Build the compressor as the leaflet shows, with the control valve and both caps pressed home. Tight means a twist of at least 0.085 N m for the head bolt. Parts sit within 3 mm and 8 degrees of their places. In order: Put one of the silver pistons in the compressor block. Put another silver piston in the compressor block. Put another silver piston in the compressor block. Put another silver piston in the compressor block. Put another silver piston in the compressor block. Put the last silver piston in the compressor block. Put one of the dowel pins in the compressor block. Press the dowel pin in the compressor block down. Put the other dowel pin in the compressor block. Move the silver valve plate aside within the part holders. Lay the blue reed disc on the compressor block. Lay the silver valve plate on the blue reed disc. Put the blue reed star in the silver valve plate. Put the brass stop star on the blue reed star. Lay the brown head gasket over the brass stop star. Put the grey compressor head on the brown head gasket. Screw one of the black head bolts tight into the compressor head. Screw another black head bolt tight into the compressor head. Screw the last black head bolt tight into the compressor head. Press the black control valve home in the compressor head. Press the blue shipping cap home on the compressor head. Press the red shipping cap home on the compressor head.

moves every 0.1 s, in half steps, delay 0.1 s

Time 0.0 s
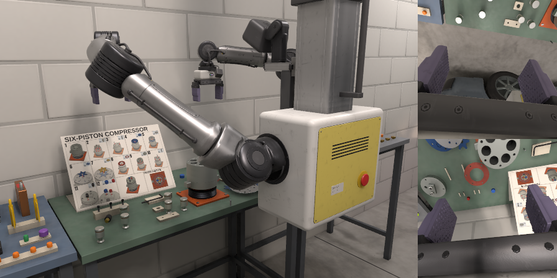C514 R498539569500600500419500442094e579508572 L422533513500600500581500558094e448506438

hold
R500494500 L500494500
R500480500e500482500 L500480500e500482500
R500464500e500464500 L500464500e500464500
R498454501e500456500 L498454501e500454500
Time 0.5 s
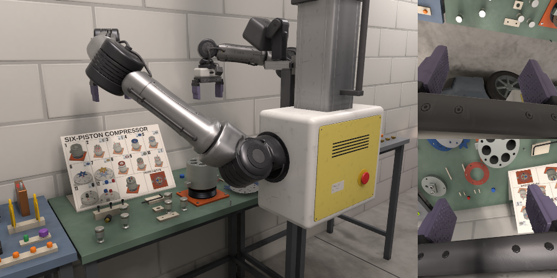C514 R498536569500600500419500442094e579506571 L422530513500600500581500558094e448505438

R500452500e499456498 L500452500e501456502
R500456500e500458500 L500456500e501458502
R500470500e501462504 L500470500e497462499
R500488500e501478504 L500488500
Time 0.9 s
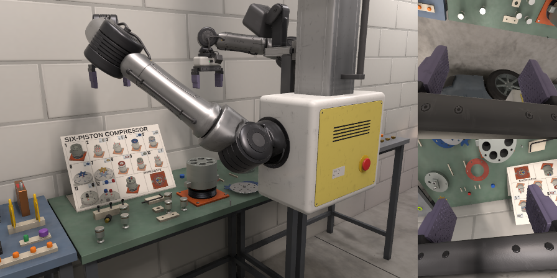C514 R498526569500600500419500442094e579497571 L422520513500600500581500558094e448495439

hold
hold
hold
hold
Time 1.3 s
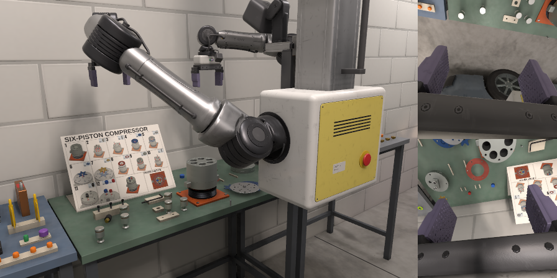C514 R498525569500600500419500442094e579494572 L422520513500600500581500558094e448493438

R499488498500500500460
R496486495500500500460
R489518485500500500460
R482560472
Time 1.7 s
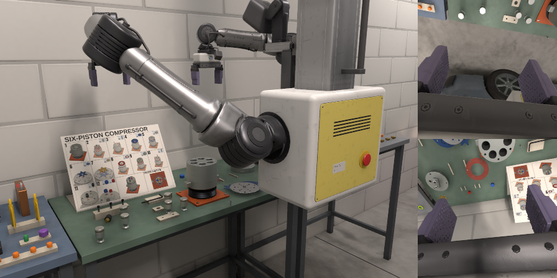C514 R498524568500600500419500442093e578493571 L422520513500600500581500558094e448493438

R477594461500500500460
R472612454500500500462e473532507
R470618453e465534503
R470616453e461540502
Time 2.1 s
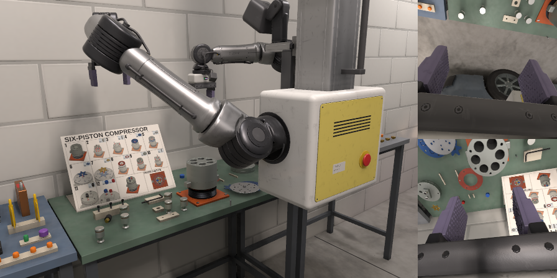C514 R492545559500600500419500442057e574499573 L422520513500600500581500558094e448493438

R470616453e455544498
R470618453e452548495 L500500500
R470618453e448550490
R470616453
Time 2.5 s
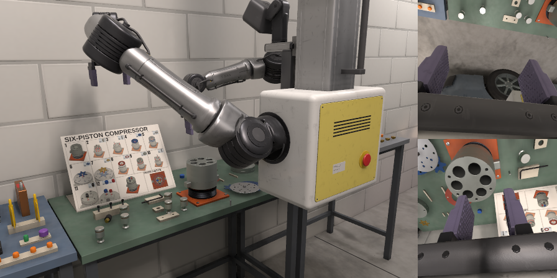C514 R486571549500600500419500442042e564509572 L422519513500600500581500558094e448493438

R470616453
R470616453
R470616453e446564471
R473612456e449562466
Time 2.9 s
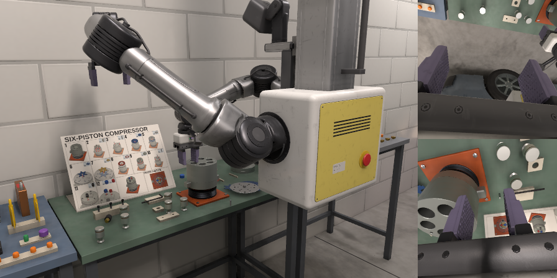C514 R479597539500600500419500442042e552522568 L422519513500600500581500558094e448493438

R478588465
R486558475
R492528490
R497508499
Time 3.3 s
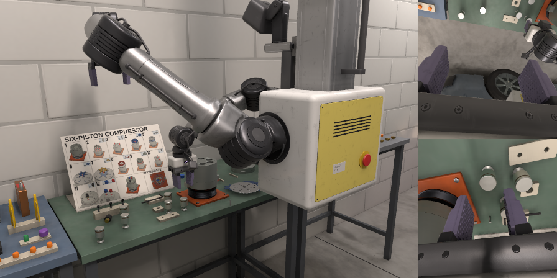C514 R475614532500600500419500442042e543534562 L422519513500600500581500558094e448493438

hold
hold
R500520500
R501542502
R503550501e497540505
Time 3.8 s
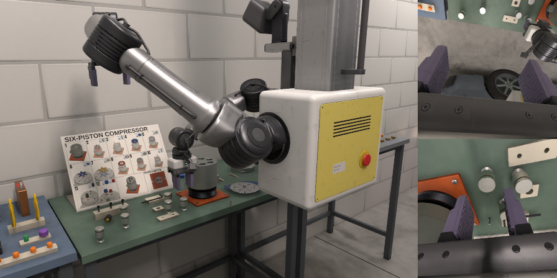C514 R475616532500600500419500442042e543535562 L422519513500600500581500558094e448493438

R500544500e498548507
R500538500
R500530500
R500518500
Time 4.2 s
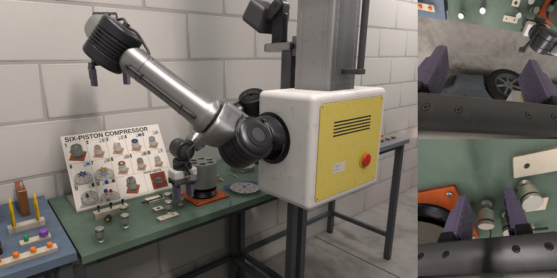C514 R475626532500600500419500442042e542544563 L422519513500600500581500558094e448493438

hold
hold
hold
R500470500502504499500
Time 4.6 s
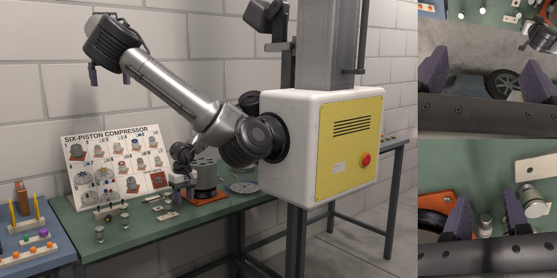C514 R475628532500600500419500442042e542546563 L422519513500600500581500558094e448493438

R501444502503512501493
R496438508505528503500
R492450513508546504500
R483470526512560504500
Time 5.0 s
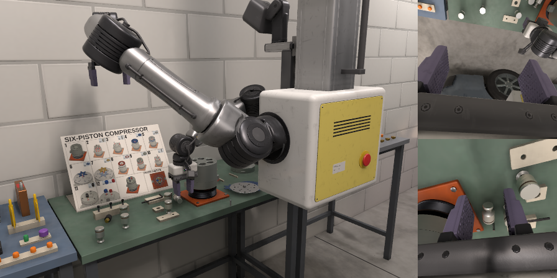C514 R474619533499600502413500451042e543539563 L422519513500600500581500558094e448493438

R476488544514568504500e492496488
R470498556515574501500e487518485
R467500561515576501500e482536485
R469502561516578499500e480544479
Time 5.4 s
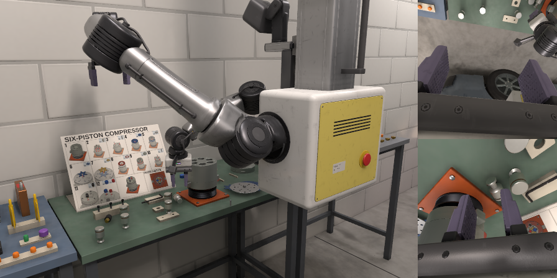C514 R470615541501599512400501499035e541537560 L422519513500600500581500558094e448492438

R471502558516576497500e474544466
R473502551513566496500e474548460
R480502540511554494500
R490500522505532496500
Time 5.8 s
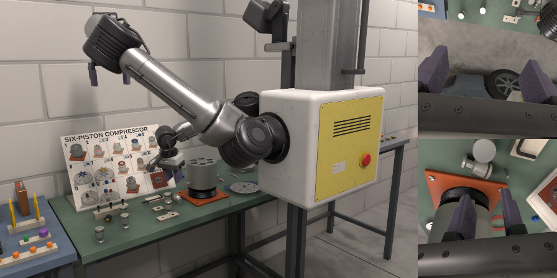C514 R463615554512597520415500552035e536547554 L422520513500600500581500558094e448493438

hold
R499500503
hold
hold
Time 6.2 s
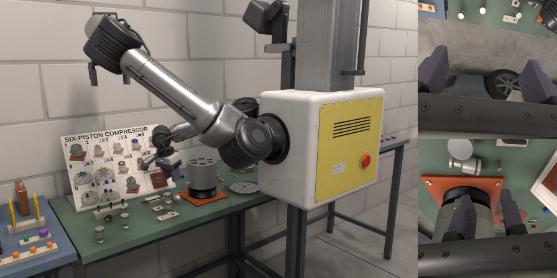C514 R462615557517597520423500564035e534551550 L422519513500600500581500558094e448493438

hold
hold
R499488498500500500507
R498478492499500503500
R491490471489500510500
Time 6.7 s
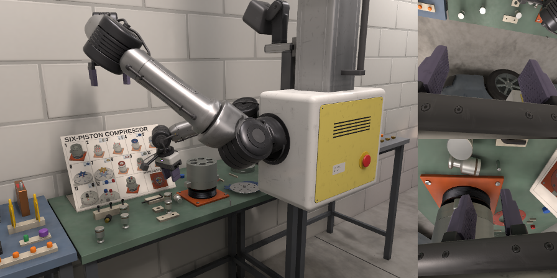C514 R462614557517597520423500564035e534550550 L422519513500600500581500558094e448493438

R484512452477500518500
R484522446473500521500
R484520451477500518500
R490512470485500511500
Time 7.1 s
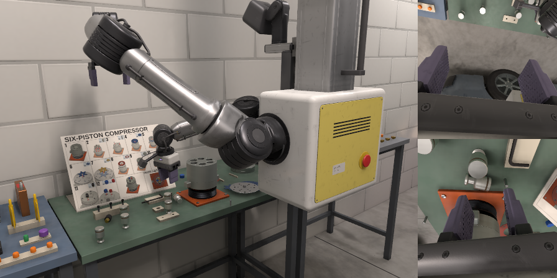C514 R459615548505600507423500564042e536550554 L422519513500600500581500558094e448493438

R496504489
hold
hold
R500518500
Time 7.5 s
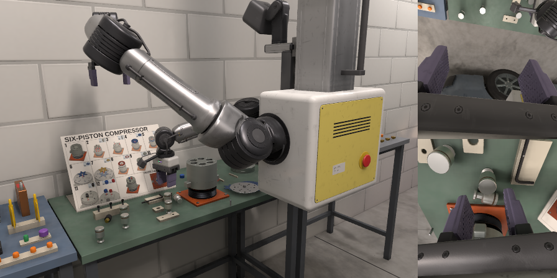C514 R458616544500600500423500564042e537551555 L422519513500600500581500558094e448493438

R500536500
R499540498
R499536498
R500534500
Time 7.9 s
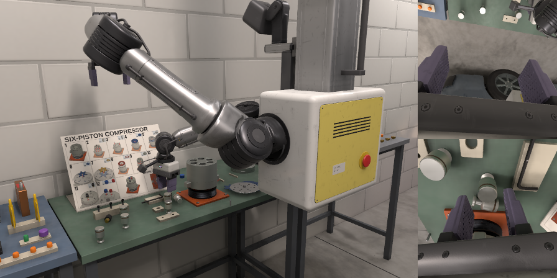C514 R458622544500600500423500564042e536555554 L422519513500600500581500558094e448493438

R501528502
R501516502
hold
hold
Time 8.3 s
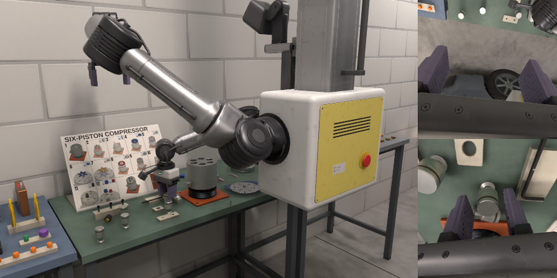C514 R458628544500600500423500564042e536559553 L422519513500600500581500558094e448493438

hold
R500500500500500500460
R500500500500500500460
R500500500500500500460
hold
R500500500500500500467
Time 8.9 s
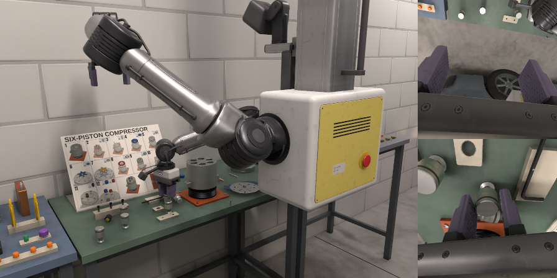C514 R458628544500600500423500564029e536559553 L422519513500600500581500558094e448493438

hold
hold
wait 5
R500470500
R500436500
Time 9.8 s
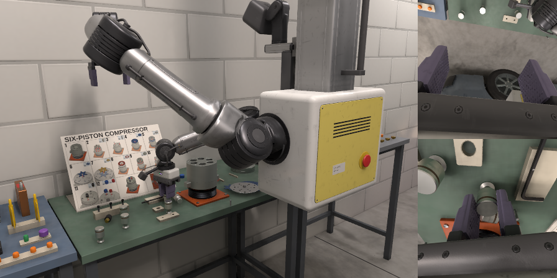C514 R458628544500600500423500564026e536559553 L422519513500600500581500558094e448493438

R499404503
R503386501
R515388508
R529400518
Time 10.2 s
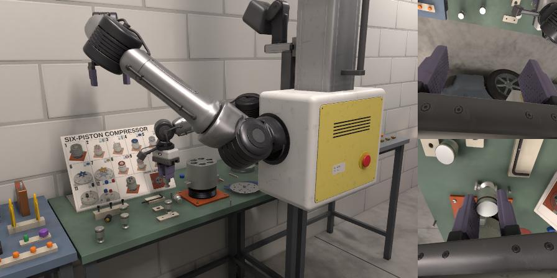C514 R458606544500600500423500563026e537547556 L422519513500600500581500558094e448493438

R550416532500498500500
R569430545
R583440553
R585450554
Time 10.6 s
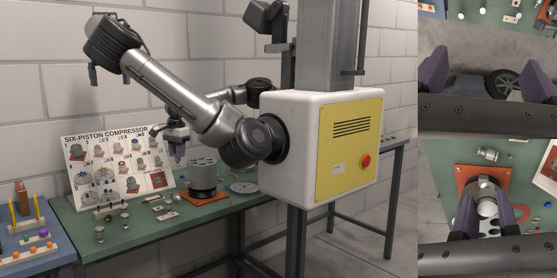C514 R470588552499600501422499563026e548533567 L422519513500600500581500558094e448493438

R566468541499500498500
R542490526
R519516513
R506532504e502508506
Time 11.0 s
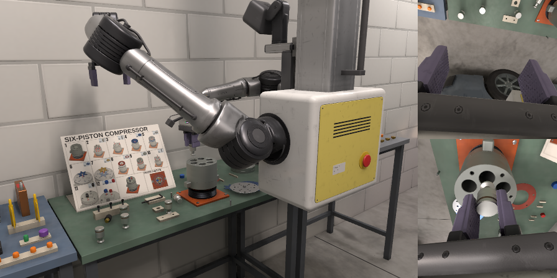C514 R483583560500600500422500563026e561526578 L422519513500600500581500558094e448493438

R503526501
hold
hold
hold
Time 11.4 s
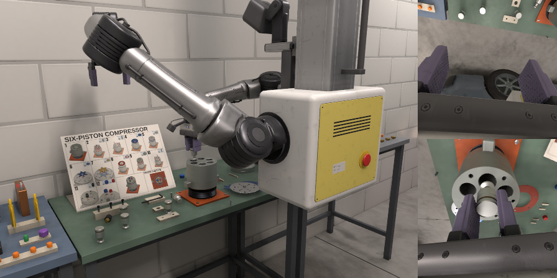C514 R483587560500600500422500563026e562528579 L422519513500600500581500558094e448493438

R500516500
R500534500
R499536498
R499526498
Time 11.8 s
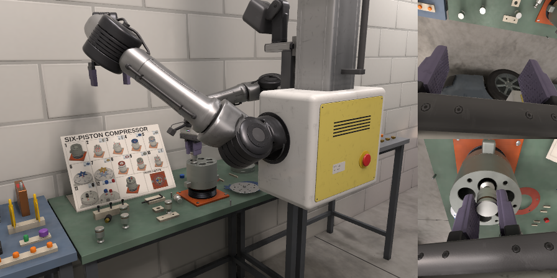C514 R483592560500600500422500563026e561530580 L422519513500600500581500558094e448493438

R500520500
R501522502
R500524500
R500524500
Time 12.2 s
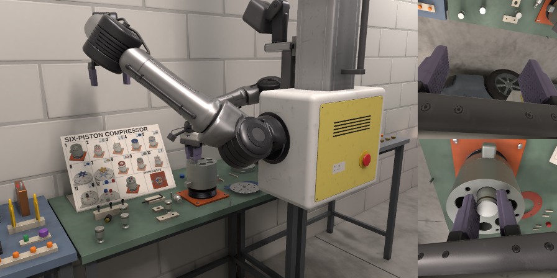C514 R483597560500600500422500563026e561533580 L422519513500600500581500558094e448493438

R500514500
hold
hold
R500500500500500500510
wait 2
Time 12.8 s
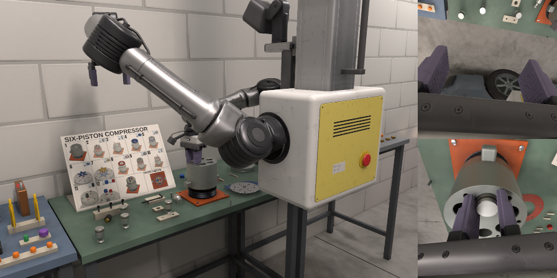C514 R483599560500600500422500563026e560534580 L422519513500600500581500558094e448493438

hold
hold
hold
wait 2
R500476500
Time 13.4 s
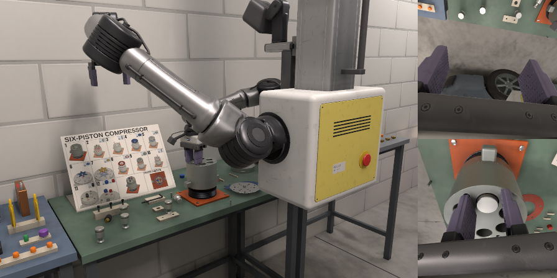C514 R483599560500600500422500563036e560534580 L422519513500600500581500558094e448493438

R503452501
R511448507
R525460517
R553470533
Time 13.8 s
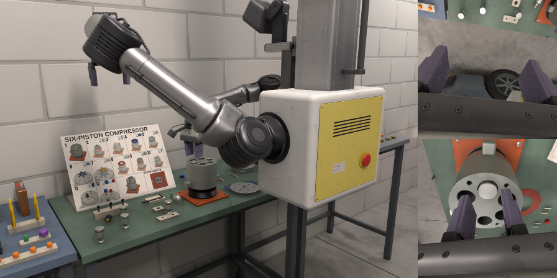C514 R484592561500600500422500563036e562530580 L422519513500600500581500558094e448493438

R579476548
R595476559e597474546
R603472563e604474542
R605472562e611480537
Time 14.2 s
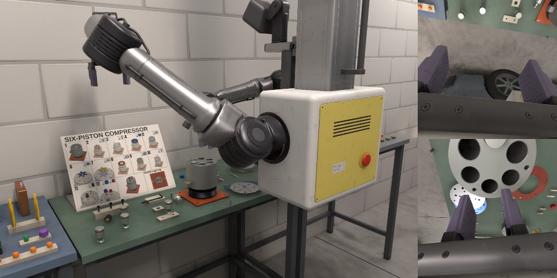C514 R500586570500600501422499563036e578525589 L422519513500600500581500558094e448493438

R605474564
R606474566
R606474566
R605472564
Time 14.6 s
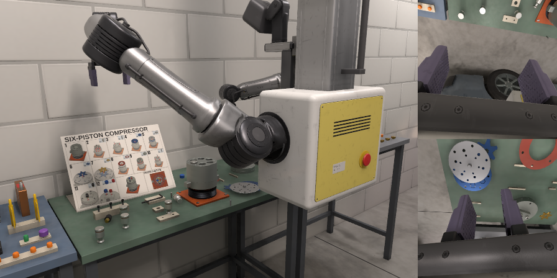C514 R523579584500600500422499563036e603522596 L422519513500600500581500558094e448493438

R603472565e606498501
R603474563e606500495
R598474561e598504491
R579480548e575506490
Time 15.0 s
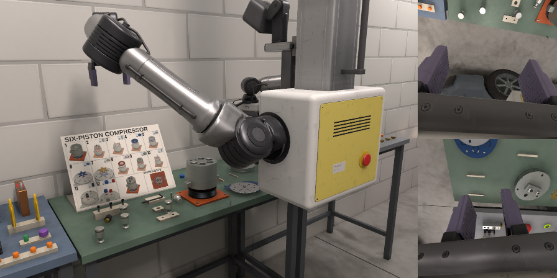C514 R545573598500600500422499563036e627522596 L422519513500600500581500558094e448493438

R553488533
R525496517
R506498504
hold
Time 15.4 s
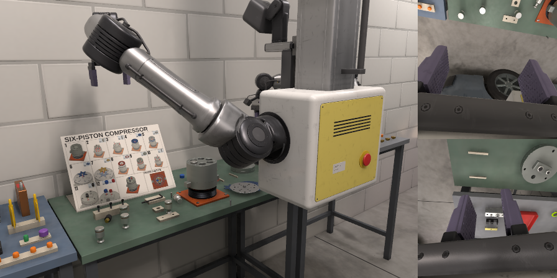C514 R558570606500600500422500563036e639524595 L422520513500600500581500558094e448493438

hold
B500499500
B500490500
B500476500
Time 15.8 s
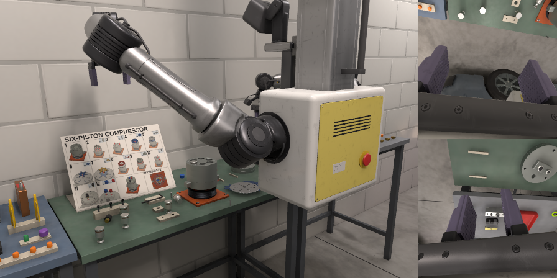C514 R558570606500600500422500563036e639524595 L422519513500600500581500558094e448492438

B501463500
B501460500
B500467500
B500483500
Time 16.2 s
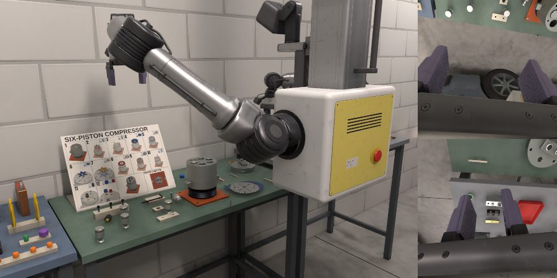C514 R571570616500600501422500563036e650524603 L435520523500600500581500558094e459492446

hold
hold
hold
hold
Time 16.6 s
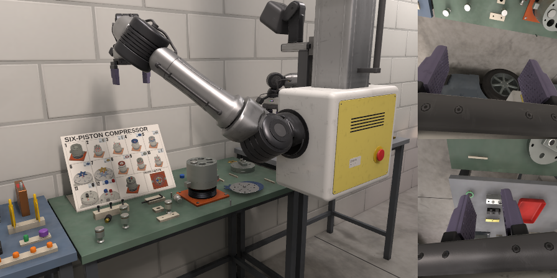C514 R572570616500600500422500563036e653524605 L436519524500600500581500558094e463492449

hold
R500500500
hold
hold
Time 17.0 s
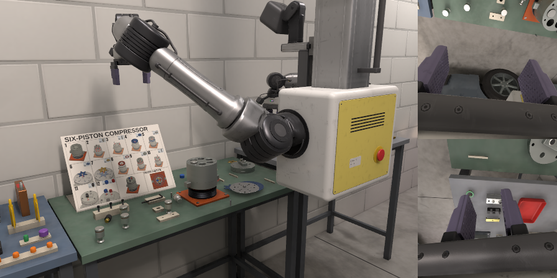C514 R572570616500600500422500563036e653524605 L436519524500600500581500558094e462492449

L502490499500500500460
L504488501500502500460
L511522501503508501460
L516568499506512504500
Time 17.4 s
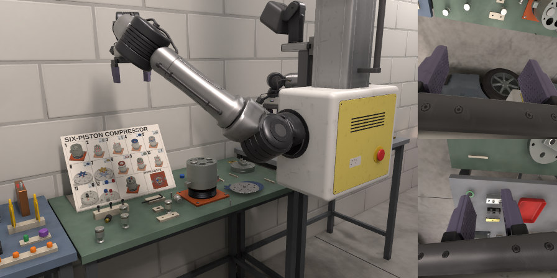C514 R572570616500600500422500563036e653524605 L437518524500600500582500557094e463492449

L524602496508514504500
L531618498508518504460
L532624500508520504465
L532624500509518503500
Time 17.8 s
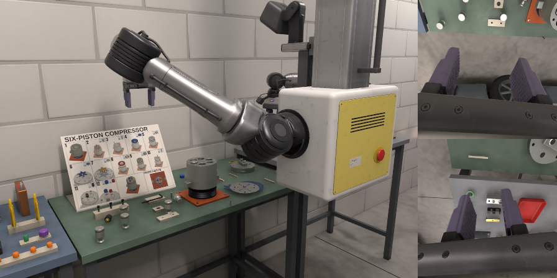C514 R572570616500600500422500563036e653524605 L443541524496600505589501546063e458499441

L531626498509518503500e474554477
L533624498509520503500e474554483
L531624498509520503500e476552491
L531624498509518503500
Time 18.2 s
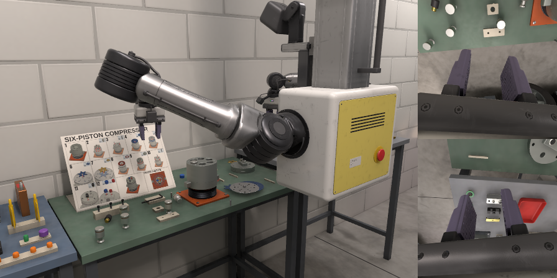C514 R572570616500600500422500563036e653524605 L450569523495599513594500533042e453510437

L533626498509518501500
L534624500509520501500
L532622500511520501500
L531618498511518501500
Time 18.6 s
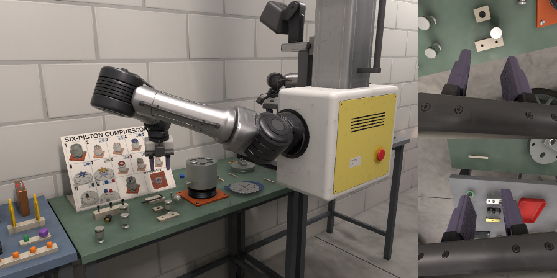C514 R572570616500600500422500563036e653524605 L457596523496598520598500519042e448519438

L525596498507514502500e490522535
L516566499504510501500e497500537
L508532499e501494523
hold
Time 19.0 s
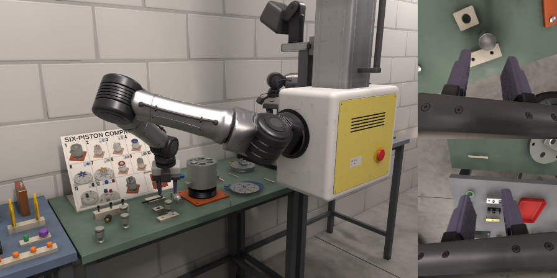C514 R572570616500600501422500563036e653524605 L462615523498597525600500510042e446524445

hold
hold
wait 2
L497516518e501492535
L494532533e503488566
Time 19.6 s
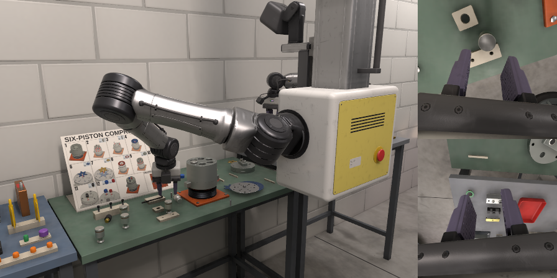C514 R572570616500600501422500563036e653524605 L462615523498597526600500510042e446524446

L495538535e502500563
L499538523e499514542
L501538508
L498532501
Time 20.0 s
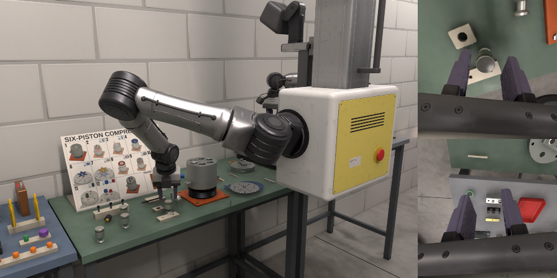C514 R572570617500600501422500563036e653524605 L461623529498597525600500510042e447524458

L498518501
hold
hold
hold
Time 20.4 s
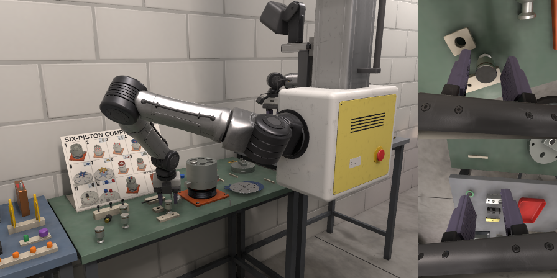C514 R572570616500600501422500563036e653524605 L461627529498597526600500510042e446526460

L500500500501500502460
L500500500501502502460
L502500499500502500460
L500500500
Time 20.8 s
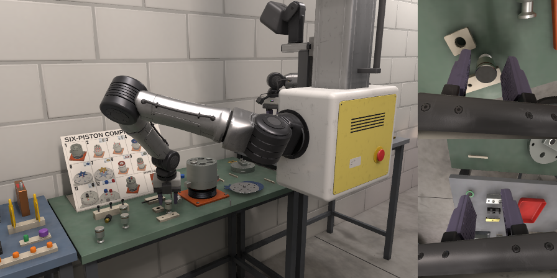C514 R572570616500600500422500563036e653524605 L461627529497597526600501509041e446526460

L500500500500500500463
hold
hold
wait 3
L500474500
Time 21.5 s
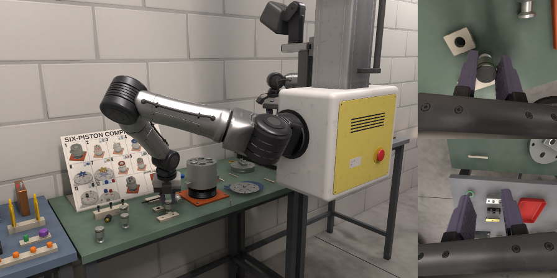C514 R572570616500600500422500563036e653524605 L461627529497597526600500509026e446526460

L500444500
L501420502
L502410506
L513416519
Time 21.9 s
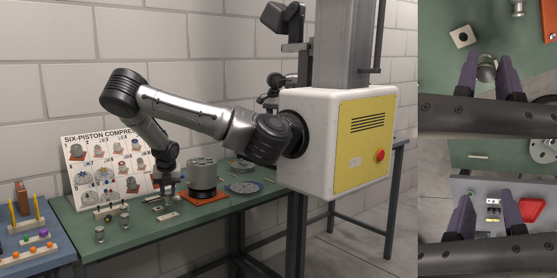C514 R572570616500600500422500563036e653524605 L461617529497597526600500509026e448520456

L525430536
L538436557
L548436575
L553434584e527466569
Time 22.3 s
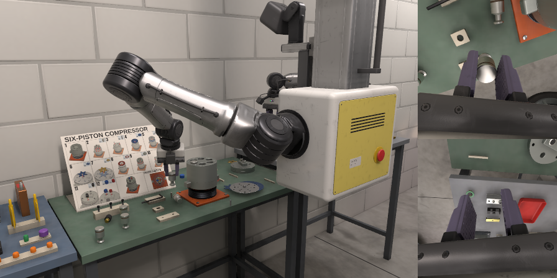C514 R572570616500600500422500563036e653524605 L466600537497597526600500509026e452511458

L553434584e518486561
L552438580e519490559
L549446572e521494556
L536464553e514500544
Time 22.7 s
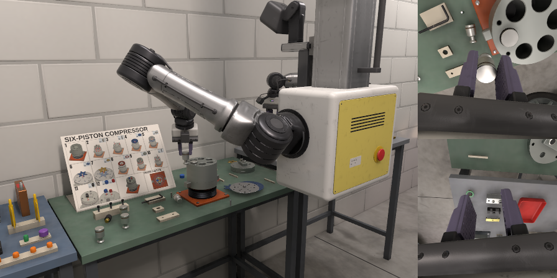C514 R572570616500600500422500563036e653524605 L477586555497597525600500509026e457506473

L521486533500498500500e502512527
L509512514e492522515
L501528504e491524511
L501522502
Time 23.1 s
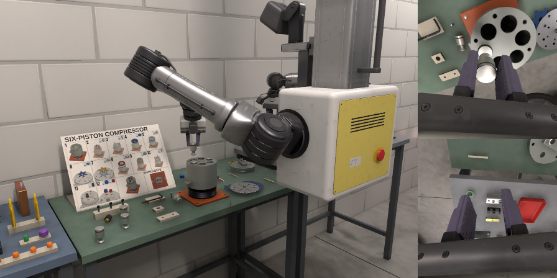C514 R572570616500600501422500563036e653524605 L483582563497597525599501510026e458508480

hold
hold
hold
hold
L499510498
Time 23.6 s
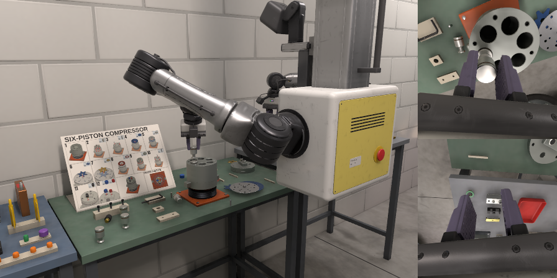C514 R572570616500600500422500563036e653524605 L483585563497597525600501510026e458509481

L497522499
L500526500e494520506
L500524500
L502528499499500498500
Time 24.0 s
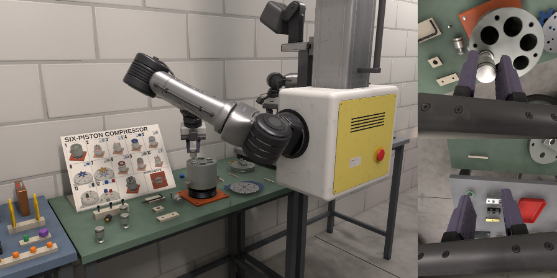C514 R572570616500600500422500563036e653524605 L483588563497597525600501510026e457511481

L501532497
L501526497
L502518499498500501500
hold
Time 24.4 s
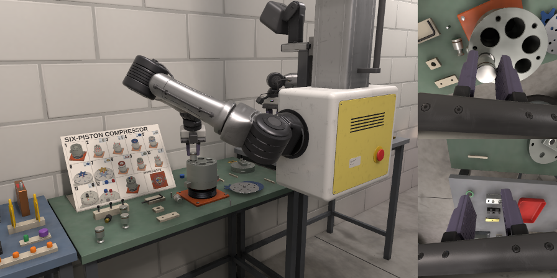C514 R572570616500600501422500563036e653524605 L483591563497597525600500510026e456513482

L501516497
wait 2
L502504499500500500500
L502492499e497502497
L504478499
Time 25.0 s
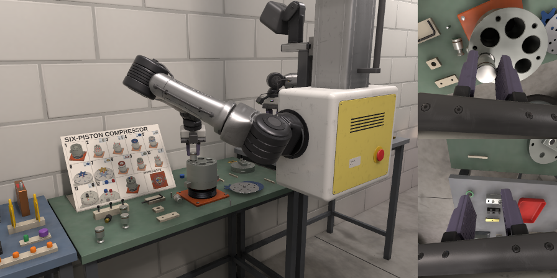C514 R572570616500600501422500563036e653524605 L483591563497597525600500510026e457513482

L505470496
L518478492
L532490487
L537498484
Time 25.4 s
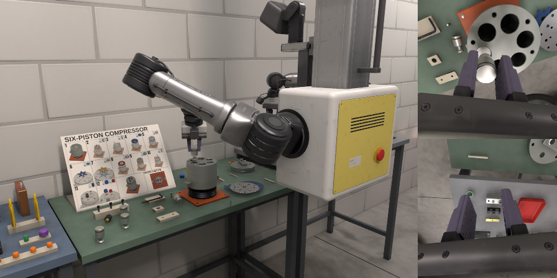C514 R572570616500600501422500563036e653524605 L485587562497597525600500510026e457511481

L533500485e500500500
L520500491
hold
hold
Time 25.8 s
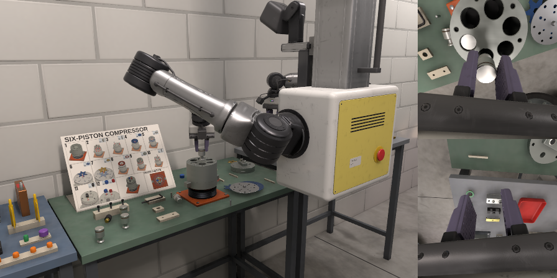C514 R572570616500600500422500563036e653524605 L491586559497597525600501510026e457510481

hold
L500518500
L500534500502500499500e494520508
L502536499e492524507
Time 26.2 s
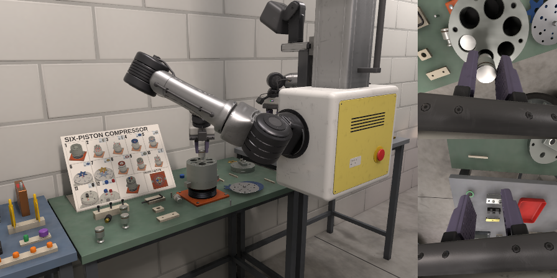C514 R572570616500600500422500563036e653524605 L491589559497597525600500510026e457511481

L500526500e494520506
L500522500501500502500e496514506
L500520500e496514506
L500522500e496516506
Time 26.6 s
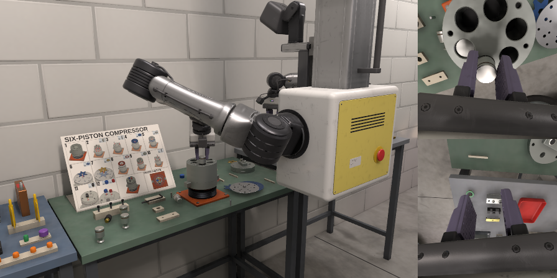C514 R572570616500600500422500563036e653524605 L491595559497596526600501510026e456515483

L500522500e496516506
L500516500
hold
hold
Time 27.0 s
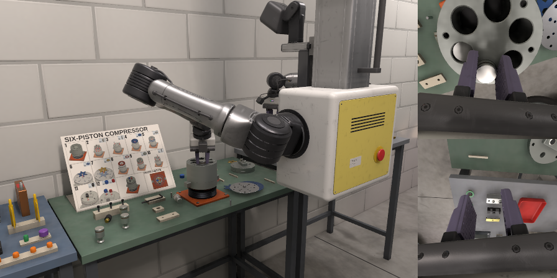C514 R572570616500600500422500563036e653524605 L492598559497596526600501510026e455518484

L500500500500500500510
hold
hold
hold
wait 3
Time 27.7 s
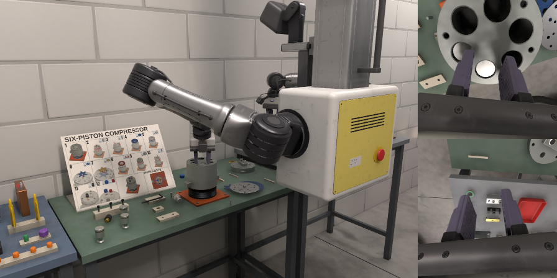C514 R572570616500600500422500563036e653524605 L491598559497596526600501510036e455518484

hold
hold
L500474500
L500448500
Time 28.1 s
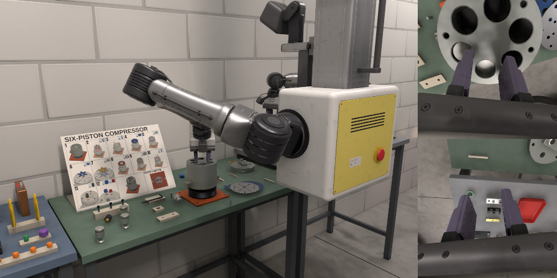C514 R572570616500600500422500563036e653524605 L491598559497596526600501510036e455518484

L500442500
L500450500
L500470500
L500490500
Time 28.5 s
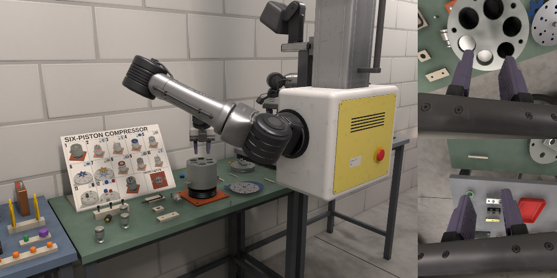C514 R572570616500600500422500563036e653524605 L492587559497596526600501510036e456512481

hold
hold
B500496500
B500485500
B500469500
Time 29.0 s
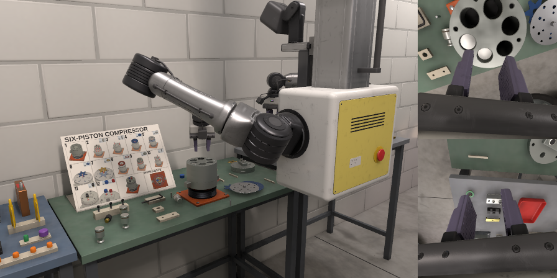C514 R572570616500600500422500563036e654524606 L492586559497596526600501510036e457511481

B500455500
B501447500
B501446500
B500451500
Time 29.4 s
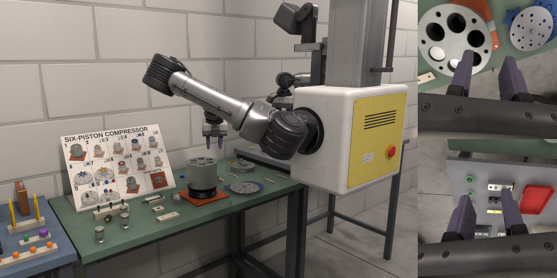C514 R587570627500600501422500563036e668524616 L506586570497596526600501510036e471512491

B500461500
B500476500
hold
hold
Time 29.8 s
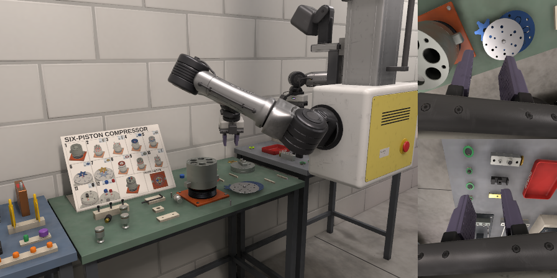C514 R602570638500600501422500563036e682524626 L521586581497596526600500510036e485511501

hold
hold
hold
hold
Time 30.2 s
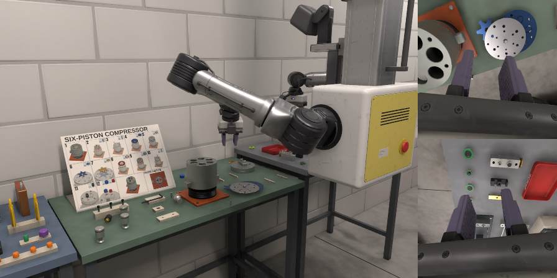C514 R600570637500600500422500563036e682524626 L520586580497596526599501510036e485511501

hold
hold
hold
L497486499500500500506
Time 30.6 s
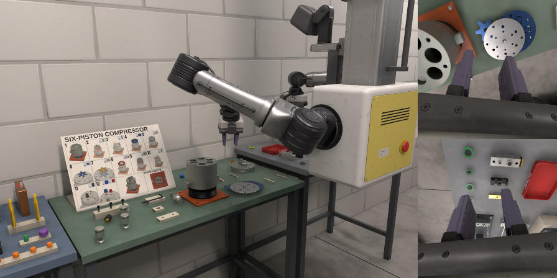C514 R601570637500600500422500563036e682524626 L520586580497596526600501510036e485511501

L489478493
L463490476497500499500
L438510457494500500500
L414524442494500500500
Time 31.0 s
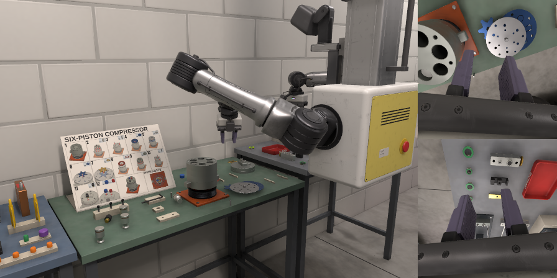C514 R601570637500600501422500563036e682524626 L517583578497597526600500510036e484511497

L398530433491500499500
L392532428491500499500e478524419
L393532430491500499500e488508426
L393532430491500499500e491512435
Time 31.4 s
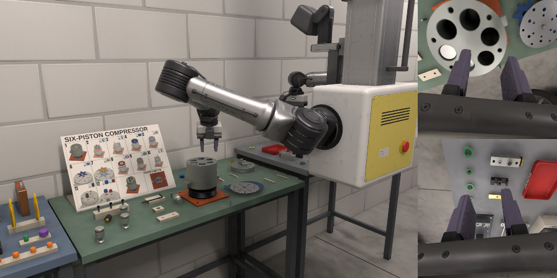C514 R601570637500600500422500563036e682524626 L495589564498598520600500510042e478516480

L393530430492500501500e490524438
L393530430492500501500
L393530430489500499500
L393532430489500499500
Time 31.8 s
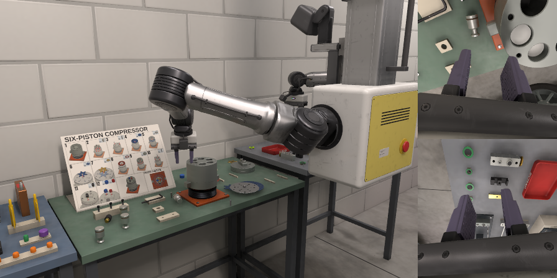C514 R601570637500600500422500563036e682524626 L472596548499599514600500509042e476521466

L393532430492500501500
L392532428492498501500e498516480
L390530429492498501500
L392528432492500501500
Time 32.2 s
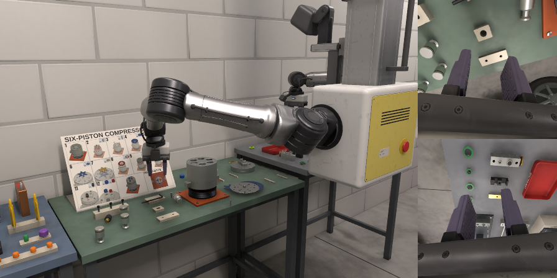C514 R601570637500600500422500563036e682524626 L448603533500600507600500510042e475527458

L398532434491500499500e494516515
L420530448492500501500e495510523
L443526466e494512521
L472534484498500501500e497508522
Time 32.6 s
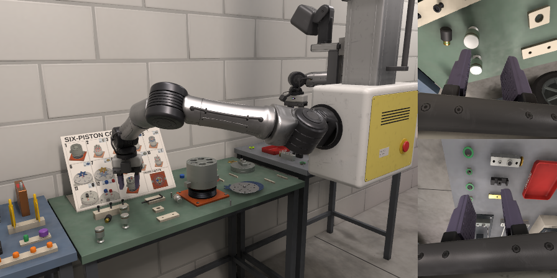C514 R601570637500600500422500563036e682524626 L427610519501600501600499510042e474531460

L490538495e495508525
L498526501e501500515
Le498502507
hold
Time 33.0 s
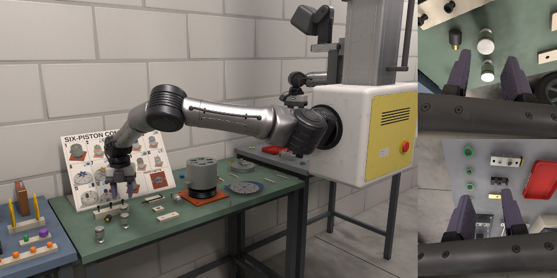C514 R601570637500600501422500563036e682524626 L423617516501600500600499510042e473532464

hold
L500518500
L497534499e497508518
L497540499e498506526
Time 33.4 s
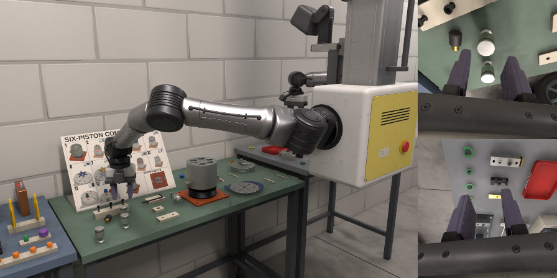C514 R601570637500600500422500563036e682524626 L423618517500600500600500510042e473533464

L498536501e497508524
L500532500e499506521
L500526500e499502523
L500516500e499500517
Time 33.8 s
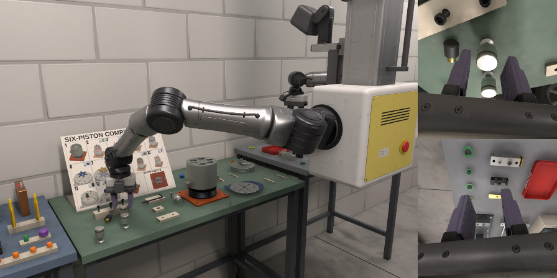C514 R601570637500600500422500563036e682524626 L423626516500600500600499510042e472535470

Le499500509
hold
hold
L500498500498500501460
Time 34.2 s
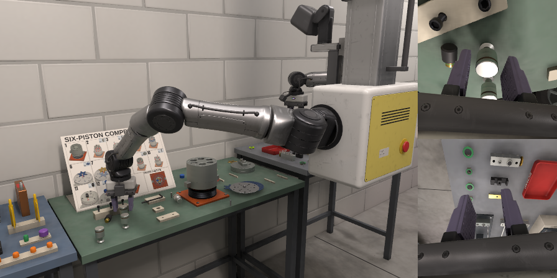C514 R601570637500600500422500563036e682524626 L423628516500600500600500510042e472534472

L500500500498500501460
L500500500500500500460
L500500500500500500461
hold
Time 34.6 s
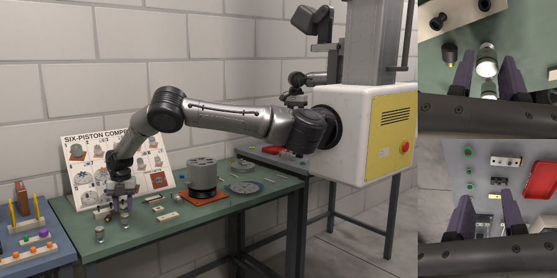C514 R601570637500600501422500563036e682524626 L423628516500600500600500510030e472534472

hold
hold
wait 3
L500474500
L503450501
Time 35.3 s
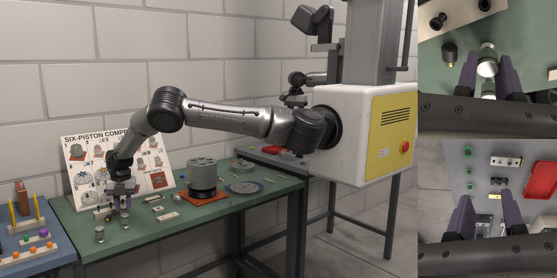C514 R601570637500600500422500563036e682524626 L423628516500600499600500510026e472534472

L511444509
L529450518500500500500
L558450536
L582448551
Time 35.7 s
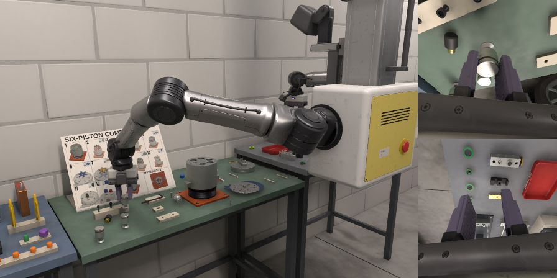C514 R601570637500600500422500563036e682524626 L426617518500600500600500510026e474527469

L595446557
L600444560
L600444560e528436527
L600444560e525448525
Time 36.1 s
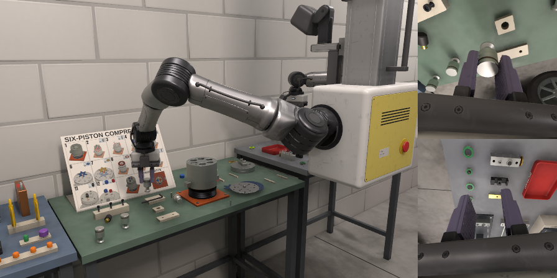C514 R601570637500600500422500563036e682524626 L445605530499600500600501510026e478514470

L600444562e517468513
L602444561e509482510
L602444561e508486516
L600444560499498498500e508488525
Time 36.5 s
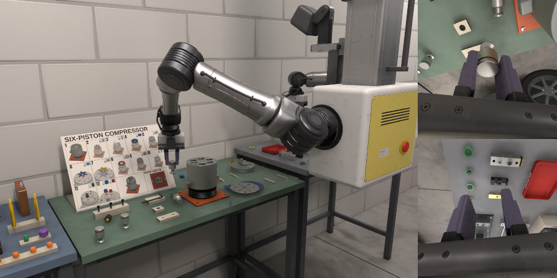C514 R601570637500600500422500563036e682524626 L467593543499600500600501510026e483505474

L598444561e508492531
L598446561e506496538
L586454552e504502537
L568470541e505500534
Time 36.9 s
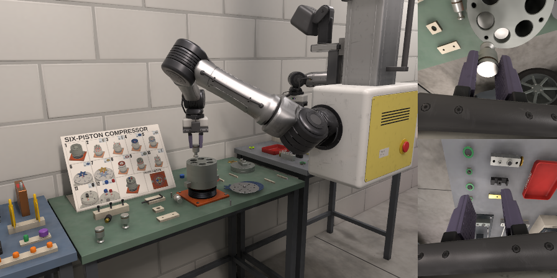C514 R601570637500600500422500563036e682524626 L489581556500600499599500510026e484503481

L542500526e504502530
L521526514e500508525
L508546506e496516520
L503552501e493520517
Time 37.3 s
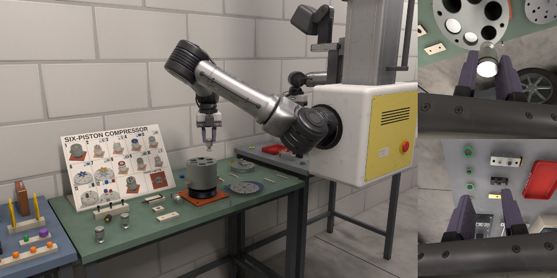C514 R601570637500600501422500563036e682524626 L499580562500600499599500510026e485504488

L500534500
hold
hold
hold
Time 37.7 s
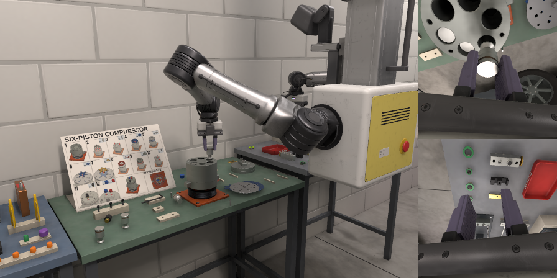C514 R601570637500600501422500563036e682524626 L499587562500600499599500510026e484506490

L500500500
L500502500
L500518500
L499534498
L501534497
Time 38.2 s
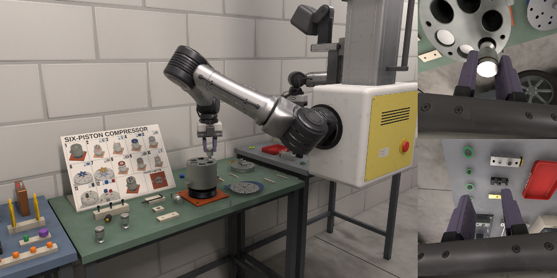C514 R601570637500600500422500563036e682524626 L499590562500600499599500511026e484507490

L502526499
L500522500
L498522501
L500524500
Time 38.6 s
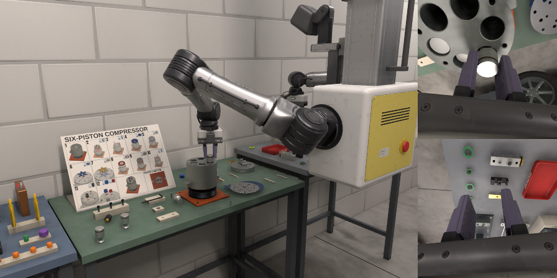C514 R601570637500600500422500563036e682524626 L499596562500600499599500510026e483509493

L500524500
L500514500
hold
hold
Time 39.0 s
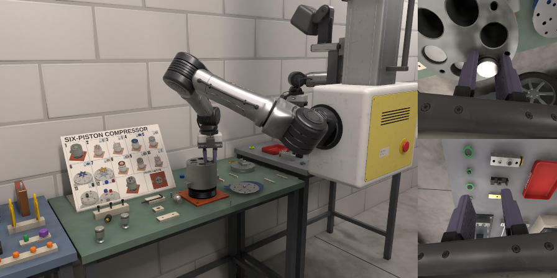C514 R601570637500600500422500563036e682524626 L499600562500600499599500510026e483511494

L500500500500500500510
hold
hold
hold
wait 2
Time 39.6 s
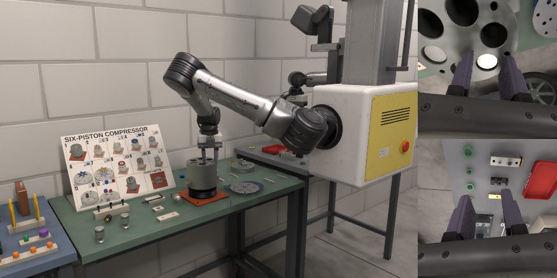C514 R601570637500600500422500563036e682524626 L499600562500600499599500510036e483511494

hold
hold
L500478500
L500454500
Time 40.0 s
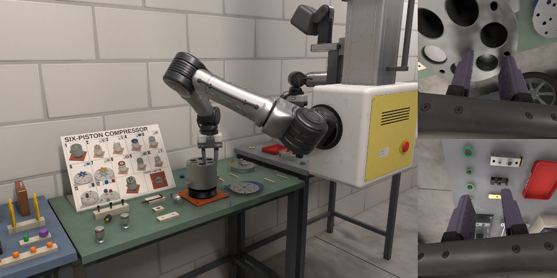C514 R601570637500600500422500563036e682524626 L499600562500600499599500510036e483511494

L491434499
L481424494
L471414488
L464412487
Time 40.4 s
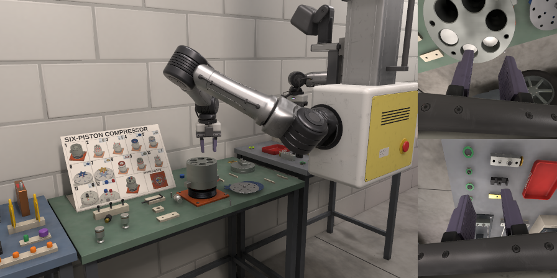C514 R601570637500600500422500563036e682524626 L497586561500600499599500511036e484506488

L469432489
L481456494501500502500
L492478496
L497494499500500500500
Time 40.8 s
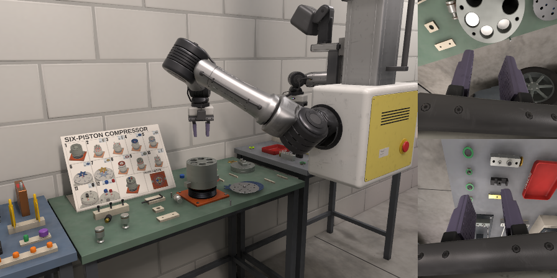C514 R601570637500600500422500563036e682524626 L491571559500600500599500510036e485502481

hold
hold
B500501500
B500507500
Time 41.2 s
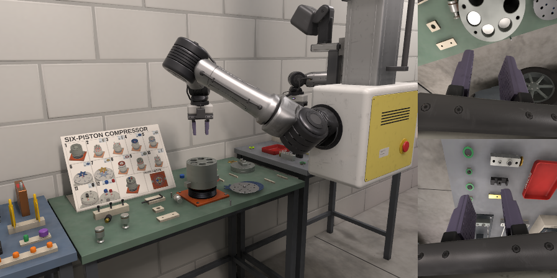C514 R601570637500600500422500563036e682524626 L491571559500600500599500510036e485502480

B500517500
B500529500
L494498496 B500541500
B499551500
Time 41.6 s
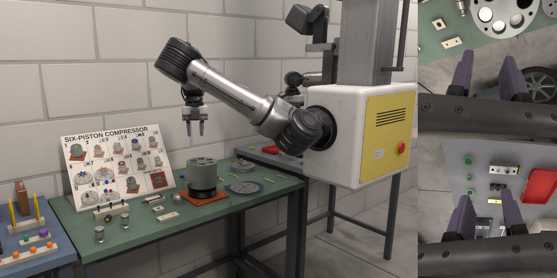C514 R594570632500600501422500563036e676524622 L484571554500600500599500510036e480502477

B499558500
B500562500
B500564500
B499564500
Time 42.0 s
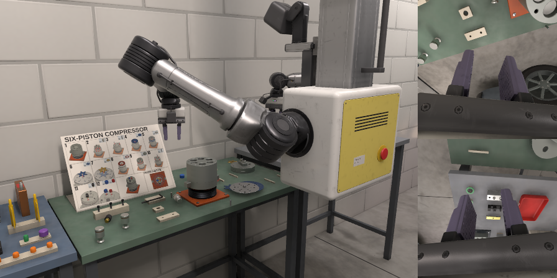C514 R573570617500600500422500563036e657524608 L463571539500600500599500510036e460502462

B499561500
B500555499
B500548499
B499539500
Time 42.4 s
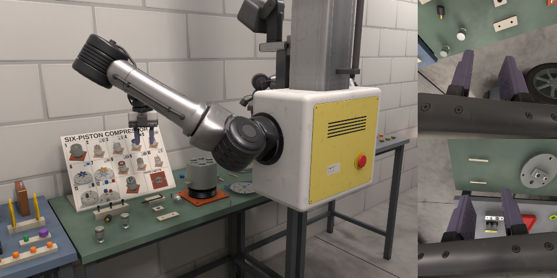C514 R551570601500600500422500563036e635524592 L441571523500600500599500510036e438502447

B499528500
B500516500
hold
hold
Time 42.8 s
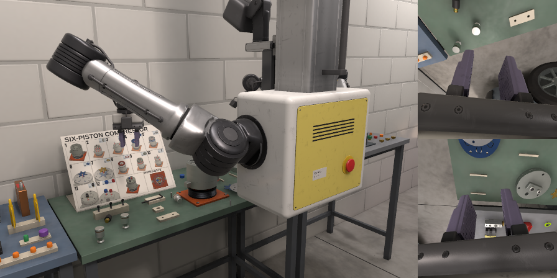C514 R543571594500600500422500563036e624524584 L433571517500600500599500510036e427502439

hold
hold
hold
hold
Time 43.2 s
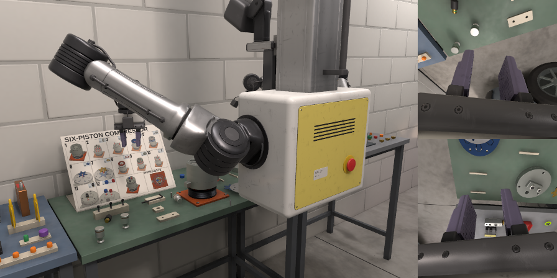C514 R544570595500600500422500563036e625524584 L434571517500600500599500510036e428502439

hold
R497488499
R491478497500504500500
R469490489502518499500
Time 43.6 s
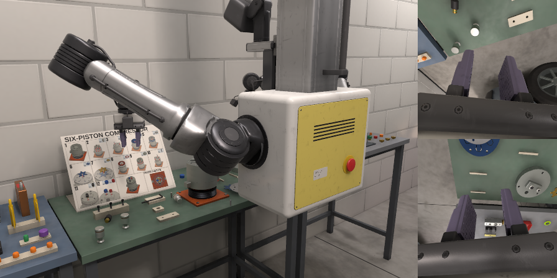C514 R543569595500600500422500563036e624523584 L434571517500600500599500510036e428502439

R446512482503532497500
R419530472504544494500
R401536463506554492500e388486505
R392540460506560492500e373486498
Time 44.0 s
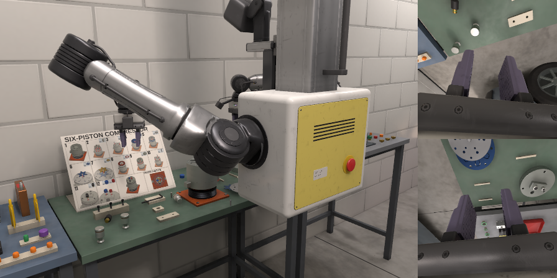C514 R529572590504600503442500582036e612521585 L434571517500600500599500510036e428502439

R391540458504562492500e370494490
R392540460504562492500e370504482
R391540458503562491500e374512474
R391540458501562491500e373520466
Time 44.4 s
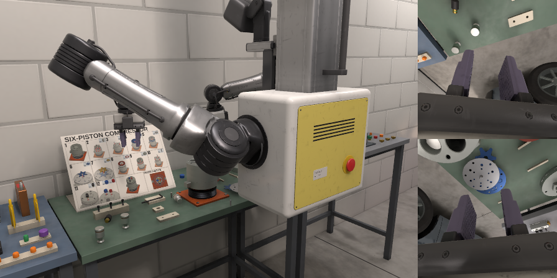C514 R506581581512599502485500599036e584520583 L434571517500600500599500510036e428502439

R391542458499562492500e377528458
R391542458499562492500
R393540455498560492500
R396540458498558492500
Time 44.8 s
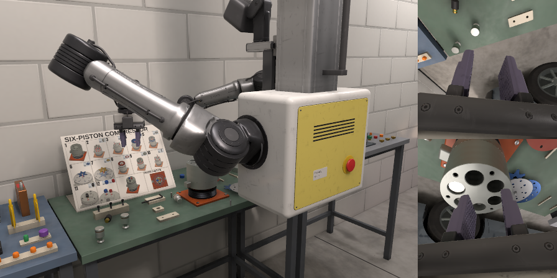C514 R482590572519598494531500595036e556526574 L433571517500600500599500510036e428502439

R403542462498558492500
R422552469496552495500
R444564478495546497500
R469582489495542497500
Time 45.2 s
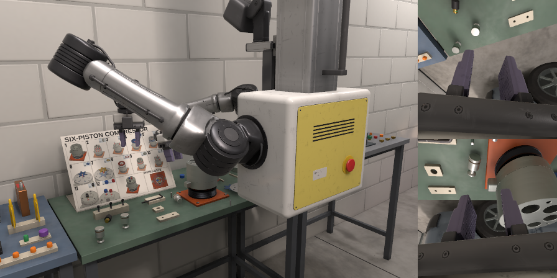C514 R463600564519597483566500575036e535539560 L433571517500600500599500510036e428502439

R486592496497536497500
R496582499497528497500
R500560500497520499500
R501530502500510500500
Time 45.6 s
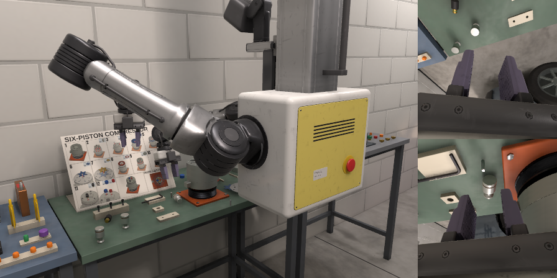C514 R460618562517596476583500556036e529554555 L433571517500600500599500510036e428502439

R501508502
hold
R500500500500500500500
R501502497
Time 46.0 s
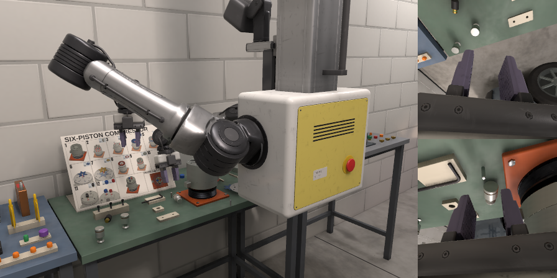C514 R460620563516596475584500554036e529556555 L433571517500600500599500510036e428502439

R508516487506496500500
R517530474513492500500
R521534468515490499500
R518532473512490498500
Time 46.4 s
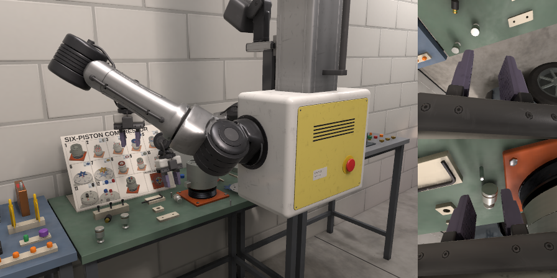C514 R462625559517597482582496557036e531555557 L433571517500600500599500510036e428502439

R510528484508494499500
R503526495
R499524498
R500524500
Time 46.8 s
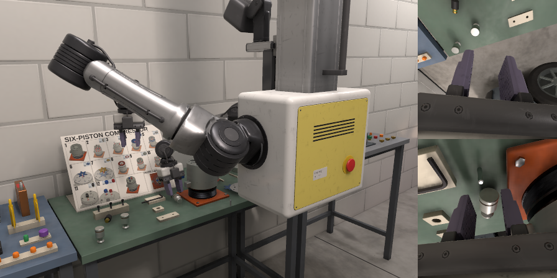C514 R464631556518598488580493560036e532555558 L433571517500600500599500510036e428502439

R500522500
R500520500
R500512500
hold
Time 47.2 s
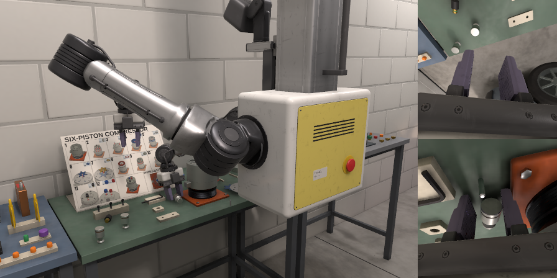C514 R464635556518598487580493559036e531559557 L433571517500600500599500510036e428502439

hold
R500500500500500500464
hold
hold
hold
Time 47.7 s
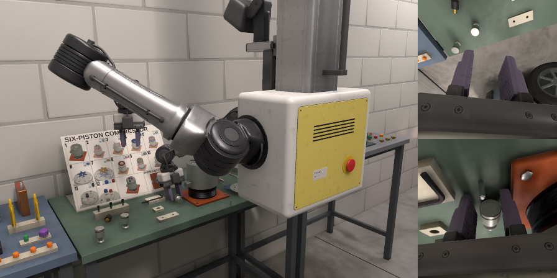C514 R464636556518598487580493559029e531559556 L433571517500600500599500510036e428502439

hold
hold
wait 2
R500476500
R500446500
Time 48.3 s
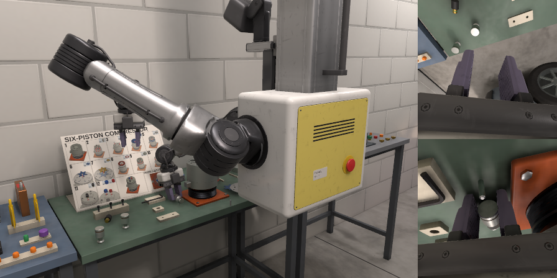C514 R464635556518598487580493559026e531559556 L433571517500600500599500510036e428502439

R499414503e507436515
R499394503e510426511
R500384500e514424510
R501384497e510430505
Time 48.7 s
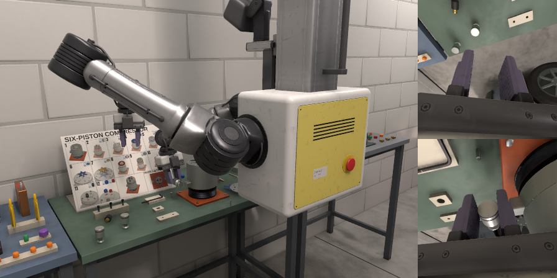C514 R464615556517598488580493559026e533547559 L433571517500600500599500510036e427502439

R500382500
R498390501
R500414500
R502442499
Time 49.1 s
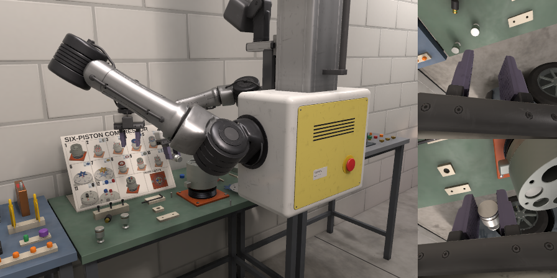C514 R464591556517598488580493559026e536532560 L433571517500600500599500510036e427502439

R500470500
hold
hold
hold
hold
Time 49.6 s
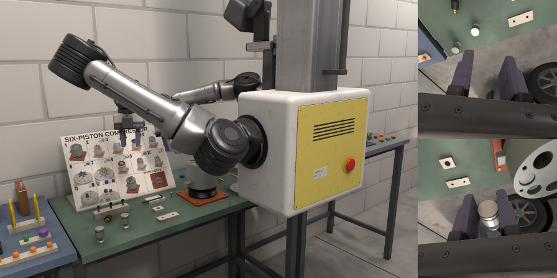C514 R464585556518598487580493560026e536528559 L433571517500600500599500510036e427502439

R500500500 B500499501
B500492504
B500480511
B500466519
B500454526
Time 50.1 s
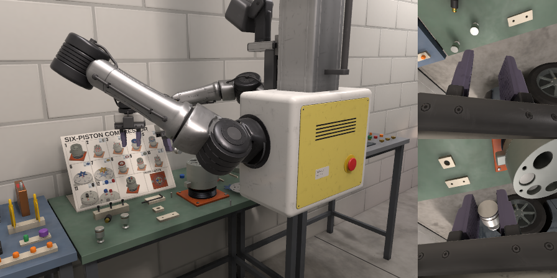C514 R464585556518598488579493561026e538528561 L435570517500600500599501512036e431502439

B499446531
B498441534
B496440535
B494443533
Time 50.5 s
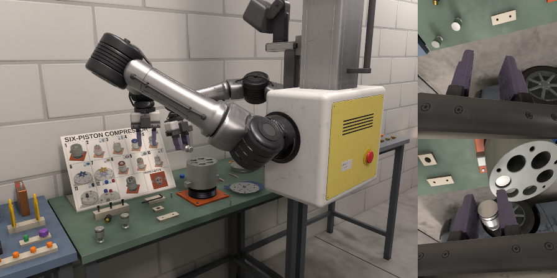C514 R475585560519598489573493568026e547528571 L449571519500600500598500521036e451502441

B494449529
B494459524
B495471517
B498485509
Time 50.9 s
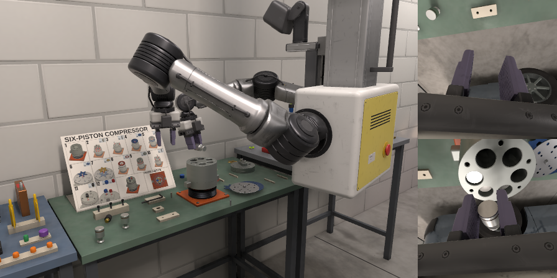C514 R486586564520598491567493574026e556528581 L464571521500600500596500529036e473502442

hold
hold
hold
hold
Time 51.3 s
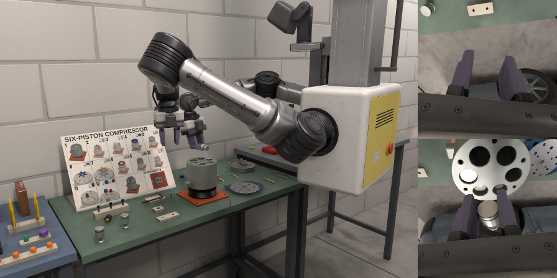C514 R487585564520598491566493575026e558528583 L465571520500600500595500531036e476502443

hold
hold
hold
hold
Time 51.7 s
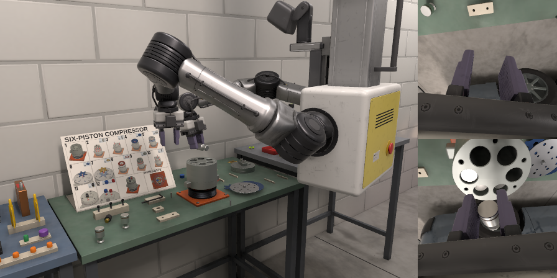C514 R487585564520598491566493575026e558528583 L466571520500600500595500531036e476502443

hold
R503486501
R503476501504500505500
R504482507518498523500
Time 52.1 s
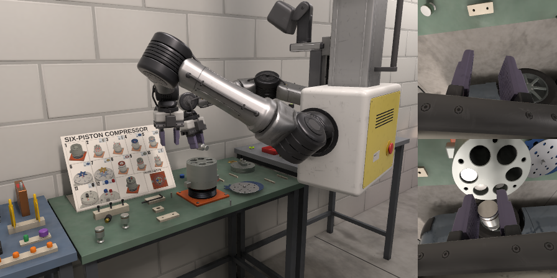C514 R487584564520598491566493575026e558527583 L466571520500600500595500531036e476502443

R508494512535498541500
R513498515542498551500
R513498515546498556500
R513496513547496558500
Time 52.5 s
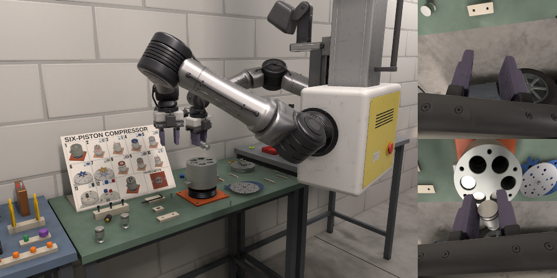C514 R489582567493599514567494574026e566514587 L466571520500600500595500531036e476502443

R514494512547496558500
R516492511548498556500
R519492513548500556500e498478473
R516490511548500558500e485514494
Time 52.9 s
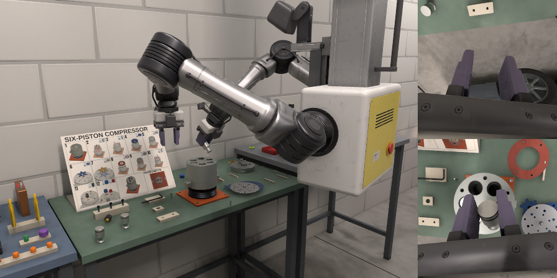C514 R492581570453576546567496574026e572498581 L466571520500600500595500531036e476502443

R514490512547500558500e476534504
R513494506542500550500e468548504
R509500503532500540500e468548498
R507516502518500523500e474550504
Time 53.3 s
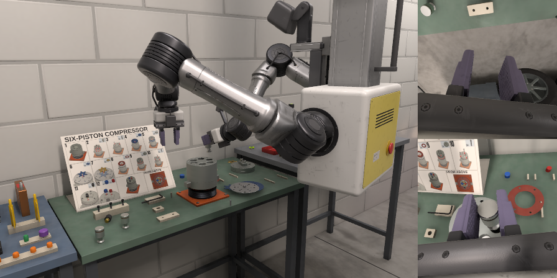C514 R496580572431533564568499573026e567504581 L466571520500600500595500531036e476502443

R503530501507500508500e486550521
R501522502e494536519
R501508502
hold
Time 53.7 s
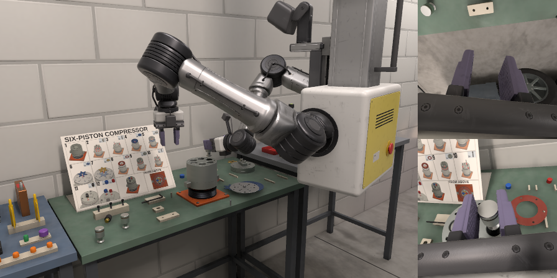C514 R497584572428520567568500573026e564513583 L466571520500600500595500531036e476502443

hold
R500516500
R502530499
R502530499
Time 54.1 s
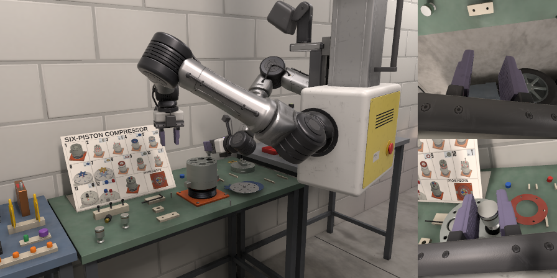C514 R497586572428520567568500573026e564514584 L466571520500600500595500531036e476502443

R500524500
R500522500
R499522498e489514493
R499520498
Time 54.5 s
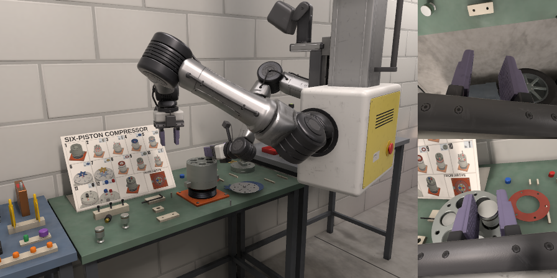C514 R497592572428520567568500573026e561519584 L466571520500600500595500531036e476502443

R500518500
R501512502
hold
hold
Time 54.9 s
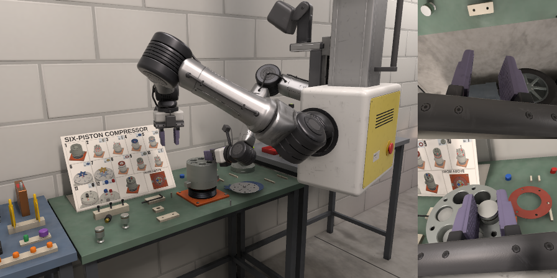C514 R497595572428520567568500573026e560522583 L466571520500600500595500531036e476502443

R501500502500500500510
hold
hold
hold
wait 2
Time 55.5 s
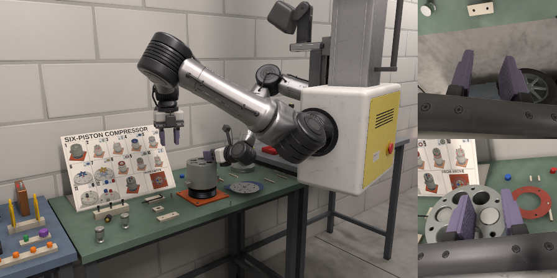C514 R497595572428520567568500573036e560522583 L466571520500600500595500531036e476502443

hold
hold
hold
R499474498
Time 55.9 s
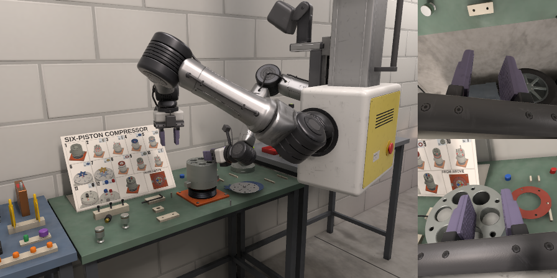C514 R497595572428520567568500573036e560522583 L466571520500600500595500531036e476502443

R500448500
R507444508497500497500e528450508
R521456518491500490500e540448519
R544470538480502477500e569446549
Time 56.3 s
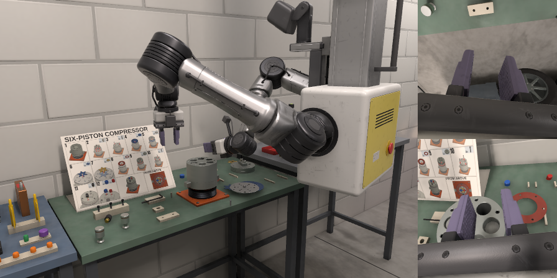C514 R498585573428522566568500574036e564515585 L466571520500600500595500531036e476502443

R568482560469502464500e602442572
R586482575461500458500e631438579
R596482580455500454500e653456587
R600480579455500452500e665498599
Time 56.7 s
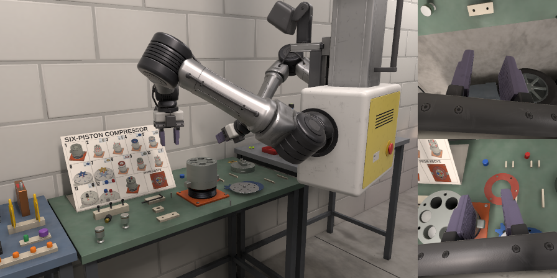C514 R514581587440556557568499573036e584502598 L466571520500600500595500531036e476502442

R600480579455500452500e663534594
R600480579455500452500e645532564
R600478579455500452500e621520536
R599474577455500452500e600528528
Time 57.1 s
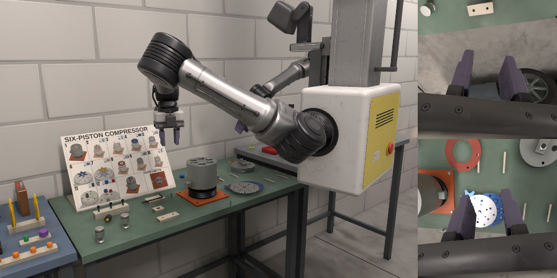C514 R536576604466589532568500573036e619505616 L466571520500600500595500531036e476502442

R598476573457500451500e576546528
R581480560465500459500
R558488542475500470500
R530494522488500483500
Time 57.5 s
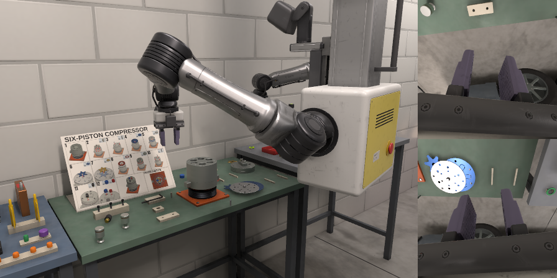C514 R555571617495600503568501573036e637512621 L466571520500600500595500531036e476502442

hold
R501500502
hold
B500501499
B501505491
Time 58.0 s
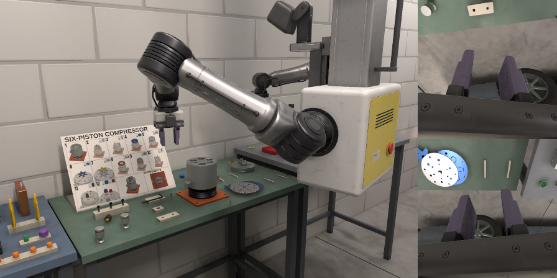C514 R557570619500600500568500573036e638513622 L466571520500600500595500531036e476502443

B502513477
B504523461
B506531448
B505536438
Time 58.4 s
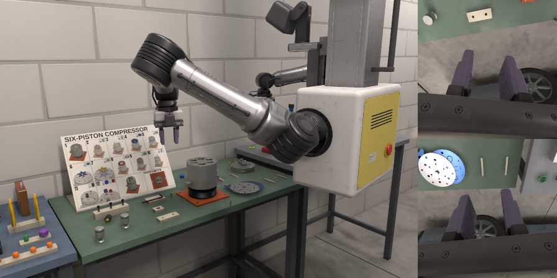C514 R562570619500600500573500569036e643513616 L464571526500600500597500525036e469502448

B503540433
B502541432
B500538435
B498533443
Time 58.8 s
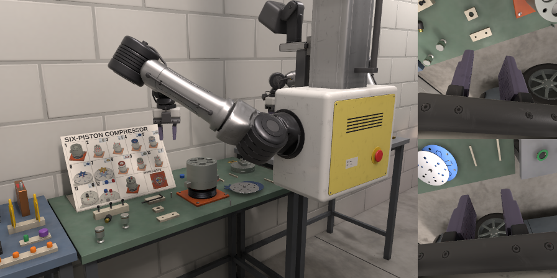C514 R576570613500600500585500553036e654513595 L462571542500600500600500505036e451502464

B497527454
B497518469
B498508485
hold
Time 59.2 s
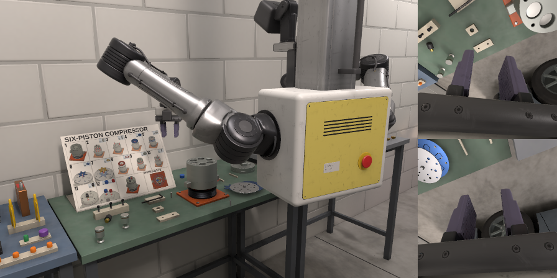C514 R586571606500600500591500540036e661513576 L463571551500600500600500491036e442502476

hold
hold
hold
hold
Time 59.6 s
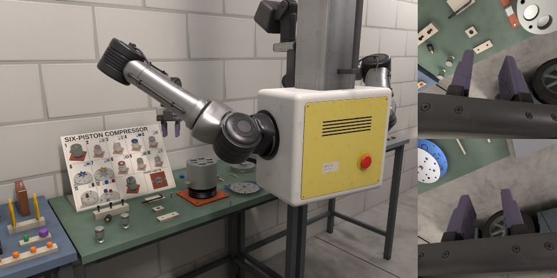C514 R587570606500600501592500540036e662513576 L463571552500600500600500490036e442502477

hold
L499488498500500500506
L496480493
L485498480504500499500
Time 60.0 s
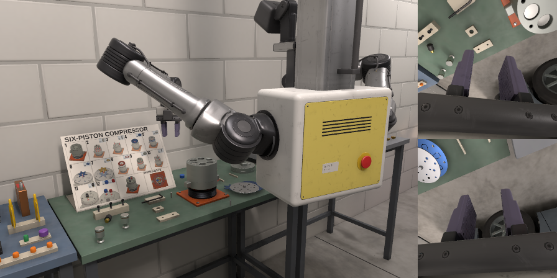C514 R587570606500600500592500540036e662513576 L463570552500600500600500490036e442501476

L474528460506502500500
L460552437508502499500
L452566423510502499500
L447572416510504499500
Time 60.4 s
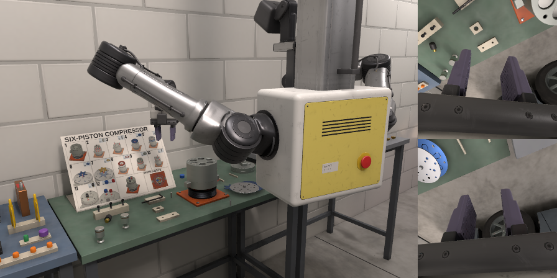C514 R587570606500600500592500540036e662513576 L457574544500600504599500489042e437505466

L447574416510504499500
L445574417512502498500
L446572419512502498500e478614383
L448570420510504499500
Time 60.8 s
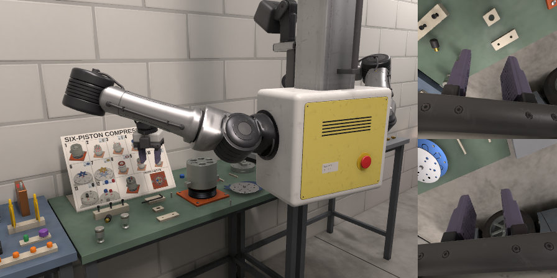C514 R587570606500600500592500540036e662513576 L446590525502599513599500487042e428522443

L451568421510502499500
L452568423510502499500e529672389
L452568423508502499500e550672402
L457560432506502500500e555630423
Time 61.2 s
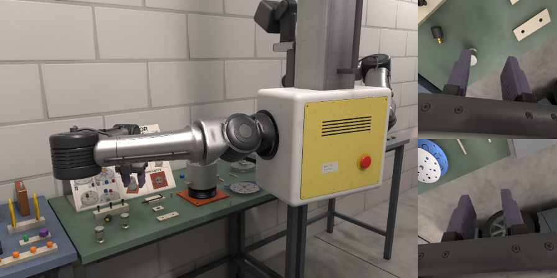C514 R586570606500600500592500540036e662513576 L435605508504598521599500484042e430555417

L467544452506502500500
L478524471
L490508489
L497500499500500500500
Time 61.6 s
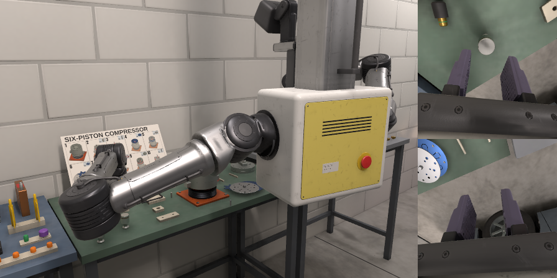C514 R587570606500600500592500540036e662513576 L428615497504597526599500483042e439576405

hold
hold
L501508510512500498500
L505520522528500495500
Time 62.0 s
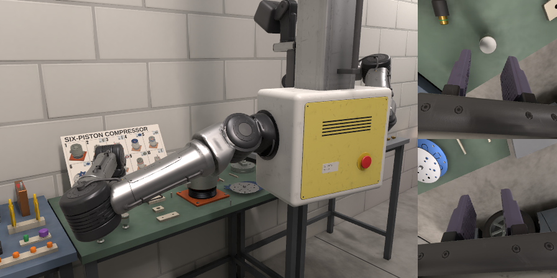C514 R587570606500600500592500540036e662513576 L427615497505596527599500483042e440576405

L508530525530498494500
L506536519524498496500
L502536512516500499500
L499534504
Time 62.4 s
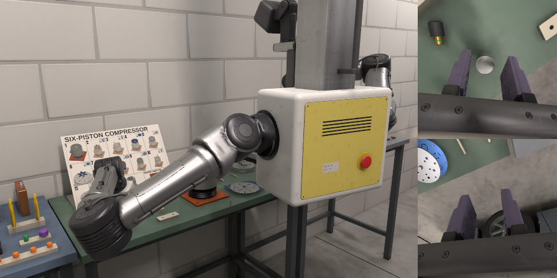C514 R587570606500600500592500540036e662513576 L429622502508589545599500484042e445585402

L500522500
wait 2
L500500500500500500460
L500500500500500500460
L500500500500500500460
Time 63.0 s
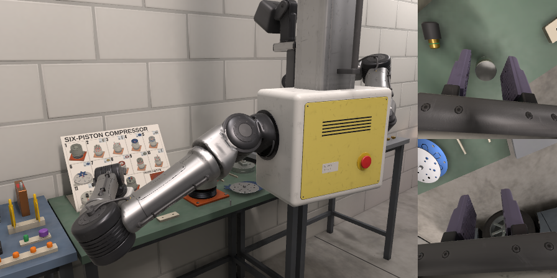C514 R587570606500600500592500540036e662513576 L429626502507588546599500484042e446588402

hold
L500500500500500500465
hold
hold
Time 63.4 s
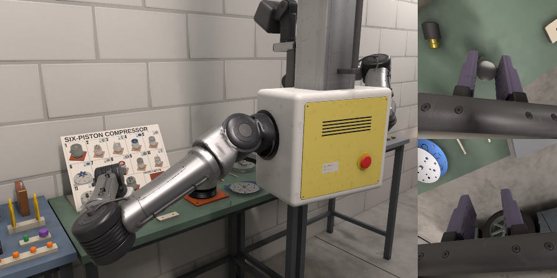C514 R587570606500600500592500540036e662513576 L429626502507588546599500484026e446588402

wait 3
L500476500
L501452502
L508446510
L518452522
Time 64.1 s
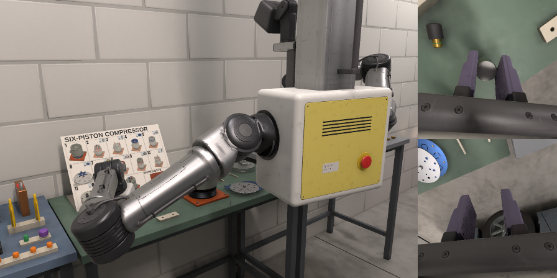C514 R587570606500600500592500540036e662513576 L429621502507588546599500484026e446586402

L537452549
L554456569e443430552
L547464560
L533474542
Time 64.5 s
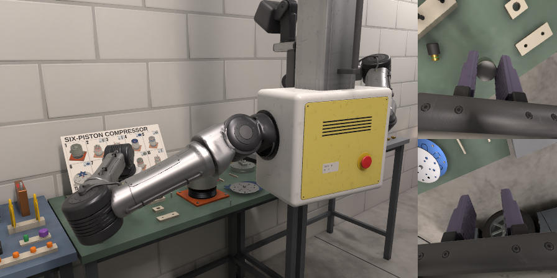C514 R587570606500600500592500540036e662513576 L436611512507588546599501484026e437577409

L530480532
L528482533e466376543
L524480534e470326556
L531472543e484316585
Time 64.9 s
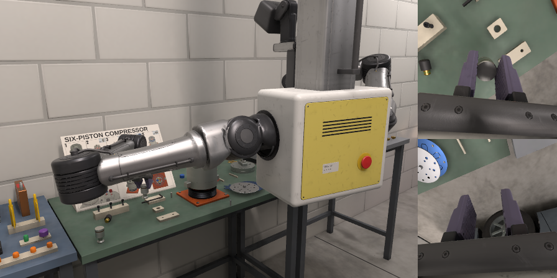C514 R587570606500600500592500540036e662513576 L444606520507588546599500484026e430557418

L550464562e495350613
L565458576
L572454584
L573450588
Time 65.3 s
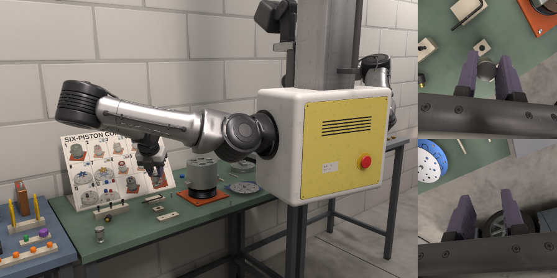C514 R586570606500600500592500540036e662513576 L453599532507588546599501484026e428523440

L571448588
L571448588
L573448588500498500500
L571448588e542468589
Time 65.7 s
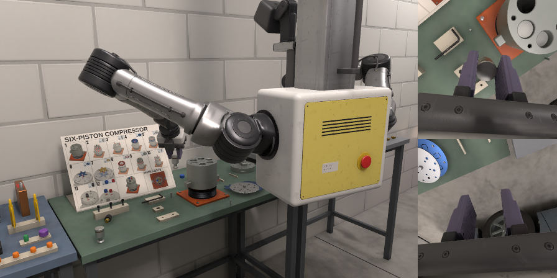C514 R586570606500600500592500540036e662513576 L469588551507588546599500484026e435507465

L569448587e533490582
L564454580e524506572
L553466567e522508560
L538488546
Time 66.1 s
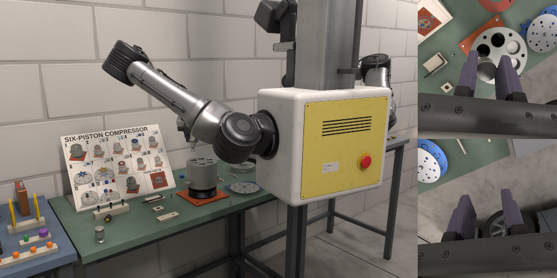C514 R587570606500600501592500540036e662513576 L484577570507589546599500485026e444503484

L523514526
L511536513
L502550506
L500546500
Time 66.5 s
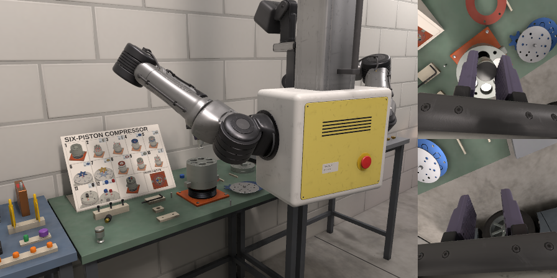C514 R587570606500600500592500540036e662513576 L490579577507588546599500485026e447505493

L499524498
L499506498
hold
hold
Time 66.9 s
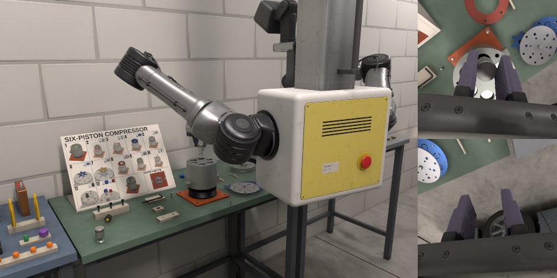C514 R587570606500600500592500540036e662513576 L490585577507588546599500485026e447507495

L500518500e493516504
L498534501e491528511
L497536499e493524511
L500526500e497516509
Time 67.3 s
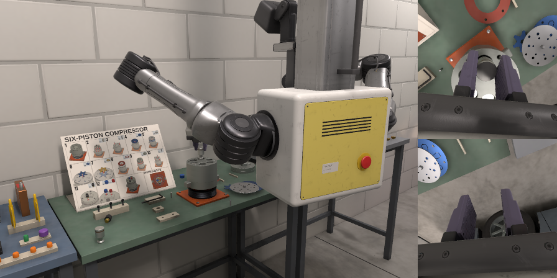C514 R587570606500600500592500540036e662513576 L490590577507589546599500485026e446510496

L500522500498500501500e496516508
L500520500
L500522500
L500524500
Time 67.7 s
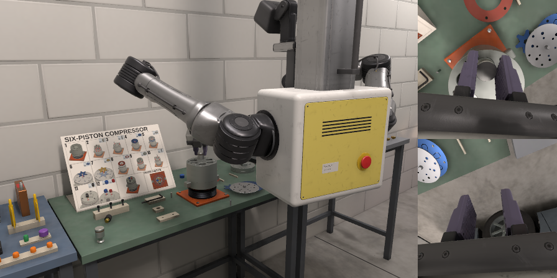C514 R587570606500600500592500540036e662513576 L490594577507589545599501485026e446513498

L500516500
L500504500
hold
hold
L500500500500500500510
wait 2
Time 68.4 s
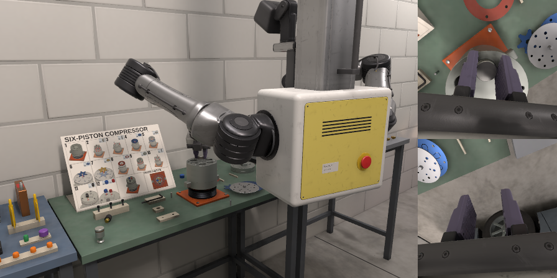C514 R587570606500600500592500540036e662513576 L490598577507589545599501485026e446515499

hold
hold
hold
hold
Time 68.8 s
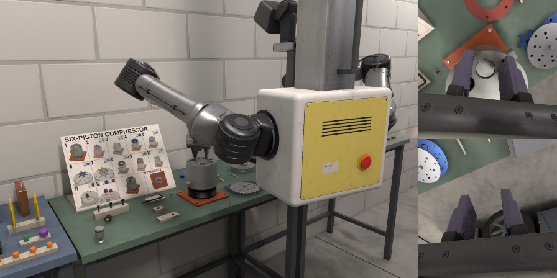C514 R587570606500600500592500540036e662513576 L490597577507589545599501485036e446515499

hold
L500476500
L499454498500500500506e496482480
L493454492
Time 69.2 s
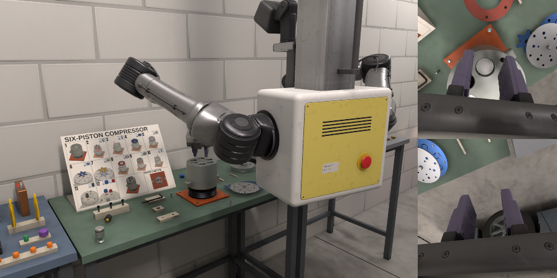C514 R587570606500600500592500540036e662513576 L490594577507589545599501485036e446514499

L486472482498500501500
L468494460494500500500
L452512436490500501500
L437522418488500502500
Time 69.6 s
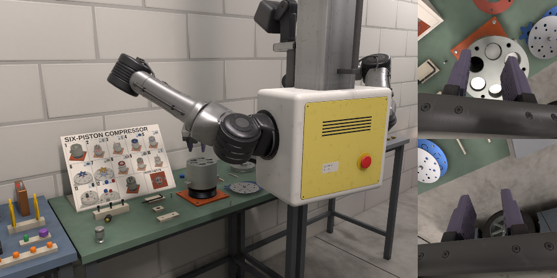C514 R587570606500600500592500540036e662513576 L485590571506590543599500485042e443511492

L430528407488500502500
L426530404486500502500e456528405
L426530402486500502500e461534401
L426528402486500502500e466538395
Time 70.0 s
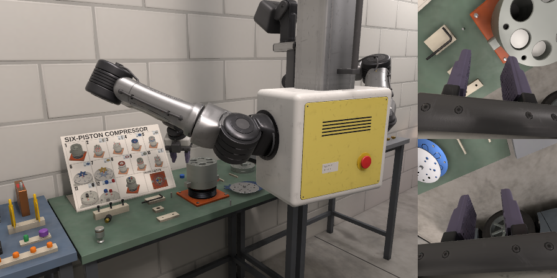C514 R587570606500600500592500540036e662513576 L470595551505594534599501484042e433515473

L426528402486500502500e474542395
L426528404486500502500e480550393
L426528404486500502500e486558387
L424528403486500502500e494572386
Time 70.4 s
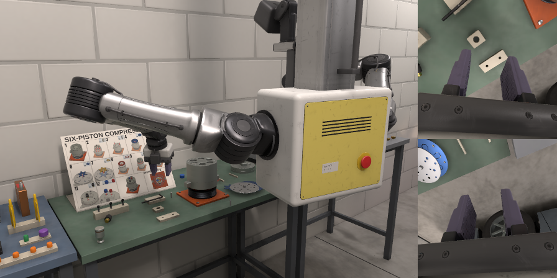C514 R587570606500600500592500540036e662513576 L454601530504597525599500484042e427525449

L424528403484500503500e502588384
L424528403484500503500
L424530403486500502500e524638393
L425530405486500502500e539642407
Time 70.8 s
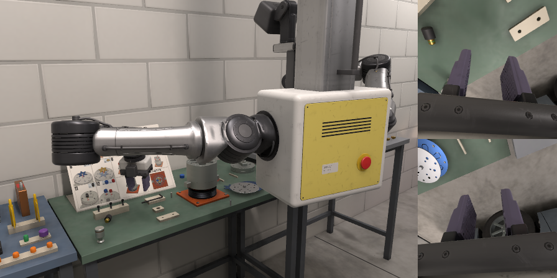C514 R586570606500600500592500540036e662513576 L437607509503599515599500483042e428545424

L423530401484500503500
L424528403485500505500
L425526407485498505500
L440520425489498504500
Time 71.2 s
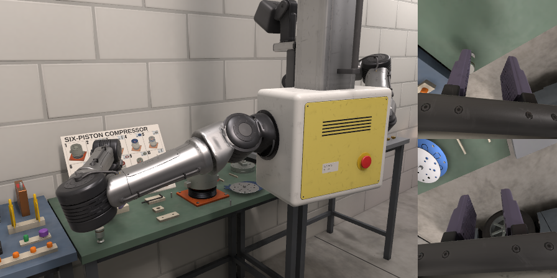C514 R587570606500600500592500540036e662513576 L422614488501600505599500483042e437572407

L458514449492500502500
L477506474494500502500
L491502490
L497498499
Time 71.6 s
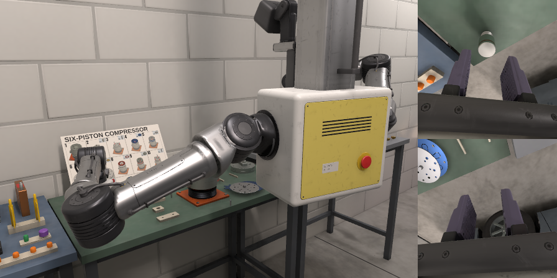C514 R587570606500600500592500540036e662513576 L414617478500600500599500483042e442578402

hold
hold
hold
L499514498500482500500
L501528497500466500500e505506496
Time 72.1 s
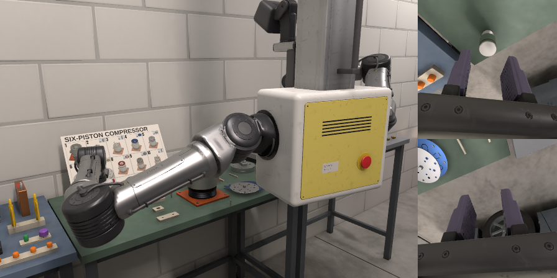C514 R587570606500600500592500540036e662513576 L414617478500600500599500485042e442578402

L503536497500464500500e505508496
L501538497500472500500e505510496
L499538498500484500500e504508499
L500532500
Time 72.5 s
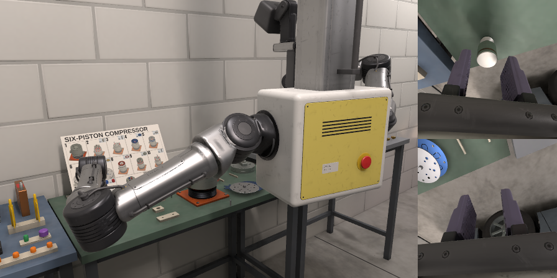C514 R587570606500600500592500540036e662513576 L415625478500600500600500509042e443579401

L500520500
hold
hold
hold
L500500500500500500460
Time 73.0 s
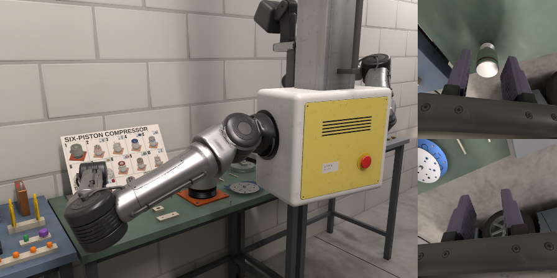C514 R587570606500600500592500540036e662513576 L414628478500600500600500509042e443580401

L500500500500500500460
L500500500500500500460
hold
L500500500500500500462
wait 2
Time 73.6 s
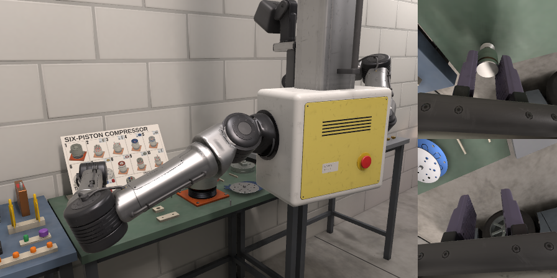C514 R587570606500600500592500540036e662513576 L414628478500600500600500509026e443580401

hold
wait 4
L500474500
L501450502
L508448512500494500500
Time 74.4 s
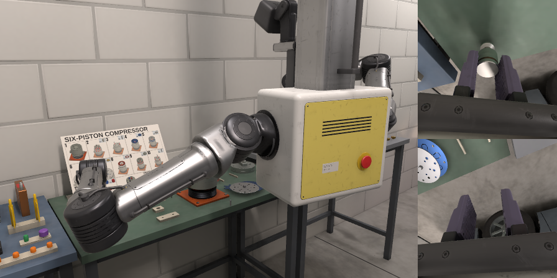C514 R587570606500600500592500540036e662513576 L415624478500600500600500509026e443580401

L519456527500486500500
L539462555500474500500
L555464577500462500500
L559466584500460500500e447412562
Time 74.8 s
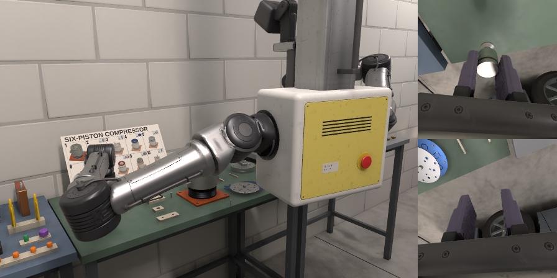C514 R587570606500600500592500540036e662513576 L421615486500600500597500524026e439576405

L555468579502464499500e448378567
L553468573502464499500e457346580
L556468574501460497500e470346600
L560466581501458497500e485366614
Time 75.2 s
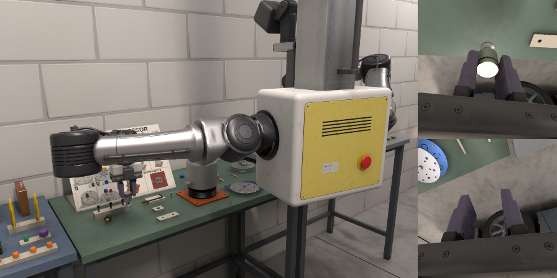C514 R586570606500600500592500540036e662513576 L433608503499600500586501551026e429550420

L568466591501456497500e497386625
L572462598502454499500e509404630
L574460602502452499500e520420630
L574460602502452499500e529434625
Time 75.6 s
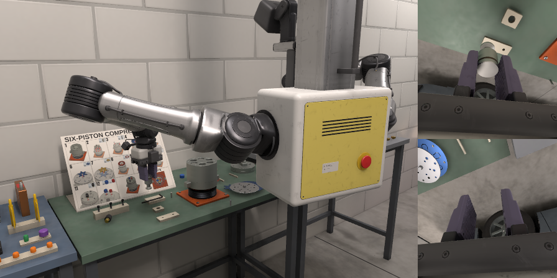C514 R587570606500600500592500540036e662513576 L448600522499600500564501577026e427524447

L573460600502450499500
L573460600501450497500
L573460600501452497500
L573460600500452500500e557466603
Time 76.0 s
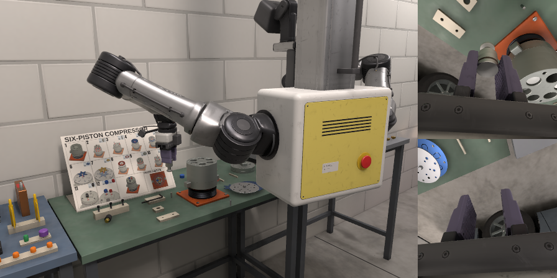C514 R587570606500600500592500540036e662513576 L463591544500600500532500595026e435510473

L572462598500452500500e550488593
L569464593502454499500e538510582
L553474573502464499500e516534562
L535490548500476500500e497552541
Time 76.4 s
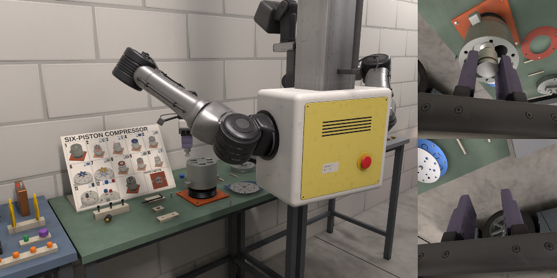C514 R587570606500600501592500540036e662513576 L479583565500600500498500600026e446507493

L516514524500488500500e491548524
L505530509e492534513
L501524502
L500510500
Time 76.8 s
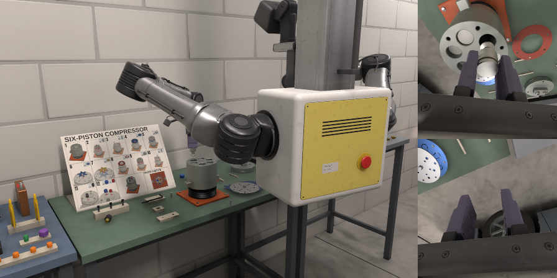C514 R587570606500600500592500540036e662513576 L482587569500600500490500599026e446516500

hold
hold
L500516500
L500534500
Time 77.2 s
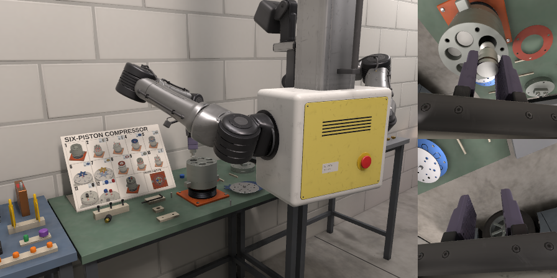C514 R587570606500600500592500540036e662513576 L482587569500600500490500599026e445517500

L500536500
L499528498e495520504
L497522499502500499500e494516500
L497518499e496508499
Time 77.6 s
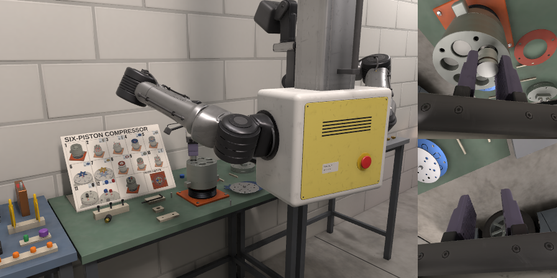C514 R587570606500600500592500540036e662513576 L482595569500600500490500599026e445520502

L499510498e501500502
hold
hold
hold
hold
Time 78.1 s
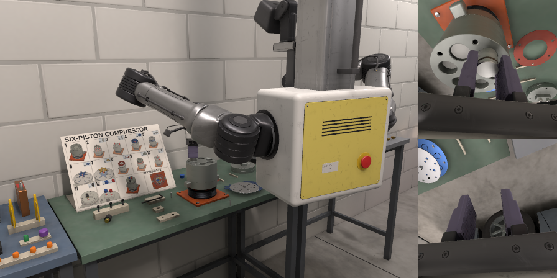C514 R587570606500600500592500540036e662513576 L482596569500600501490499599026e445521502

R500502500 L499506496
R500504500 L499510496
R499506498e500508500 L499512496e498512501
R499508498e500510500 L499516496
R501508497e500510500 L499518496
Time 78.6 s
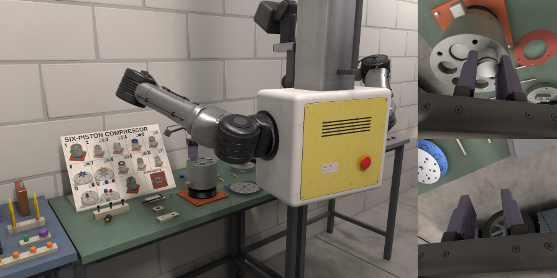C514 R586571606500600501592500540036e662514576 L482596569500600501490499599026e445521502

R501508497e500508500 L497520497
R499508498e500510500 L495518497
R498508501e499504498 L495510497
R498506501e500506500 L495506497
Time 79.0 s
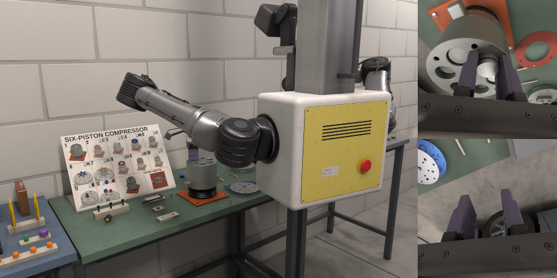C514 R587573606500600500592500540036e662516576 L483599570501600501490499599026e445524502

R497504499e500504500 L495504497
hold
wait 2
L497500499500500500500
hold
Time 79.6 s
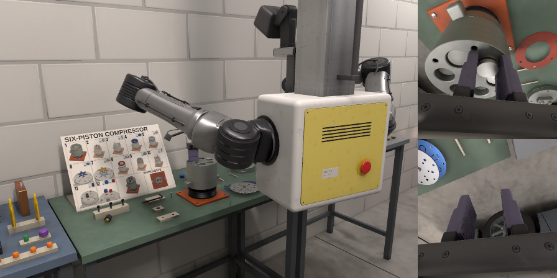C514 R587574606500600500592500540036e662517576 L483600570501600501490499599026e444525502

hold
R500502500
L500500500500500500500
hold
hold
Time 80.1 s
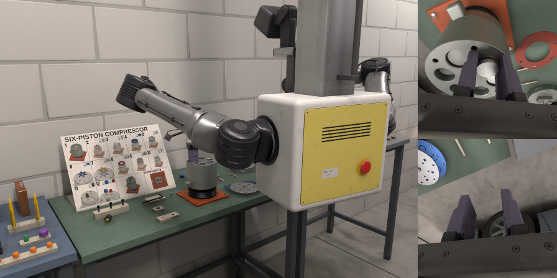C514 R587574606500600500592500540036e662517576 L483600569501600501490499599026e444525502

hold
L500500500500500500510
hold
hold
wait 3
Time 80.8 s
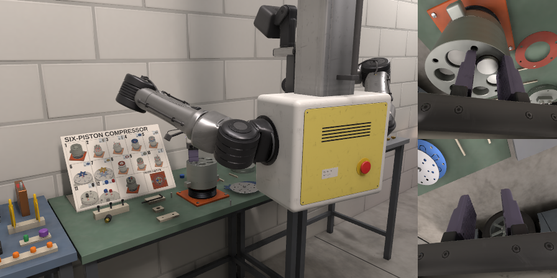C514 R587574606500600500592500540036e662517576 L483600570501600501490499599035e444525502

hold
hold
L497486499499500503500
L497474497498498501464
L500480500499494492500
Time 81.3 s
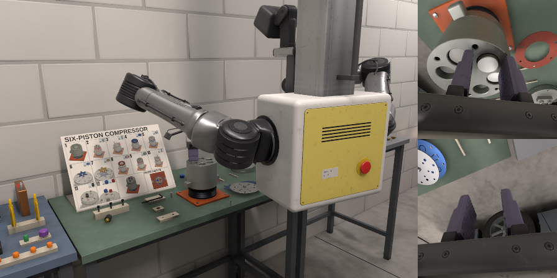C514 R587574606500600500592500540036e662517576 L482598569501600501490499599036e445525502

L504492501502488480500
L509500501505484475500
L509500503504482473500e486510483
L509500503505482475500e489504485
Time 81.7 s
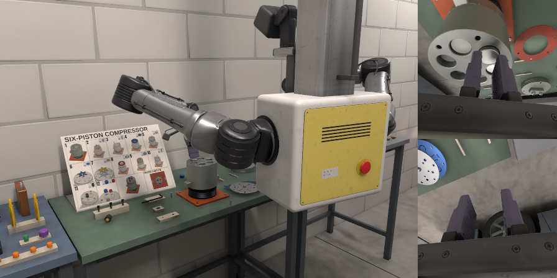C514 R587574606500600500592500540036e662517576 L484596569515599503480500598013e442526499

L508498506506484475500e488504483
L508500504507484477500e488506483
L505500503506486479500
L504506501504492486500e493506492
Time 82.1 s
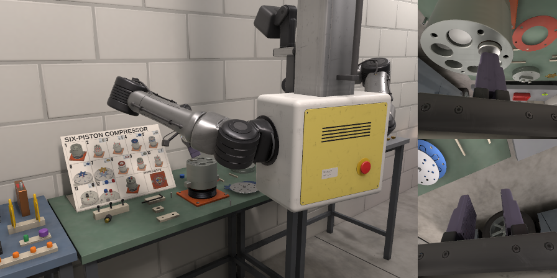C514 R587574606500600500592500540036e662517576 L485596570531594510468500595000e440527495

L502512499
L502514499500500500500
L502520499e504498507
L503526497e505500509
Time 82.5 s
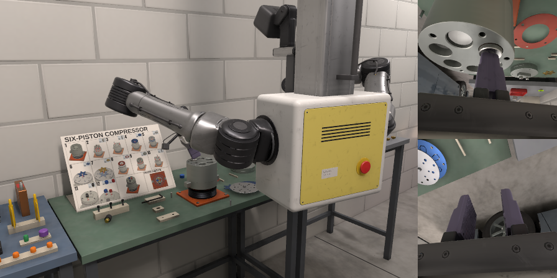C514 R586574606500600500592500540036e662517576 L485597571535593512466500594000e439527494

L503528497e502506508
L503524497e502506508
L503520497
hold
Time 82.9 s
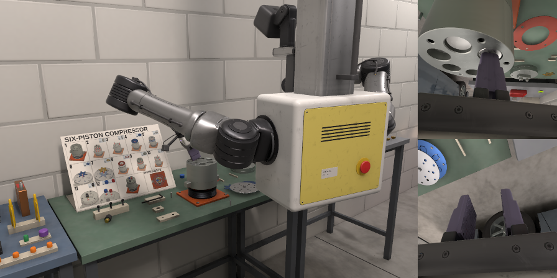C514 R586574606500600500592500540036e662517576 L485599570535593512466500594000e439526495

hold
R506486498 L503494497
R511474496 L503468497
R532478487 L504448499
R556492477 L500448500
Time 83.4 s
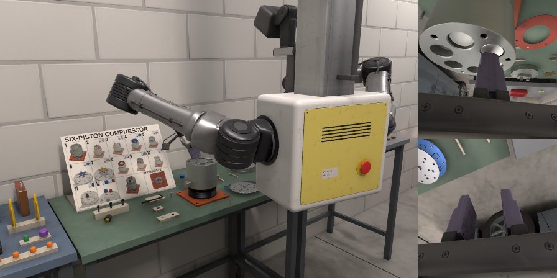C514 R588571606500600500592500540036e663516575 L486596570535593512466501594000e440525494

R586500467 L500468500
R606502459 L502490499
R616500456e607566442
R616500456
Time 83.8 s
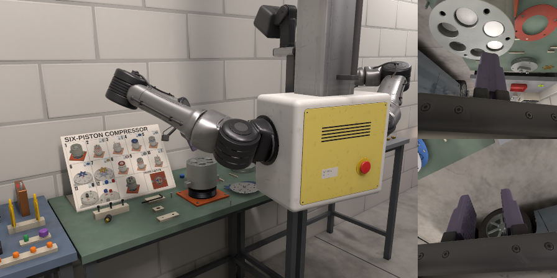C514 R605570599500600501592500540036e680522567 L486589570535593512466501594000e440521492

R616502456
R616500456
R616500456
R613502459497500499500
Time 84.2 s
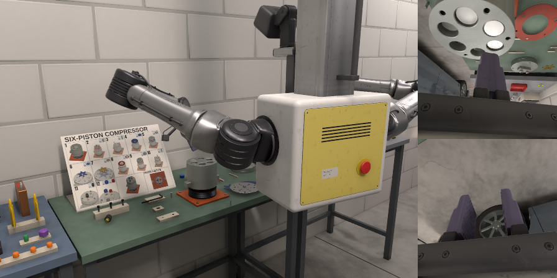C514 R630570589499600501592500540036e701540551 L486589570535593512466501594000e440521492

R588502467
R560500476
R548500484
R546500485e514526466
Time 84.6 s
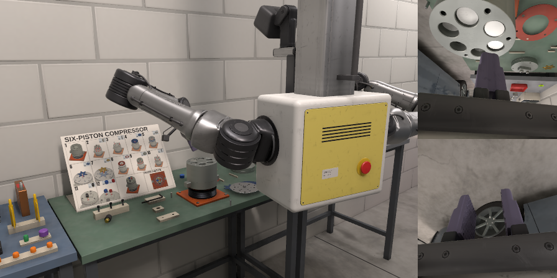C514 R649570582499600500592501540036e710557538 L486589570535593512466501594000e440521492

R547500482e519512456
R549500482e517502455
R543500484e515500457
R524500490e508498474
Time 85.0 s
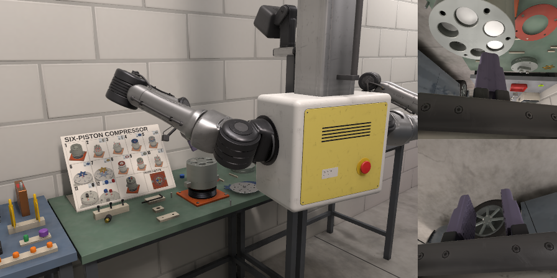C514 R659570578500600500592500540036e713560529 L486589570535593512466501594000e440521492

R508500498e503498491
hold
hold
B500499500
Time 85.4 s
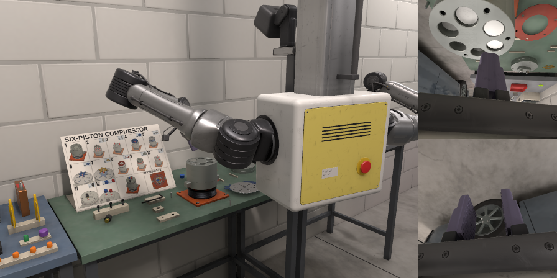C514 R662570577500600500592500540036e714560525 L486589570535593512466501594000e440521492

B502492500
B505479500
B507465500
L511500507499500498500 B510454500
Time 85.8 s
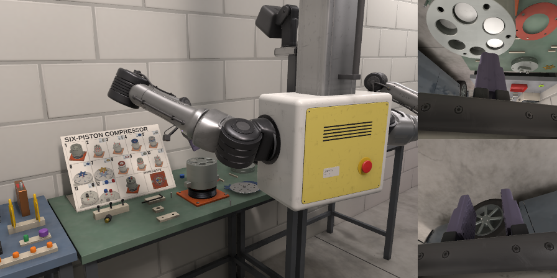C514 R665571579500600500592501540036e718560527 L488589572535593512466501594000e443521495

B512446499
B513442499
B513441500
B512443500
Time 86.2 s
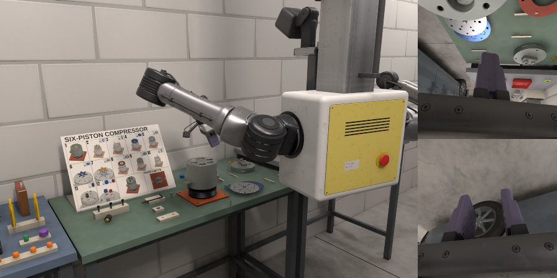C514 R684570593500600500592500540036e736560541 L508589586535593511466501594000e462521509

B511450500
B509459500
B506471500
B503485499
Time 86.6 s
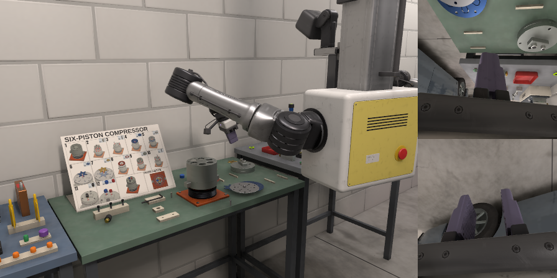C514 R704570607500600500592500540036e755560554 L527589600536593511466501594000e481521522

hold
hold
L495500497
hold
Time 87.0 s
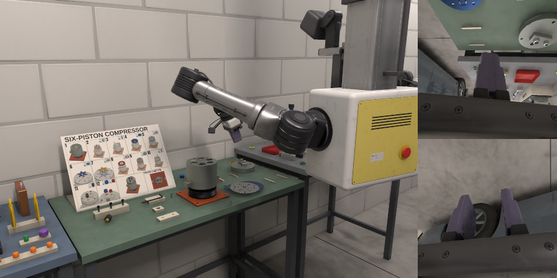C514 R706570608500600500592500540036e758560556 L530589602535593511466501594000e484521525

hold
hold
hold
L497486499500500500520
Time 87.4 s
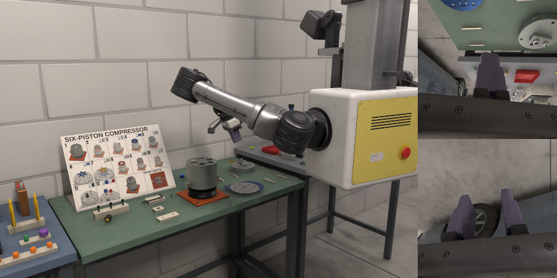C514 R706570608500600500592500540036e758560556 L530589602535593511466501594000e484521525

L492476494500504500500
L469484483499514504500
L444502470498524507500
L417514453497534509500
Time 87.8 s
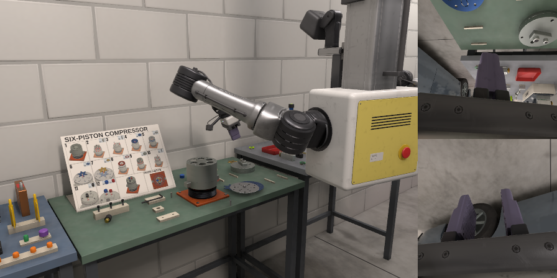C514 R706570608500600500592500540036e758560556 L527585600535593510471501596001e483520522

L397520443498544513500e476508453
L390520439501548515500e482498451
L388520440501548515500e484496452
L388520440501548515500e486496452
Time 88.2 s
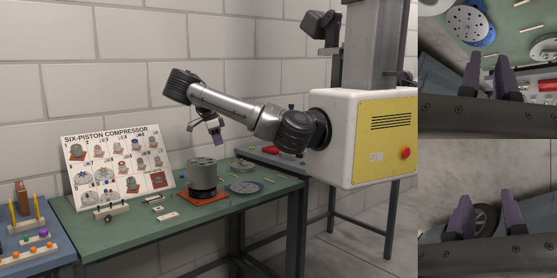C514 R706570608500600500592500540036e758560556 L506589589528596499501500600020e478522512

L386520441503550516500e488494451
L386520441505548515500
L388520440504548513500
L393524445506546513500
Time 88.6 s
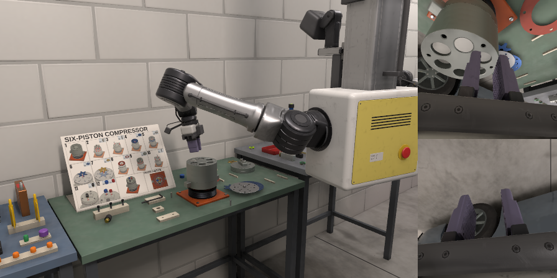C514 R706570608500600500592500540036e758560556 L482593576516599494536500593020e474522501

L407530453506544513500
L427542465506540511500
L450560476507534508500e494516487
L473582488507530508500e496516508
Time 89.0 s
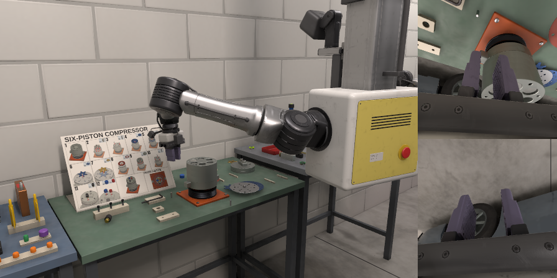C514 R706570608500600500592500540036e758560556 L461600566506600495565500576020e471528492

L489596497506528506500e499514523
L496586501506524504500e501514527
L498558501505516503500e501510521
L500530500503508501500e502502512
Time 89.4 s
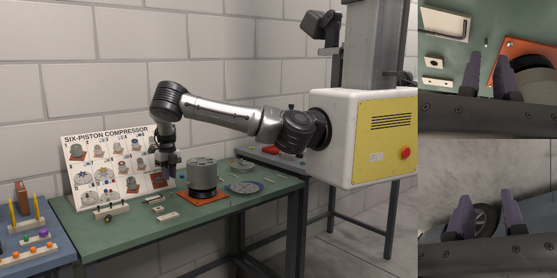C514 R706570608500600500592500540036e758560556 L457619564501600499579500561020e471532495

Le501498504
hold
hold
L500518500e502500512
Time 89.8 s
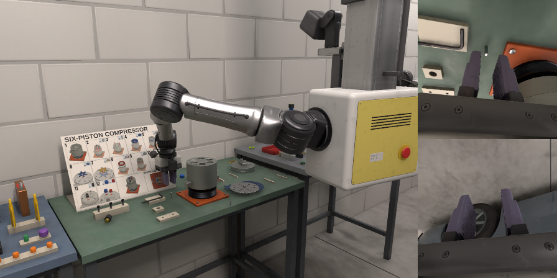C514 R706570608500600500592500540036e758560556 L457623564500600500581500558020e471532497

L500536500e504500526
L500540500e504504526
L500536500501500502500e501512516
L500532500e500514513
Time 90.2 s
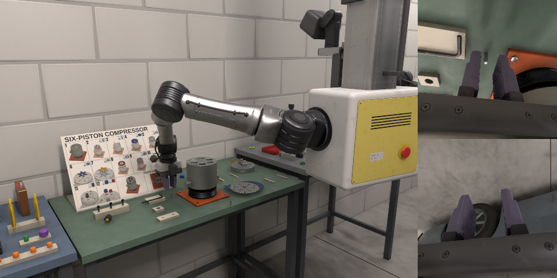C514 R706570608500600500592500540036e758560556 L457629564500600500581500558020e471533501

L500528500e502508520
L501516502
hold
hold
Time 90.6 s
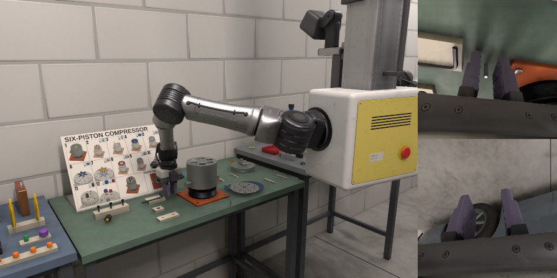C514 R706570608500600500592500540036e758560556 L457634564500600500581500558020e472534504

L499500498
hold
hold
L500500500500500500480
hold
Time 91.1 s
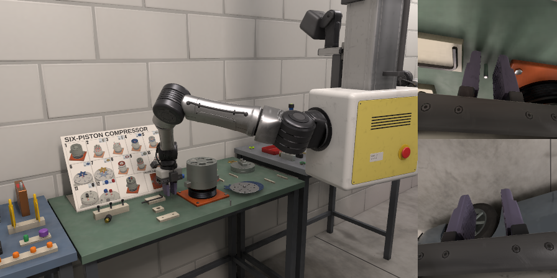C514 R706570608500600500592500540036e758560556 L457634564500600500581500558020e472534504

hold
hold
hold
hold
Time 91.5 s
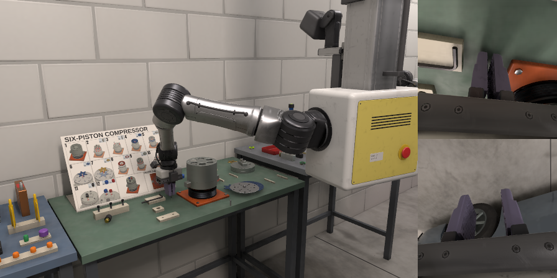C514 R706570608500600500592500540036e758560556 L457634564500600500581500558005e472534504

hold
hold
L500470500
L500434500
L500400500
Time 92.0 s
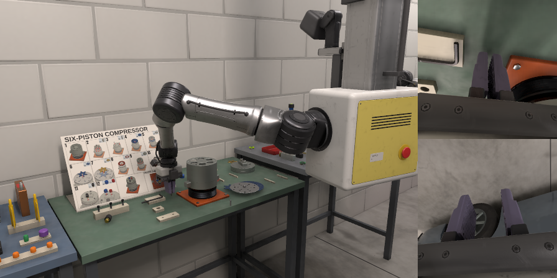C514 R706570608500600500592500540036e758560556 L458630564500600500581500558005e472533503

L503384501
L518384503
L539396504
L564406508
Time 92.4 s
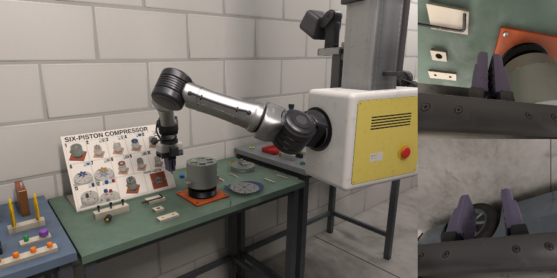C514 R706570608500600500592500540036e758560556 L460606565499600500581500558005e473522494

L577416510499498498500
L564442510
L542472507
L522504503500500500500
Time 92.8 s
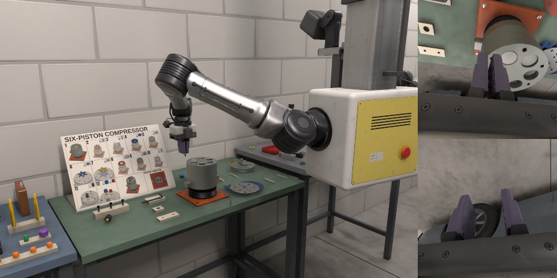C514 R706570608500600500592500540036e758560556 L474591566500600500581500559005e477512491

L511524501
L503522501
L500510500
hold
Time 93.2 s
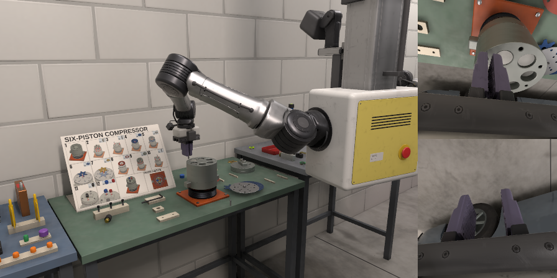C514 R706570608500600500592500540036e758560556 L476594567500600500581500559005e477512493

hold
L500510500
L500518500
L500518500
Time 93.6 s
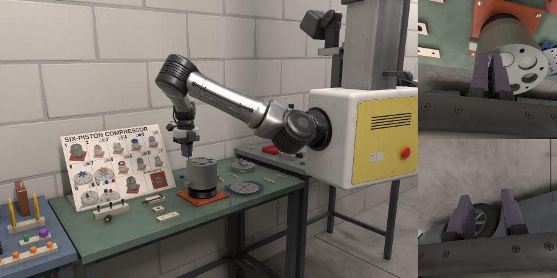C514 R706570608500600500592500540036e758560556 L476595567500600500581500559005e477513493

L500514500
L500514500
L501518497
L501526497498500501500
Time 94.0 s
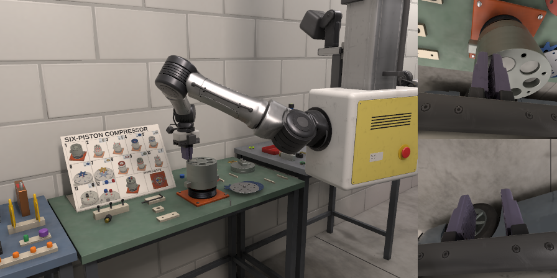C514 R706570608500600500592500540036e758560556 L476597567500600500581500559005e477514494

L501532497
L501524497
L501520496
hold
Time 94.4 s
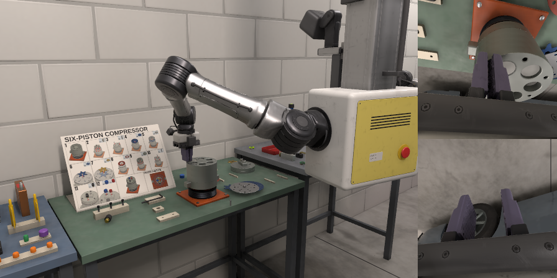C514 R706571608500600500592500540036e758560556 L476599567500600499581501559005e477514495

hold
L501510497
L500502500500500500510
L500500500
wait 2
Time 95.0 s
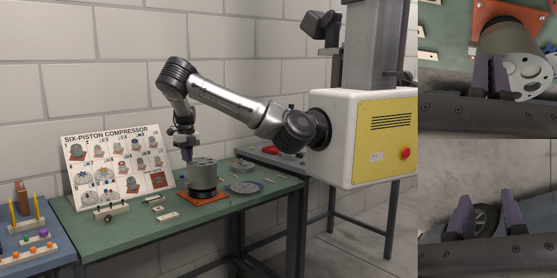C514 R706570608500600500592500540036e758560556 L476599567500600499581501559008e477514495

hold
hold
L500488500
L500474500
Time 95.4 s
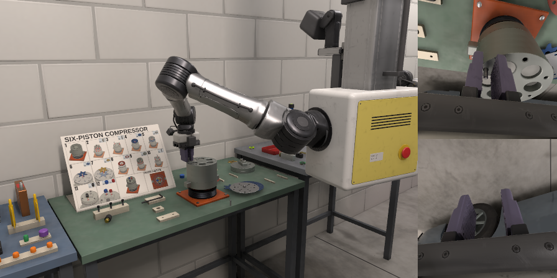C514 R706570608500600500592500540036e758560556 L476599567500600499581501559015e477514495

L500470500
L501474502
L506486504
L511496507
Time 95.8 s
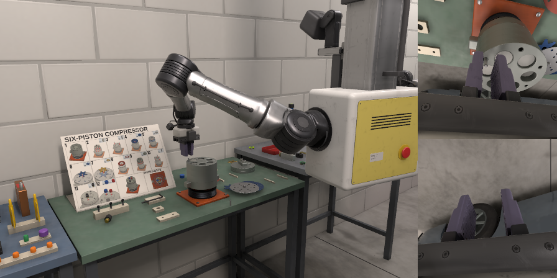C514 R706570608500600500592500540036e758560556 L476593567500600499581500559015e477512493

L513500506502500499500
L513502506
L508508504
L504514501
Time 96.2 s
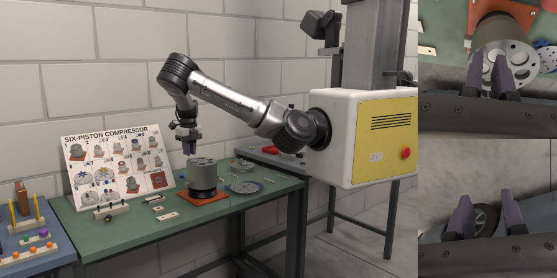C514 R706570608500600500592500540036e758560556 L479594568500600500581500559015e478511494

L501518497
L501518497
hold
hold
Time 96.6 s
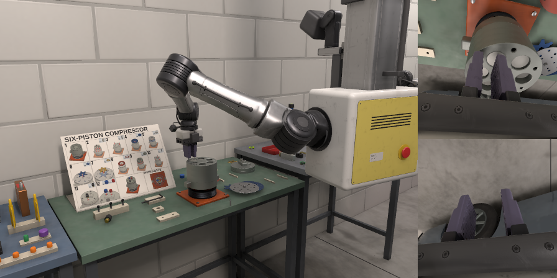C514 R706570608500600500592500540036e758560556 L479596568500600500581500559014e478512495

hold
L501514497
L501520497
L501524497501500497500
L503530495
L503534495
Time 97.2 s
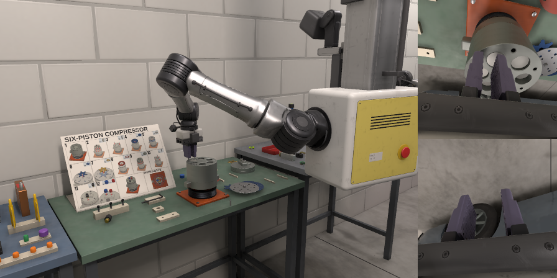C514 R706570608500600500592500540036e758560556 L479596568500600500581500559015e478512496

L503540495
hold
hold
hold
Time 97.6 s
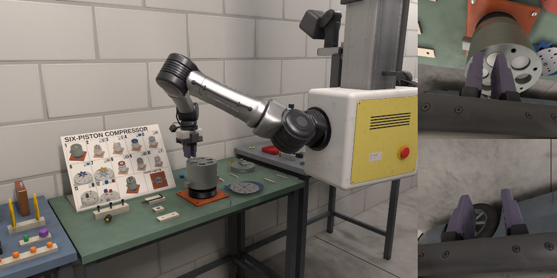C514 R706571608500600500592500540036e758560556 L479596568500600500581500559015e478512496

L504544492501498496500
L505546490
L505546490
hold
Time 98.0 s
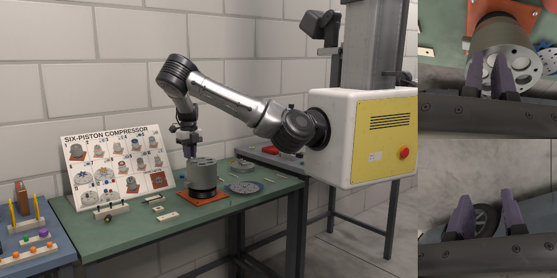C514 R705571608500600500592500540036e758560556 L479597568501600499581500559014e478513496

hold
R502484499 L505520490
R494470502e497472516 L505496490
R466470511 L509472495
R432480524 L509448503
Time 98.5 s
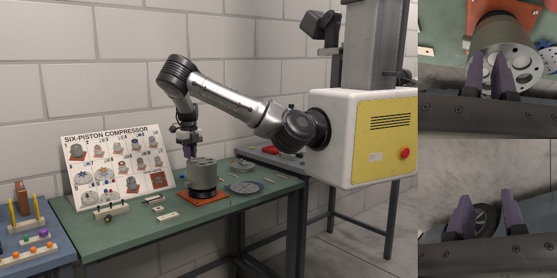C514 R705567609500600500592500540036e758558558 L480596567501600499581500559015e477513495

R401480539 L519446519
R387478546 L537452530
R383478547 L560452541501500502500
R381478548 L574448547e531468543
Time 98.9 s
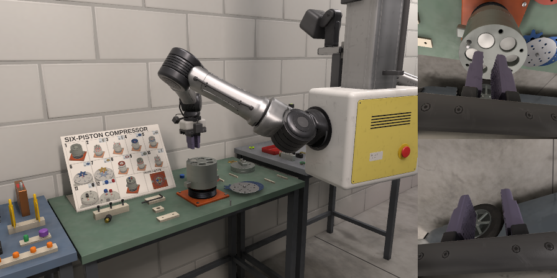C514 R686563616500600500592500540036e750548576 L484586570502600500580499559015e480507495

R379478548 L578446552e520490542
R380478546 L573450550500500500500e513500540
R380476546 L556460536e507502534
R381478548 L537474524500500500500e501506523
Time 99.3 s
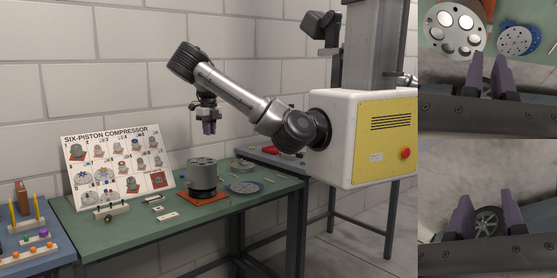C514 R660557626500600499592500540036e731538597 L501574581500600500580500559015e485503505

R386480544 L516490511e499508511
R399482538e408460541 L505498503e499504503
R431492527502500499500e438466523
R465500516
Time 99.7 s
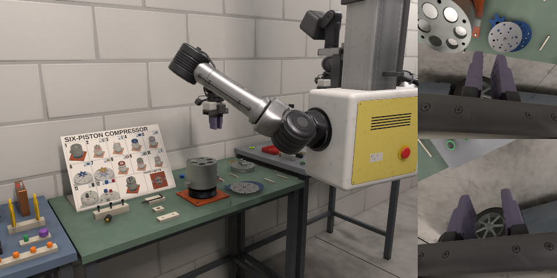C514 R635553636500600499592500540036e709530610 L506570584500600500580500559015e485504508

R490504508
hold
hold
hold
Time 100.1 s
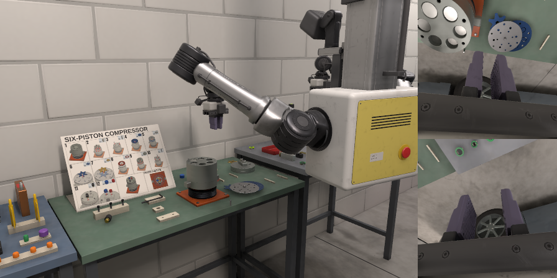C514 R630553638501600500592499540036e705528612 L506571584500600500580500559015e485504508

R500500500
B500500506
B501498515
B501496526
B501495537
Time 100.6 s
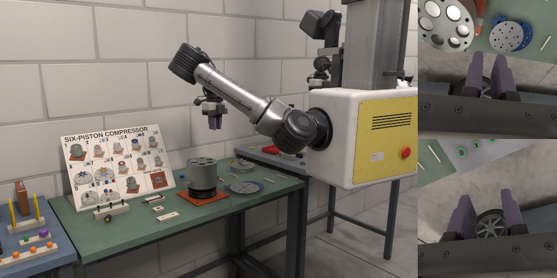C514 R628553638500600500591500542036e703528614 L504571582500600500579500561015e485504505

B501494547
B501492556
B501491563
B501490569
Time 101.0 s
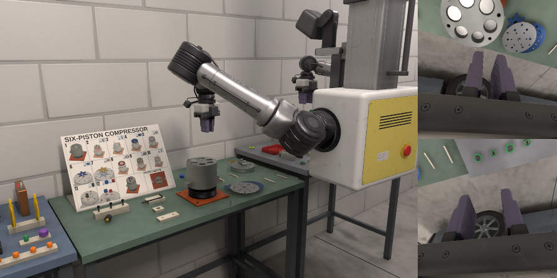C514 R611553640500600500584500554036e688528626 L496571567500600500570500571015e488504489

B500489573
B499488576
B499488579
B498489579
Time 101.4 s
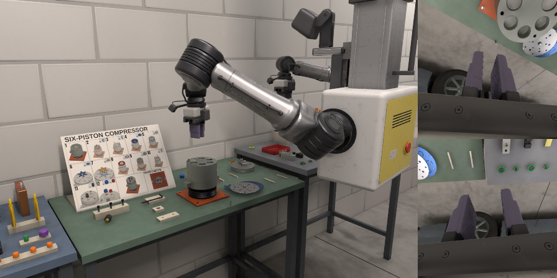C514 R584553637501600500571500571036e662528640 L488571541500600500553500585015e497504462

B497489576
B497490573
B497491569
B497492563
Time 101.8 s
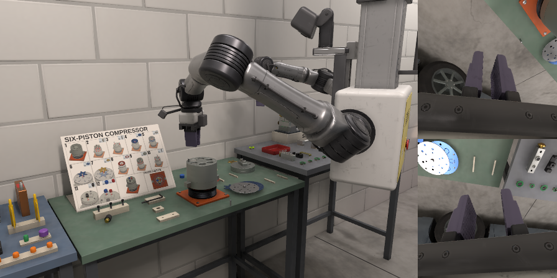C514 R557553626501600500552499585036e633528648 L486571511500600500532500595015e513504436

B497493555
B497494546
B497496536
B498497526
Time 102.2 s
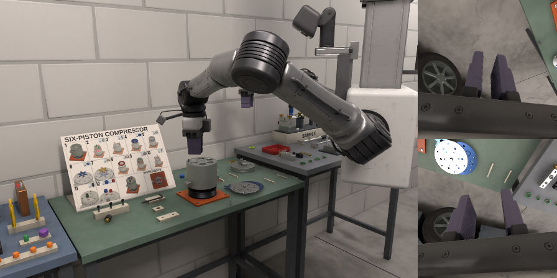C514 R540553614500600500537499593036e611528649 L490571488500600500515500599015e529504420

B499498516
hold
hold
R499488498500500500484 B500500500
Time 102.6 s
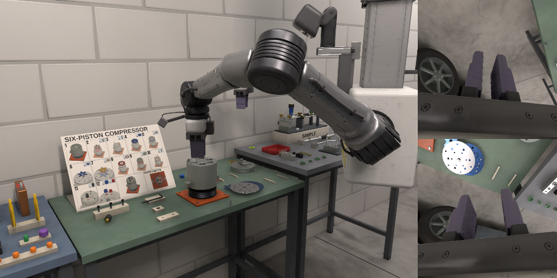C514 R535553610500600501532499595036e604528648 L492571481500600500510500600015e535504415

R498482492
R496502476500496500500
R492534456500492500500
R487562435500488500500
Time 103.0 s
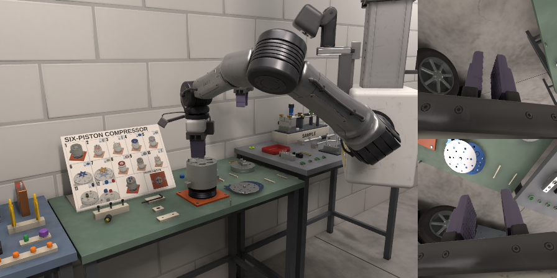C514 R535552607500600501531499595036e603527647 L492571481500600500510500600015e535504415

R484578419500486500500
R482586413500484500500
R482586413498484501500
R484584413498486501500e443528468
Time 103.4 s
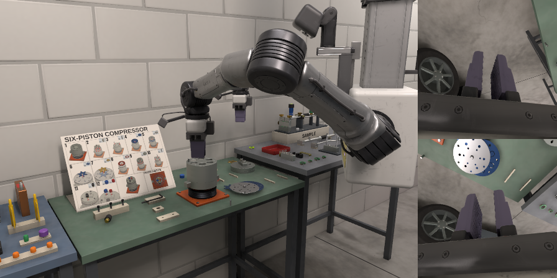C514 R532567591500600501521499598020e593532643 L492571481500600500510500600015e535504415

R484584413500486500500e438526459
R482584413500484500500e437532455
R482584413498484501500e438538451
R484584413498484501500
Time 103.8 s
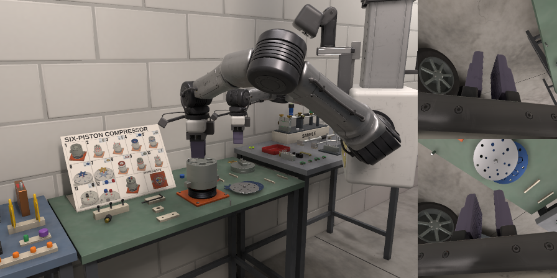C514 R528586572500600501509499600020e580539635 L492571481500600500510500600015e535504415

R484584413500484500500
R483584415500486500500
R483582417499486503500
R488574430499488503500
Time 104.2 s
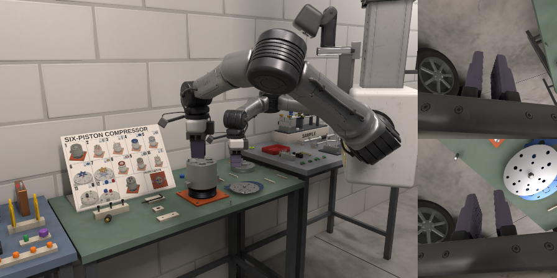C514 R524605553501600501498499600020e566549622 L492571481500600500510500600015e535504415

R489562449500490500500
R493554473
R497546490
R500528500
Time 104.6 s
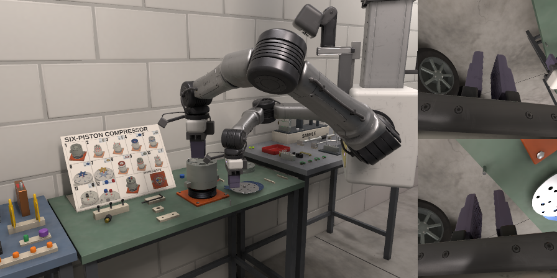C514 R522619541500600501490499600020e560557612 L492571481500600500510500600015e535504415

R501508502
hold
hold
R498518501
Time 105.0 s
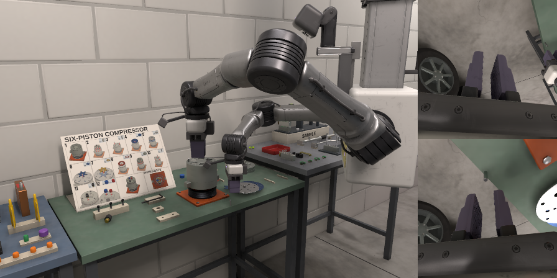C514 R522623541500600500491500600020e560560611 L492571481500600500510500600015e535504415

R496536499498500501500
R497540499
R497534499
R500532500e498510494
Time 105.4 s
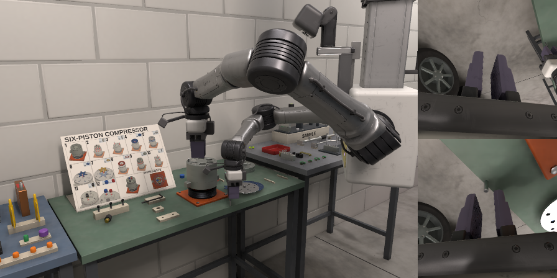C514 R521629541500600500490500600020e560563611 L492571481500600500510500600015e535504415

R500528500
R500516500
hold
hold
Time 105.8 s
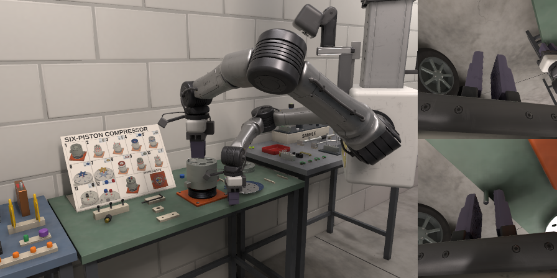C514 R521634541500600500491500600020e560565610 L492571481500600500510500600015e535504415

hold
R500500500500500500480
hold
hold
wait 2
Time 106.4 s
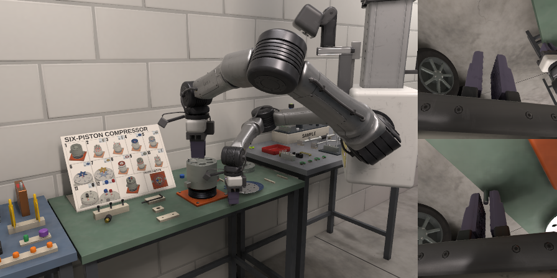C514 R521634541500600500491500600006e560566610 L492571481500600500510500600015e535504415

hold
hold
hold
R500470500
R500436500500496500500
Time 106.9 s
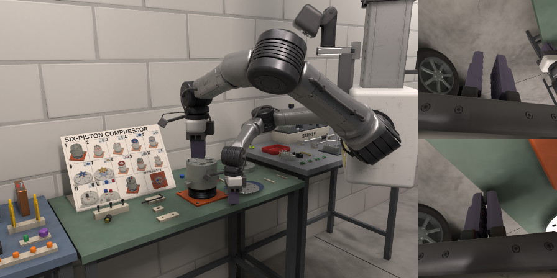C514 R521634541500600500491500600005e560566610 L492571481500600500510500600015e535504415

R499402503500490500500
R497384503500484500500
R493386511500480500500
R487402523502480499500
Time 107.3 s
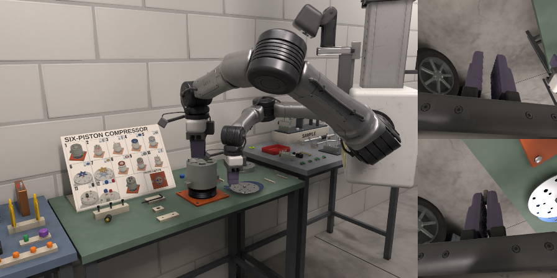C514 R521612541499600499482500598005e560555612 L492571481500600500510500600015e535504415

R473422545500478500500
R461440566500474500500
R448456586500472500500
R440464600500470500500
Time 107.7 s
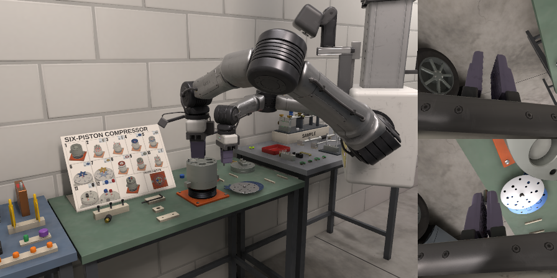C514 R514596553500600500464500593005e563545617 L492571481500600500510500600015e535504415

R438468605500470500500
R442472599500472500500
R457484573502478499500
R471498547503486501500
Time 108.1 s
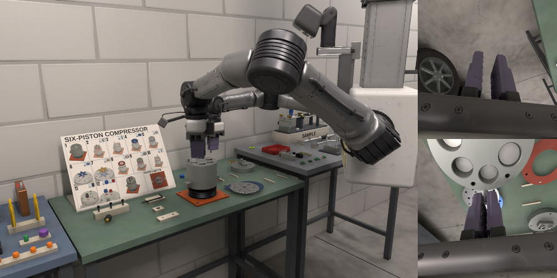C514 R501589575500600499445501584005e567544622 L492571481500600500510500600015e535504415

R486518521501492502500
R494532508
R499526503
R500510500
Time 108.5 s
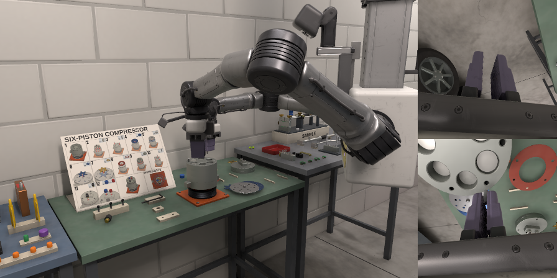C514 R498593579500600499441500581005e568546623 L492571481500600500510500600015e535504415

hold
hold
R500510500
R498520501
R500520500
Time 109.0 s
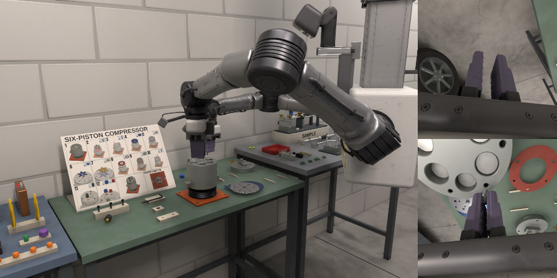C514 R498594579500600499441500581005e568547623 L492571481500600500510500600015e535504415

R500514500
R500514500
R502518499
R502522499
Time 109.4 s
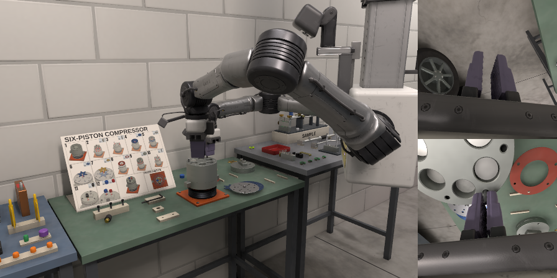C514 R498598579500600499441500581005e568548623 L492571481500600500510500600015e535504415

R504524499501500497500
R504522499
hold
hold
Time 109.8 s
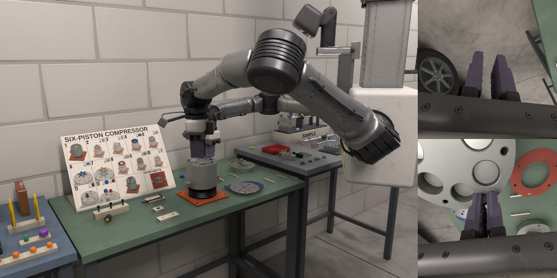C514 R498599579499600500441500581005e567549623 L492571481500600500510500600015e535504415

R502508499500500500500
R500502500500500500510
R500500500
hold
hold
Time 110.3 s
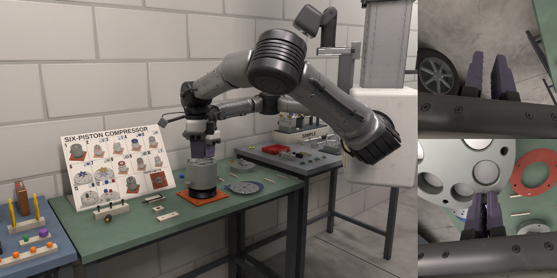C514 R498599579499600499441500581005e567549623 L492571481500600500510500600015e535504415

hold
hold
hold
hold
R500472500
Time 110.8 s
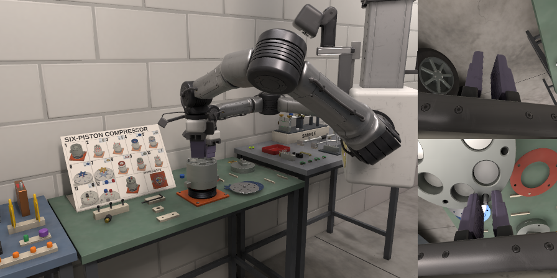C514 R498599579500600500441500581015e567549623 L492571481500600500510500600015e535504415

R500448500e504466501
R498440501
R500450500
R500470500
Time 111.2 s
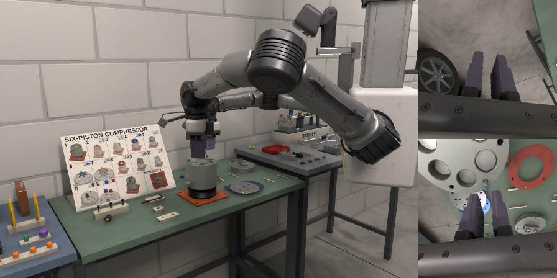C514 R498589579499600500441500581015e568544623 L492571481500600500510500600015e535504415

R500490500
hold
hold
B500499500
B494492500
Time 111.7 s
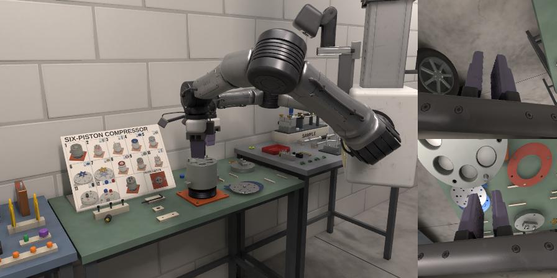C514 R498587579499600500441500581015e568542622 L492571481500600500510500600015e535504415

B485480500
B479470500
B477468500
B481474500
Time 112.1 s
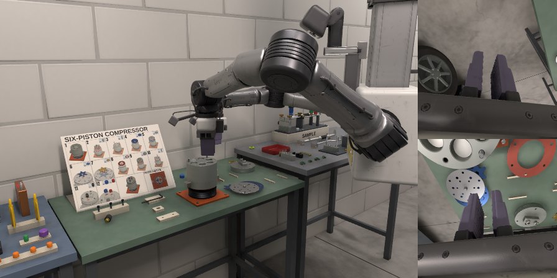C514 R507587586500600500441500581015e575542628 L501571488501600500510500600015e542504420

B490486500
hold
hold
hold
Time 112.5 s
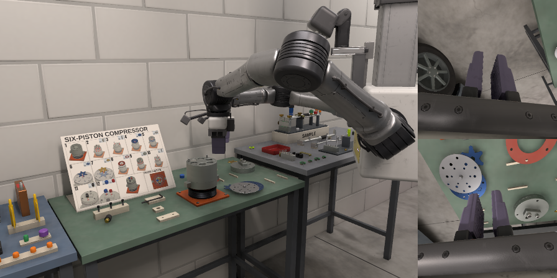C514 R513587590499600499441500581015e583542633 L507571492500600500510500600015e550504426

hold
hold
hold
hold
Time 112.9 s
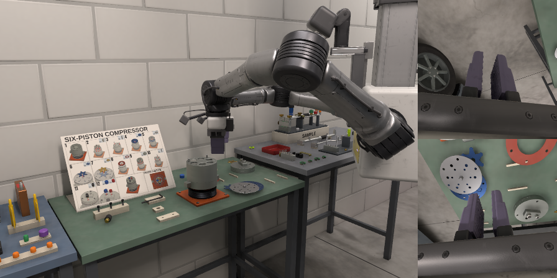C514 R513587590500600500441500581015e582542633 L506571492500600500510500600015e549504425

R501488497500500500528
R505482496501498497500
R511500484506494494500
R521528468511488488500
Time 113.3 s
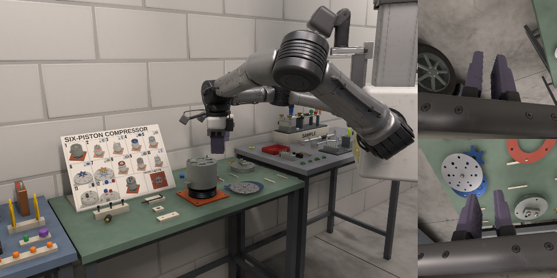C514 R513585589501600500440500580024e582541633 L506571492500600500510500600015e549504425

R534556449518480479500
R545572437525474473500
R547580432527472472500
R545578437528474476500
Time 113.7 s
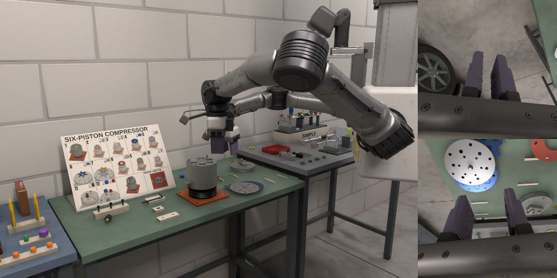C514 R521597577516597517428500569043e576544625 L506571492500600500510500600015e549504425

R536568450525478481500
R525558467518484486500
R512550486513488489500
R503544497508492493500
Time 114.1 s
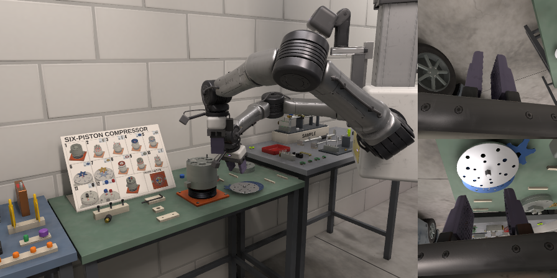C514 R528612568524590536418499558043e569550612 L506571492500600500510500600015e549504425

R501526502505496496500
hold
R498500501
hold
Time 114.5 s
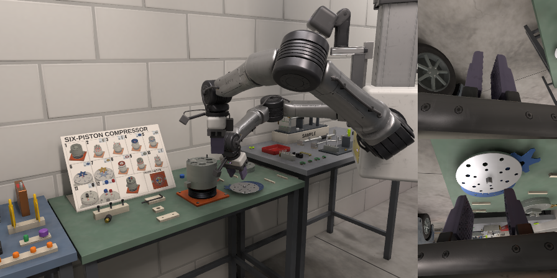C514 R528616568526588540417499555043e568554609 L506571492500600500510500600015e549504425

R500498500498500501480
R501488502e503484503
R502480506e501472502
R509492516e506470513
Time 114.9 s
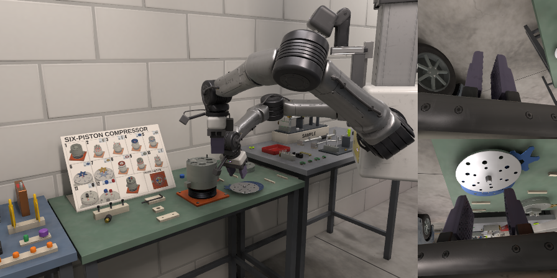C514 R528615568525589539417499555043e568552609 L506571492500600500510500600015e549504425

R520512529e510484524
R530530547e519506544
R535542556e524518553
R529548543
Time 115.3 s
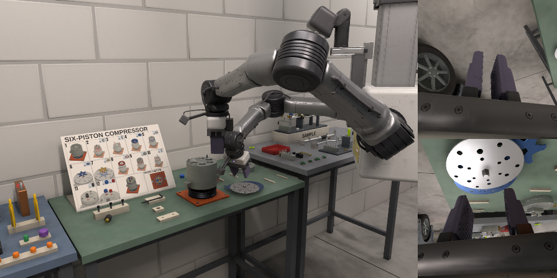C514 R533619576525589539417500555041e571549615 L506571492500600500510500600015e549504425

R516548524
R507548508501500502500
R503544501
R500528500
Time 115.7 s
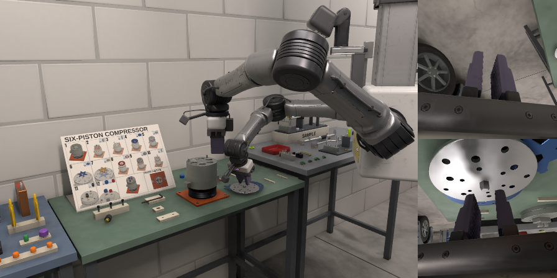C514 R536629580525589539417499555023e573555620 L506571492500600500510500600015e549504425

hold
hold
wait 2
R500500500500500500477
hold
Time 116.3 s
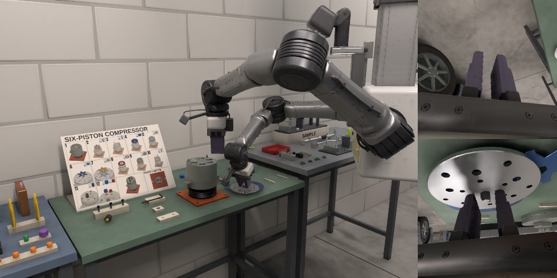C514 R536631580525589539417499555023e573557620 L506571492500600500510500600015e549504425

hold
hold
hold
hold
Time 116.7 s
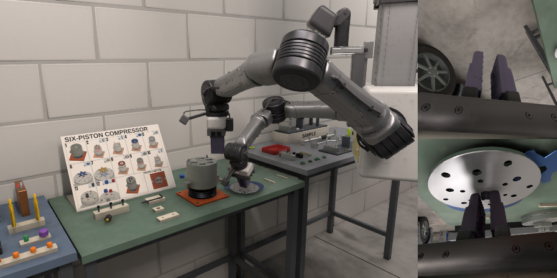C514 R536631581525589539417499555011e573557620 L506571492500600500510500600015e549504425

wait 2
R501476502
R503452503
R509452510500502500500
R524466522
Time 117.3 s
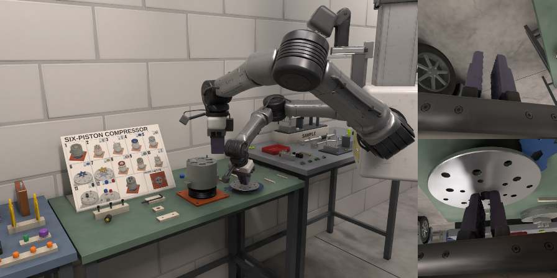C514 R537627581525589539417499555011e574554621 L506571492500600500510500600015e549504425

R554480543499504498500
R579490562499506498500
R595496576502506499500
R600496581502506499500e577482586
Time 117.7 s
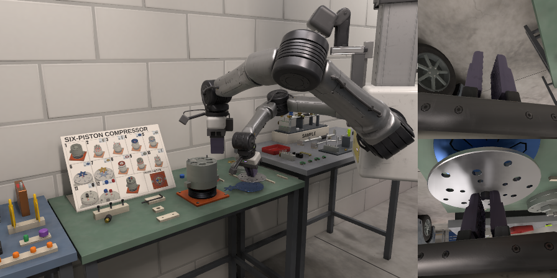C514 R548622589526589538418499558011e581550632 L506571492500600500510500600015e549504425

R602494580499506498500e586486583
R596496576499508498500e591490578
R576500559e573496556
R550506538500504500500e552500538
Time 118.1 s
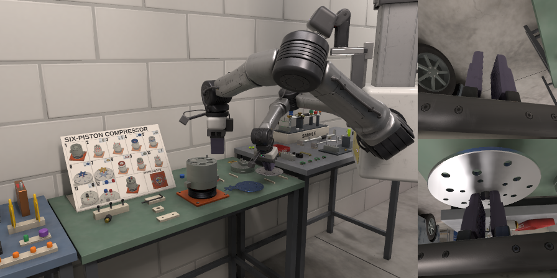C514 R569621606528589537421499561011e599547651 L506571492500600500510500600015e549504425

R523522520e521510514
R509532508
R501522502
R500508500
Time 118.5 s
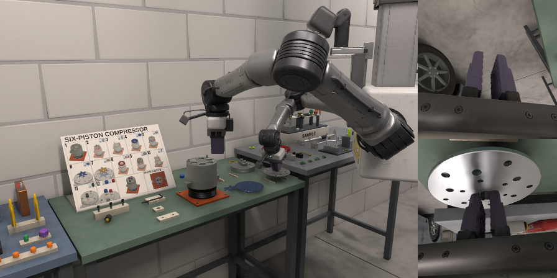C514 R576626612529589536422499563011e606549655 L506571492500600500510500600015e549504425

hold
hold
R499508498
R499520498
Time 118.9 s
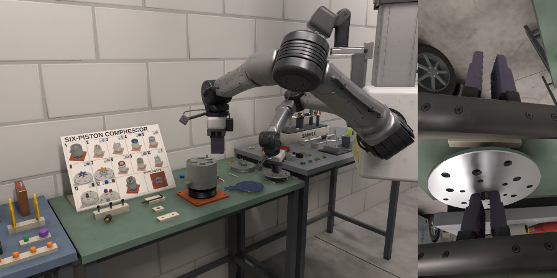C514 R577627612529589536422499563011e606550655 L506571492500600500510500600015e549504425

R500522500
R498516501500500500510
R498506501500500500506
hold
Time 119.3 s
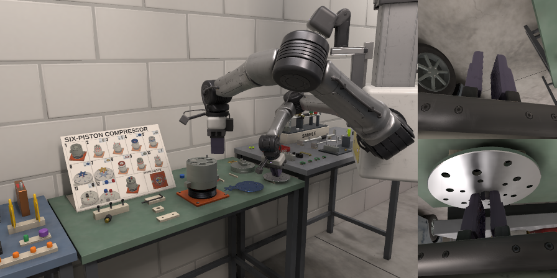C514 R576631612529589536422499563011e605552655 L506571492500600500510500600015e549504425

R500498500
hold
hold
hold
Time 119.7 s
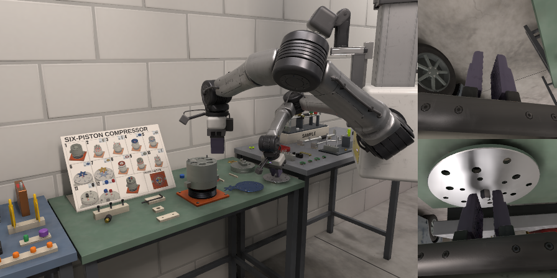C514 R576631612529589536422499563017e605552654 L506571492500600500510500600015e549504425

hold
hold
R500474500
R496448501498496501523
R484428508493478504500
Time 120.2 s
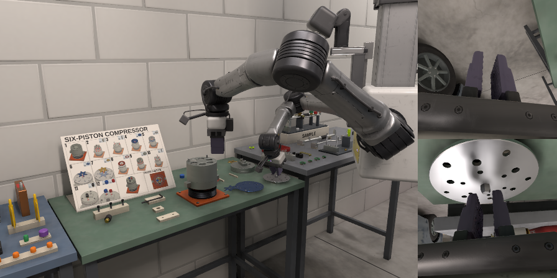C514 R576627612528589536422499562017e605551655 L506571492500600500510500600015e549504425

R470420512487458506500
R458414514482442508500e539446515
R452410514479434507500
R450408514477430506500
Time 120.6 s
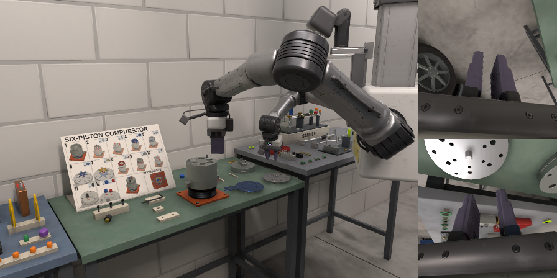C514 R569610614512594533405500532030e612541658 L506571492500600500510500600015e549504425

R450410514476428504500
R452410516477428499500
R454410513475430495500
R456410512477430493500
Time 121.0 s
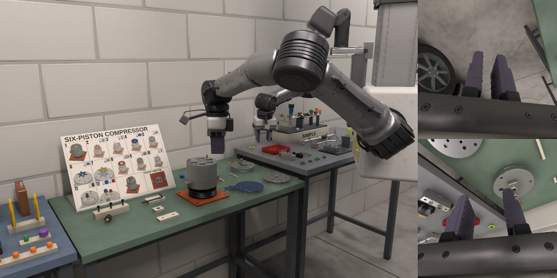C514 R559589617497598517402500479040e622534661 L506571492500600500510500600015e549504425

R458412512480432490500e498474492
R468430511484444490500e488478489
R477450507489460493500e489486491
R489476504494478496500
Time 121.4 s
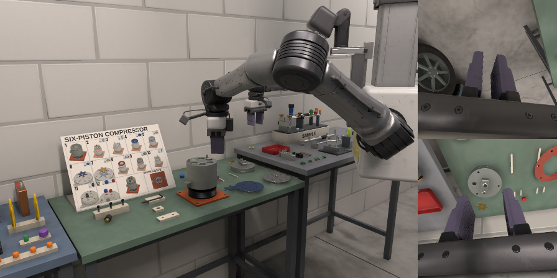C514 R550572620499600501421500439040e622530660 L506571492500600500510500600015e549504425

R496492499
hold
hold
R473498482489500516500
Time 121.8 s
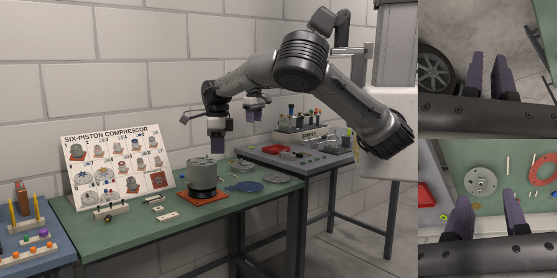C514 R549570620500600500425500434040e621529659 L506571492500600500510500600015e549504425

R444494464476500535500
R433486455472500543500
R430476454469502546500
R429466452468502549500
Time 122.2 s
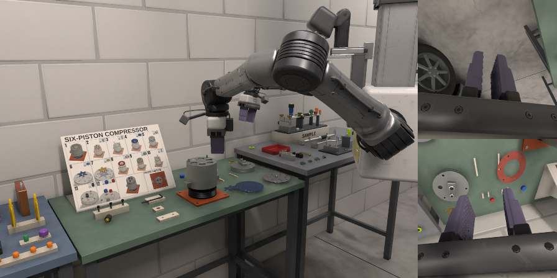C514 R538568612476596484429471436040e620532660 L506571492500600500510500600015e549504425

R430456454466500551500e499518504
R432442453465500554500e501512504
R438430457463500554500
R443420460462500557500
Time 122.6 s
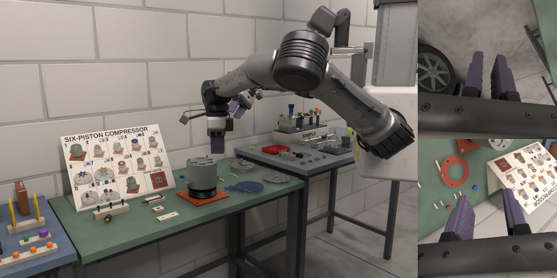C514 R523557602443573462447432449040e620535661 L506571492500600500510500600015e549504425

R449410466460500557500
R459398471459500560500
R468390479459500562500
R481388487459500562500e498514501
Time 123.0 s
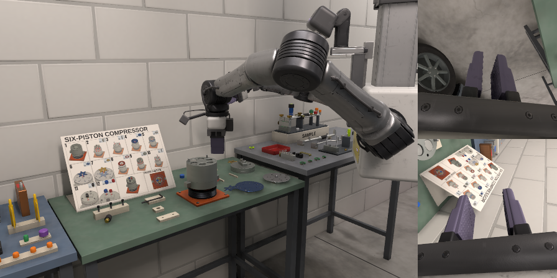C514 R513537596421529447483405474040e618541661 L506571492500600500510500600015e549504425

R492392496457502556500e494524500
R501406504455502542500e482560497
R504420511448500528500e467598488 Le500500500
R501432527442504517500e456624475
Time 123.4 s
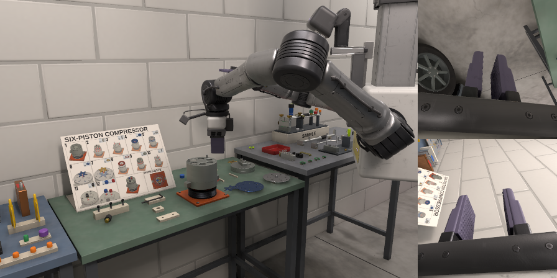C514 R512516595418482446518402505040e616548661 L506571492500600500510500600015e549504425

R499440540436508510500e446632457
R493456555430512500500e436636435
R483480569421512484500e433628417
R475504578415514473500e437608409
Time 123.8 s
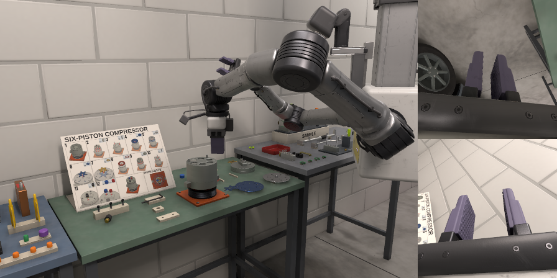C514 R511504604415458466522416549040e605574652 L506571492500600500510500600015e549504425

R473524578416516469500e447582416
R477540577417520466500e454558423
R481554571420522463500
R488560561430522466500
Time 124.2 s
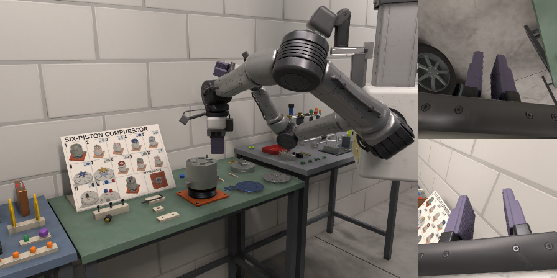C514 R506510621405470501515455588040e594591635 L506571492500600500510500600015e549504425

R495552544448520471500e507492515
R500546534460520475500e551442593
R505544540465522478500e551444584
R511560541460524473500e520480529
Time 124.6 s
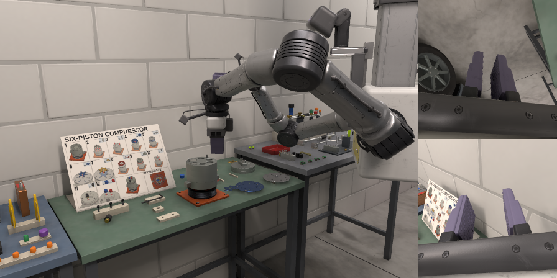C514 R505521630403494522523486596040e595589638 L506571492500600500510500600015e549504425

R519586532449528460500e499504498
R529602524444530451500e505490509
R544604517445530447500e521466533
R557600507448530443500e530450545
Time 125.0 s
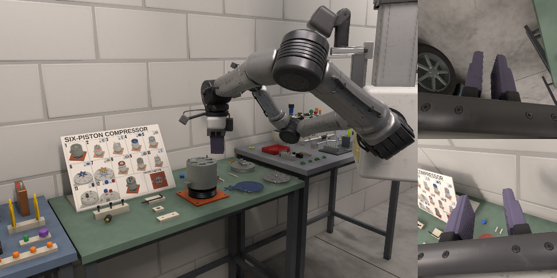C514 R510540636413534536542512590040e598586642 L506570491500600500510500600015e549504425

R566596491453526440500e529446543
R572588476455520439500e527448537
R577574466457516440500e522454529
R584560462462514441500e518460522
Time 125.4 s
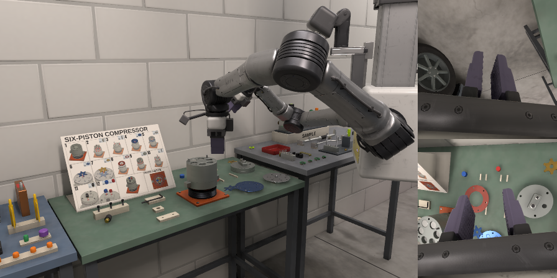C514 R525561634445578529565517574040e605576652 L506571492500600500510500600015e549504425

R584546455464510442500e517456520
R585532451465506444500e525442525
R582520450467502445500e525436524
R567510461473500456500e518450515
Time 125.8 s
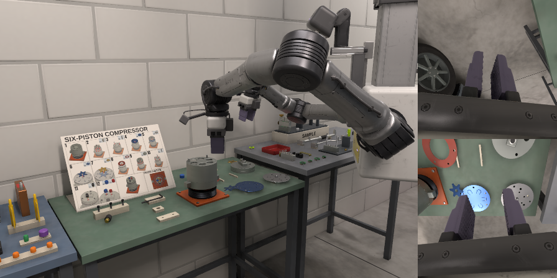C514 R543570624485598509575506566040e610566657 L506571492500600500510500600015e549504425

R533502479484500478500e506476504
Re500494500
hold
hold
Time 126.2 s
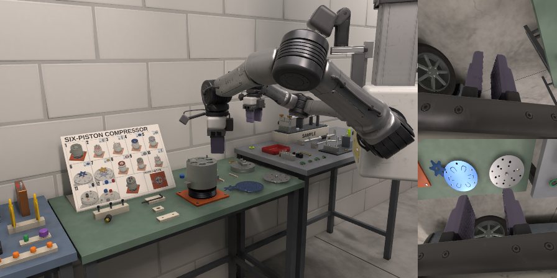C514 R550571620500600500576500565040e613559659 L506571492500600500510500600015e549503425

R500498500
R500498500
R502488499
R507476502e506474504
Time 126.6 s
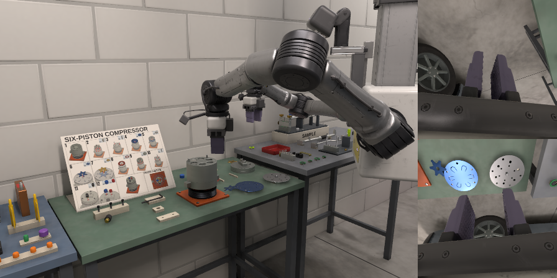C514 R550570620500600499575501566040e613559659 L506571492500600500510500600015e549504425

R525476513e528462516
R550482526e560458529 Le500502500
R580486539e594452536
R600486547e619448537
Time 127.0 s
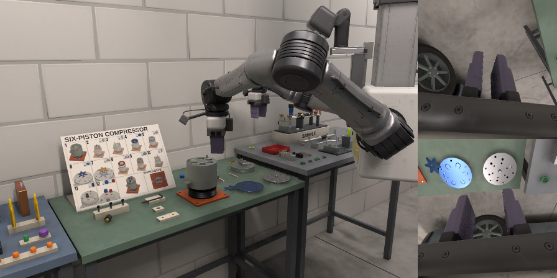C514 R557566624499600500575501566040e619552662 L506571492500600500510500600015e549504425

R607488551e628466530
R610488552499500498500
R609486550
R609484550
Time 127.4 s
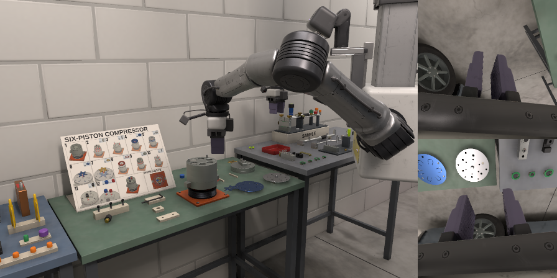C514 R581563635500600499575501566040e646546669 L506571492500600500510500600015e549504425

R608484553
R605486552
R587488541
R562492528
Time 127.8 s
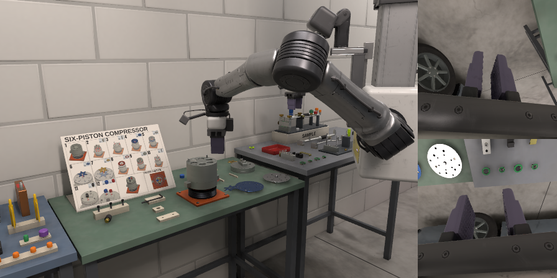C514 R604560646500600499576501566040e672549668 L506571492500600500510500600015e549504425

R547494522
R545494521e552496485 Le500498500
R558492523e568490476
R587490526e596484460
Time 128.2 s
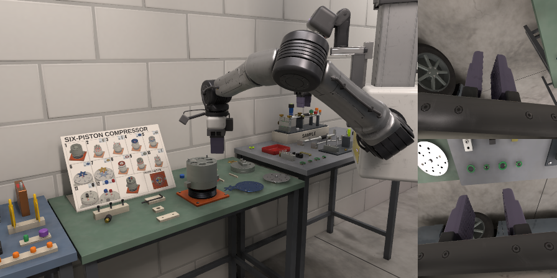C514 R615558651500600499575501566040e685550665 L506571492500600500510500600015e549504425

R611486525e623476439
R621486515e636458415
R620488507e635440392
R618488501e625428373
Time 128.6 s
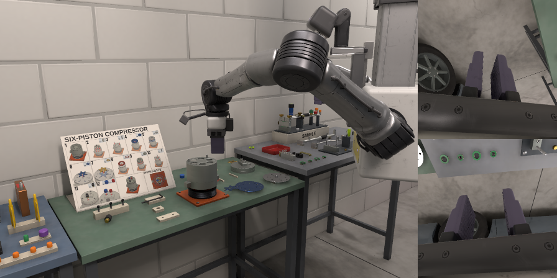C514 R639556655500600499575500566040e710544652 L506571492500600500510500600015e549504425

R606488497e598434375
R580490495e563468410
R549494496e533500453
R521496501e513506483
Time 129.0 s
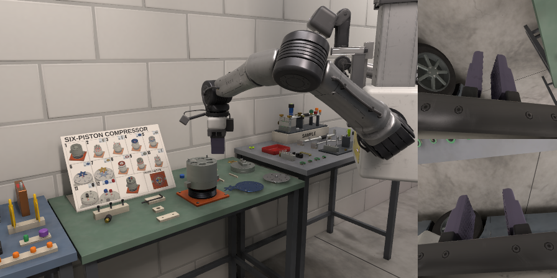C514 R660553654500600500575500566040e731532628 L507571492500600500510500600015e549504425

Re504498494
hold
hold
B501501498
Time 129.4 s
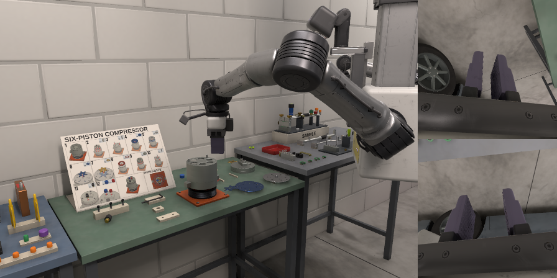C514 R661553654500600500575500566040e733532625 L506571492500600500510500600015e549504425

B506507492
B512517482
B519527471
B525536462
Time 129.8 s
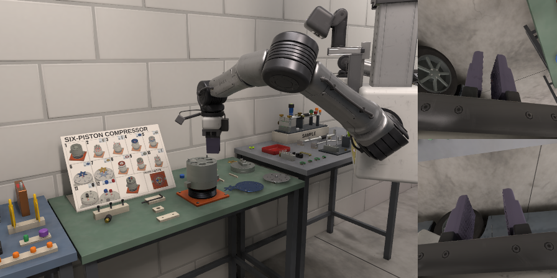C514 R662553651500600500578500563040e732532620 L501571494500600500513500599015e544504426

B528545454
B530551448
R499502496 B531555445
B529557444
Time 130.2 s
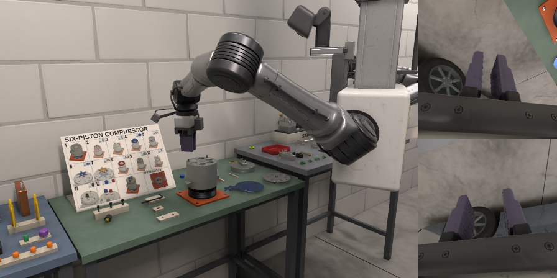C514 R662553632500600500586500551040e728532595 L480571500500600500527500596015e515504427

B525557445
B521555448
B517550453
B513542460
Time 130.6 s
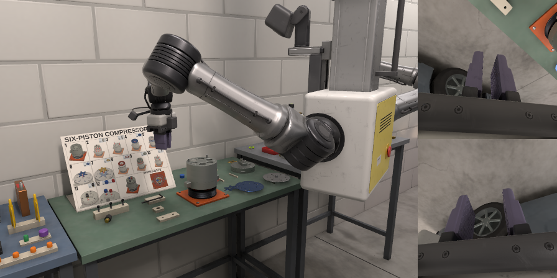C514 R661553608500600500593500536040e720532560 L460571507500600500543500590015e482504430

B509533469
B505522480
B502510490
hold
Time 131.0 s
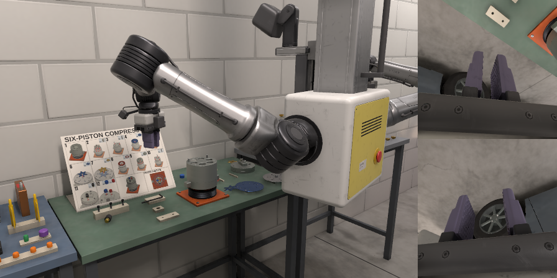C514 R660553594500600500596500528040e714532539 L452571511500600500550500587015e464504433

hold
hold
hold
hold
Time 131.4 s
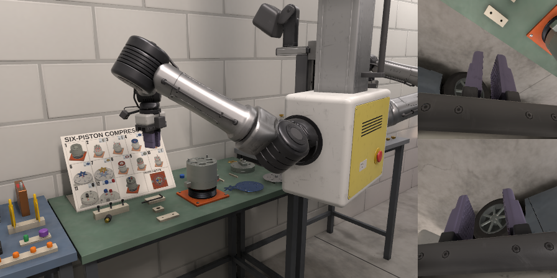C514 R661553595500600500596500528040e714532538 L453571512500600500550500586015e464504434

hold
hold
R498486501500500500526
R492474502
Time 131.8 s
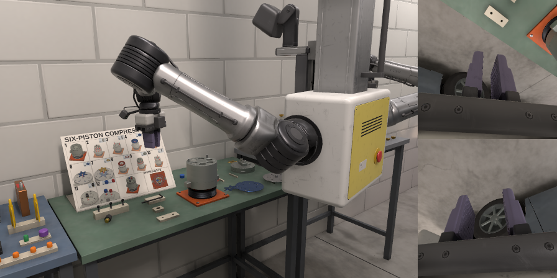C514 R661553595500600500596500528040e714532538 L452571512500600500550500586015e464504433

R476484510497498499500e488468521
R453502518496494499500e482456533
R423514529493492498500e473462572
R401522537493490498500e461480612
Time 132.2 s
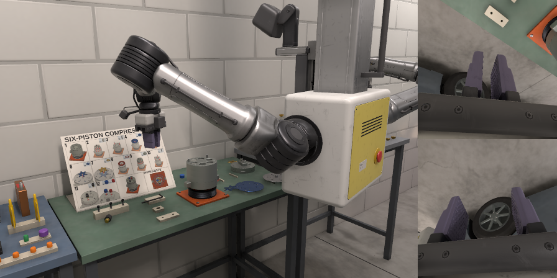C514 R653551598501600497595500531064e711526543 L452571512500600500550500586015e464504433

R389526539491490497500e451498632
R387526535491490497500e441520640
R389528526491488497500e432540638
R392526517492488496500e423568637
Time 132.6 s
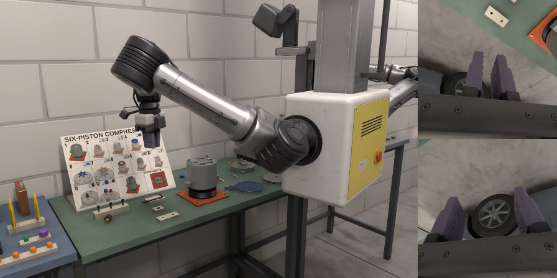C514 R629556605504599490592500538066e701525570 L452571512500600500550500586015e464504433

R418520508495492497500
R454512500496496499500
R473506496498498501500e469536535
R478506497498498501500e475520525
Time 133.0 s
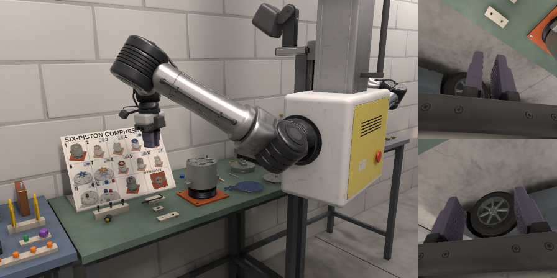C514 R614560607507599487590500543066e687539593 L452571512500600500550500586015e464504433

R477506499497498499500
R475504500497498499500
R476504497498496501500e490428489
R476506497498496501500
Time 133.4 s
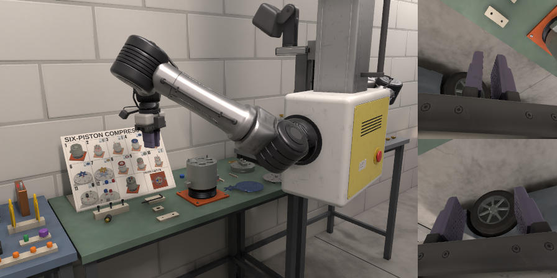C514 R609561606508599485590500545066e683535595 L452571512500600500550500586015e464504434

R475506500
R465508497497498499500e469430495
R435514488495494497500e432390497
R406522483492490496500e394390512
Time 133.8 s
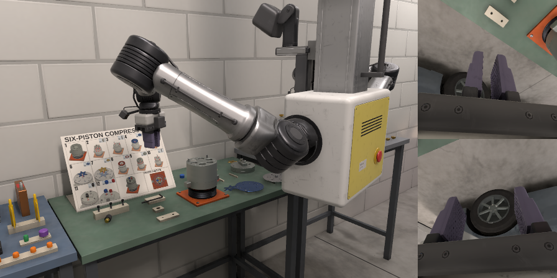C514 R602563606509598484588500547066e679521594 L452571512500600500550500586015e464504433

R388526478492488496500
R382528475491488497500
R382530475490488495500
R382528475490488495500e356480524
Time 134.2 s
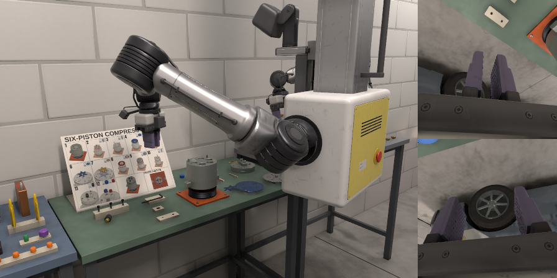C514 R578569601515596478584500555066e652501598 L452571512500600500550500586015e464504434

R381528476492488494500e370518534
R382530475492488496500e381550541
R389536477492490494500e383548528
R398544479492490494500e381538510
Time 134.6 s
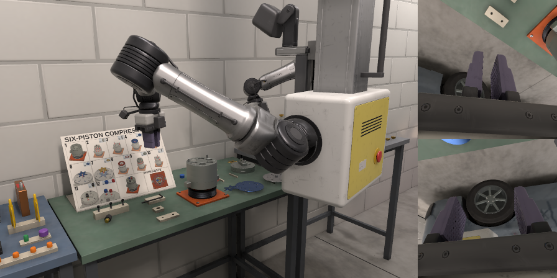C514 R552575596521594474578500562066e622504605 L452571512500600500550500586015e464504434

R417560483492488494500e399558514
R437576487492490494500e428596530
R465580495494492496500e457598531
R489552499e484556516
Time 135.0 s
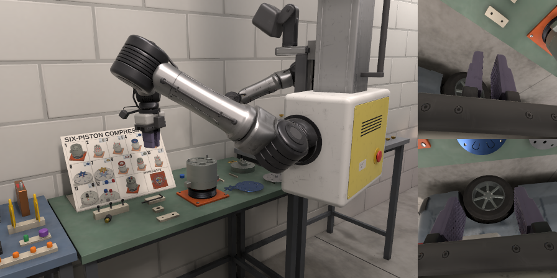C514 R535589592528591470573500568066e600518610 L452571512500600500550500586015e464504433

hold
hold
hold
hold
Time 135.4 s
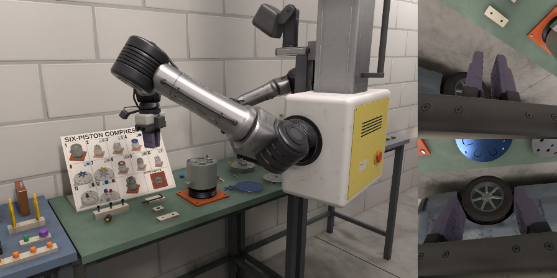C514 R535593592529591470572500569066e598525611 L452571512500600500550500586015e464504433

hold
hold
R501498504
R504496507502502499500
R508492510504504499500
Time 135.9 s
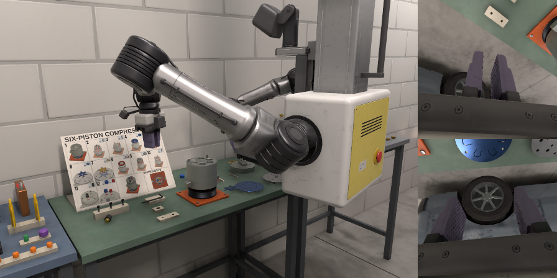C514 R535593593529591470572500569066e599525612 L452571512500600500550500586015e464504433

R511490515506504498500
R513488519506506500500
R515486520508508499500e516478497
R518482523510508497500e517474494
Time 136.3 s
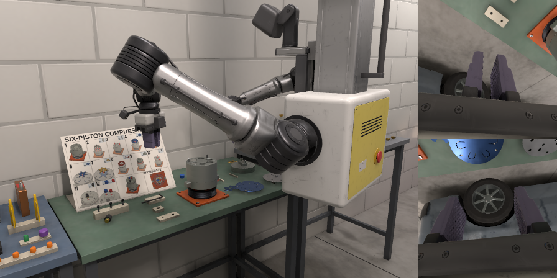C514 R537591596528592473575497566066e601522612 L452571512500600500550500586015e464504433

R519478527510510497500e522474495
R525478530510512499500e526474496
R528476533512512498500e530472494
R530472534512514498500e531472492
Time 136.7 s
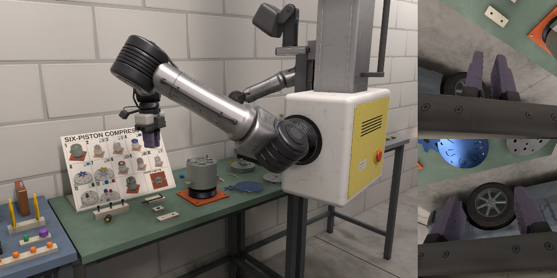C514 R542586602528593478580491559066e606517610 L452571512500600500550500586015e464504433

R535470535512516498500e535470491
R539468536514516498500e537470490
R542466537514518498500e541470489
R544464538514518498500e544470488
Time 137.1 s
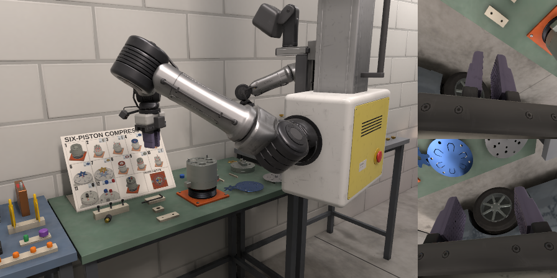C514 R550580610527595484586484548066e614510609 L452571512500600500550500586015e464504433

R549462539514520498500e548470486
R552462538515522499500e551470483
R558464536515524499500e555472482
R561464533513524500500e557474481
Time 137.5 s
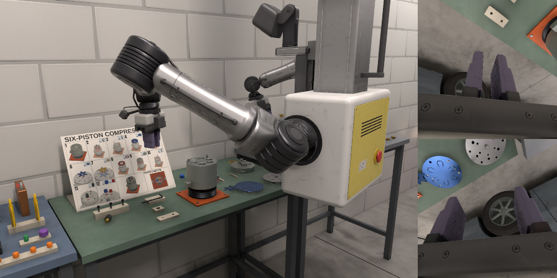C514 R561571618525596490593479531066e624504605 L452571512500600500550500586015e464504433

R563462532513526500500e560476478
R566464529513526500500e561480476
R569466526511528501500e563484475
R571470523509528503500e566488476
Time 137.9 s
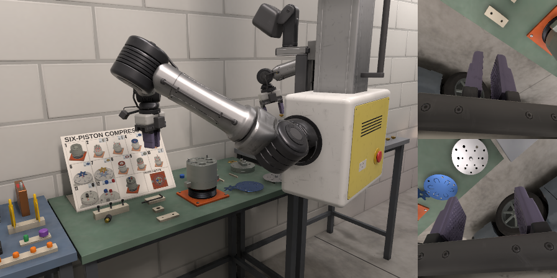C514 R576564625523597494597478510066e638499601 L452571512500600500550500586015e464504433

R572474521509528503500e568494476
R573478516509528503500e567498474
R573482512508530504500e569504473
R572486508504530505500e569508473
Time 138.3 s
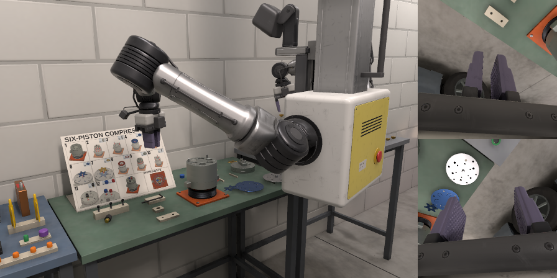C514 R591558629519598496597481487066e653498595 L452571512500600500550500586015e464504433

R569490505504528507500e567514474
R566496502502528508500e565520474
R562504496500528506500
R558508496500526506500
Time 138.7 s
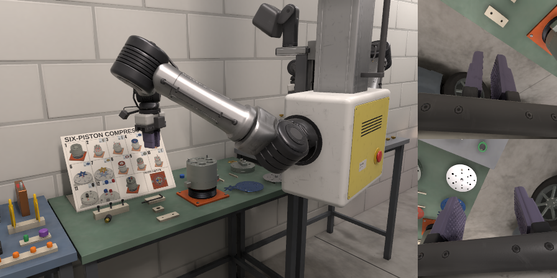C514 R607557629512599495593487466066e668501589 L452571512500600500550500586015e464504433

R553512493499524509500
R546518491497524509500e556544484
R538522488497524509500e551550488
R531526486494522508500e545550489
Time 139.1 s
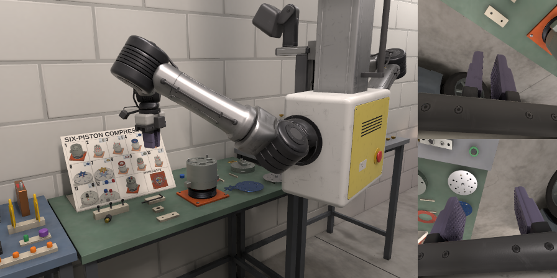C514 R617560628504600492585493449066e681509585 L452571512500600500550500586015e464504433

R525528486494518508500e539550491
R516530484494516508500e534554495
R507530483492516509500e529556499
R499530484492514509500e522558503
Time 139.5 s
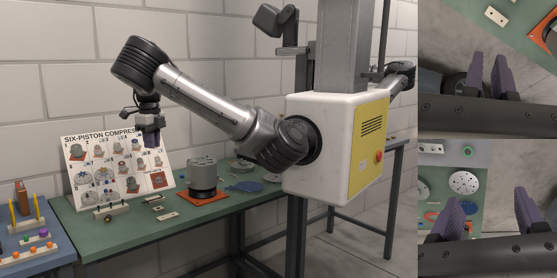C514 R622566624495599488578496437066e690520583 L452571512500600500550500586015e464504433

R492530484494512508500e516554505
R486530482494510508500e511556509
R479526482492508509500e506556513
R473524482494506506500e499552517
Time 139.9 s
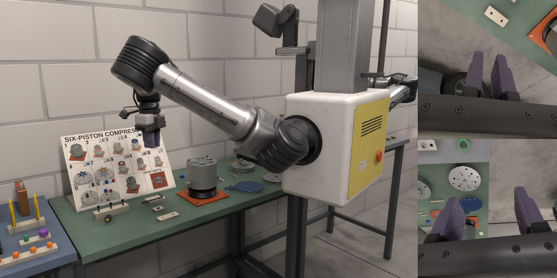C514 R620573620487598483572498431066e694532584 L452571512500600500550500586015e464504433

R470520480495504504500e495548518
R466518480495502504500e492542520
R464514480495502504500e488538521
R462510481497502503500e483536525
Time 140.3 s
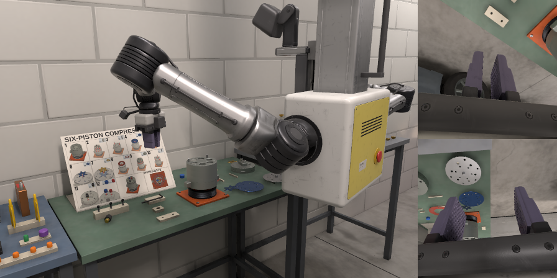C514 R613577616483596480570497429066e693543588 L452571512500600500550500586015e464504433

R460506481e481530525
R458502480e478524528
R460500480500498500500e473518528
R462496481502498499500e473512528
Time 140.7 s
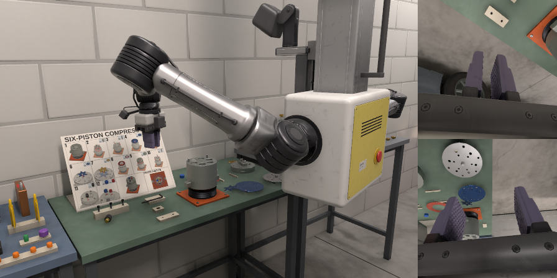C514 R604578612482596479570498428066e688549593 L452571512500600500550500586015e464504433

R464494480504498499500
R464492480506498498500
R467490482506498498500
R469488483508500498500e470496523
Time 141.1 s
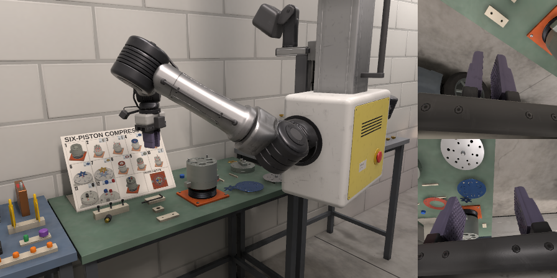C514 R596577608484597482571499430066e682551599 L452571512500600500550500586015e464504433

R472488484509500495500e473484519 Le500496500
R474486483509500495500e471478516
R475480483511500494500e470472516
R475476483513500494500
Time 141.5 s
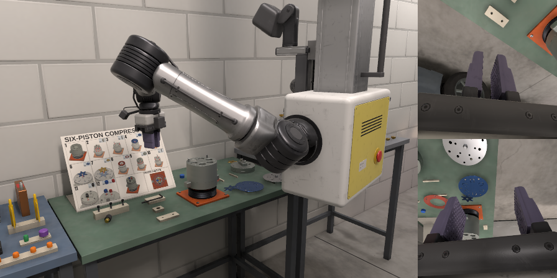C514 R591574604486598487571501430066e677550603 L452571512500600500550500586015e464504434

R479480486513502494500
R484484489511502496500e478474509
R488484489511502496500e483468506
R492482490511502496500e487472504
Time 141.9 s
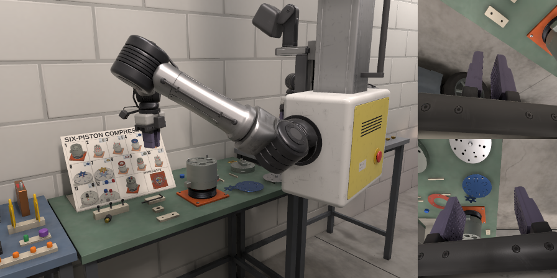C514 R586570601490599497570505429066e671544606 L452571512500600500550500586015e464504433

R493484492511502494500e487472504
R494486494511504494500e486470502
R496486495511504496500e487472500
R498486494511504496500e491472499
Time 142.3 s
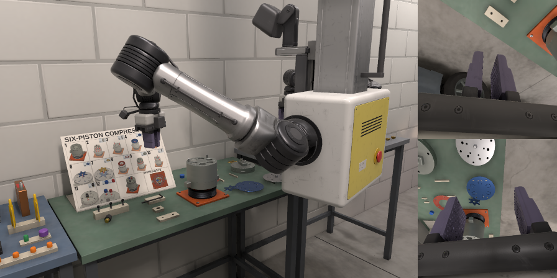C514 R585567600494600506569508428066e668537607 L452571512500600500550500586015e464504434

R499486496511504496500e491474499
R499486498510504497500e495476497
R501488497510504497500e497478497
R503488497510504497500e494478496
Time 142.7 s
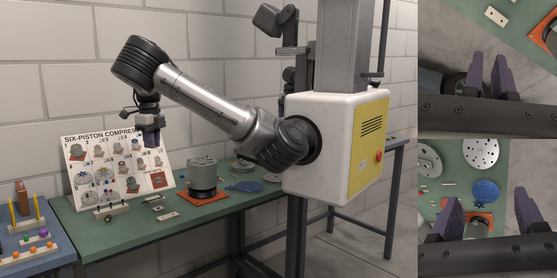C514 R585564599497599514567512427066e666532606 L452571512500600500550500586015e464504433

R501490497508506498500e499480496
R502490499506504500500e498482494
R502490499506504500500e501486496
R502492499506504498500e499486496
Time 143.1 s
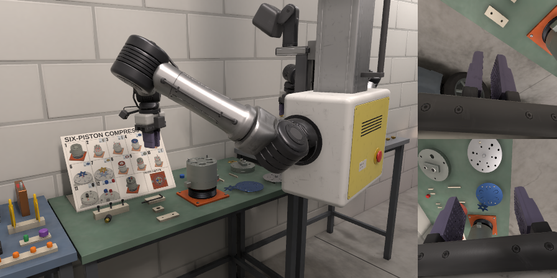C514 R585561599498598520564516425066e665527605 L452571512500600500550500586015e464504433

R502494499506502498500e499486496
R502494499504502499500e499488496
R502496499504502499500e501492497
R502498499e499496498
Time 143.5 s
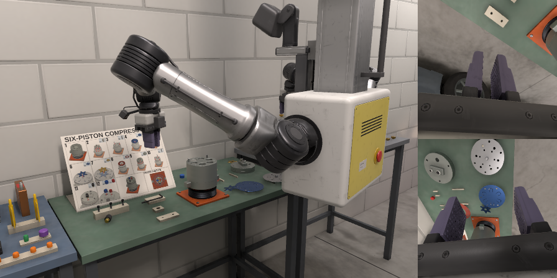C514 R586560598500597523563518424066e665525605 L452571512500600500550500586015e464504434

Re499496498
hold
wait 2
L499500498
L497498497
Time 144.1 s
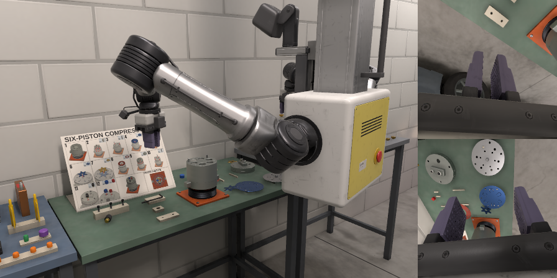C514 R586560598501597524563518424066e665524604 L452571512500600500550500586015e464504433

L495496491
L492492488501498502500
L488490483499498504500
L487488479499498504500e509488482
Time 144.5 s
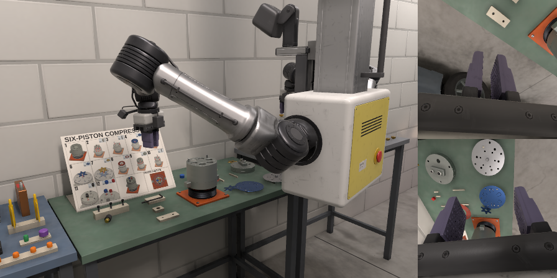C514 R586560598500597524563518424066e665524604 L451570510500600500550500587015e464504432

L486486475499496503500e512486479
L484484470499496503500e513488475
L480482464499496504500e513490468
L479480463501496504500e514490466
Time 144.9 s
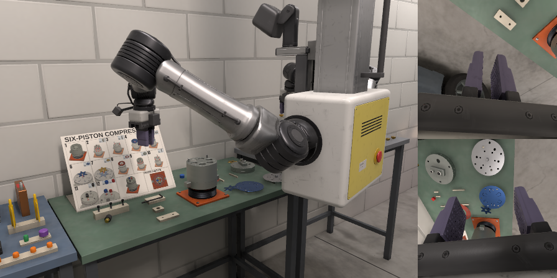C514 R586560598500597524563518424066e665524604 L448567505497600500548502588015e466502427

L480480458501494504500e515490461
L480478452499494504500e516490459
L479478448499496504500e519490456
L480478446501494504500e520494453
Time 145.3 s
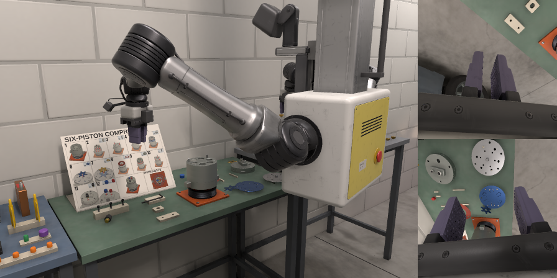C514 R586560598500597524563518424066e665524604 L443562495494600500544503590015e469499419

L481478443501494504500e522496451
L483480440501494502500e524498450
L486482437503494501500e525502448
L488486437503494501500e524506444
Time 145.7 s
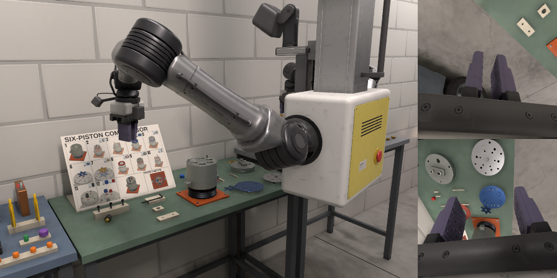C514 R586560598500597524563518424066e665524604 L439558483492600501540502591015e474499408

L490488436503494501500e524510444
L493492435504496499500e526512445
L496496436506496498500e526518443
L499498439506498498500e524524444
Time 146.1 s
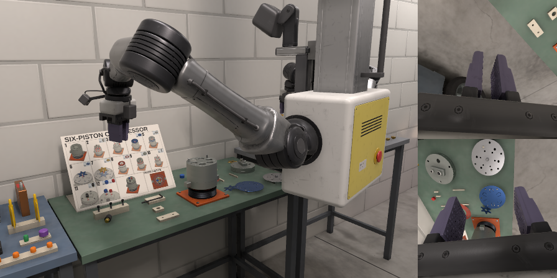C514 R586560598500597524563518424066e665524604 L437555469491600504537500593015e479501395

L502502441505498496500e522528446
L503508444507500496500e521532449
L507514449509502495500e520536451
L509518457508502493500
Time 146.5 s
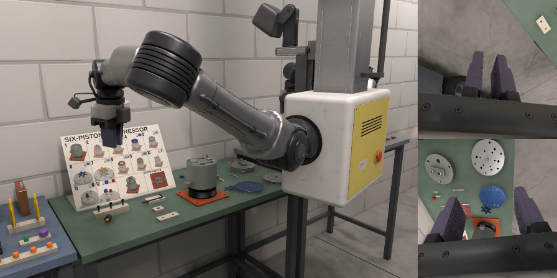C514 R586560598500597524563518424066e665524604 L437555456494599509536494593015e484507383

L511520463508504493500
L513524468510508492500
L515526476510510492500e508552466
L516528484510510492500e503554472
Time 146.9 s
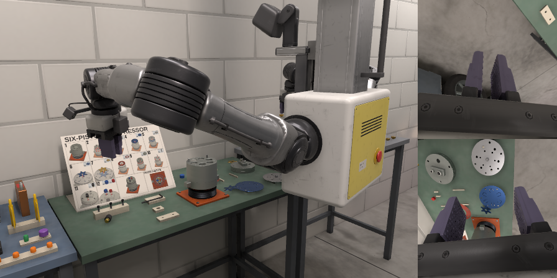C514 R586560598500597524563518424066e665524604 L439560447499599517538485591015e488517373

L516528492510512492500e497558478
L517530501511516494500e494558483
L518530509511518494500e493558485
L520526515511520494500e487556494
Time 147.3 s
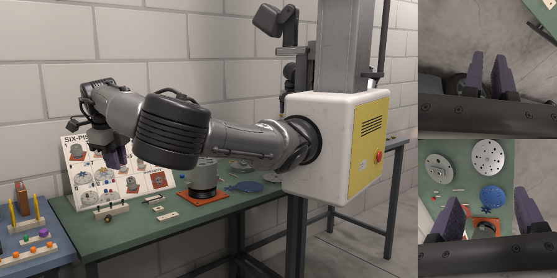C514 R586560598500597524563518424066e665524604 L443566445506597525546475585015e488529368

L520524521509522495500e482552502
L519522527509524495500e479548507
L521518533510526497500e477546512
L523514537508526499500e475540514
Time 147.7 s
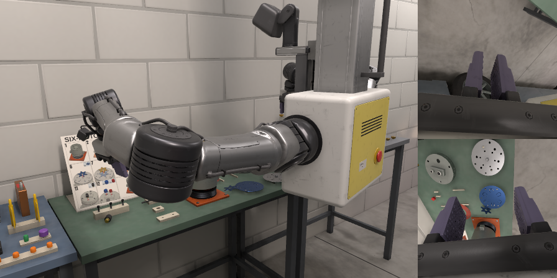C514 R586560598500597524563518424066e665524604 L447572450515594530558467574015e484541368

L523512539506528500500e472536518
L521508539506528500500e470530523
L522504541505528503500e468524525
L522500541504530505500
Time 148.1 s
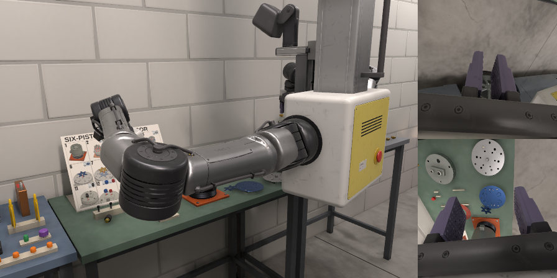C514 R586560598501597524563518424066e665524604 L452574458522592531572463559015e478549372

L523498539502530506500
Re500502500 L523494539502530506500e469506533
L523492537500530506500e472498537
Re500500500 L523488537499530509500e470490537
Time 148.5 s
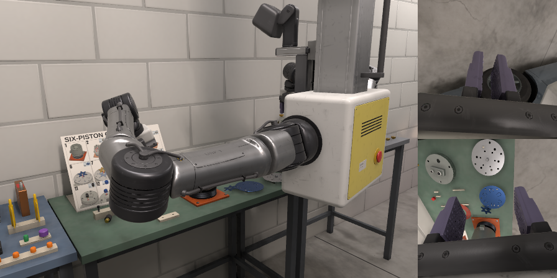C514 R586560598501597524563518424066e665524604 L457574466525593528584465541015e472552379

L521488533497528509500e476486535
L519486527497528511500e478484535
L519486525497526511500e482478529
L518484522495524510500e482476529
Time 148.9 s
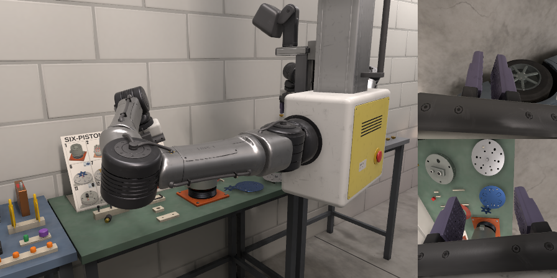C514 R586560598501597524563518424066e665524604 L462571474523595521594473521015e466549387

L516482518493522511500e485470526
L514484517494522513500e487470525
L513484513494520513500e491466524
L511484509492518513500e492468521
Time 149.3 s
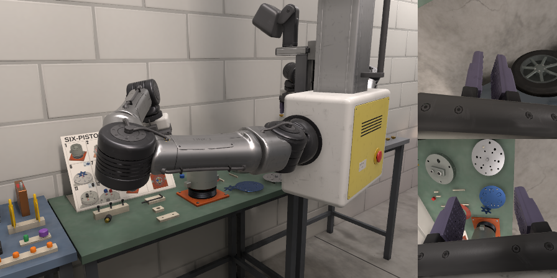C514 R586560598500597524563518424066e665524604 L465568478517598513598482505015e463543393

L511484507492518513500e495466518
L508484506493516511500e497466518
L507484502493514511500e501466515
L506484500491512511500e502466512
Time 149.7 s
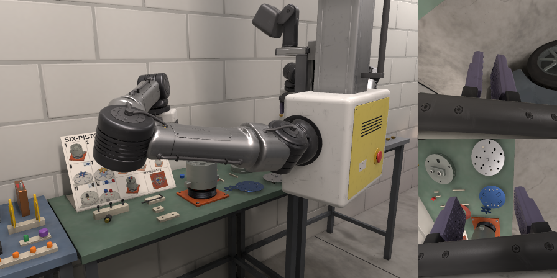C514 R586560598500597524563518424066e665524604 L468564480510599506599491492015e462536397

L504486501491512511500e502468512
L504486499493510511500e504470511
L504486499494508508500e505472509
L503488497494508508500e506474506
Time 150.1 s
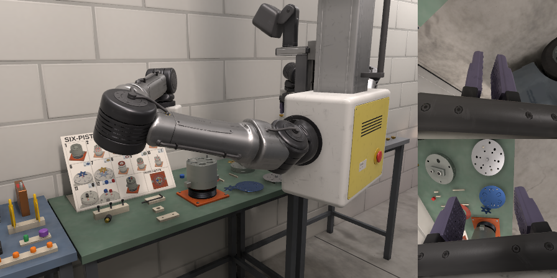C514 R586560598500597524563518424066e665524604 L469561480501600499599499484015e462528400

L501490496494506508500e506478504
L501490496494506506500e506478504
L501490497496504506500e506480504
L501492497496504506500e505484503
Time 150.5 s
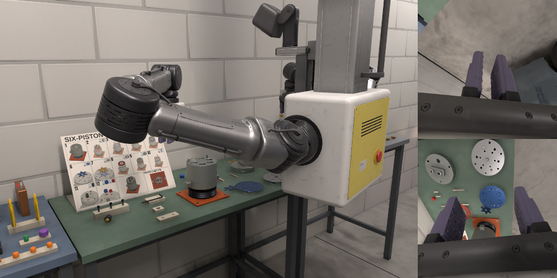C514 R586560598500597524563518424066e665524604 L469559479495600495598503479015e463523401

L501494497e505486503
L501494497497502503500
L499496498
hold
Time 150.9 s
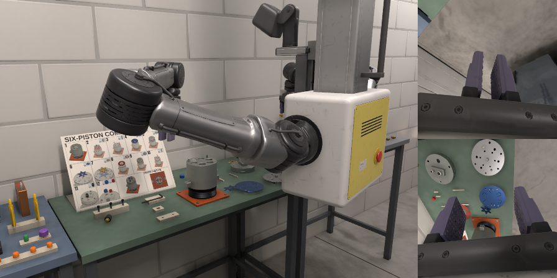C514 R586560598500597524563518424066e665524604 L470557478492599492597506477015e464520401

hold
R498488501500500500510 L503488501500500500540
R494484500 L508480510500502500540
R482516502498498501500 L519496534500506500540
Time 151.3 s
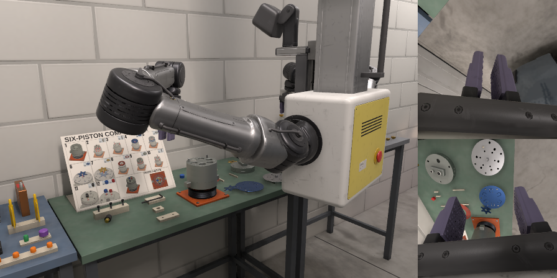C514 R586559598501597524563518424066e665524604 L470556478492599492597506476015e465520401

R470558504494496500500 L534522558502508499540e491468556
R457592504489494499500 L549542579501510497540e487462582
R449610504487492500500 L558552593501514497540e486462604
R445616505487492500500 L562556600503516497537e486472618
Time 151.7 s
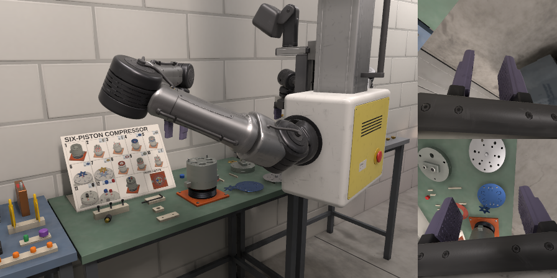C514 R580569599500598520565515425076e659524607 L477559490492599493596506471039e463513413

R445616505487492500500 L563554601503514497500e491480625
R446618503487492500500 L563554601503514497500e496488630
R446618503488492502500e425538529 L565556601503514497500e503498632
R446616503488492502500e432570529 L565556601503514497500e510508632
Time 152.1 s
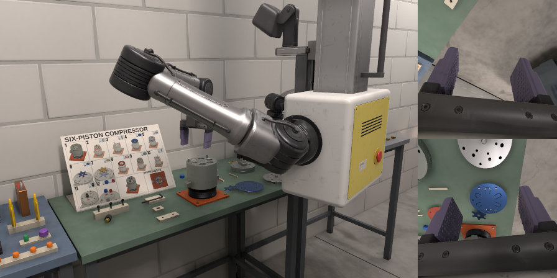C514 R568595600500599510569507428076e644527613 L490571511493600494592505461075e461508441

R448610502489494499500e435576526 L563554601503514497500e517516629
R459590503491496499500 L563554601503516497500e524522625
R472562503494496500500 L563556601505516496500e529530621
R486530502 L565556601503514495500e536536617
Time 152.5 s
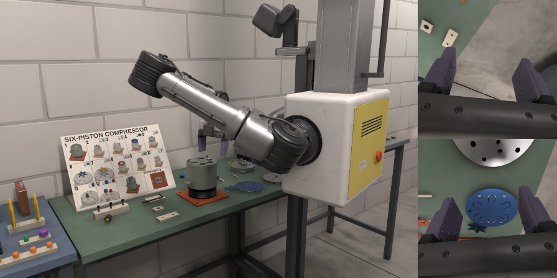C514 R557618600501600502573501431076e630540618 L504583533494600496587503451076e465511469

R496510501 L565556601503514495500e543542612
R500500500 L563556601503514497500e547548605
L562554598503514497500e550552595
L553556584503514497500e547552579
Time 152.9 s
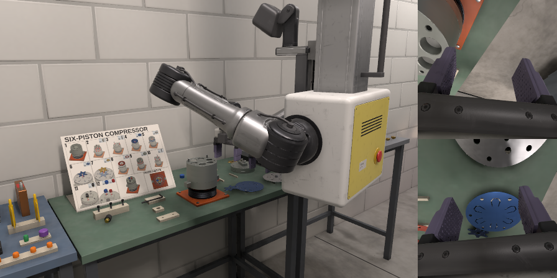C514 R555622601501600501573500432076e627542619 L518595555497600498581501442076e474520494

L540562565503512497500e540552563
L524576541501510497500
L511586522502508499500
L502578508502506499500
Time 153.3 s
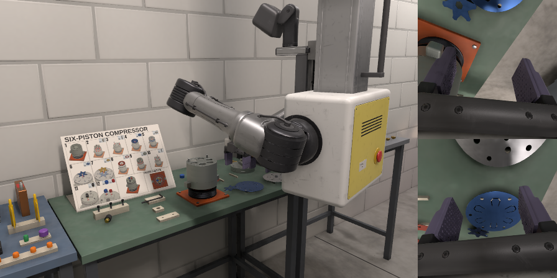C514 R555622601500600501573500432076e627542619 L527609569499600499576500435076e483532508

L499560503502504499500
L498534501
hold
hold
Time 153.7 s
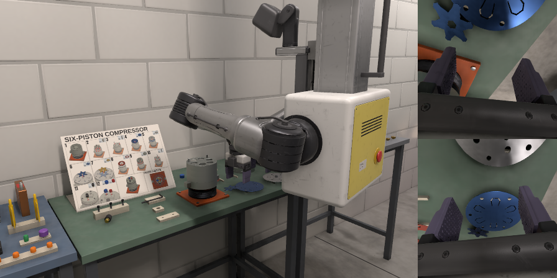C514 R555622600500600501573500432076e627542619 L528622570500600500574500432076e483541511

hold
R497510503500494500464 L501508497500494500464e503498501
R494522506498486501500 L505520496500488500500e506502504
R490532508498480501500 L511530494500480500500
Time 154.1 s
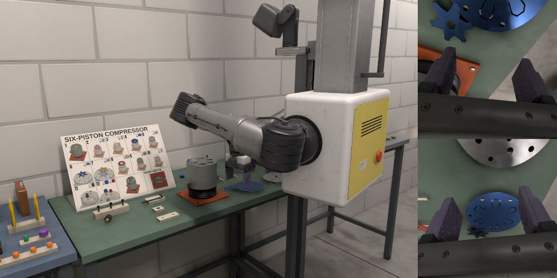C514 R555623601500600501576500435076e627542619 L528624570500600500576500435075e484541511

R487538511500476500500e484528503 L515538493500476500500
R489536510500480500500e490538503 L513536494502480499500
R491530505500486500500 L509528495500484500500
R494524502501492502500 L503522497
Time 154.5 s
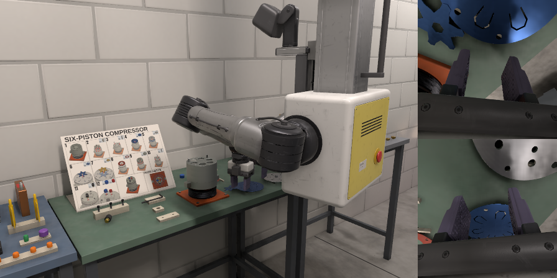C514 R552631603500600500585499447047e624548619 L530631568500600500585500447040e485544513

R499520503 L500520500
R501516502 L500516500
R500512500500500500500 L500514500
R499508498 L500508500
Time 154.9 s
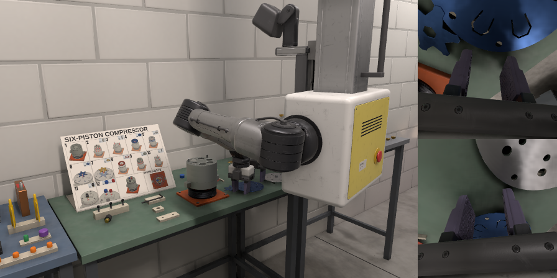C514 R552635603500600500586500449040e623551620 L531635568500600500586500449040e486547514

hold
L500500500
hold
L501500502
R493500492498500501500 L507500508504500499500
R487500485496498501500 L513498515
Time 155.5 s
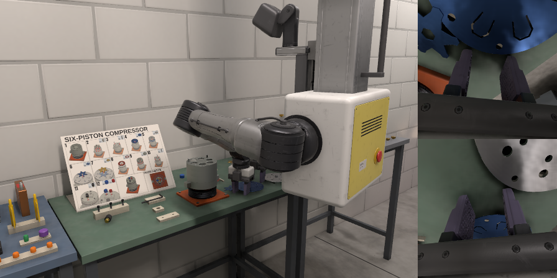C514 R552636603500600500586500449040e622551620 L531636568500600500586500449040e486548514

R490500489 L510498511501500497500
R492500488
R492500488
hold
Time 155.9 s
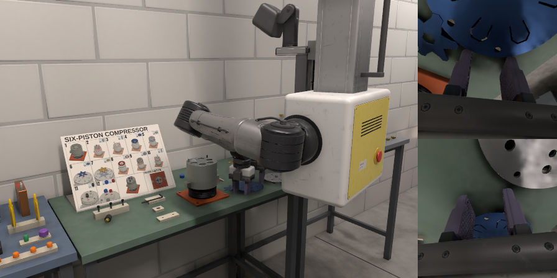C514 R551636602500600500586500450040e621552620 L531636569500600500586500449040e487548515

hold
R492490488 L509488510
R492480488 L509478510
R492474488 L508474510
R492476490 L508476510
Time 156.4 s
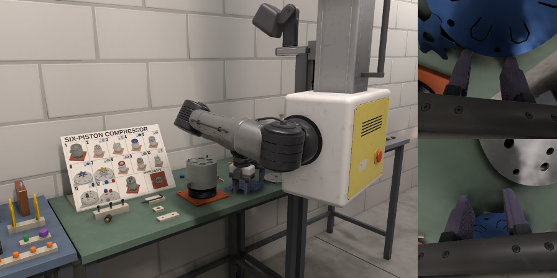C514 R551634602500600500586500450040e621551620 L532634569500600500586500449040e486547514

L509482510
R494494489
hold
L508496510
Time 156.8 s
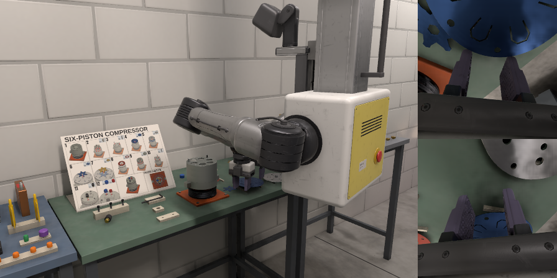C514 R551631602500600500586500450040e622549620 L532631569500600500586500449040e486545514

hold
hold
R492482488 L508482510e502486499
R492464490 L508462510e501472497
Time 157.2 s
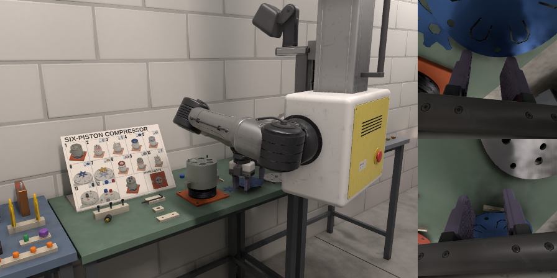C514 R551631602500600500586500450040e622549619 L532631569500600500586500449040e486545514

R492446490 L508442510e498464492
R492432490 L508430510e496458489
R492424490e513464496 L508422510e496454487
R494420489e511462494 L508418510
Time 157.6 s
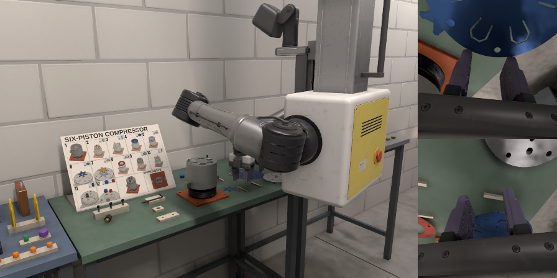C514 R551621602500600500586500450040e625545619 L531621569500600500586500449040e485538512

R494420489497500503500e515464495 L509418510
R494420489e513468494 L509418508
R492420490e513466494 L507418508
R491422490 L505420509
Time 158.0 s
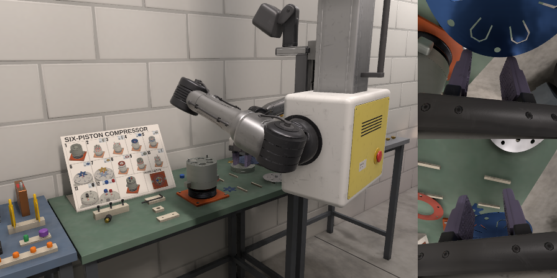C514 R551604602500600500586500450040e628537618 L532604569500600500586500449040e485528509

R483430487 L497428505506502498500
R473444482 L487442500
R453464473 L468462494
R437482468 L451480487503500497500e469490464
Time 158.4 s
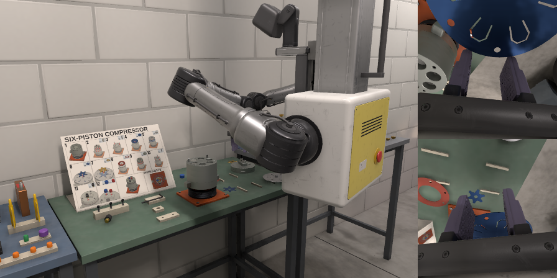C514 R549589601500600500586500450040e628531617 L529589568499600501586501449040e483521504

R427492463 L439492482e463496459
R422498460 L437498481e460502456
R421502459 L434500479e460506454
R419502459 L434500479e462508454
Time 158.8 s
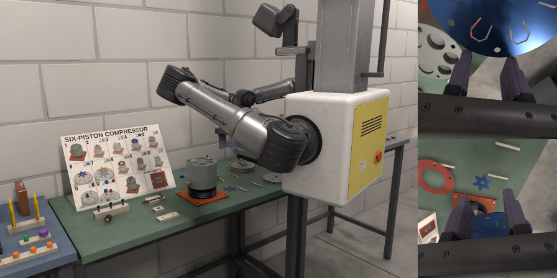C514 R535587596501600500586499450040e613528616 L516587563499600501586501449040e475519495

R419502459 L434500479e467508456
R419502459 L435500481
R419500457 L435500481
R419500457 L435502481
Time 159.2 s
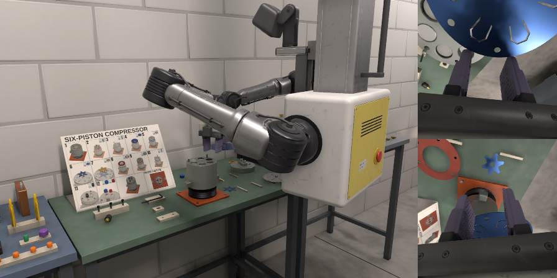C514 R519588590501600500586499449040e597527612 L500588557499600501586501449040e467521485

R423500458 L437502483
R428500460 L444500485e482506464
R443500466 L461498490
R460500473 L476498497
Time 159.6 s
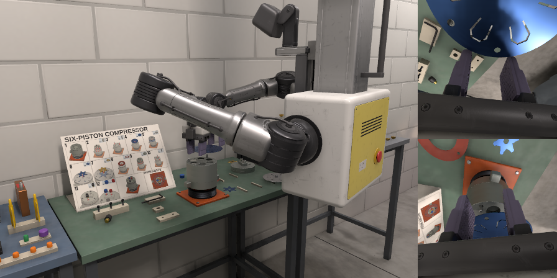C514 R504588584501600500586499449040e582528606 L485589551499600500586501449040e462523475

R477498480 L493498504
hold
hold
R494512487 L510510511503502497500
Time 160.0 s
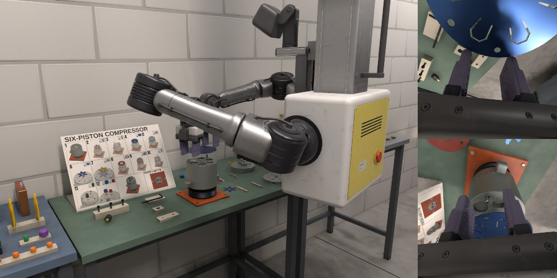C514 R500589582501600500586499450040e578529604 L481589549499600500586501449040e460524472

R493524485 L510524511
R493530485 L510530511
R495530485 L509528510
R493524485 L509522510
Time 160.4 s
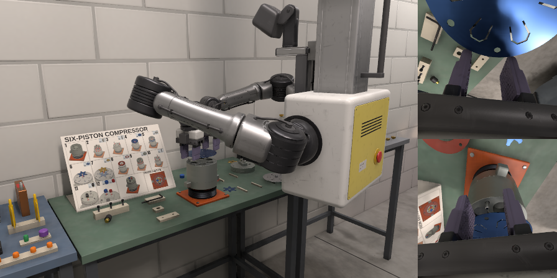C514 R500593582501600500586500449040e577531604 L481593549499600500586501449040e460526473

R493514485 L508514512
R491510486e495500497 L508510512
R493510485 L510510511
R493510485 L510510511
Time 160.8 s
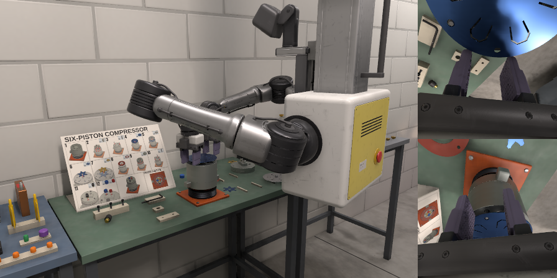C514 R500597582501600500586500449040e577533605 L481597549499600500586501449040e459528474

R493510485 L510510511
R491506486
hold
hold
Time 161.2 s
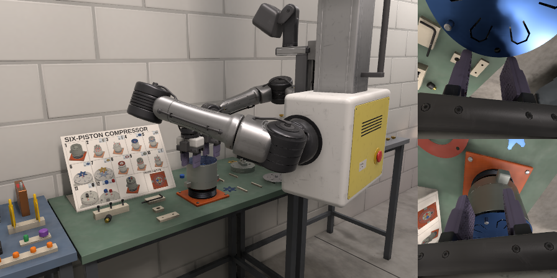C514 R500599582501600500586500449040e576534605 L481600549499600500586500449040e459530474

hold
R501498497496500501500 L502498499503500497500
R507498508498502501500 L494498489501500497500
R508498512 L492498490
L496500495500500500500e501492496
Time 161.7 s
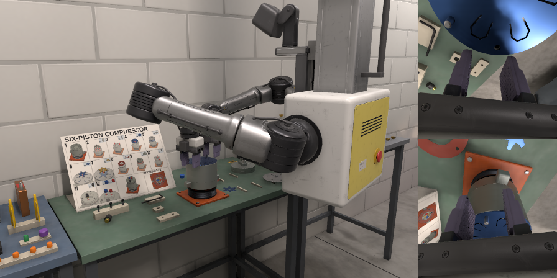C514 R501599583501600500586499449040e577534605 L481599548500600500586500449040e459530473

R501500502500500500500
hold
hold
R499476498 L500474500
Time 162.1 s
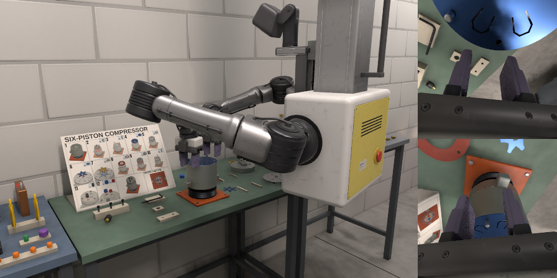C514 R501599584501600500586499449040e578534605 L480599548500600500586500449040e459529473

R502452499500500500503 L499450498
R508454506 L492446490
R522474510502500499500 L482454477
R548500518506502498500 L465458452e489478442
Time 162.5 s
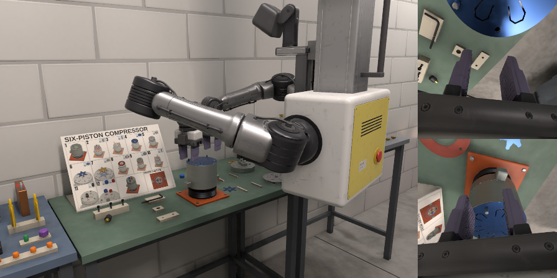C514 R502592584500600500586500449040e580530605 L479591547500600500586500449040e459525470

R575522530507504496500 L447456429e486480418
R595536540507506496500 L436456416e484488400
R607540543508506493500 L432454409e488492394
R612540545508506493500 L431452407e493496397
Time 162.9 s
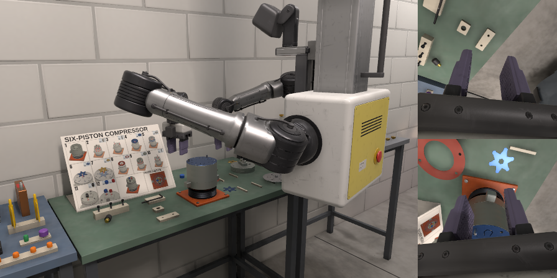C514 R517595590502600505584500446043e592529611 L469582533500600500586500449040e456521453

R612542545508506493500 L435454412e498500404
R612542545510506492500 L448464431e502502428
R612540545510506492500 L464476453e503502453
R612540547508506493500 L482488477
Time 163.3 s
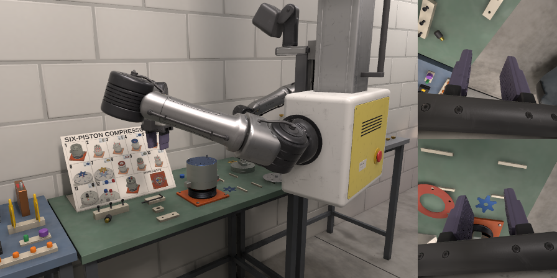C514 R541604600508599511582500443043e612532616 L455572515500600501586500449040e455521433

R612540545508506493500e606540507
R610542546510506492500e604548502
R604540542508506493500e601554494
R582530532506504494500e581542490
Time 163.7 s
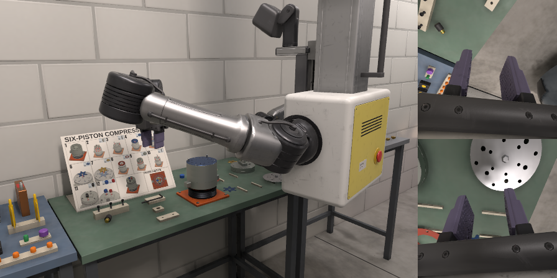C514 R566613610513598517579500439043e635540618 L453571512500600500586500449040e456521430

R556520522505502496500
R527510512503502497500
hold
L498500501
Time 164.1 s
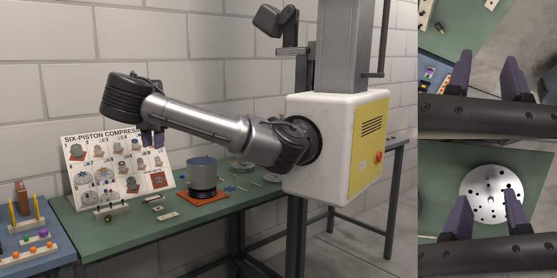C514 R579618615516596520578500437043e648546616 L453571512500600500586500449040e456521430

hold
R499504498497500503480
R491522490487500511500
R484542482477500518500
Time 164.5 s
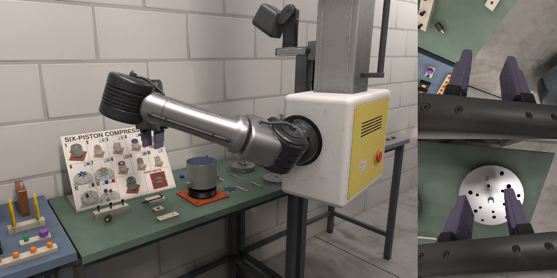C514 R579618615516597520578500437043e648546616 L453571512500600500586500449040e456521430

R482552478473500521500
R483552480475500521500
R489546487485500513500
R497538497
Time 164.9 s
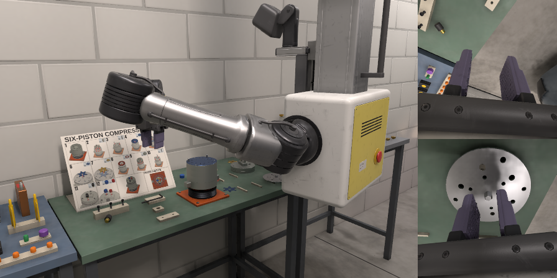C514 R575629611502600502578500437023e650551616 L453571512500600500586500449040e456521430

R500522500
hold
hold
hold
R500500500500500500477
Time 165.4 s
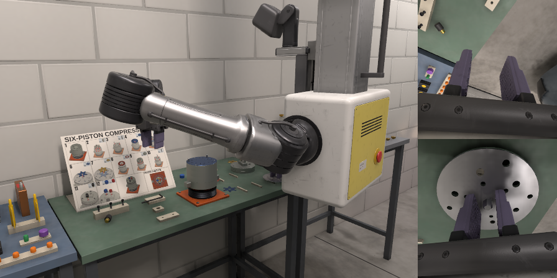C514 R575634610500600500578500437023e649553616 L453571512500600500586500449040e456521430

hold
hold
hold
hold
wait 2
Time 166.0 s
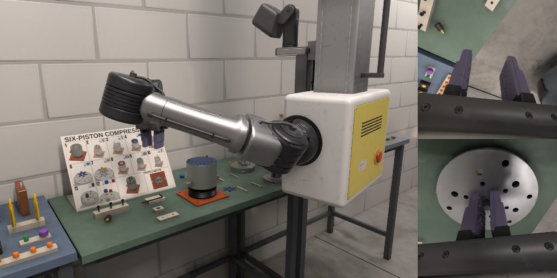C514 R575634610500600500578500437011e649553616 L453571512500600500586500449040e456521430

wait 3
R500474500e504486499 Le499500498
R497452499500498500500e510478497
R490448495500484500500
R483456487500468500500
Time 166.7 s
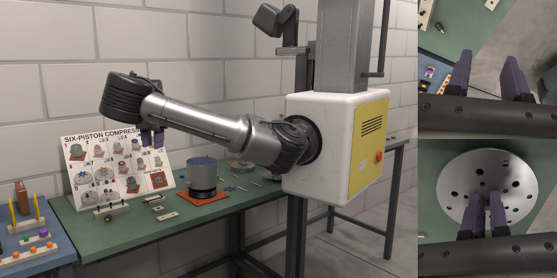C514 R575629610500600500578500437011e650551616 L453571512500600500586500449040e455521430

R474466479500452500500
R468474475500442500500
R464478474500438500500e461484509
R466478473500436500500e458480507
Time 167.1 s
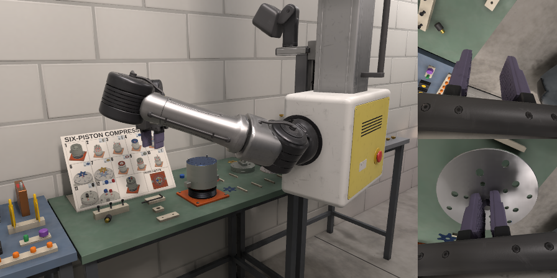C514 R570622606500600500594500467011e646548617 L453571512500600500586500449040e455522430

R466480473500436500500
R468480473500438500500
R468478473500438500500
R466478473500438500500
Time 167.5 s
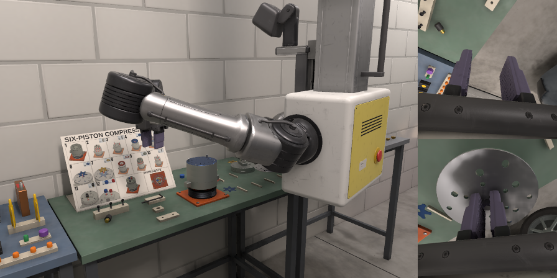C514 R563618600500600500599500514011e638545618 L453571512500600500586500449040e455521430

R466478473498438501500e458484501
R466480473498438501500e463482502
R466480473501436502500e458484499
R466478473501436502500e460484499
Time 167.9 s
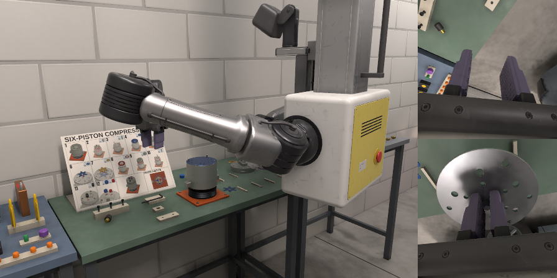C514 R555613594500600500581500558011e629542619 L453571512500600500586500449040e455522430

R468478473500438500500e457486497
R468478473500438500500e461488498
R466478473500438500500e456488495
R467480475500436500500e458488495
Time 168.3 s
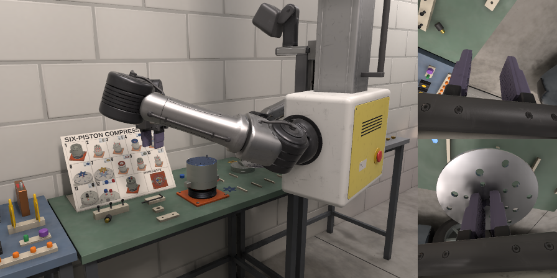C514 R548609588500600500545500589011e620539618 L453571512500600500586500449040e455521430

R466478473500436500500e460486494
R466478473500438500500e462486494
R468478473500438500500
R468478473500436500500
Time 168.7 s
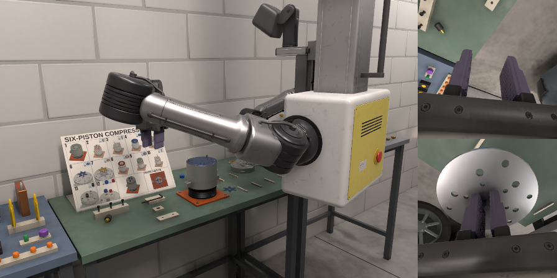C514 R540605582500600500498500600011e611536617 L453571512500600500586500449040e455522430

R466480473500436500500
R466480473500438500500
R466478473498438501500e463488489
R466478473498436501500e462488487
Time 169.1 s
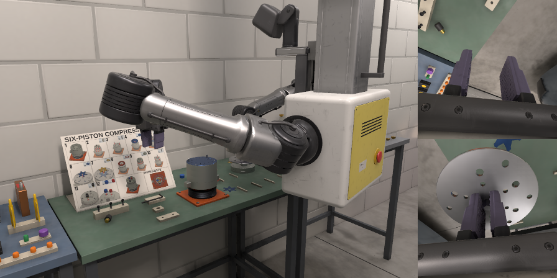C514 R533600576500600500452500588011e602535615 L453571512500600500586500449040e456522430

R466478473500438500500e462490487
R468480473500438500500e461492485
R468478473501436502500
R468478473500436500500
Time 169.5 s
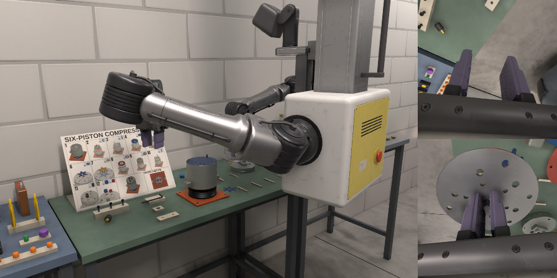C514 R526596570500600500417500556011e594533612 L453571512500600500586500449040e455522430

R466478473500438500500
R466480473500438500500
R472482478500444500500
R477484480500456500500
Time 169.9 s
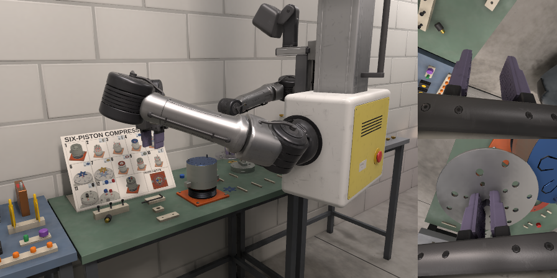C514 R519592564500600500401500511011e586532609 L453571512500600500586500449040e456522430

R486490490500474500500
hold
hold
hold
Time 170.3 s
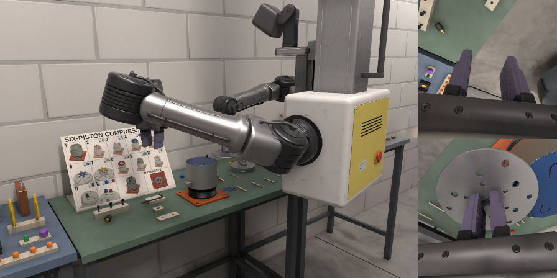C514 R515590561500600500401500489011e582533607 L453571512500600500586500449040e455522430

hold
R476500504
R453502509e470502485
R434502511e459502478
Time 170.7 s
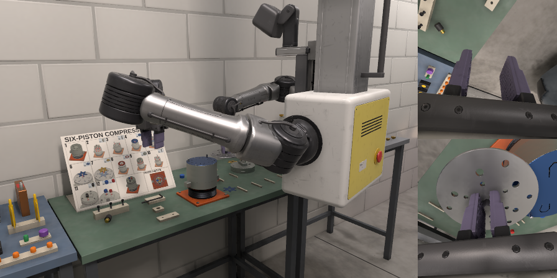C514 R514590562500600500401500489011e581533607 L453571512500600500586500449040e455522430

R426502512e453506473
R426502512e450512470
R430504512e455512471
R448506509
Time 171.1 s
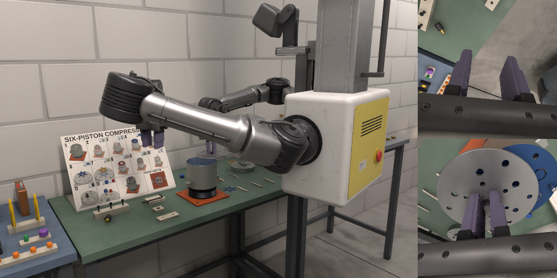C514 R499591564501600500401501489011e571535601 L453571512500600500586500449040e455522430

R468508506
R487512504
R496514501
R500512500
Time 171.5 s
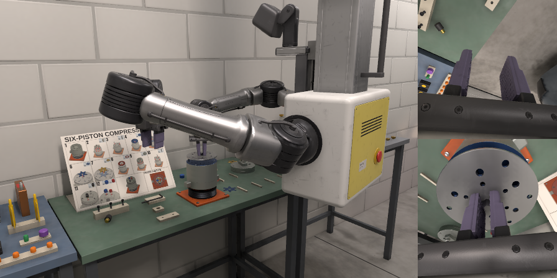C514 R491594566500600500401500489011e565537598 L453571512500600500586500449040e455522430

R500508500
hold
hold
hold
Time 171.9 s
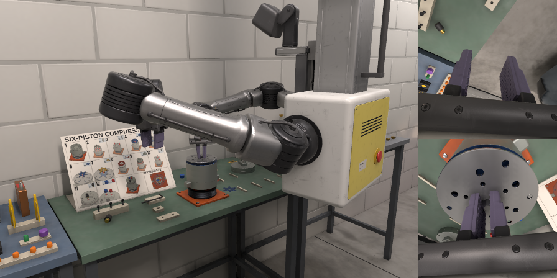C514 R491596566500600500401500489011e565538598 L453571512500600500586500449040e455522430

R500502500
R500506500
R500508500
R500508500500500500510
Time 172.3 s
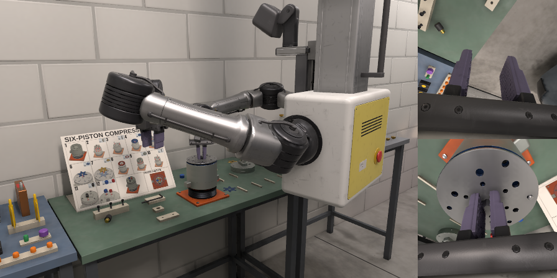C514 R491597566500600500401500489011e565539598 L453571512500600500586500449040e455522430

hold
hold
hold
hold
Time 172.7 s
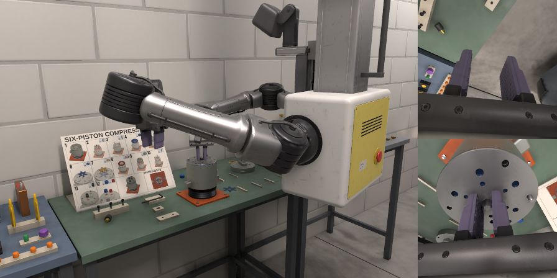C514 R491598566500600500401500489020e565539598 L453571512500600500586500449040e455522430

hold
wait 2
R500478500
R503456501
R509452510
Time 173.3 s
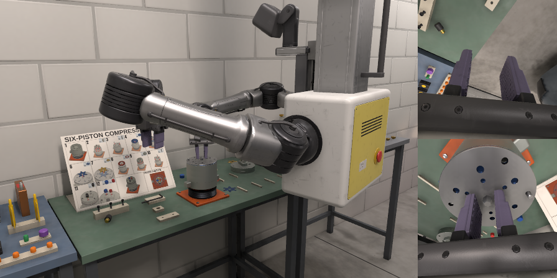C514 R491595566500600500401500489021e565539598 L453571512500600500586500449040e455522430

R523462520
R547470539
R569472555
R583472567e589478547
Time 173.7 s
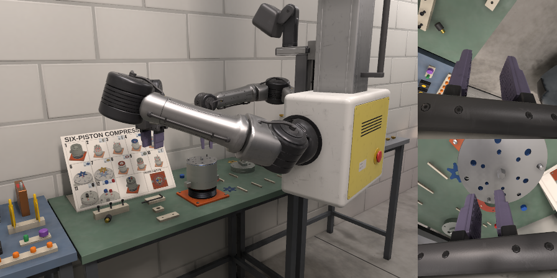C514 R498587572500600500401500489021e572534602 L453571512500600500586500449040e455522430

R588470574
R590468576
R589468574
R589470574
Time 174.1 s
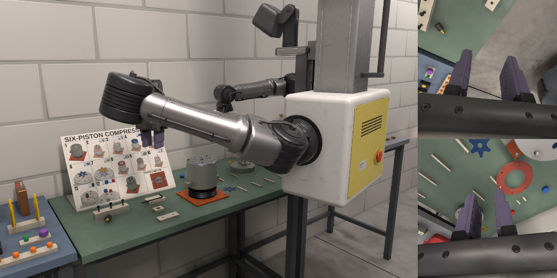C514 R517580588500600500401500489021e593530611 L453571512500600500586500449040e455522430

R589470574
R589470574e601494513
R584472569
R566478554
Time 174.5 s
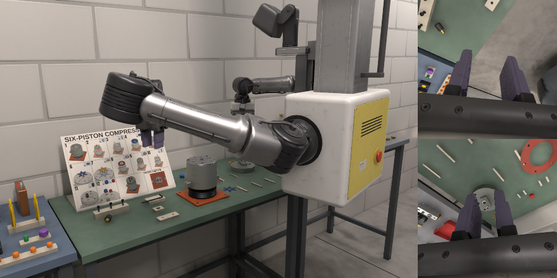C514 R537573604500600500401500489021e615530616 L453571512500600500586500449040e455522430

R543486536 L500498500500500500526
R521492518 L501486502
L504478507500496500500
L520490523500480500500
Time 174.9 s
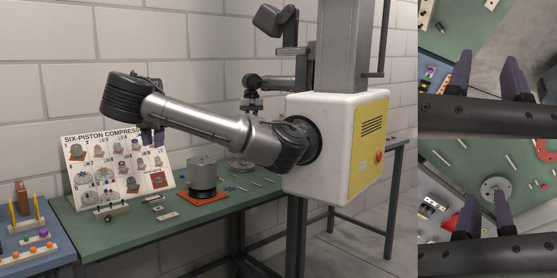C514 R545570610500600500401500489021e627531617 L453569512500600500586500450042e456521430

L539510542500462500500
L561526564500444500500e507474567
L574534579500432500500
L579536586500428500500
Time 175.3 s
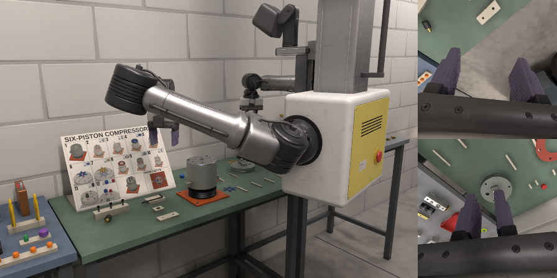C514 R545570610500600500401500489021e627531617 L463572523500600500598500480066e456518439

L581538587500426500500
L581536585500424500500e529484606
L581536585502424499500e537484608
L579536588502424499500e544490608
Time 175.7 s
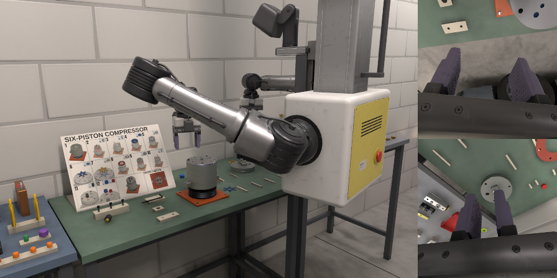C514 R545570610500600500401500489021e626531617 L481580542500600499593501536066e461514462

L579538586500426500500e550496608
L581538585500426500500e558500605
L581536585502424499500e563506601
L579536588502424499500e568512598
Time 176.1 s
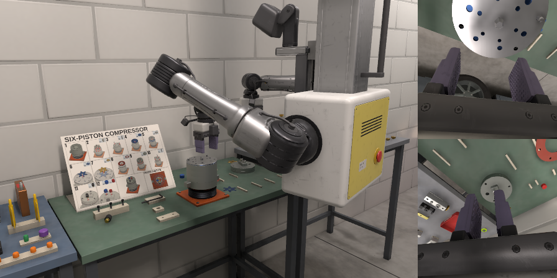C514 R545571610500600500401500489021e626531617 L499588560500600499560501580066e472512486

L579538586502426499500e575516593
L572544577502426499500
L559552565500428500500
L543568547500438500500
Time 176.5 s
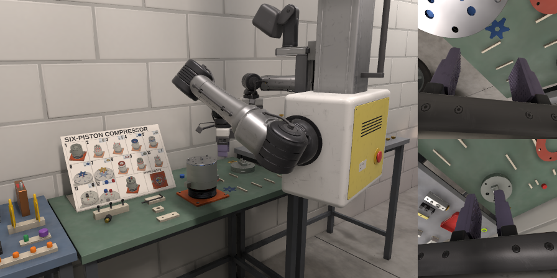C514 R545570610500600500401500489021e626531617 L515597578500600500508500600066e488516506

L528584533502446499500e514574542
L514600517502448499500e495588529
L504608505501452502500e490592520
L500590500501464502500e494572513
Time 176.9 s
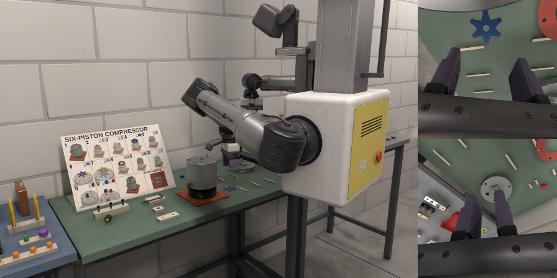C514 R545570610500600500401500489021e626531617 L521617584500600500467500594066e493531516

L498562501502474499500
L498530501502486499500
hold
hold
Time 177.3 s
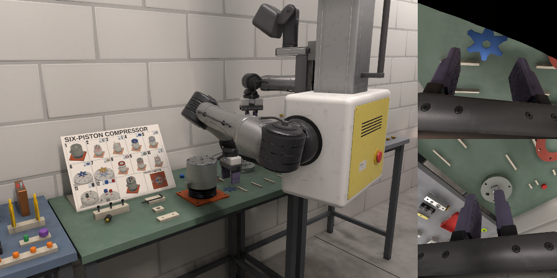C514 R545570610500600500401500489021e626531617 L521628584500600500452500588066e493542518

L494522496500498500500
L492544490500496500500e491532499
L495548491e489544497
L497536497e494538500
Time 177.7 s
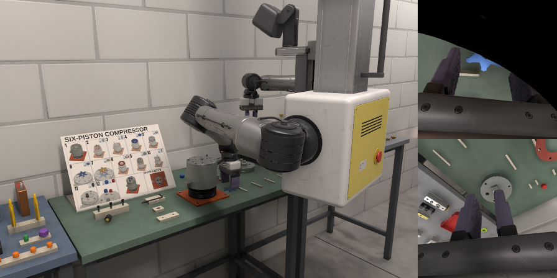C514 R545570610500600500401500489021e626531617 L520634583500600500450500587066e492545518

L500520500
hold
hold
L500502500500500500497
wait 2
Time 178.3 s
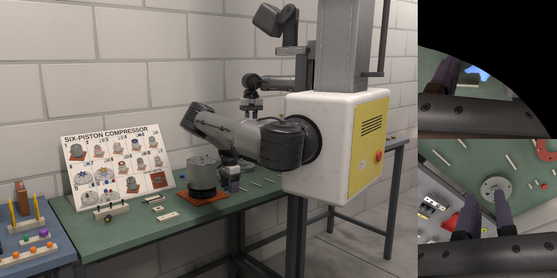C514 R545570610500600500401500489021e626531617 L519638583500600500450500587066e491550518

hold
L501502502500500500497
hold
L500502500500500500497
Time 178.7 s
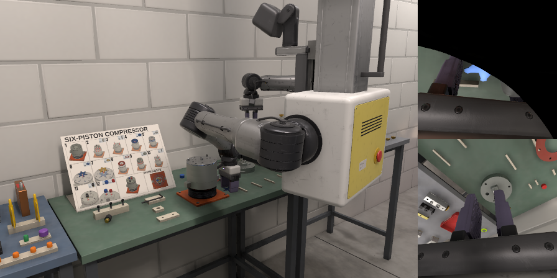C514 R545571610500600500401500489021e626531617 L519638583500600500450500587060e491550518

hold
L500502500500500500497
hold
L502502499500500500497
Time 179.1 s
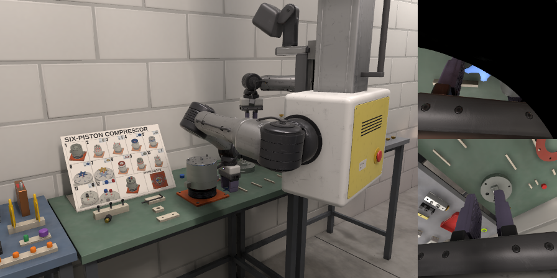C514 R545570610500600500401500489021e626531617 L519638583500600500450500587055e491550518

hold
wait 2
L500472500
L500436500500498500500
L498400501500496500500
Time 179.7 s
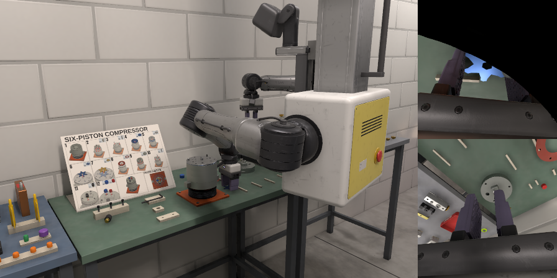C514 R545571610500600500401500489021e626531617 L520633583500600500450500587055e491549518

L497380499500496500500e492420482
L493374492500496500500e489416474
L489382480500496500500e484420463
L474398458500494500500
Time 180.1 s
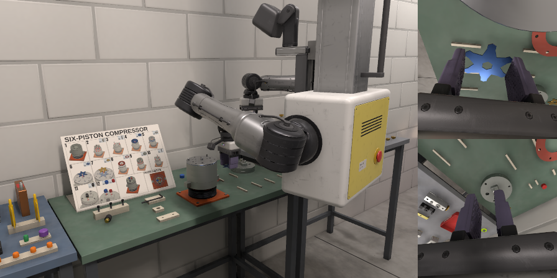C514 R545570610500600500401500489021e626531617 L519608581500600500447499585055e488533513

L459412438500492500500
L447426423497492499500
L446440419497494499500e451450415
L458464436500496500500e466464433
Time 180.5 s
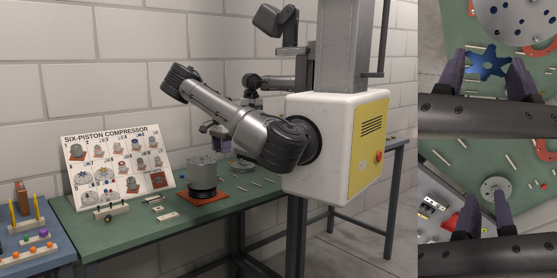C514 R545570610500600500401500489021e627531617 L509589568500600500443500582055e479518499

L474488458500496500500
L487516481
L496532493
L499526498
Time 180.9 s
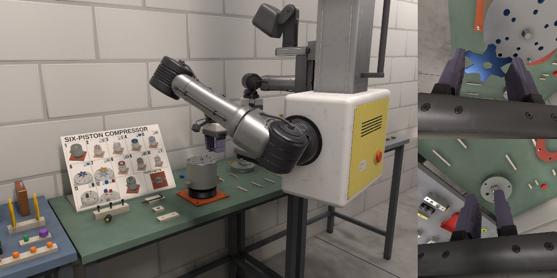C514 R545570610500600500401500489021e627531617 L504588560500600501441499581055e474514489

L500510500
hold
hold
L480504509
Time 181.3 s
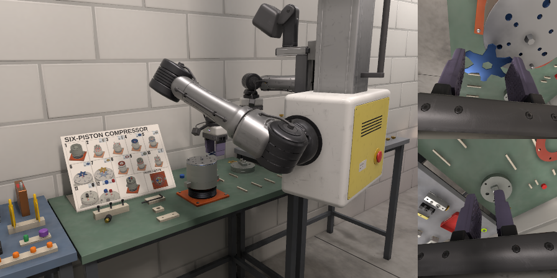C514 R545570610500600500401500489021e626531617 L504591560500600500441500581055e473515490

L459508518498500501500
L445510524
L443510525
L458512518
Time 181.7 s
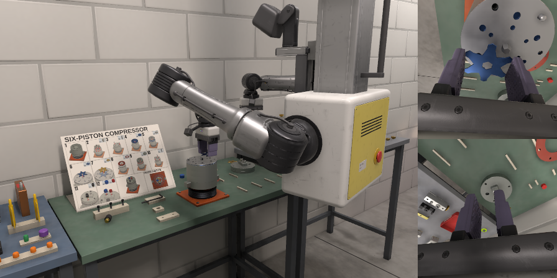C514 R545570610500600500401500489021e626531617 L495592564500600500441500581055e472519490

L475514508
L489516504e502504508
L496516501
L503512501501500502500
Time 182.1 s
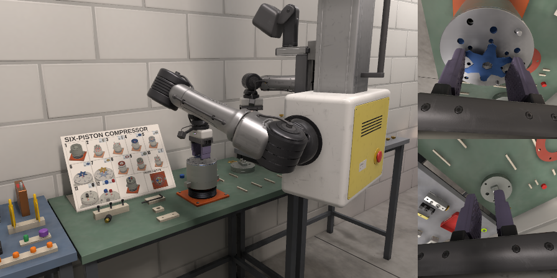C514 R545570610500600500401500489021e626531617 L490596566500600499441500581055e471522491

L502510499
hold
L500502500
hold
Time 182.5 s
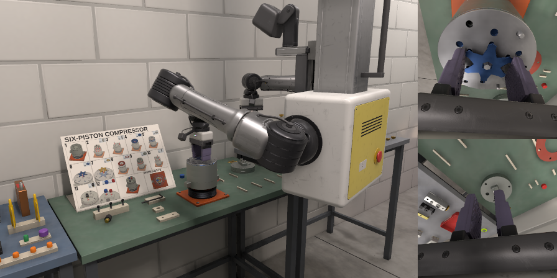C514 R545570610500600500401500489021e626531617 L491597566499600500441500581055e471523492

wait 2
L500504500
L500508500500500500506
hold
L500502500
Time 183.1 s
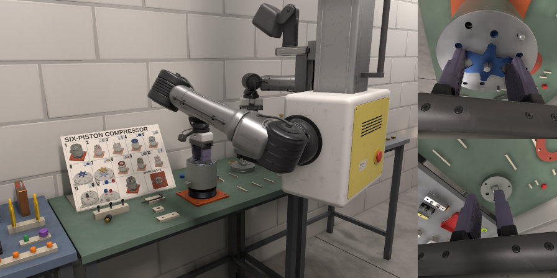C514 R545570610500600500401500489021e626531617 L491598566499600500441500581055e471523492

hold
hold
hold
L499478498
L496458495
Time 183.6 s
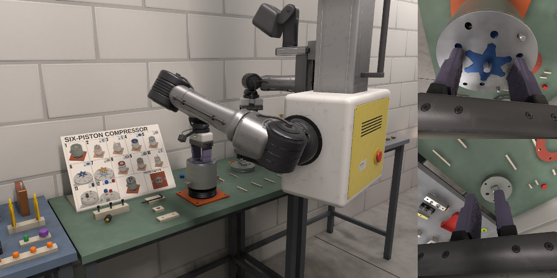C514 R545570610500600500401500489021e626531617 L491598566499600500441500581061e471523492

L486456482
L472466461
L453466433
L439464411e462474405
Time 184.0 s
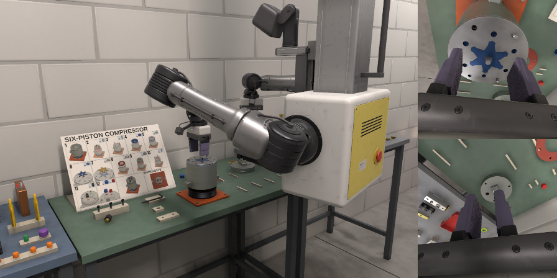C514 R545570610500600500401500489021e626531617 L488590561499600500441500581061e469519486

L431462400e464474392
L429462399e469482388
L429462399499500498500e475490386
L431462399e482496386
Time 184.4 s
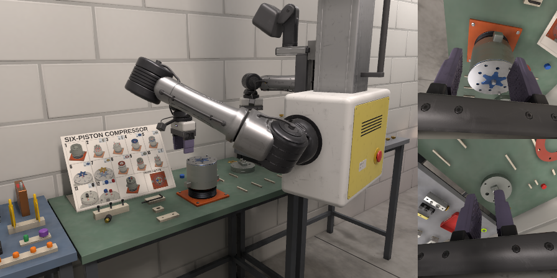C514 R545571610500600500401500489021e627531617 L473582541499600500441499581061e461514463

L431462399e487500389
L433464404e493504397
L445472423
L461482445
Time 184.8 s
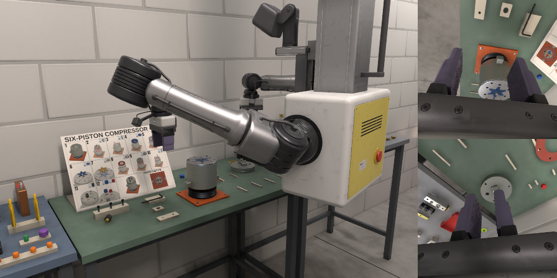C514 R545570610500600500401500489021e627531617 L458573519500600500441500581061e458514438

L481490473
hold
hold
L498500501
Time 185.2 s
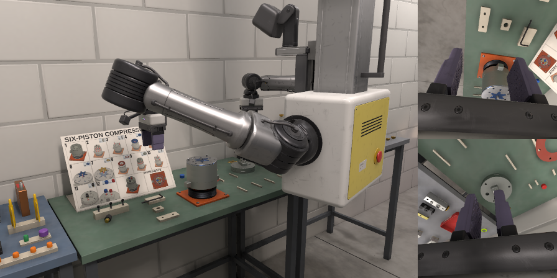C514 R545570610500600500401500489021e627531617 L453571512500600500441500581061e458515431

B500499501
L500500500 B500497509
B499493523
B497489539
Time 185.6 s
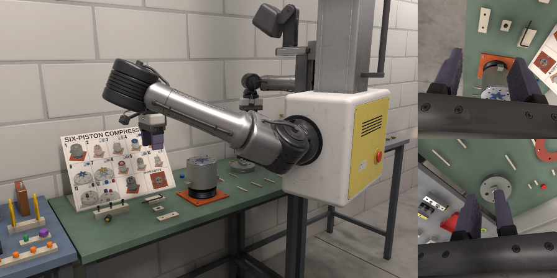C514 R544570610500600500401500488021e625531618 L453571511500600500440500580061e459515430

B496485553
B496482563
B495481568
B493481569
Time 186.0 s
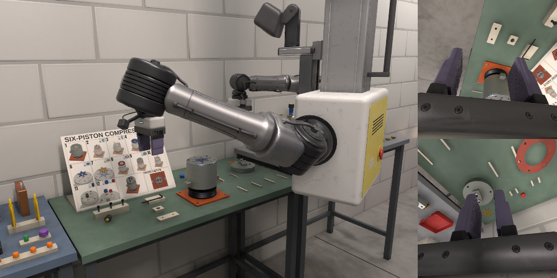C514 R530571605500600500404500474021e609531625 L455571493500600500429500570061e472515414

B492482565
B492485557
B493489546
B496492532
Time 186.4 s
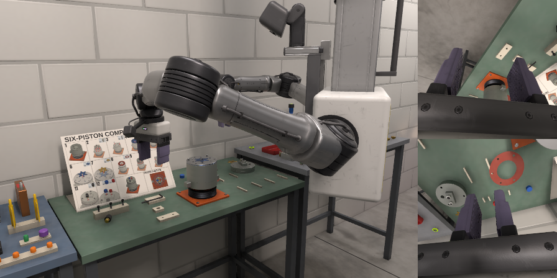C514 R514571595500600500411500455021e587531629 L462571470500600500417500555061e494515396

B498496516
hold
hold
hold
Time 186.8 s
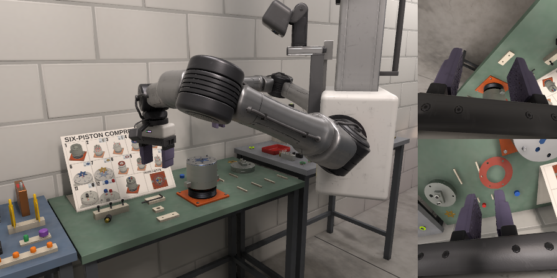C514 R509570591500600500413500450021e580531630 L465571463500600500413500550061e502515391

hold
hold
hold
R501488502500500500539
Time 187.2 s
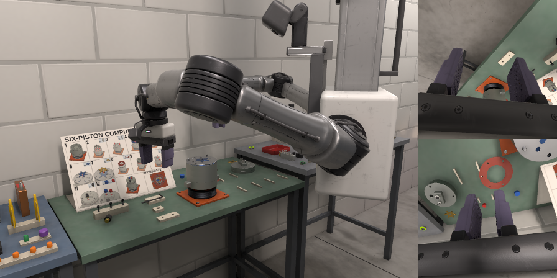C514 R509570591500600500413500450021e581531630 L464571463500600500413500550061e502515391

R501480510500502500500
R506498530500508500500
R511528553500512500500
R519552578500518500500
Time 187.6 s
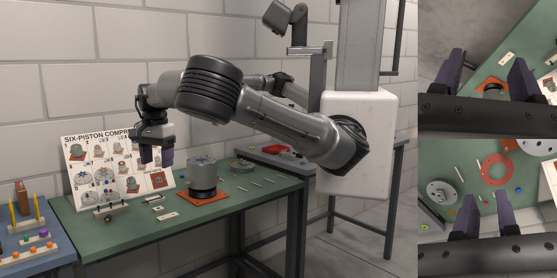C514 R509569594500600500412500452030e582531630 L464571463500600500413500550061e502515391

R523564596500522500500
R523568602500524500500e551536521
R521568603500524500500e547528516
R521568603500524500500
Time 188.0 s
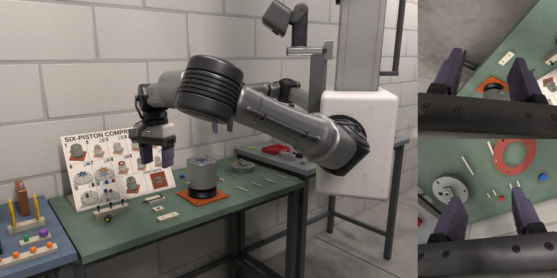C514 R514582613500600500406500466060e592538635 L465571463500600500413500550061e502515391

R523570602500524500500
R523568602502524499500
R523568602502524499500
R521568603501524502500
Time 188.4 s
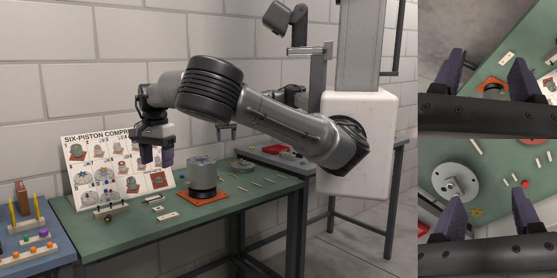C514 R519597636501600500401500484060e600545637 L465571463500600500413500550061e502515391

R521568603501524502500
R521568603500524500500e497518499
R520568601502524499500e485520499
R520566601503524501500e476524497
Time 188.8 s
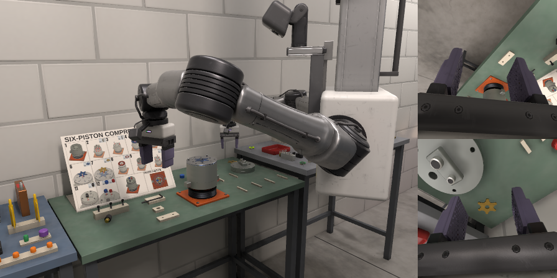C514 R524612658500600499400500502060e601551638 L465571463500600500413500550061e502515391

R519564597501522502500
R515552577501518502500
R509536552500512500500
R502518527500506500500
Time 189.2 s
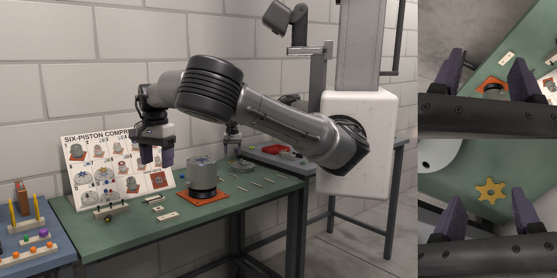C514 R529625678500600499402500519060e595557637 L465571463500600500413500550061e502515391

hold
hold
hold
R497522499
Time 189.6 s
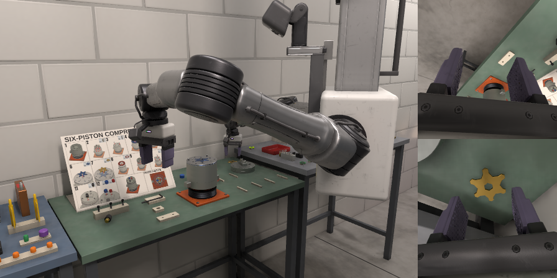C514 R529628682500600499402500521060e593558636 L465571463500600500413500550061e502515391

R495542497502502499500
R497548497
R497538499501500502500
R500520500
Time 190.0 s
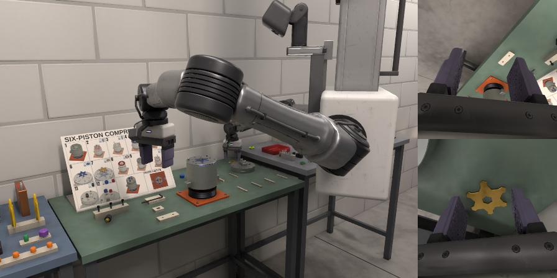C514 R528636681500600500402500522060e590562635 L464571463500600500413500550061e502515391

R501506502
hold
hold
R499500498500500500497
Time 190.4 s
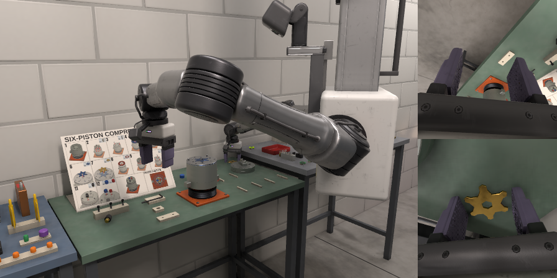C514 R528637682499600500402499522060e590563635 L465571463500600500413500550061e502515391

hold
hold
R500500500500500500497
hold
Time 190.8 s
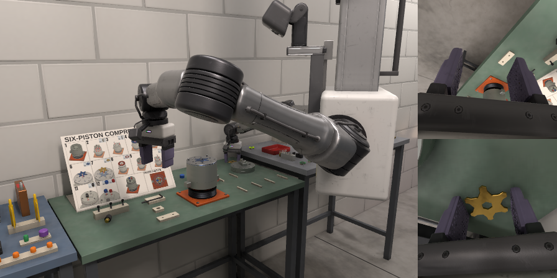C514 R528637681499600500402499522054e590563635 L465571463500600500413500550061e502515391

R501500502500500500497
hold
R500500500500500500497
hold
R500500500500500500497
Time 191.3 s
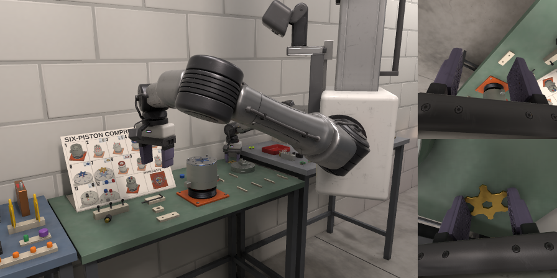C514 R528637682499600500402499522050e590563635 L465571463500600500413500550061e502515391

R500500500
R500500500500500500497
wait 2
R499476498
R498454494500500500497
R494452481500498500500
R488460458499496498500
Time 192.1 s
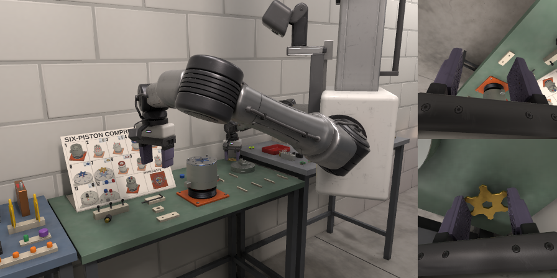C514 R528633681499600500402499522050e592561636 L464571463500600500413500550061e502515391

R481462424500494500500
R475460397500492500500e528468508
R473458385500492500500
R470456382500492500500
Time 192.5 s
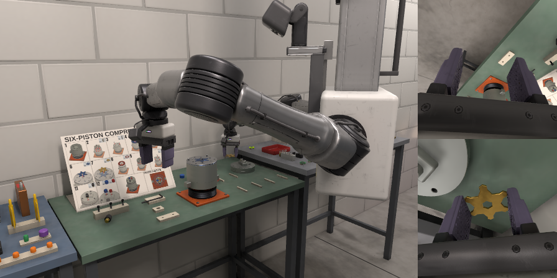C514 R524624666500600501402500518050e598555637 L465571463500600500413500550061e502515391

R470456382500492500500
R470456382498490501500
R470456382498490501500e473478494
R470458382497490499500e463472491
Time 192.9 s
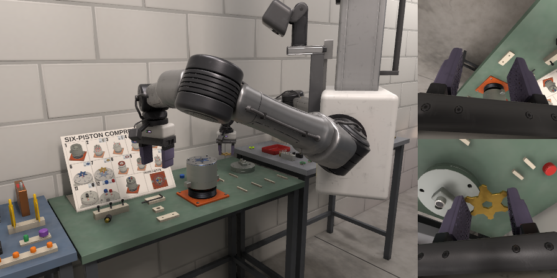C514 R518614640499600501401499511050e598551637 L465571463500600500413500550061e502515391

R467456380499492498500e454476488
R467456380500492500500e449480485
R470458382498490501500e446478482
R470456383498490501500e440474478
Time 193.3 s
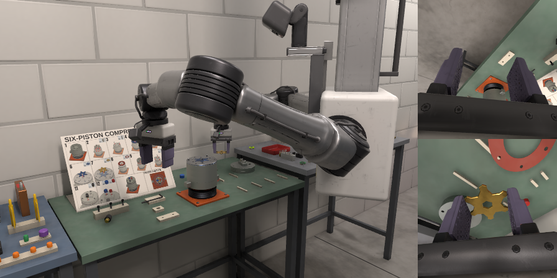C514 R511604614499600501400499504050e589545635 L464571463500600500413500550061e502515391

R470456382500490500500e434476473
R470456382500492500500e427472465
R470458382499492498500e426470459
R470456383500490500500e426470453
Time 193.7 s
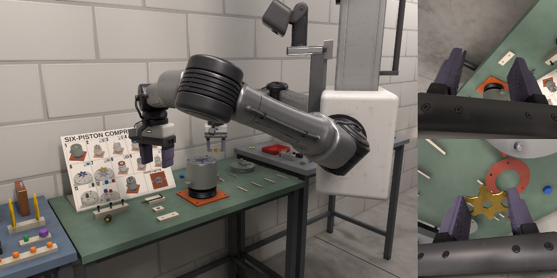C514 R505595589499600501400499497050e575539629 L464571463500600500413500550061e502515391

R471458387498490501500e428468448
R475464397498492501500
R479478423500494500500
R488500451
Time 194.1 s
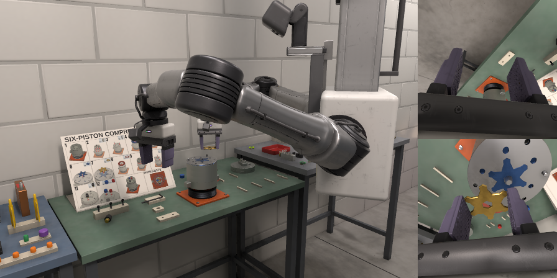C514 R498586564499600501400499491050e559533618 L464571463500600500413500550061e502515391

R495522478
R498536494
R500526500
hold
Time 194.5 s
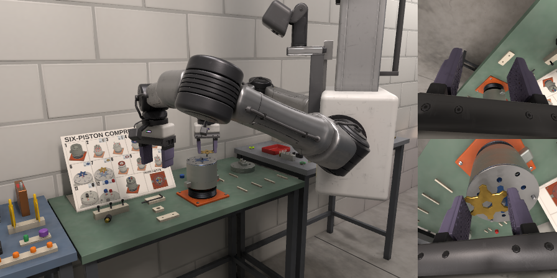C514 R497589557499600501401500489050e554534614 L465571463500600500413500550061e502515391

hold
hold
hold
R485506520
R473512538
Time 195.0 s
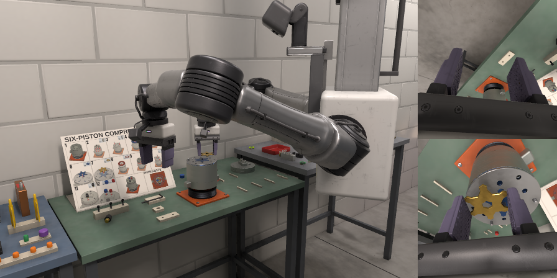C514 R497591557499600501401499489050e554535615 L465571463500600500413500550061e502515391

R473516540
R480516530
R490518514
R497518503
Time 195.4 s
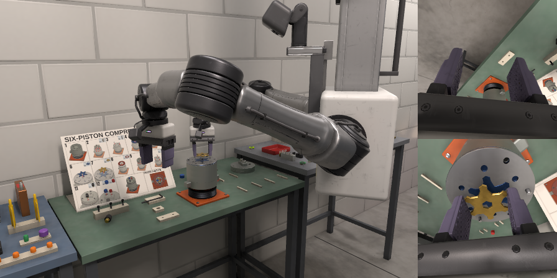C514 R491594565499600501401500489050e555538616 L464571463500600500413500550061e502515391

R498514501
R498510501
hold
hold
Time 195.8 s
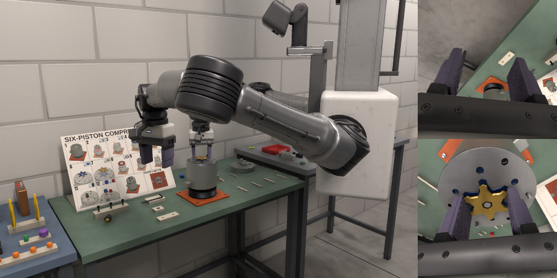C514 R491597566499600501401499489050e554539616 L465571463500600500413500550061e502515391

R502500499
hold
R500500500
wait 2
R500502500
R500506500500500500506
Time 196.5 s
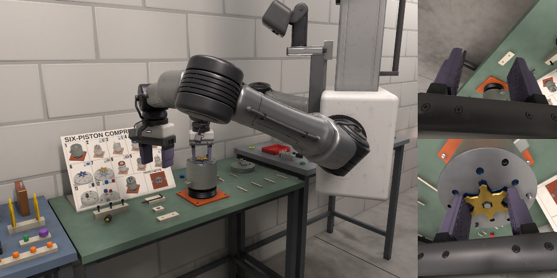C514 R491597566499600501401499489050e554539616 L465571463500600500413500550061e502515391

hold
hold
hold
hold
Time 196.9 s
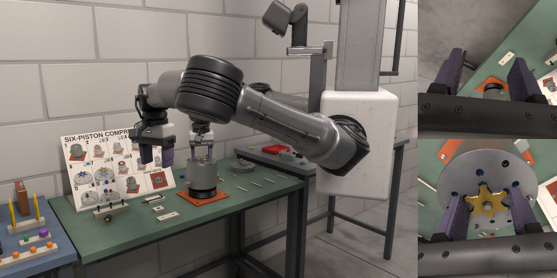C514 R491598566499600501401499489056e554540616 L465571463500600500413500550061e502515391

hold
R500474500
R500448500
R500440500e505466496
R500450500e505470496
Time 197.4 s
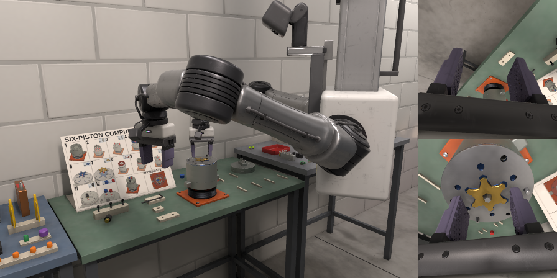C514 R491592565499600501401499489056e555537616 L465571463500600500413500550061e502515391

R500470500
hold
hold
R500500500
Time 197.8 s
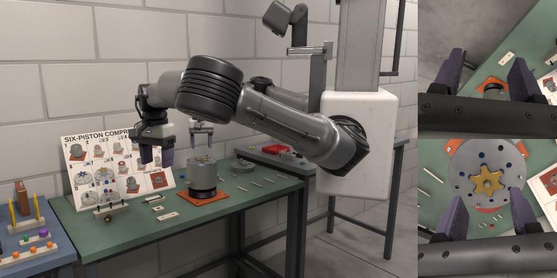C514 R491585565499600501401499489056e556533615 L465571463500600500413500550061e502515391

B501500499
B503504491
B507511477
B513519461
B517526448
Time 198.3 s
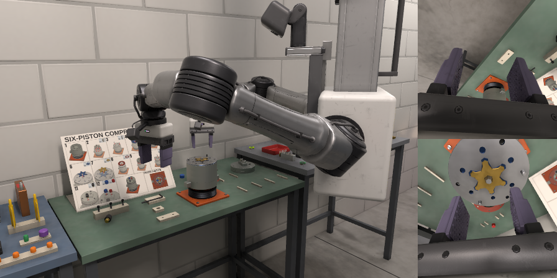C514 R492586568499600501400500493056e558533615 L462571467500600500415500553061e497515393

B519532438
B519535432
B518537430
B515536434
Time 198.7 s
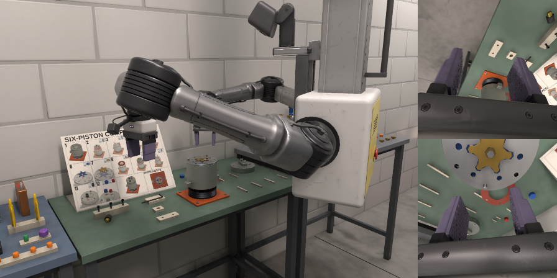C514 R496585577499600501401499510056e569533612 L448571483500600500426500567061e470515405

B512532442
B508526453
B504518466
B502509483
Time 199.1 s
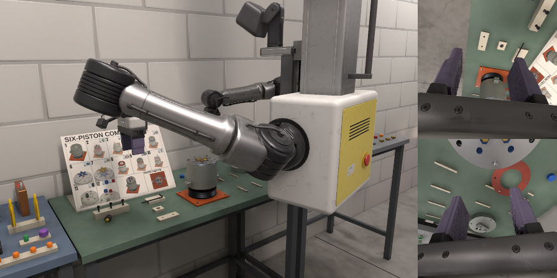C514 R503585583499600501404499528056e582533605 L439571499500600500439500579061e447515418

hold
hold
hold
hold
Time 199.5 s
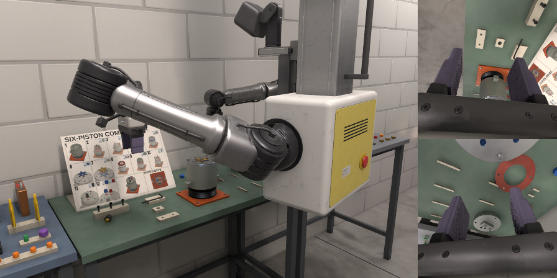C514 R505585584500600501405499531056e584533603 L439571502500600500441500581061e444515421

hold
R500498500500500500507
R501488502
R499484503500502500500
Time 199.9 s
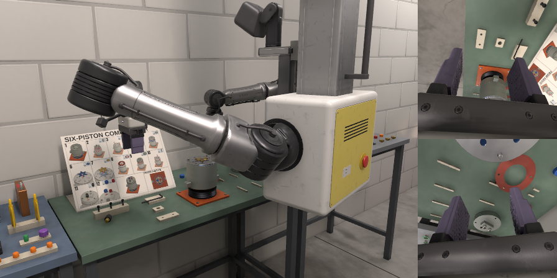C514 R505585584500600501405499531056e584533603 L439571502500600500441500581061e444515421

R497502509500510500500
R495532518502518499500
R495564531503528497500
R492588539503536497500
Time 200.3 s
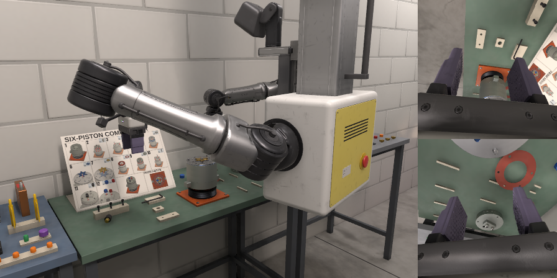C514 R504586587500600502407499538063e584534603 L439571502500600500441500581061e444515421

R489600544503542497500
R490600545503542497500
R491594543503540497500e482540497
R493586536503536497500
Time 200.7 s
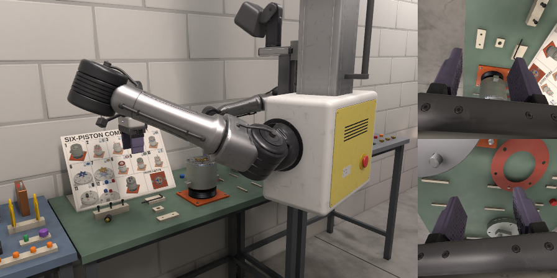C514 R502607596504600503422501563063e580544604 L439571502500600500441500581061e444515421

R495568523502522499500
R499548509
R501524504500502500500
hold
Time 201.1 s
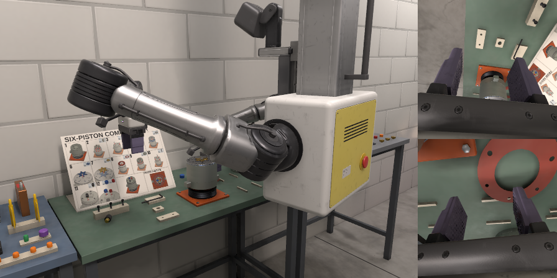C514 R501622601506600504435501576063e577551603 L439571502500600500441500581061e444515421

hold
hold
R500518500500500500480
R500538500
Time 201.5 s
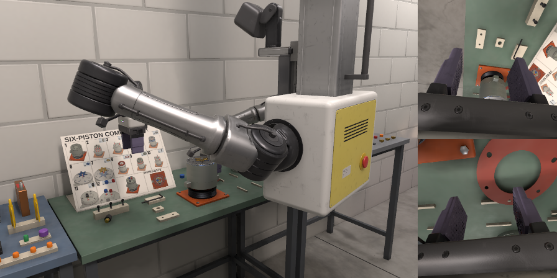C514 R501623601506600503435501576063e576552603 L439571502500600500441500581061e444515421

R499550498
R497550499503500501500
R498542501
R501530502
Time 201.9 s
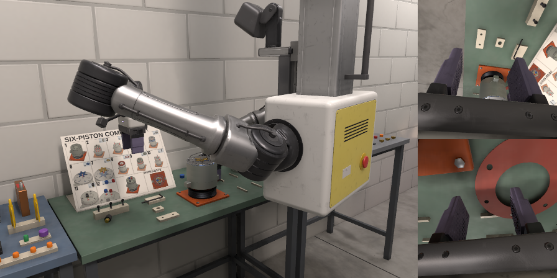C514 R501632601506600504435501576052e575557602 L439571502500600500441500581061e444515421

R501516502
hold
hold
hold
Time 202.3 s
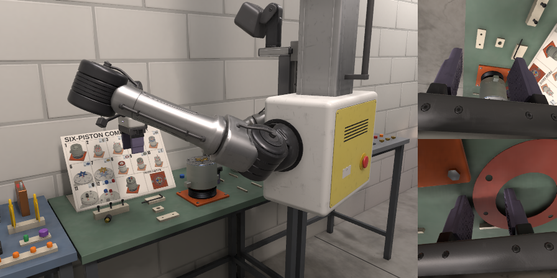C514 R501637601506600504435500576043e574560602 L439571502500600500441500581061e444515421

R500498500500500500497
hold
hold
R500500500500500500497
hold
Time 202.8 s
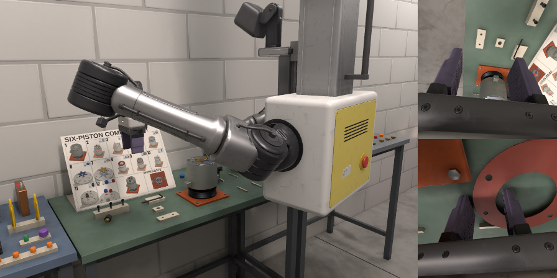C514 R501637601506600504435500576037e574560602 L439571502500600500441500581061e444515421

R500500500500500500497
hold
R500500500500500500497
hold
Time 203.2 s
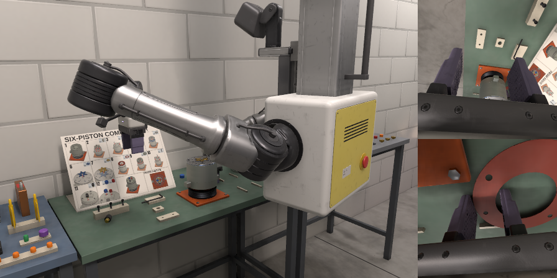C514 R501637601506600504435500576032e574560602 L439571502500600500441500581061e444515421

R500500500500500500497
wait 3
R500500500500500500497
hold
hold
R500472500
R500440500
R500406500
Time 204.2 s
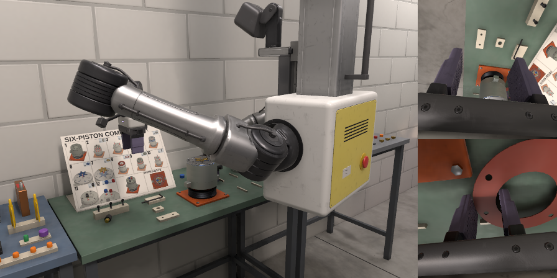C514 R501632601506600504435500576032e574558602 L439571502500600500441500581061e444515421

R501390502e516438505
R500402500e513442502
R500432500
R499466498
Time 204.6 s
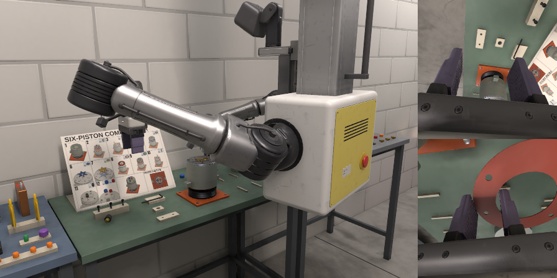C514 R501612601505600505435500576032e578547603 L439571502500600500441500581061e444515421

hold
R500500500
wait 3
B499495500
B497483500
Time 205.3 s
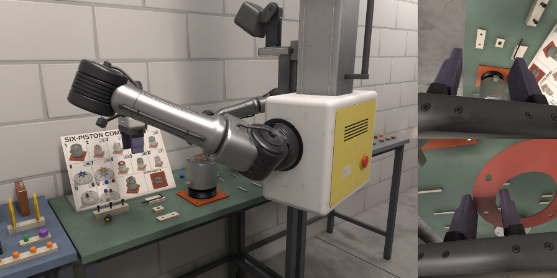C514 R501609601506600504435500576032e578545603 L439571502500600500441500581061e444515421

B494469500
B493461500
B493464499
B495477499
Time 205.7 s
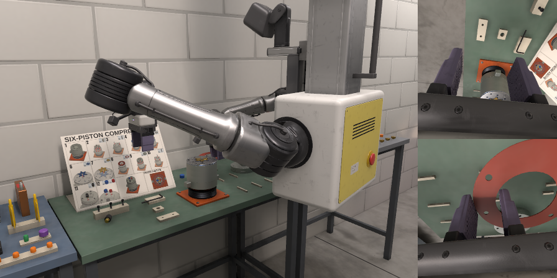C514 R510609608506600504435500576032e587545610 L448571509500600500441500581061e453515428

hold
hold
hold
hold
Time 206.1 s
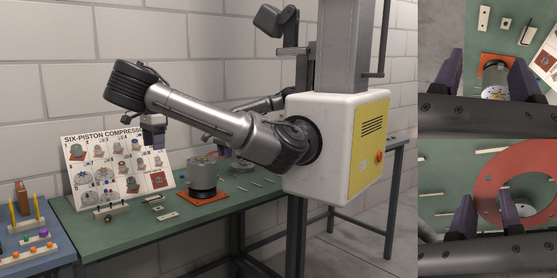C514 R515609612506600504435500576032e593545614 L453571512500600500442500581061e458515432

hold
hold
hold
R500480500500488500500
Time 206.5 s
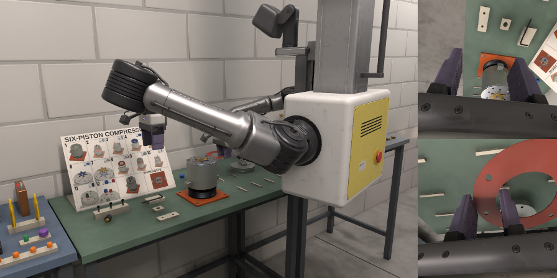C514 R515609612506600504435500576032e592545614 L453571512500600500442500581061e457515431

R500458500500476500500
R497440497499466503500
R494434489499456503500
R488446477498450501500
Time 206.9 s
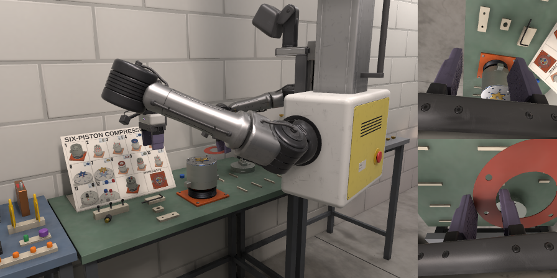C514 R515601611504600505424500565032e594541614 L453571512500600500442500581061e458515431

R484464463498448501500
R475480449498446501500
R472490440498442501500
R470496434498442501500
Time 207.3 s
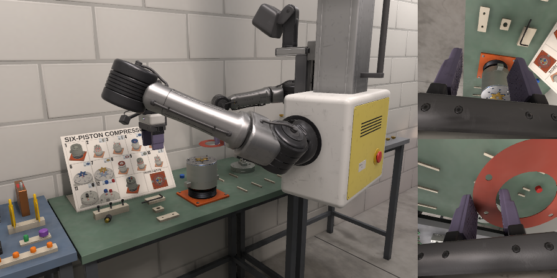C514 R512592604501600505405500531032e591538612 L453571512500600500442500581061e458515431

R470498434498442501500e465494484
R469498432497442499500
R470496434497442499500
R470496434496442501500
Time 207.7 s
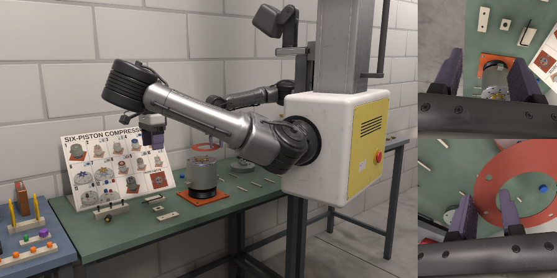C514 R505592589500600504401500487032e584537609 L453571512500600500442500581061e458515431

R470496434496442501500
R469498432497444499500
R470498434497444499500
R475498443497450499500
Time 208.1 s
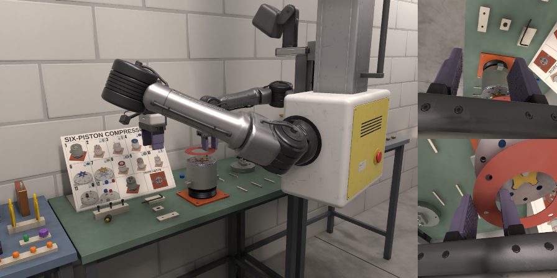C514 R498591575499600501416500446032e574538604 L453571512500600500442500581061e458515431

R481496456497460499500
R490498476500478500500
R496500493
hold
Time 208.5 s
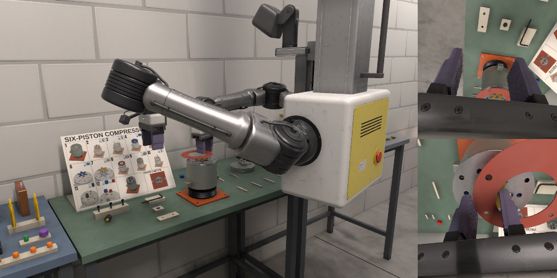C514 R494591565500600500436500423032e568539600 L453571512500600500442500581061e458515431

hold
R509506520
R519512540
R523516545
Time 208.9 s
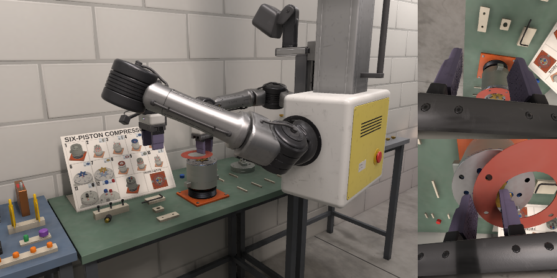C514 R494591566499600500436500423032e569539601 L453571512500600500442500581061e458515431

R518516536499498498500
R509518520e513502508
R502518508
R500514500
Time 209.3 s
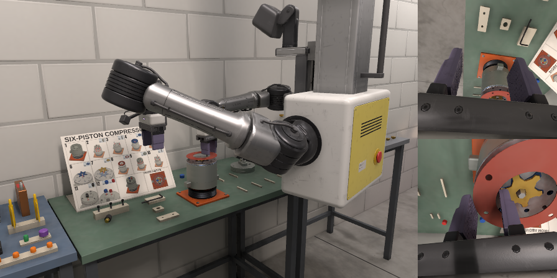C514 R498595574500600500436500423032e574541604 L453571512500600500442500581061e458515431

R500512500
hold
hold
hold
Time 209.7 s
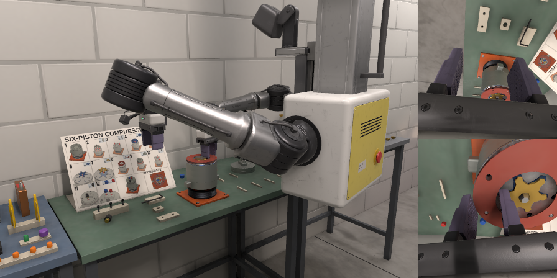C514 R498597574500600500436500423032e574542604 L453571512500600500442500581061e458515431

hold
R500500500500500500507
hold
hold
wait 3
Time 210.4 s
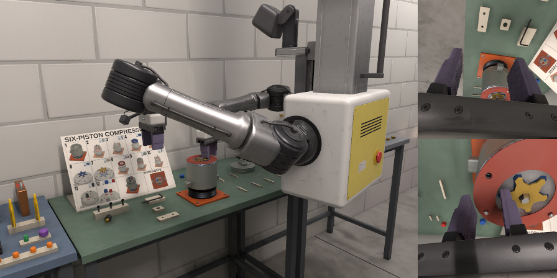C514 R498597574500600500436500423039e574542604 L453571512500600500442500581061e458515431

hold
hold
R500480500
R503460501500500500522
R506460511500502500500
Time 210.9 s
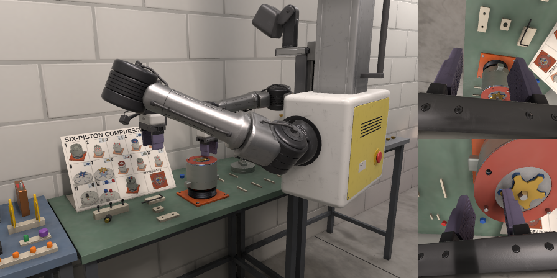C514 R498594574500600500436500423039e574541604 L453571512500600500442500581061e458515431

R513478521500506500500
R529498543500512500500
R543516566500516500500
R555528583500520500500
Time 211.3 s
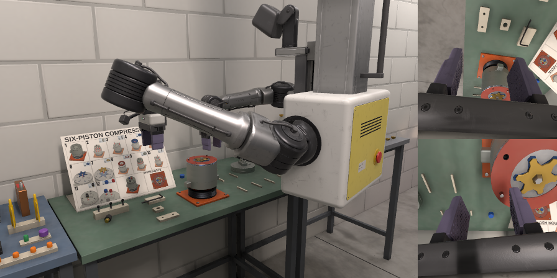C514 R503591581500600500431500427059e579539607 L453571512500600500442500581061e458515431

R560530592500522500500
R561532596500522500500
R561534596500522500500e571512525
R561532596500522500500
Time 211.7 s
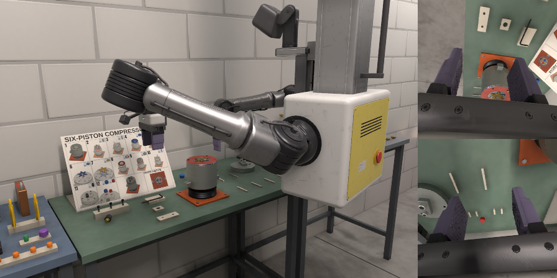C514 R516598601500600500421500439061e594543614 L453571512500600500442500581061e458515431

R562530598500522500500
R562532598500522500500
R560534594500524500500
R560532594502524499500
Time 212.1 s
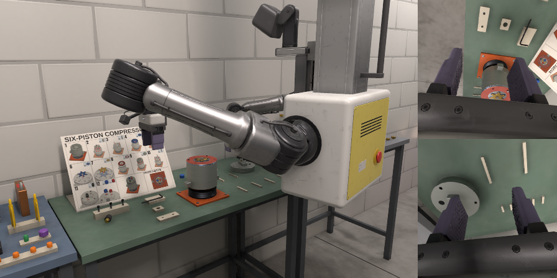C514 R529605623499600499411499454061e609547618 L453571512500600500442500581061e458515431

R559530590501522497500
R546524571499516498500
R530516547500510500500
R514508523e506498500
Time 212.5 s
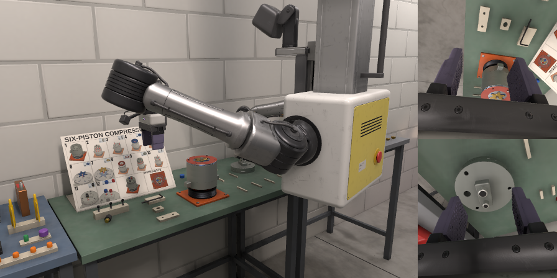C514 R540611640500600499406500467061e618551619 L453571512500600500442500581061e458515431

R504504507 Le500500500
hold
hold
R499502498500502500500
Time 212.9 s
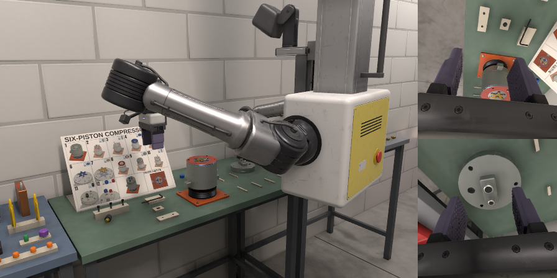C514 R542611642500600500405500468061e619550619 L453571512500600500442500581061e458515431

R499498498
R496508508500500500480
R493528523502500499500
R489546531
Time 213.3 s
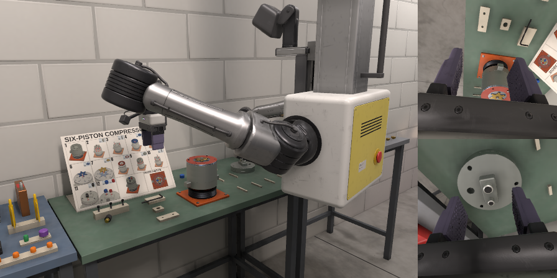C514 R541613643500600500405500469061e618550619 L453571512500600500442500581061e458515431

R491550530503500501500
R493548523
R497544511
R499540503
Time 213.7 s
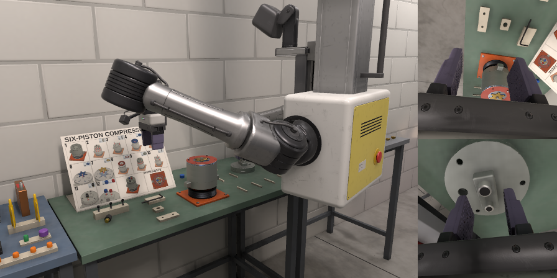C514 R539623649500600501405500469041e613556619 L453571512500600500442500581061e458515431

R500536500
R502526499
R500512500
hold
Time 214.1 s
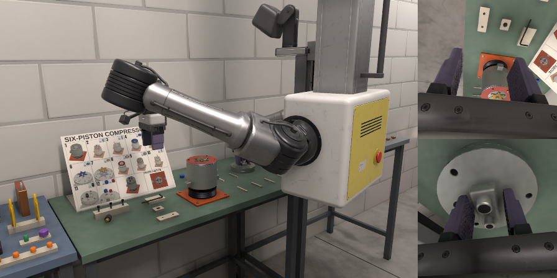C514 R540630649500600501405500469041e612559618 L453571512500600500442500581061e458515431

hold
hold
R502500499500500500460
hold
hold
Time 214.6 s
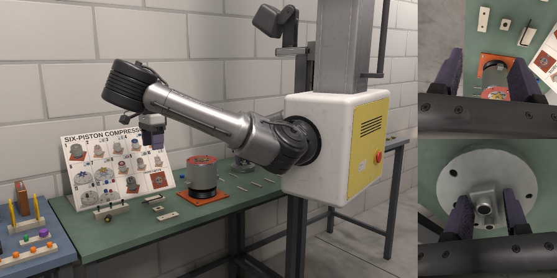C514 R540630649500600501405500469041e612560618 L453571512500600500442500581061e458515431

hold
hold
hold
hold
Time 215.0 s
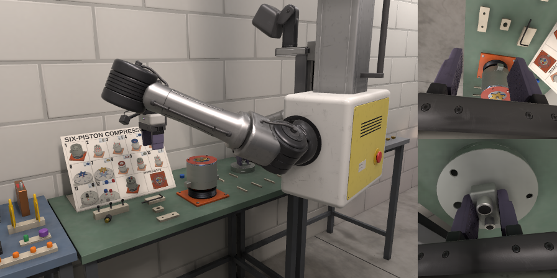C514 R540630649500600501405500469028e612560618 L453571512500600500442500581061e458515431

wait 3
R500474500
R498446501
R494430500500502500500
R487432494500506500500
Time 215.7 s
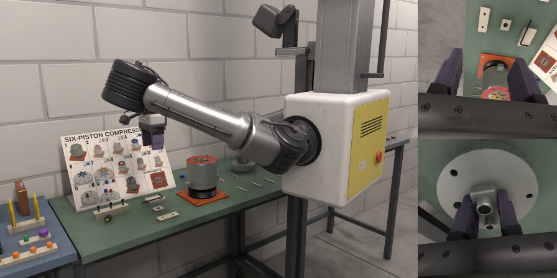C514 R540625648500600501405500469028e613557619 L453571512500600500442500581061e458515431

R469444476500516500500
R450454457500526500500
R429456439500536500500
R419452432500542500500
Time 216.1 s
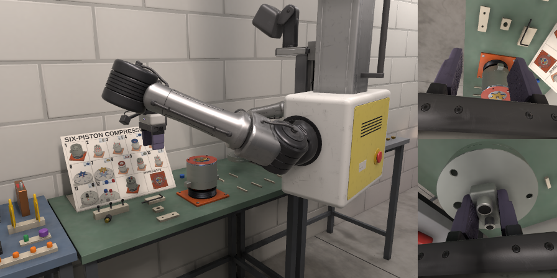C514 R534614643500600501402501480028e610552618 L453571512500600500442500581061e458515431

R415448427501544502500
R417450426501546502500
R415450427500546500500e422470473
R415450427498546501500e418466468
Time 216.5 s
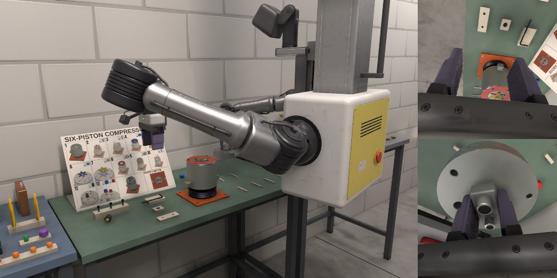C514 R516604627500600501401500513028e596548615 L453571512500600500442500581061e458515431

R414448425499546503500
R415450427501546502500
R415450427500544500500
R415450427500544500500
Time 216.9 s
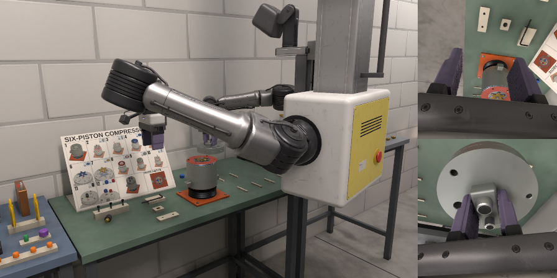C514 R497594611500600500412500547028e578541607 L453571512500600500442500581061e458515431

R415450427500546500500
R420452429501544502500
R437460443501534502500
R458474463500522500500
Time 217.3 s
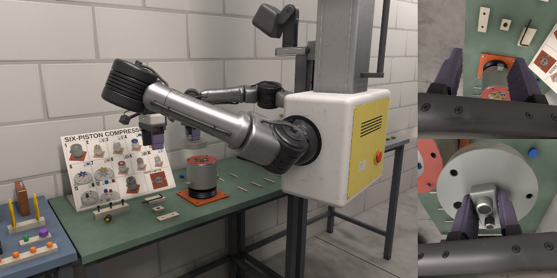C514 R479584595500600500432500574028e560537593 L453571512500600500442500581061e458515431

R480486483500512500500
hold
hold
hold
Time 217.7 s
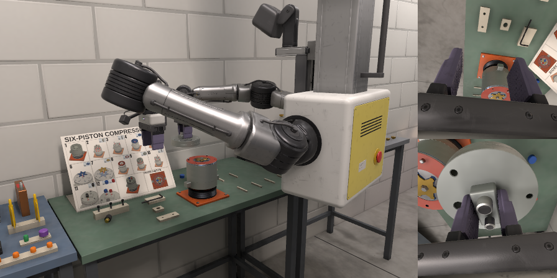C514 R473580590500600500441500581028e555536587 L453571512500600500442500581061e458515431

hold
hold
R498496501
hold
R498496501
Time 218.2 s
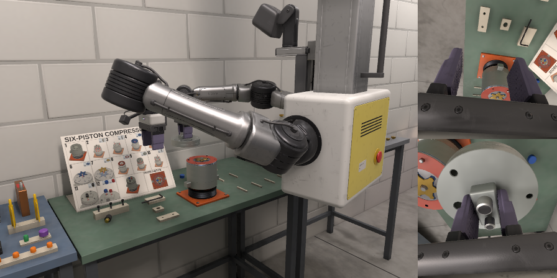C514 R473581590500600500441500581028e555536587 L453571512500600500442500581061e458515431

hold
hold
R513498481
R529500459
R543502444
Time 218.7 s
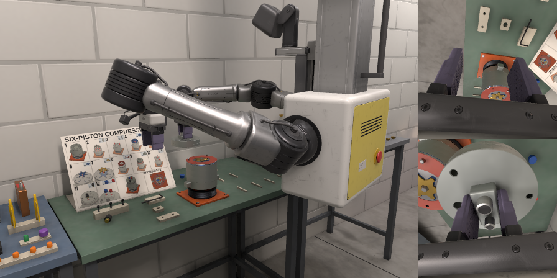C514 R474581588500600500441500581028e556536588 L453571512500600500442500581061e458515431

R548504436
R548504434
R546504436e526482517
R539504447
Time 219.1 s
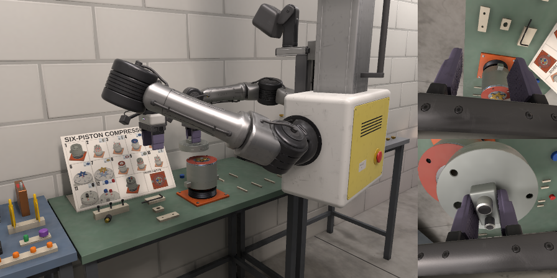C514 R484582575500600500441500581028e563533595 L453571512500600500442500581061e458515431

R531506458
R516512478
R506516492
R499518498
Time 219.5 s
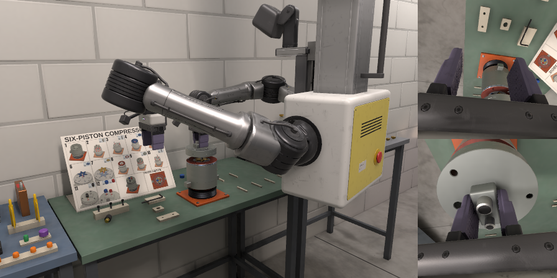C514 R491585566500600500441500581028e566532597 L453571512500600500442500581061e458515431

R498516501
R498512501
R501506502
R501502502
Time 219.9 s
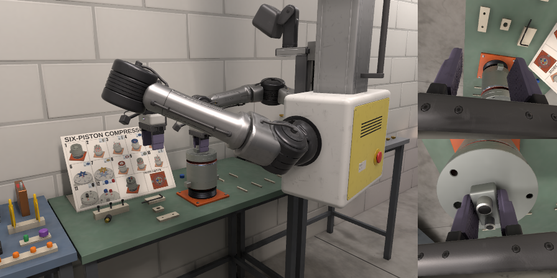C514 R491589565500600500441500581028e566534597 L453571512500600500442500581061e458515431

hold
hold
hold
R498500501
R498508501500500500511
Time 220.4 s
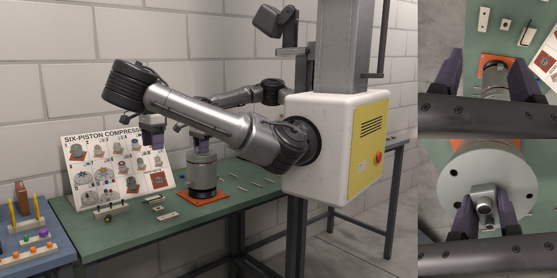C514 R491590566500600500441500581028e566535597 L453571512500600500442500581061e458515431

R500508500
hold
hold
hold
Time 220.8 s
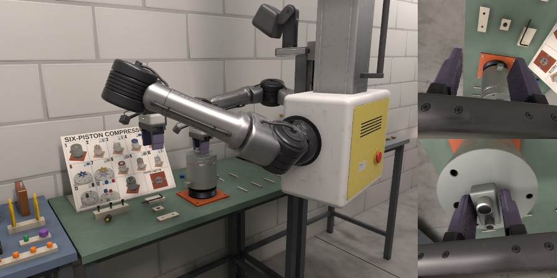C514 R491591566500600500441500581038e565535597 L453571512500600500442500581061e458515431

hold
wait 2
R500472500 L498488501500500500463
R500444500 L495482504500504500500
R503438503 L484500509500516500500
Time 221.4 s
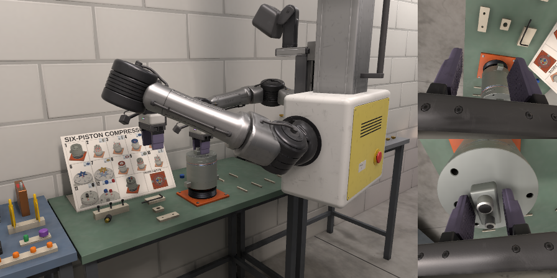C514 R491589565500600500441500581039e566534597 L453570512500600500442500581061e458515431

R511448509 L472530518500530500500
R532464525 L454560528500548500500
R553480546 L440582536500562500500e481544544
R576488564 L433592541500568500500e481550552
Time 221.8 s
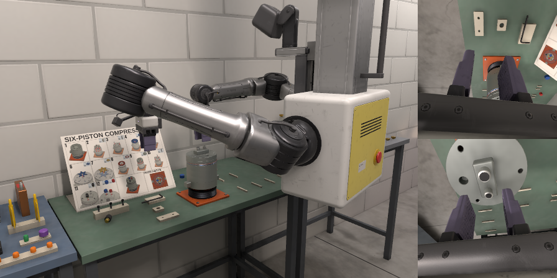C514 R494578568500600500441500581039e570529598 L446575516500600500461500592030e456519436

R590488576 L432592541500570500500e483556556
R598486579 L429592540502572499500e485562557
R598486579 L431592540503572501500e489564563
R598488579 L431592540501570502500e496566564
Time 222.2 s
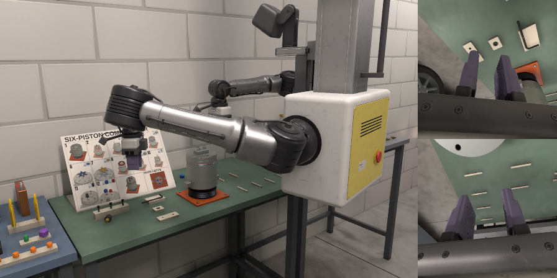C514 R512575583500600500441500581039e590528609 L432595525501600500512500599024e452531448

R598488579 L435588538501566502500e500570570
R596486580e607504519 L447570532501554502500e507558559
R592488575e601506511 L463548523501538502500e506540542
R572490558 L480524511501520502500
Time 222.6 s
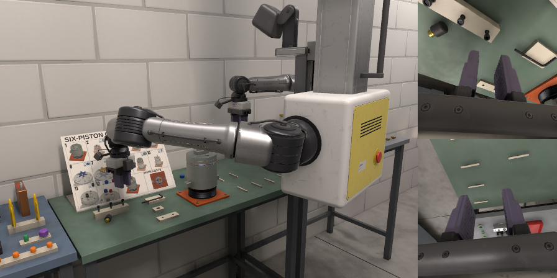C514 R534572601500600500441500581039e614529616 L418614533501600500557500582024e452545462

R549494539
R523496520
hold
hold
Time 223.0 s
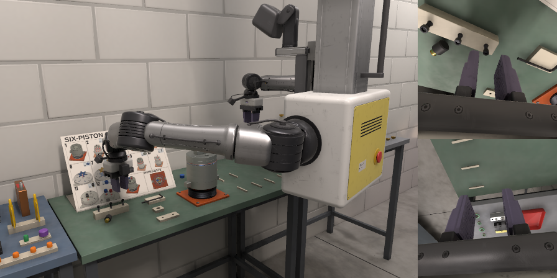C514 R545571610500600500441500581039e627531616 L416617534500600500564500577024e452548464

hold
L500524500
L500546500
L502552499
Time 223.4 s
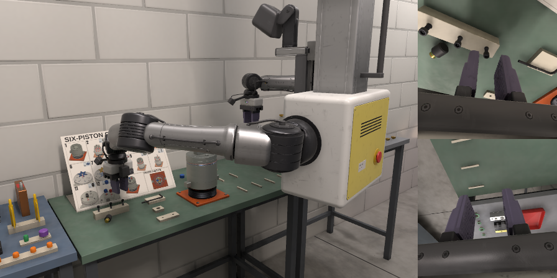C514 R545570610500600500441500581039e627531616 L416620534500600500564500577024e452549465

L503540501
L500522500
hold
hold
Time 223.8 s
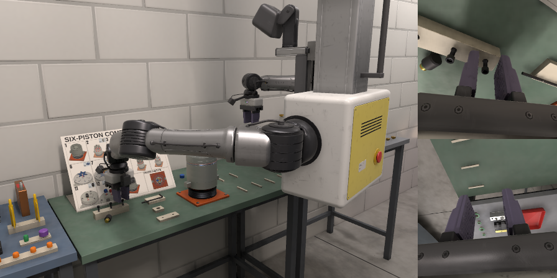C514 R545570610500600500441500581039e627531616 L416627534500600500564500577024e453554466

L500500500
L500500500499500498476
hold
hold
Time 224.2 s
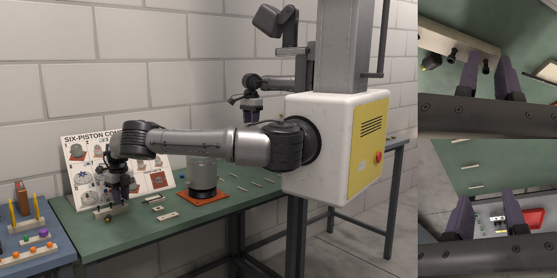C514 R545571610500600500441500581039e627531616 L416627534501600500564500577024e453554466

hold
hold
hold
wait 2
L500470500
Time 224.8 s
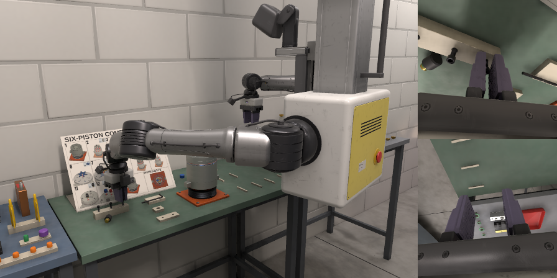C514 R545571610500600500441500581039e627531616 L416627534501600500564500577008e453554466

L501442502e499462492
L504434505
L514440510500500500500
L540444525
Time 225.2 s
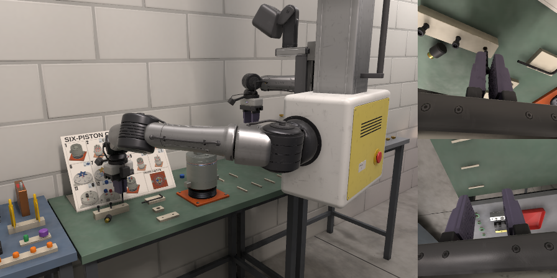C514 R545571610500600500441500581039e627531616 L416617535500600500564500577008e452548465

L565446544500502500500
L584444557e512458530
L592440562500502500500e518452534
L595438566500504500500e521458539
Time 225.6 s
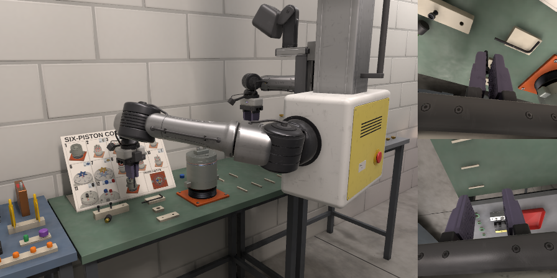C514 R545570610500600500441500581039e627531616 L429605543500600500564500576008e454540467

L595440564e523466545
L595438564499504498500e529462549
L595438566e534462552
L593438564500504500500e539464555
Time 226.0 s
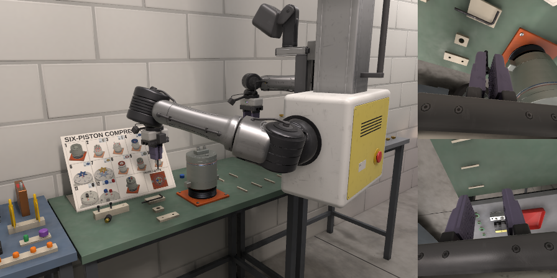C514 R545570610500600500441500581039e627530616 L450592557500600500566500575008e459532477

L595440564e542470556
L594438562502502499500e547466558
L586444558502502499500
L566460546500502500500
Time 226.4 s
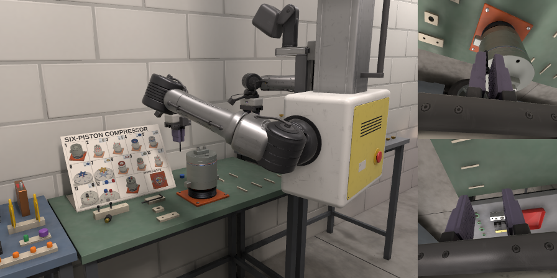C514 R545570610500600500441500581039e627530616 L470578571500600500568500573008e469524489

L544482530500502500500
L521510514
L508530504
L500524500
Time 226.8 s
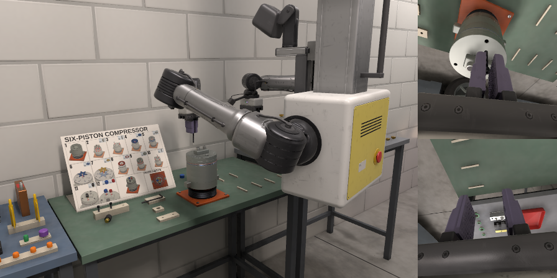C514 R545570610500600500441500581039e627531616 L481574578500600500569500572008e475522496

hold
hold
hold
L500500500
L500508500
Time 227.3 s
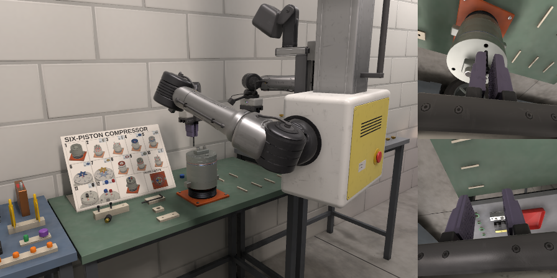C514 R545570610500600500441500581039e627531616 L481577578500600500569500572008e474524497

L500522500
L500530500
L500526500e499508503
L500526500e499508503
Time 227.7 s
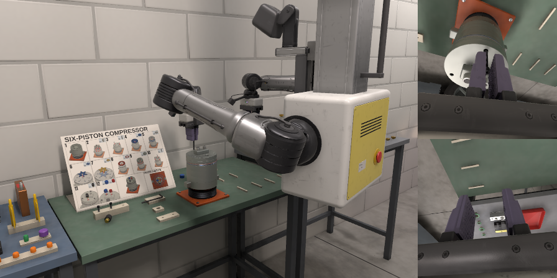C514 R545571610500600500441500581039e627531616 L481581578500600500569500572008e473526497

L500530500e497512503
L500532500e497514503
L500524500
L500518500
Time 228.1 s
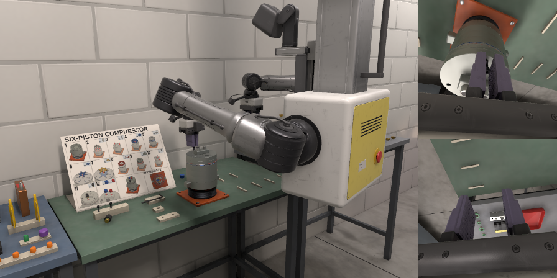C514 R545570610500600500441500581039e627530616 L481588578500600500569500572008e473528498

L500518500
L503514501499526498500
L505506503499572498500e499512504
L508502504500606500500
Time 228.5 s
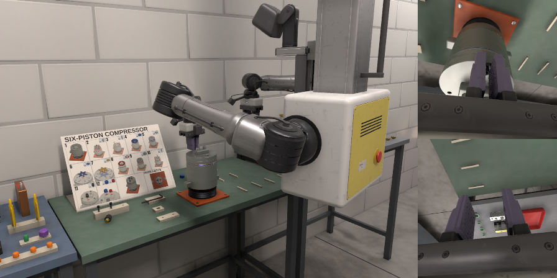C514 R545570610500600500441500581039e627530616 L482591578501600500579499561009e473531498

L509502501500616500500
L508502499500616500500e496516501
L508502498500616500500e497508499
L507502496500616500500e495512497
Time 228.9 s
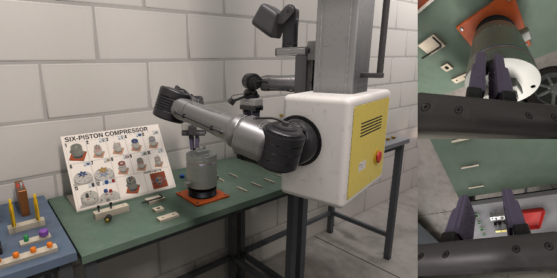C514 R545571610500600500441500581039e627531616 L484591579500600500598500480009e472534499

L504502494500616500500e492516496
L503502495500590500500
L499502496500544500500
hold
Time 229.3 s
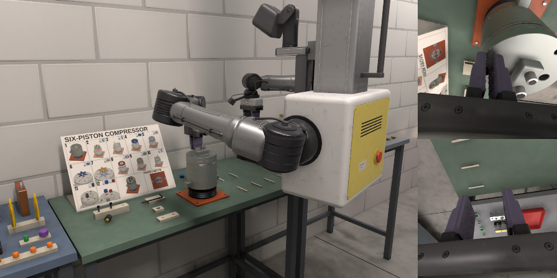C514 R545571610500600500441500581039e627530616 L485591578500600499560499420009e471536498

hold
L498500501
L498500501500498500510
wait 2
L493504504503500501500
L488506508503500503500
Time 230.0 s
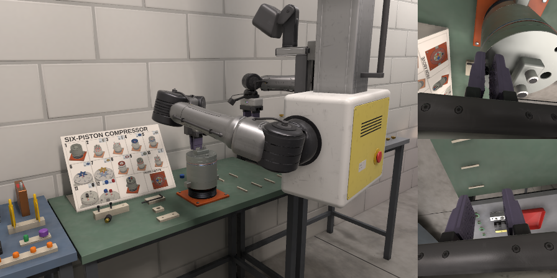C514 R545571610500600500441500581039e627531616 L485591578500600500559499419015e471537498

L485504501503500503492
L480502492503498501500
L473500488
L472500486e488494483
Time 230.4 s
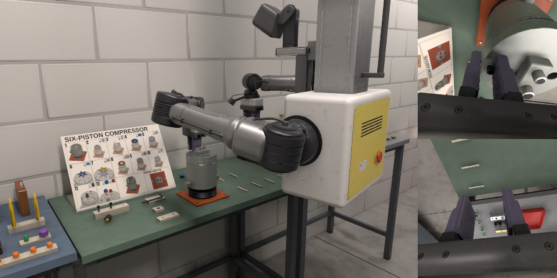C514 R546571610500600500441500581039e627530616 L483592577499600501559501419017e470537497

L485500486497500499500
L504502486495500497500
L520502498
L530502509
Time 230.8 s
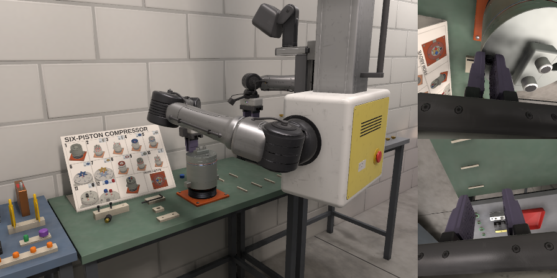C514 R545570611500600500441500581039e627530616 L481592574501600499559499419012e468537494

L536502513
L534502514
L516500516502500499500
L496498514505500503500
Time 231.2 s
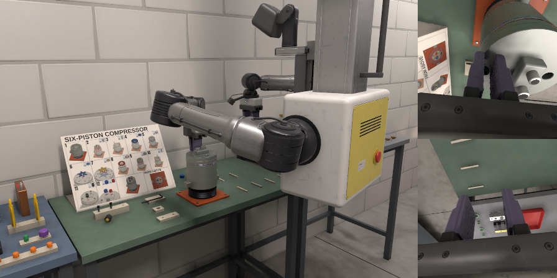C514 R545570611500600500441500581039e627530616 L485592577500600499559499419012e470537498

L480498504
L470498493e492492488
L462498487e487492481
L461498485
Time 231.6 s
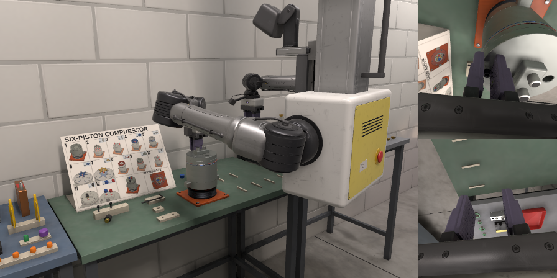C514 R546571610500600500441500581039e627530616 L485592578500600501559501419012e470537497

L480500483498500501500
L503502484495500497500
L520502498
L530502509
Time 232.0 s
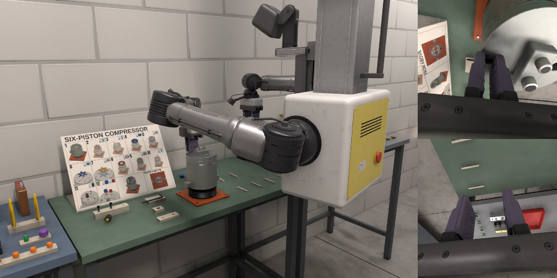C514 R545570610500600500441500581039e627531616 L481592574501600499559499419012e468537494

L538504513
L535502516499500498500
L516500516502500499500
L496498514505502503500
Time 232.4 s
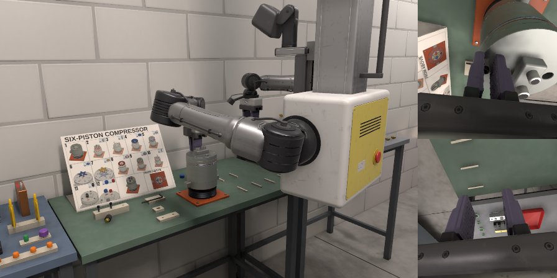C514 R545570611500600500441500581039e627531616 L485592577500600499559499419012e471537498

L480498502
L468498494
L462498487501498502500
L464498487
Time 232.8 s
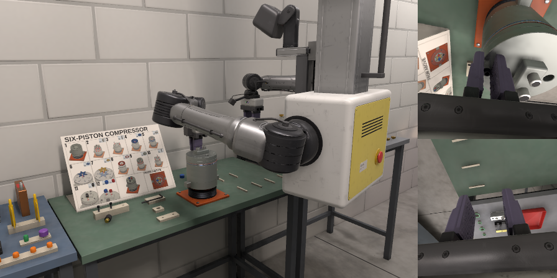C514 R546571610500600500441500581039e627531616 L484592578500600501558500419013e470537497

L482500485500500500500e490490482
L504502486497502497500e495494491
L518502496
L528502508497500499500
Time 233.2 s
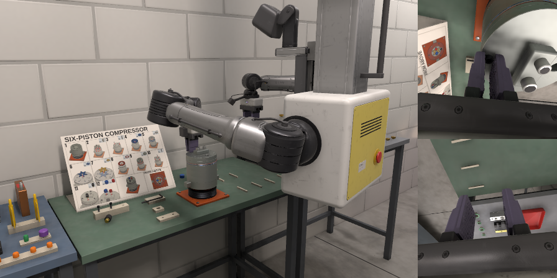C514 R545570610500600500441500581039e627531616 L481592574501600500558499419012e468537494

L536504513
L534502514499500498500
L516500516503500501500
L497498516503502503500
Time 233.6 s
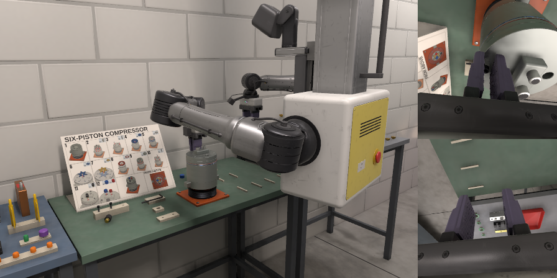C514 R545570611500600500441500581039e627531616 L485592577501600499559499419012e470537497

L480498504503500503500
L473498496
L465498490
L463498489
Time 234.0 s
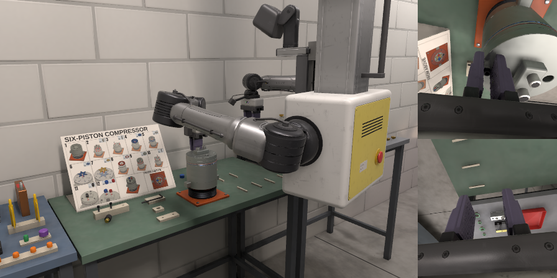C514 R546571610500600500441500581039e627531616 L485592578500600501559501419012e470537497

L470498493
hold
hold
L487498504
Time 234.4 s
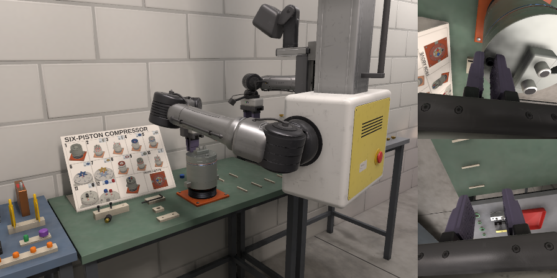C514 R546571610500600500441500581039e627531616 L481592575500600500559500419012e469537495

hold
L492496501501498502500
L499494498500498500487e499492498
L500494500500500500500e502490499
L500498500
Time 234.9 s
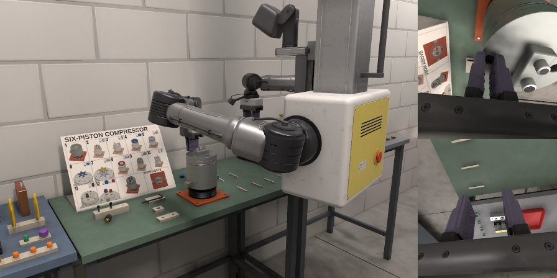C514 R545570610500600500441500581039e627530616 L481591575500600500559500419011e468537495

hold
hold
hold
L501500502500506500500
L499500504500540500500
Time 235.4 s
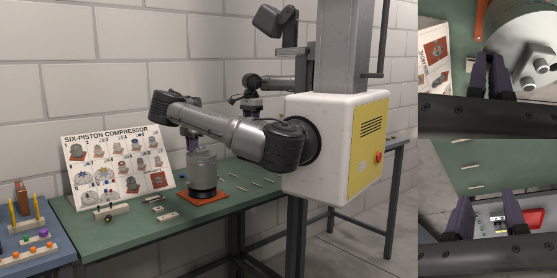C514 R545571610500600500441500581039e627531616 L481591575500600500559500419008e469536495

L498500507500578500500
L499502509500596500500e502510508
L499502509500598500500e504504505
L499502509500600500500
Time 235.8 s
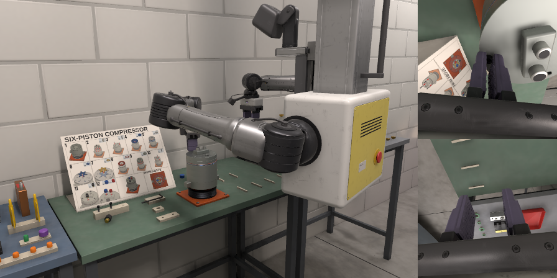C514 R545570610500600500441500581039e627530616 L481591576500600500514500401008e469538496

L501502510502600499500
L503502510502600499500e502512508
L505502509502600499500e504504505
L506504506500600500500
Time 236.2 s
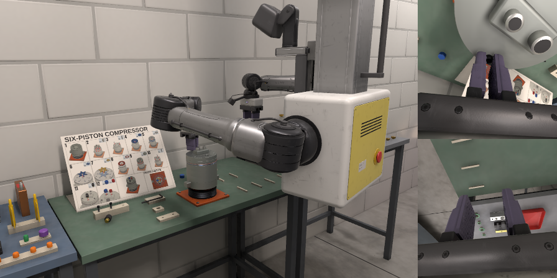C514 R545571610500600500441500581039e627530616 L481591578500600500443500418008e469540497

L508504506500600500500
L509504503502598499500
L509504501502592499510e500504500
L506504500500558500506
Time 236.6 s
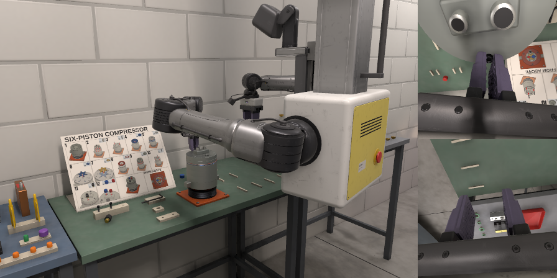C514 R545570610500600500441500581039e627531616 L483591579500600500402500478008e470543498

L503504501500522500500
L502504499
hold
hold
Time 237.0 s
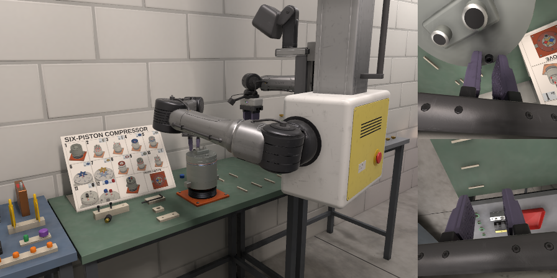C514 R545571610500600500441500581039e627531616 L483592579500600500400500504018e470542498

hold
hold
hold
L500474500
L498450501500498500510
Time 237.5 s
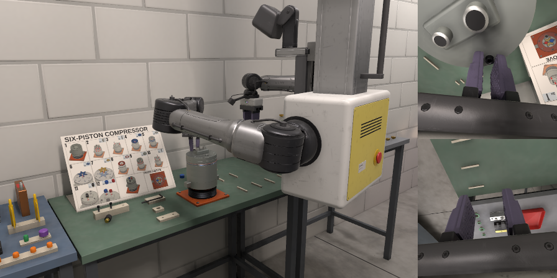C514 R545570610500600500441500581039e627531616 L483592579500600500400500504014e470542498

L492450496500494500500
L484470489500486500500
L463498472500468500500
L439522457500448500500e466502454
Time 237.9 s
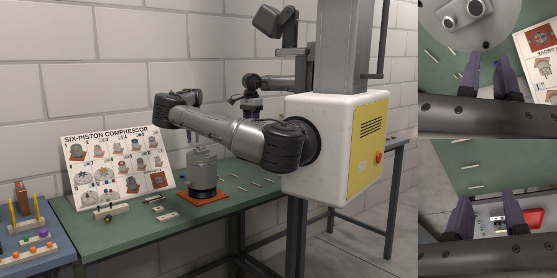C514 R545570610500600500441500581039e627531616 L482583578500600500400500499024e470538497

L421536444500432500500
L414542438500424500500
L412546436500422500500
L412544436500422500500e467516439
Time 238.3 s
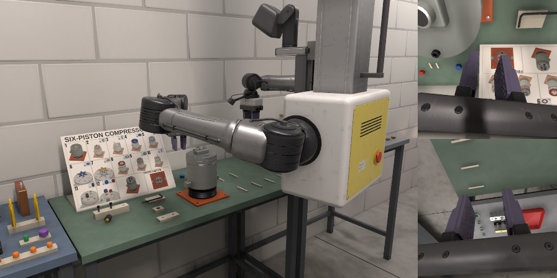C514 R545570610500600500441500581039e627531616 L466589567500600500412500453024e461541485

L410542437500422500500e472514442
L410544437498420501500e477518442
L412546436500420500500e479524448
L412544436500422500500e482520453
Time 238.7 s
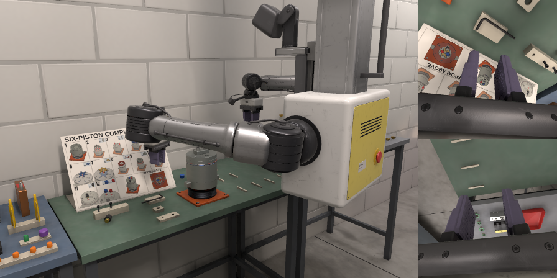C514 R545570610500600500441500581039e627531616 L446599553500600500454500411024e455545472

L410544437500422500500e486518458
L410542437500422500500
L410544437500422500500
L414544438498424501500
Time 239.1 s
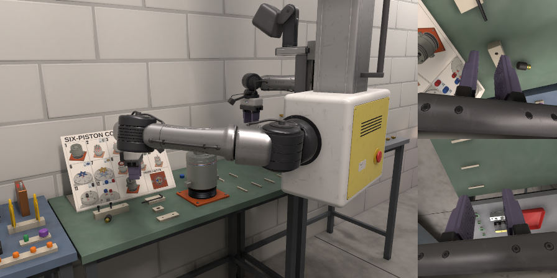C514 R545570610500600500441500581039e627530616 L427609539500600500512500401024e452549462

L431534451498438501500
L453524467501458502500
L476510485501478502500
L492504494
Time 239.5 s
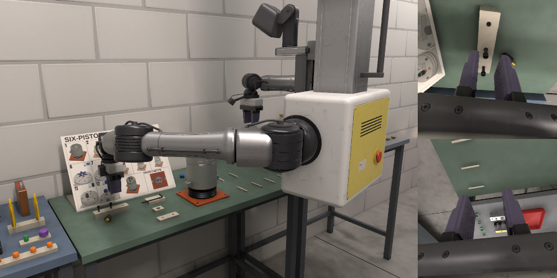C514 R545571610500600500441500581039e627530616 L411617528500600500556500417024e451555458

hold
hold
L501494502500490500500
L498492501500476500500e499488503
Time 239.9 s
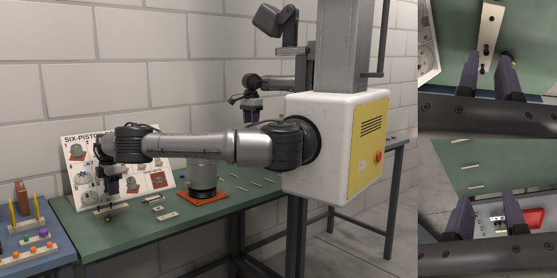C514 R545570610500600500441500581039e627530616 L410617527500600500558500419024e451555458

L496500501500452500500
L494508502500430500500
L494512502500420500500
L494512502500420500500
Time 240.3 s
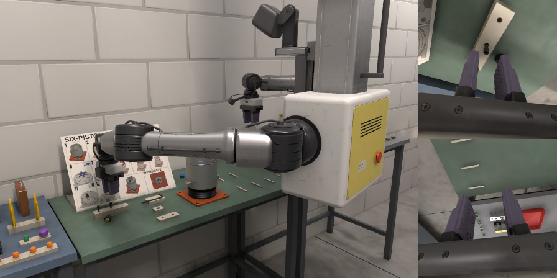C514 R545571610500600500441500581039e627531616 L410617527500600500582500443024e451554459

L494514502500420500500e502502508
L494514502500418500500e503496510
L494512502500420500500
L496514501500428500500
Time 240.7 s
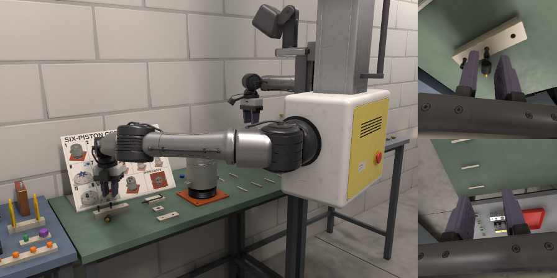C514 R545570610500600500441500581039e627531616 L408620528500600500600500501024e451555461

L498530501500456500500
L500542500500484500500
L500530500
hold
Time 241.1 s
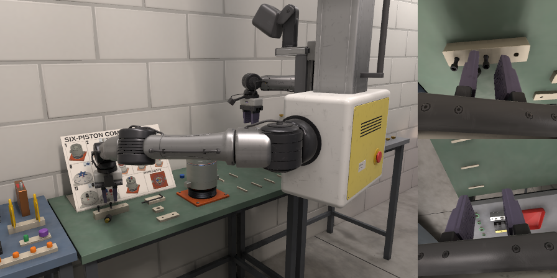C514 R545571610500600500441500581039e627531616 L408626528500600500594500535024e452559463

hold
hold
L500500500500500500476
hold
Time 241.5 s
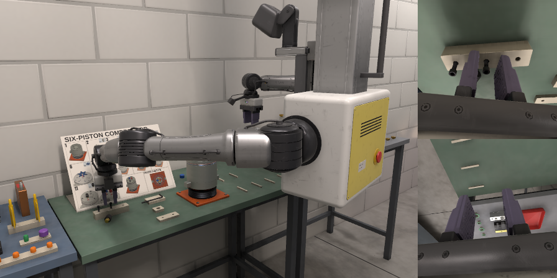C514 R545571610500600500441500581039e627531616 L408627528500600500594500535024e452559463

hold
hold
hold
hold
hold
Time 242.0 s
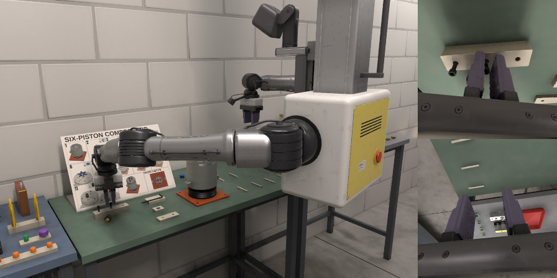C514 R545571610500600500441500581039e627531616 L408627528500600500594500535009e452559463

hold
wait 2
L500470500
L500442500
L505432503500496500500
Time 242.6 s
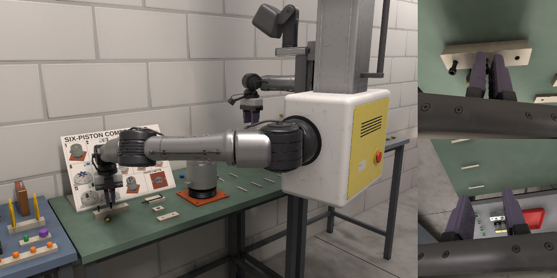C514 R545571610500600500441500581039e627531616 L408625528500600500594500535008e452558462

L519440506500488500500e498458488
L547446514500468500500
L573448524500450500500
L594446530499436498500
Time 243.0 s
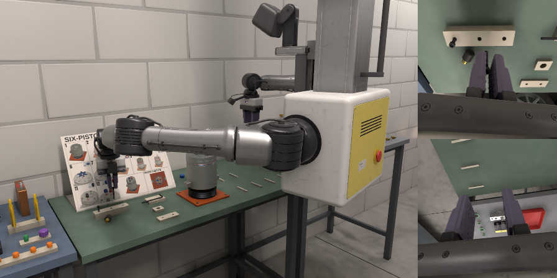C514 R545570610500600500441500581039e627530616 L413611530500600500589500546008e451549459

L606440535499428498500e505450496
L611438537500424500500
L611438537500424500500
L611438537499424498500
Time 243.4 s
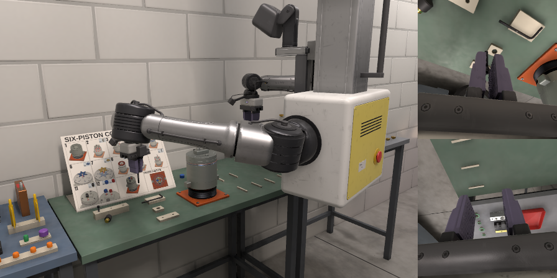C514 R545571610500600500441500581039e627531616 L435599537499600500554500584008e452539458

L611438537501424497500e518450528
L611438537501424497500e522446535
L611438535499424498500e526446540
L609440536500424500500e531446544
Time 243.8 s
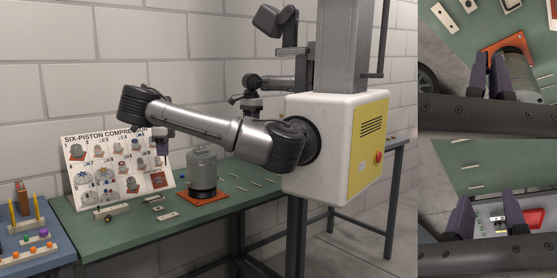C514 R545571610500600500441500581039e627531616 L458585544500600500500500600008e455529463

L602444534500428500500e533450544
L578460527499444498500e528460535
L552480517499462498500
L526510508500480500500
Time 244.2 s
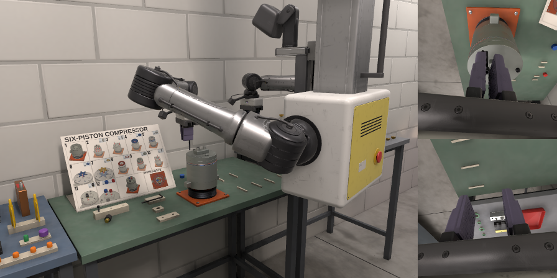C514 R545570610500600500441500581039e627530616 L480574551500600500451500587008e462518472

L509528503
L503524501
hold
hold
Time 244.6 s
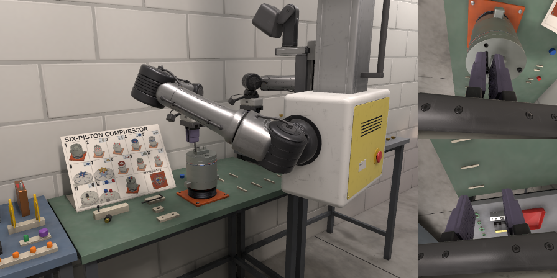C514 R545571610500600500441500581039e627530616 L483577553500600500444500583008e463518475

hold
L499514498
L499528498501500497500
L499530498
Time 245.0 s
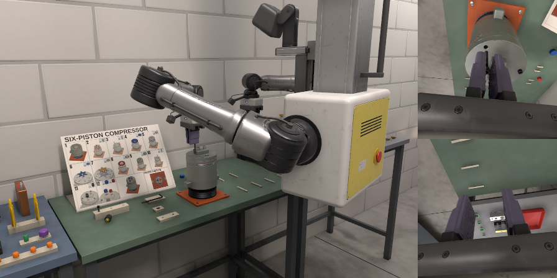C514 R545570610500600500441500581039e627530616 L483579552500600500444500583008e463519475

L499524498
L500526500
L501532502
L500530500
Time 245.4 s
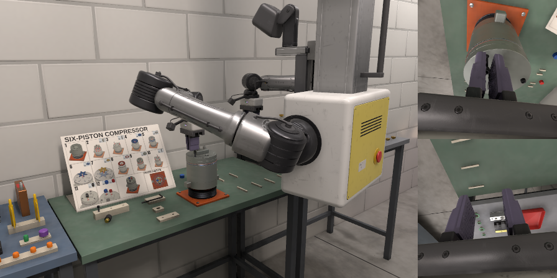C514 R545570610500600500441500581039e627530616 L483585552501600500444500583008e461522475

L500522500
L500516500
L500514500500508500500
L499510504500548500500e499508504
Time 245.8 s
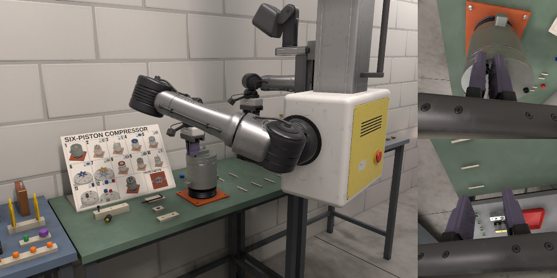C514 R545570610500600500441500581039e627530616 L483590552501600500444500583008e461525476

L498504507500590500500e499510504
L499502509500610500500
L501502508500608500500
L501502504500568500500
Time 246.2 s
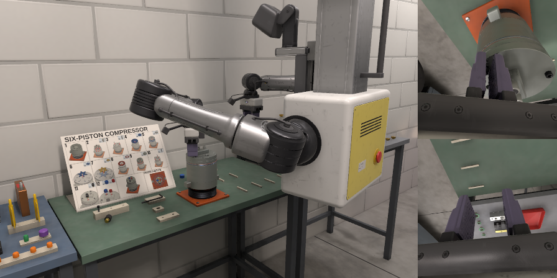C514 R545571610500600500441500581039e627531616 L483591554501600500506500600008e460528477

L500502500500524500500
hold
hold
L500500500
L500500500501500502510
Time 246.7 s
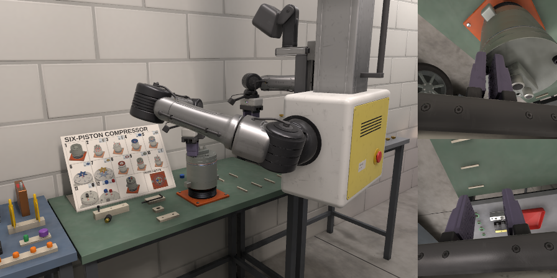C514 R545570610500600500441500581039e627531616 L483591555501600500526500597008e460530477

hold
L499500498
L497506490498500501500
L497510484496500499504
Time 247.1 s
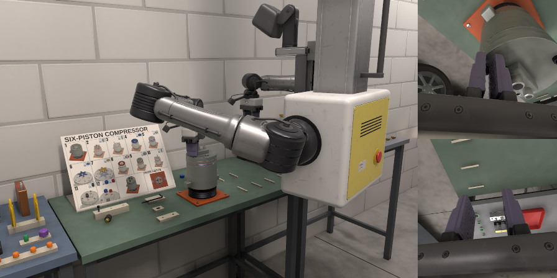C514 R545570610500600500441500581039e627531616 L483591554500600500526500597014e460530477

L508508485497500499492
L519506487498500501500
L527504485
L527502487e506488506
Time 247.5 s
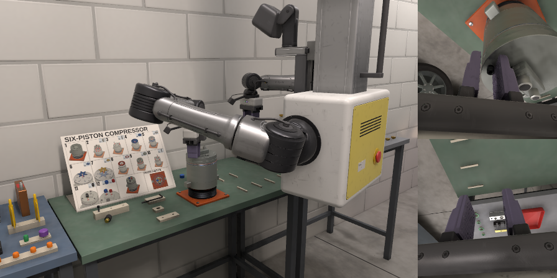C514 R545570611500600500441500581039e627531616 L485592553500600500526500597017e459530476

L521500499500502500500
L513498515504504499500
L496498520506502498500
L482498521504500499500
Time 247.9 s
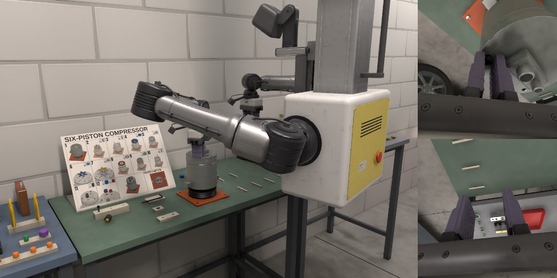C514 R545571610500600500441500581039e626531616 L488592553500600501527499596012e461529478

L471498522
L469498521503500501500
L473500502500500500500
L485500486496498501500
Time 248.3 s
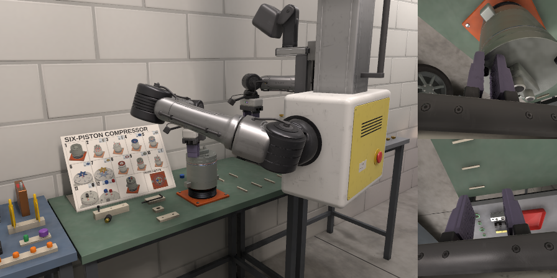C514 R545571610500600500441500581039e626531616 L483592555500600500527500596011e460530478

L504502480
L520502479
L529502478
L529502480
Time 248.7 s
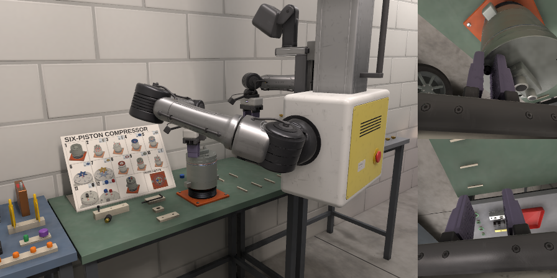C514 R545570611500600500441500581039e627531616 L485592554500600500526500597013e460530477

L525500498499502498500e508490510
L516498516504504499500e509494516
L496498520
L482498521
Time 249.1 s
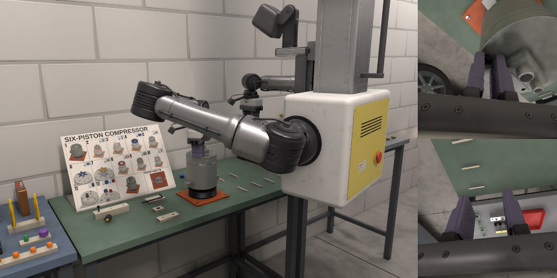C514 R545571609500600500441500580039e626531616 L488592553500600501527499596012e461529478

L471498522
L469498521503498501500
L475500502500498500500
L487500485496500501500
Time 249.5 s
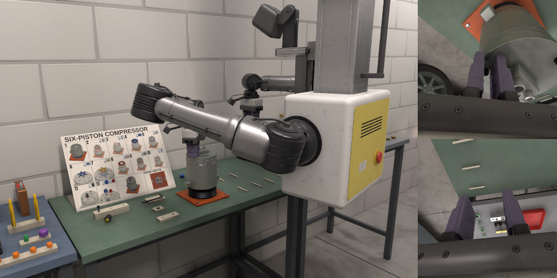C514 R545571610500600500441500581039e626531616 L483592555500600500526500596011e460530478

L502502480496500501500
L517502480498498501500
L529502478
L531502479
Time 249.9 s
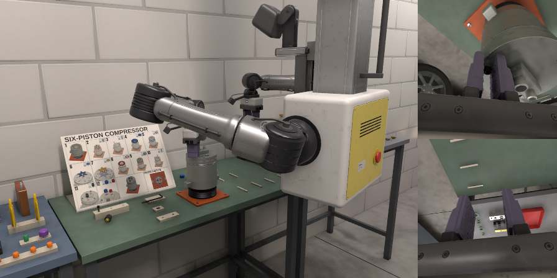C514 R545570611500600500441500581039e627531616 L484592554500600500525500597012e460530477

L525500498500502500500
L514498517504504499500
L498498520e506498511
L482498521
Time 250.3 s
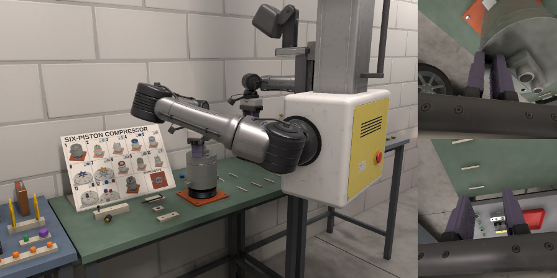C514 R545571609500600500441500581039e626531616 L488592553500600501527499596012e460530478

L471498522504500501500
L471498520504498501500
L476500504500500500500
L485502486496500501500
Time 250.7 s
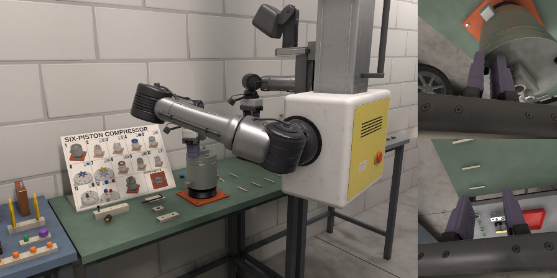C514 R545571610500600500441500581039e626531616 L483592555500600500526500596011e460530478

L502502480496500501500
L517502480
L526502477
L527502479496498499500
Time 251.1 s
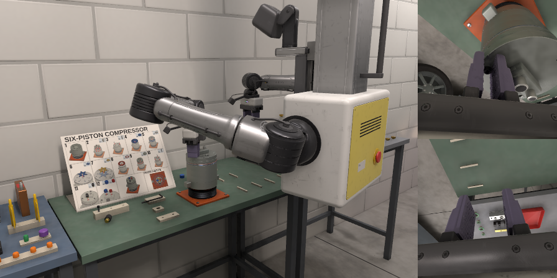C514 R545570611500600500441500581039e627531616 L484592554500600500526500597013e460530477

L518504479496498499500
hold
hold
hold
L502500493497502499500
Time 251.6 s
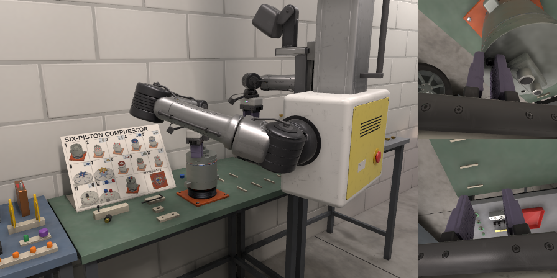C514 R545570611500600500441500581039e627531616 L487592553500600500525500597013e460530477

L504496501500502500487
L504496501
hold
L500498500
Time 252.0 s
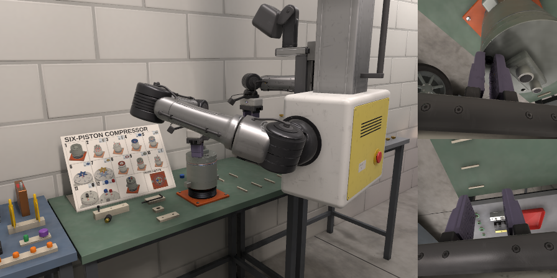C514 R545571610500600500441500581039e626531616 L487591553500600501526499596010e460530477

hold
hold
L499498498500508500500
L497498497500548500500e499498498
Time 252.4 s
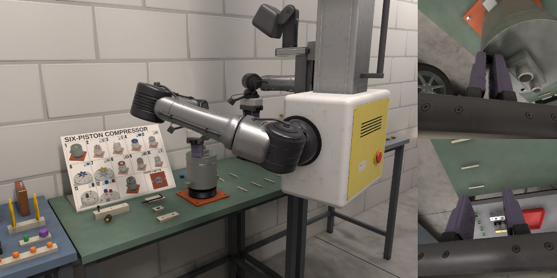C514 R545571610500600500441500581039e627531616 L488591553500600500526500596009e460530478

L496498493500592500500
L494500494500612500500
L492500494498616501500e494514494
L492500494500616500500e494514494
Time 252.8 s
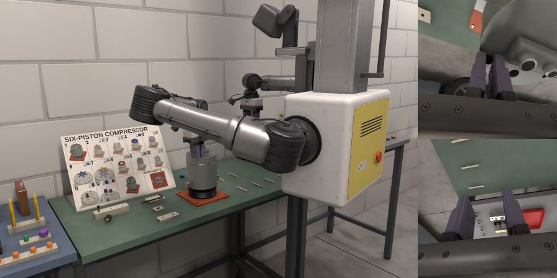C514 R545570610500600500441500581039e627531616 L487591552500600501574499567008e459532476

L490500495500616500500e494516494
L489502497501616502500e494516496
L489502499501616502500e495516497
L488502502500616500500e498512501
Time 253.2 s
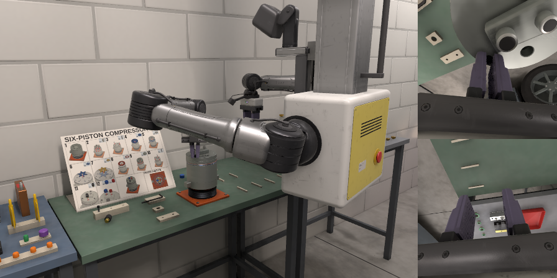C514 R546570610500600500441500581039e627531616 L485591552500600501599500486008e458535475

L489502506498618501500
L490502508501616502500
L492502509501608502510
L496502508501568502506e501502504
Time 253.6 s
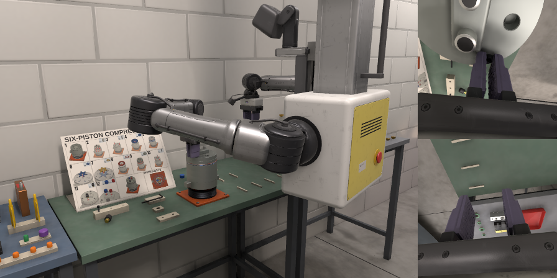C514 R545571610500600500441500581039e627531616 L483591552501600500553500415008e457538475

hold
L501502502500504500500
hold
hold
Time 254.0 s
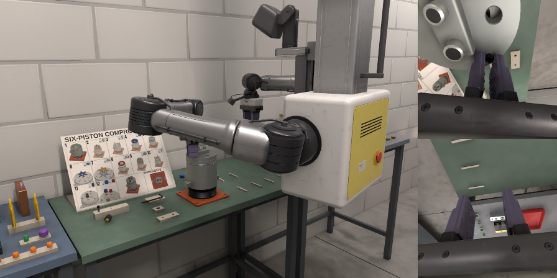C514 R545571610500600500441500581039e627531616 L483591553500600500525500403014e457539476

hold
L500500500
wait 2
L500476500
L499452498500500500510
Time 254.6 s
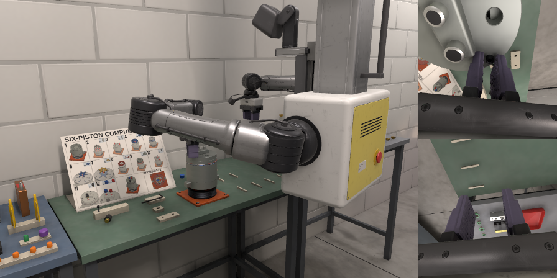C514 R545570610500600500441500581039e627531616 L483592553500600500525500403014e457539476

L493452498500496500500
L483468493500490500500
L463494483500476500500
L438518472500458500500
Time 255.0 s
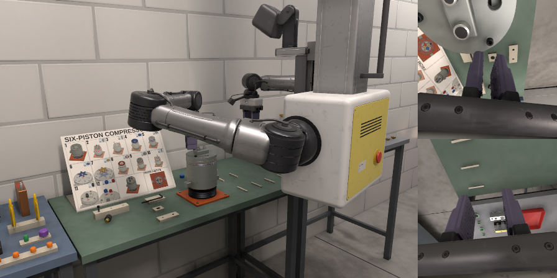C514 R545570610500600500441500581039e627531616 L481583553500600500529500404014e458535474

L416536462500442500500e479516450
L403542456500434500500e480516446
L397544456500432500500e483520447
L396546454500430500500e485522448
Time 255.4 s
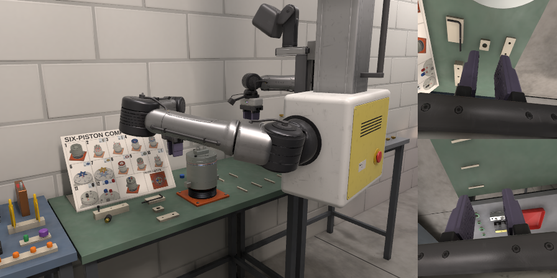C514 R545570610500600500441500581039e627530616 L464589545500600500564500423024e453538464

L396546454500430500500
L396544454500430500500
L396544454500430500500
L396546454500430500500
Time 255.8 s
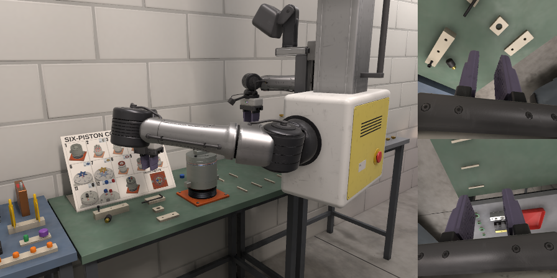C514 R545570610500600500441500581039e627531616 L441599535501600500594499466024e451543454

L399546455499430503500e497522484
L399544455499430503500e498518494
L397544456500432500500e499522504
L402542458500434500500
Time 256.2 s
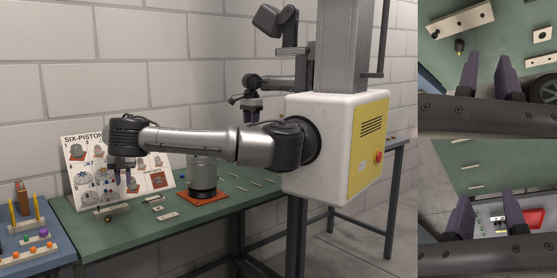C514 R545571610500600500441500581039e627531616 L419609525500600500598500520024e450549451

L424532466501448502500
L448522477501464502500
L473512490500482500500
hold
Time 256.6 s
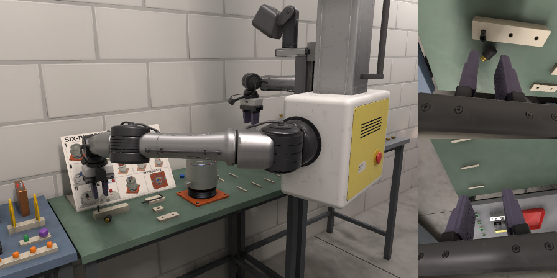C514 R545570610500600500441500581039e627531616 L402616517500600500583500556024e450554453

hold
hold
L500524500
L501546502
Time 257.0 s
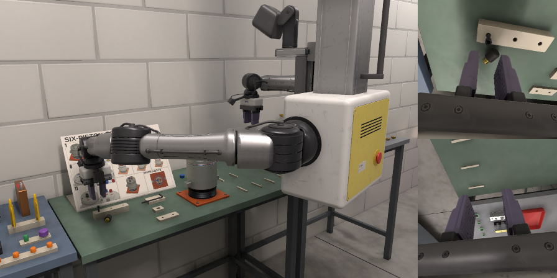C514 R545570610500600500441500581039e627531616 L401617517501600500581499558024e450555454

L503550501
L500538500
L498522501
hold
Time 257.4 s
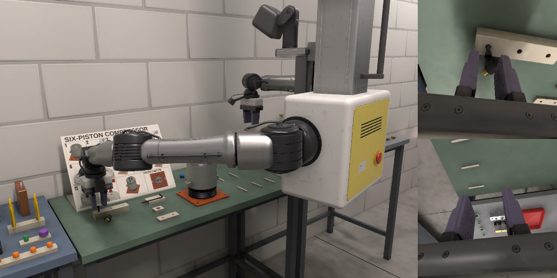C514 R545571610500600500441500581039e627531616 L401626517501600500581500558024e450560456

L500500500
hold
L500500500500500500476
hold
hold
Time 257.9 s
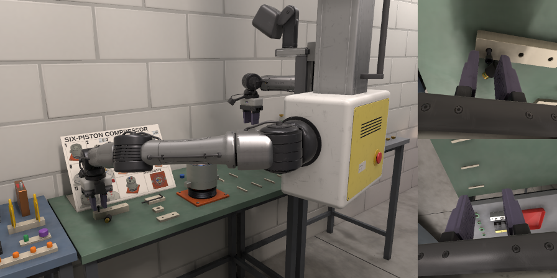C514 R545571610500600500441500581039e627531616 L401627517500600500581500558024e451561456

hold
hold
hold
hold
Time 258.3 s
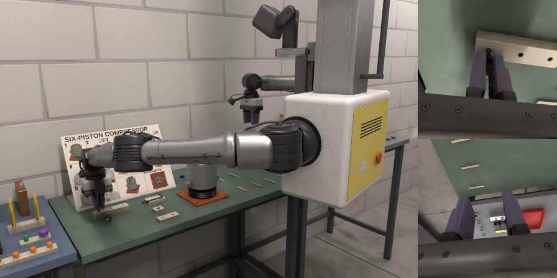C514 R545571610500600500441500581039e627531616 L401627517500600500581500558008e451561456

hold
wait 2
R503488501 L502474499
R507478502 L502446499e498462488
R521484508 L505434503e496456489
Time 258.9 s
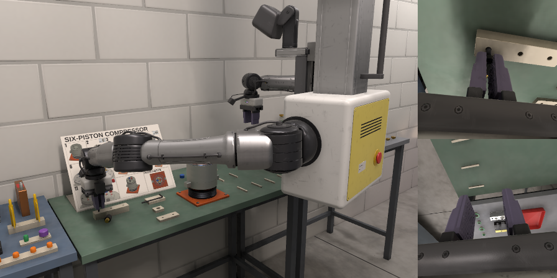C514 R546570610500600500441500581039e627531616 L401625517500600500581500558008e450560455

R541498516 L513438508500496500500e497466490
R569510526 L542448520498488501500
R586514531 L569452532500480500500
R575514528 L590452542500476500500
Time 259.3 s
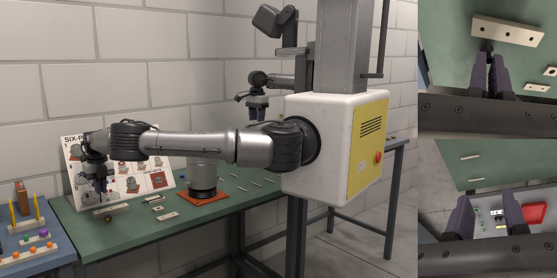C514 R554568614500600500441500581039e636532616 L405612519500600500579500561008e450551452

R551508519 L598446548500474500500e503462501
R524504509 L600444549499472498500e504460513
L603444550499470498500e507460521
L605444550499470498500
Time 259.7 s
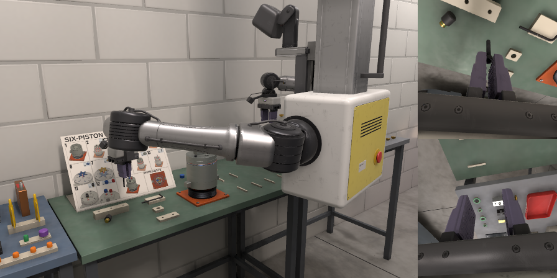C514 R566570618500600500441500581039e647536614 L426600529499600500566500575008e450543452

R500500500 L605444550500472500500
L603446550502472499500
L603444552501472497500e518462547
L603444552499472498500e523456551
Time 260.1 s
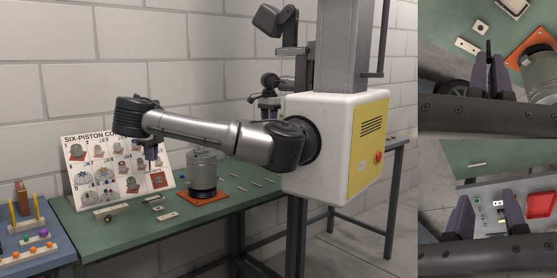C514 R566570618500600500441500581039e647536614 L448588540499600500548500588008e452536458

L603444550500472500500e526456555
L602446549500472500500e531456555
L602446549500472500500
L603446550499470498500
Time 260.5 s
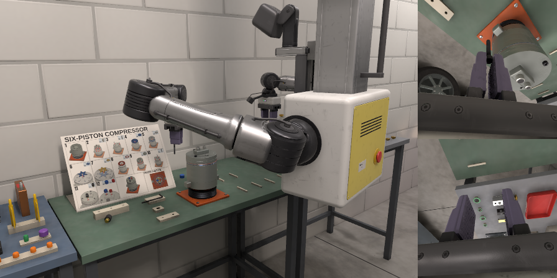C514 R566570618500600500441500581039e647536614 L471576551499600500528500596008e458526470

L603446550501470497500
L600448547502474499500
L592454543500476500500e552460557
L570474534500478500500
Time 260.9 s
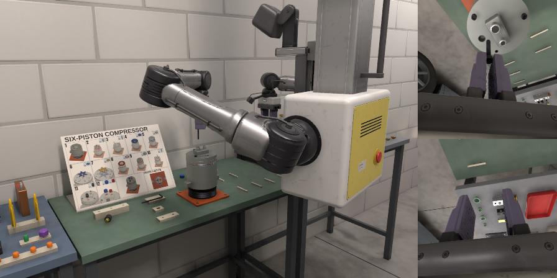C514 R566570618500600500441500581039e647536614 L493564562500600500507500600008e468518484

L547502522500482500500
L525540513500484500500
L513568506500486500500
L505572503500488500500
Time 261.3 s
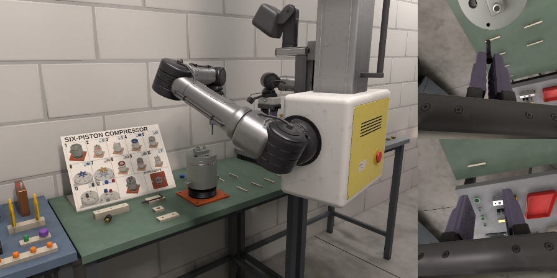C514 R566570618500600500441500581039e647536614 L505564567500600500492500600008e474515492

L500560500502492499500e493522504
L498534501
hold
L500500500
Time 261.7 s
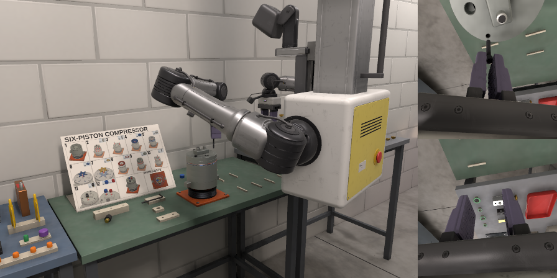C514 R566571618500600500441500581039e647536614 L506577567500600500486500599008e473520493

hold
L502502499499500503500
L502510499498500513500
L504520501495500525500
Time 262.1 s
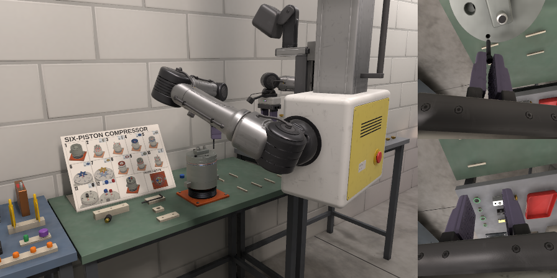C514 R566570618500600500441500581039e647536614 L506577567498600500486500599008e473520493

L504524501495500531500
L505524503495500531500
L504524501497500522500
L502524499500500513500
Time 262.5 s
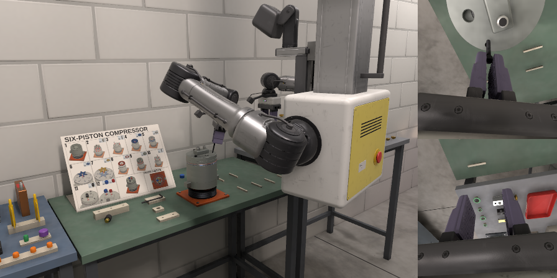C514 R566570618500600500441500581039e647536614 L507582568476597497486500599008e479517499

L499536498
L499550496
L496560495
L491568492
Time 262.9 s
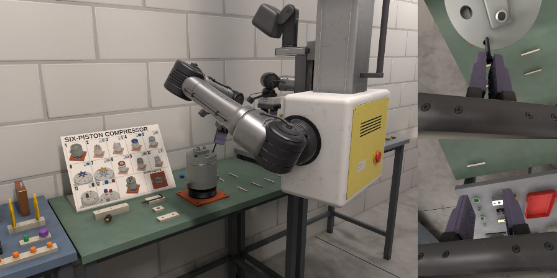C514 R566570619500600500441500581039e647536614 L508583569471596498486498599008e482516501

L498494492500500500500
hold
L502470508501500502500
hold
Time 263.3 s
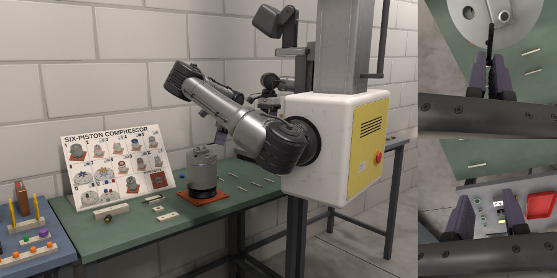C514 R566570618500600500441500581039e647536614 L508583568471596498486498599008e482517501

R501502497
R499500498500500500540 L499496498
R496486499500502500540 L498478501
R491476499501508497540 L498462501501500496500
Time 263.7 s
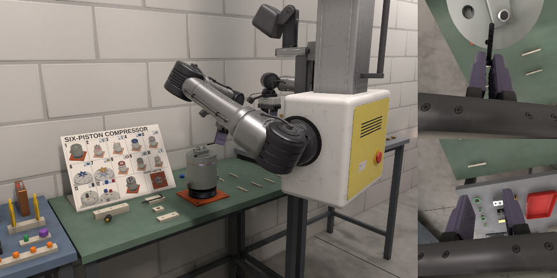C514 R566570618500600500441500581039e647536614 L508582568471596497486498599008e482517501

R479486492505526490540 L497468499502504480500
R463500485509548482540 L496484499503508463500
R451508478511562477537 L495494497505512446500e443544462
R445510474508568474500 L497498497505516433500
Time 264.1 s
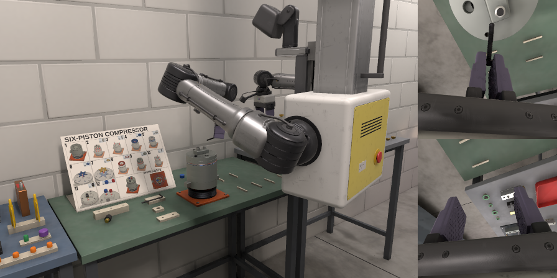C514 R560568616510599503464500593070e639532615 L508577568490599500490499599008e478518497

R443510473503572472500e401460495 L495498497503518425500
R443510473501572470500e398454485 L495500497500516424500
R444506470499572471500e402470484 L495498497498516425500
R443508468494572470500e409492486 L494496496498516429500
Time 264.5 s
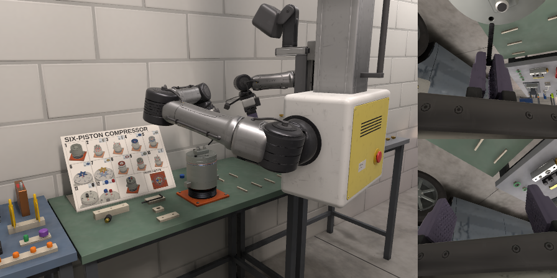C514 R548570610532595494517500599094e618524614 L507576567544590499502500600008e465534489

R441510469489572474500e418506487 L494494496495514441500
R439510467486572475500e429514488 L495496497495510453500
R438508466482572478500e438522491 L499498498498504473500
R436508466479572480500e449524492
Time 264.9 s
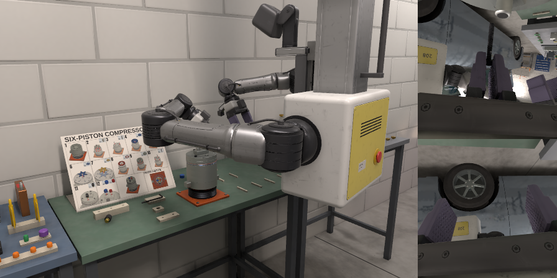C514 R535572603539585466566500575094e599524611 L505575567576565492511500599008e463550489

R434508467475572483500e462524494
R432508467475572487500
R431508468474572492500
R431508470473570494500
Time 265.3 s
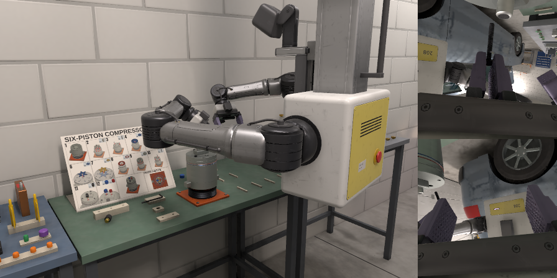C514 R520573595521572434595500530094e590530610 L506575566577564492511500599008e463551489

R441506475474560498500
R454504481481546500500
R476502491490526501500
hold
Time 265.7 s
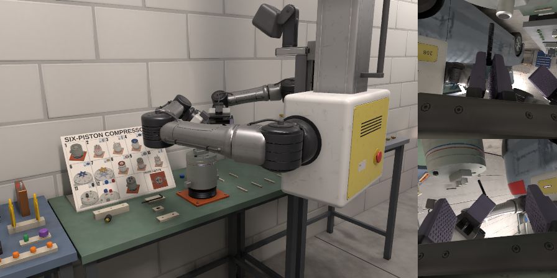C514 R508574590493559420600499490094e591536612 L506575566576564492511500599008e463551489

hold
hold
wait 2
R502500499
hold
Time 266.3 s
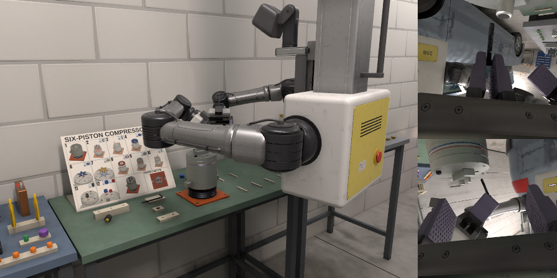C514 R508575590491559420599500489094e592536612 L506575566576564492511500599008e463551489

hold
L500502500499500498500
L500504500498502488500
L498508501497502478500
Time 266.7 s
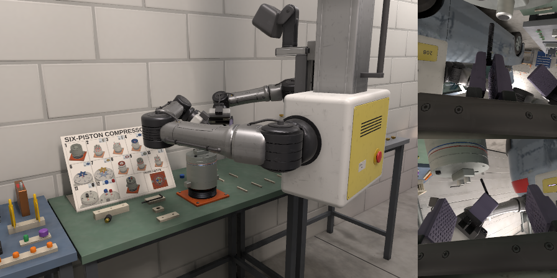C514 R508575590491559420599500489094e592536612 L506575566577563492511500599008e463551489

L499510503497500472500
L501510502496500470500
L500514500497500478500e505546503
L500514500499500490500e504538501
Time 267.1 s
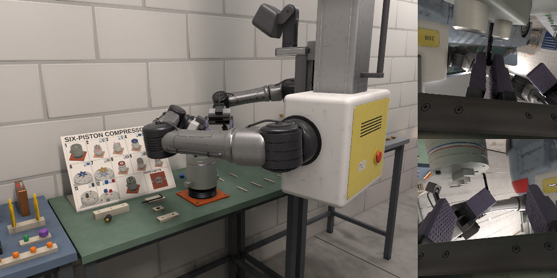C514 R508575590491559420599500489094e592536612 L505577567588545489512500599008e463559490

L500510500
hold
L498500501500500500500
hold
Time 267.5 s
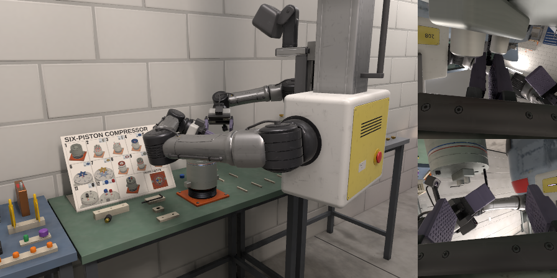C514 R508574590491559420599500489094e592536612 L505579567590543489512500599008e464564490

hold
L500504500
L499508503
L499512503
L500512500
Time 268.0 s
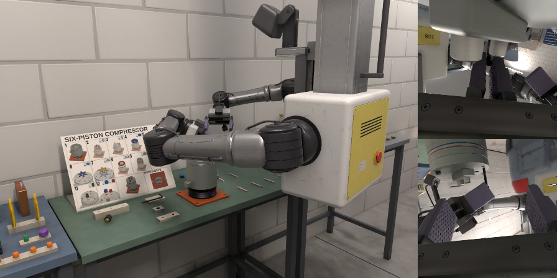C514 R508575590491559420599500489094e592536612 L505580567590543489512500599008e464565490

L500500500500500500500
hold
hold
hold
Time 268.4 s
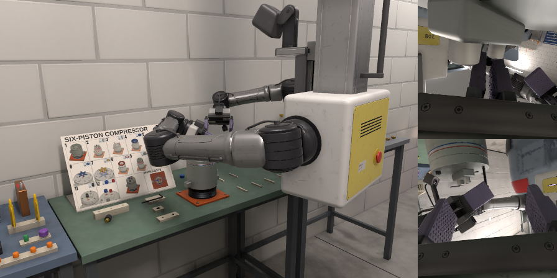C514 R508575590491559420599500489094e592536612 L505580567590543489512500599008e464565490

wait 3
L501500502
L501500504500498500500
hold
L501504502
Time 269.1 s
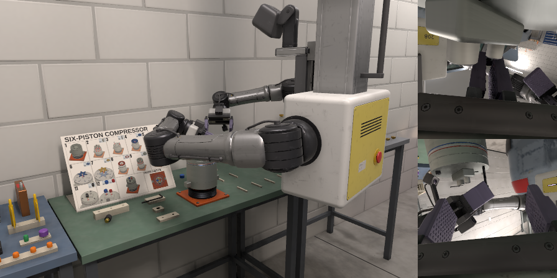C514 R508575590491559420599500489094e592536612 L505580567590543490511500599008e465565491

L500508500
L500510500
L500510500
L500512500
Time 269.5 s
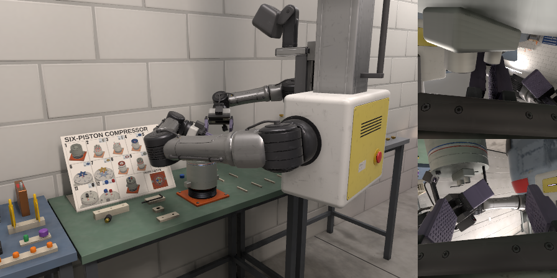C514 R508575590491559420599500489094e592536612 L505581568590543490511500599008e465566491

L500512500
L500508500
hold
hold
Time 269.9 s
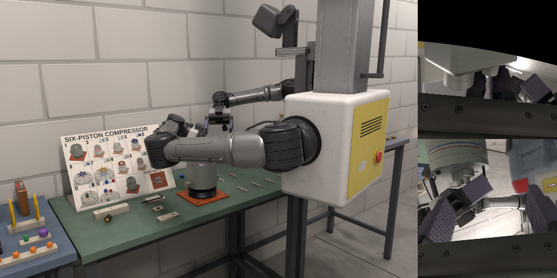C514 R508575590491559420599500489094e592536612 L505584568590543490511500599008e465567491

R500498500 L500500500501500502507
R503486501502500499500 L502502499501500510500
R510476505506500500500 L502502499502500518500
R533482517523500499500 L500504500504500524500
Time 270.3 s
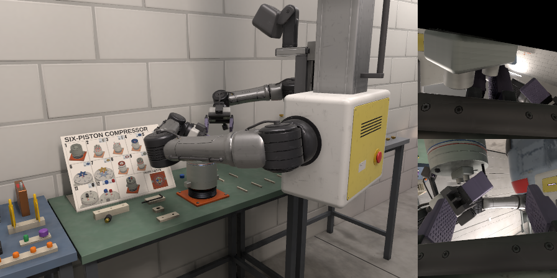C514 R509572590491560420599500489094e592535612 L506584567588547490511500599008e465566490

R559494531542500494500 L500506500503500528500
R584500544561500493500 L500506500502500533500
R600500554573500491500 L500506500504500537500
R608498559577500491500 L499508498504500539500
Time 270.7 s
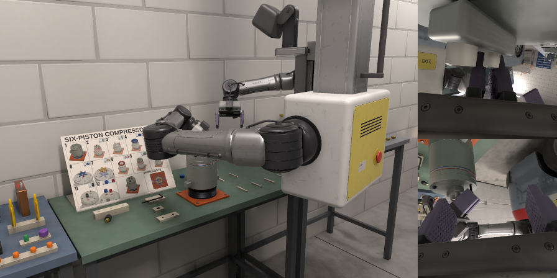C514 R523571598494584447599500489094e604525613 L506585567575566491511500599009e464560490

R605498558575500492500e593452488 L499508498504500539500e500454500
R585498548561500493500e575474492 L500508500504500539500e501452502
R557496534544500494500e549492496 L500508500505500540500
R529498518524500496500 L498508501505500540500
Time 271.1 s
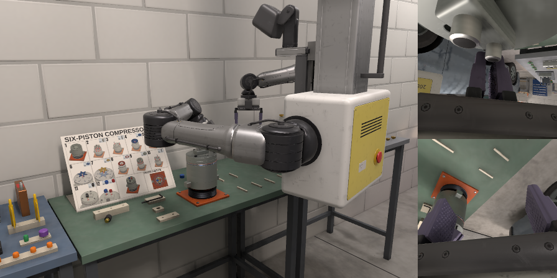C514 R543571609499600493599501488094e624514610 L506587567552585494511500599009e463551490

R508500506 L497510499505500540500
L497510499504500539500
R500500500 L499512498503500535500
L499512498502500533500
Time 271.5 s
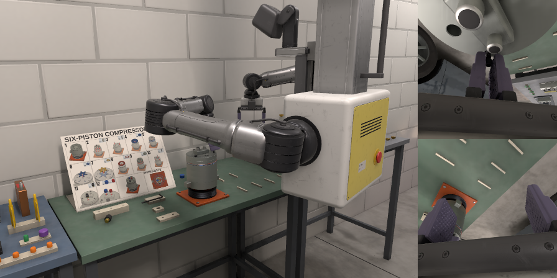C514 R546571611500600500599500489094e627514610 L505589567525597498511500599009e465542491

L500506500504500530500
L500506500502500527500
L500504500501500523500
hold
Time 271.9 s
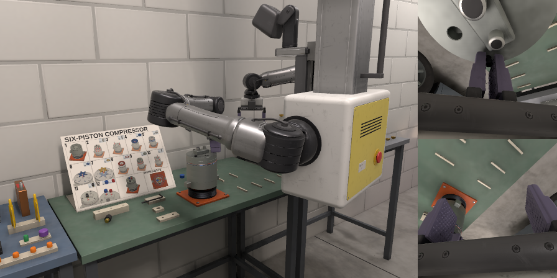C514 R546570610500600500599500489094e627514610 L505591567503600500511500599009e468536494

L498500501501500504500
hold
hold
L500502500500500500490
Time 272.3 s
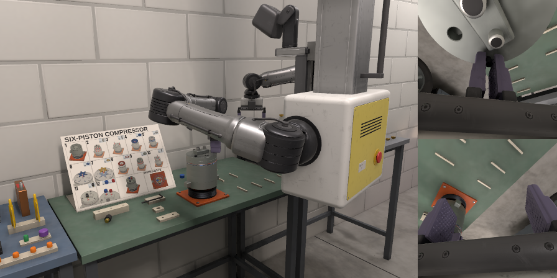C514 R546570610500600500599500489094e627514610 L505591567500600500511500599009e469535495

L501504497500508500500
L501504496500542500500e497504499
L497502497500578500500
L496502495500596500500e494510496
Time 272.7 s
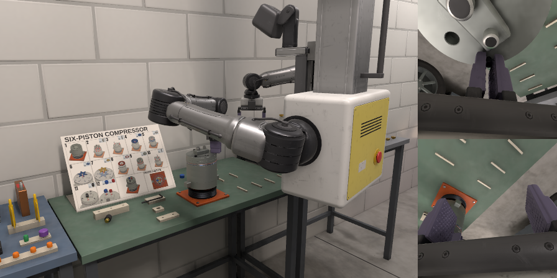C514 R546570610500600500599500489094e627514610 L505591567500600500532500595008e468535494

L494502496498598501500
L494502496498598501500
L495502497500598500500e494510494
L493502498500600500500
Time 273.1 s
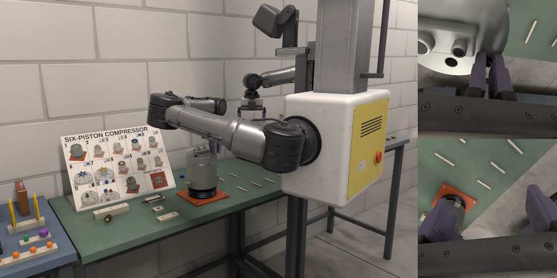C514 R546571610500600500599500489094e627514610 L505591566500600500588500548008e467538493

L493502498500592500500
L496502499500558500500
hold
hold
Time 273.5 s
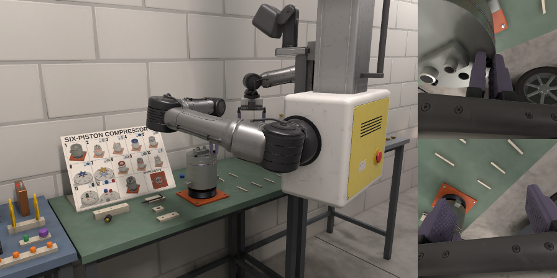C514 R546570610500600500599500489094e627514610 L504591565500600500600500496008e466540493

hold
L500500500
L500498500500500500510
hold
L503498501
L511502503499500498500
L518506505
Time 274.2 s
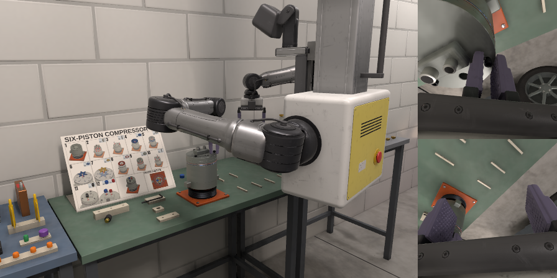C514 R546570610500600500599500489094e627514610 L504591566500600500600500496018e466540493

L514504512499500498492
L511502520
L511502526501500497500
L510502524
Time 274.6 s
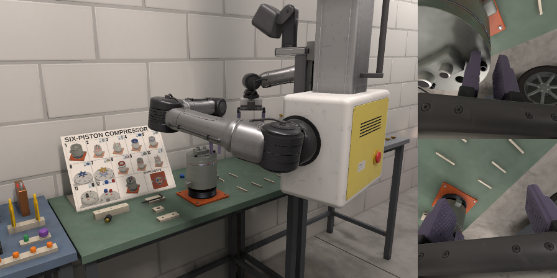C514 R545571610500600500599500489094e627514610 L505592567500600500600500496017e468541495

L498500513501500502500
L483500499499500504500e498488494
L480500485499498504500
L482500472
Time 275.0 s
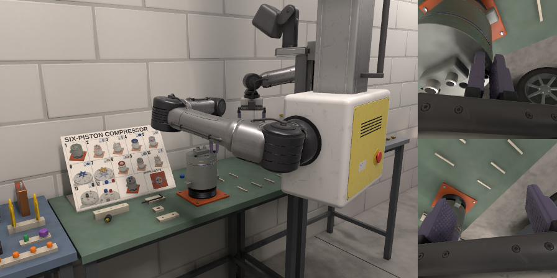C514 R546571611500600500599500488094e627514610 L504592570499600500600501496012e469540497

L484500465
L489500466
L504500480499502498500
L520500498500504494500
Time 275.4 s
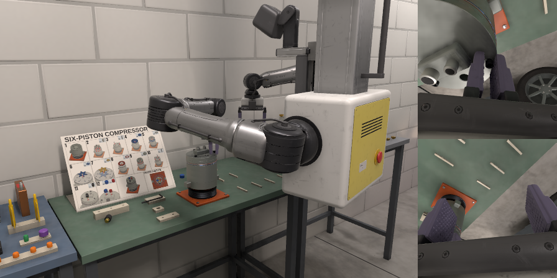C514 R546570611500600500599500488094e627514610 L503592565499600500600501497012e466540492

L522500516
L518500528
L518502534501500497500
L513502534501500497500
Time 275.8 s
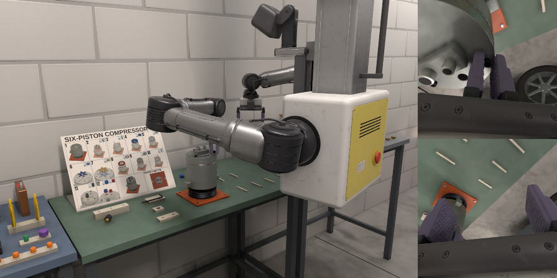C514 R545570610500600500599500489094e627514610 L504592566501600500600499496012e467541494

L498500520501500502500
L482500502499500504500
L480498483499498504500
L484498471
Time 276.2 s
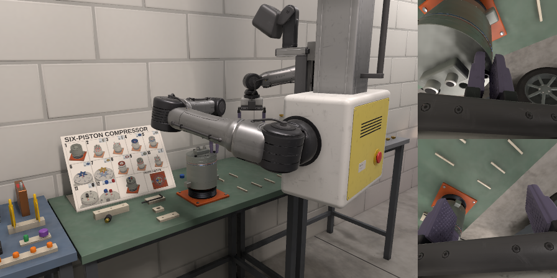C514 R546570611500600500599500488094e627514610 L504592570499600500600501496012e469541497

L484500465e483490474
L487500466
L505500482499500498500
L521500499500502494500
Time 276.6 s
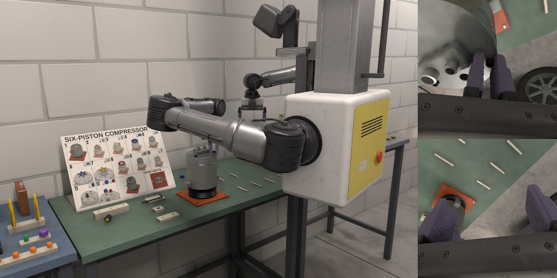C514 R546570611500600500599500488094e627514610 L503592565499600500600501496012e466539492

L520500517
L518500530
L518502534
L513500534
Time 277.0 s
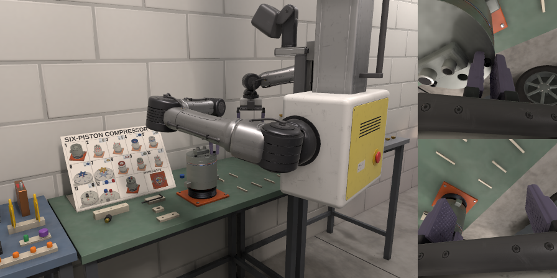C514 R545571610500600500599500489094e627514610 L504592566501600500600499496012e467540494

L498500520501500502500
L482500502499500504500
L480498483499498504500
L484498471
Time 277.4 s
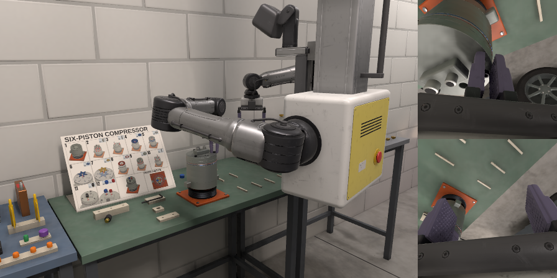C514 R546570611500600500599500488094e627514610 L504592571499600500600501496012e469540497

L484500463
L487500466
L505500482499502498500
L520500498500504494500e504498505
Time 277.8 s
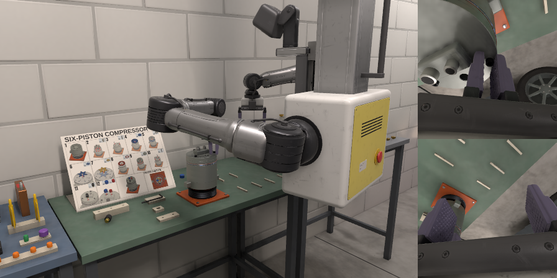C514 R546570611500600500599500488094e627514610 L503592565499600500600501497012e466540492

L521500514
L519500525
L517502532501500497500
L517502532
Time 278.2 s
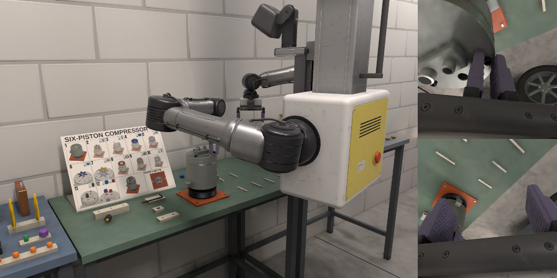C514 R545571610500600500599500489094e627514610 L504592566501600499600499496013e467540494

L516502524
hold
L517502507
hold
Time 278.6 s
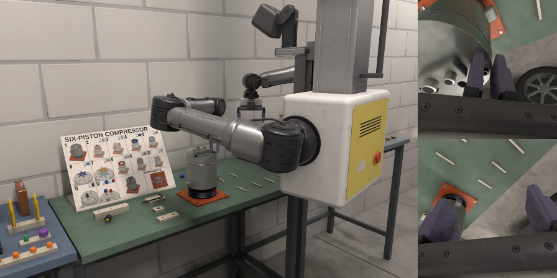C514 R545570610500600500599500489094e627514610 L504592570500600500600500496012e469540497

L516500503501500497500
L507498502
L499494498500500500487
L499494498
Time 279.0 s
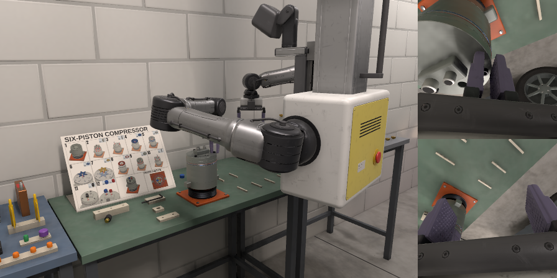C514 R545570610500600500599500489094e627514610 L504592570500600500600500496011e469540497

hold
hold
L502498499500508500500
L506500498500548500500
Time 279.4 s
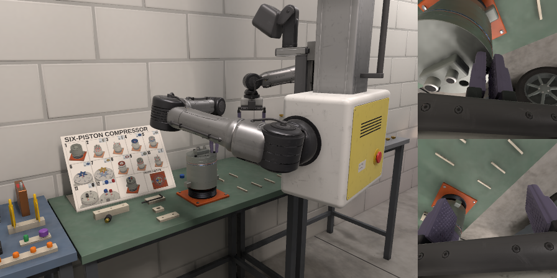C514 R546570611500600500599500488094e627514610 L504591570500600500600500496008e469540496

L510500497500592500500e501504502
L509500495500612500500e501502502
L508500493500616500500
L506500494500616500500
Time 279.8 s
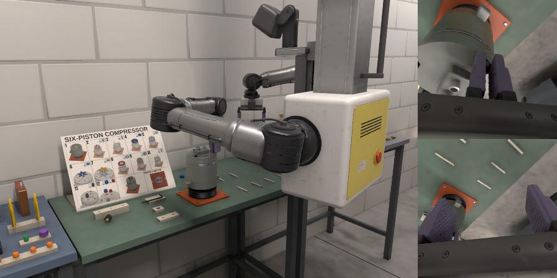C514 R546570610500600500599500489094e627514610 L505591569500600500582500443008e469541496

L506502492500616500500
L503502491500618500500e497504497
L501502491500618500500
L497502490500616500500
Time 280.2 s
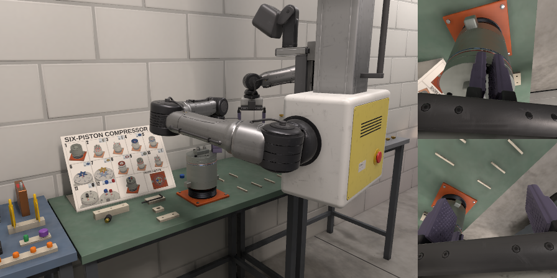C514 R546571610500600500599500489094e627514610 L506591567500600500509500400009e468543495

L495502491500616500500
L494502494500616500500e493508492
L494504494500608500510e497502497
L497504497500568500505
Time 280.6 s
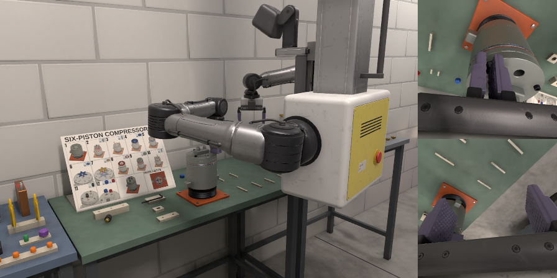C514 R546570610500600500599500489094e627514610 L505591565500600500430500429008e466545494

L499504498500526500500
L500504500
hold
hold
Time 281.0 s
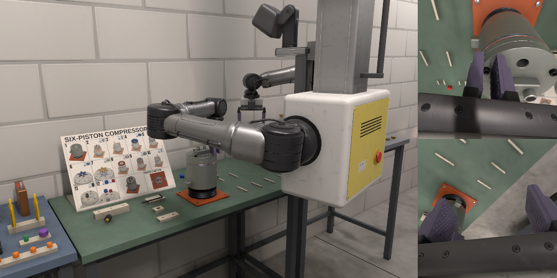C514 R546571610500600500599500489094e627514610 L505592565500600500411500454013e466546493

hold
hold
L500470500
L500442500500492500500
L500424500500464500500
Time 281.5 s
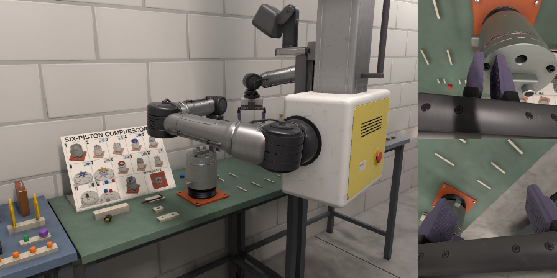C514 R546571610500600500599500489094e627514610 L505587565500600500412500453013e466545493

L497422499497436499523
L492434496497426497500e503456491
L484456490497426497500e500462487
L472482486497424499500
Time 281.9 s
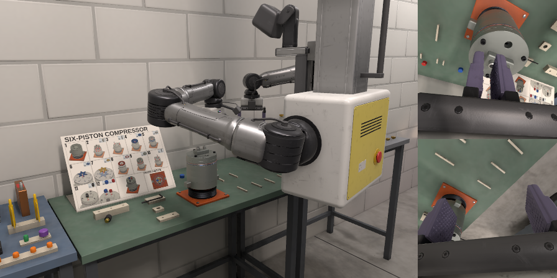C514 R546570611500600500599500489094e627514610 L504573564502600499442500419017e467535492

L464502480499422498500
L459518478499422498500
L454526475499422496500
L452528476501422497500e476506458
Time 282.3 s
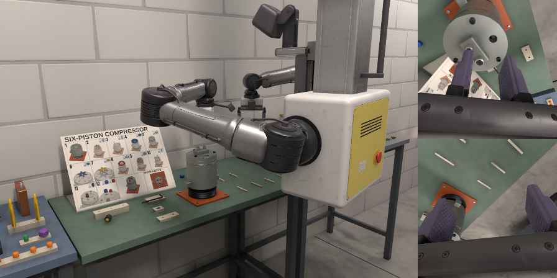C514 R546570610500600500599500489094e627514610 L496574560504600500497500400036e463534486

L450526476501422497500e477504457
L450526476501422497500e480504458
L452528476501420497500
L452526476501420497500
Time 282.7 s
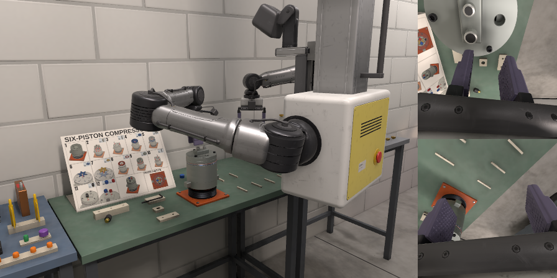C514 R546571610500600500599500489094e627514610 L485580555505600503553500415036e458535477

L450528476501422497500
L450528476502422499500
L452528476502420499500e488504462
L452528476504420499500e489500461
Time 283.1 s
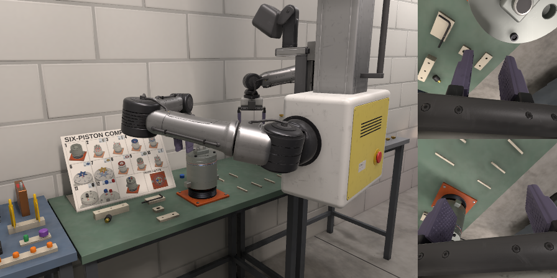C514 R546570610500600500599500489094e627514610 L474586550503600507592500461036e454538468

L450526476504422499500
L450526476503422501500
L450526476503422501500
L450526476503422501500
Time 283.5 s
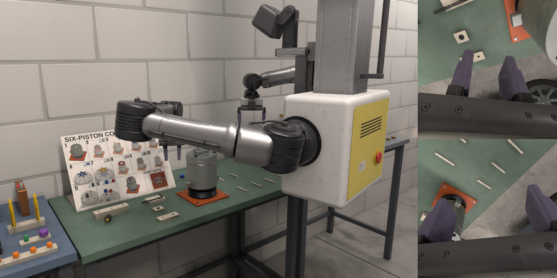C514 R546570610500600500599500489094e627514610 L463592544498599510598500519036e452539460

L450528474503420501500e494506477
L450528474503420501500e496504480
L450526474503422501500e496506482
L449526473503422501500e497506484
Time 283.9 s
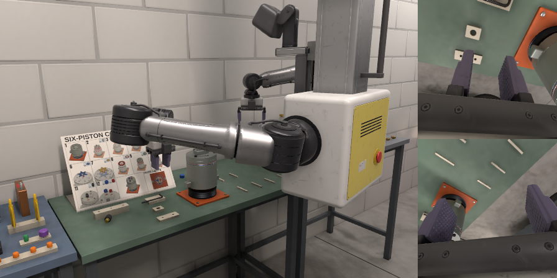C514 R546570610500600500599500489094e627514610 L452598539491599508570500572036e451541455

L449526473501422504500
L451526474501422504500
L451528474501420504500
L451528472501420502500
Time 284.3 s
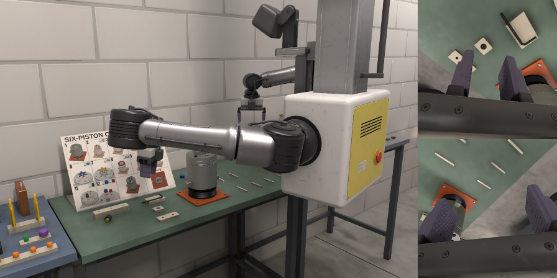C514 R546570610500600500599500489094e627514610 L441604533486599503518500598036e450543452

L451528472499422503500e499508498
L451526472499422504500e499506504
L451526474499422504500e499512504
L453528473499422503500e500514506
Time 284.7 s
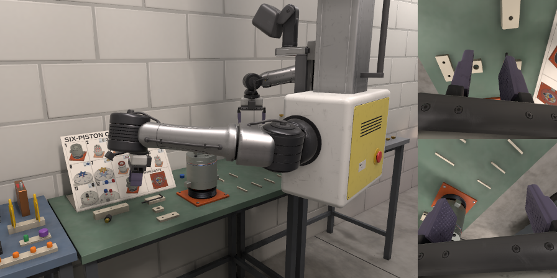C514 R546570610500600500599500489094e627514610 L430610527485599493459500591036e450546451

L455528473499422503500
L453526473499420503500
L453526473498420501500
L454526475498422501500
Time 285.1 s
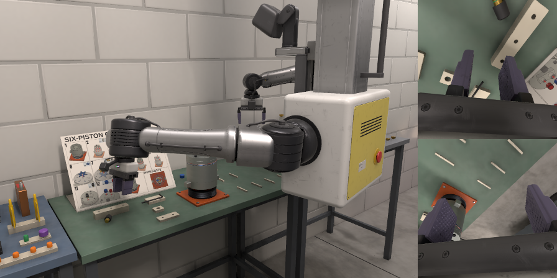C514 R546571610500600500599500489094e627514610 L420616521490598484414500552036e450550453

L456526475496424501500e501520516
L463524478496434501500e505514515
L472518484499450503500e501510516
L482510491499472503500e501508510
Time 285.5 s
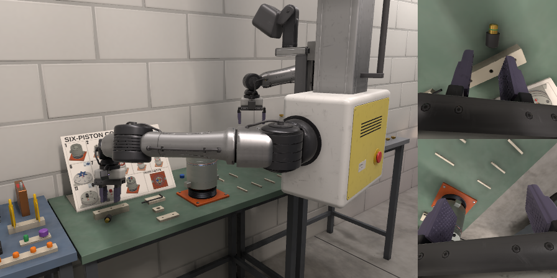C514 R546571610500600500599500489094e627514610 L411621516500598479400500501036e450554457

hold
L500500500500500500500
hold
L499502498500500500497
L500514487
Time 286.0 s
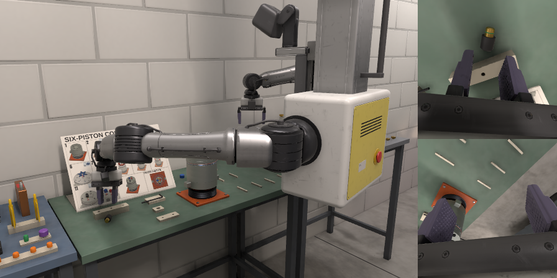C514 R546570610500600500599500489094e627514610 L410622515501598479400500493036e451555458

L503526476
L504534473
L501534479
L500534487
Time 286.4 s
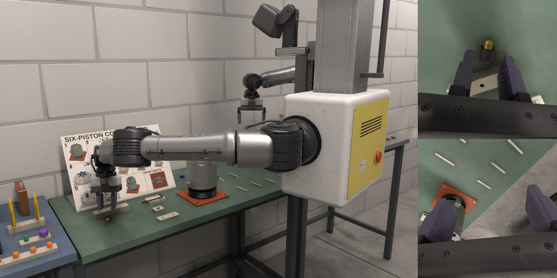C514 R546571610500600500599500489094e627514610 L410627511501598479400500493033e450557454

L501534496
L500532500
L501528502
L500516500
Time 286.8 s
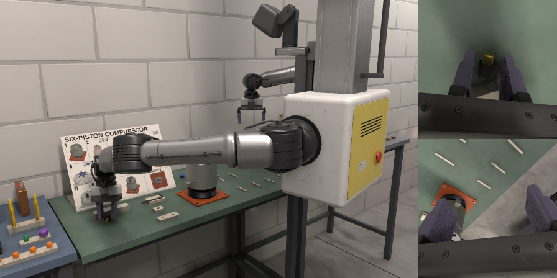C514 R546570610500600500599500489094e627514610 L410634510501598479400500493033e450561454

L500504500
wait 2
L500500500500500500467
hold
L501498491
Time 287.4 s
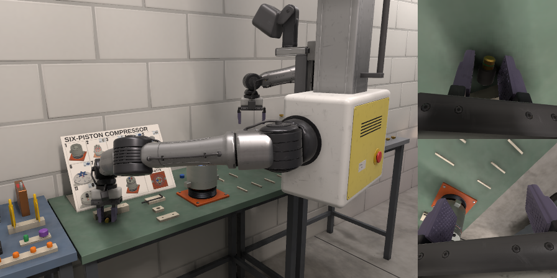C514 R546570610500600500599500489094e627514610 L410636510501598479400500493033e451563455

L502496480
L500498475
L501502479502500499509
L500502487
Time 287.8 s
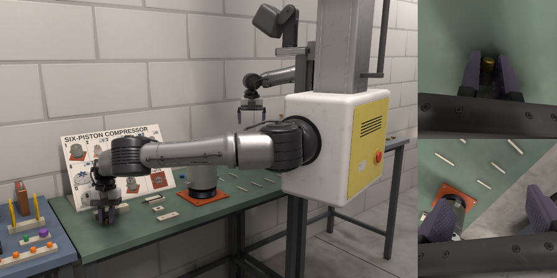C514 R546571610500600500599500489094e627514610 L410636506501598479400500493020e450562451

hold
hold
L501500502
L499500511
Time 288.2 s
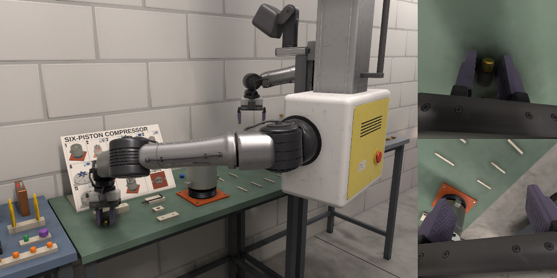C514 R546570610500600500599500489094e627514610 L410636505501598480400500493030e450562449

L498500520
L500500525
L499500521
L499502511
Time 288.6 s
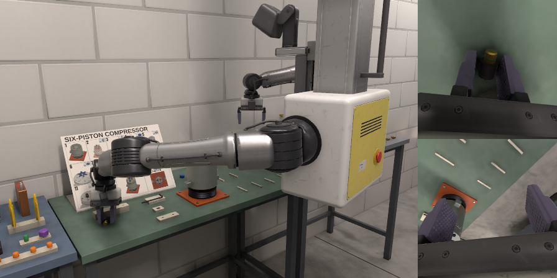C514 R546570610500600500599500489094e627514610 L410636508501598480400500493030e450563452

Le499492511
L500500500
hold
hold
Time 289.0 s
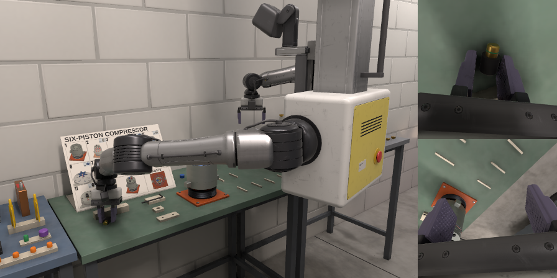C514 R546570610500600500599500489094e627513610 L410636510501598480400500493030e450562455

L501500502
L499500504500500500470
L499500504
hold
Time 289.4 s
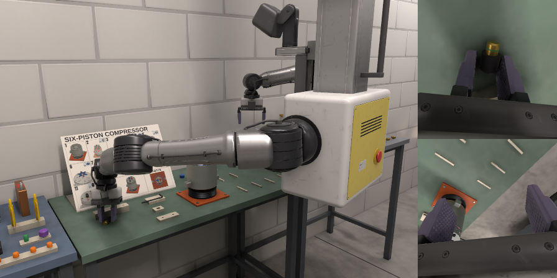C514 R546571610500600500599500489094e627514610 L410636510501598480400500493030e451562455

hold
L500500500
hold
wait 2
L500470500
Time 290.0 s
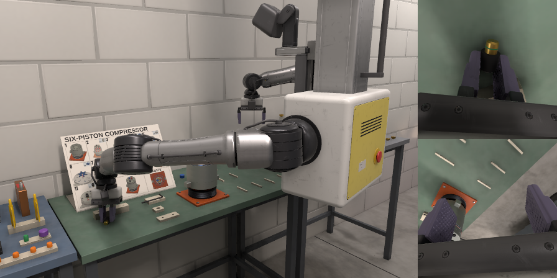C514 R546570610500600500599500489094e627514610 L410636510501598480400500493020e451562455

L501440502500504500500
L503430503500516500500
L509438503500530500500
L516454505502552499500
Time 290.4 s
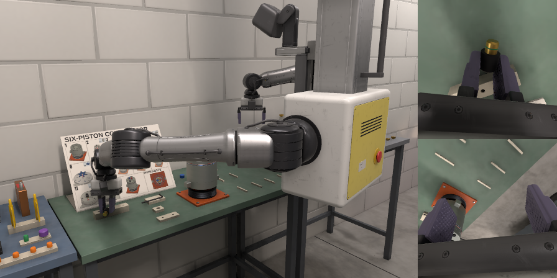C514 R546570610500600500599500489094e627513610 L410626511500598480400500498020e450557453

L517468507504570499500
L518474509505578496500e498480475
L520476508505580496500e498480475
L522476510503580497500e499486473
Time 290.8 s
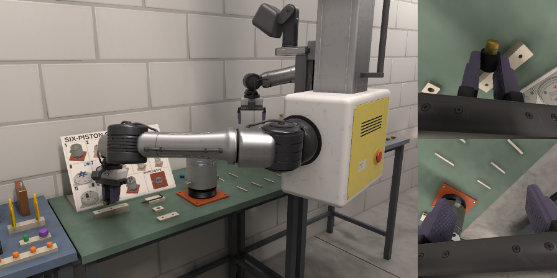C514 R546571610500600500599500489094e627514610 L414618512492598484411500545020e449552447

L524478509503580497500e499488477
L523476511503580495500
L522476510503580495500
L524476509503580495500
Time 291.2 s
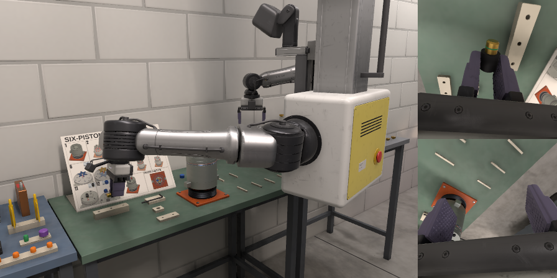C514 R546570610500600500599500489094e627514610 L419613514488599493452500588020e449548442

L526476508500580494500e501488485
L524476509500580494500e501490489
L523476511501582496500e501490491
L525478511498582494500
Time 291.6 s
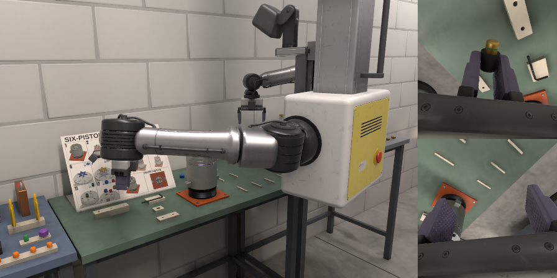C514 R546570610500600500599500489094e627514610 L424607516490600501511500599020e449547438

L526478508496580495500
L526478508497580497500
L526480508497580497500
L527480510497580497500e501488508
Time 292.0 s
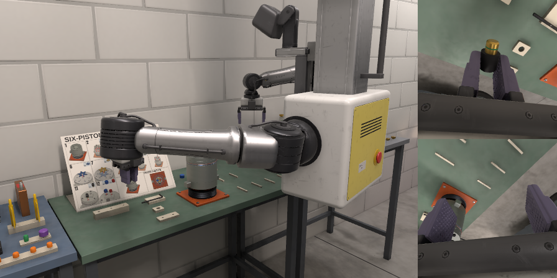C514 R546570610500600500599500489094e627514610 L430603518495600504567500575020e449546437

L527480510495580497500
L526480508495580497500
L528480510493582498500
L536474513489580499500
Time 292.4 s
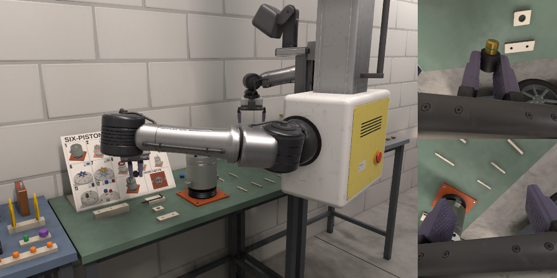C514 R546570610500600500599500489094e627514610 L436598520500600502597500523020e449544439

L544470517484578501500e504472539
L551466521479576507500
L554464524478576509500
L557466527477576512500
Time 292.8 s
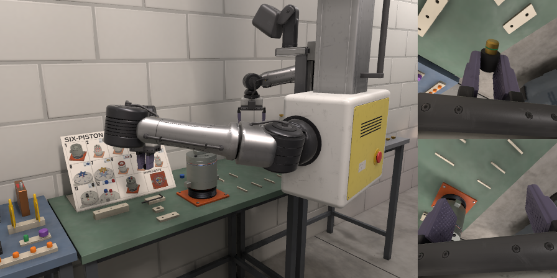C514 R546570610500600500599500489094e627514610 L445592524496600491594501465020e450539446

L558468529480576515500
L559468533483576518500e516464549
L557468534486576521500e519458546
L558470536489576523500
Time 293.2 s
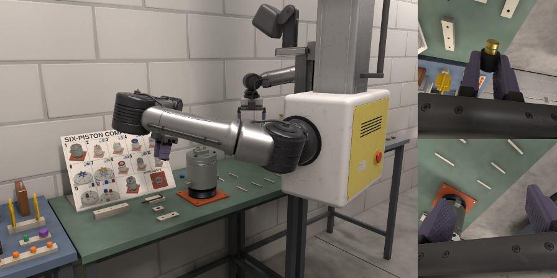C514 R546571610500600500599500489094e627514610 L458585530477596484558500419020e453533458

L559472538491574524500
L557476540496572527500
L554480541500566532500
L551484540503554541500
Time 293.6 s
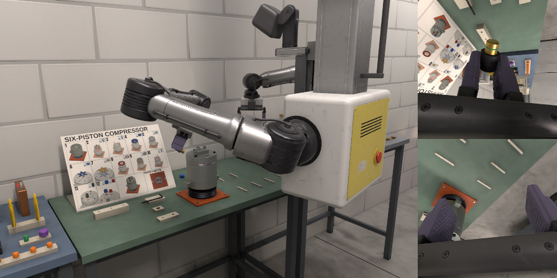C514 R546570610500600500599500489094e627514610 L470578539453588498505500400020e457526467

L547484539508544550500
L547486541515540552500e537468555
L548490543519538551500
L550490543521538550500
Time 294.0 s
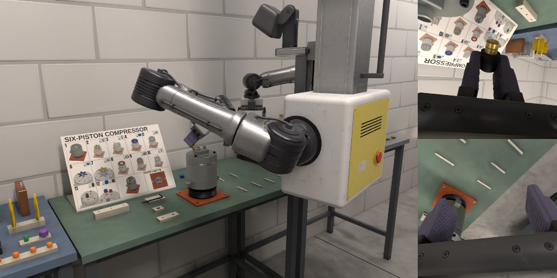C514 R546570610500600500599500489094e627514610 L481575547429566524469500405020e464519477

L550490543524538549500
L546494538526534542500
L540502531524530534500
L523518520515518520500
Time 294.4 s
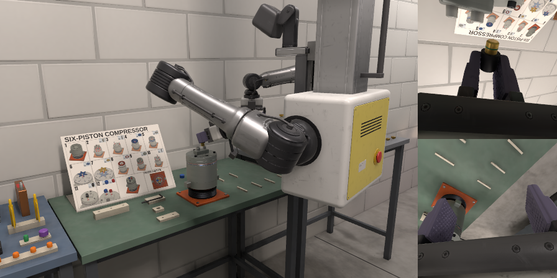C514 R546571610500600500599500489094e627514610 L492573556422532553444501417020e472517489

L509530508
L501522502
hold
hold
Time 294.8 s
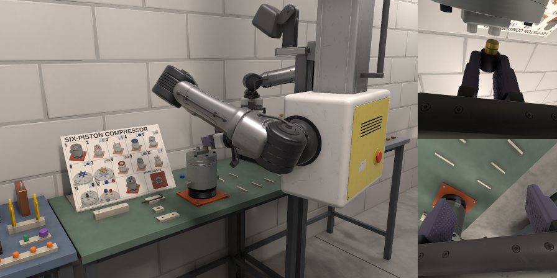C514 R546570610500600500599500489094e627514610 L495578559424521561437501422020e474521495

hold
L502516499
L502532499
L502530499
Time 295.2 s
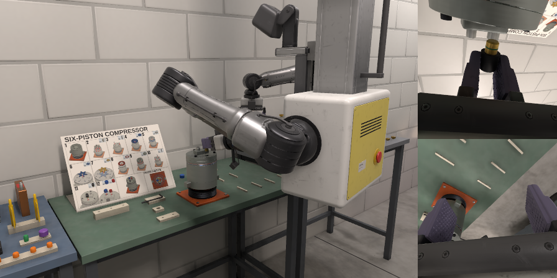C514 R546570610500600500599500489094e627514610 L495580559424521561437500422020e474522495

L502522499
L500516500
L500512500
L502510499
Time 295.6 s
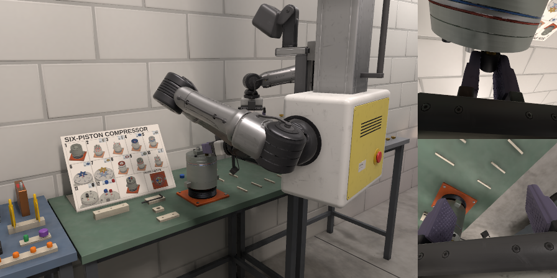C514 R546570610500600500599500489094e627514610 L495585559424521561437501422020e474525498

hold
hold
hold
L502506499
L501512497497500499500
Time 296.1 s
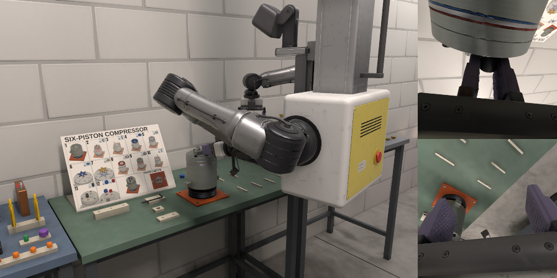C514 R546570610500600500599500489094e627514610 L495586559424521561437500422020e474526498

L501516497497502497500
L501516497497502497500
L501518497
hold
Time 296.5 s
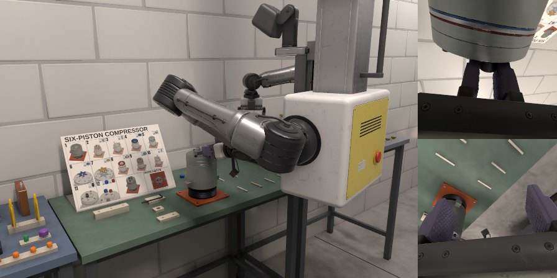C514 R545570611500600500599500489094e627514610 L495587559424521562437500422020e474527498

hold
L501506497497500499500
L502498499500500500500
hold
L500496500
hold
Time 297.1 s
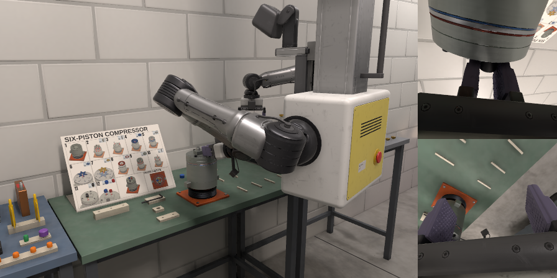C514 R546571610500600500599500489094e627514610 L495587559424521562437500422020e474527498

hold
L502498499
L502500499500498500510
L502500499500500500509
L502500499500500500500
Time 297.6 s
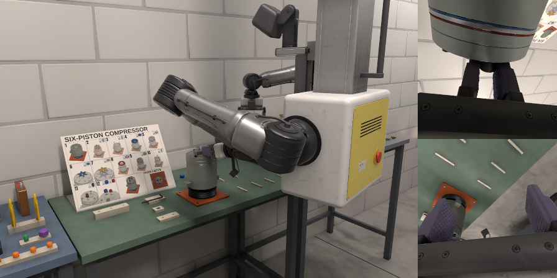C514 R546570610500600500599500489094e627514610 L495587559424521561437500422020e474527498

L499500498
hold
hold
hold
hold
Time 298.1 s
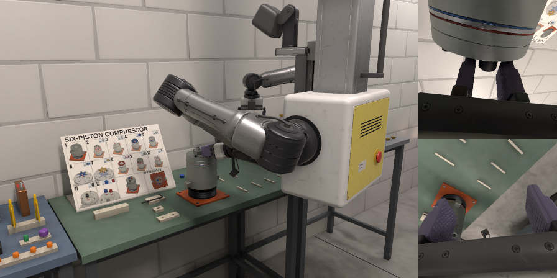C514 R546570610500600500599500489094e627514610 L495587559424521561437500422029e474527498

hold
L500476500e504478492
L500452500e503460482
L497446497499500498500e498458475
L491454490496500495500
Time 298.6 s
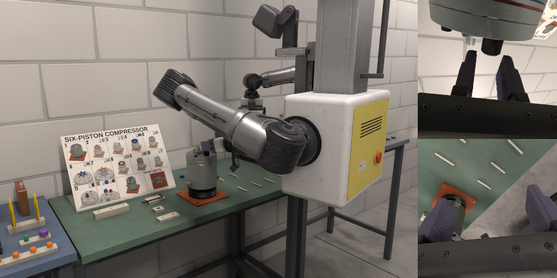C514 R546570610500600500599500489094e627514610 L495580559424521561437500422029e474523496

L475470476487500485500
L460488461476500472500
L440494440467500458500
L427496425460500450500
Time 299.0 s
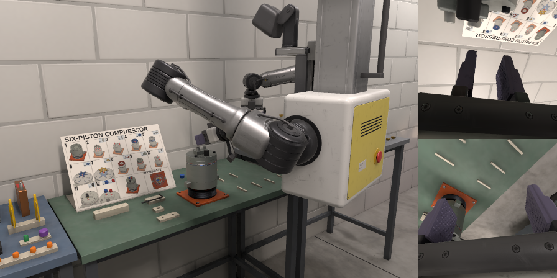C514 R546571611500600500599500489094e627514610 L489575552429540557437500422029e469516484

L422496416455500447500
L424494416455500445500
L426494415456500443500
L426492415456500443500
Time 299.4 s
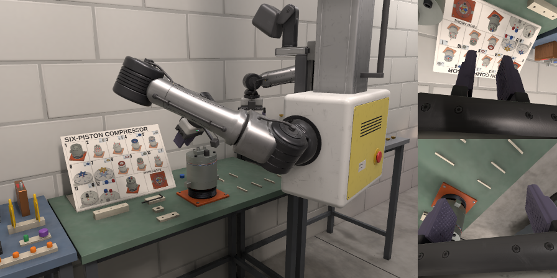C514 R546571610500600500599500489094e627514610 L472574534453580537437500422029e458514450

L428490416455500445500
L433488419458500449500
L449492435467502456500e497516472
L467494456475502470500
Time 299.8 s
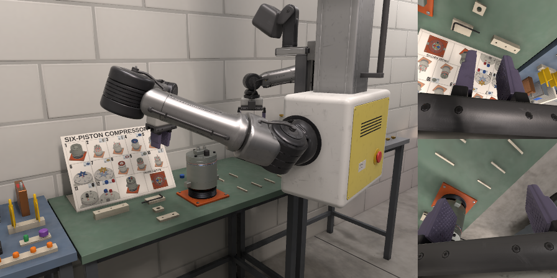C514 R546570610500600500599500489094e627514610 L456571516490599509438501422029e456519432

L484496478487500485500
L496500493
L500502500498500501500
hold
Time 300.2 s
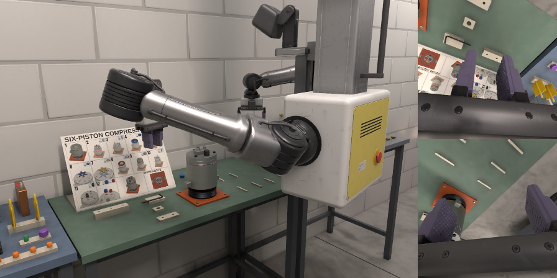C514 R546570610500600500599500489094e627514610 L453571512501600501437501422029e456520430

B500500501
B501503509
B501507523
B502512539
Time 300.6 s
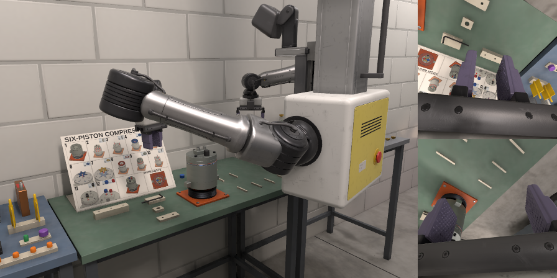C514 R543570610500600500600500490094e625514610 L452571510501600500439501421029e456520429

B504515553
B505518563
B506520568
B507520568
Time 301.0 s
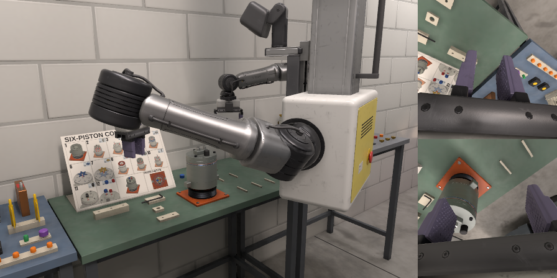C514 R515570596500600500600500507094e600514610 L442571482500600500453500412029e459520406

L499500498 B507518564
B507515556
B507511544
B505507528
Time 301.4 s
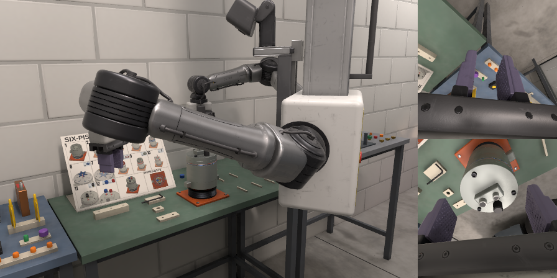C514 R487571575500600500597500525094e566514605 L436571450500600500470500405029e467520378

B501503512
hold
hold
hold
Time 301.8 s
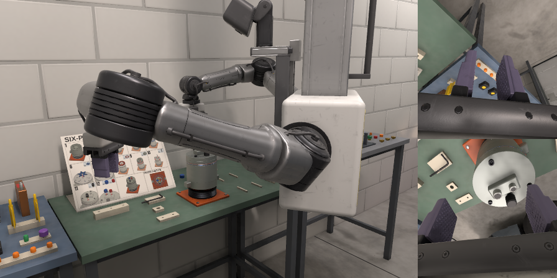C514 R482571571500600500596500529094e557514603 L436571445500600500473501404029e471520371

hold
hold
hold
hold
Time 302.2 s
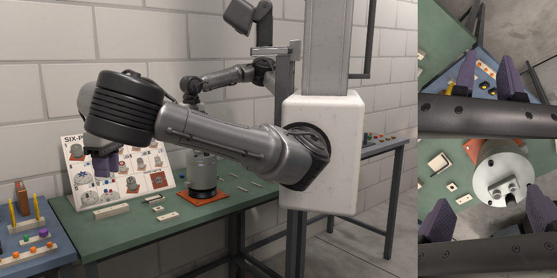C514 R482571572500600500596500529094e557514604 L436571445500600500473500404029e470520371

hold
hold
R501488502500500500460
R497482505500502500460
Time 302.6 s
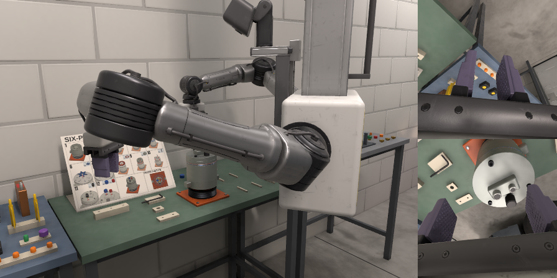C514 R482570572500600500596500529094e557514604 L436571445500600500473500404029e470520371

R494502519500504500460
R488532535500508500500
R480560555500514500460e491546518
R476578569500518500460e488558521
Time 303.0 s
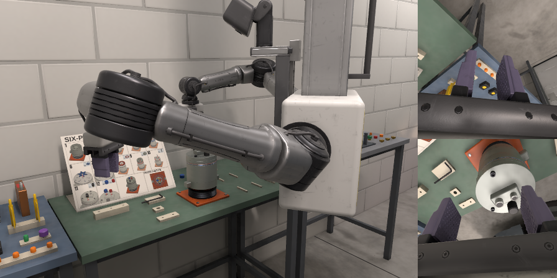C514 R480573577500600500597500524077e557515604 L436571445500600500473500404029e470520371

R474588576500520500465
R472588576501522502500
R472588576501520502500e480560511
R472588576500520500500e477564507
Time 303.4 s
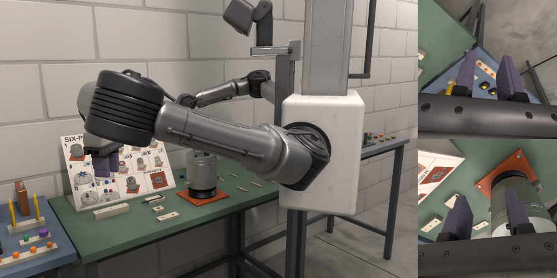C514 R474592594500600500600500509041e554527608 L436571445500600500473500404029e470520371

R473590578502520499500
R472588576503520501500
R472586576501520502500
R473582572501520502500
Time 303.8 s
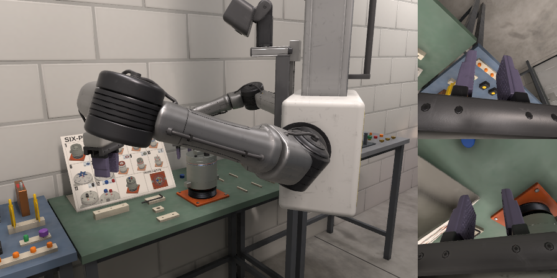C514 R469611610500600500600500494037e548540608 L436571445500600500473500404029e470520371

R479566557501516502500
R485546539500510500500
R492522520
R496506506503502501500
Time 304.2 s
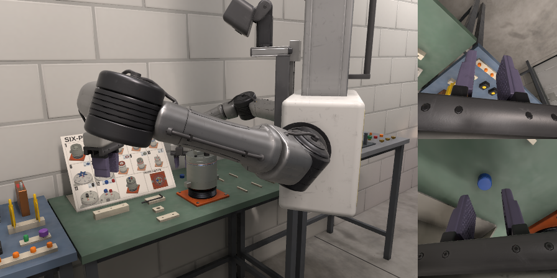C514 R465624622501600499599499484037e541550606 L436571445500600500473500404029e470520371

R498500501
hold
R500502500
R500516500
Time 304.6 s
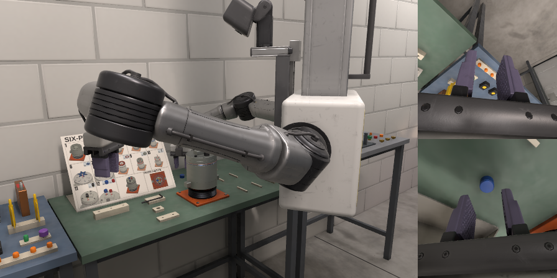C514 R465625622500600500599500483037e540550605 L436571445500600500473500404029e470520371

R498532501
R500540500
R499536498
R500532500
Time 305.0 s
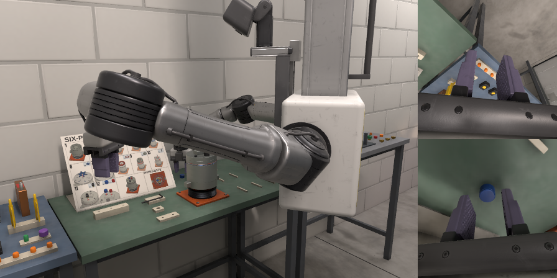C514 R465631622500600500599500483037e539554605 L436571445500600500473500404029e470520371

R498526501
R500516500
R500504500
hold
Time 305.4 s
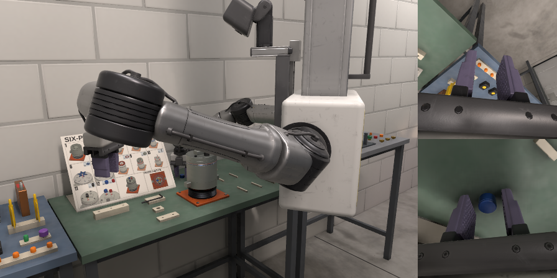C514 R465636622500600500599500483037e537557604 L436571445500600500473500404029e470520371

hold
hold
R500500500500500500463
hold
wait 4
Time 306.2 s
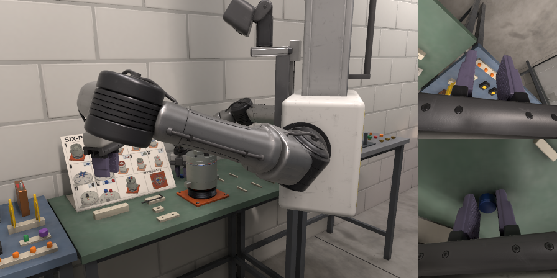C514 R464636622500600500599500483022e537557604 L436571445500600500473500404029e470520371

hold
hold
R500474500
R500444500
R499418498500502500500
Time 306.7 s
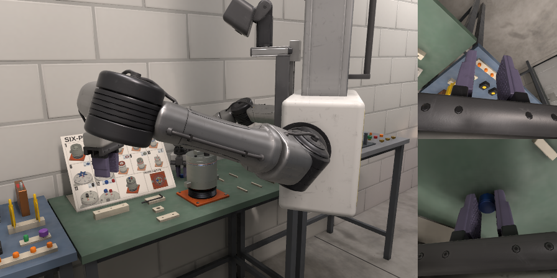C514 R465634622500600500599500483022e538556604 L436571445500600500473500404029e470520371

R504410492499506498500e517444507
R511416475500506500500
R519428454500506500500
R528432432499508498500
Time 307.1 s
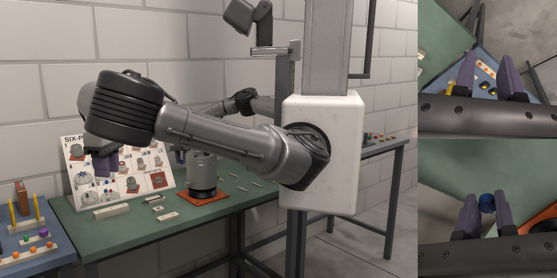C514 R465615619500600501598501480022e543545606 L436571445500600500473500404029e470520371

R534430417497510499500
R536428410498510501500
R535428408500510500500
R535428407499510498500
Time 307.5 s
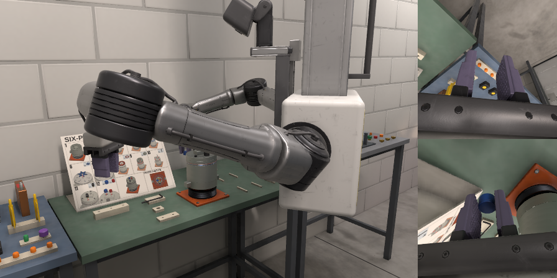C514 R472600603499600501596501474022e552534609 L436571445500600500473500404029e470520371

R535428407497510499500
R537428408497510499500e518454492
R537428408499510498500
R536430410499510498500
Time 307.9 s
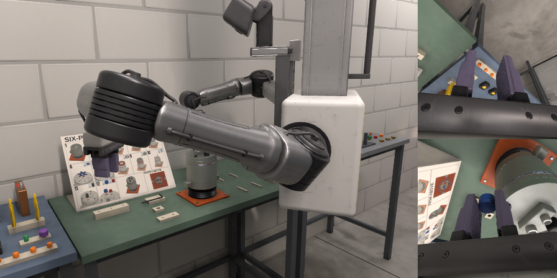C514 R480584583499600501594501466022e557525608 L436571445500600500473500404029e470520371

R532438418498508501500
R522458438498506501500
R514482460499504498500
R506508481
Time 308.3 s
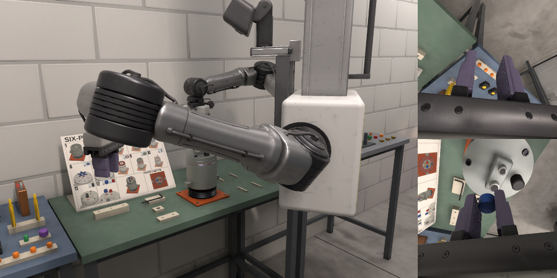C514 R487572566499600501592501461022e558517606 L436571445500600500473500404029e470520371

R502526493
R499522498
hold
hold
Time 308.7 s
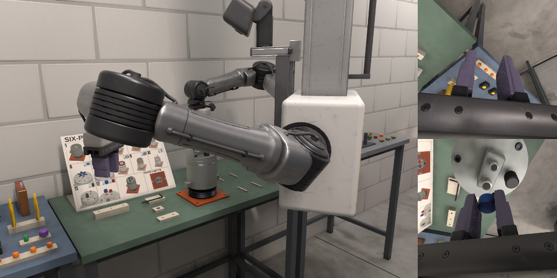C514 R488575563500600500592500460022e557518605 L436571445500600500473500404029e470520371

hold
R500520500
R498536501
R497536499e492508501
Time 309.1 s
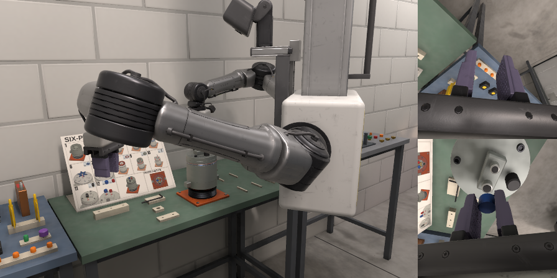C514 R488578563501600501592500460022e557518606 L436571445500600500473500404029e470520371

R499528498
R500520500
R500514500
R500510500
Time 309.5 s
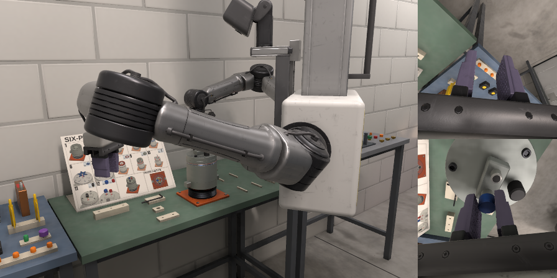C514 R487583563500600500592500460022e555520606 L436571445500600500473500404029e470520371

R500510500
hold
R500502500
hold
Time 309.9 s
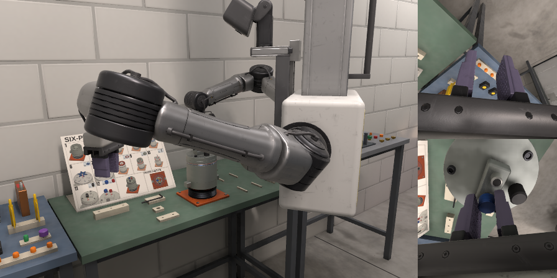C514 R487585563500600501592500460022e555521606 L436571445500600500473500404029e470520371

hold
R500506500
R500514500
R502516499
R502518499
R504526499
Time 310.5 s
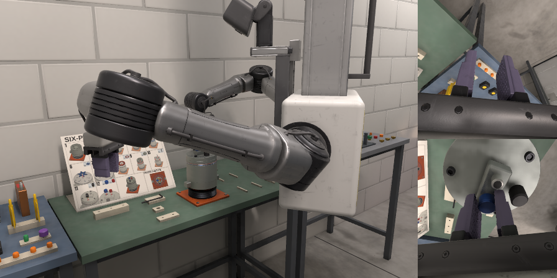C514 R487586563500600500592500460022e555522606 L436571445500600500473500404029e470520371

R504530499
R504530499
hold
hold
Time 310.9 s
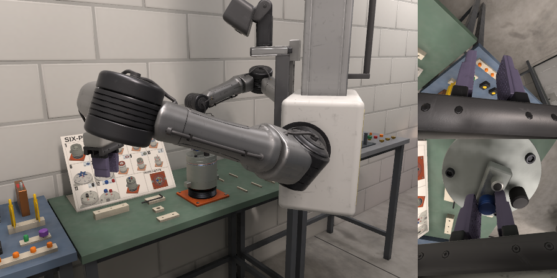C514 R488587563500600500592500460022e555522606 L436571445500600500473500404029e470520371

hold
R502516499
R502508499
R500502500
R500498500
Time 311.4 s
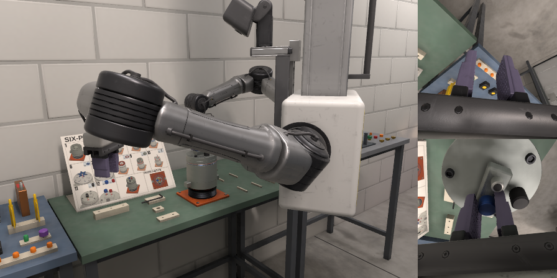C514 R488587563500600500592500460022e555522606 L436571445500600500473500404029e470520371

R500496500
hold
hold
R500498500
R500500500500500500510
R500500500500500500509
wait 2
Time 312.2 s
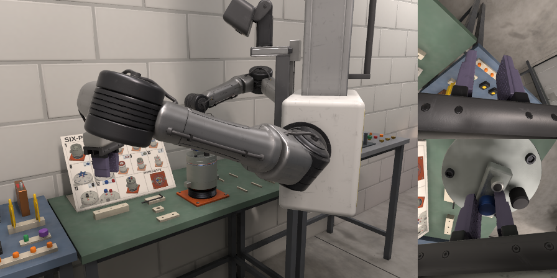C514 R488587563500600500592500460022e554522606 L436571445500600500473500404029e470520371

hold
hold
hold
hold
R500474500
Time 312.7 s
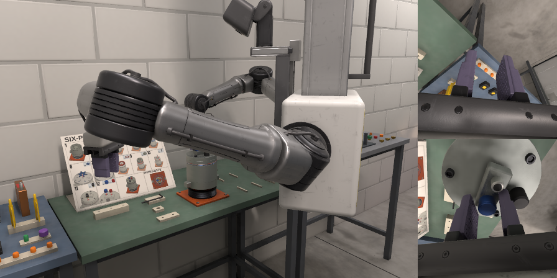C514 R488587563500600501592500460031e554522606 L436571445500600500473500404029e470520371

R500448500500496500500
R499436503500486500500e513472494
R501440508500476500503
R502464518500470500500
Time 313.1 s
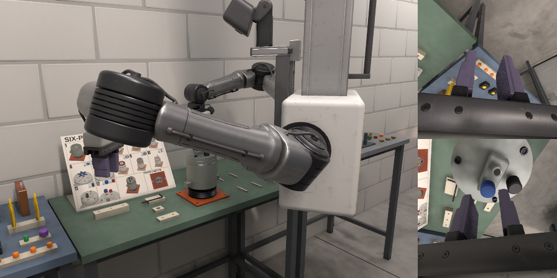C514 R487576564500600501594500467031e556519606 L436571445500600500473500404029e470520371

R502496533500468500500
R503528560500458500500
R504550583500446500500
R505560597500438500500
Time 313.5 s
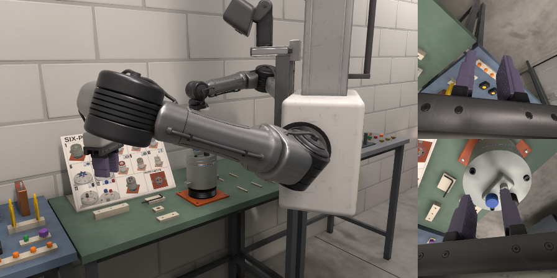C514 R488577574500600500600500495034e561521608 L436571445500600500473500404029e470520371

R505562599500434500500e532542521
R504564602500434500500
R504564602501434502500
R505564604503432501500
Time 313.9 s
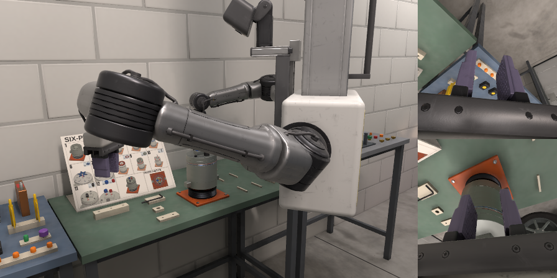C514 R489591596500600499590500543034e567532613 L436571445500600500473500404029e470520371

R504562602502432499500
R504562602500434500500
R504564602501434502500e499530504
R504564602501432502500e488528502
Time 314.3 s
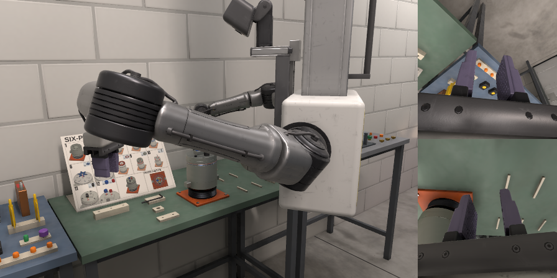C514 R490605618500600499559501581034e570540615 L436571445500600500473500404029e470520371

R504562602500432500500e480526498
R503562600503434501500
R502558596503438501500
R502546575500450500500
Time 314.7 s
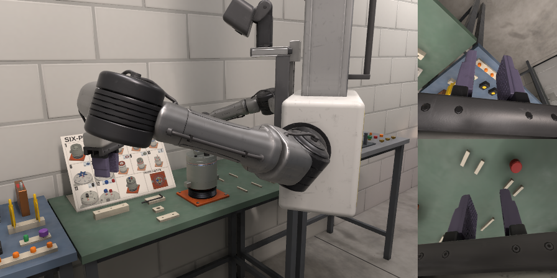C514 R492619640500600500513500599034e566547615 L436571445500600500473500404029e470520371

R498532551501464502500
R495516525501482502500
R498504507
hold
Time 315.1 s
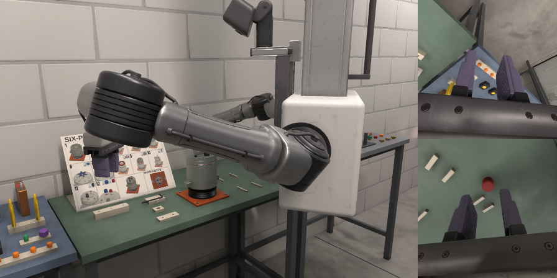C514 R492624650500600499491501600034e561553614 L436571445500600500473500404029e471520371

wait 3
R497500499
hold
R497500499500498500500
hold
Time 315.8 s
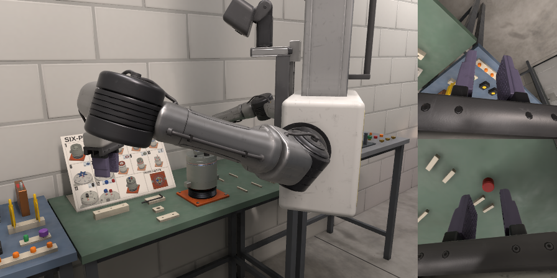C514 R492624650500600500491500600034e561553614 L436571445500600500473500404029e471520371

hold
R503518501
R503534501
R500540500
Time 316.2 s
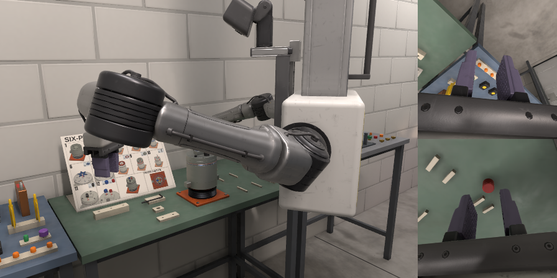C514 R492626650500600500490500600034e560553614 L436571445500600500473500404029e470520371

R498536501
R500532500
R503526501
R501514502
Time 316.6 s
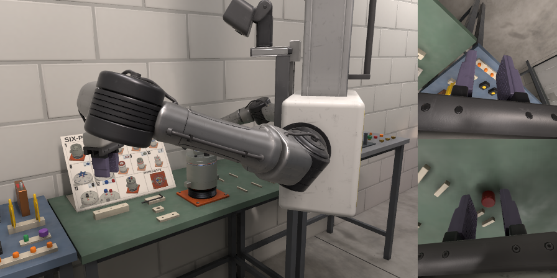C514 R492634650500600500490500600034e558557613 L436571445500600500473500404029e470520371

R500504500
hold
hold
R500500500500502500467
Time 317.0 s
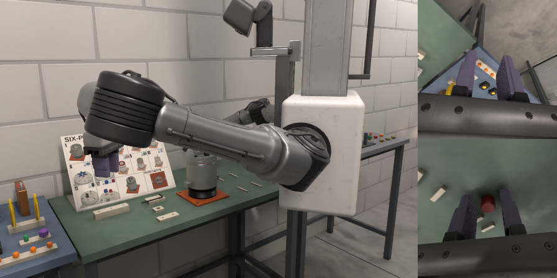C514 R492636650500600500490500600034e558558613 L436571445500600500473500404029e471520371

hold
hold
hold
hold
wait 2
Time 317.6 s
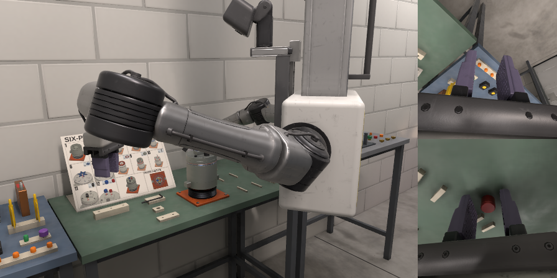C514 R492636650500600500491500600034e558558613 L436571445500600500473500404029e470520371

hold
hold
hold
hold
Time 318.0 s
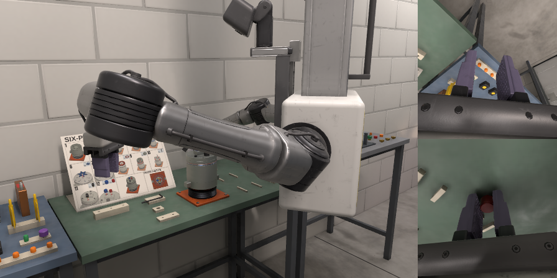C514 R492636650500600500491500600017e558558613 L436571445500600500473500404029e470520371

hold
R500476500
R501454497
R502446487500496500500
R501448470500494500500
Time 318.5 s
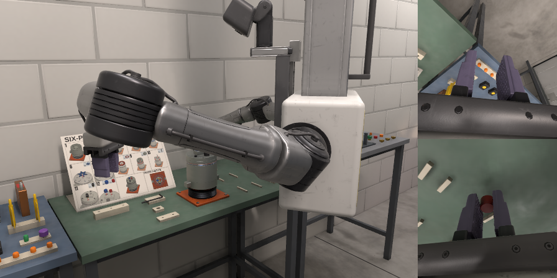C514 R492629649500600500491500600017e559556614 L436571445500600500473500404029e471520371

R502444441500490500500e532458508
R502438415499484498500e540460508
R502434405499482498500e540466506
R501432401498482501500e535468503
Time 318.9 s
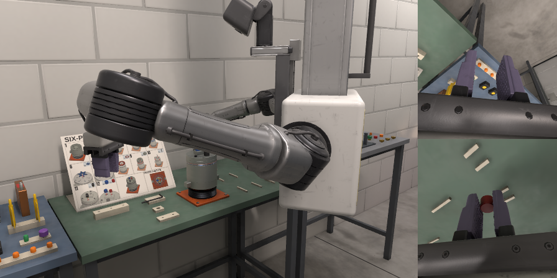C514 R492616635500600500481500598017e567548616 L436571445500600500473500404029e470520371

R503432400498482501500e523468501
R503432400499480498500e515474499
R503432400499480498500e508474498
R500432399497482499500
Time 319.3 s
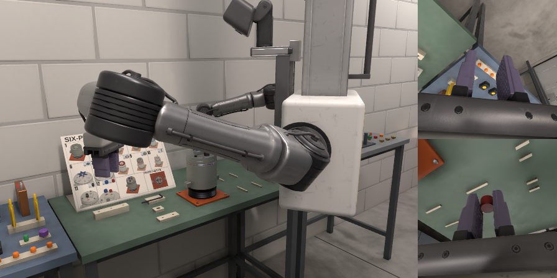C514 R493601614500600501467499594017e573541616 L436571445500600500473500404029e470520371

R500430399497482499500
R500432399499482498500
R500430399500482500500
R501432401498480501500e474460485
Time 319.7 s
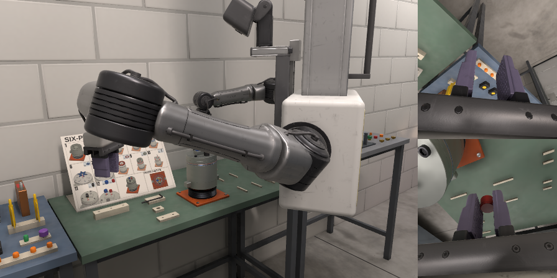C514 R493586592500600501455499589017e572535615 L436571445500600500473500404029e470520371

R502434403497482499500e471456482
R502440411499484498500e468458481
R501460432500488500500
R501482458498492501500
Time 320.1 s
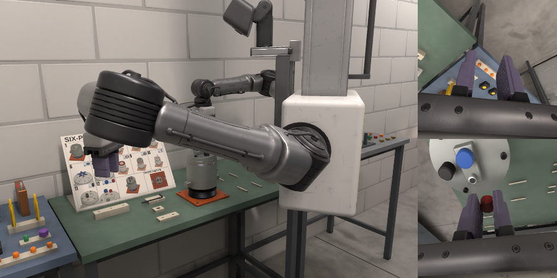C514 R493573572500600501444499583017e566526611 L436571445500600500473500404029e470520371

R499510479497496499500
R499528492
R499522498
R500508500
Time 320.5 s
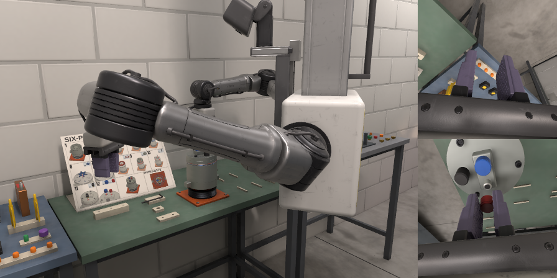C514 R493575568500600500441501581017e563526610 L436571445500600500473500404029e470520371

hold
hold
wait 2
R500516500
R502532499
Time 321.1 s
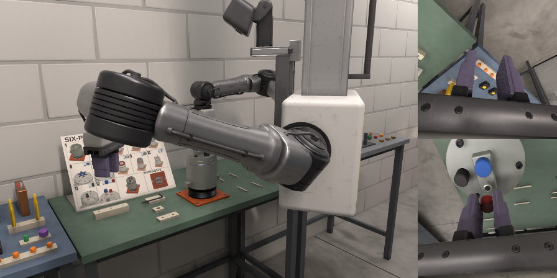C514 R493576568500600500442500581017e563526611 L436571445500600500473500404029e470520371

R502534499
R500524500
R500516500
R500512500
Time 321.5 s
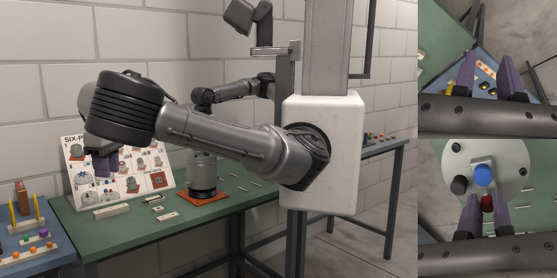C514 R494582568500600500442500581017e563529611 L436571445500600500473500404029e470520371

R500512500
R500510500
R500506500
hold
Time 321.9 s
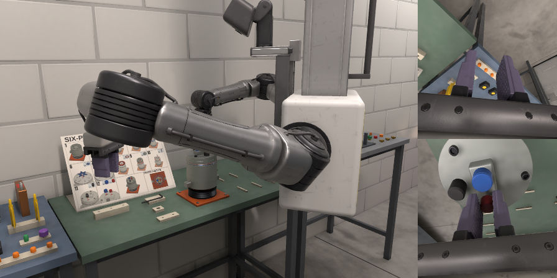C514 R494585568500600500442500581017e562530611 L436571445500600500473500404029e470520371

hold
hold
R500506500
R502512499
R502514499
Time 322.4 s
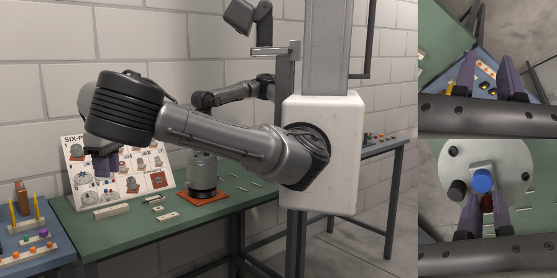C514 R494585568500600500442500581017e562530612 L436571445500600500473500404029e470520371

R502516499
R504522499e497500499
R504526499
R504526499499500498500
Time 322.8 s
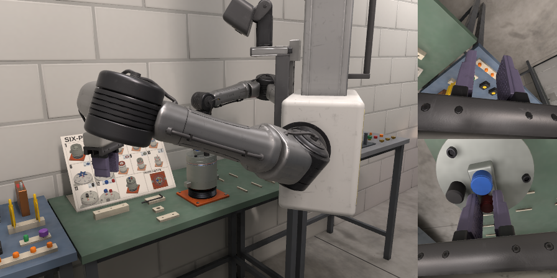C514 R494586568500600500442500581017e562530612 L436571445500600500473500404029e470520371

hold
hold
R502516499
R502508499
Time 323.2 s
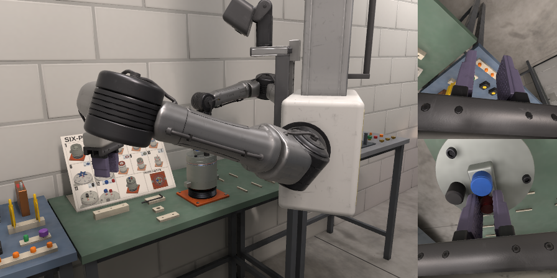C514 R494586568500600500441500581017e562530611 L436571445500600500473500404029e470520371

R500502500500500500500
R500498500
R500496500
hold
hold
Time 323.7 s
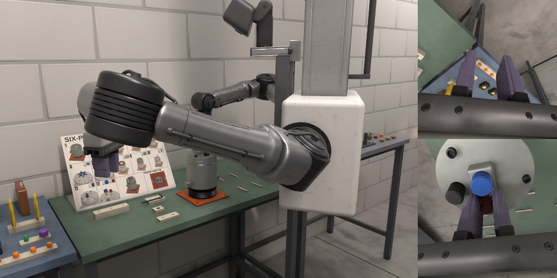C514 R494586568500600500441500581017e562530611 L436571445500600500473500404029e470520371

R500498500
R500500500500500500510
R500500500500500500509
hold
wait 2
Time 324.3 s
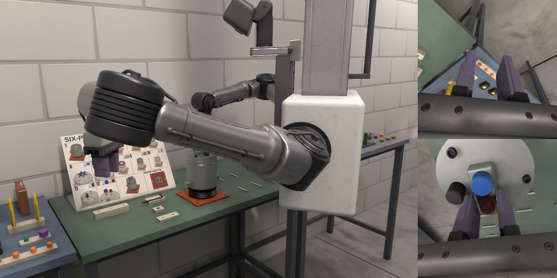C514 R494586568500600500441500581027e562530612 L436571445500600500473500404029e470520371

hold
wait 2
R500478500
R502458499500500500540
R508452498500500500540
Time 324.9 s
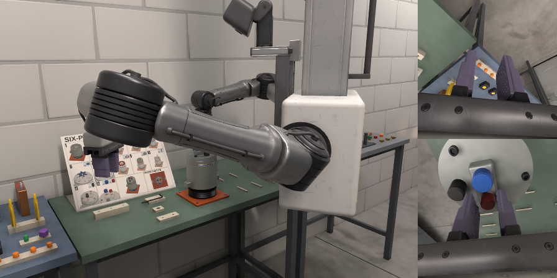C514 R494583568500600499441500581026e562530611 L436571445500600500473500404029e470520371

R518460492500500500540
R540464481500500500540
R562468471500500500540
R580468463500502500532e548486505
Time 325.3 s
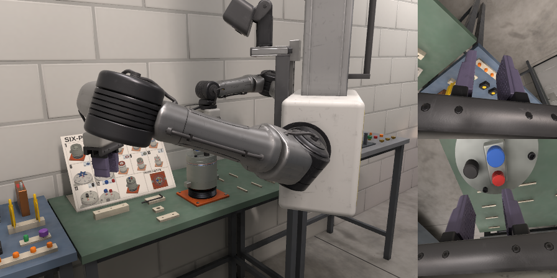C514 R500574565500600499441500581042e566527612 L436571445500600500473500404029e470520371

R589464458
R593462457499500498500
R587464459
R569472467
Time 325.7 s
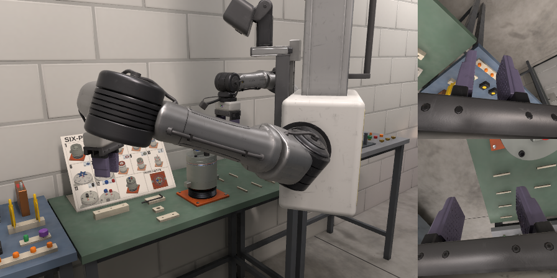C514 R519566556499600500442500581070e577525613 L436571445500600500473500404029e470520371

R545482477
R522492489
hold
R500500500
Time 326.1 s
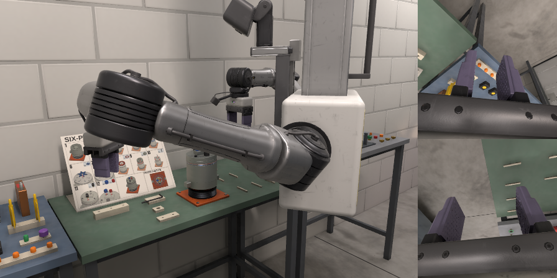C514 R527563552500600499442500581070e582524613 L436571445500600500473500404029e470520371

hold
hold
hold
hold
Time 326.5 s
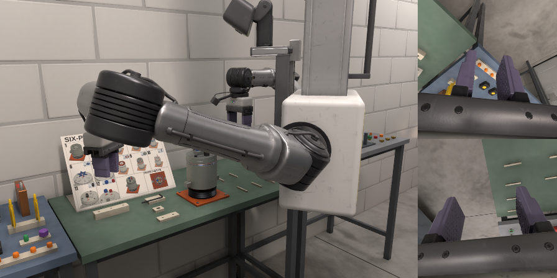C514 R527563552500600499442501581070e582524613 L436571445500600500473500404029e470520371

hold
hold
hold
hold
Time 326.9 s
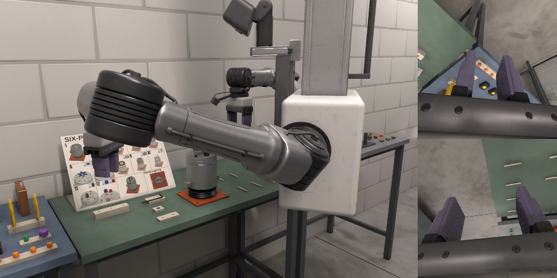C514 R527563552500600499442501581070e582524613 L436571445500600500473500404029e470520371

done
